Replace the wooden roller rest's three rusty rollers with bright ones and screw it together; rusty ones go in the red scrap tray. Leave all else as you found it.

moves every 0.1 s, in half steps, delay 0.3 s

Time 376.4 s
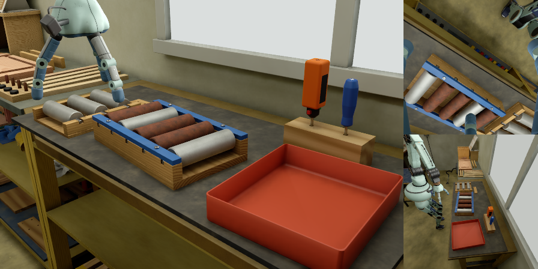C523 R452549420500600501423499564142t500418647i571541647m429541647e384433431

hold
B500499500
B501496499
B502492499
B503488498
B504484498
B505481497
B506478496
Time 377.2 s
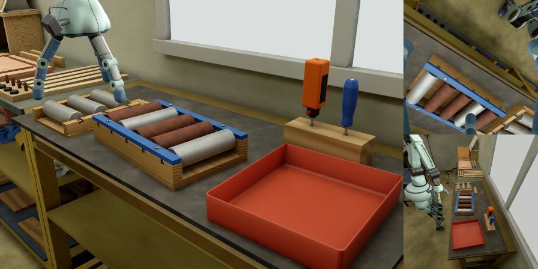C523 R453549419500600501423500564142t500418647i571541647m429541647e386433430

B507475496
B508472496
B508469495
B509467494
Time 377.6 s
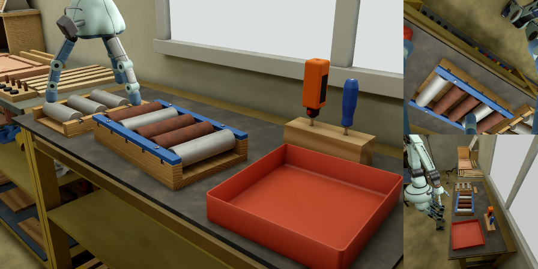C523 R461549415500600501423499564142t500418647i571541647m429541647e393433426

B509465494
B509464494
B510462494
B510462494
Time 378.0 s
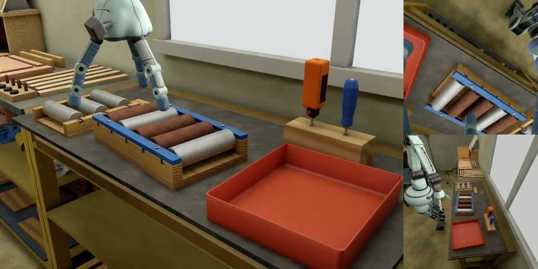C523 R473549407500600501424499566142t500418647i571541647m429541647e406433420

B510461494
B510462494
B510462494
B510464494
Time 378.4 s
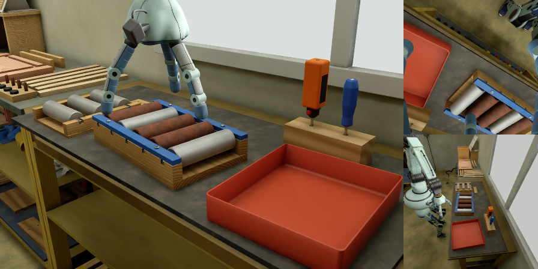C523 R488549398500600501426499567142t500418647i571541647m429541647e421433412

B509465494
B508467495
B508469495
B508471495
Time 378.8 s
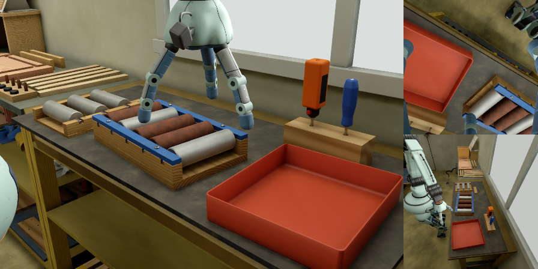C523 R503549388500600501427499568142t500418647i571541647m429541647e436433403

B507474496
B506477496
B505480497
B505483497
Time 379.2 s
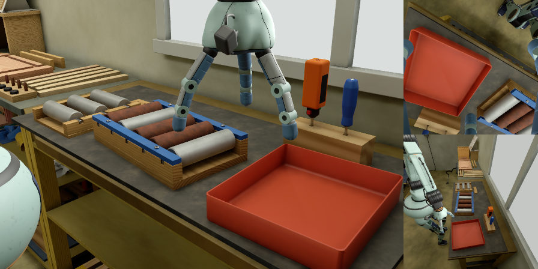C523 R515549379500600501428499569142t500418647i571541647m429541647e449433396

B504486498
B503490498
B501495499
hold
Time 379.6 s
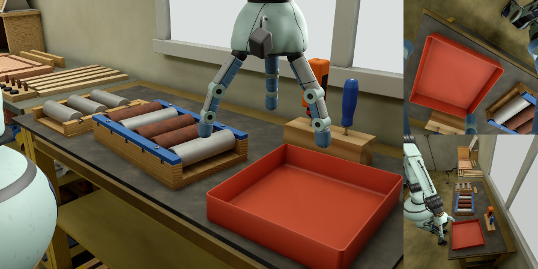C523 R523549373500600501429499570142t500418647i571541647m429541647e457433391

hold
hold
hold
hold
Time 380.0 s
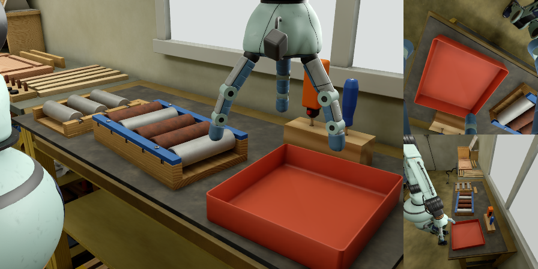C523 R526549372500600501429499570142t500418647i571541647m429541647e459433389

hold
R502490506500504500500
R505480515500512500500t500505500i495497500m505497500
R514476533500526500500t500512500i490494500m510494500
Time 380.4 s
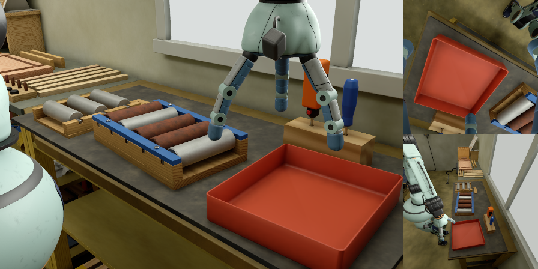C523 R525549372500600501429499570142t500418647i571541647m429541647e459433389

R522480552500540500500t500511500i490494500m510494500
R527488567500550500500t500509499i491495499m509495499
R532492574500556500500t500506500i491495500m509495500
R533496576502558499500t500505500i490495500m510495500
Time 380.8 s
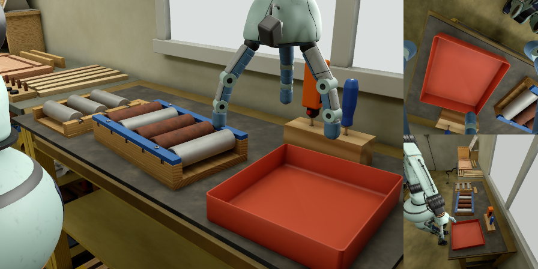C523 R527545375500600501436499577135t500424647i565537647m435537647e458432391

R532498574501558497500t500506500i490494500m510494500
R530500574500558500500t500507500i490494500m510494500
R531500576500560500500t500508500i490494500m510494500
R532502574502558499500t500508500i490494500m510494500
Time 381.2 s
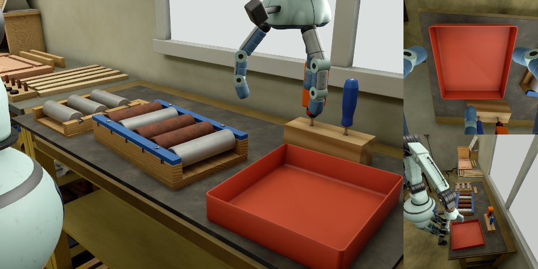C523 R533543391500600500472500596110t500435647i553531647m447531647e460433395

R532500574501558497500t500508500i496498500m504498500
R532500574501560497500t500509500i496498500m504498500
R532500574502560499500t500509500
R530500574502558499500t500502500i493496499m507496499
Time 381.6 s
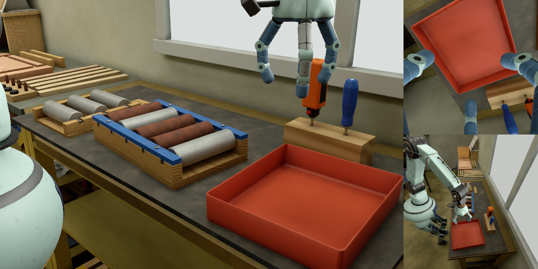C523 R540543407500600500516500599084t500444647i541524647m459524647e465437401

R531500576502558499500t500513498i480488495m520488495
R530500574502558499500t500505499i495497499m505497499
R531500572501558497500t500501500i506504501m494504501
R533500576501558497500
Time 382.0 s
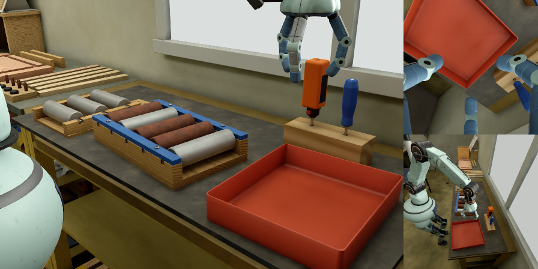C523 R547543423500600500557500582071t500454647i537521647m463521647e471442407

R530502574502558499500
R531502572502558499500
R532500574500560500500
R531500576500560500500i501500500m499500500
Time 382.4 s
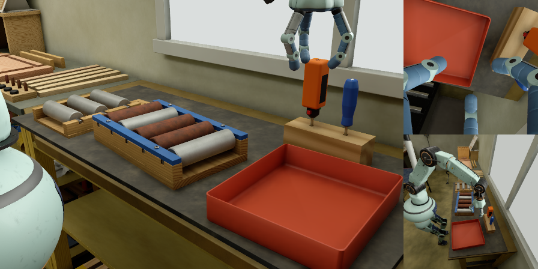C523 R554543440500600500586500550065t500458646i534520646m466520646e477449414

R530500574501558497500
R530500568501554497500
R525502559502546499500
R516502541502534499500
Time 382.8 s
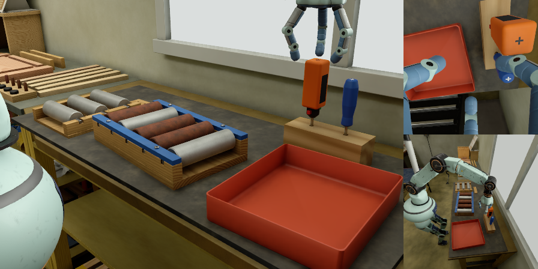C523 R560543456499600499600501508069t500457646i537522647m463522647e484460422

R510500524502522499500
R506500511
R504500505
hold
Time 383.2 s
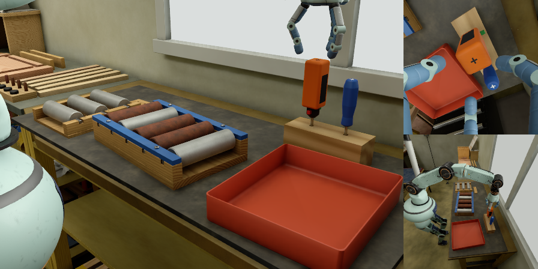C523 R566544469500600500597500474070t500457646i537521646m463521647e489473429

hold
hold
R498508501500498500500
R497520503500496500500
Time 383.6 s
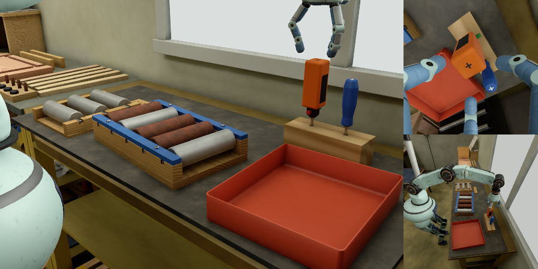C523 R567544471500600500595500470070t500457646i537521646m463521647e490475430

R496538506500492500500
R494554506500492500500
R496562506500494500500
R499564503
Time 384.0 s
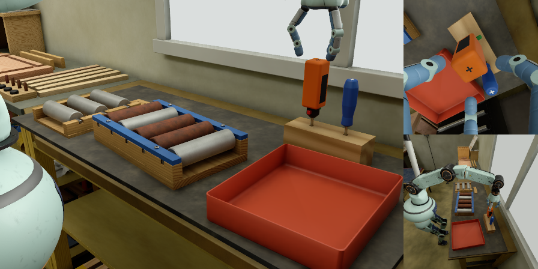C523 R566547471500600500596500472070t500457646i537521646m463521647e490475430

R501564502
R500560500
R500548500
R500534500
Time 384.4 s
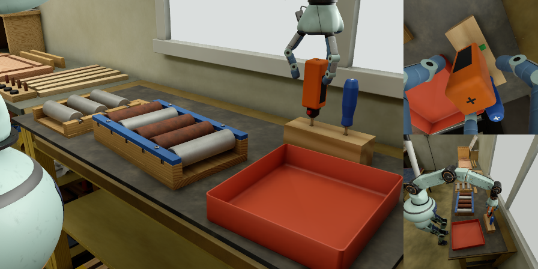C523 R565560472499600500597501476070t500457646i537521646m463521647e491478431

R500524500
R500518500t500506500i495497500m505497500
Rt500512500i490494500m510494500
Rt500512500i490494500m510494500
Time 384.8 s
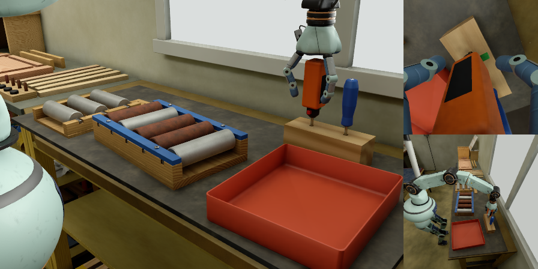C523 R565570472499600500597501476070t500457646i537521646m463521647e492482432

Rt500512500i490494500m510494500
Rt500503499i496498499m504498499
Rt500514494i482490492m519489491
Rt500527487i469482481m533480480
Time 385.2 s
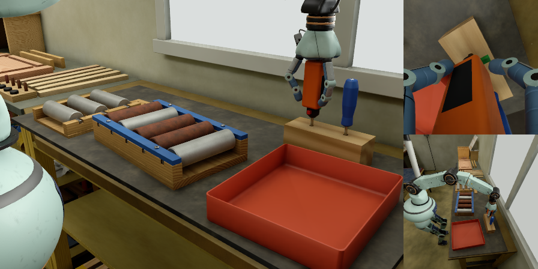C523 R565572472500600500597500476049t500468647i528516647m472516647e493483432

Rt500533483i464479474m538476472
hold
Ri466481476
Rt500531483m536476473
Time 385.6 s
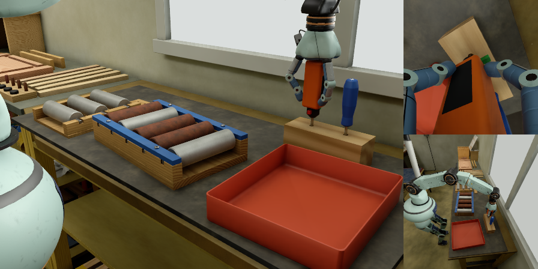C523 R565572472499600500597501476041t500471646i523513645m475516646e493483432

Rm536475473
R500498500
hold
R500496500
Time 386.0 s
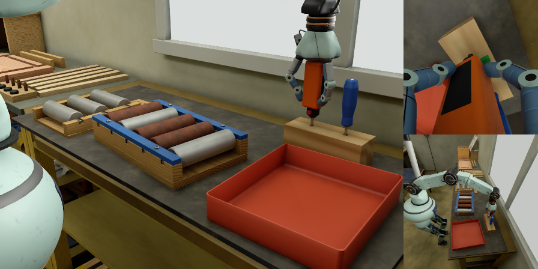C523 R565572472499600500597501476040t500471645i522513645m475516645e493483432

hold
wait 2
R500486500i466482477m536474473
R500472500
R500454500
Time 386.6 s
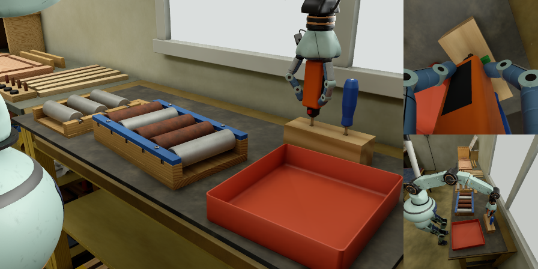C523 R565572472500600500597500476040t500472645i522513645m475516646e493483432

R499442498
R499436498
R496438499500498500500m536473473
R477440502500494500500
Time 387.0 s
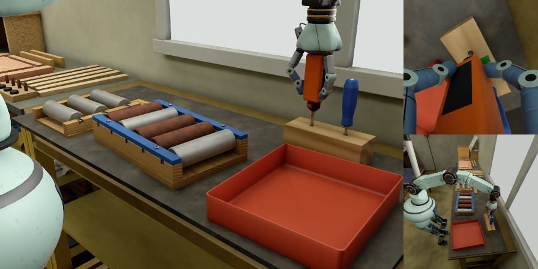C523 R565566472500600500597501476040t500472645i522513645m475516646e492481432

R452448502500490500500
R425460503500484500500
R408476504500478500500
R400488505500476500500
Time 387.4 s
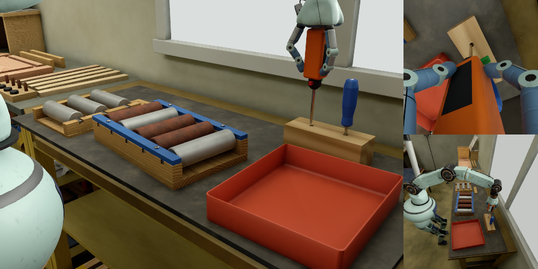C523 R564553472500600500597500478040t500471645i522513645m475516646e489474430

R398494504498476501500i468481477m536473472
R396496504498476501500
R398496504500478500500
R406498503501478502500
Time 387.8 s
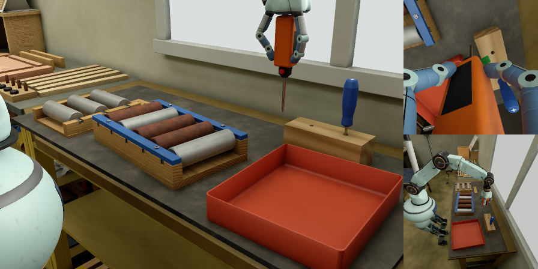C523 R545548473501600501600499492040t500471645i521513645m474515646e476455428

R417498504499480503500
R442498503498486501500
R465496502500492500500
R484498501i468482478m536473472
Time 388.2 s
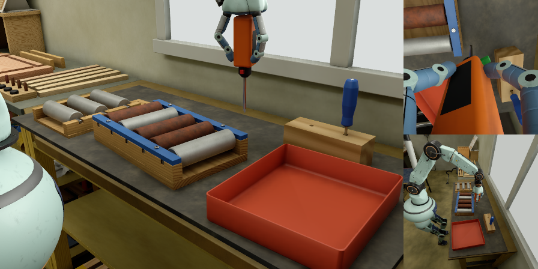C523 R523547473501600500600499510040t500471645i522513644m474515646e462443426

R494498500
hold
R500498500
hold
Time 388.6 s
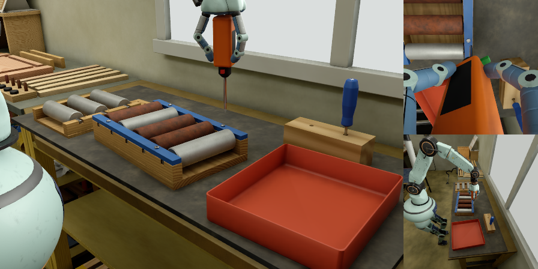C523 R514547474501600500599499517040t500471645i521513644m474515646e457439425

Rt500532483i469482479m536472471
hold
hold
hold
R500500500
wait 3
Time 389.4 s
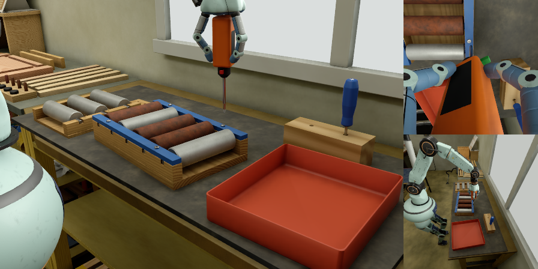C523 R513547474501600500599499517040t500471645i521513645m474515646e457440425

R497506499498500501500i470482480
R496516499
R494528500497500499500
R496532499497500499500
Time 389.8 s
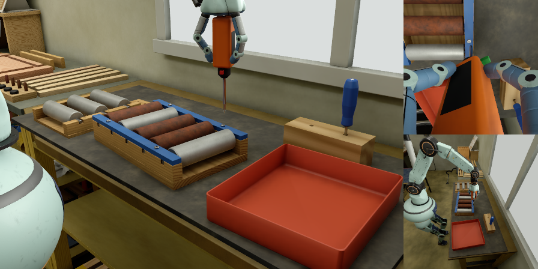C523 R513548474501600500599499517040t500471645i521513645m474515646e457440425

R498526501
R500520500
R500516500
R499516498i471483481
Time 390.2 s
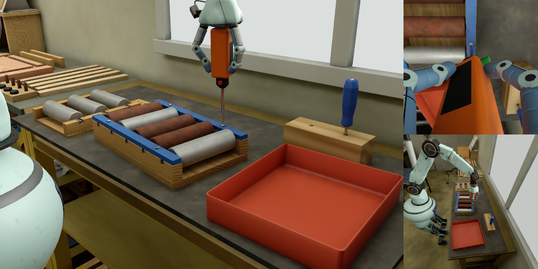C523 R512554473501600498599499517040t500471645i521513645m474515646e458441427

hold
Rt500531484i468480477m538478474
hold
hold
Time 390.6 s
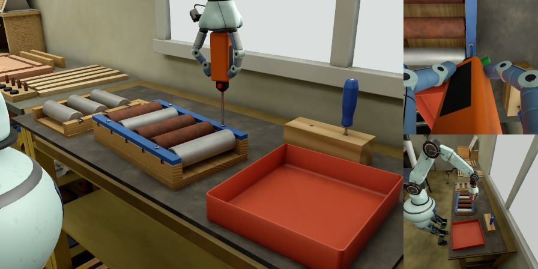C523 R512556473501600498599499517040t500471645i521513644m474514645e459442428

hold
hold
hold
R500514500
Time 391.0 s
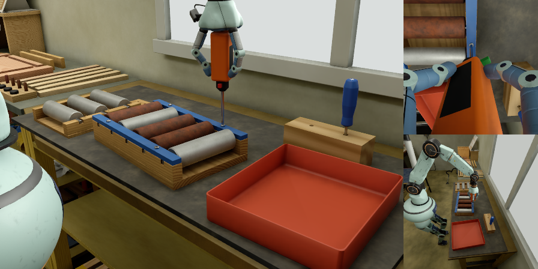C523 R512556473501600498599499516039t500472645i521513644m474515645e459442428

hold
hold
R501514502
hold
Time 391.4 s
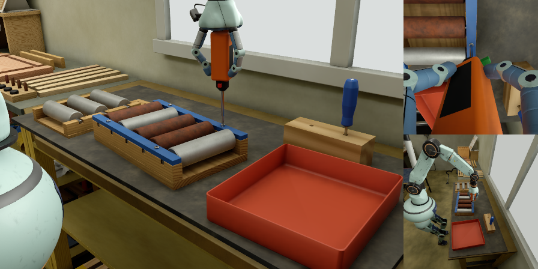C523 R512555473501600498599499516039t500472645i521513644m474515645e459442427

R500514500
hold
hold
hold
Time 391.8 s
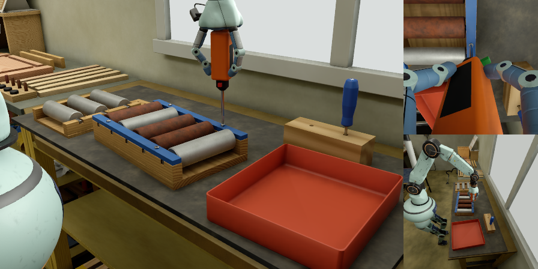C523 R512555473501600498599499516039t500472645i521513644m474515645e459442427

R500514500
hold
hold
hold
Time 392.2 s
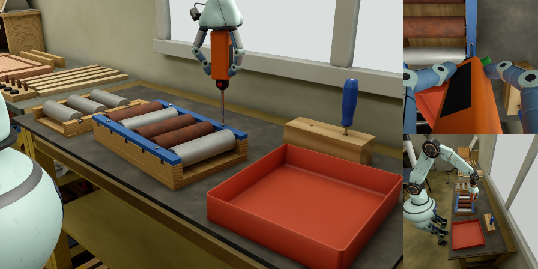C523 R512555473501600498599499516039t500472645i521513644m474515645e459442427

R500508500
R500500500
R501494502
R500488500
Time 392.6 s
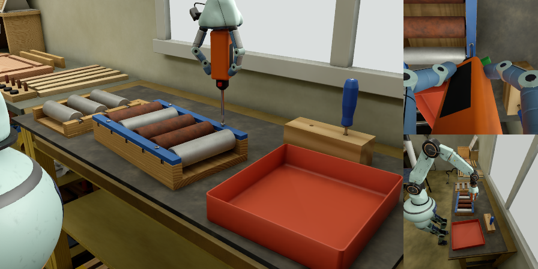C523 R512555473501600498599499516039t500472645i521513644m474516645e459442427

hold
hold
R500498500
Ri467481476
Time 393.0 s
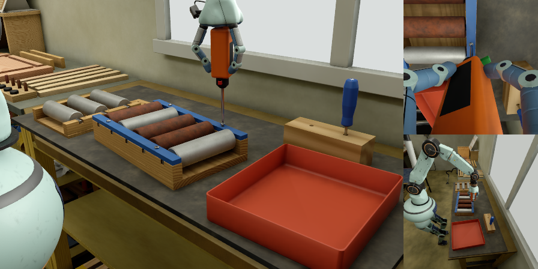C523 R512553473501600498599499517039t500472645i521513644m475516645e458441427

R500496500
R498488501
R494478506
R478476529
R458478550
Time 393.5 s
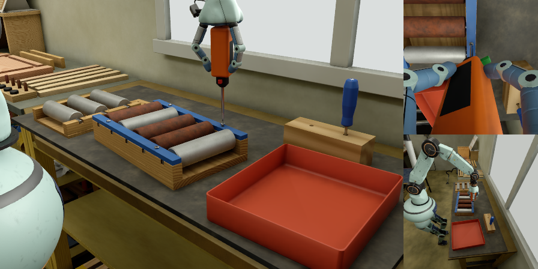C523 R512553473501600498599499517039t500472645i521513644m475516645e458441427

R443484566
R439492574
R438496579
R438498577
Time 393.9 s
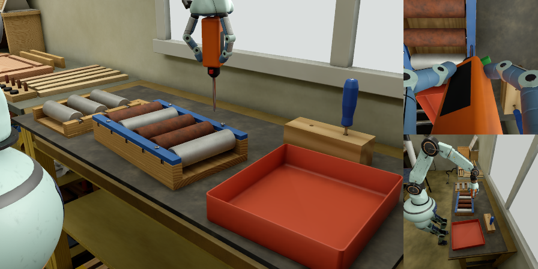C523 R506548481501600498599499517039t500472645i521513644m475516645e455440428

R436500577
R435500575
R441500569
R451498559
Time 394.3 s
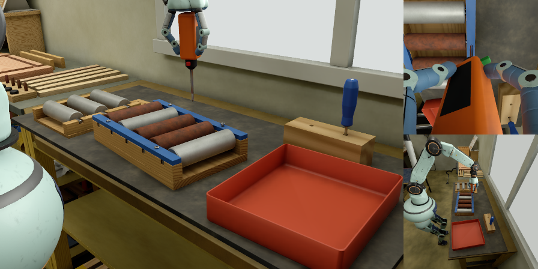C523 R492548498501600498599499517039t500472645i521513644m475516645e451442435

R464498542
R478498527
R491498511
R497498503
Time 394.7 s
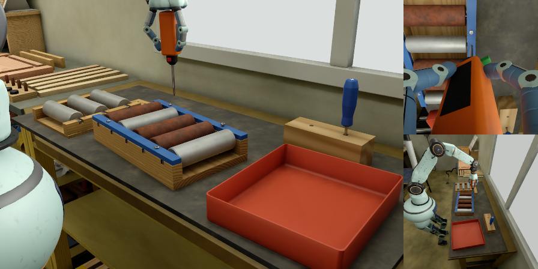C523 R480548512501600497599499517039t500472645i521513644m475516645e447446442

hold
R500500500
hold
hold
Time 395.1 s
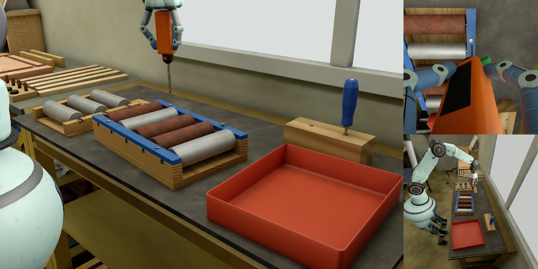C523 R478548515501600498599499517039t500472645i521513644m475516645e446447444

R498506501498500501500
R496516501
R497524503497498499500
R499528503
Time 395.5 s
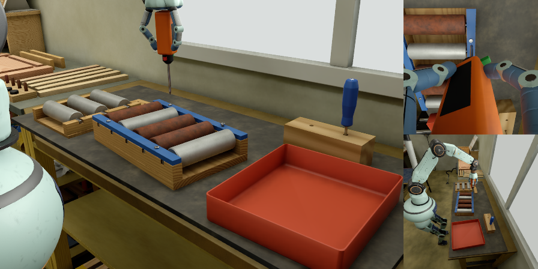C523 R478548515501600498599500517039t500472645i521513644m475516645e446447444

R498526501
R500520500
R500514500
R500510500
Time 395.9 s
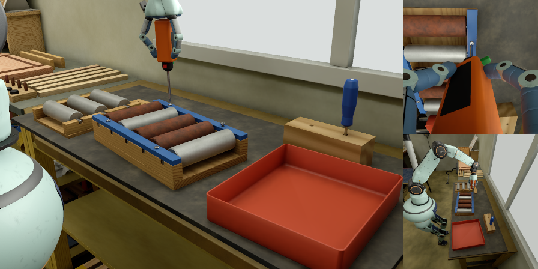C523 R478554515501600496598500518039t500472645i521513644m475516645e447449447

hold
R500510500
hold
hold
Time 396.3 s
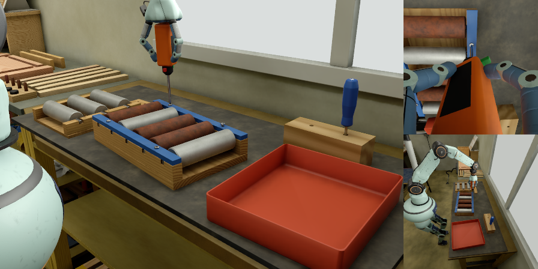C523 R478556515501600496598499517039t500472645i521513644m474516645e447450448

hold
R500512500
R500514500
hold
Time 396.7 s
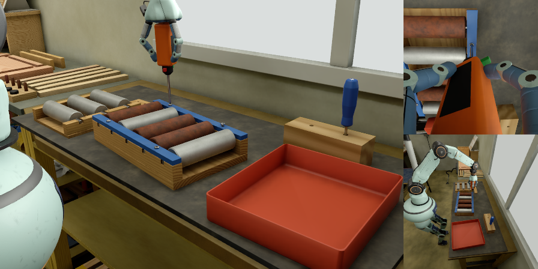C523 R478556515501600496598499517039t500472645i521513644m474516645e447450448

R500516500
hold
hold
R500516500
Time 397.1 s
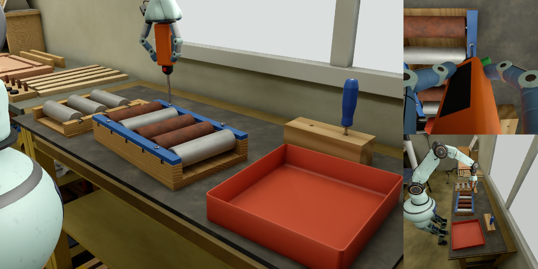C523 R478556515501600496598499517039t500472645i521513644m474515645e447450448

hold
R500516500
hold
hold
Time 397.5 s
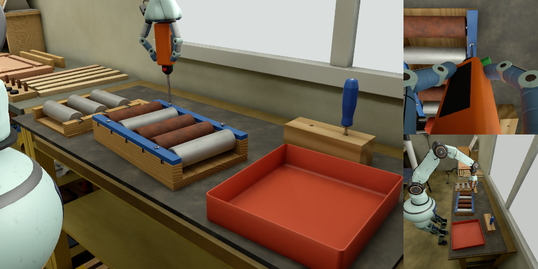C523 R478555515501600496598499517039t500472645i521513644m474515645e447450448

R502516499
hold
R501516502
hold
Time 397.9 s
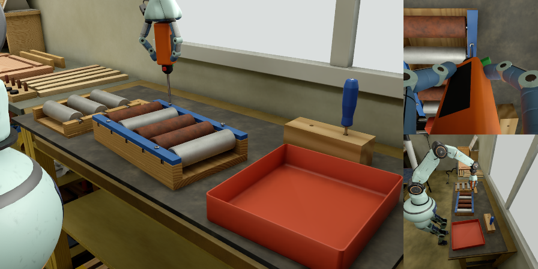C523 R478555515501600496598499517039t500472645i520513644m474515645e447450448

R500516500
hold
hold
hold
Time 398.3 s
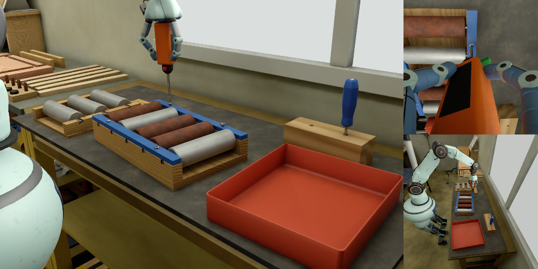C523 R478555515501600496598499517039t500472645i520513644m474515645e447450448

R500510500
R500502500
R500494500
R500490500
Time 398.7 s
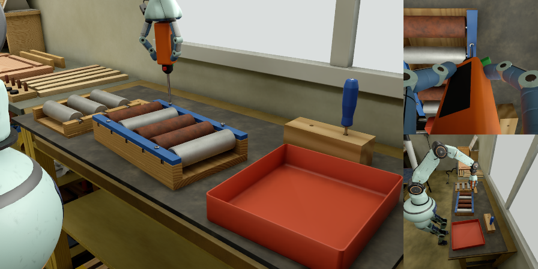C523 R478555515501600496598499517039t500472645i520513644m474515645e447450448

R500490500
hold
R500496500
hold
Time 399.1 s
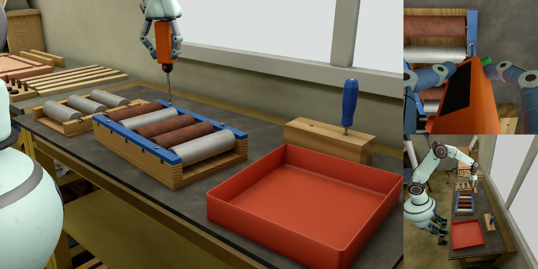C523 R478554515501600496598499518039t500472645i521513644m474516645e447450447

R499496498
R497488497
R490478491
R467474473
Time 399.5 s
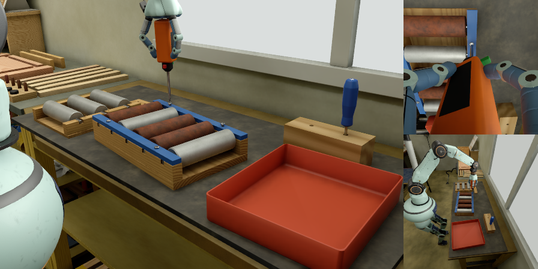C523 R478553515501600496598499518039t500472645i521513644m474516645e447449447

R444478454
R428486438
R421492432
R419496431
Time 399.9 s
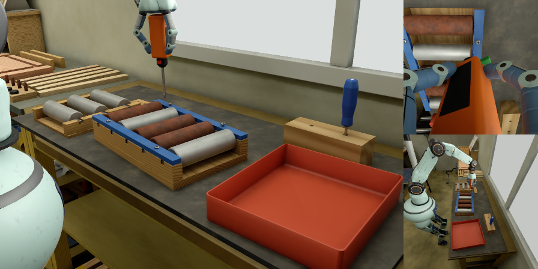C523 R473549511501600496598499517039t500472645i521513644m474516645e444446444

R420498433
R425500437
R434500443499502503500
R452500459
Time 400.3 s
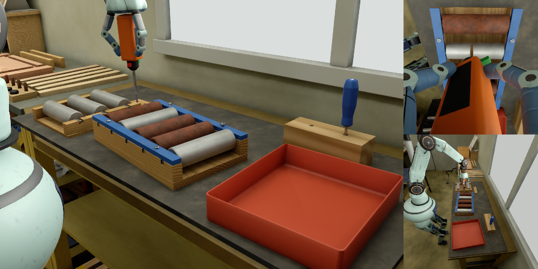C523 R456548496502600497598499518039t500472645i521513644m474516645e436435432

R473498476
R486498490
R495498498
hold
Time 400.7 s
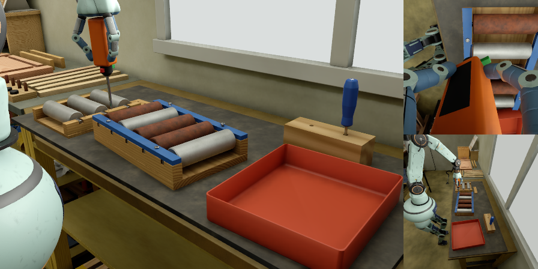C523 R443548485501600496599499517039t500472645i521513644m474516645e431430423

hold
R500508500
R498518501
R498526501500498500500
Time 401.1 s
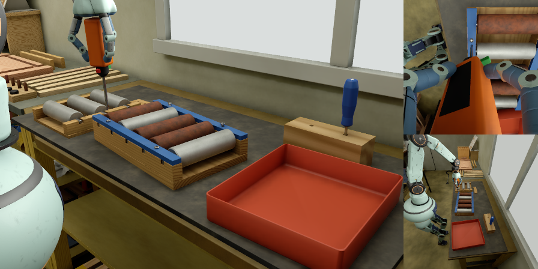C523 R442548485501600496599500517039t500472645i521513644m474516645e430429422

R498530501
R498526501
R500520500
R500514500
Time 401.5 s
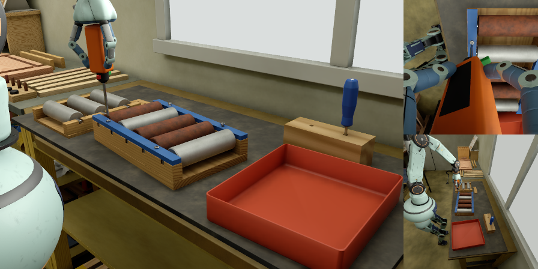C523 R442553485501600496599500517039t500472645i521513644m474516645e431430424

R499516498
hold
R500516500
hold
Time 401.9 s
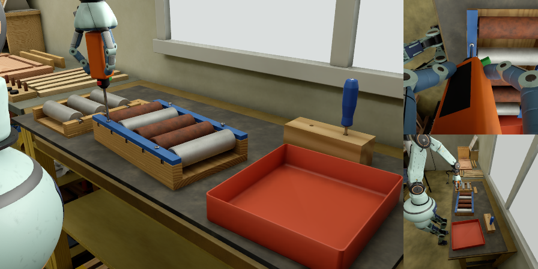C523 R442556485501600496599500517039t500472645i521513644m474515645e431432427

hold
hold
hold
R500514500
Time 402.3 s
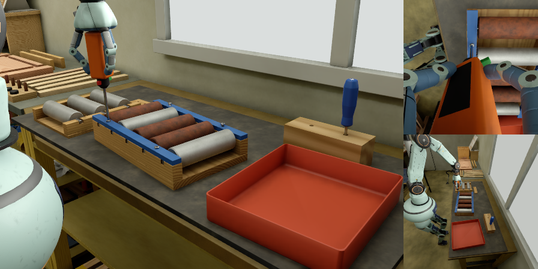C523 R442556485501600496599500517039t500472645i520513643m474515645e431432427

hold
R502514499
hold
R499512498
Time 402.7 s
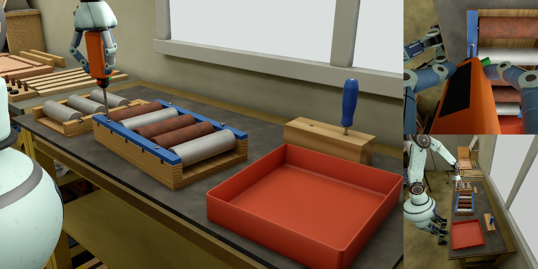C523 R442555485501600496599500517039t500472645i520513643m474515645e431432427

hold
R500514500
hold
hold
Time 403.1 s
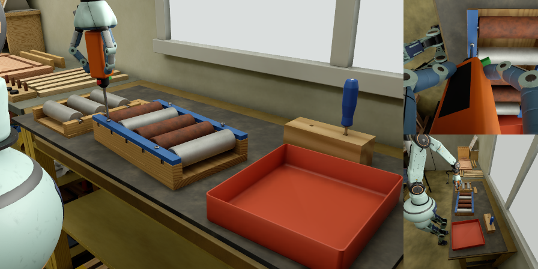C523 R442555485501600496599500517039t500472645i520513643m474515645e431432426

R500514500
R500514500
R500512500
hold
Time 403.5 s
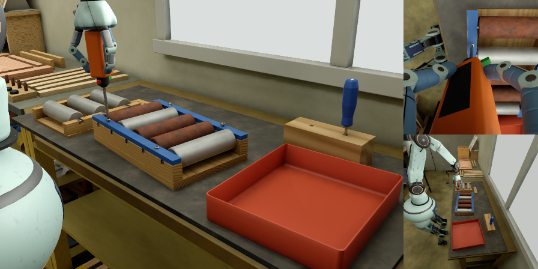C523 R442555485501600496599500517039t500472645i520513643m474515645e431431426

hold
hold
hold
R500506500
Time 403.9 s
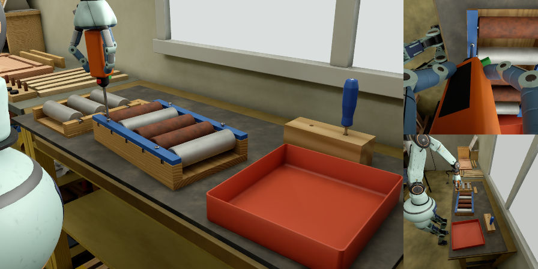C523 R442555485501600496599500517039t500472645i520513643m474515645e431431426

R502500499
R502492499
R499488498
R499488498
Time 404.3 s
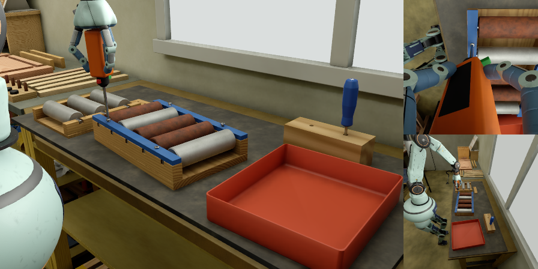C523 R442555485501600496599500517039t500472645i520513643m474515645e431431426

hold
hold
hold
R501488497
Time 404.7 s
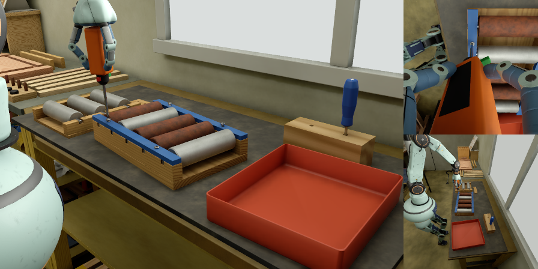C523 R442553484501600496598500517039t500472645i521513644m474516645e431431425

R506478492
R524476471
R543480447
R557486432
R560494424
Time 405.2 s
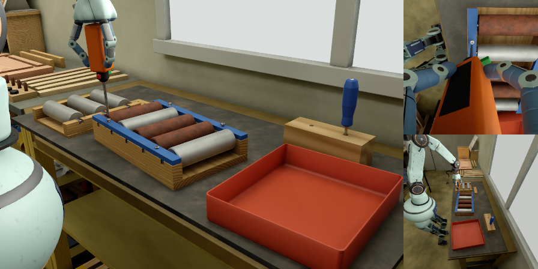C523 R442551484501600496598500517039t500472645i521513644m474516645e430430423

R564498421
R564500421497502499500
R564500421
R564502421
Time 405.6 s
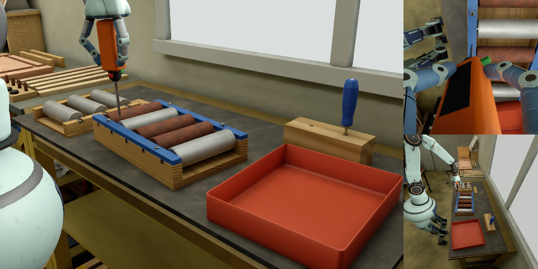C523 R454548470500600496598500517039t500472645i521513644m474516645e431426412

R559500427
R554500435
R537500455
R522500473
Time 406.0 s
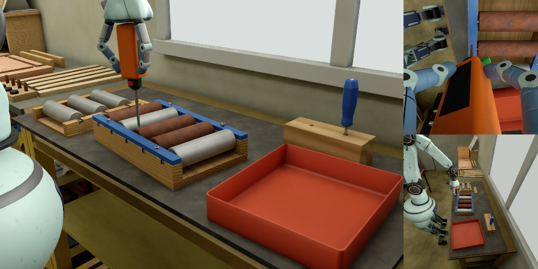C523 R467548453500600496599500516039t500472645i521513644m474516645e431425405

R511500488
R504498494
hold
R500498500
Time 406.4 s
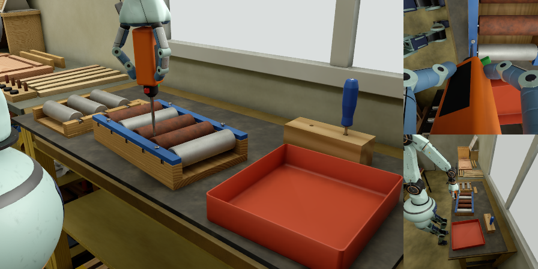C523 R476549443501600496599500516039t500472645i521513644m474516645e431424403

hold
hold
R498506505
R497516510
R497524510
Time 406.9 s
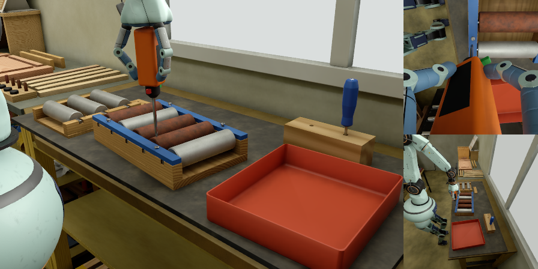C523 R477549442501600496599500516039t500472645i521513644m474516645e431424403

R498526507501500502500
R499524504
R500518500
R500514500
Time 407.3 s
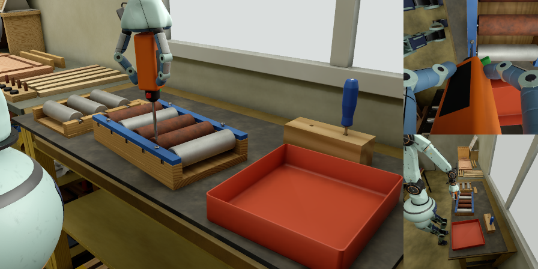C523 R476552444501600496599500516039t500472645i521513644m474516645e433425405

R498516501
hold
hold
hold
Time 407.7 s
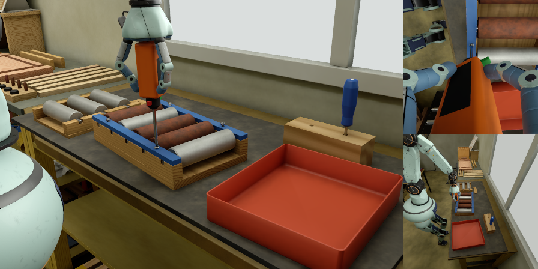C523 R476555444501600496599500516039t500472645i520513644m474515645e436426408

hold
hold
R500512500
hold
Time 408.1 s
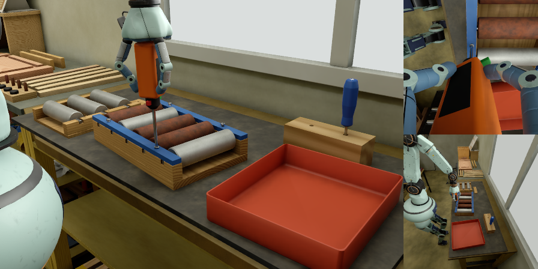C523 R476555444501600496599500516039t500472645i520513643m474515645e436426408

hold
R500512500
R500512500
R500512500
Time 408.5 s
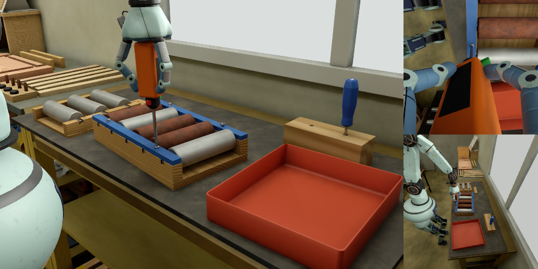C523 R476555444501600496599500516039t500472645i520513643m474515645e436426408

R500512500
R500512500
hold
R500512500
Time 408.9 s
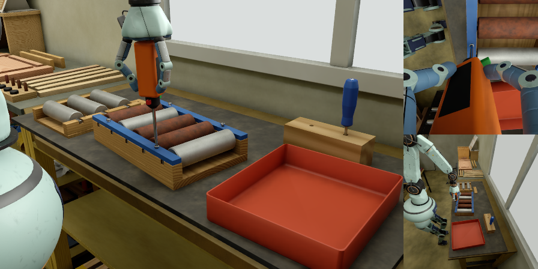C523 R476555444501600496599500516039t500472645i520513643m474515645e435426407

R500510500
hold
R500512500
hold
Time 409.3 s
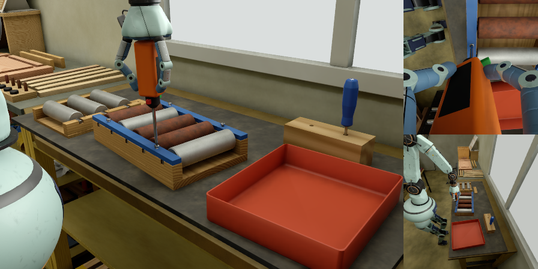C523 R476555444501600496599500516039t500472645i520513643m474515645e435426407

hold
R500506500
R500498500
R500492500
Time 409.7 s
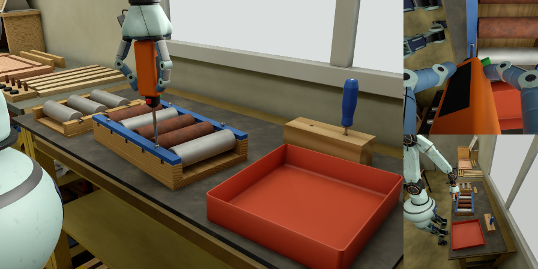C523 R476555444501600496599500516039t500472645i520513643m474515645e435426407

R500488500
R500488500500500500500
hold
hold
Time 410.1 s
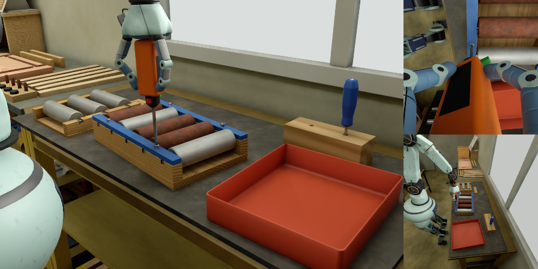C523 R476554444500600496599500516039t500472645i521513644m474516645e435426406

hold
R503488501500498500500
R510478503500496500500
R533476510500488500500
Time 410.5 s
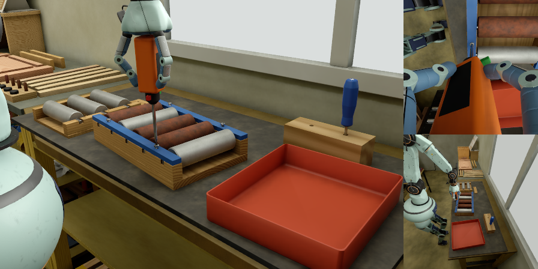C523 R476553444500600496599500516039t500472645i521513644m474516645e434426406

R559480518500478500500
R579486526498470501500
R586492527498468501500
R588498529500466500500
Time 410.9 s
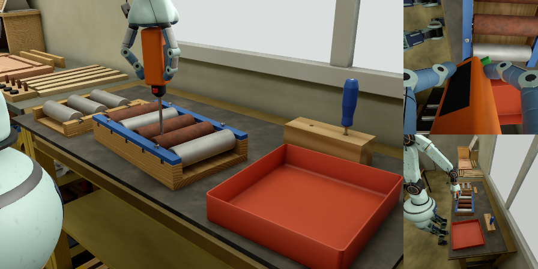C523 R481549446501600496597500523039t500472645i521513644m474516645e434425405

R590500528499464498500
R590500528499464498500
R591500530499466498500
R591500530502466499500
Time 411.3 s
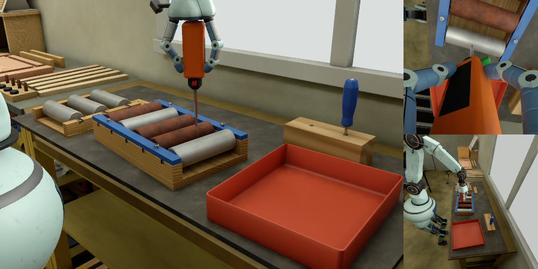C523 R500548452501600496589501546039t500472645i521513644m474516645e444430412

R590500528502466499500
R590500528499466498500
R588500529499466498500
R588500529499466498500
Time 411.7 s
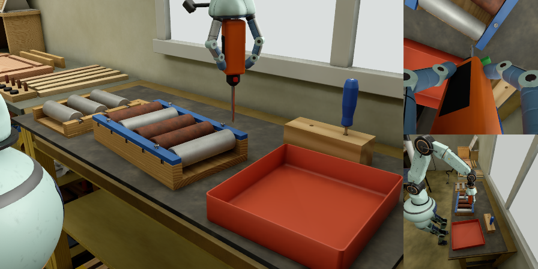C523 R520548459502600497573501568039t500472645i521513644m474516645e456437419

R588500527501466497500
R588500529502466499500
R588500529500466500500
R583500526499468498500
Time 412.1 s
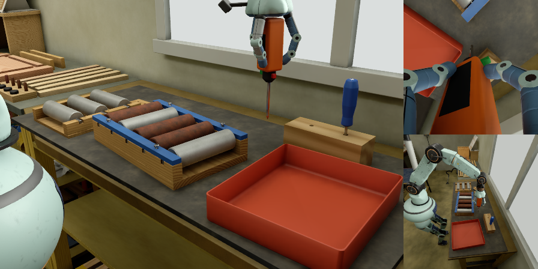C523 R540548465503600497553501585039t500472645i521513644m474516645e469447424

R572498524501472497500
R550498516501482497500
R529498509499490498500
R512496504499494498500
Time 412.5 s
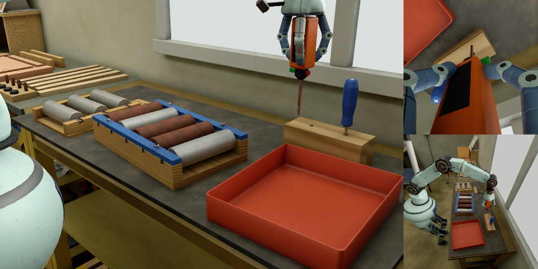C523 R558549471503600498530501595039t500472645i521513644m474516645e482463429

R505498502
hold
hold
hold
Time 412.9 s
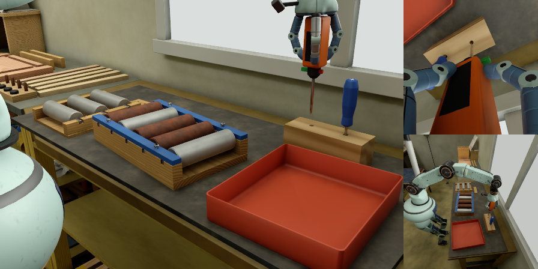C523 R564549473504600498523501597039t500472645i521513644m474516645e487471431

R501508497502502499500
R503522497
R503530497502502499500
R499534498i467482476m537476473
R499528498
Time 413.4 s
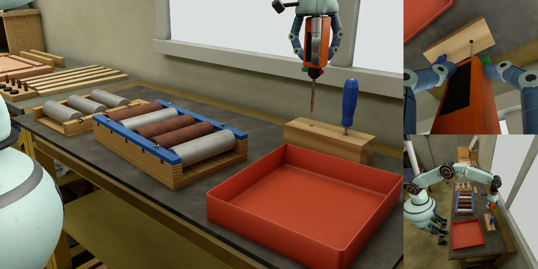C523 R564550473504600499523500597039t500472645i521513644m474516645e487472431

R500520500
R500510500
hold
hold
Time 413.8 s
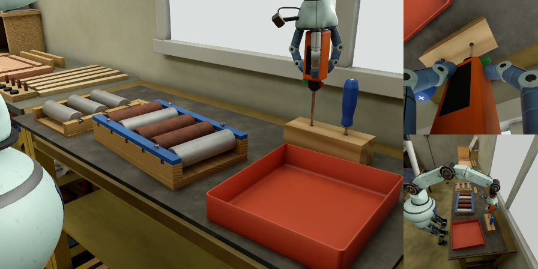C523 R565557472505600499524499597039t500472645i520513644m474515645e488473431

R500506500
R500518500
R500534500
R500552500
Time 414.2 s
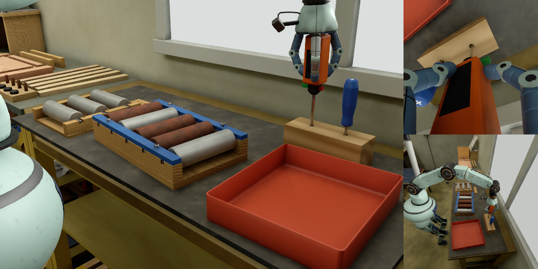C523 R565558472505600499524499597039t500472645i520513644m474515645e488474431

R501546502
R498532501
R498524501
R500518500
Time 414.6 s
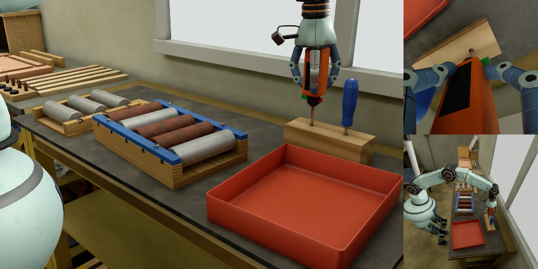C523 R565566472504600499524500597039t500472645i520513643m474515645e489476432

R500508500
hold
hold
hold
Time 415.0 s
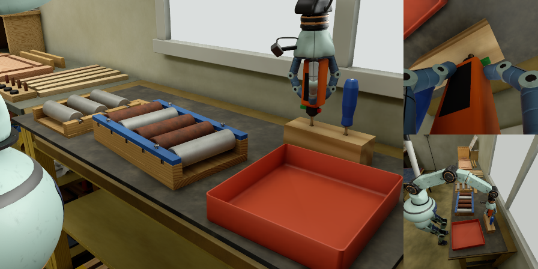C523 R564572472505600499524500597039t500472645i520513643m474515645e490479433

R501498502
R501500502t500516494i482489491m522487490
Rt500500501i499500500m501500500
Rt500498500i501501500m499501500
Rt500497500i503502500m497501500
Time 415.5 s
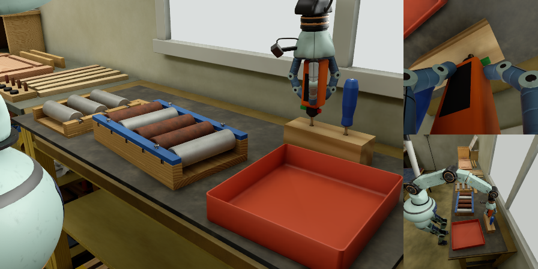C523 R565572472505600499524500597039t500471645i520514643m473515645e490479433

Rt500490500i511506501m492504500
Rt500487500i514507501m490506500
Rt500491500i511505501m493504500
Ri506502501m497502500
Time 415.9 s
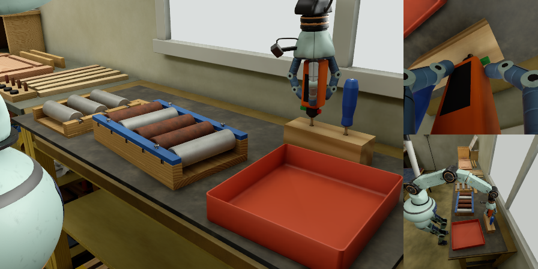C523 R565572473505600499524499597047t500467646i523515644m470517646e490479433

Rt500500501i503501501
hold
hold
R498500501497500499500t500503500i496497500m504498500
R499498503494500496500t500514497i483490496m517491496
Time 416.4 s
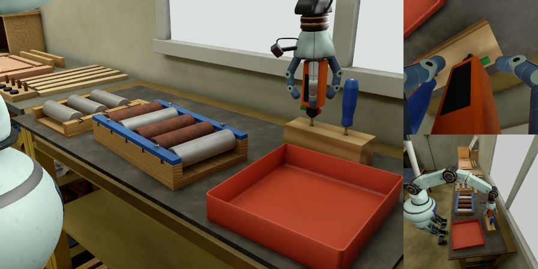C523 R565572472505600499524499597070t500457647i536521646m463521646e490479433

R498496505488500489500t500505499i494497499m506497499
R494498508484502484500t500498501i503502501m498501501
R493500509481502481500m493504502
R493500511476502479500
R493502511475502477500
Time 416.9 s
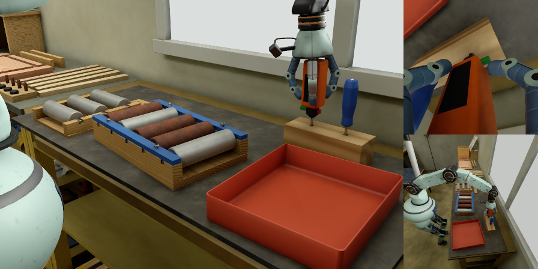C523 R564571473509599495524503597048t500466645i526515645m472516644e489478434

R493506509475502477500
R494508508477500476500
R494512508477500476500
R494512506480500479500
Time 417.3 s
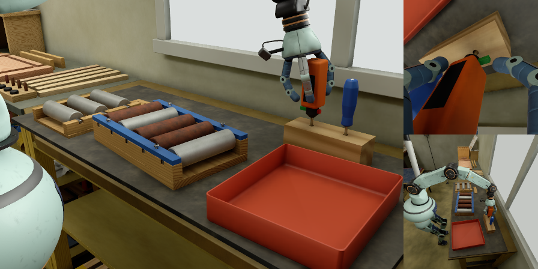C523 R563572474523595478527515595063t500460647i534520647m466520646e484478440

R496512506483500482500
R497510503487500488500
R499508503491500493500t500506499i496497500m504498500
R501504502496502495500
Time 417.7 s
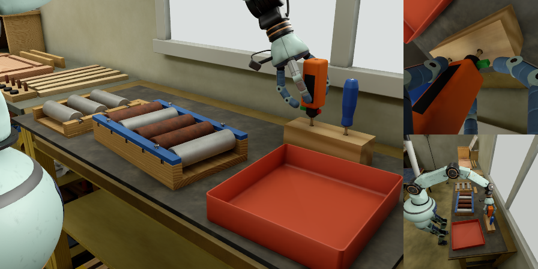C523 R562573475538585463531526592063t500460647i534520647m466520646e481480447

Rt500506500i496497500m504498500
R499500498500500500500t500499500i496497500m504498500
Ri496498500m504498500
Ri495498500m504498500
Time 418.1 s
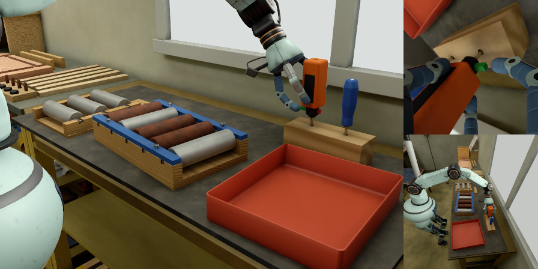C523 R562575476544579457533530590056t500464646i531518647m468519646e480484449

Ri495498500m504498500
Ri496497500m504497500
Ri495497500
Ri498499500m504497500
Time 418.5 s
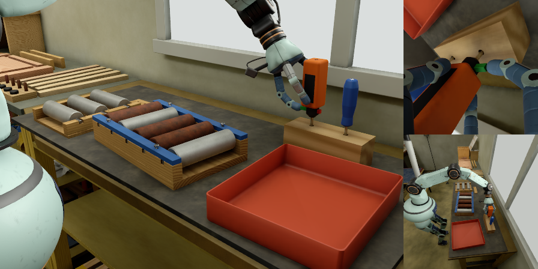C523 R562575476544579457533530590050t500463647i527515647m473516646e480483449

Rt500506499i492496497m507496498
Rt500520494i476487487m523487488
Rt500532487i463480474m536480475
Rt500534484i461478469m538477470
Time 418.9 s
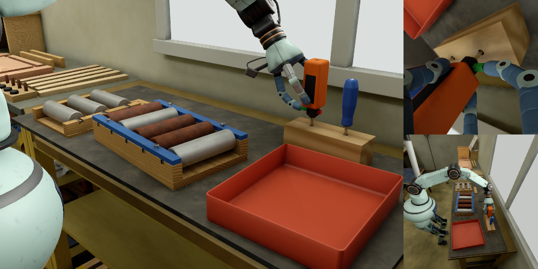C523 R562575476544579457533530590045t500463646i524513647m475514647e480483449

Ri463480469m535475472
Rt500534483i473486480m533471472
hold
Rt500526489i480489487m528479481
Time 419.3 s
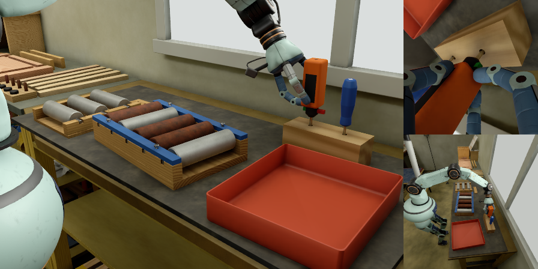C523 R562575476544579457533530590030t500468646i511505641m483516644e480483449

Rt500509497i493496496m510491495
Rt500499500i501500500m499500500
Rt500497500i502501500m498501500
Rt500496500i504502500m496502500
Rt500490500i519511502m487504500
Ri522514503m485503501
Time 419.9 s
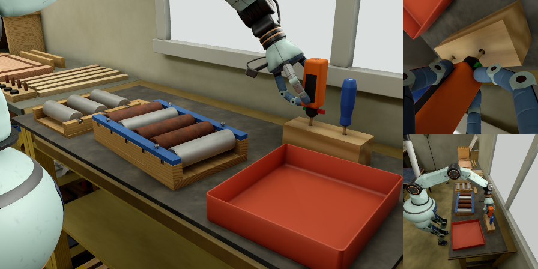C523 R562575476544579458533530590032t500467646i512506642m481517645e480483449

Rt500498500i516510503m490501501
Rt500503500i507505502m496500501
hold
Rt500502501
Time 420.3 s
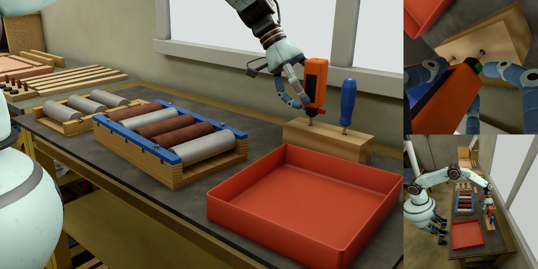C523 R562575475544579457533530590057t500458646i527515644m470520645e480483449

R499500503
R493496509
R482492517m499499500
R473486526
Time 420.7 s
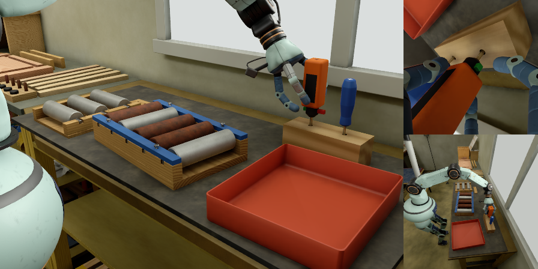C523 R562575476544579457533530590063t500461647i534520646m466520646e480483449

R465480533
R459468529503504503500
R454462520508510506500t500505499i496498500m504498500
R443480513516516509500
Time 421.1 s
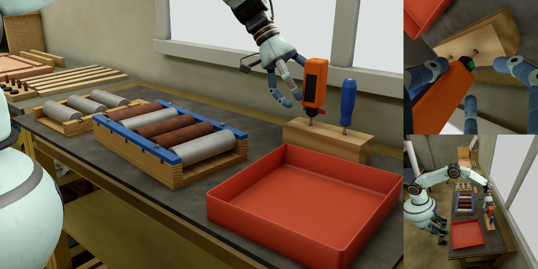C523 R558573480544579457533530590063t500461647i534520646m466520646e478482451

R435502508523522511500t500504500i496498500m504498500
R430514505525524512500t500504499i496497499m504498499
R430518505524524515500t500511497i486492496m514492496
R430518505524524515500t500504499i495497499m505497499
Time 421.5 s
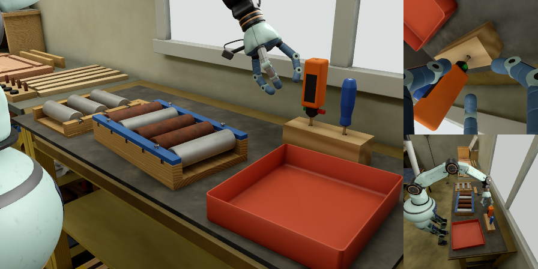C523 R546568484536585461540524589055t500465646i531518646m469518646e473475451

R432520505524524515500t500496501i503502501m497502501
R430522505526524514500t500493502
R430522505526524514500m495503502
R430520505524524515500i502501501
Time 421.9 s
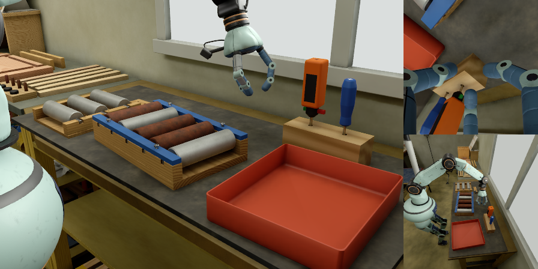C523 R530572486522593472554512583038t500472645i523513644m477513644e469467448

R430520505524524515500
R436520503524522513500
R442516503520518510500
R459512504513514508500
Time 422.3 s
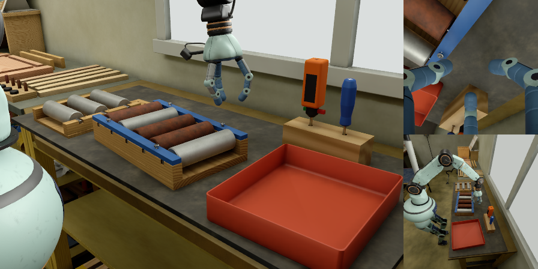C523 R514576487508599487568504573052t500466646i529517646m471517647e466460445

R475508502508508506500
R489504499506504504500
hold
hold
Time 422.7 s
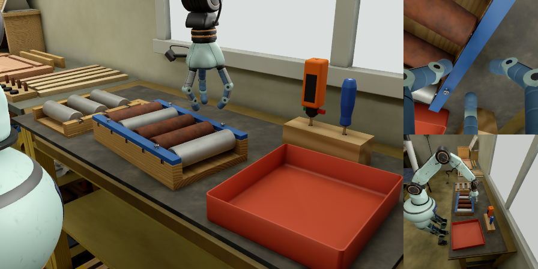C523 R503580488501600499577500564052t500466646i529517647m470517647e463455442

hold
R502512499498500501500
R503526497
R503536497498498501500
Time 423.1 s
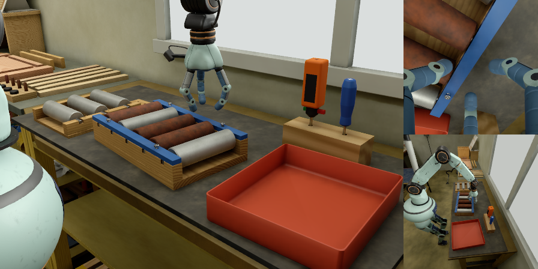C523 R502580488500600501578499563052t500466646i529517647m470517647e463454441

R501538497
R502530499
R500522500t500504500i496497500m505497500
R500510500
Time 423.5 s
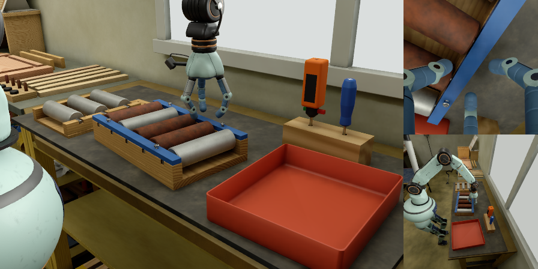C523 R503586488499600500577501564052t500466646i529517647m470517647e465458443

Rt500504500i495498500m505497500
R500500500t500504500i495498500m505497500
Rt500504500i495498500m505497500
Rt500504500i496497500m505497500
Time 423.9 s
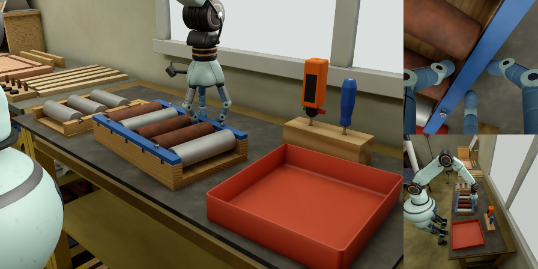C523 R503589488500600500577501564044t500469646i526515647m474515647e466460445

Rt500504500i496497500m505497500
Rt500504501i496497500m505497500
Rt500502501i495497500m503498500
Rt500499500i495497500m500500499
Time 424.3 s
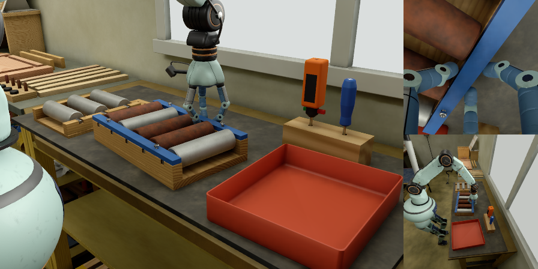C523 R503589488500600500577500564033t500474646i521512647m480512647e466460445

Ri494496499
Ri494496499
Ri494496499
Ri494496499
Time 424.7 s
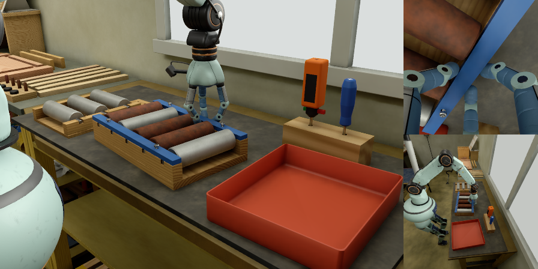C523 R503589488500600500577500564029t500474647i517511648m482511647e466460445

Ri494495498
Ri493495498
Ri493494498
hold
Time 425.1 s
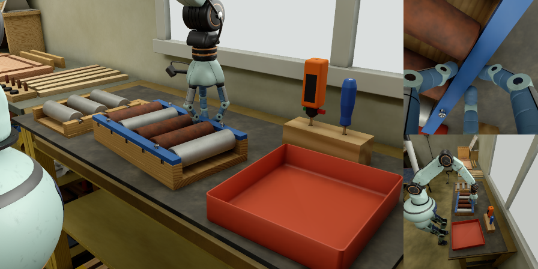C523 R503589488500600500577500564027t500474647i514510648m481511646e466460445

Ri493494498
Ri492493498
hold
Rt500507498i491492494m506496498
Rt500512495i484488488m513492494
Rt500516493i480485484m517490491
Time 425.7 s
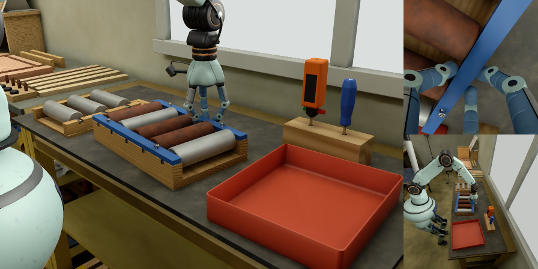C523 R503589488500600500577500564025t500473647i510509649m481511646e466460445

Ri483485486m513491492
Rt500515494i486484489m508491495
hold
Rm506491496
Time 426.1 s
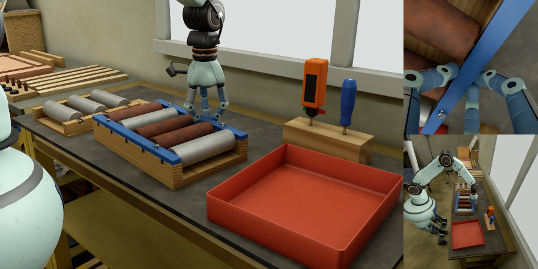C523 R503589488500600500577500564016t500476646i504509646m490509643e466460445

Ri488483489m506491495
hold
R497492499
R499480498i489482489m506490495
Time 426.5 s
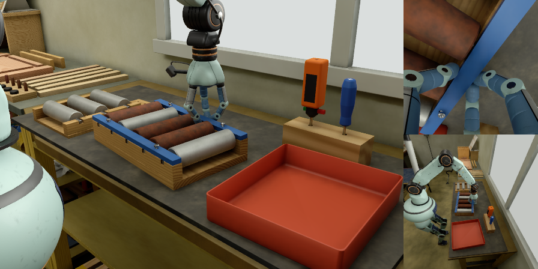C523 R503589488500600500577500564015t500476646i504509646m490508644e466460445

R503462501
R510450509i490483490
R533456535m505492496
R558474558503500501500t500517493i492484491
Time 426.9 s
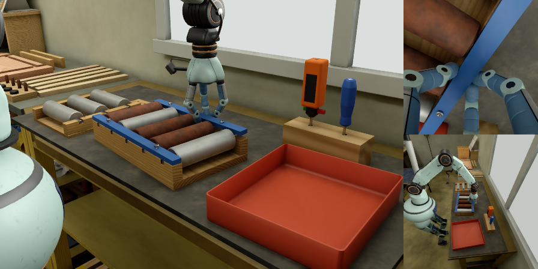C523 R503587488500600500577500564015t500475647i504507646m490507643e466459444

R571492571503500503500
R574504574503500503500
R568522567505500502500i493483492m505493497
R563538561505500502500
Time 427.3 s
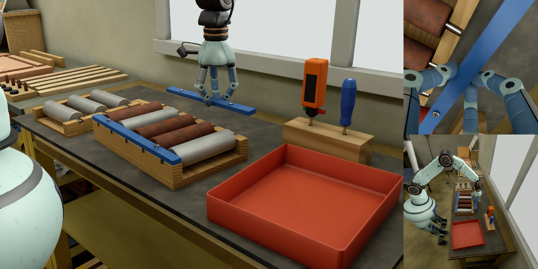C523 R512579497499600501577500564014t500474647i503507646m489506643e467460444

R550556546
R532566531
R516556516504500499500t500518492i494482492m504493497
R504536505
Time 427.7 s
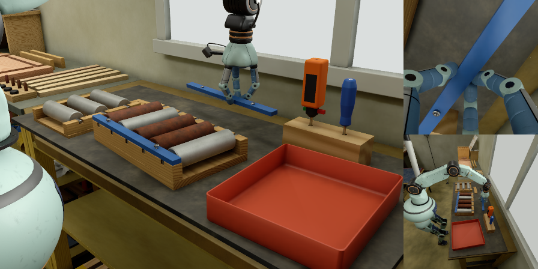C523 R526585511496600503577501564015t500474647i504506646m489506644e475480452

R500518500
hold
hold
Rt500519492i494483492m502493497
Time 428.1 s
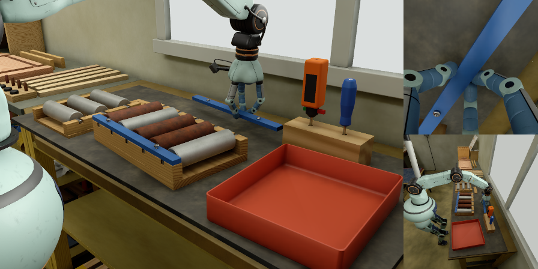C523 R529595514496600504577500564015t500474647i504506646m489506644e479493455

hold
R501500502500498500500
R501506502500496500500
R501514504500494500500
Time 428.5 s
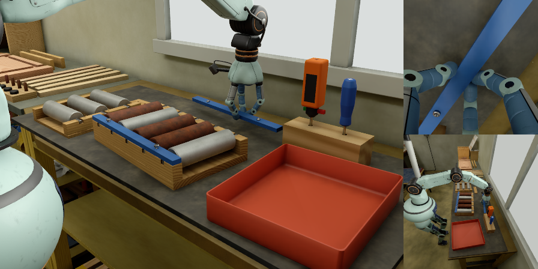C523 R529596514496600504577500564015t500474647i504506646m489506644e479493455

R501524504
R501528502501496502500
R500522500t500519491m502492498
R500516500
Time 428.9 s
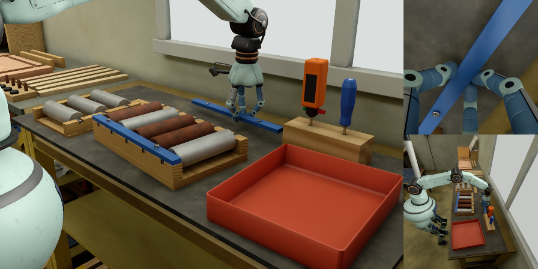C523 R529598515496600504575500566015t500474647i504506646m489506643e479495455

R500510500
R500508500
hold
hold
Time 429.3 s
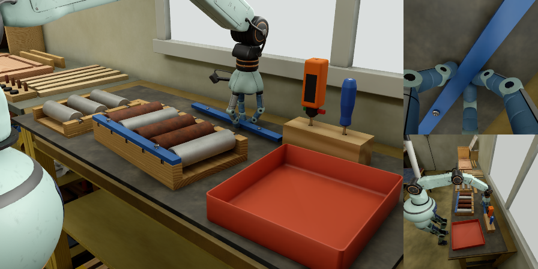C523 R529602515495600504574501567015t500474647i504506646m488505644e480500456

R500500500
hold
Rt500512496i496491496m501496499
Rt500502500i499498500m500499500
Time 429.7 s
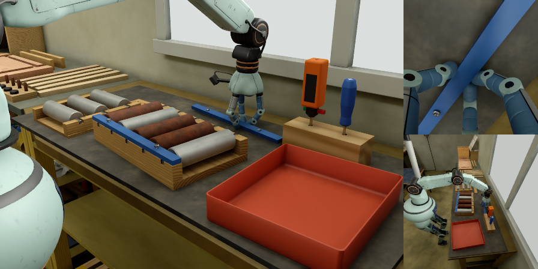C523 R529603515495600504574500567015t500474647i504506646m488505644e480500456

Rt500498500i502501500m498501500
Rt500497500i504501500m497502500
Rt500493499i511505500m491505501
Rt500486499i528513499m485509502
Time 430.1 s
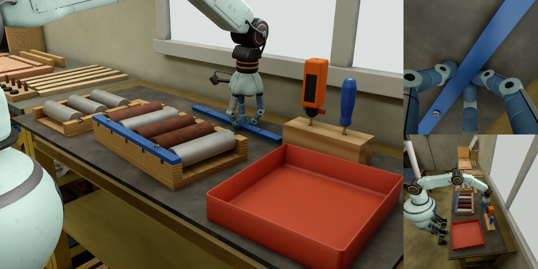C523 R529603515495600504574500567017t500472648i504507647m488506644e480500456

Rt500491499i523510500m486508502
Rt500499500i514506500m491506501
Rt500506500i504501500
Rt500506500
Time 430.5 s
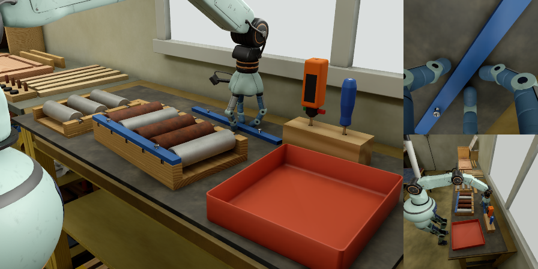C523 R529603515495600504574500567044t500461647i521514646m477512646e480500456

hold
R500490500m499501500
R500474500
R497452499
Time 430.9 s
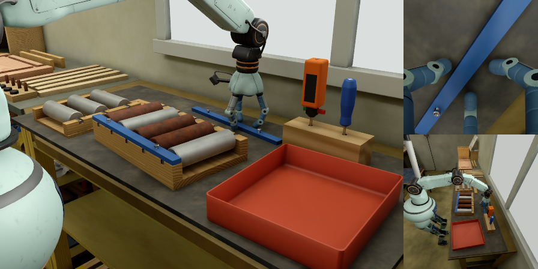C523 R529603515495600504574500567052t500465647i529517646m471516646e480500456

R494432494499498498500
R478422480499490498500
R460424465500482500500
R444440449500474500500
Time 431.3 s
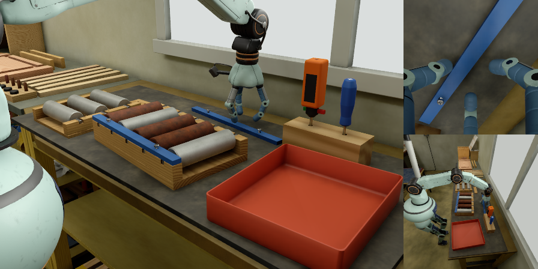C523 R529596515496600505574500567052t500466646i529517646m471517646e479496455

R432462439497470499500
R424482433497468499500
R423494431497466499500
R423500431497464499500
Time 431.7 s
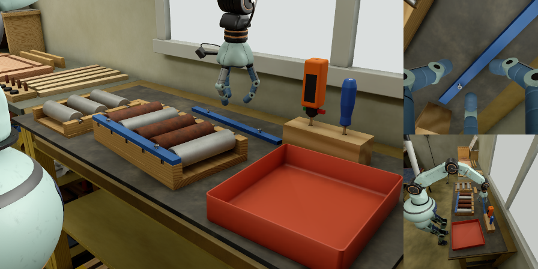C523 R520581506497600504563499578052t500466646i529517646m470517646e474475450

R424500433498466501500
R421500432498466501500
R423500429497466499500
R423500429497466499500
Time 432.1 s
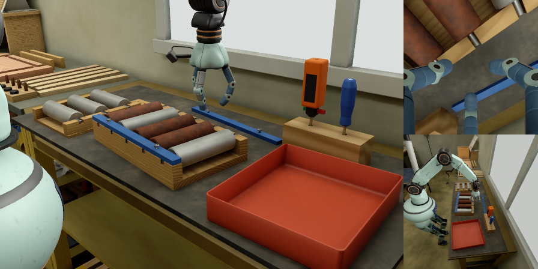C523 R503580491498600503541498591052t500466646i529517646m470517646e465457443

R423500431497468499500
R423502431497466499500
R424502433498466501500
R427500436498468501500
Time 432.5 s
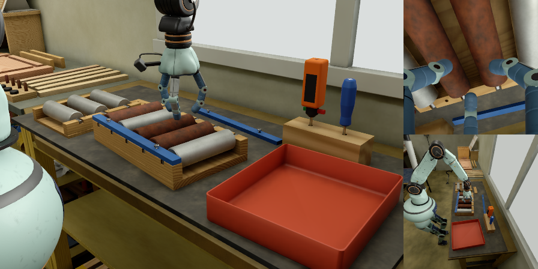C523 R486580475499600502516499599052t500466646i529517646m470517646e457446436

R436500444497472499500
R451500458497480499500
R472500474498488501500
R487500488
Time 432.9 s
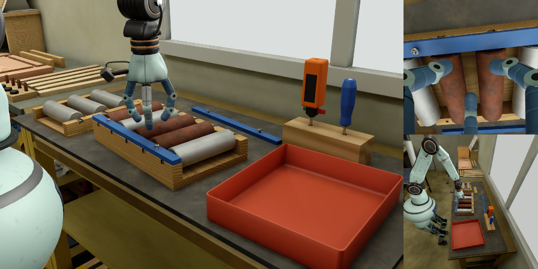C523 R470580461500600501492499600052t500466646i529517646m470517646e450439430

hold
hold
hold
R500512500
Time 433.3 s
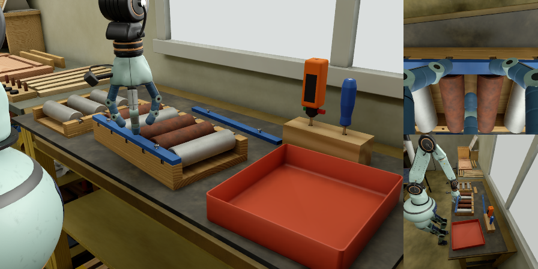C523 R464580456500600500484500599052t500466646i529517646m470517646e446436428

R500526500502500499500
R500536500
R500538500
R500532500
R500520500t500505500i496498500m504498500
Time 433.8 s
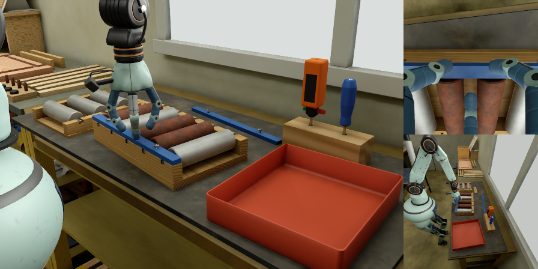C523 R464583456500600500484500599052t500466646i529517646m470517646e448438430

R500510500
Rt500505500i496498500m504498500
Rt500505500i496497500m504498500
Rt500505500m503498500
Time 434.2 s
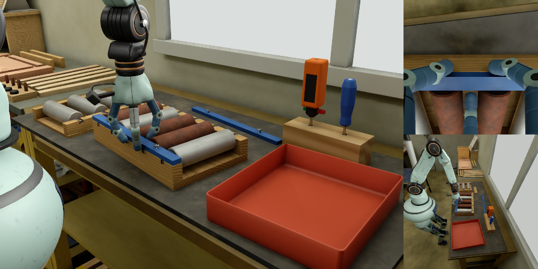C523 R464589456500600500484500599048t500469646i527516646m472516646e452443435

Rt500505500i496497500m503498500
Rt500505500i496498500m503498500
Rt500505500i496498500m503498500
Rt500505500i496498500m504498500
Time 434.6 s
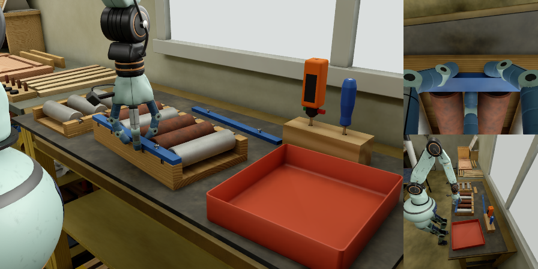C523 R464589456500600500484500599037t500475647i523513646m476514646e452443435

Rt500501500i496498500m499500500
Ri496497500m499500500
Ri495497500
Rt500500499i494497499
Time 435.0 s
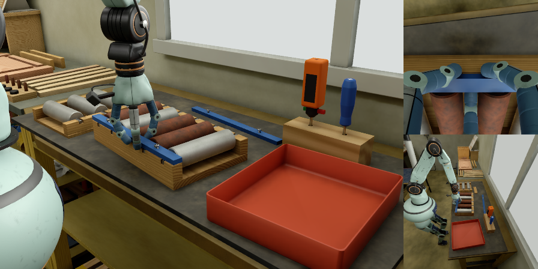C523 R464589456500600500484500599030t500479647i520511647m479513647e452443435

Ri494497499
Ri493497499
Ri493497499
Ri492497499
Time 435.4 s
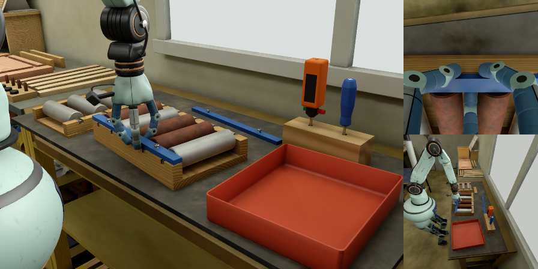C523 R464589456500600500484500599030t500478647i518509648m477513647e452443435

Ri491497498
Ri491496498
Ri490496498
Rt500503499i490496495m505498498
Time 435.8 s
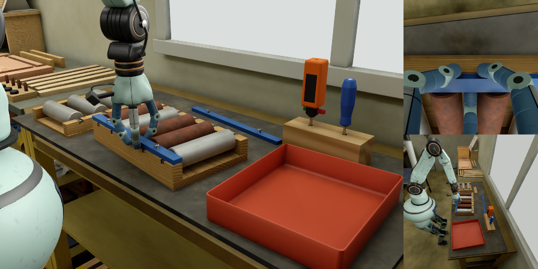C523 R464589456500600500484500599028t500478646i517508649m477513647e452443435

Rt500508497i484492491m512494495
Rt500513495i478489486m518490492
R504492501500500500500t500512495m518490492
R504482501i480496490m518489491
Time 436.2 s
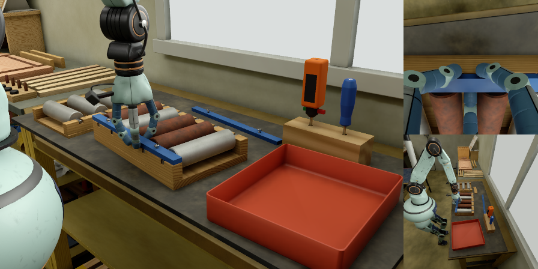C523 R464589456500600500484500599025t500479646i515506649m478512646e452443435

R505466502i484501493m518487491
R509454507i484497491m518489491
R531456529
R556468551501500502500t500502499i490501495m513492494
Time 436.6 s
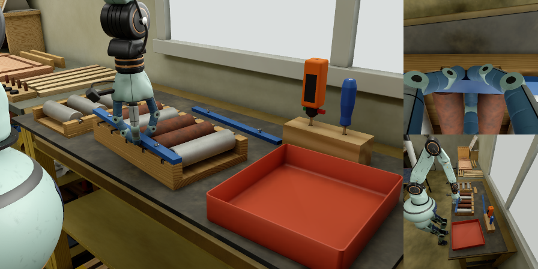C523 R464587456500600500484500599017t500484645i508499644m479512646e451442434

R568482563t500503499i488501495m515490493
R574494566503500501500t500505498i487501494m517489491
R574502567503500501500t500507497i485500493m519488490
R572504568503500501500
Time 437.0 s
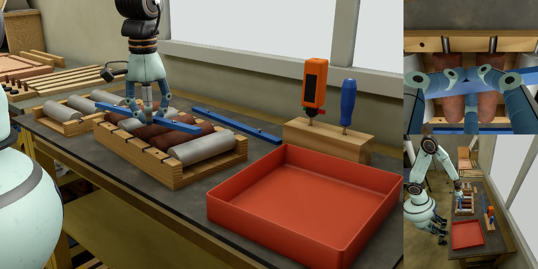C523 R473579464499600501484499599016t500485644i508497643m479513647e449438430

R572504566503500501500t500506497
R574504567i484501492m518487490
R574506566503502501500
R572510566504500501500
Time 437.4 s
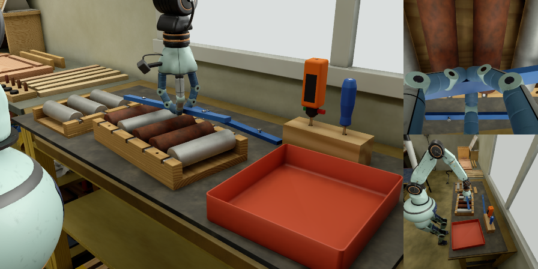C523 R489579479497600502484498599015t500486644i508497643m479513646e456446436

R568522563504500501500
R561538555i484502492
R543554540
R528562526502500499500
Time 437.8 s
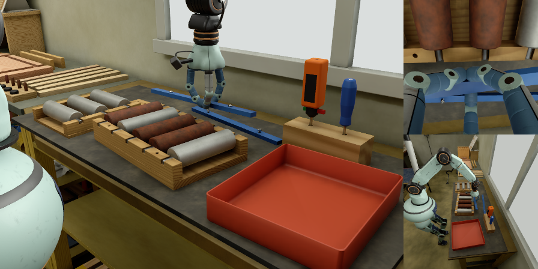C523 R504581493496600504484496599015t500486644i507497643m479513646e465457443

R513552512
R503534503
R500516500i484503493
hold
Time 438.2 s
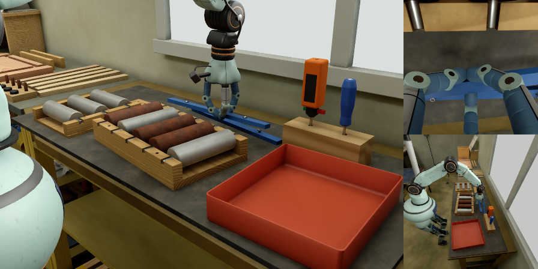C523 R513593501495600504484495599015t500486644i507497643m479513646e472471449

hold
hold
R497502499502504499500t500505498
R496506499503508501500
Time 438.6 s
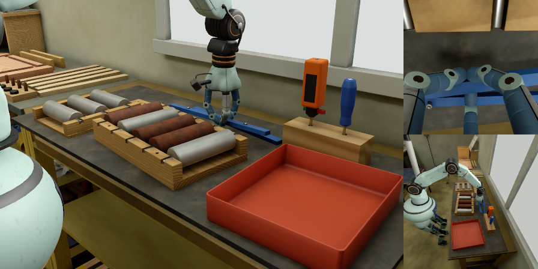C523 R513596501496600505484495599015t500486644i507498643m478513647e473475451

R496516499503510501500
R496526499503512501500i483503493
R496526499i483504493
R497522499501504502500
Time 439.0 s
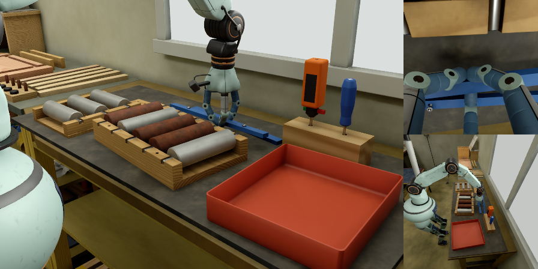C523 R513597501496600506488494599015t500486644i507498643m478513647e473475450

R500516500
R500512500500500500500
R500506500
hold
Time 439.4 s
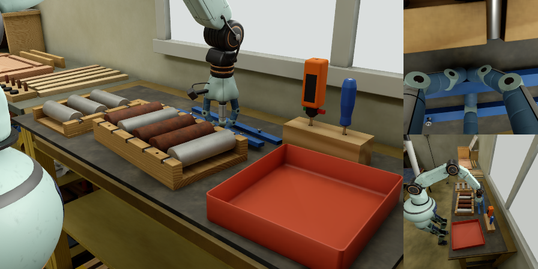C523 R512602501495600507493493600015t500486644i507498644m478513647e474477451

Rm520488490
hold
Rt500503498i489499494m515491492
Rt500501499i496501498m505497498
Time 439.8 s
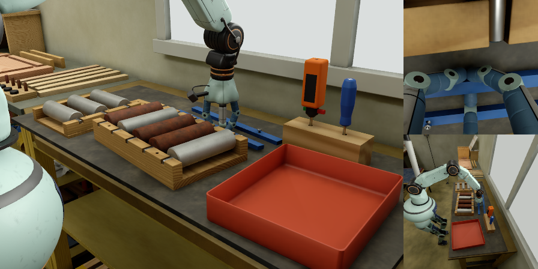C523 R512603501495600507493493600015t500486644i507498644m478512647e474479452

Rt500499500i501501500m499500500
Rt500497500i502503500m497501500
Rt500495500i504503500m496502500
Rt500482502i522517502m487508500
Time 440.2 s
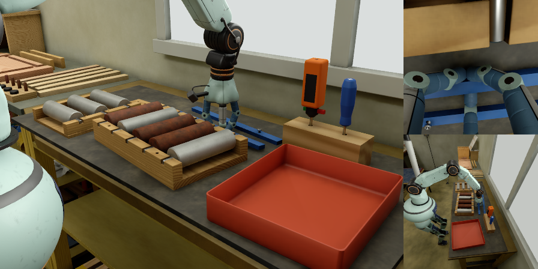C523 R512603501495600507493493600016t500485644i508498644m478513646e474479452

Ri526520501m485509500
Rt500489502i517515502m486508500
Rt500493502i505506501m497502500
Rt500494502m505497500
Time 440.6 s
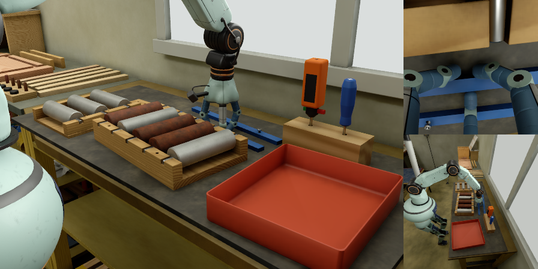C523 R512603501495600507493493599038t500474645i520507645m470517646e474479452

Rt500493502m509495500
R499496498t500493502
R499484498t500493502
R499462498
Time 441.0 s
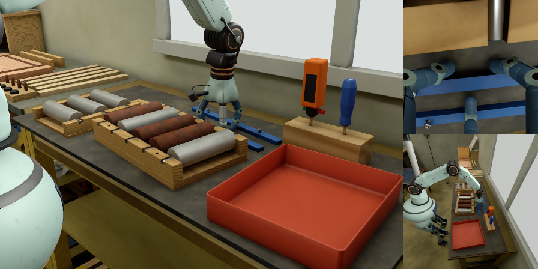C523 R512603501495600507493493600055t500469646i530517646m465520646e474478452

R499440496500498500500t500500499i501501500m499501500
R492424488497494499500t500492499i510506500m490505500
R480416473497486499500
R468426456497478497500m493504500
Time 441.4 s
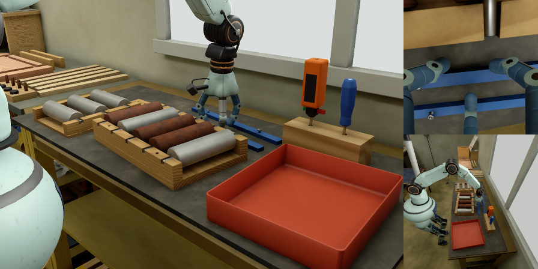C523 R512597501495600507493493599055t500462648i530517646m470517646e473475451

R459446442494470496500i503502500
R454466435492466496500
R452484434492466496500
R451494432492466496500
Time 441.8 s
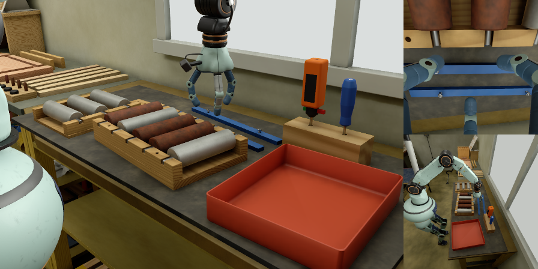C523 R507581494497600505480495598074t500455647i539522646m461522646e468461444

R452498434494466496500
R456500439494468496500
R459502444494470496500
R468502456495476498500
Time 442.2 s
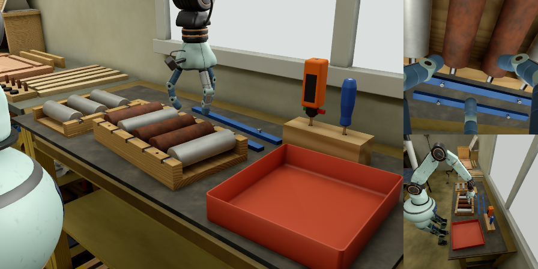C523 R496577479500600500455500590074t500455647i539522646m461522646e460449437

R479500469496484499500
R490500484
R496500495498498501500
hold
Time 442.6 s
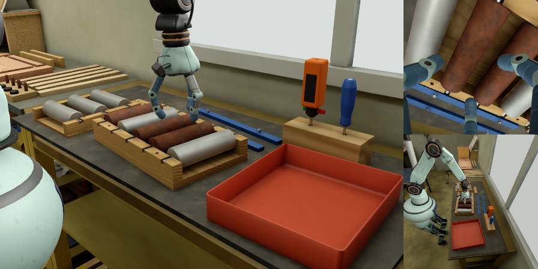C523 R489578468503600497438504579074t500455647i539522646m461522646e455443433

hold
R500502500
R500512500
R501524502
R499542503
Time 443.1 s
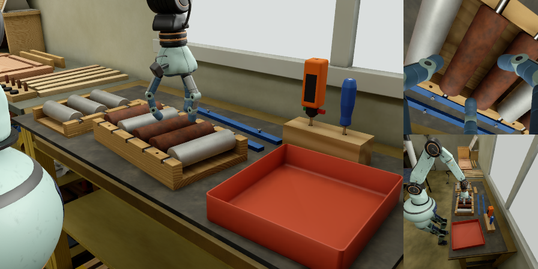C523 R488578466503600496437505577074t500455647i539522646m461522646e455442432

R499554503
R499552503
R501540502
R500528500
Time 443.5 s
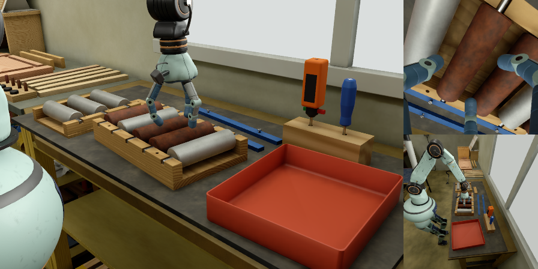C523 R488583467503600496437505577074t500455647i539522646m461522646e457445435

R500518500t500506500i495497500m505497500
Rt500512500i490494500m510494500
R500502500t500512500i490494500m510494500
Rt500501500i496498500m503498500
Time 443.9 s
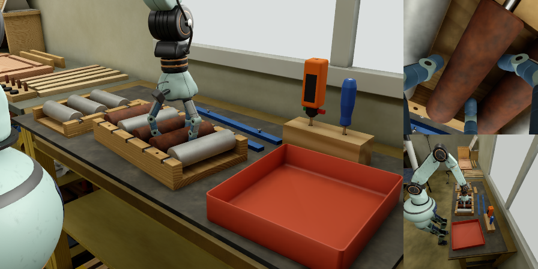C523 R488592467503600496437505577074t500455647i539522646m461522646e461451440

Rt500506498i494496498m506495498
Rt500512496i488491495m513491495
Rt500516495i484489494m517489494
Ri486489495m514489495
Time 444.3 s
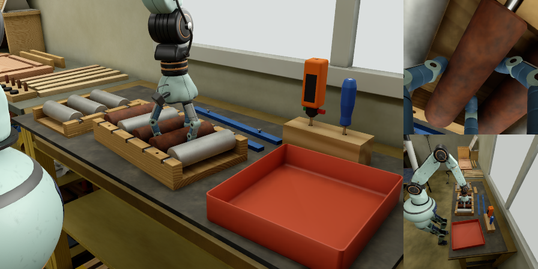C523 R488593467503600496437505577063t500460647i533520647m467520647e461452440

Rt500518495i487488495m512488495
Ri488488496
Rt500517496i489488496m511487496
R500496500
R500488500
R499474498i490487495m510486495
R499456498
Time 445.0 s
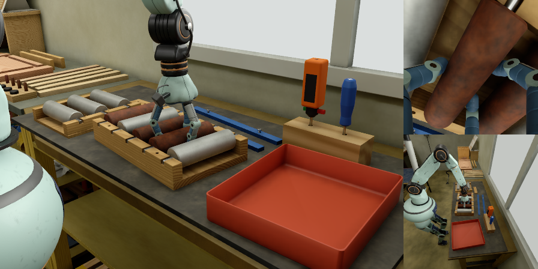C523 R488593467503600496437505577055t500461646i529519646m472519645e462452440

R502440495i486490494m514490494
R521440480501498502500
R541448460503496503500
R558466442504494505500i489490496m512488495
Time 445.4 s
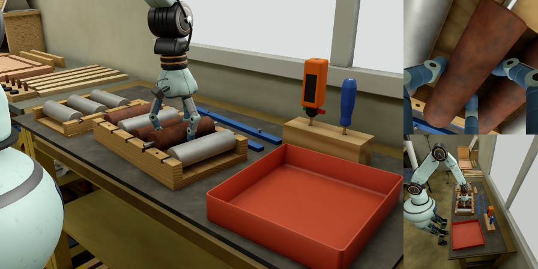C523 R488588467503600496437505577055t500460647i529518646m472518646e459449437

R569480430504492505500
R573490428506492504500
R573494428506492504500i491489496m510488496
R574498426504490505500
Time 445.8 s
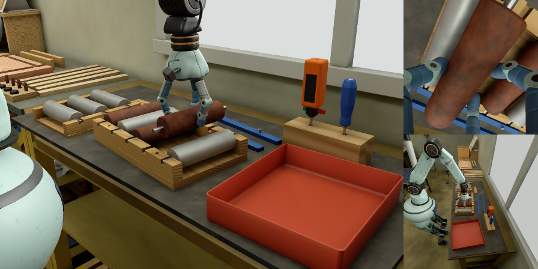C523 R495578459501600498435502576052t500461647i525518645m475519645e459443428

R573498428504490505500
R571498429504492505500m509487495
R571498429504492505500
R566502435503492503500
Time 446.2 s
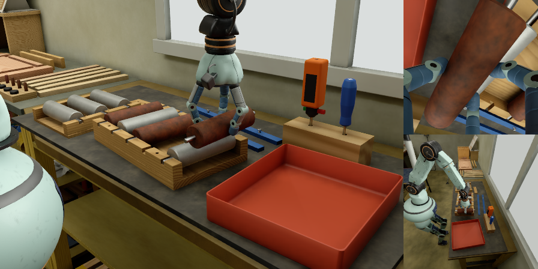C523 R511577444497600503430495571052t500461647i525518645m475519645e468444419

R556506442503494503500
R537510462503496501500i492488496m509487495
R520510478
R507506491500500500500
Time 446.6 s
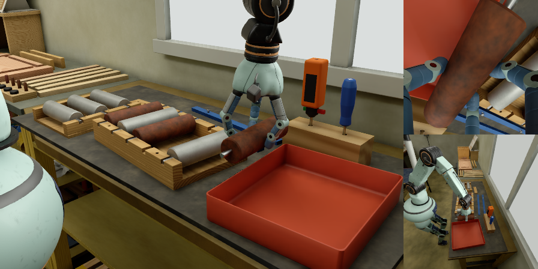C523 R527577429492599507426490566052t500461647i525518645m474518645e477448411

hold
hold
hold
R501510497497500499500
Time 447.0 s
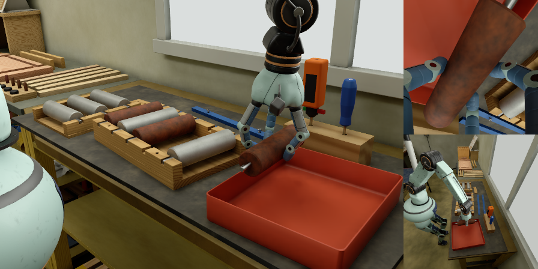C523 R532580423491599508425488565052t500460647i525518645m474518645e482452408

R500526494t500518495i493488496m508486496
R500548494
R500562494
R499560496
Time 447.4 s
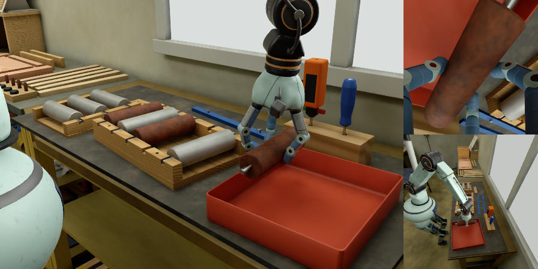C523 R532582423491599507425488565052t500460647i525518645m474518645e482452409

R500548500
R500532500
R500520500
hold
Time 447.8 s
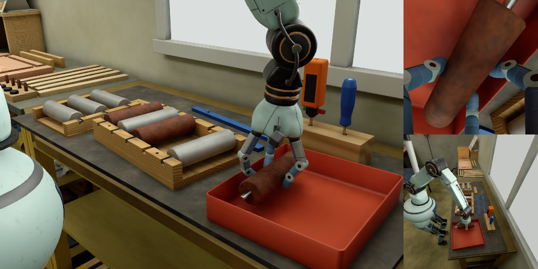C523 R532595421491599507425488565052t500460647i525517645m474517645e488460410

hold
R497498499i494488497m507486496
hold
hold
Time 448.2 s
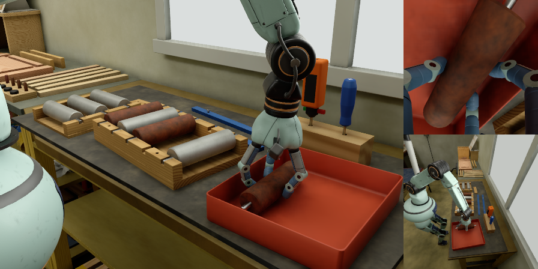C523 R532599422491599507425489565052t500460647i525517645m474517645e491464410

R500498500
R500500500t500510498i497494498m504494498
Rt500501500i500500499m501500500
R500500500t500498500i502501500m498501500
Rt500496500i504502500m496502500
Rt500494500i510504501m490504501
Rt500495499i511504501m489504500
Rt500500499m492502500
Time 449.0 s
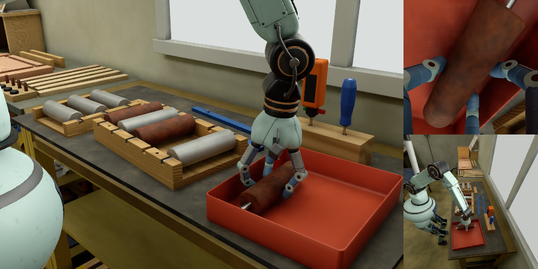C523 R532599421491599507425489565055t500458647i526518645m473519646e491463410

Rt500503500i504501501
R500498500t500503500m499500501
R500488500
R500476500
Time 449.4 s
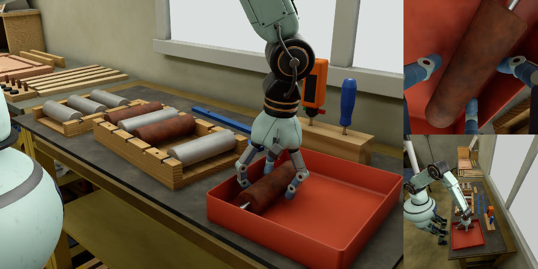C523 R532599421491599507425489565073t500453647i536522646m463522646e491464410

R500460500
R499446503
R489434510498502501500
R477432525t500499500i502500500m498500500
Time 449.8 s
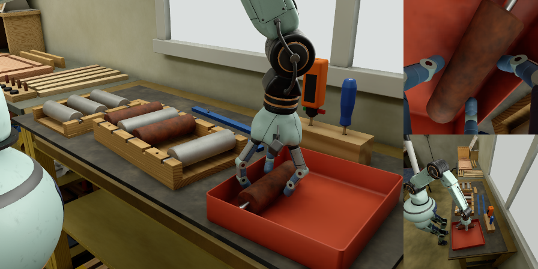C523 R532596421491599507425489565072t500456647i538522647m462523647e490462410

R457442547497502499500
R441462563497504497500
R434480572496506495500
R431492575496506495500
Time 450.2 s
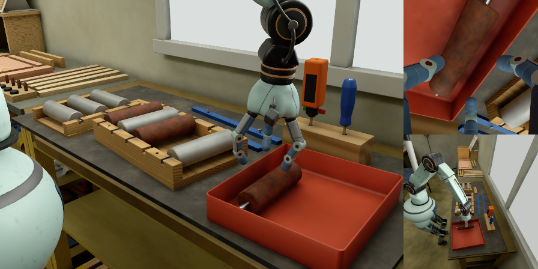C523 R530583424491599507426489566073t500455647i538522647m462522647e482452410

R431498575497506497500
R433500574497506497500
R429502575497506497500
R431500575497506497500
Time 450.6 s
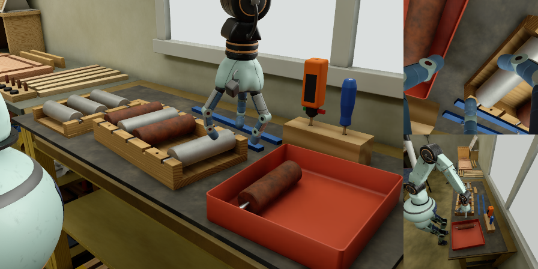C523 R516578439495600504428494569075t500455647i539522647m461522647e471445417

R431500575496506495500
R432502572496506495500
R428502574497506497500
R430500573497506497500
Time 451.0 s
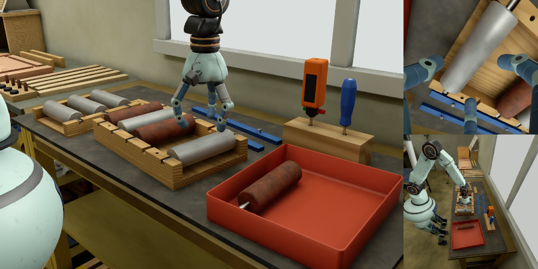C523 R501578455498600500431499572075t500455647i539522647m461522647e462443425

R437500568497506497500
R445502561499506496500
R460502543499504498500
R475500526
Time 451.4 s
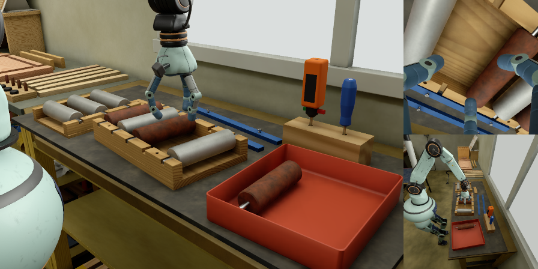C523 R485578471502600497434504575075t500455647i539522647m461522647e454443434

hold
R499500503
R500500500
hold
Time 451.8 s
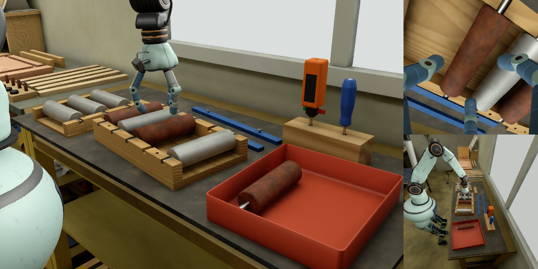C523 R476578480504600495436506577075t500455647i539522647m461522647e450444439

R500502500
R500510500
R500522500
R501540497
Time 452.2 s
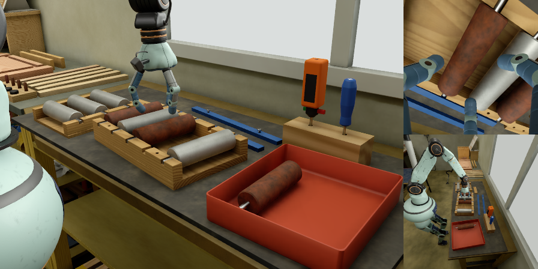C523 R476578481504600496436506577075t500455647i539522647m461522647e449444439

R501554497
R500550500
R500538500
R500526500
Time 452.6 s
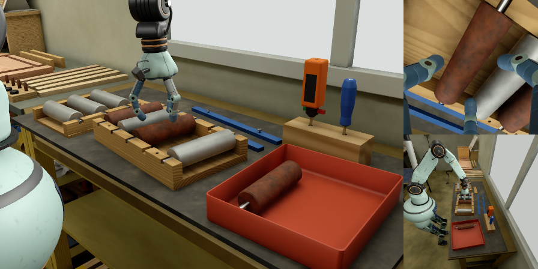C523 R476585480504600495436506577075t500455647i539522647m461522647e451447442

R500518500t500506500i495497500m506497500
R500510500500502500500t500512500i489494500m511494500
Rt500512500i489494500m511494500
Rt500501499i499500499m501499499
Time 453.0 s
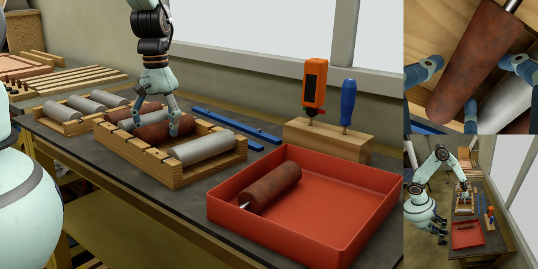C523 R476592480504600495436506577074t500455647i539522647m461522647e454453446

Rt500506498i494496498m506495498
Rt500512496i487492495m513491495
Rt500516496i483489494m517489494
Ri486490495
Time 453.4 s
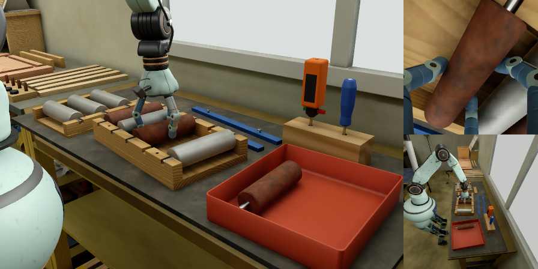C523 R476593480504600495437506577063t500460647i533520647m467521647e454454447

Rt500517495i486489495m515488494
Rt500517496m514489495
hold
hold
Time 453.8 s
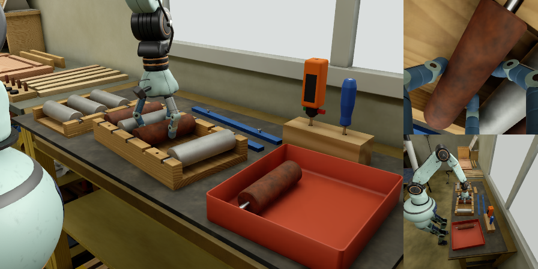C523 R476593480503600495437506577054t500461646i527519645m473519645e455454447

hold
R500496500
R500494500
hold
hold
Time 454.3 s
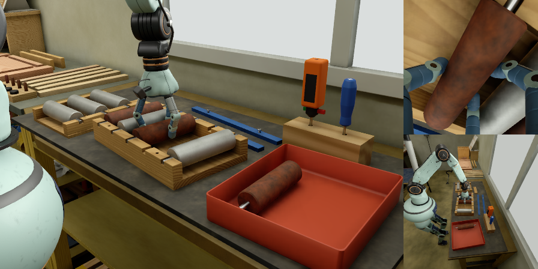C523 R476593480503600495437506578051t500461647i525519645m475519645e455454447

hold
R500486500
R500470500
R499452498
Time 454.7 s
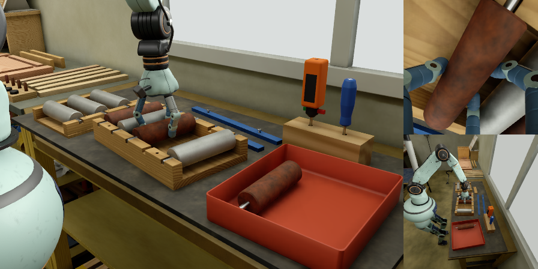C523 R476593480503600495437506578051t500461647i525519645m476519645e454454447

R504440492
R526442472499498498500
R551454451497496497500
R566472435495496498500
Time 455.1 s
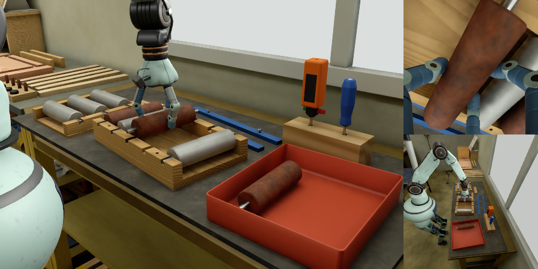C523 R476586480504600496437506577051t500461647i525519645m476519645e453450444

R574486426494496496500
R577494423494496494500
R576498425494494494500
R578500424494494496500
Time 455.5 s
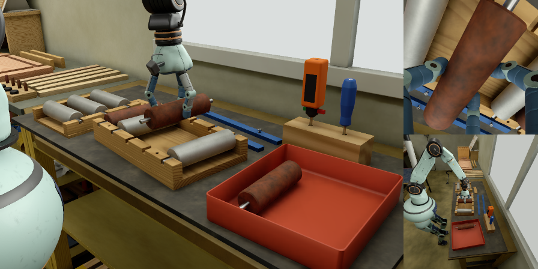C523 R488578469505600494435508576051t500461647i525519645m476519645e453443435

R578500424494496496500
R578498424495496493500
R576498425495496493500
R575498423494496494500
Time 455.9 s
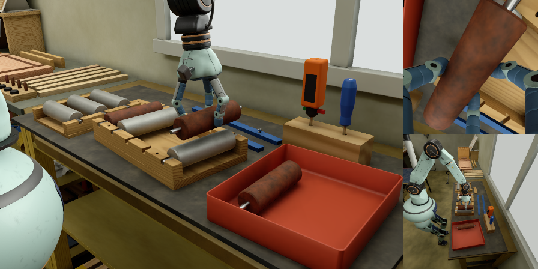C523 R504577452509599491433513573051t500461647i525518645m476519645e460443428

R576498425494496494500
R578498424494494494500
R576500425494494494500
R577498423494496494500
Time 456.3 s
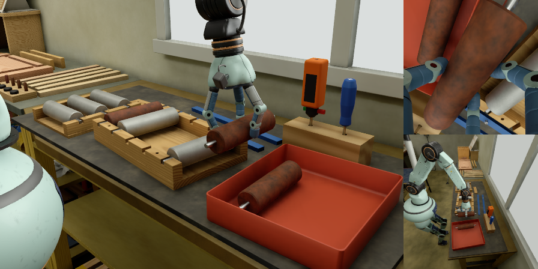C523 R521577436513598488431518570051t500461647i525518645m476519645e467444421

R575498423494496494500
R574498428494496494500
R574500428494496494500
R569502431496496495500
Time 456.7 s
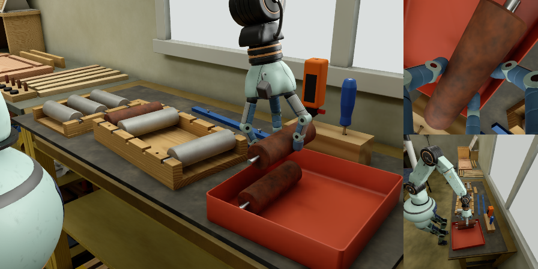C523 R538578419517597485429522567051t500461647i525519645m476519645e475448415

R559508439496496495500
R541512458
R523514479
R509508495
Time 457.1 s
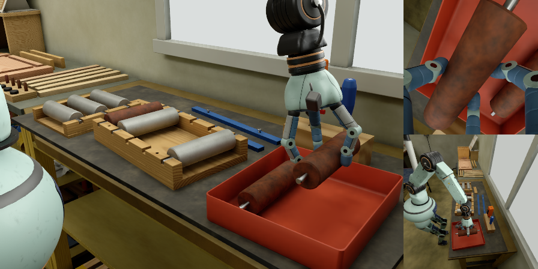C523 R554579404520596483428527564051t500461647i525519645m476519645e483452408

R502502499
R498498501499500498500
hold
hold
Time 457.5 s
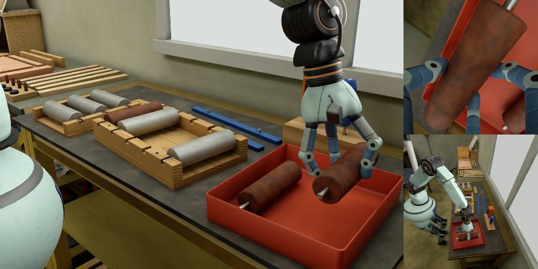C523 R558581399521596482428528563051t500461647i525519645m476519645e487456405

R500498500
hold
R500500500
hold
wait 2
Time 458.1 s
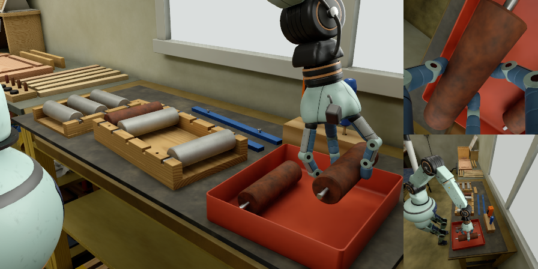C523 R558581399522596482428529563051t500461647i525519645m476519645e487456405

R497510499
R497526499498500501500
R497546499
R500560500
R500560500
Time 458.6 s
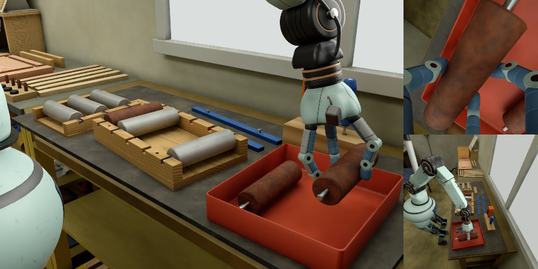C523 R558583399522596482428529563051t500461647i525519645m476519645e487457405

R500546500499498498500
R498532501
R498518501
R500506500
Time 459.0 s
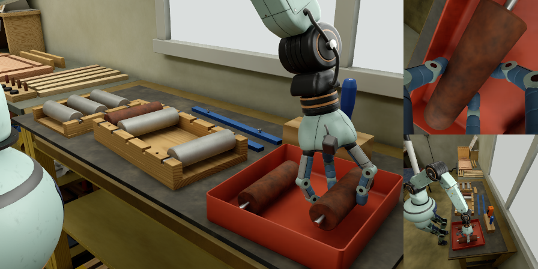C523 R558595399521596481428529563051t500461647i525519645m476519645e493465406

hold
hold
R500500500500502500500i490490496m511490496
Rt500512497i495493498m505493498
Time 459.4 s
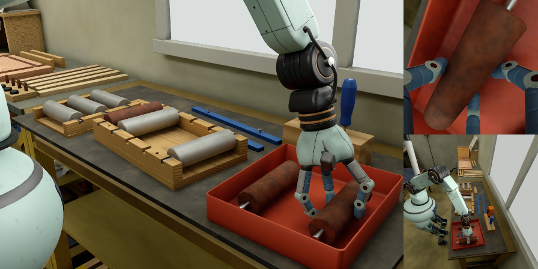C523 R558600399522596481427529562051t500461647i525519645m476519645e495468407

Rt500502499i505499501m495499501
Rt500495500i512503502m488503502
Rt500495500i513503501m487504501
Rt500495500i513503501m487503501
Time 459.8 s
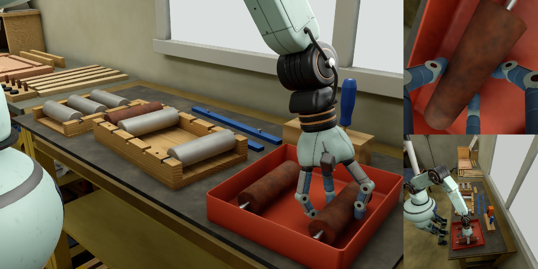C523 R558600399522596481428529563052t500461647i525519645m476520645e495468407

Rt500498500i506501500m493501500
Ri501500500m498499500
Rt500501500
R498498501m501499500
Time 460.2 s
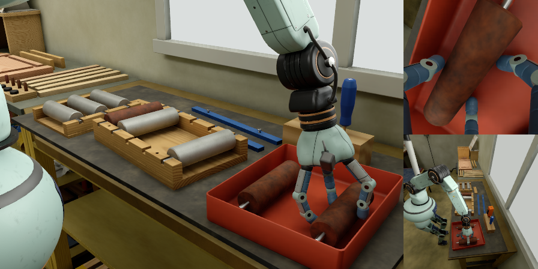C523 R558600399522596481428529563073t500455647i539522647m462523647e495468407

R498488501i499500500
R500474500
R500458500
R499444503
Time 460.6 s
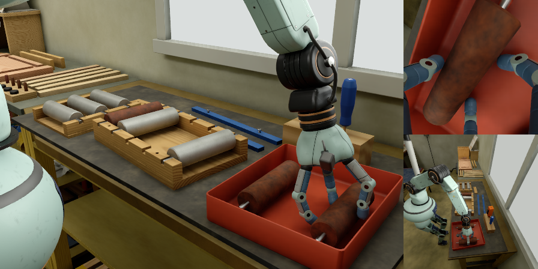C523 R558599399522596481428529563073t500455647i539522647m461522647e495468407

R489432512
R475428526501500502500t500499500i501501500m499501500
R456442545503502503500
R441460561503504503500
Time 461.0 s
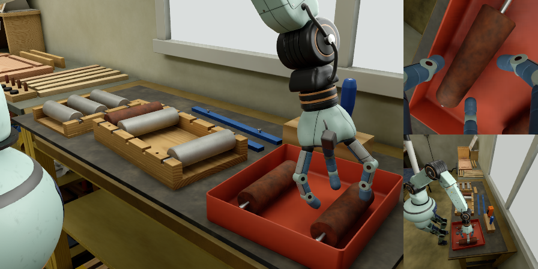C523 R557589399522596481428530563073t500456647i539522647m461522647e491462406

R432478572503504503500
R429492575504504505500
R431500575
R429500575504502505500
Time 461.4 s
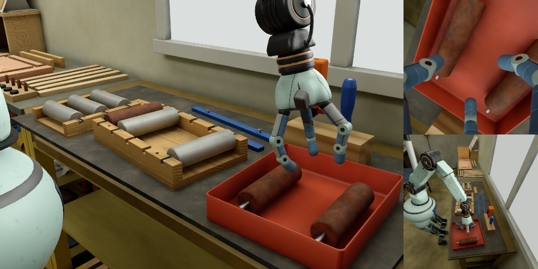C523 R547578410521596482429528564075t500455647i539523647m461523647e481451409

R428500574504504505500
R430500573504504505500
R431502575506502504500
R431502575506502504500
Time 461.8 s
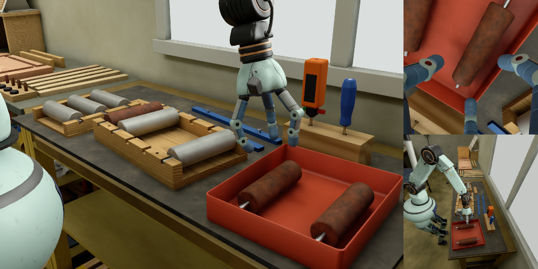C523 R531577427518597484429524567075t500455647i539523647m461523647e473447417

R429502575504504505500
R431500575504504505500
R429500575506504504500
R428500574506502504500
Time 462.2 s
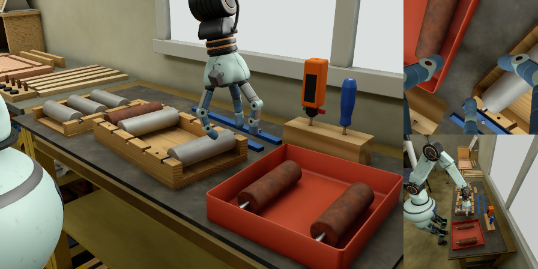C523 R515578443515598486430521569075t500455647i539523647m461523647e466445424

R428502574504502505500
R429502575504504505500
R430500573504504505500
R429500575506502504500
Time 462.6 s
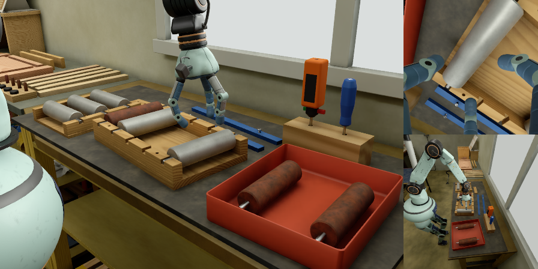C523 R500578459512599488432517571075t500455647i539523647m461523647e459444430

R431500575506502504500
R428500574504504505500
R430502573504504505500
R428502574506502504500
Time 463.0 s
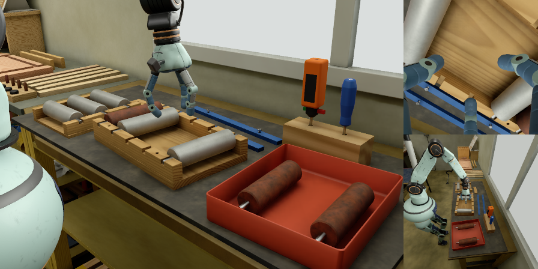C523 R484578475509599491433513573075t500455647i539523647m461523647e452445437

R431500575506502504500
R430500573504504505500
R434500567503504503500
R441500561503502503500
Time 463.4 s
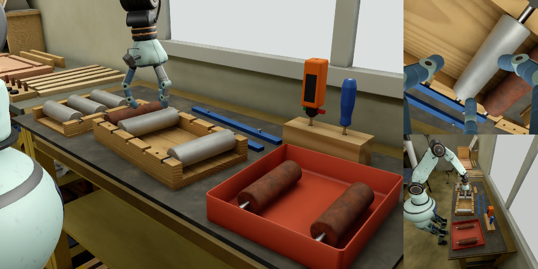C523 R468578492506600493435509575075t500455647i539523647m461523647e446447444

R460500543503502503500
R475500526
R489500512
R497500503
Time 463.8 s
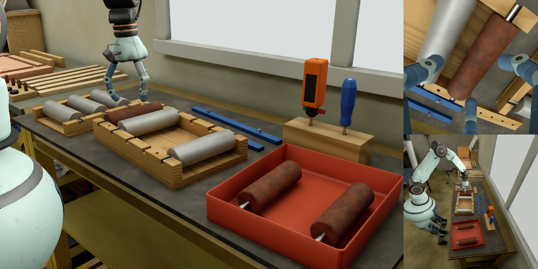C523 R455578506504600495436507577075t500455647i539523647m461523647e440450451

hold
hold
R502510499
R503524501502500499500
R503542501
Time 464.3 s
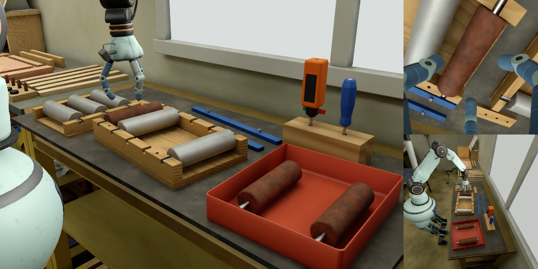C523 R453578508503600495437506577075t500455647i539523647m461523647e438452453

R503554501
R503550501
R502540499
R500528500
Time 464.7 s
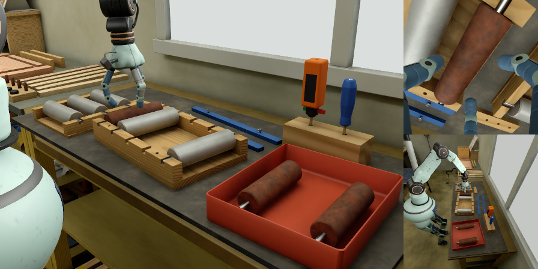C523 R453585508504600496437506577075t500455647i539523647m461523647e439454455

R500518500t500506500i495497500m505497500
R500508500t500512500i490494500m511494500
R500502500t500512500i490494500m511494500
R500500500501500502500t500501500i499499500m504497500
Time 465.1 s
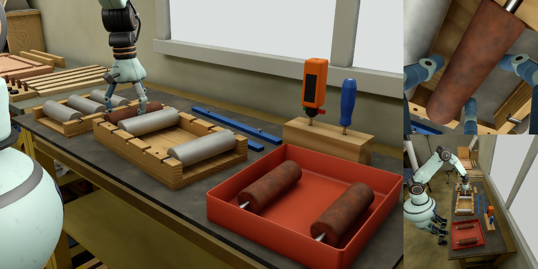C523 R453592508504600496437506577074t500455647i539523647m461523647e441460459

Rt500506498i494495498m505495498
Rt500512496i487491495m512491495
Rt500517495i483488494m516488494
hold
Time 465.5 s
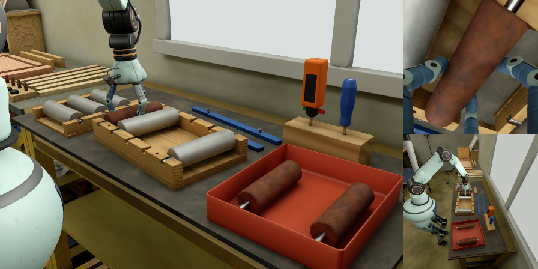C523 R453593508503600496437505577063t500460647i534521647m467520648e441460460

Rt500518495i487488495m514487495
Rm513487495
Ri488488495m512487495
R500496500
R500486500i489487495m512486495
R500472500
R499454498
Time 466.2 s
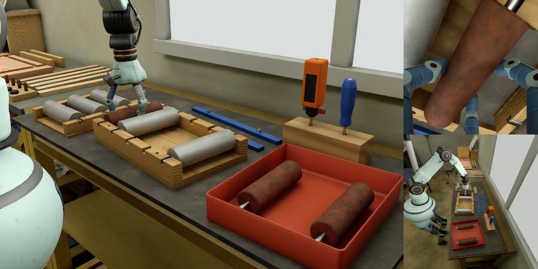C523 R453593508503600496437505577056t500461647i529519646m471519646e441461460

R502442495i489486495m511485495
R521442476500498500500
R545450453
R562466434499496498500i490486496m510485495
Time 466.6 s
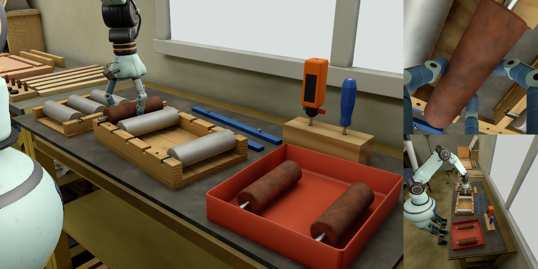C523 R453588508503600496437505577056t500461647i529519646m471519646e440457457

R569482425
R571494425498496501500
R573496424498496501500
R572498422497496499500i492486496m509486496
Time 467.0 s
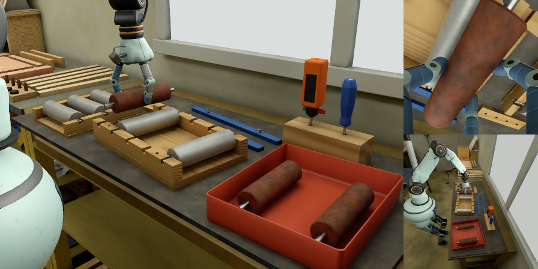C523 R462578499503600497435504576056t500461647i529518646m471518646e443448448

R572498422499496498500
R571498423
R571498425497496499500i485490494m516490494
R571498425497496499500
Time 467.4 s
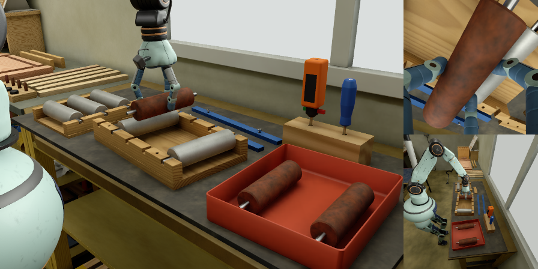C523 R478577482503600497433505574056t500460647i529518646m470518646e450445439

R571498423499496498500
R571498423499496498500t500518495i489490495m513487494
R571498423497496499500i491489496m510487495
R572496422
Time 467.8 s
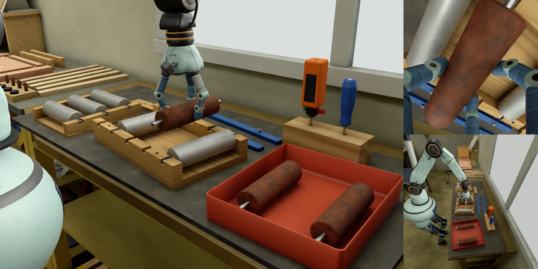C523 R493577466503600497431505572054t500461647i526518645m473520646e457443431

R572496422498496501500
R572498422i491488496m509486495
R573498424499496498500
R571498423499496498500
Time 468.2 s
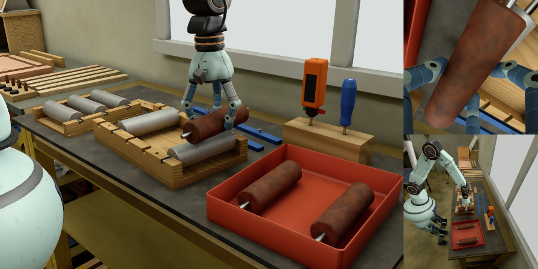C523 R509577449504600497429505570052t500461647i525518645m474519645e464443423

R571496423497496499500
R569496425497496499500i493488496m509486495
R569500425
R565504431499496498500
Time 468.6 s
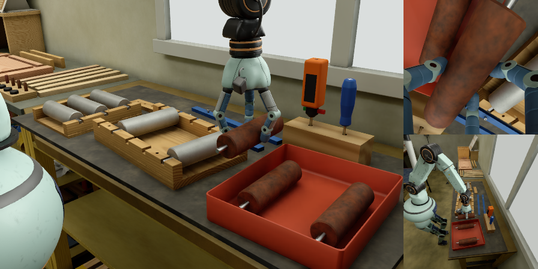C523 R525577432503600497427504568052t500461647i525518645m474518645e472446416

R557506438
R538510457i493488496m508485495
R520514478
R506510494
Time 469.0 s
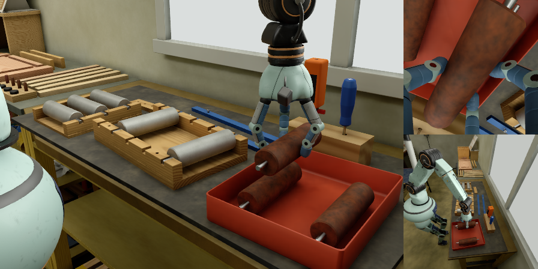C523 R540578416504600497425505566052t500461647i525518645m474518645e480450408

R502500499i494488497
hold
Ri495487497m507485496
R500500500
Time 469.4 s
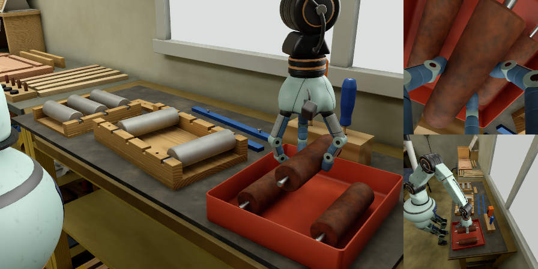C523 R546581410504600497424505565052t500460647i525518645m474518645e484454405

R500506500
R498516501
R498534501498498501500
R497548499
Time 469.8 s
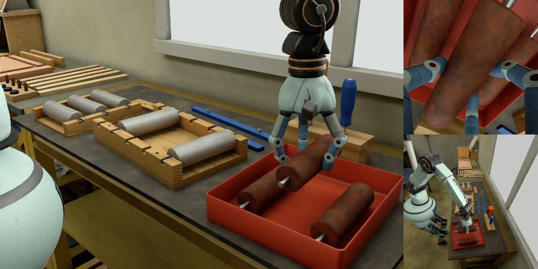C523 R546581410504600497424505565052t500460647i526517645m474518646e485454405

R500554500499500498500
R500554500i496488497m506485496
R500542500
R500530500
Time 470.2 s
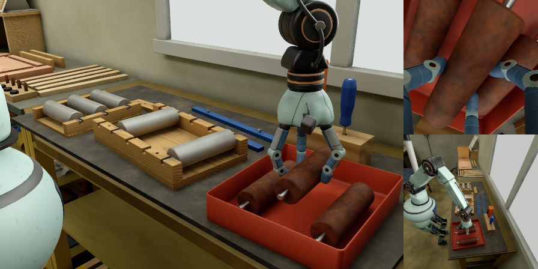C523 R545588410504600496424505565052t500460647i526517645m474517646e488458406

R500518500
R498512501i497487497
R500504500
hold
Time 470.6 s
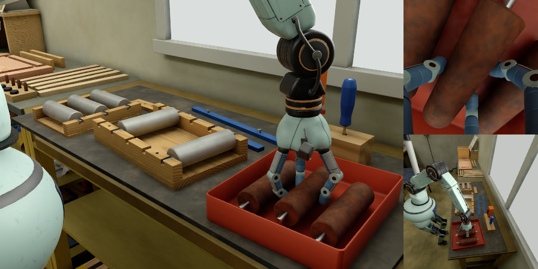C523 R546598410504600496424506565052t500460647i526517645m473517646e492464407

hold
hold
R498500501t500510498i498495499m504494498
Rt500501500i499500500m500500501
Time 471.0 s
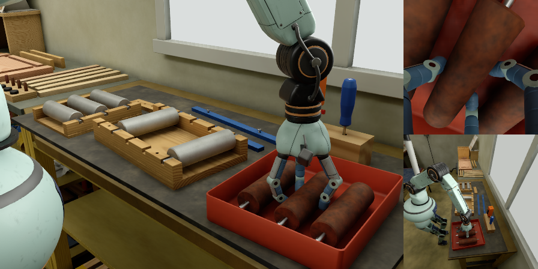C523 R546600410504600496424506565053t500459647i526516645m474517646e493466407

Rt500498500i502501500m498501500
Rt500496500i504502500m496501500
Rt500494500i511504501m490504500
Ri512504500m488504500
Rt500500499i508503500m492503500
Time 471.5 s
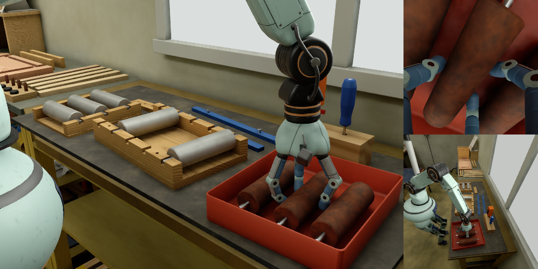C523 R545600410505600496424506565056t500457647i527518646m473519646e493466407

R500498500t500503499i503501500m497501500
R500488500
R500472500t500502500
R500454500
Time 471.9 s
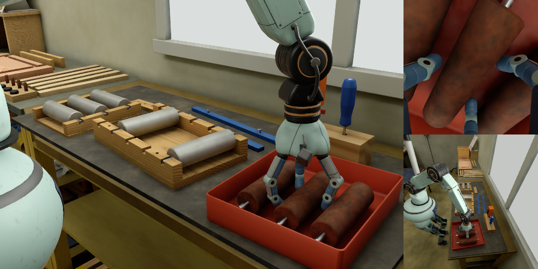C523 R545600410505600496424506565073t500454647i538522646m462522646e493465407

R497442503501502502500
R486430513501506502500
R472430529500510500500t500498500i502501500m499500500
R452444551500516500500
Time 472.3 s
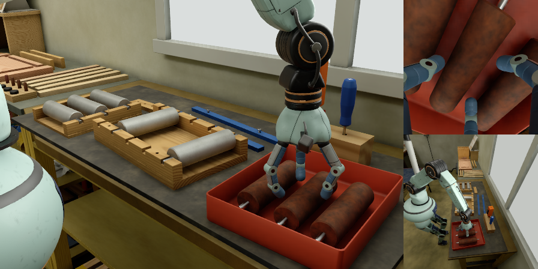C523 R545592410505600496424506565072t500456646i538522646m462522646e491462407

R436466567500522500500t500499500
R428482574500526500500
R428494574501526502500
R429500575501526502500
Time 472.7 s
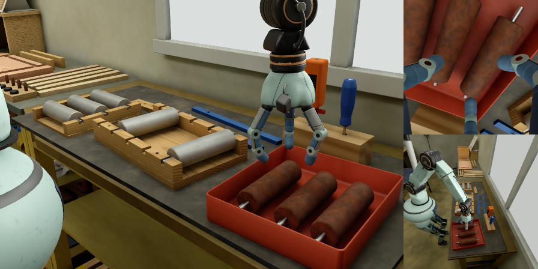C523 R537579418504600496431506572074t500455646i539523646m462522646e481451409

R428502578500528500500
R427500576500526500500
R426500574503526501500
R428502574503526501500
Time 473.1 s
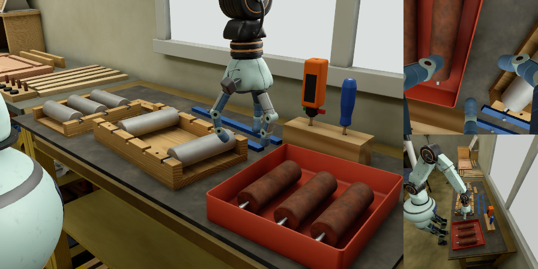C523 R521578434503600495447506585074t500455646i539523646m461522646e472446417

R429500575503526501500
R427500576501526502500
R426502574501526502500
R428502574502526499500
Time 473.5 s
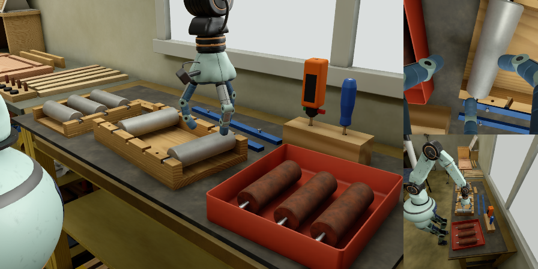C523 R505578451503600494465506593074t500455646i539523646m461522646e464444424

R429500575502528499500
R429500575503526501500
R427500576503526501500
R427500576501526502500
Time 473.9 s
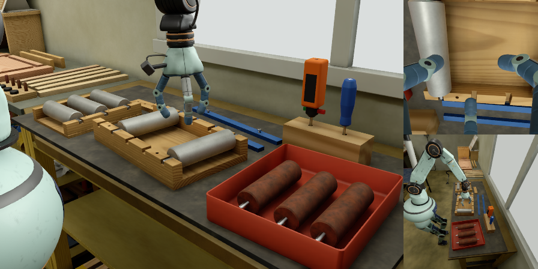C523 R489578467502600494484506598074t500455646i539523646m461522646e457444432

R425502577501526502500
R427502576503526501500
R427500576503528501500
R426500574501528502500
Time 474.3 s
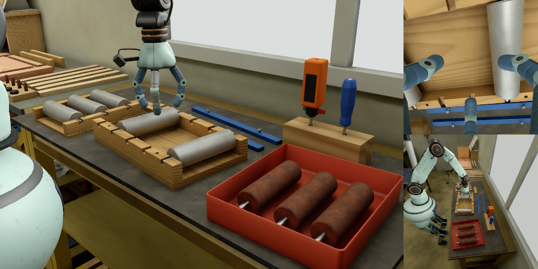C523 R473578484500600494504506600074t500455646i539523646m461522646e450445440

R426500574502526499500
R428500574502526499500
R429500575503526501500
R428502574501526502500
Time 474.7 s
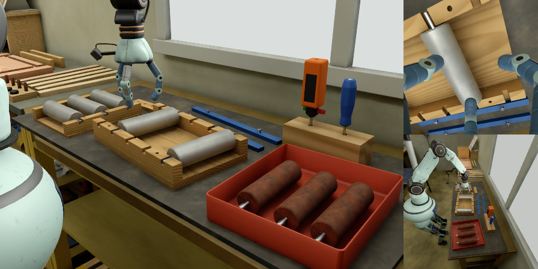C523 R457578500499600494524506597074t500455646i539523646m461522646e443449448

R426502574501526502500
R427500576503526501500
R426500574502526499500
R426500574502526499500
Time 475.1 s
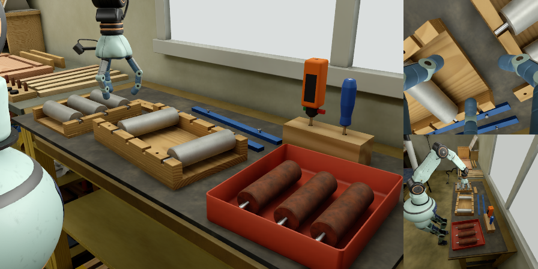C523 R441578516498600494543506590074t500455646i539523646m461522646e435454457

R428504574503526501500
R434508567503524501500
R446514557502520499500
R464518538500512500500
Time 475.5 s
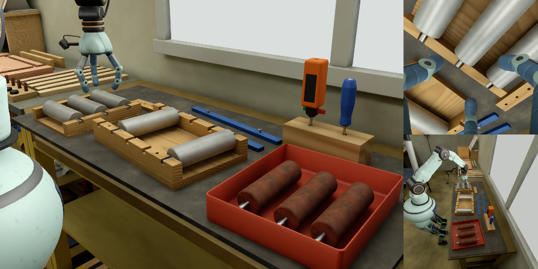C523 R425578533498600495560506580074t500455646i539523646m461522646e427463465

R483520519501506502500
R494512506
hold
hold
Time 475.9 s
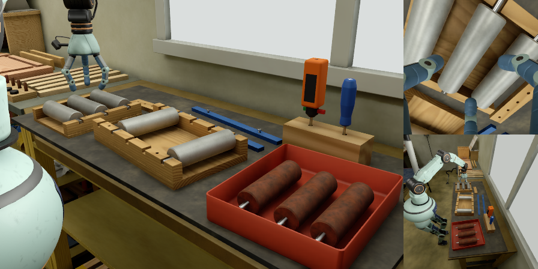C523 R414582543497600495569506572074t500455646i539523646m461522646e421473472

hold
R501510497
R502522495
R502542495502500499500
R502554495
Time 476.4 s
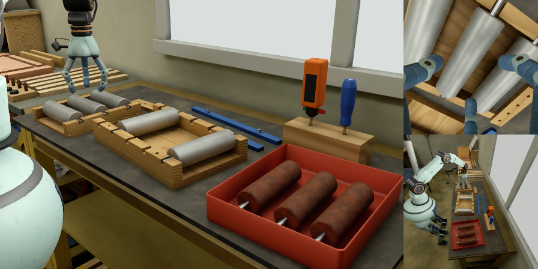C523 R414583544496600496570506571074t500455646i539523646m461522646e420474472

R501550497
R500538500
R500526500
R500518500t500506500i495497500m505497500
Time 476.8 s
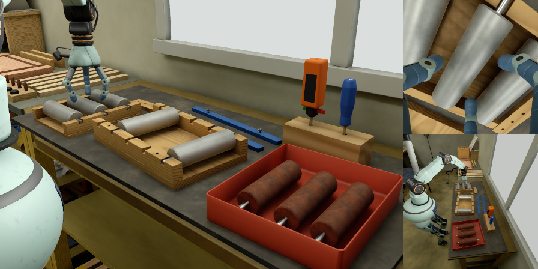C523 R415591542497600496570505571074t500455646i539523646m461522646e420478474

Rt500512500i490494500m510494500
R500502500t500512500i490494500m510494500
Rt500501500i490494500m498501500
Rt500506499i496496499m505496499
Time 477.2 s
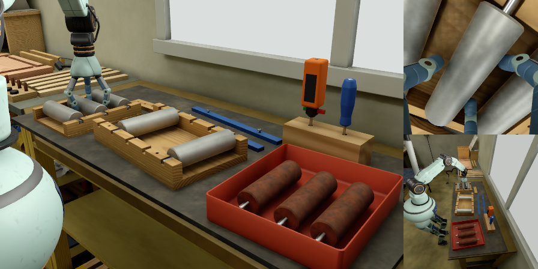C523 R415597542497600496570505571072t500456646i539522646m462522646e420482476

Rt500512496i490492496m512491496
Rt500517495i486490494m519488494
Rm516489494
Ri488489496m512489496
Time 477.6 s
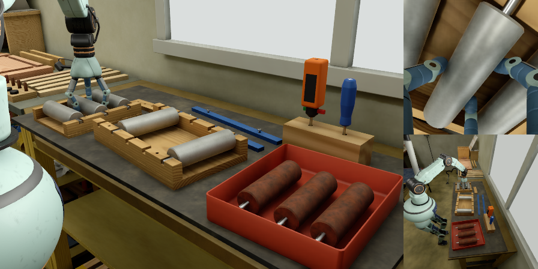C523 R415597542497600496570505571061t500460647i532520647m467520646e420482476

Rm509489496
Rt500515496i490489496m509488496
R500496500
R500486500i491488496m509487496
R500472500
R500454500
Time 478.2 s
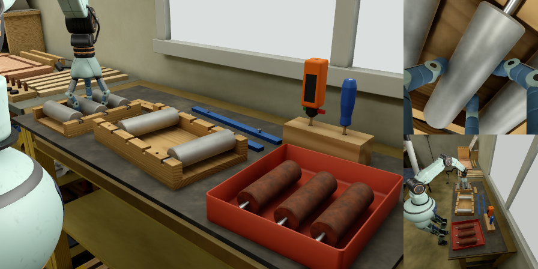C523 R415598542497600496570505571056t500461647i529519645m472519645e420482476

R503436497i492487496m508487496
R517428481500492500500
R532432465500482500500
R548448449498472501500
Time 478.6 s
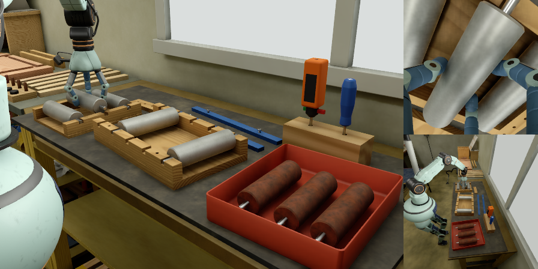C523 R415591542497600497570505571056t500461647i529518645m471518645e420479474

R557468440498466501500
R562484434498464501500i493488496m507487496
R560492435498464501500
R562496434497464499500
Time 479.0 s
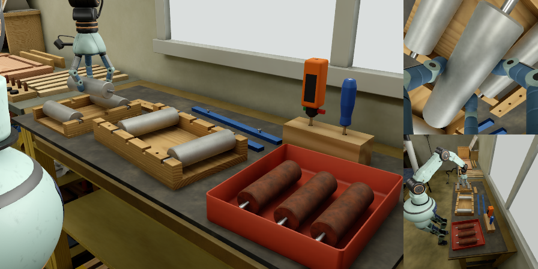C523 R423579534497600496557505582056t500460647i529518645m471517645e424466467

R562498434497464499500i494488497m506488497
R562498434498464501500
R561498437498464501500
R561498437497464499500t500517495i495488497m506487497
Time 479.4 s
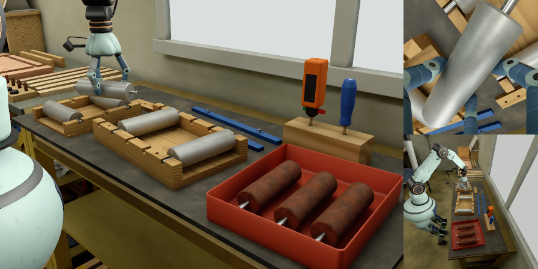C523 R436577520498600496533505594056t500460647i529517645m471517645e431457459

R562498434499464498500
R560498435500466500500
R560498435498464501500
R562498434497464499500
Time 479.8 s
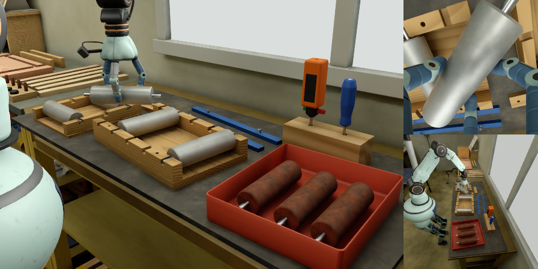C523 R450578505499600495506505600056t500459647i529517645m471517646e438451452

R560496435497464499500
R560496435497464499500
R562498434499464498500
R561498437499464498500
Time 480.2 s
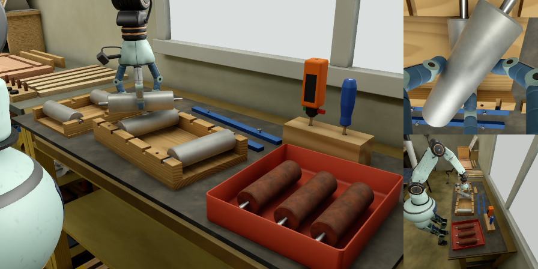C523 R463578491501600496479504598056t500459647i529517645m471516646e444447445

R561498437497466499500
R556498441497468499500
R551498446497470499500
R535496460498478501500
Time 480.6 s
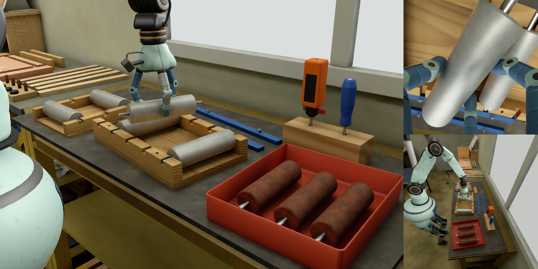C523 R477578477502600496454504589056t500459647i529517645m471516646e450444438

R521496476500486500500
R509496490499494498500
hold
hold
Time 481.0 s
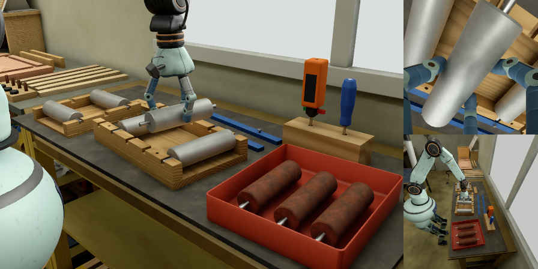C523 R486578467502600496438504578056t500459647i529516645m471516646e454443433

hold
hold
R499508503499500498500
R497522503
R497538503501500497500
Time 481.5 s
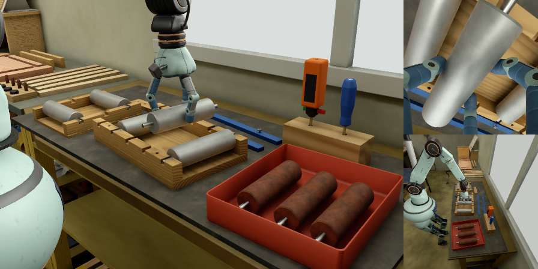C523 R487578466503600496436505577056t500459647i529517645m471516646e455442432

R497550503
R499544503
R499532503i496488497m504488496
R500524500
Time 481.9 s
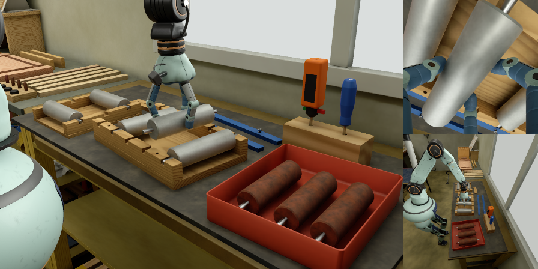C523 R487583467504600496436505577056t500459647i529517645m471516646e457445435

R499516498
R500506500
Rt500519495i499489498m501489498
R499504498
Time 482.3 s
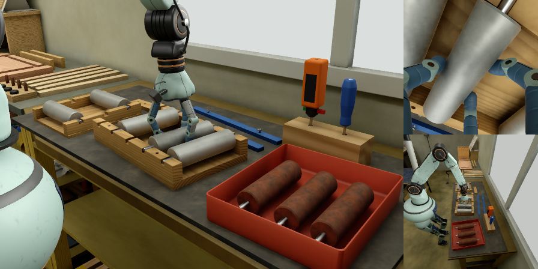C523 R486592467504600497436505577054t500458647i528516645m473515645e460451440

hold
R500498500
hold
hold
hold
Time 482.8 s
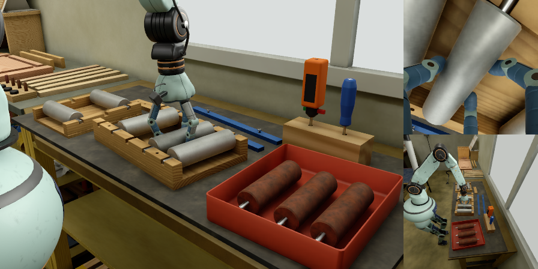C523 R486592467505600497436506577053t500458647i528515645m473515644e460451440

R500498500
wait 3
Rt500518495i497492498m502492498
R500504500t500509498i499496499m501496499
R499508498t500499500i501500500m499500500
Rt500497500i502501500m498501500
Rt500496500i504501500m496501500
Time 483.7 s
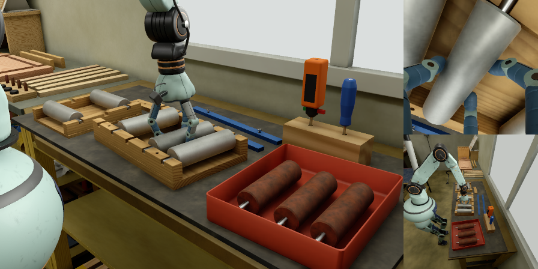C523 R487592467505600497436505577054t500458647i528516645m473515645e460451440

Rt500495500i510504501m490505501
Ri511505501m488506501
Rt500501500i507504501m492504501
Rt500504500i503502501m497502501
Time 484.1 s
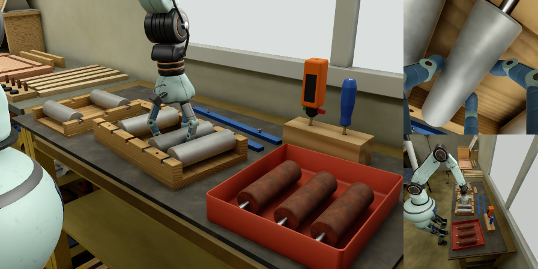C523 R486593467505600497436506577058t500455646i529517645m472517645e461452440

R498492501
R498482501
R500466500
R500450500
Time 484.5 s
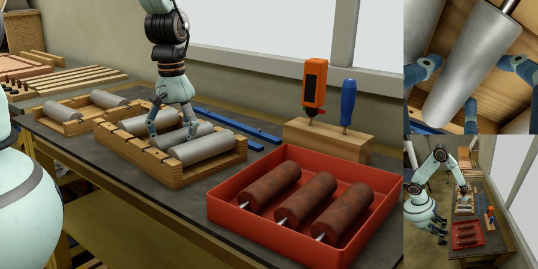C523 R486593467505600497436506577074t500454647i538522646m462522646e461452440

R492444513500508500500t500499500i501501500m499500500
R475450538500520500500
R462464560500528500500
R455478573501532502500
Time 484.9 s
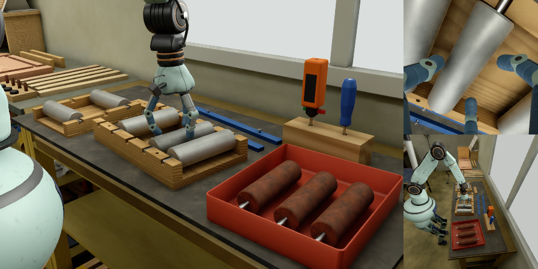C523 R486586467505600497436506577073t500455647i539522646m462522646e458447437

R452490576501534502500
R452498576500536500500
R452500576500536500500
R452500576503536501500
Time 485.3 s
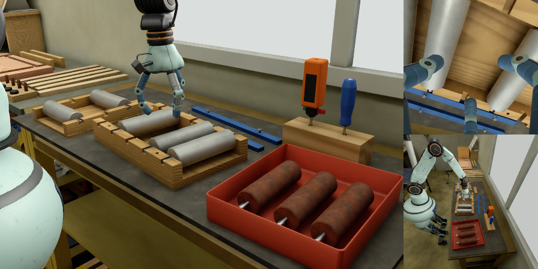C523 R479578478504600496452505588074t500455647i539523646m461522646e451444438

R450500576503536501500
R450500576503536501500
R452500576503534501500
R452500576501534502500
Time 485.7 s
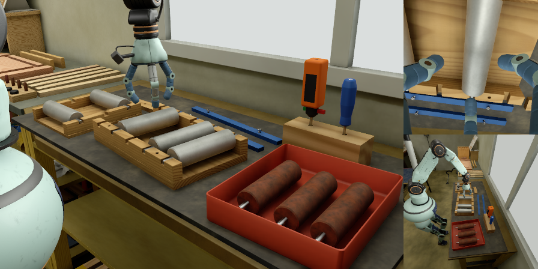C523 R468577495503600495478506597075t500455647i539523646m461522646e446448446

R452500576501536502500
R452502574502536499500
R452500576502536499500
R452500574503534501500
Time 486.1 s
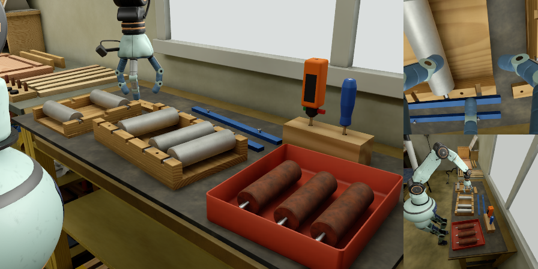C523 R457577512501600494505506600075t500455647i539523646m461522646e441454455

R452500576503534501500
R452500576500536500500
R452500574500536500500
R452502574503536501500
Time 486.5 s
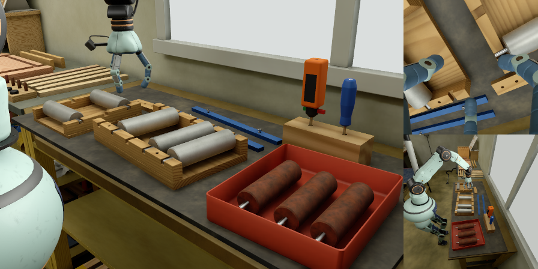C523 R447577528499600495531505595075t500455647i539523646m461522646e436463463

R453506573503534501500
R459512565502530499500
R467518552502524499500
R481522530503514501500
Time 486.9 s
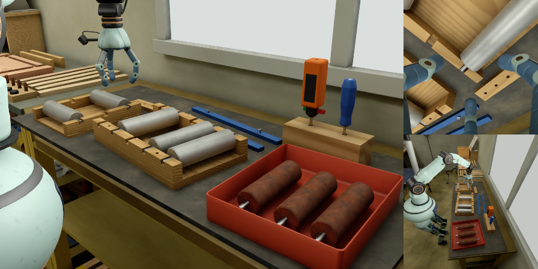C523 R436578545497600495556506583075t500455647i539523646m461522646e431475471

R492518513503506501500
hold
hold
hold
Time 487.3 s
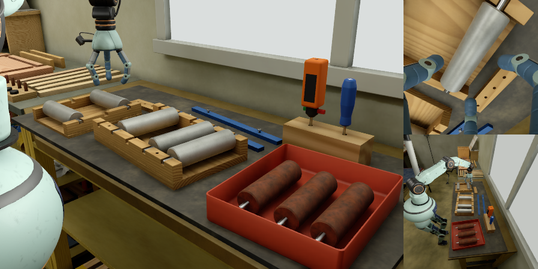C523 R429581556497600496570506572075t500455647i540523646m461522646e426488477

R500510500
R502524499
R502544499500498500500
R500556500
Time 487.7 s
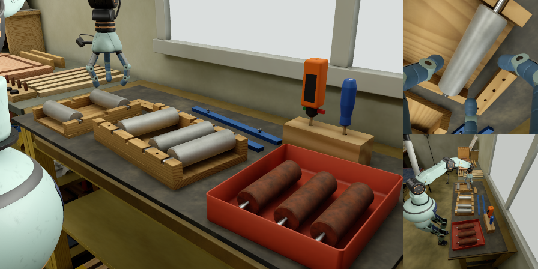C523 R428582557496600496570505571075t500455647i540523646m461522646e426489478

R500552500
R500540500
R500526500
R501516502t500506500i495497500m505497500
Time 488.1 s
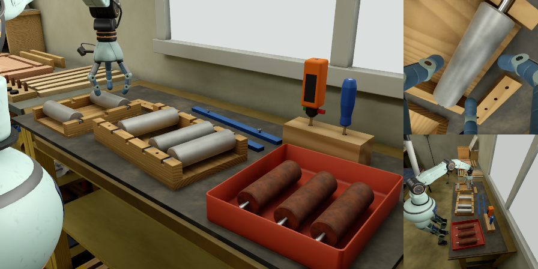C523 R429591556496600496570505572075t500455647i540523646m461522646e426494479

R500510500t500512500i490494500m510494500
Rt500512500i490494500m510494500
Rt500501500m500499500
Rt500505498i494496498m506496498
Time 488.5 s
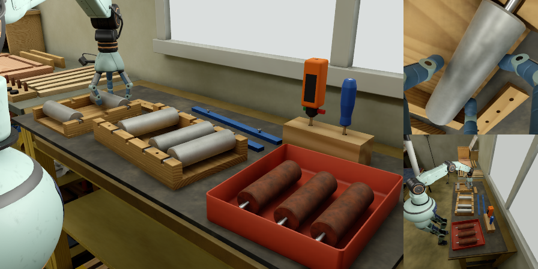C523 R429597557496600496570505572073t500456647i539522646m462522646e426498480

Rt500512497i488492496m513491496
Rt500517495i484489494m518488494
Ri486489495m515489495
Rt500518495i487488495m514488495
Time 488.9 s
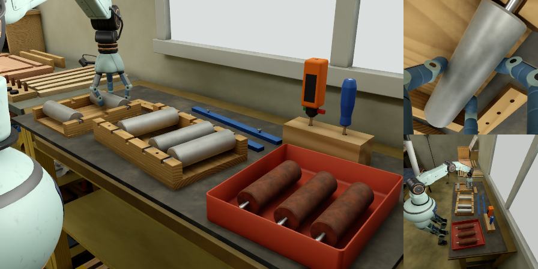C523 R429598556496600496570505572061t500461647i532520647m467520646e426498480

Ri488487495m512487495
hold
R500496500
R500486500i489486495m511486495
R500472500
R500454500
R501440497500498500500i490486495m510486495
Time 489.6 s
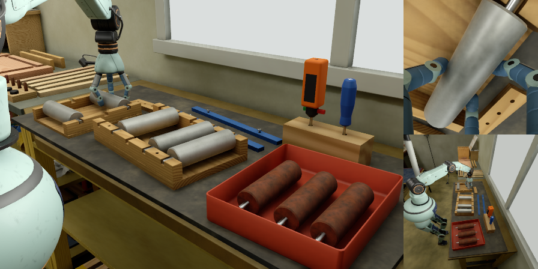C523 R429598556497600496570505572056t500462647i529519646m471519646e426498480

R511430483498490501500
R522430465498482501500
R531446449500474500500i485490495m515490495
R537468441500466500500
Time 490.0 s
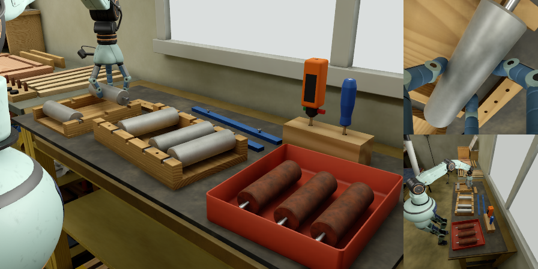C523 R429589556497600496569505572056t500461647i529519646m471518646e427492479

R540482438498464501500
R540490438498464501500
R541494435498464501500t500517495i491489495m510488495
R540496433498464501500
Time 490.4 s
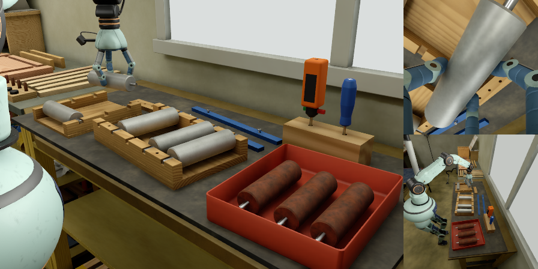C523 R435578546497600496554504584053t500461647i526518645m473520645e430475472

R541498435497464499500
R539498436497464499500
R539498436498466501500
R539498436498466501500i492489496m510487495
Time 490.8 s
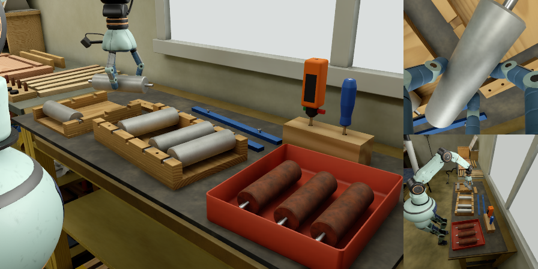C523 R444577532498600496529505596052t500461647i525519645m475519645e435464464

R540498438498464501500
R541496435499464498500
R541496435499464498500
R539498436498464501500i492488496m509486495
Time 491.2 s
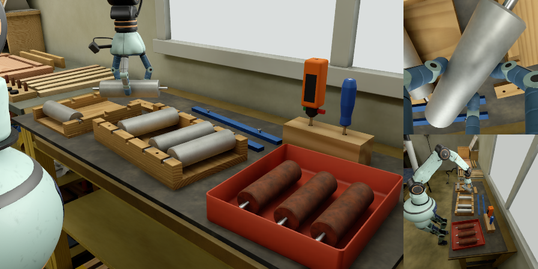C523 R453577518499600495503505600052t500461647i525518645m475519645e439457457

R539498436498464501500
R540498438497466499500
R539498436497466499500
R539498436498464501500
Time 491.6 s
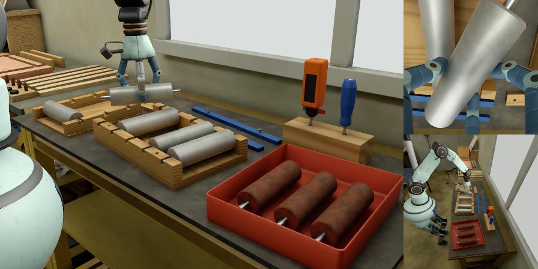C523 R462577504501600496475505597052t500461647i525518645m474519645e443451450

R537496441498468501500t500518495i493488496m509486495
R533498448497472499500
R523498462499478498500
R513498476500486500500
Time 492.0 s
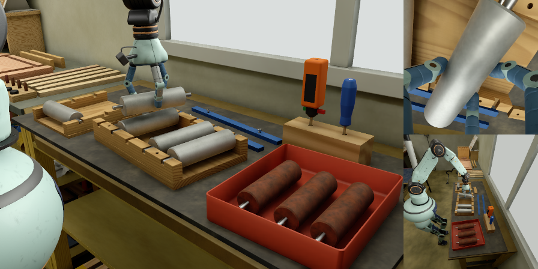C523 R470577490502600496450505587052t500461647i525518645m474518645e447446443

hold
R501498497
Ri494487496m508486495
hold
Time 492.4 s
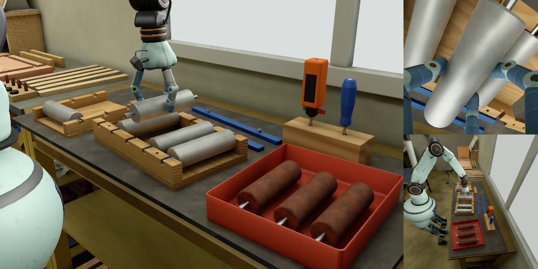C523 R476577481503600496437505577052t500461647i525518645m474518645e449444439

R500498500
R500508500
R499522498499502498500
R499540498
R497552499
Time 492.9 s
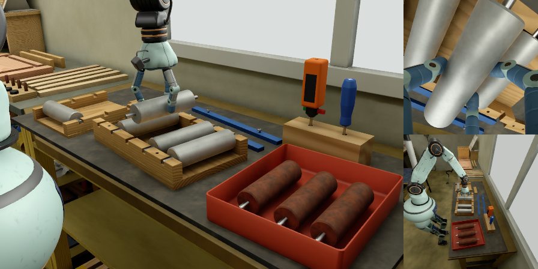C523 R476578481503600496436505577052t500460647i525517645m474518645e450444439

R497550499i494488497m507485496
R500536500
R500524500
R499518498
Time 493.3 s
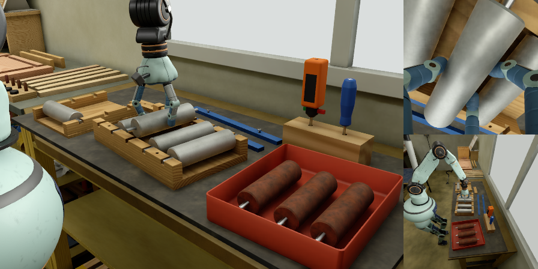C523 R476587481504600496437506578052t500460647i525517645m474518645e452449443

hold
hold
Ri496488497
hold
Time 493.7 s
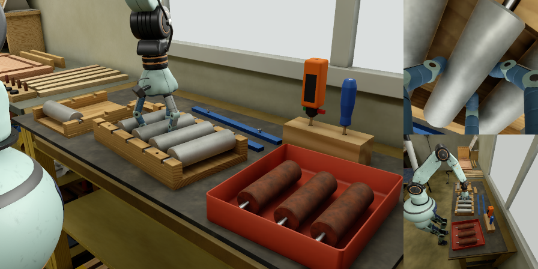C523 R476593481504600496437506578052t500460647i525517645m474517645e454453447

R500502500t500514497i496491498m507492497
Rt500505499i499497499m502496499
R500500500500502500500t500499500i501501500m499500500
Rt500497500i503501500m497501500
Rt500495500i505502500m495502500
Rt500493500i512505501m488504501
Rt500497500i512504501m486504501
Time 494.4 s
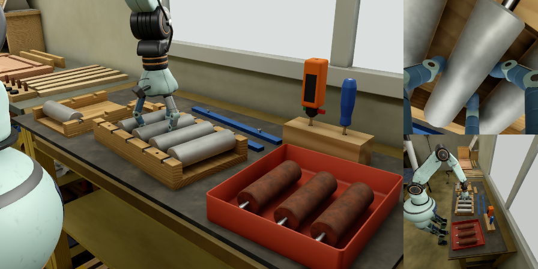C523 R476593481504600496438506578055t500458647i526518645m473519646e454454447

Rt500502500i508502501m492502501
Rm498500500
R500496500
R500486500
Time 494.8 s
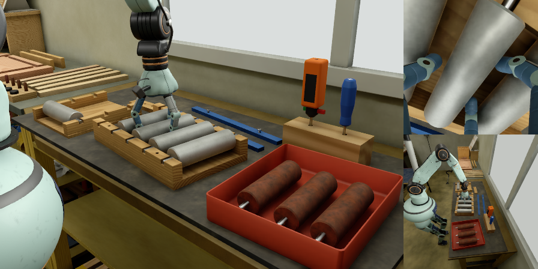C523 R476593481504600496438506578074t500453647i537522646m462522647e454454447

R500472500
R500456500
R493444505500502500500t500499500i501501500m499500500
R474448515500514500500
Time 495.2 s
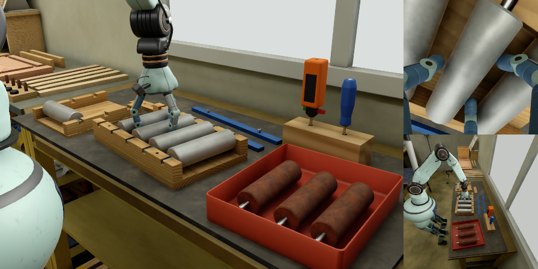C523 R476591481504600496438506578073t500455647i538522647m461522647e454453446

R455460528500524500500
R443474537500532500500
R438486541500536500500
R438494541501536502500
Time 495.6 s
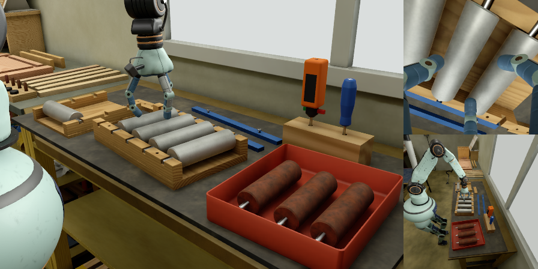C523 R472580483503600496444506582074t500455647i539523647m461522646e449446442

R438498541501534502500
R438500541500534500500
R436500541500534500500
R438500541503534501500
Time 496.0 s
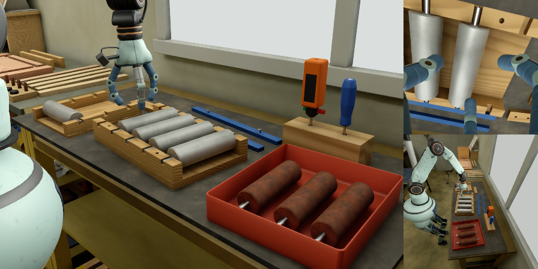C523 R459577492502600495467506594075t500455647i539523647m461522646e442445444

R438500541503536501500
R435500539501536502500
R436502541501536502500
R438502541500536500500
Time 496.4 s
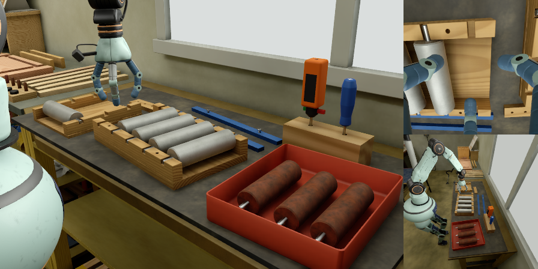C523 R445577500501600494492506600075t500455647i539523647m461522646e436447449

R438500541502534499500
R437500539503534501500
R437500539501536502500
R438500541500536500500
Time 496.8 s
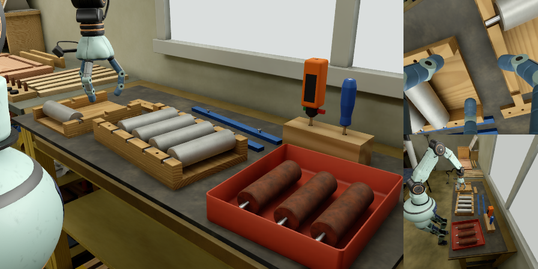C523 R431578509500600494520506598075t500455647i539523647m461522646e430450454

R436500541502534499500
R437502539503534501500
R439506538503534501500
R443512537501532502500
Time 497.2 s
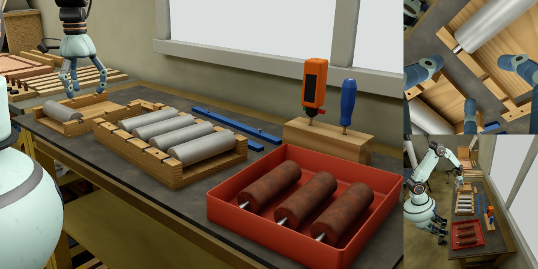C523 R417578518499600494545506589075t500455647i539523647m461522646e423454458

R454516531501526502500
R469518519500516500500
R486518509500508500500
R495510504
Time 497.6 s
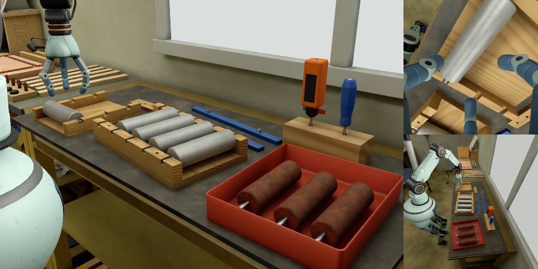C523 R404579526497600495565506575075t500455647i539523647m461522646e417459463

hold
hold
hold
R501512497502502499500
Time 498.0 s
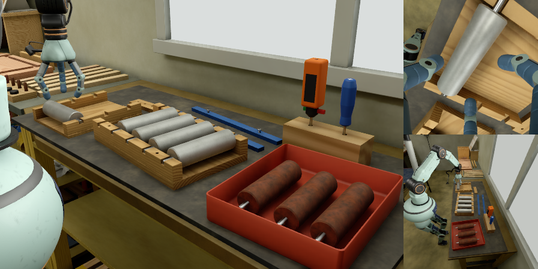C523 R401582528497600495570506572075t500455647i539523647m461522646e414463466

R501524497
R501542497
R501556497501500502500
R500552500
R500540500
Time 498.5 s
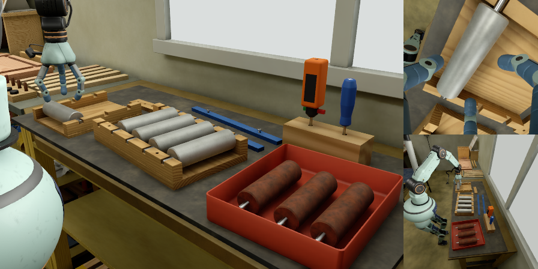C523 R401585528497600496570505571075t500455647i539523647m461522646e414464466

R500528500
R500518500t500506500i495497500m505498500
R500508500t500512500i490494500m511494500
Rt500513500i490494500
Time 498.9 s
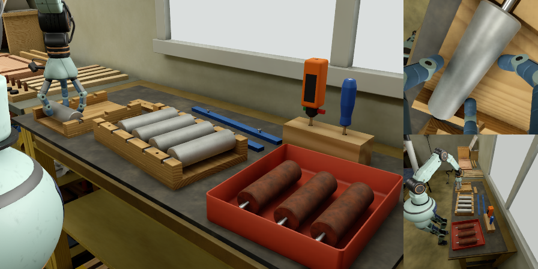C523 R401595528496600496570505571075t500455647i539523647m461522646e414470470

Rt500502499i500499500
Rt500506498i495496498m505496498
Rt500512496i487491496m512491496
Rt500517495i482488494m516489494
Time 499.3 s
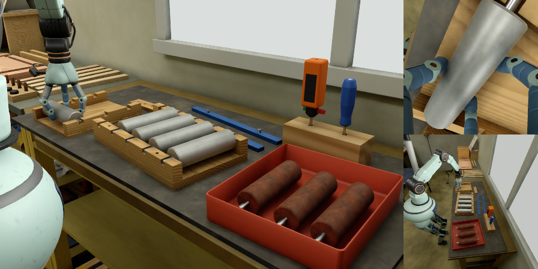C523 R401598528496600496570505571062t500461648i534520647m466520647e414472471

Ri485489495m515489495
Rt500519495i487488495m513488495
Rt500517496i486489495m514489495
hold
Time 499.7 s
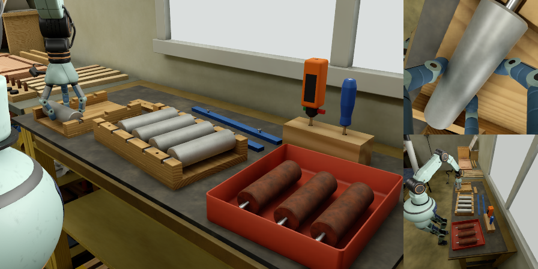C523 R401598527496600496570505571057t500461647i530519646m470520646e414472471

hold
hold
hold
R500496500
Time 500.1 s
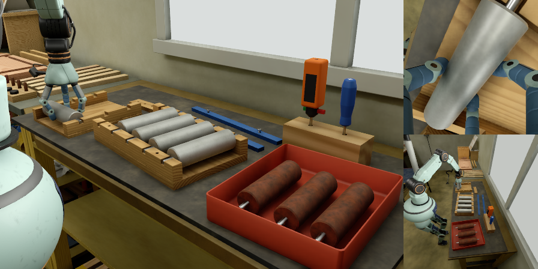C523 R401598527496600496570505571054t500462647i527519646m473519646e414472471

hold
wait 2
R500486500
R500470500
R500454500
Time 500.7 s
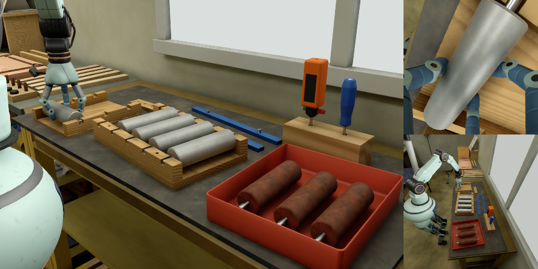C523 R401598527496600496570505571053t500462647i526519646m474519645e414472471

R504440499500498500500
R515434495500490500500
R526436489500478500500
R535454486500470500500
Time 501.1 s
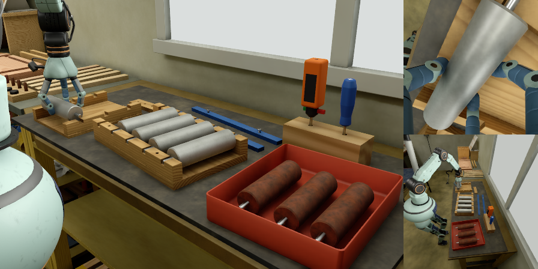C523 R401592528496600497570505571053t500462647i526519646m474519645e414468469

R542470486500466500500
R543484483497466499500
R545488484497464499500
R543492483498464501500
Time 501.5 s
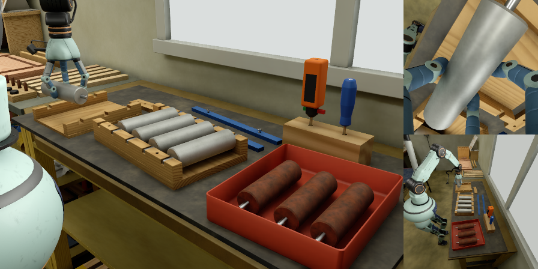C523 R406580526497600497559504580053t500462647i526519646m474519645e417460463

R543494483500466500500
R543494485499466498500
R545496484499464498500
R545498482498464501500
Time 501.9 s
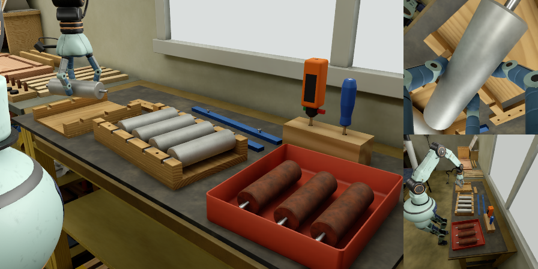C523 R416578522498600495535505593052t500462647i526519645m474519645e422456461

R545498482498464501500
R543498485500466500500
R543498483499466498500
R543498483499464498500
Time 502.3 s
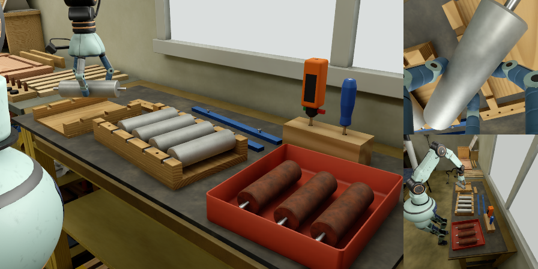C523 R426577518499600495509505599052t500462647i526519645m474519645e427455458

R543498485500464500500
R543498483498466501500
R543498483497466499500
R545498482499464498500
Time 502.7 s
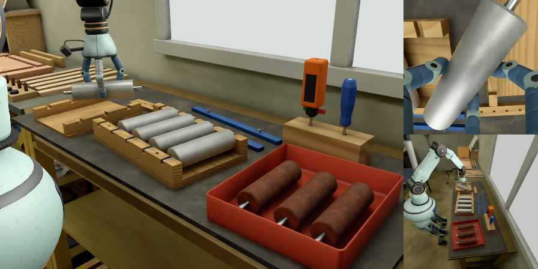C523 R435577515501600495482505598052t500462647i526519645m474519645e431453456

R543498483499464498500
R539498484500468500500
R534498488500472500500
R525498491499480498500
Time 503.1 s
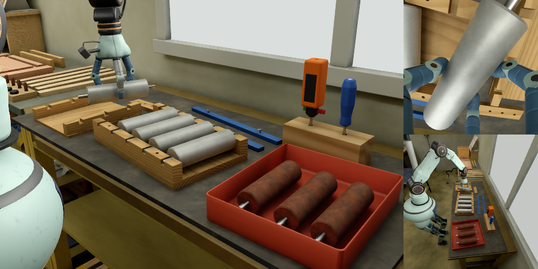C523 R445577511502600495457505590052t500462647i526519645m474519645e435452454

R515496495499488498500
R508496497
hold
hold
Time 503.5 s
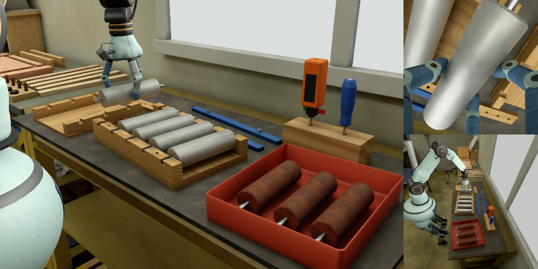C523 R452578509503600496439505579052t500462647i526519645m474519645e438451453

hold
hold
R499498498
R499500498
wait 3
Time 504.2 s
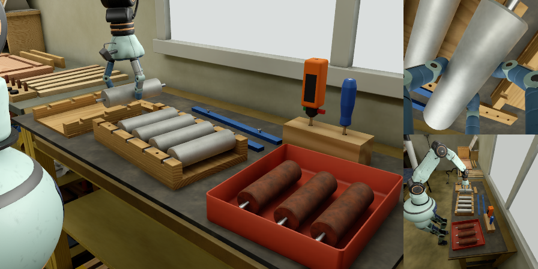C523 R453578508503600496437505578052t500462647i526519645m474519645e439451452

R500508500498498501500
R497522499
R497542499
R497556499
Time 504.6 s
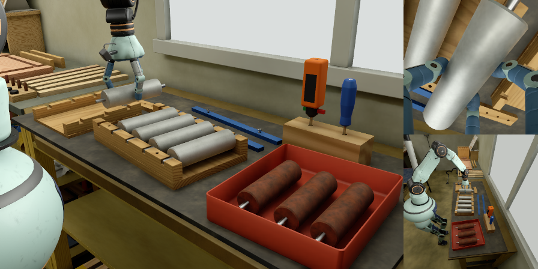C523 R453578508503600496437505577052t500462647i526519645m474519645e439451453

R500550500
R500536500
R499526498
R497520497t500518495i495491497
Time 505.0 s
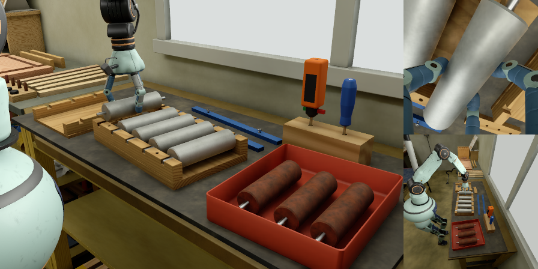C523 R453588508503600495436506577052t500462647i525518645m475519645e440456457

R497510499
Ri493491496
hold
hold
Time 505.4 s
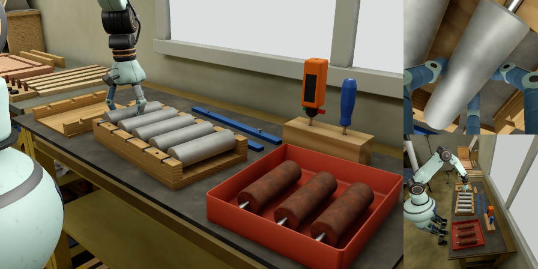C523 R453594508503600495436506577048t500462647i522518644m477518644e441461460

R500500500t500515495i494493497m506493497
Rt500507498i503498500m498497500
Rt500497500i512503502m488503502
Rt500494500i515505502m485505502
Rt500494500i516505502m485504502
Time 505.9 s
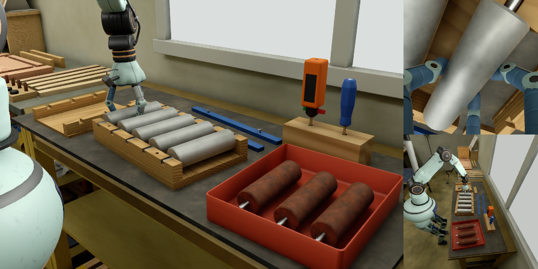C523 R453594508503600496437506577048t500462647i522519644m477519644e441461460

Ri510502501m490502501
R500498500t500499500i503500500m497500500
R500492500i500499500m500499500
R499482498
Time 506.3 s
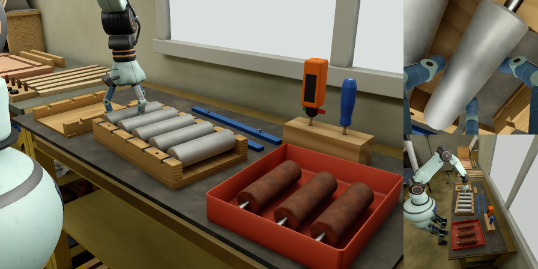C523 R453594508503600495437506577072t500456647i538523647m463523647e441461460

R499466498
R500452500
R500444500
R500446500
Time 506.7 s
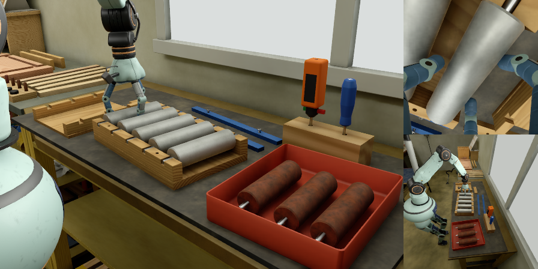C523 R453591508503600495437506577074t500455647i539523647m461523647e440460459

R500460500
R502476499
R502490499
hold
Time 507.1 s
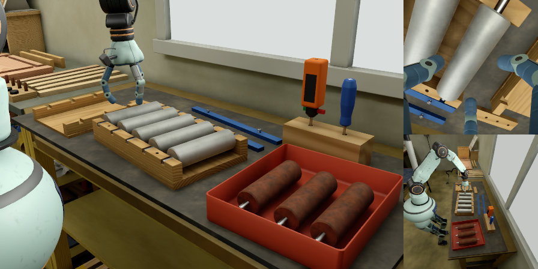C523 R453579508503600496436505577074t500455647i539523647m461523647e439453454

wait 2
Rt500498501i501501501m499501501
Rt500489502i509505502m491505502
Rt500479503i520512502m479512502
Rt500468500i527515500m473516500
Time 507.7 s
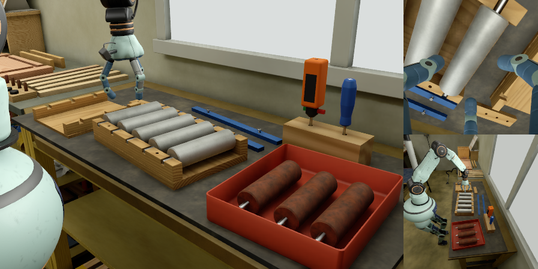C523 R453577508503600495436506577074t500455647i539523647m461523647e439451452

Rt500477498i523513497m477513497
Rt500484496i513507497m487507497
Rt500493498
hold
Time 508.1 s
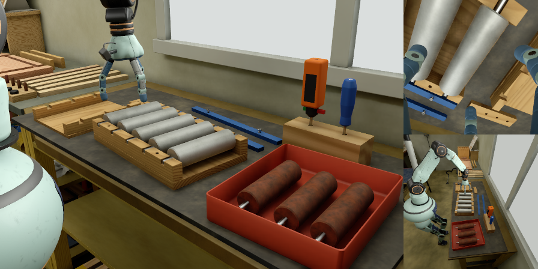C523 R453577508503600495436506577129t500427649i562536649m437536649e439451452

Rt500501500
Rt500505500i497498500m503498500
R508500499501502502500t500513500i490494500m510494500
R523500498501506502500t500512500i490494500m510494500
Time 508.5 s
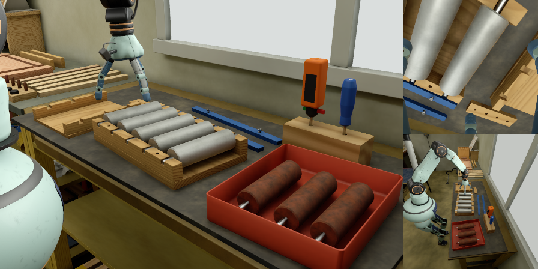C523 R453577508503600495436506577142t500417646i570541647m429541647e439451452

R543500496500512500500t500510500i491495500m509495500
R563500493502516499500t500506500i491495500m509495500
R573500492503518501500t500505500i491495500m510495500
R577500490503518501500t500505500i491495500m509495500
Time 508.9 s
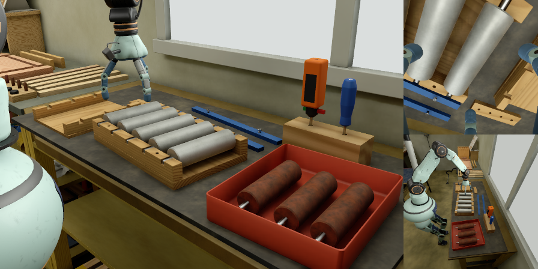C523 R456577508502600496439505579124t500430647i560535647m439535647e440451452

R577500490502518499500t500506500i491495500m509495500
R577502490502520499500t500507500i490495500m510494500
R578500492502520499500t500508500i490494500m510494500
R578500492502518499500t500508499i490494496m510494496
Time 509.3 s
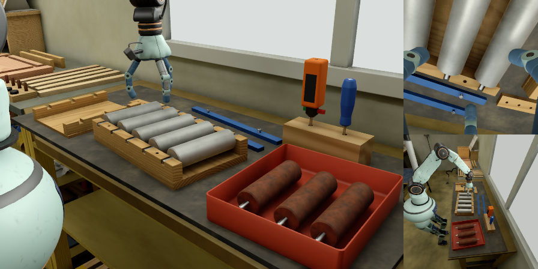C523 R472577506501600497450503587103t500437647i550529647m450529647e447453451

R577500490502518499500t500508500i490494492m510494492
R577502490502520499500t500508500i489494487m511494487
R575508491503520501500t500511495i496498494m504498494
R573516492503518501500t500512492i496498494m503498494
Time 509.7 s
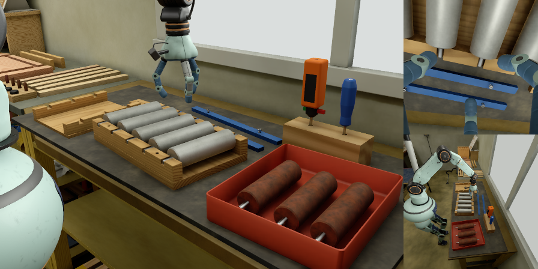C523 R489578504500600498463502593076t500447646i537521645m463521645e455456449

R565532492500516500500t500511490m502499497
R555548494502514499500
R539562497502510499500t500503496
R525566498t500502497
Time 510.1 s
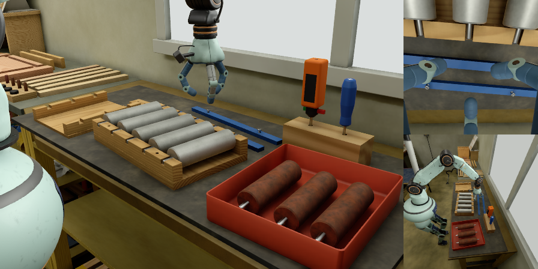C523 R505580502499600500477500597054t500461640i529517635m471517635e464462449

R510558499499502498500t500502499i499499499m502499499
R504538499t500502501i495497497m505497497
R500518500t500500501i501500500m499500500
Rt500500499i502501501m498501501
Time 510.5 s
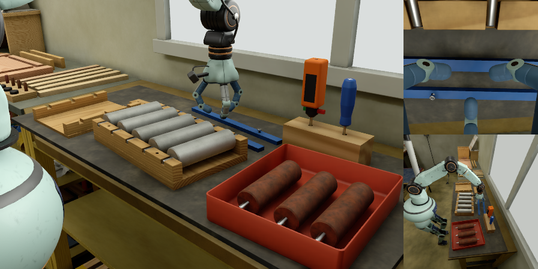C523 R513593501499600500483500599049t500467634i527516633m472516633e471472451

Rt500500497
hold
R500502500
R500508500500502500500
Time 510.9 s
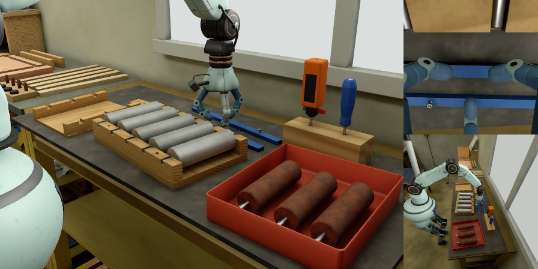C523 R513597501500600500483500599048t500468634i527516633m473516633e472476452

R497518499
R497532499502504499500
R500542500
R500538500
R500528500
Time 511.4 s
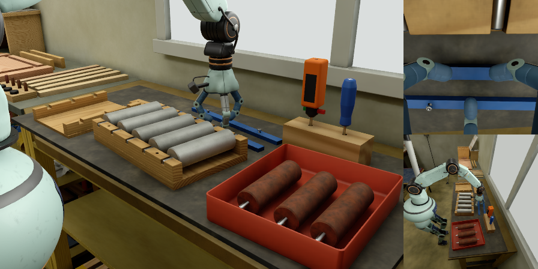C523 R513599501500600500484500599048t500468632i528516633m472516633e472477453

R500520500
R500516500
R499512498
R499512498
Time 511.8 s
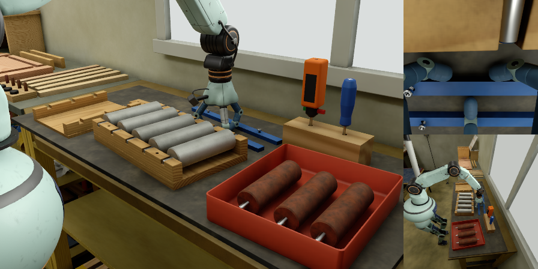C523 R513607501500600500486500599048t500468632i528516633m472516633e474482454

Rt500500501
hold
Ri499500502
Rt500503501i496498502m503499501
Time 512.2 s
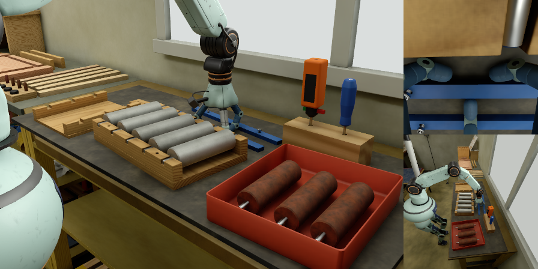C523 R513607501500600501486499599048t500468632i528516631m472516632e474482455

Rt500512501i489494501m510494501
R500512500498502501500
Rt500505501m506497501
Rt500497501m500500501
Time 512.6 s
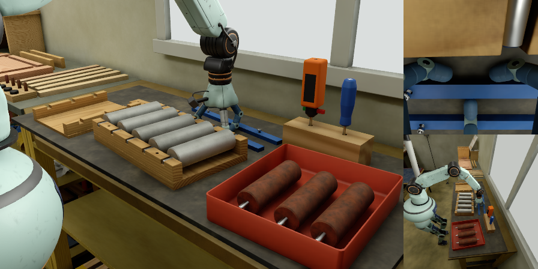C523 R513607501500600501486499599048t500468632i528516632m472516632e474482455

R499512498500498500500t500500499i498499499m503498499
Rt500503498i494497497m507496497
Rt500507497i491496495m511495494
hold
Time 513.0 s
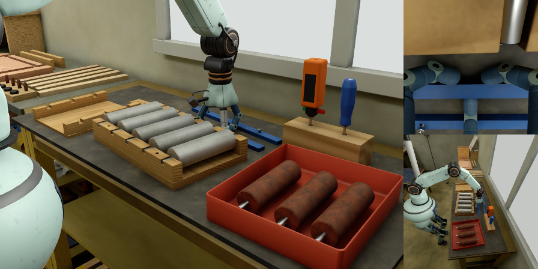C523 R513607502500600500487500599030t500477632i520511632m479512632e474483455

Ri491496496m511494495
hold
hold
Ri491498496
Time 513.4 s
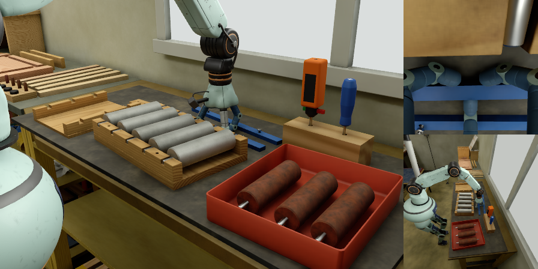C523 R513608502500600501486499599027t500479630i518509630m480511631e474483455

R499504498
R499498498
R499482498
R499462498
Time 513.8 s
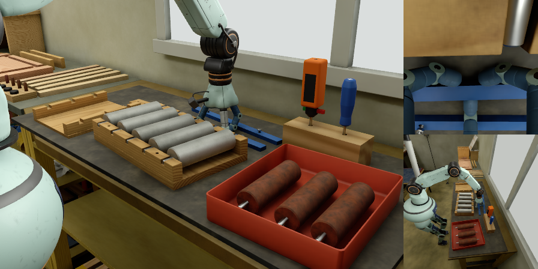C523 R513608502500600501486499599026t500479630i518508630m480511631e474483455

R497442497
R488426489
R475418477
R457428460
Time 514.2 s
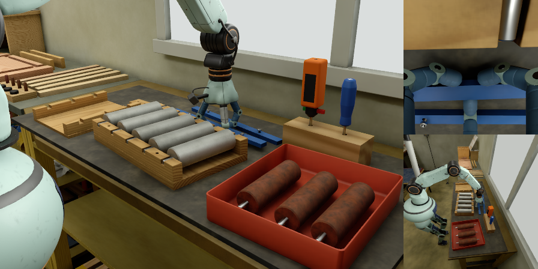C523 R513604501500600500486500599025t500480631i517508631m480511631e473480454

R441448446i491500496m511493494
R432470439499500503500
R429486436499498503500
R428496434
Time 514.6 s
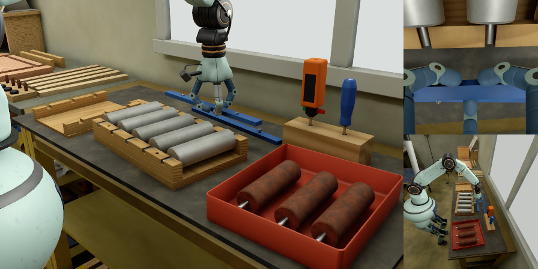C523 R507588496501600501486499599025t500480631i517508631m480511631e467464448

R425498431
R426500433
R426500434
R428500434499498503500
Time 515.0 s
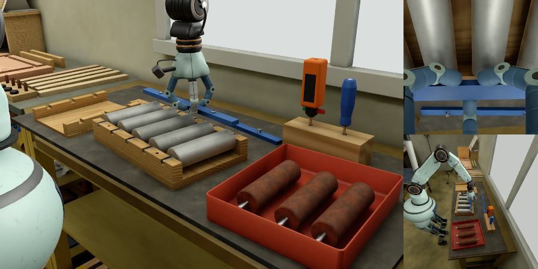C523 R492584482500600501485499599025t500480631i517508631m479510631e460451440

R431500435
R435500440
R448500453
R464500468
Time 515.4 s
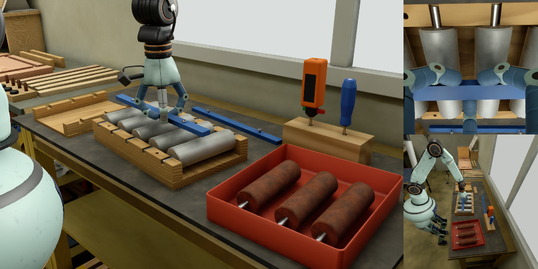C523 R476583467500600500485500599025t500480631i517508631m479510631e453443434

R481500483
R494500494
Rt500504498i491501495
hold
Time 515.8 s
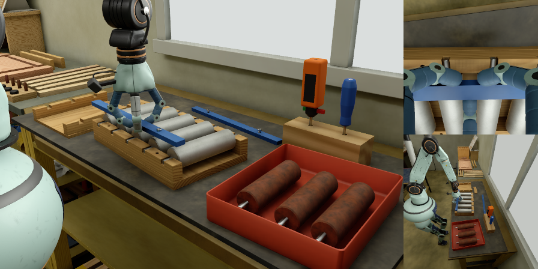C523 R465583456500600500484500599025t500480631i517508631m479510631e449439431

R500500500
hold
hold
R500510500
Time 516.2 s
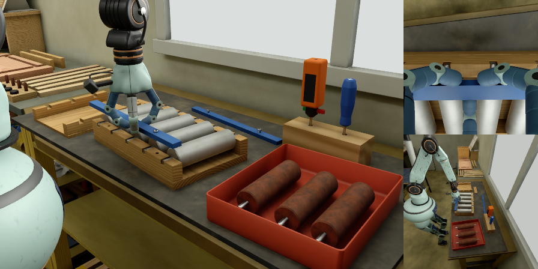C523 R464583456499600500484500599025t500480631i517508631m479510631e448439431

R498520501
R499530503499500498500
R501534502
R500528500
R500518500
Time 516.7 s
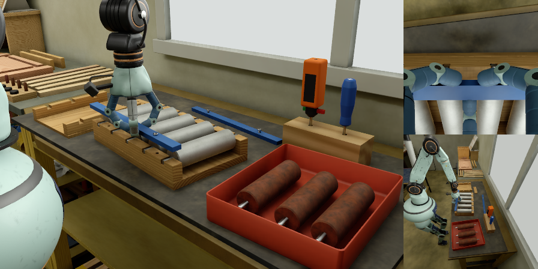C523 R464585456499600500484500599025t500480631i516508631m479510631e450440432

R500514500
R500512500
hold
hold
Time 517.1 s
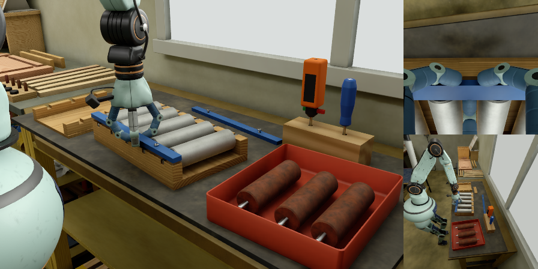C523 R464591456500600499484501599025t500480631i516508631m479510631e452444437

R500500500t500503499i492502497
hold
hold
hold
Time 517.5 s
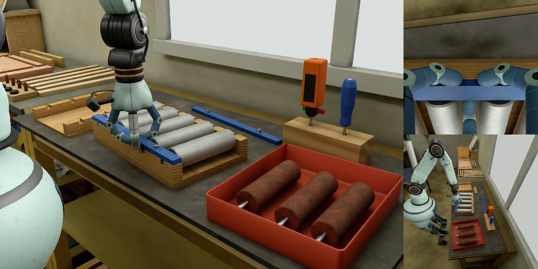C523 R464593456500600500484500599025t500480631i516508631m479510631e453445438

R500500500
hold
hold
hold
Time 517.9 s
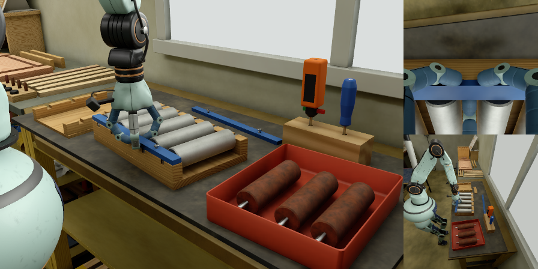C523 R464592456500600499484501599025t500480631i516508631m479510631e453445438

Ri493500496m511495495
R500502500t500501499i496501498m506497498
R499504498t500499500i501500500m500500501
Rt500497500i502501500m498501500
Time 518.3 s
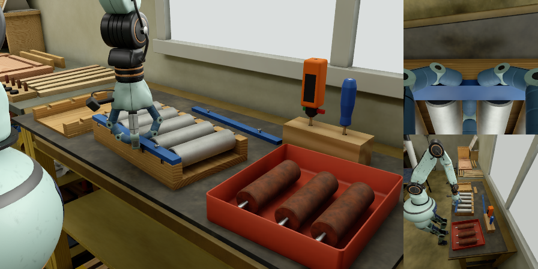C523 R464592456500600499484501599025t500480631i516508631m479510631e453445438

Rt500495501i504502501m497502500
Rt500490502i510506501m493505502
Rt500491501i510507501m492506503
Rt500495500i506505501m497503500
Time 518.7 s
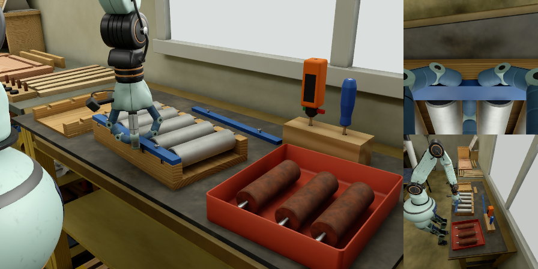C523 R464593456500600500484500599027t500479631i517508631m478511632e453445438

R501496502t500498500m501500499
R500484500
R503470503500502500500m501500500
R512454511500508500500
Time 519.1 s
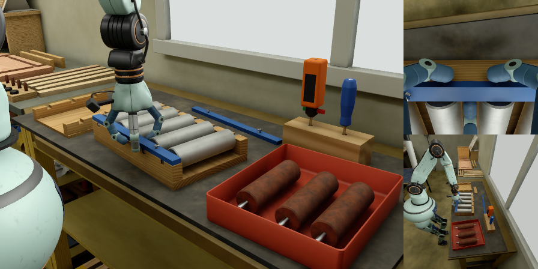C523 R464593456500600499484501599047t500469632i527515632m471516634e453446438

R527450524500514500500t500499500i501501500
R552462546500522500500
R573478564500532500500
R580490572500536500500
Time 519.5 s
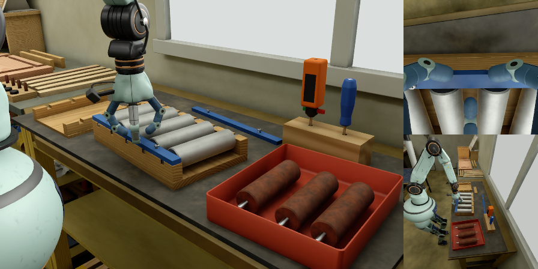C523 R465587457500600500487500599046t500469632i527515632m473515633e450441434

R579498570500536500500
R580500572502536499500
R579500570501536497500
R579500570501536497500
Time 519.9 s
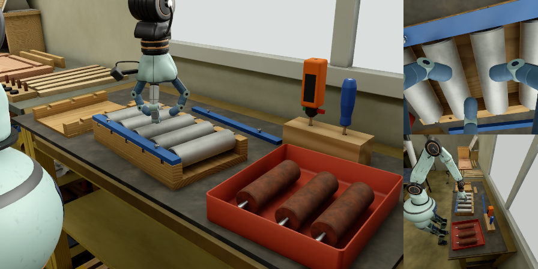C523 R479581469500600499508501600048t500468632i528516632m473516633e453443434

R577500571500536500500
R579500570502536499500
R579502570501534497500
R577502571501534497500
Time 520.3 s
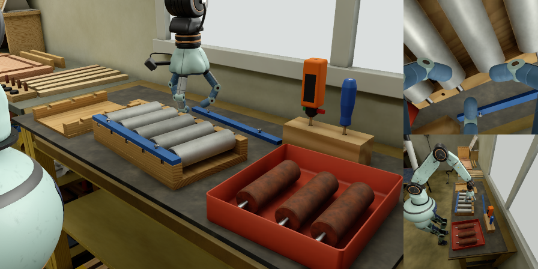C523 R496581485500600500535500594048t500468632i528516632m473516633e461452441

R577506569502536499500
R574518566502534499500
R565534558501528497500
R547554543501520497500
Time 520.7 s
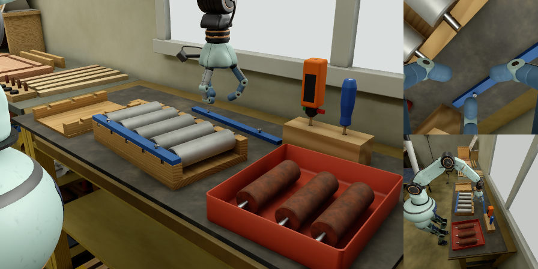C523 R513581501500600499559501581048t500468632i528516632m473516633e469466448

R531564527501514497500
R515554514
R504534505
R501514502
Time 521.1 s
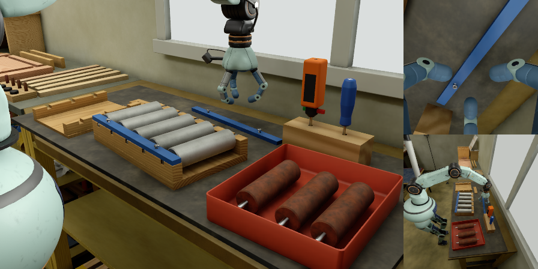C523 R527589513499600499575501566048t500468632i528516632m473516633e476487455

R500504500502500499500
hold
hold
R498510501
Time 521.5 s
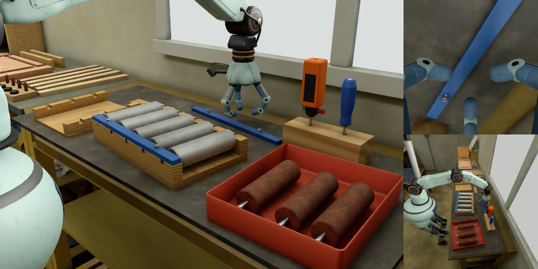C523 R529597515500600499577501564048t500468632i528516632m473516633e477495457

R498522501500502500500
R497536499500504500500
R498542501
R500538500500502500500
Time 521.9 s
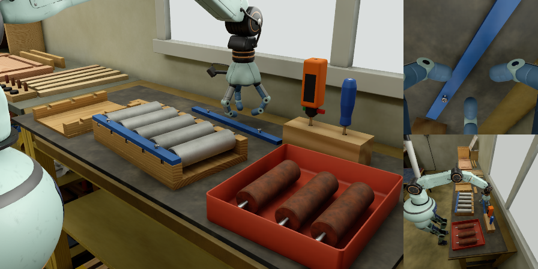C523 R529598515500600500577500564048t500468632i528516632m473516633e477495457

R500526500
R500518500
R500516500
hold
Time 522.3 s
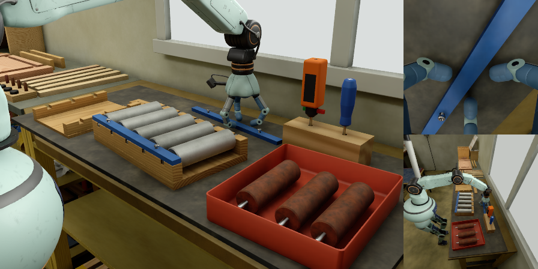C523 R528606515500600500578500562048t500468632i528516632m473516633e478501457

R500510500500500500500i500500501
Rt500501501m499501501
hold
Rt500506501i495497501m505498501
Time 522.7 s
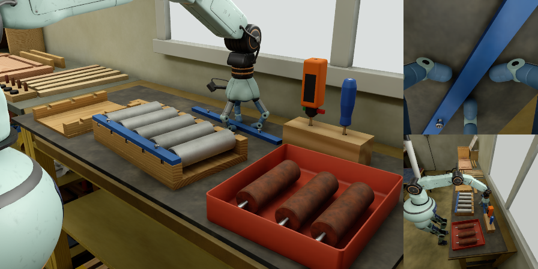C523 R528608515500600500579500562048t500467632i528516632m473515632e478503458

Rt500512501i489494501m510495501
hold
Rt500504500i496498500m504498500
Rt500498500m502499500
Rt500501499i496498498m504497498
Rt500504498i492495496m508495496
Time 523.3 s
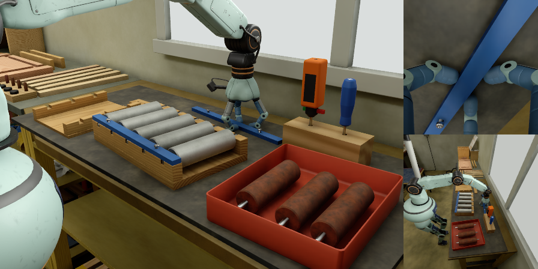C523 R528607515500600500579500562031t500476632i520512632m479512633e478503458

Rt500507497i490494494m510494494
Ri492495495m508495495
Rt500507498i494494496m507494496
R500506500i495494497m505494497
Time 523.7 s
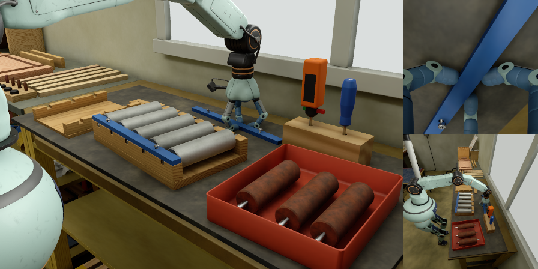C523 R528608515500600500579500562028t500476631i518511631m482511631e478503458

hold
R500498500
R500490500
R500474500
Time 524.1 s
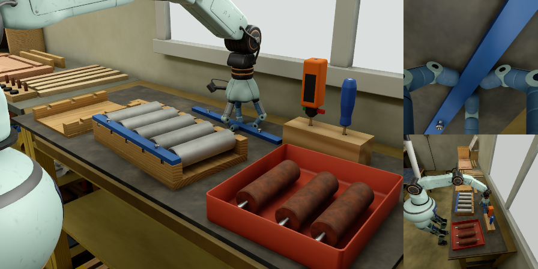C523 R528608515500600500579500562024t500477630i515510630m485510630e478503458

R499456498t500508496i496493497m504493497
R495436493
R489424487
R474422473
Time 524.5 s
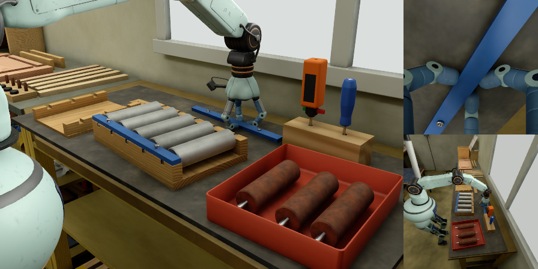C523 R528606515500600500579500562024t500477632i515510630m485510630e478501457

R460436457500498500500
R451454443
R444472437499498503500i497492496m503493497
R447488440499498503500
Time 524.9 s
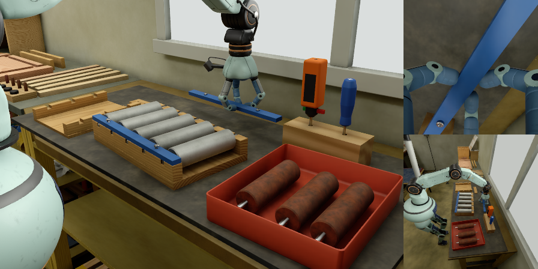C523 R525590511500600500579499562023t500477632i515510631m485510630e475484454

R452496447
R465500461498498501500
R479500477
R492500490m502493498
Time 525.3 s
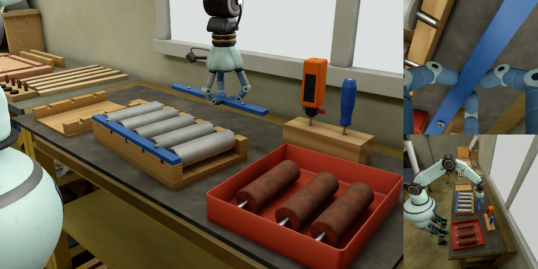C523 R514583498500600501578499563023t500477632i515509631m485509630e469466447

hold
R500500500
hold
hold
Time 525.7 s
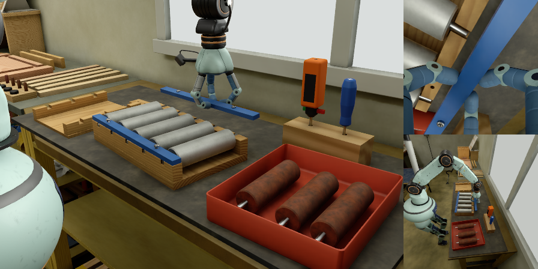C523 R509583492500600500577500564023t500476632i515509631m485509631e467461445

R490506495i498492497m501493498
R480514490500502500500
R469526485
R467536484
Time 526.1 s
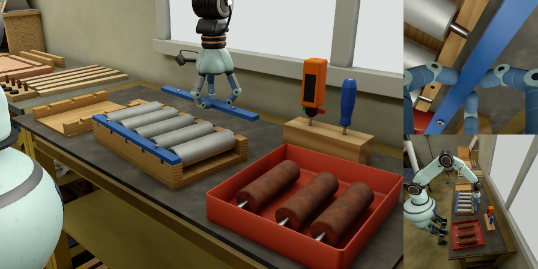C523 R509584492500600500577500564024t500476632i515509631m484509631e467461445

R480532490
R494524496
R499518498
R500514500
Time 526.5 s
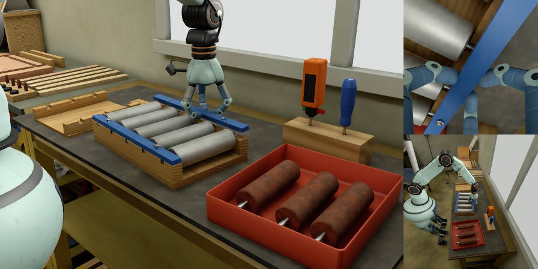C523 R502590489500600500578500563024t500476632i515508631m484509631e466461445

hold
R500504500
hold
hold
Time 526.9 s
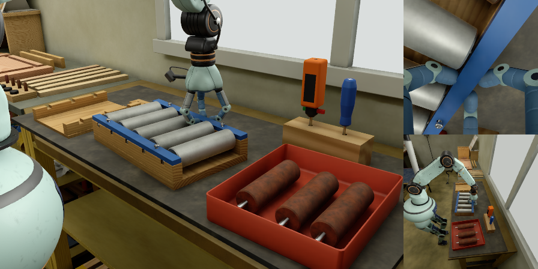C523 R502593489500600500578500563024t500476632i515508631m484509631e467463447

R500500500
hold
hold
hold
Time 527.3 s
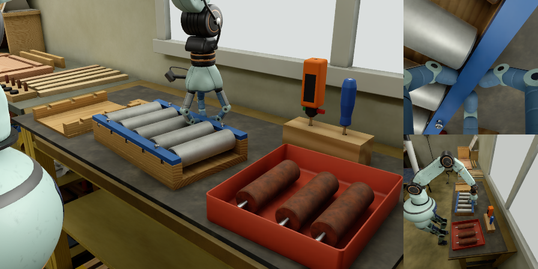C523 R502593489500600500578500563024t500476632i515508631m484509631e467463447

R500500500
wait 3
R500502500t500507496i498496498m501496498
R500506500500502500500t500502499i500499500m500499500
Rt500499500i501501500m499501500
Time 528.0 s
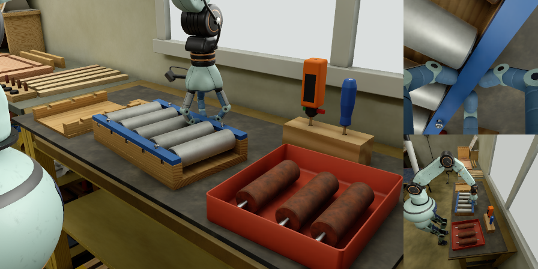C523 R502593489500600500578500563024t500476632i515508631m484509631e467463447

Rt500496500i503501500m497501500
Rt500495500i506503500m493503500
Rt500491502i512506502m488506502
Rt500495501i514507502m486507502
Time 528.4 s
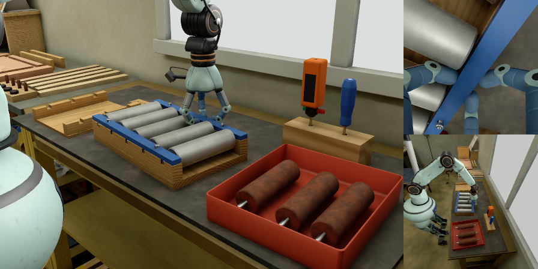C523 R502593489500600500578500562025t500475632i516510631m484510631e467463447

R500498500t500499501i508504502m491505502
R500490500t500502500i502501501m498501501
R500478500
R500462500m502499500
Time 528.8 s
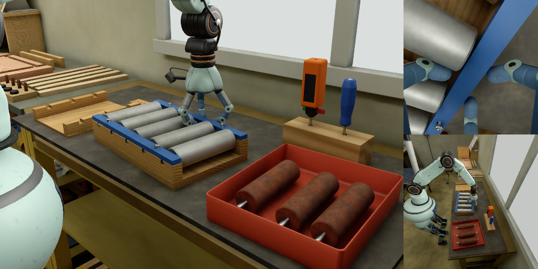C523 R502593489500600500578500562048t500467633i527515632m473516632e467463447

R500450500i499500500
R500446500
R500452500
R500466500
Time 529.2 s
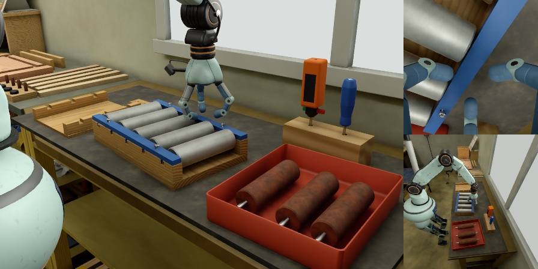C523 R502587489500600500578500562047t500469633i528515633m472516633e466460445

R500482500
R500492500
hold
hold
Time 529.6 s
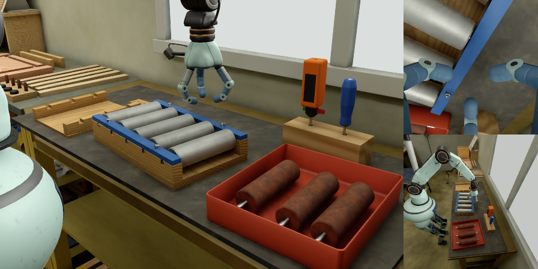C523 R502578489500600500578500562047t500469633i527516633m473516633e463454442

hold
Rt500496504i503502504m497502504
Rt500483512i515509512m485509512
Rt500469514i531518515m469518515
Rt500461509i536521509m464521509
Rt500468502i524514503m476514503
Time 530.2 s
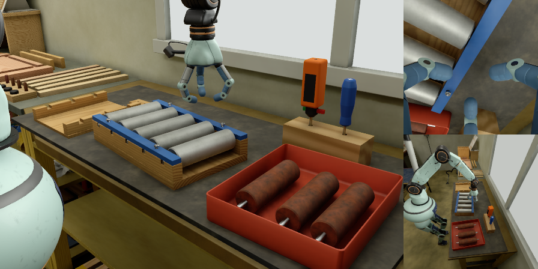C523 R502578489500600500578500562052t500466636i529517635m470517635e462454441

Rt500480498i515508498m486508498
hold
Ri504502499
hold
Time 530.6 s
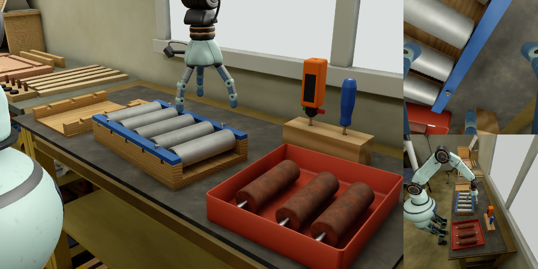C523 R502578489500600500578500562137t500423648i566538648m434538648e462454441

R500496500
R500484500
R500468500
R502440499
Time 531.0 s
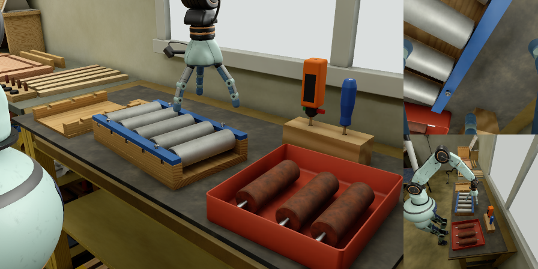C523 R502578489500600500578500562142t500418646i571541647m430541647e462454441

R508418497t500507501i493496500m506496500
R523404492t500513501i489494500m510494500
R540406488497498499500t500512500i490495500m510494500
R564422482497496499500t500509499i491495499m509495499
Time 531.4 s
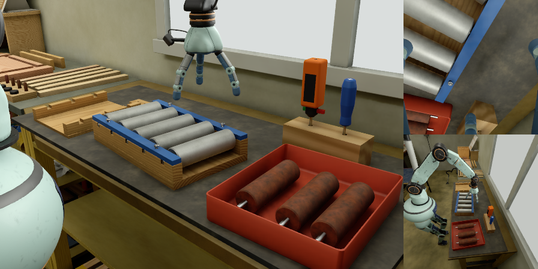C523 R503568489500600500578500563142t500418646i571541647m430540647e460450439

R585444477500496500500t500506500i491495500m509495500
R599468474501494502500t500505500i490494500m510495500
R603484473498494501500t500505500i490494500m510494500
R605492472499494498500t500507500i490494500m510494500
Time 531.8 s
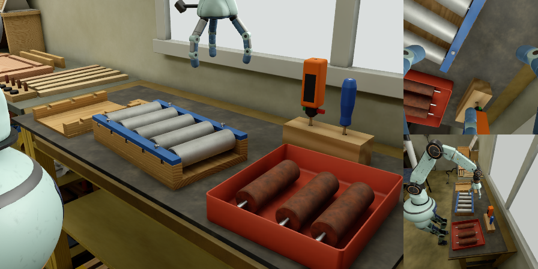C523 R513549486501600500577500564116t500433647i557533647m443533647e459445432

R605494472499494498500t500508500i490494500m510494500
R605494472t500509500i491495500m509495500
R602496471500496500500t500509500i496498500m504498500
R596496473500494500500t500508500i496498500m503498500
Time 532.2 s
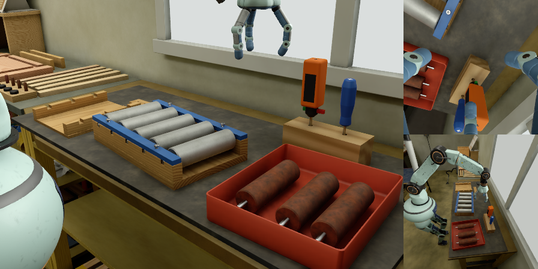C523 R536546480500600500574500568093t500440647i545526647m455526647e469451431

R585496477t500508500
R562498485499498498500t500501499i495497499m505497499
R537498491t500506499i490494498m511494498
R518498496501498497500t500503500i497498500m503498500
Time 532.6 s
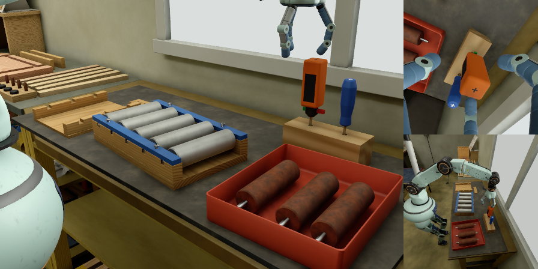C523 R558544474499600500571501570076t500451647i539522647m461522647e483465431

Rt500509499i493496499m506496499
Rt500501501i506503501m494503501
R498500501
Rm494504501
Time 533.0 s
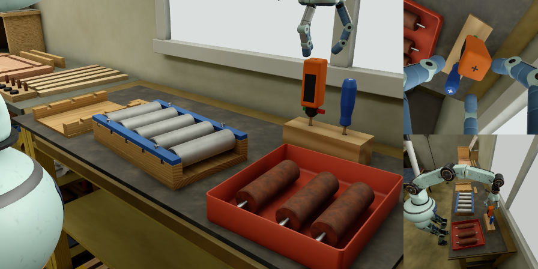C523 R565544472500600500570500571062t500457646i532519646m468518646e489475430

Rt500499500
R500502500
R501510502498498501500
R501522504498494501500
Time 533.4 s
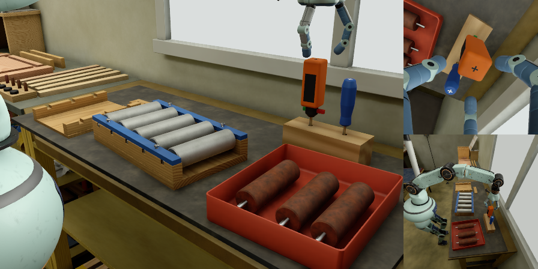C523 R565544472500600500570500571069t500458647i537521647m463521647e489474430

R500540506497490503500
R499554504497488503500
R501560504498492501500
R501562502500496500500
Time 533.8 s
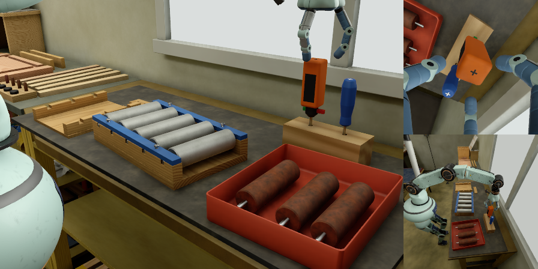C523 R565548473500600499568501574070t500457647i537521647m463521647e489475431

R500564500
R500560500
R502544499
R500534500
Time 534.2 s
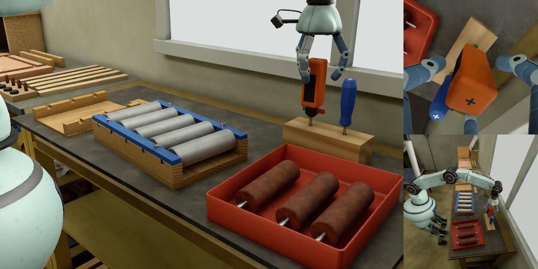C523 R565561474499600498564503577070t500457647i537521647m463521647e491481433

R500524500
R500516500t500507500i494497500m506496500
R500508500t500512500i489494500m511494500
Rt500513500m511494500
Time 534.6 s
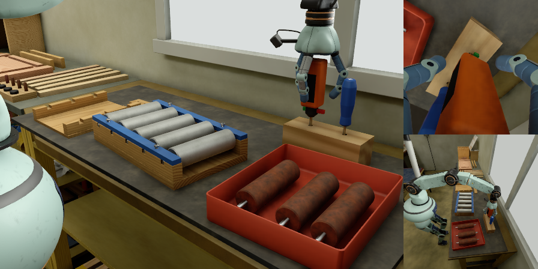C523 R565570473499600498564503577070t500457647i537521647m463521647e493485433

Rt500513500i489494500m511494500
Rt500505498i494497498m506497498
Rt500514494i480489491m520489491
Rt500525487i467481480m533481479
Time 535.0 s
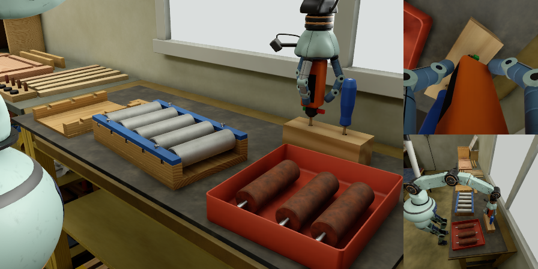C523 R565572473499600498564502577047t500470647i528516647m472516647e493486433

Rt500530483i462479473m539478472
Rt500531483i461479473m540478472
Rt500530483
hold
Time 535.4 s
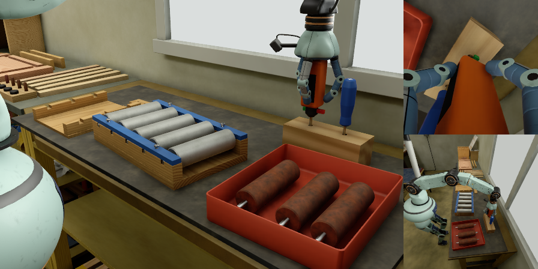C523 R565572473499600498564502577041t500473645i526514646m474514646e493486433

Rt500529484
hold
R500496500
R500494500
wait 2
R500496500
R500486500
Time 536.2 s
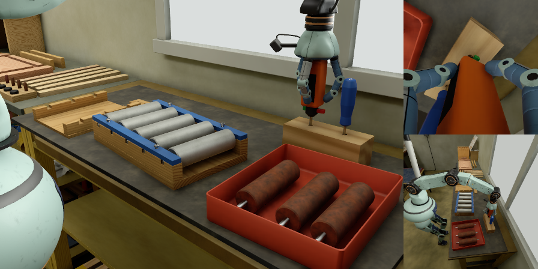C523 R565572473499600498564502577040t500474645i526514646m474514646e493486433

R500474500
R500456500
R500442500
R499440498i461480472m540480472
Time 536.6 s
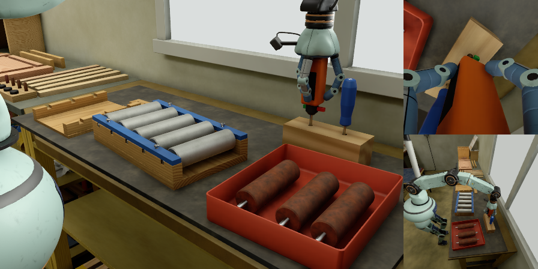C523 R565570473499600498564502577040t500474645i526514646m474514646e493485433

R497442499
R485440499500506500500
R466446499500514500500
R441458499500522500500
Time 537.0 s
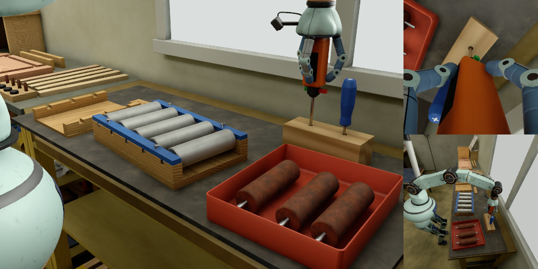C523 R565559473499600498564502577040t500474645i526514645m475514646e491481433

R423474499500530500500
R415484500500532500500
R415490498500534500500
R415494498502534499500
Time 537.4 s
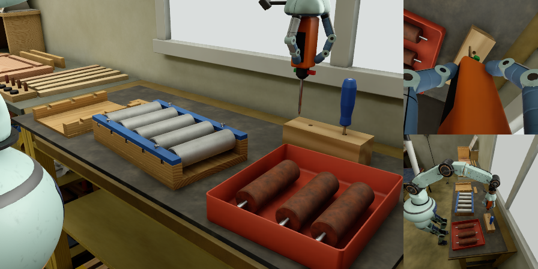C523 R556549473499600498573502568040t500474645i526514645m475515646e485469431

R413496499502534499500
R415496498500534500500t500528485i460481472
R416496497500534500500
R423496499500530500500
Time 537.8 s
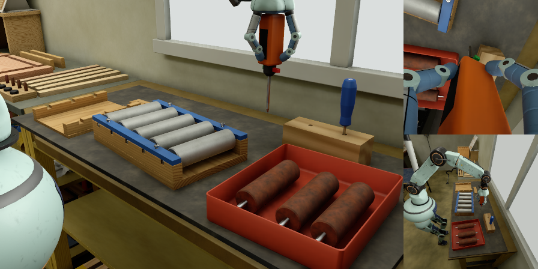C523 R537547473500600499588501547040t500474645i526514645m475515646e472452428

R432496498500526500500
R453496499501518502500
R472496499501512502500
R487498500
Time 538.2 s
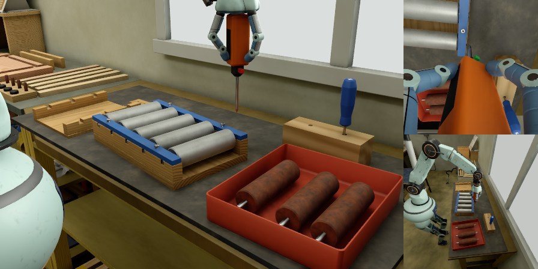C523 R519547472500600499597500524040t500474645i525514646m474514646e461442425

hold
hold
hold
R499498498
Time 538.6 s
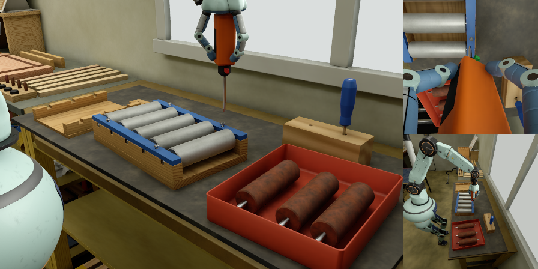C523 R514547472500600499599500517040t500474645i525514646m474514646e457439424

hold
R497506503501500497500
R496518506
R494528506501500497500
R494534506
R498528505
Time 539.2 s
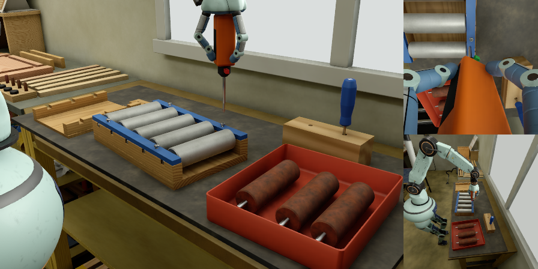C523 R513547472500600500599500517040t500474645i525514646m474514646e457439424

R499520503
R500516500
R499516498
R499516498500500500500t500527487i460481472m541480472
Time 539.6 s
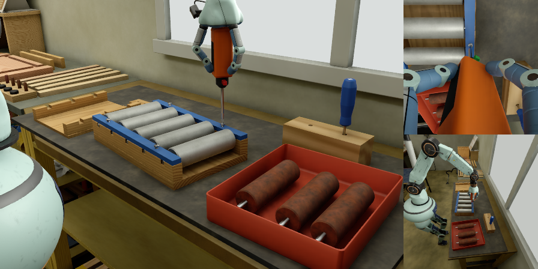C523 R513554474501600500599499517040t500474645i525514646m474514646e458441426

Rt500528485i462478474m539478473
hold
hold
hold
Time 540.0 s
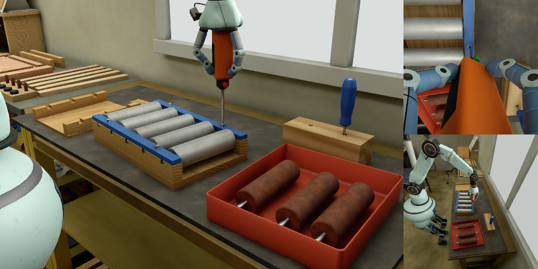C523 R513555474502600501599498517040t500475644i525515645m474515645e459441427

hold
R500514500
hold
hold
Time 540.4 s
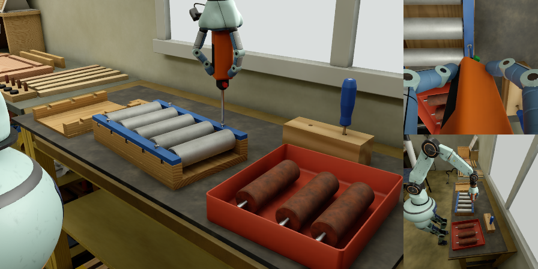C523 R513555474502600501599498517040t500475644i526514645m475515645e459442427

hold
R500514500
hold
hold
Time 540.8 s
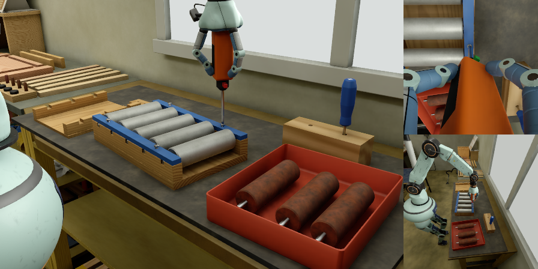C523 R513555474502600501599498517040t500475644i525514645m475515645e459442427

hold
hold
hold
R499514498
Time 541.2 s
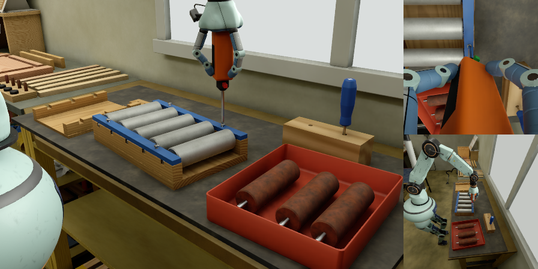C523 R513556474502600501599498517040t500475644i525514645m475515645e459442427

hold
hold
hold
hold
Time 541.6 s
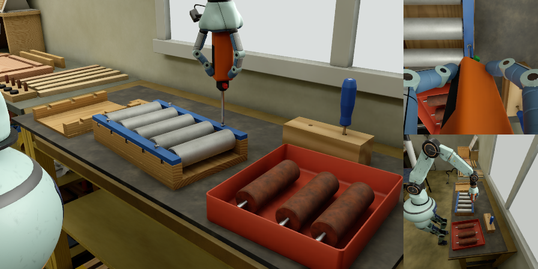C523 R513556474502600501599498517040t500475644i526514645m475515645e459442427

R500512500
hold
hold
Ri459482473m536475474
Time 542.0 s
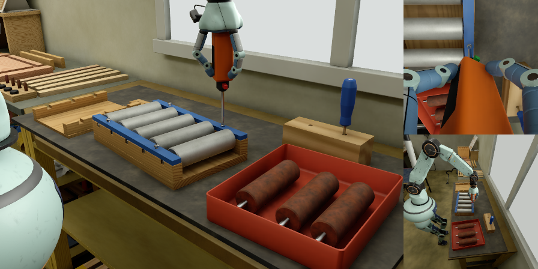C523 R513556474502600501599498517040t500475644i526514645m475515645e459442427

R498512501i456485473m531472475
Ri454487473m530470475
hold
R499514503i454488473m529469475
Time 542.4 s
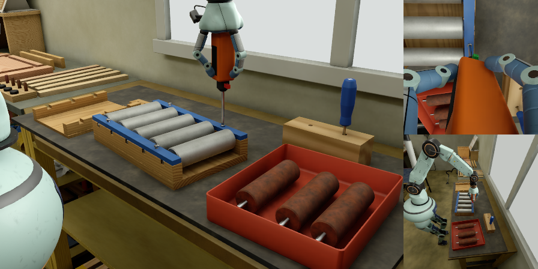C523 R513556473502600500598498518040t500476644i530510645m480519645e459442427

hold
Ri457482473m533474474
hold
hold
R498510501
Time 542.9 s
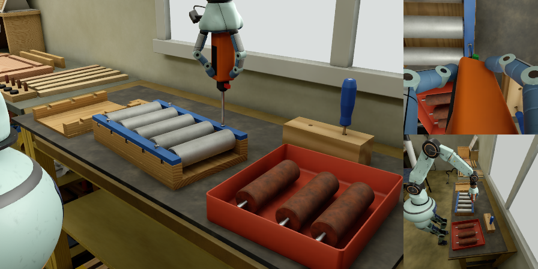C523 R513556473502600500598498519040t500476644i530511645m479518645e459442427

R498498501501498502500
R498488501501490502500
R498482501503480501500
R498480501502472499500
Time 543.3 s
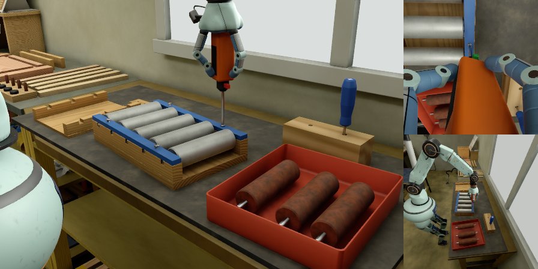C523 R513556473502600500598498518040t500476644i530510645m480519645e459442427

R499492498500470500500
R499502498500468500500
R500500500500468500500t500529484i459481473m535477474
R499494498500468500500
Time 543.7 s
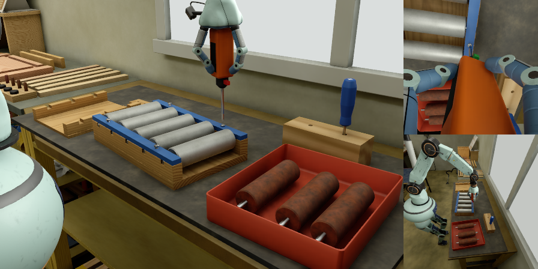C523 R512554474502600501594498533040t500475644i529511645m478517645e458441426

R499494498500468500500
R500496500500472500500
R500496500i459480473m536478474
R500498500500496500500
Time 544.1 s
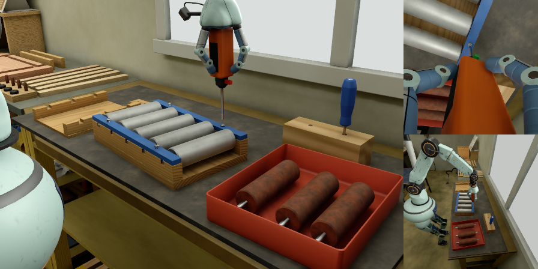C523 R512554473502600501584498555040t500475644i529511645m478517645e458441426

hold
hold
R498486501
R495474504500502500500
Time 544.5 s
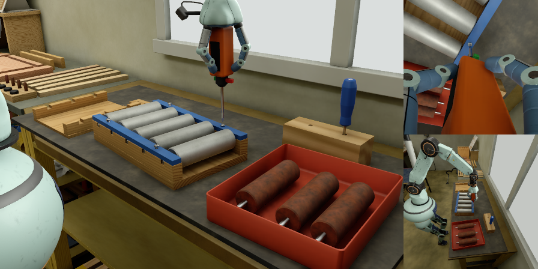C523 R512553473502600501576498565040t500475644i530511645m479517645e458441426

R480466522500510500500
R463466545500518500500
R448476565500522500500
R440486576501528502500i459479473m536478474
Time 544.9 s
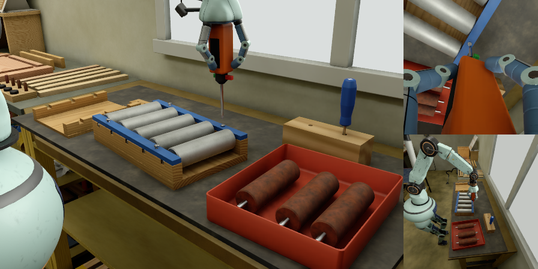C523 R512551474502600501576498565040t500475644i530511645m479517645e457440425

R434496578501530502500
R435502580500530500500
R435504580500530500500
R436502579503528501500
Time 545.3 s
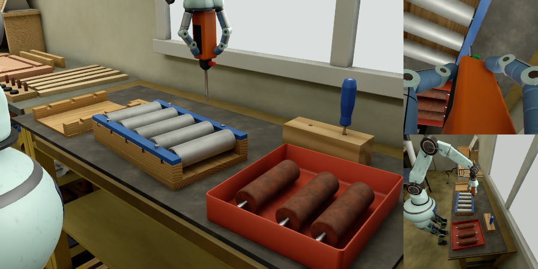C523 R502546486501600501586498551040t500475644i530510645m479518645e452439429

R440502572503526501500
R448502563500524500500
R463502545500518500500
R478500527503510501500
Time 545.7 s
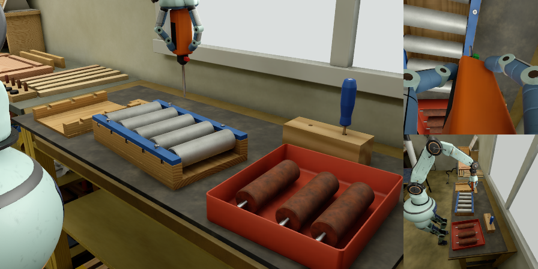C523 R487547504502600500595499531040t500475644i530510645m479518645e448443437

R491498511
R497498503
hold
hold
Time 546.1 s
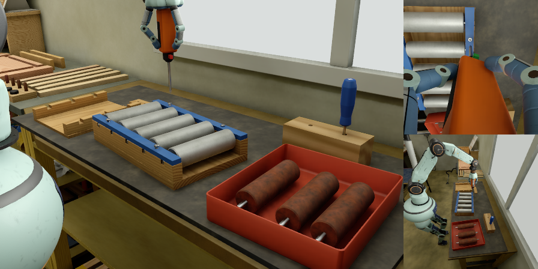C523 R479547514501600500598499518040t500475644i530510645m479518645e446446443

R500498500500502500500
hold
R500498500500500500500
hold
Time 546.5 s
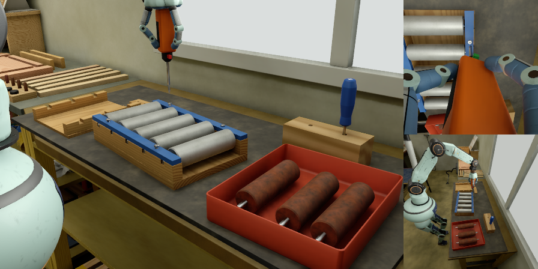C523 R478547515501600500598499517040t500475644i530510645m479518645e446446443

hold
R499498498
R499500498
Ri460479473m535479474
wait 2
R499508498
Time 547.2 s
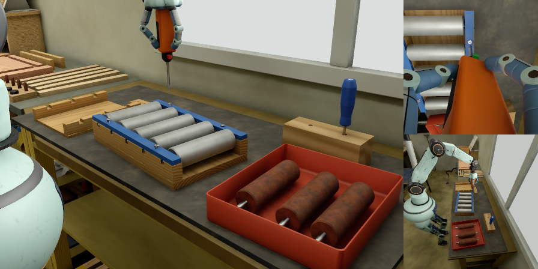C523 R478547515501600500599499517040t500475644i530510645m479518645e446446443

R497516499
R497526499501500497500
R499530498
R499526498
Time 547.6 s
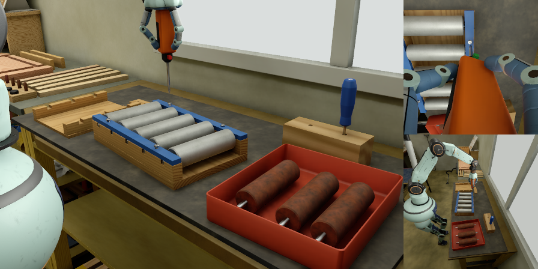C523 R478548514501600500599499517040t500475644i530509645m480518645e446446443

R499518498
R500514500
R500514500
R500514500
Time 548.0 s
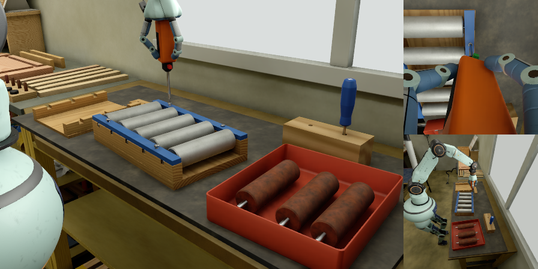C523 R478554514502600501599498517040t500475644i530509645m480518645e446448445

hold
Ri459481474m534478475
hold
hold
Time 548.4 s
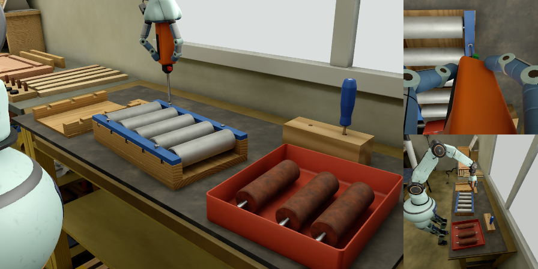C523 R478555514502600501599497517040t500475644i530509645m480519645e446448445

hold
R500514500
hold
hold
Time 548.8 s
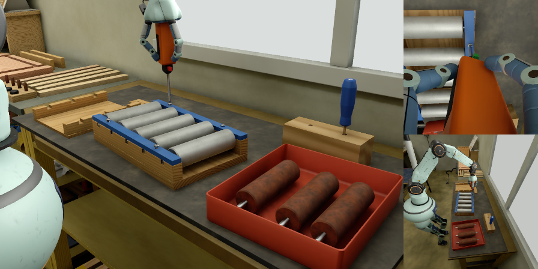C523 R478555514502600501599497517040t500475644i530510645m480519645e446448445

R500514500
hold
R500514500
hold
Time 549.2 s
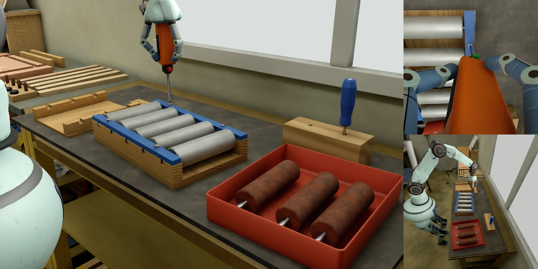C523 R478556514502600501599497517040t500475644i530510645m480519645e446448445

R500514500
hold
R500514500
hold
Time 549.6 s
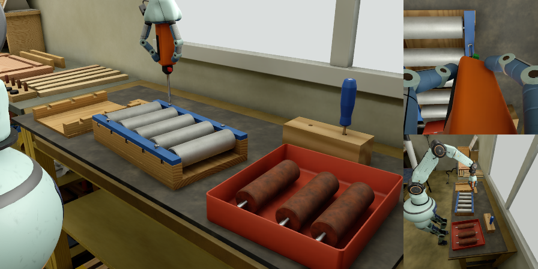C523 R478556514502600501599497517040t500475644i530510645m480519645e447448446

R500514500
hold
R500514500
Rt500529483m534477475
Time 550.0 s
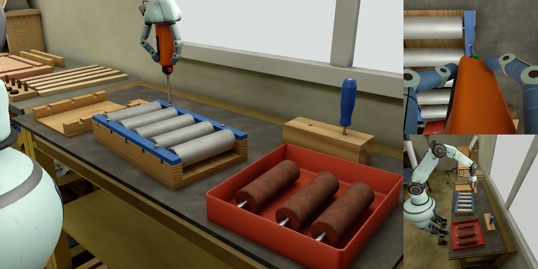C523 R478556514502600501599497517040t500475644i530510645m480519645e447448446

R500514500
hold
Rt500528484i457483474m531474476
R501512502503502501500i456485474m529472476
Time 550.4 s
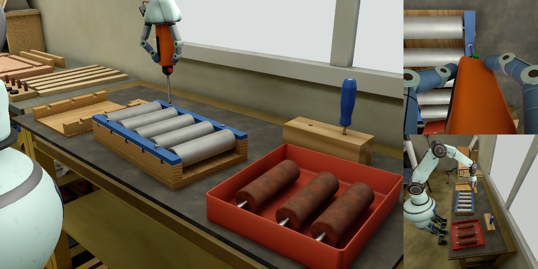C523 R478556514503600501599497517040t500476644i531509645m481520644e447448446

hold
hold
R499508503503502501500i455486474m529472476
R499498503503496501500
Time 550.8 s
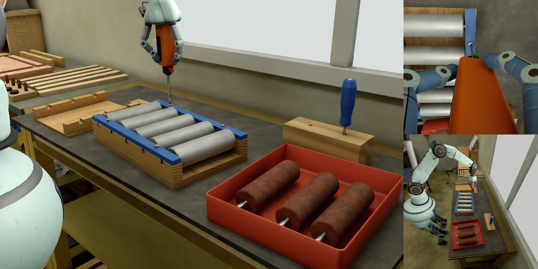C523 R478556514503600500598497519040t500476643i532507645m483521644e447449446

R498488501503488501500
R498484501503480501500
R500482500503474501500
R499486498502470499500
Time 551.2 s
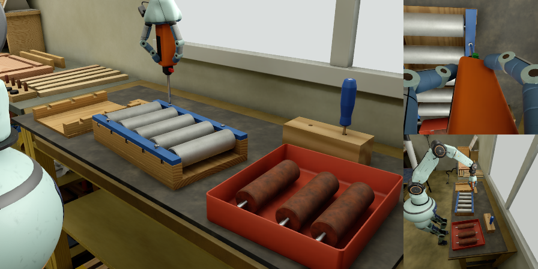C523 R478556514503600500598497522040t500476644i532508645m482520645e447448446

R499500498502468499500
R500500500500468500500
R499496498500468500500
R499496498500470500500
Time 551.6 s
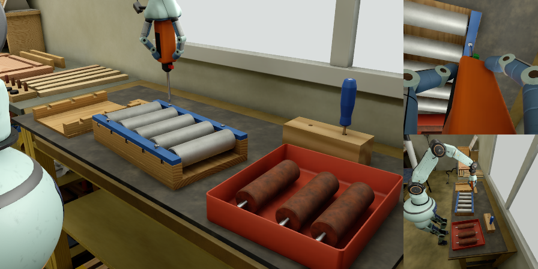C523 R478554514502600502592497540040t500475644i530510645m479517645e446447444

R499496498500476500500
R500498500500488500500
R500498500500496500500
hold
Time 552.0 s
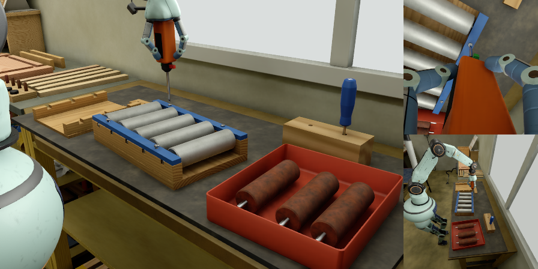C523 R478554514502600503579497561040t500475644i530510645m479517645e446447444

hold
R499484498
R494472494500502500500m533476475
R473464476500512500500
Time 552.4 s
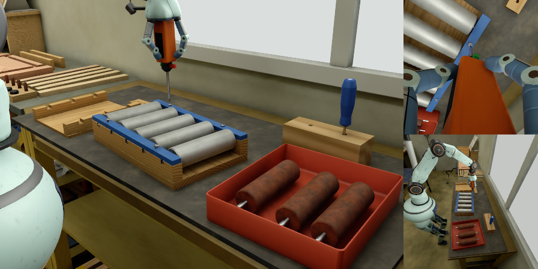C523 R478554514502600503575497566040t500475644i530510645m479517645e446447444

R447466457500524500500
R429476442500530500500
R419490431498534501500
R416498430499536503500
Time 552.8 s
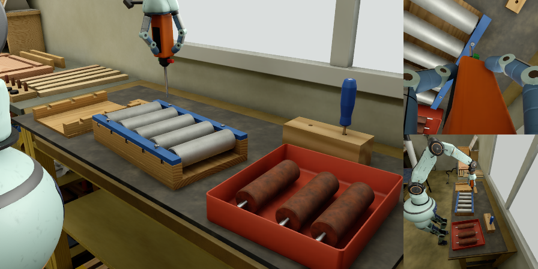C523 R475549512502600503578497563040t500475644i530510645m479517645e444443440

R417502431501538502500
R423504436501534502500
R431502441499530503500i458482474m534477475
R450500458498522501500
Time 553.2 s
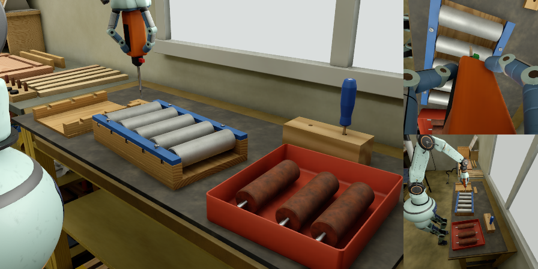C523 R459546498502600502591497541040t500475644i530510645m479517645e436433429

R468500475498514501500
R485500488
hold
R499498498
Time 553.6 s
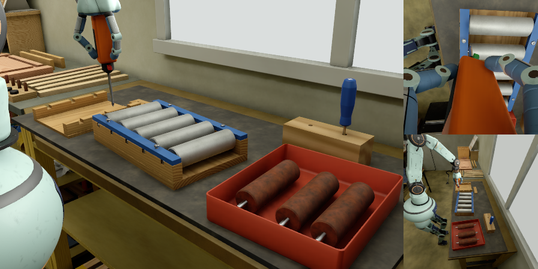C523 R444547485503600501598497520040t500475644i530510645m480518645e430428419

hold
R500498500500502500500
hold
hold
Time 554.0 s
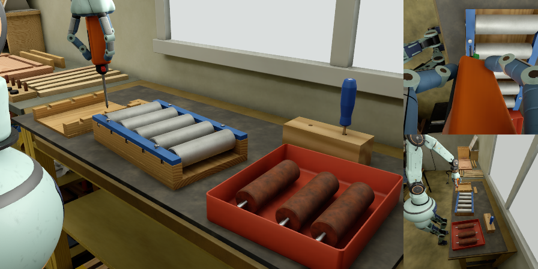C523 R442547483502600501598498518040t500475644i530510645m480518645e429428418

R500508500
R500518500501498502500
R498528501
R498534501
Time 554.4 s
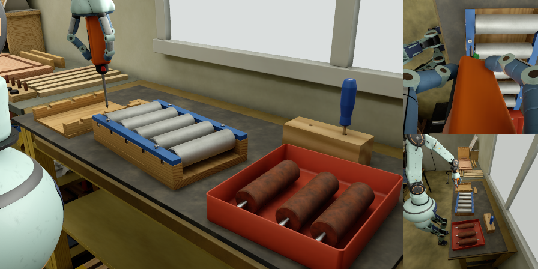C523 R442547484502600501599498517040t500475644i530510645m480518645e429428418

R500530500
R500520500
R500514500
R500520500
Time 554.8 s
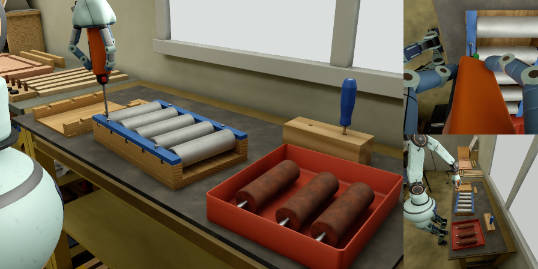C523 R442554484501600501598499517040t500475644i530510645m480518645e430430422

Rt500528485i457483473m533475474
hold
hold
hold
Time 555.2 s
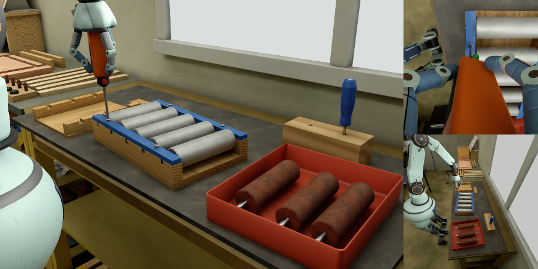C523 R442555484502600501598498517040t500476644i530510645m480518645e431430424

R499516498
R499514498
R500512500
hold
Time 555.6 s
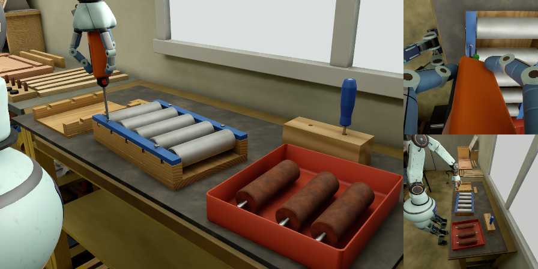C523 R442555484501600501598498517039t500475644i530510645m480518645e431430424

hold
hold
R501512497
hold
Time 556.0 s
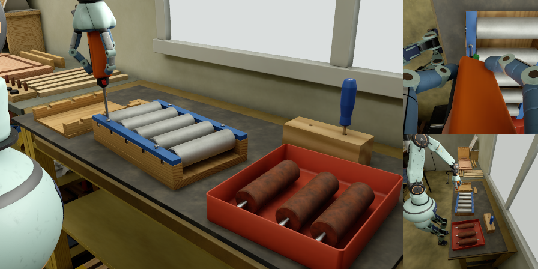C523 R442555484502600501598498517039t500475644i530510645m479518645e431430424

hold
hold
hold
R500512500
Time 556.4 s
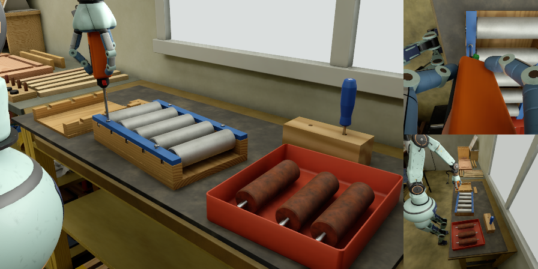C523 R442556484501600501598498517039t500475644i530510645m479517645e431430424

hold
hold
hold
R499512498
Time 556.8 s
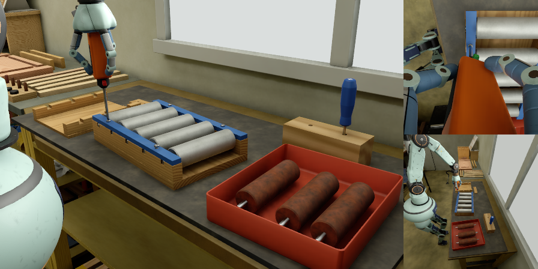C523 R442556484501600501598498517039t500475644i530510645m479517645e431430424

hold
hold
Rt500527485i455486474m530471475
R500508500503502501500
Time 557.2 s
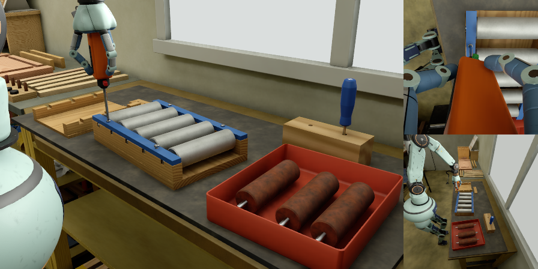C523 R442556484502600501598498518040t500476644i531508645m481519644e431430424

R500498500503498501500
R500488500501490502500
R500482500500482500500i454487473m530471475
R500480500502474499500
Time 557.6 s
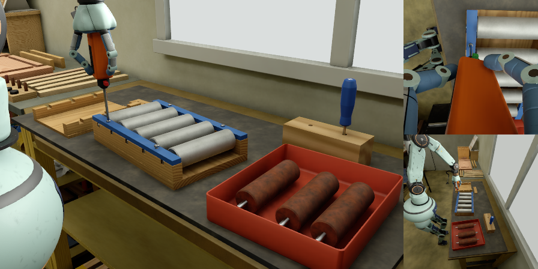C523 R442556483502600501598498520040t500476644i531508645m482519644e431430424

R499486498502470499500i457483473m533475473
R499496498500470500500m536478472
R500502500500470500500i462479474m539479472
R501498502500468500500
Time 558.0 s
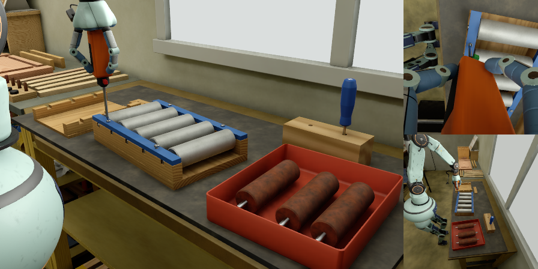C523 R442554484502600501593498536039t500475644i527512645m476515646e430430423

R501494497500468500500
R501494497500472500500
R500496500500484500500
hold
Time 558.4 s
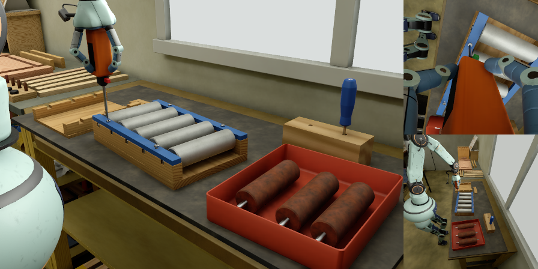C523 R442554484501600502582498557039t500475644i528511645m477516646e430430422

hold
hold
R499486498
R502474495
R519466476500508500500
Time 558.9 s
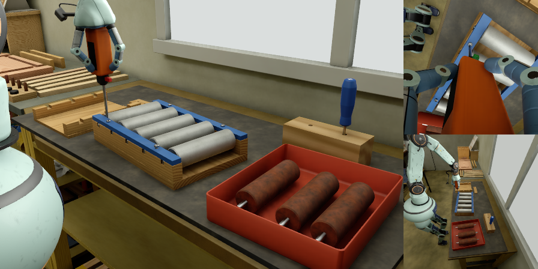C523 R442554484501600502576498565039t500475644i528511645m477516646e430429422

R539466453498518501500
R555476432498524501500
R564488421500528500500
R565498418500530500500
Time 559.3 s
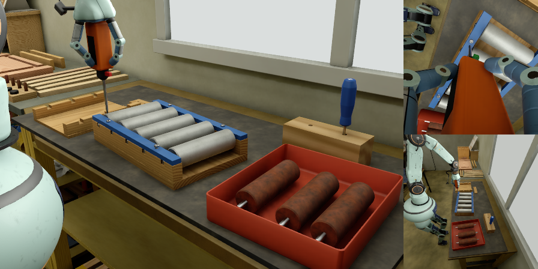C523 R444549482501600502577498564039t500475644i528511645m477516646e430428417

R567502418498532501500i461480473m538479472
R567504418497530499500
R564504421499530498500
R560502424499528498500
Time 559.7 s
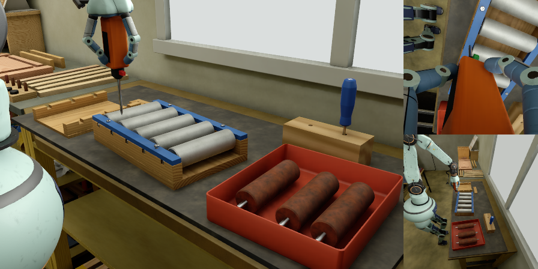C523 R457546466501600502588498547039t500475644i528511645m477516646e429425406

R555502432497524499500
R539502455497518499500
R524502471497512499500i459481473m536477473
R510500486
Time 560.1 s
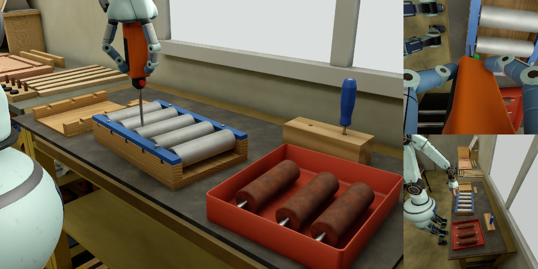C523 R471547449501600502597499526039t500475644i529510645m479517645e429424401

R504498494
R502498499
hold
hold
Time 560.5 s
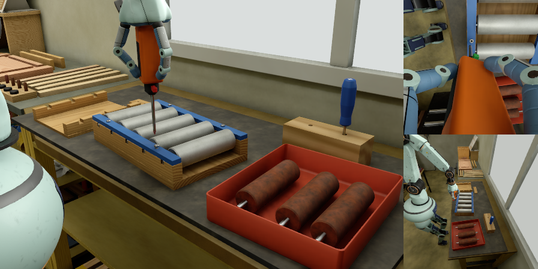C523 R476548442501600501599499517039t500475644i529510645m479517645e429424400

R499506504
R498516507
R496524508501500497500
R498526505
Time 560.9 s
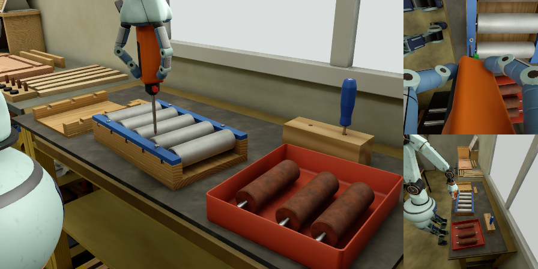C523 R477548442502600500599498517039t500475644i529510645m479517645e429424400

R499524503
R501520502
R501514502
R498512501
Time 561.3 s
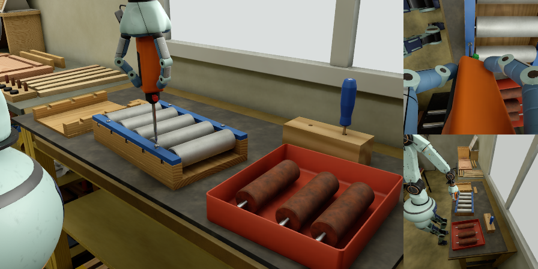C523 R476553443503600501599497517039t500475644i529510645m479517645e432425403

R500514500
R500512500
Ri458483474m534475474
hold
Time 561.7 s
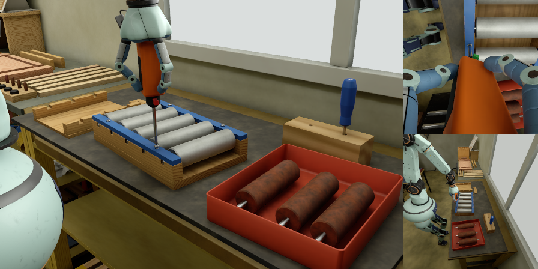C523 R476555443503600501599497517039t500475644i529510645m479517645e434425405

hold
hold
hold
hold
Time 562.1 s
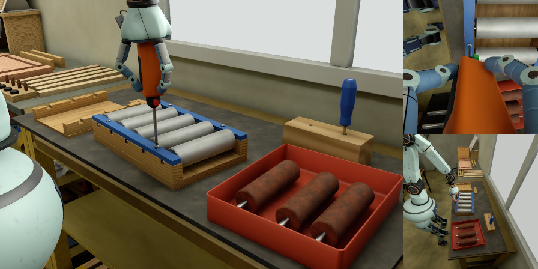C523 R476555443503600501599497517039t500475644i529510645m478516645e434425405

hold
R500510500
hold
hold
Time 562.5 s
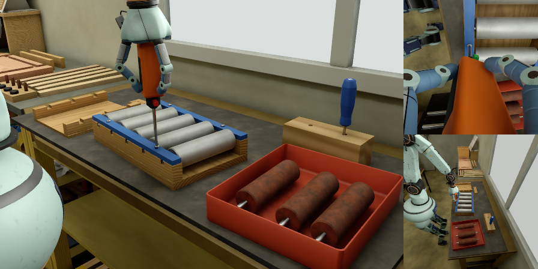C523 R476555443503600501599497517039t500475644i529510645m478516645e434425405

hold
R500512500
hold
hold
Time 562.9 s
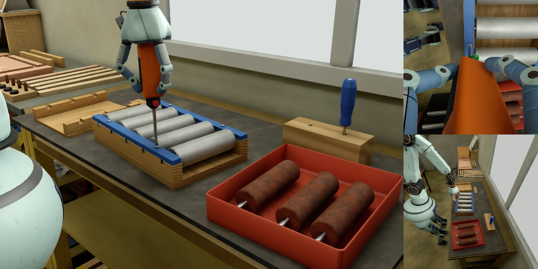C523 R476556443503600501599497517039t500475644i529510645m478516645e434426405

hold
hold
hold
hold
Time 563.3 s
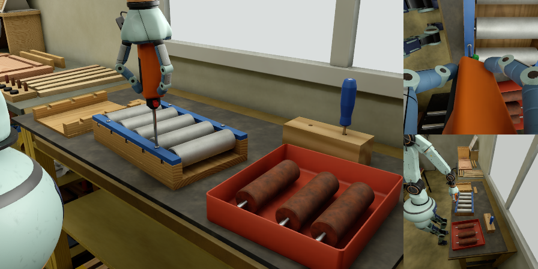C523 R476556443503600501599497517039t500475644i529510645m478516645e434426406

R500510500
hold
R500510500
R498510501
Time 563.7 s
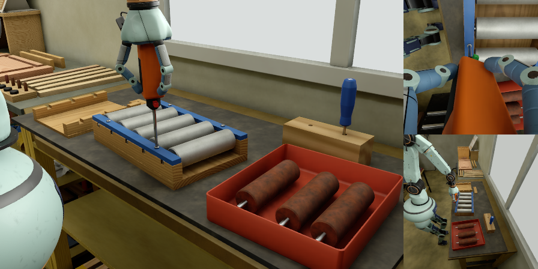C523 R476556443503600501599497517039t500475644i529510645m478516645e435426406

R498510501
Ri456486474m531472474
hold
R498502501503500501500
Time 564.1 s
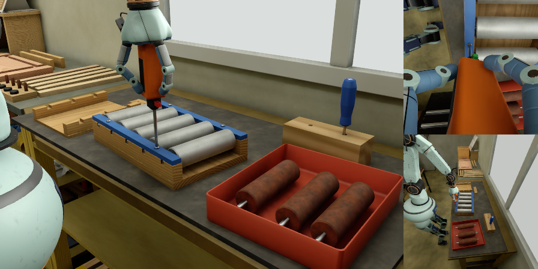C523 R477556443503600500598497518039t500476644i531508645m481520645e435426406

R498490501503496501500t500527486i455487473m530470474
R498482501503486501500
R498480501503476501500
R498486501502472499500t500528484i457483472m534476473
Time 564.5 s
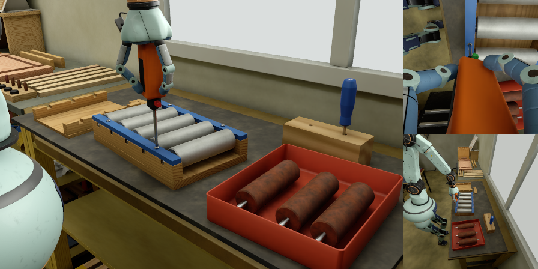C523 R477556443503600500598497521039t500476644i531509645m480519645e434426406

R500492500502470499500
R499502498500470500500t500529484i461481474
R501500497500470500500
R499496498500468500500
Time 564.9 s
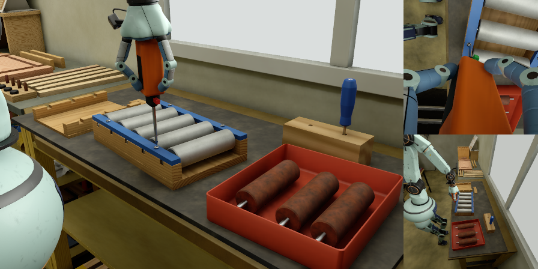C523 R476554443503600501592497539039t500474645i527511645m476514645e433425404

R499494498500468500500
R500496500500478500500
R500498500
hold
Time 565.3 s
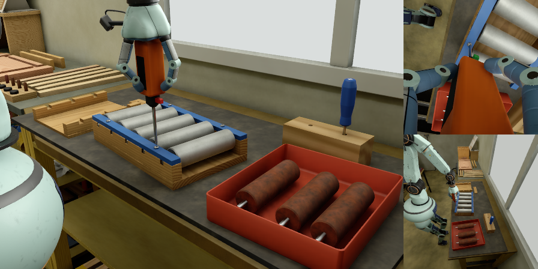C523 R476554443502600502580497560039t500475644i528511645m477515645e433425404

hold
R500486500
R504472501500504500500i461480473m537479472
R523466507500514500500
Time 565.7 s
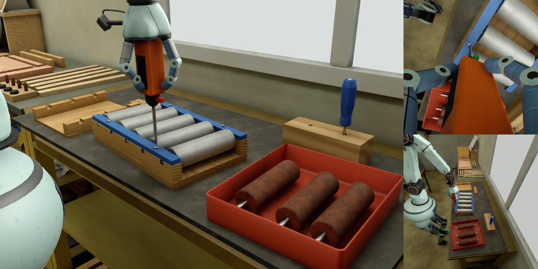C523 R476554443502600502576497565039t500475644i528511645m477515645e433425404

R546466516500524500500
R560476521500532500500
R567486521500536500500
R567494521500536500500
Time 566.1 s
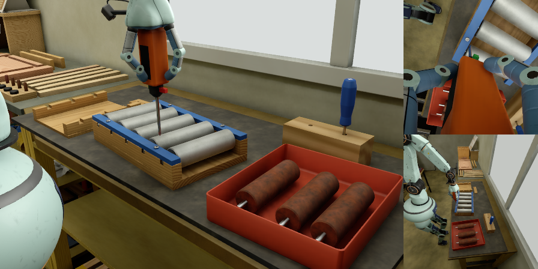C523 R480548444502600502580497559039t500475644i528510645m478516645e431424402

R565496522500538500500
R565498522499538498500
R567500523499538498500
R567500523502536499500
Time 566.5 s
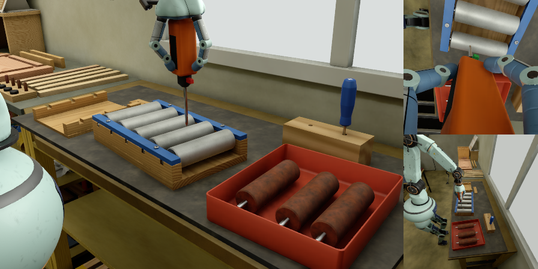C523 R494546449502600501593498536039t500475644i529510645m478516645e438427407

R567500521502536499500i459482473m536478473
R565500522499536498500
R567500521499536498500
R567500523501536497500
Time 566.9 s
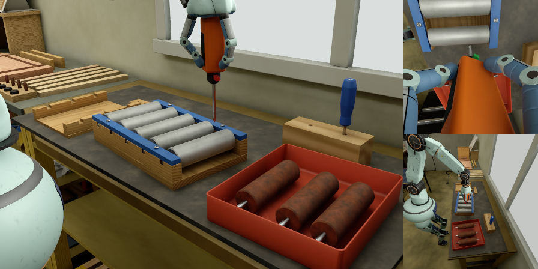C523 R509546454502600501600498508039t500475644i529510645m478516645e448431413

R565500524501536497500
R565500522502538499500
R567500521500538500500
R567500521499536498500
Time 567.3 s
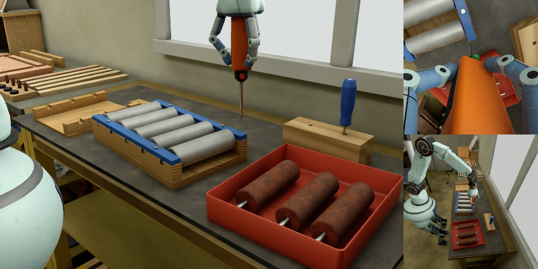C523 R524547459503600500598497481039t500475644i528510645m478516645e458438418

R565500522501536497500
R565500522502536499500
R567500523500536500500
R567500521499536498500
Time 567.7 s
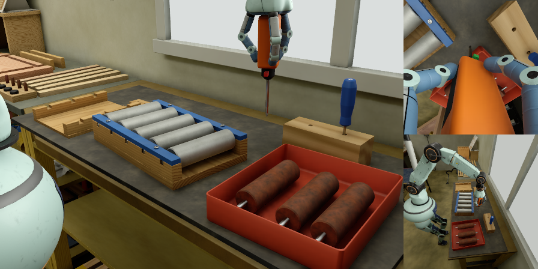C523 R538547464502600499589497454039t500475644i528510645m478516645e468446423

R565502522501536497500
R562502521501536497500
R555504519502530499500
R539506514500522500500
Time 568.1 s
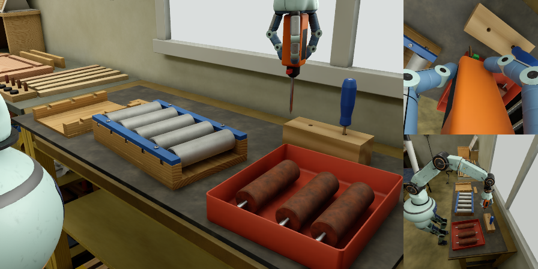C523 R553547469502600498572497431039t500475644i528510645m478516645e479458428

R522506507499514498500m535477473
R510502503
R504498501
hold
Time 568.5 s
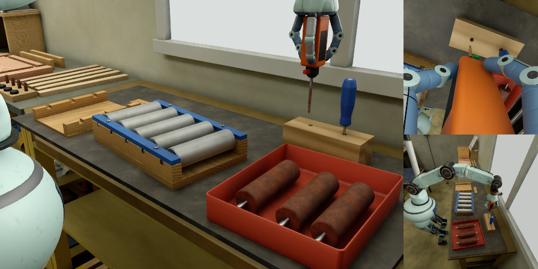C523 R563549473501600498557498418039t500475644i528510645m478516645e488472431

hold
hold
R498510501500496500500
R499522503500492500500
R499530503500494500500
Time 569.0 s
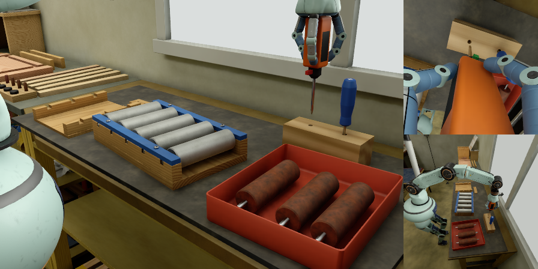C523 R564549473502600498556497417039t500475644i528510645m477515645e488474431

R501534502500496500500
R500528500
R500520500
hold
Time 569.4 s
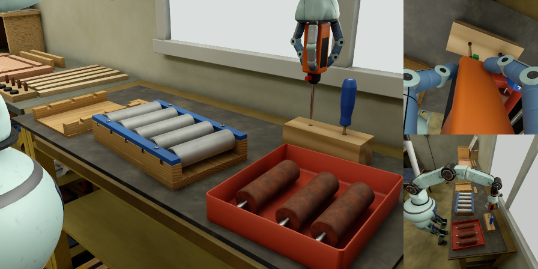C523 R564554473502600498559497419039t500475644i528510645m477515645e489475432

R498502501
hold
hold
R500506500
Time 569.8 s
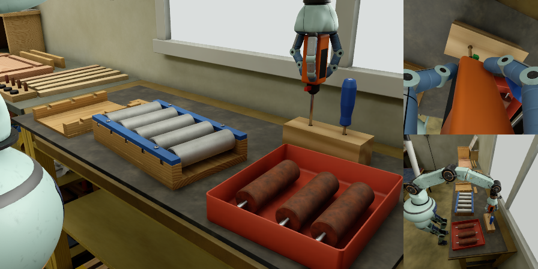C523 R564559473502600498560497420039t500475644i528510645m477515645e490477432

R500518500
R500532500
R500542500
R500540500
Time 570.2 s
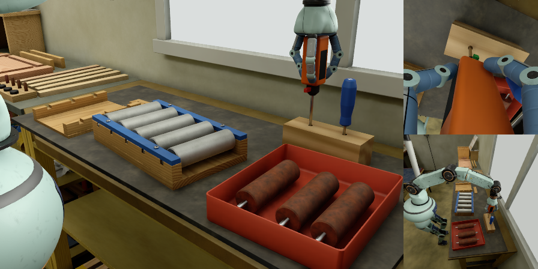C523 R564560473502600498560497420039t500475645i528510645m477515645e490477432

R500534500
R498526501
R498518501
hold
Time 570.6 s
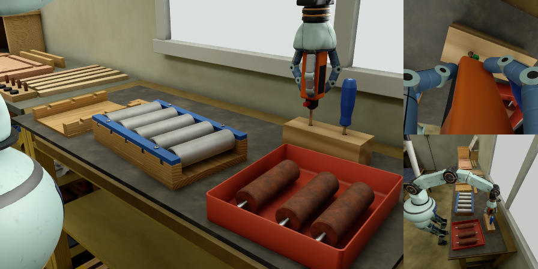C523 R564569473502600498560497420039t500475645i528510645m477515645e491480433

R501502502
hold
hold
hold
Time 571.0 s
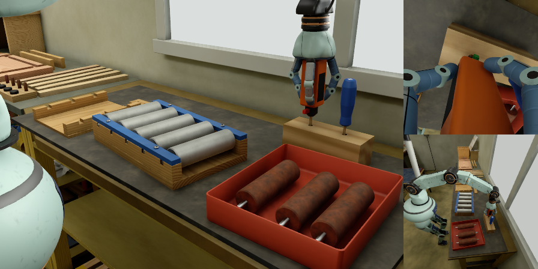C523 R564572473502600498560497420039t500475644i528510645m477515645e491482433

R498500501t500518492i473488487m524485487
Rt500503499i495498499m505497499
Rt500498500i501501500m499501500
Rt500496500i502501500m497501500
Rt500492500i505504500m493503500
Rt500486501i509509500m487505500
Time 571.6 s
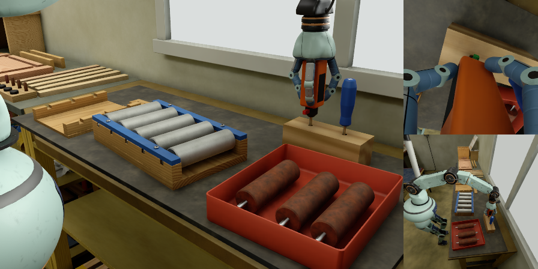C523 R564572473502600498560497420042t500474645i530511646m476516646e491482433

Ri507508500
Rt500493501i503505500m494502500
Rt500497501
hold
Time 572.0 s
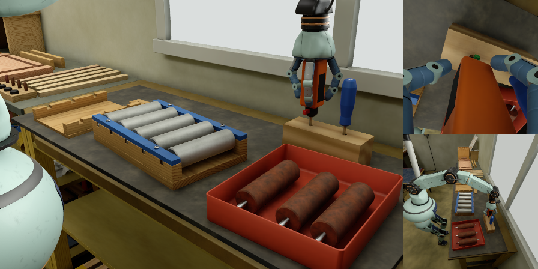C523 R564572473502600498560497420062t500462645i536518646m467520646e491482434

Ri500501500
R500488500
R500474500
R500454500
R500442500
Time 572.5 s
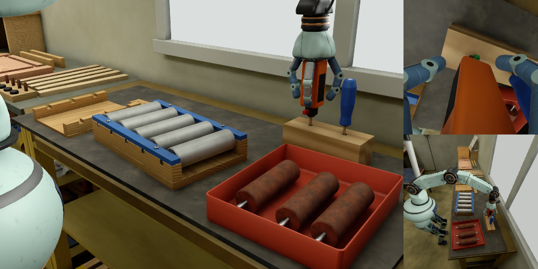C523 R564572473502600498560497420069t500457647i537521646m463521646e491482433

R500432500
R499430498
R499432498
R497432497
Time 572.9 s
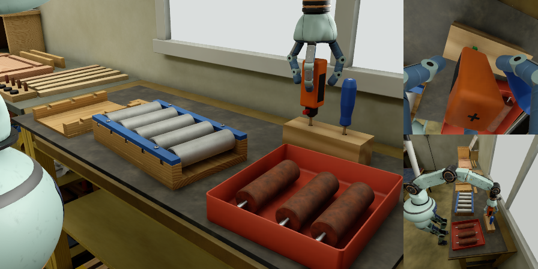C523 R564561473502600498560497420070t500457647i537521646m463521646e490478433

R476440487
R452448472
R431460460
R418470454
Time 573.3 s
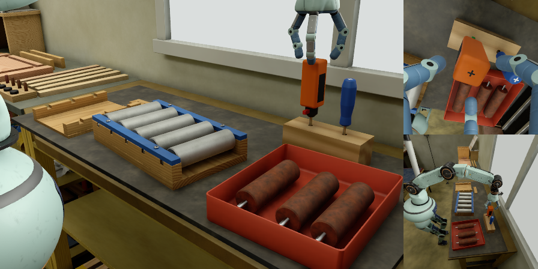C523 R563547473502600498560497420070t500457647i538521646m463521646e488473431

R421478455501500502500
R429482459
R450488471
R468492481
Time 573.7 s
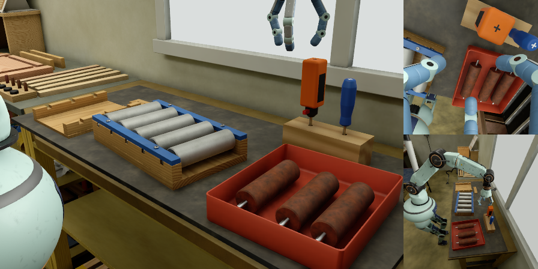C523 R548538464502600498560497420070t500457647i538521646m463521646e476454425

R487498492
hold
hold
hold
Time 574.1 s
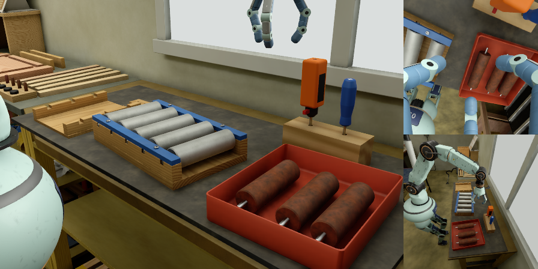C523 R538536458502600499560498420070t500457647i538521646m463521646e466443420

hold
hold
R500500500
hold
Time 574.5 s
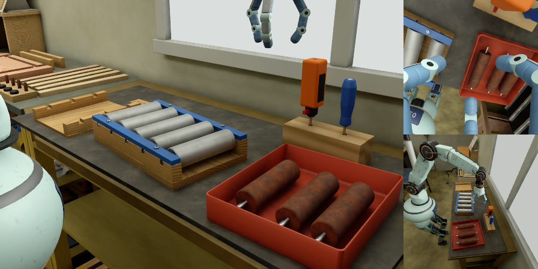C523 R538536458502600498560498420070t500457647i538521646m463521646e466443419

hold
hold
hold
hold
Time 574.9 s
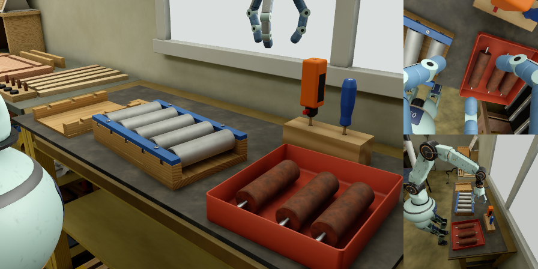C523 R538536458501600498560498420070t500457647i538521646m463521646e466443419

hold
hold
hold
hold
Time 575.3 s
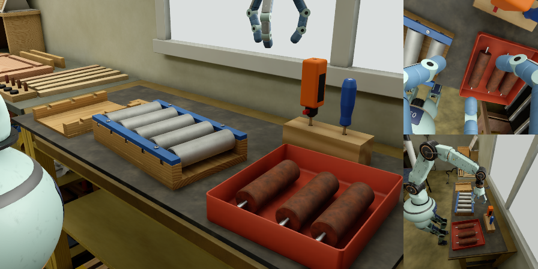C523 R538536458501600498560498420070t500457647i538521646m463521646e466443419

done
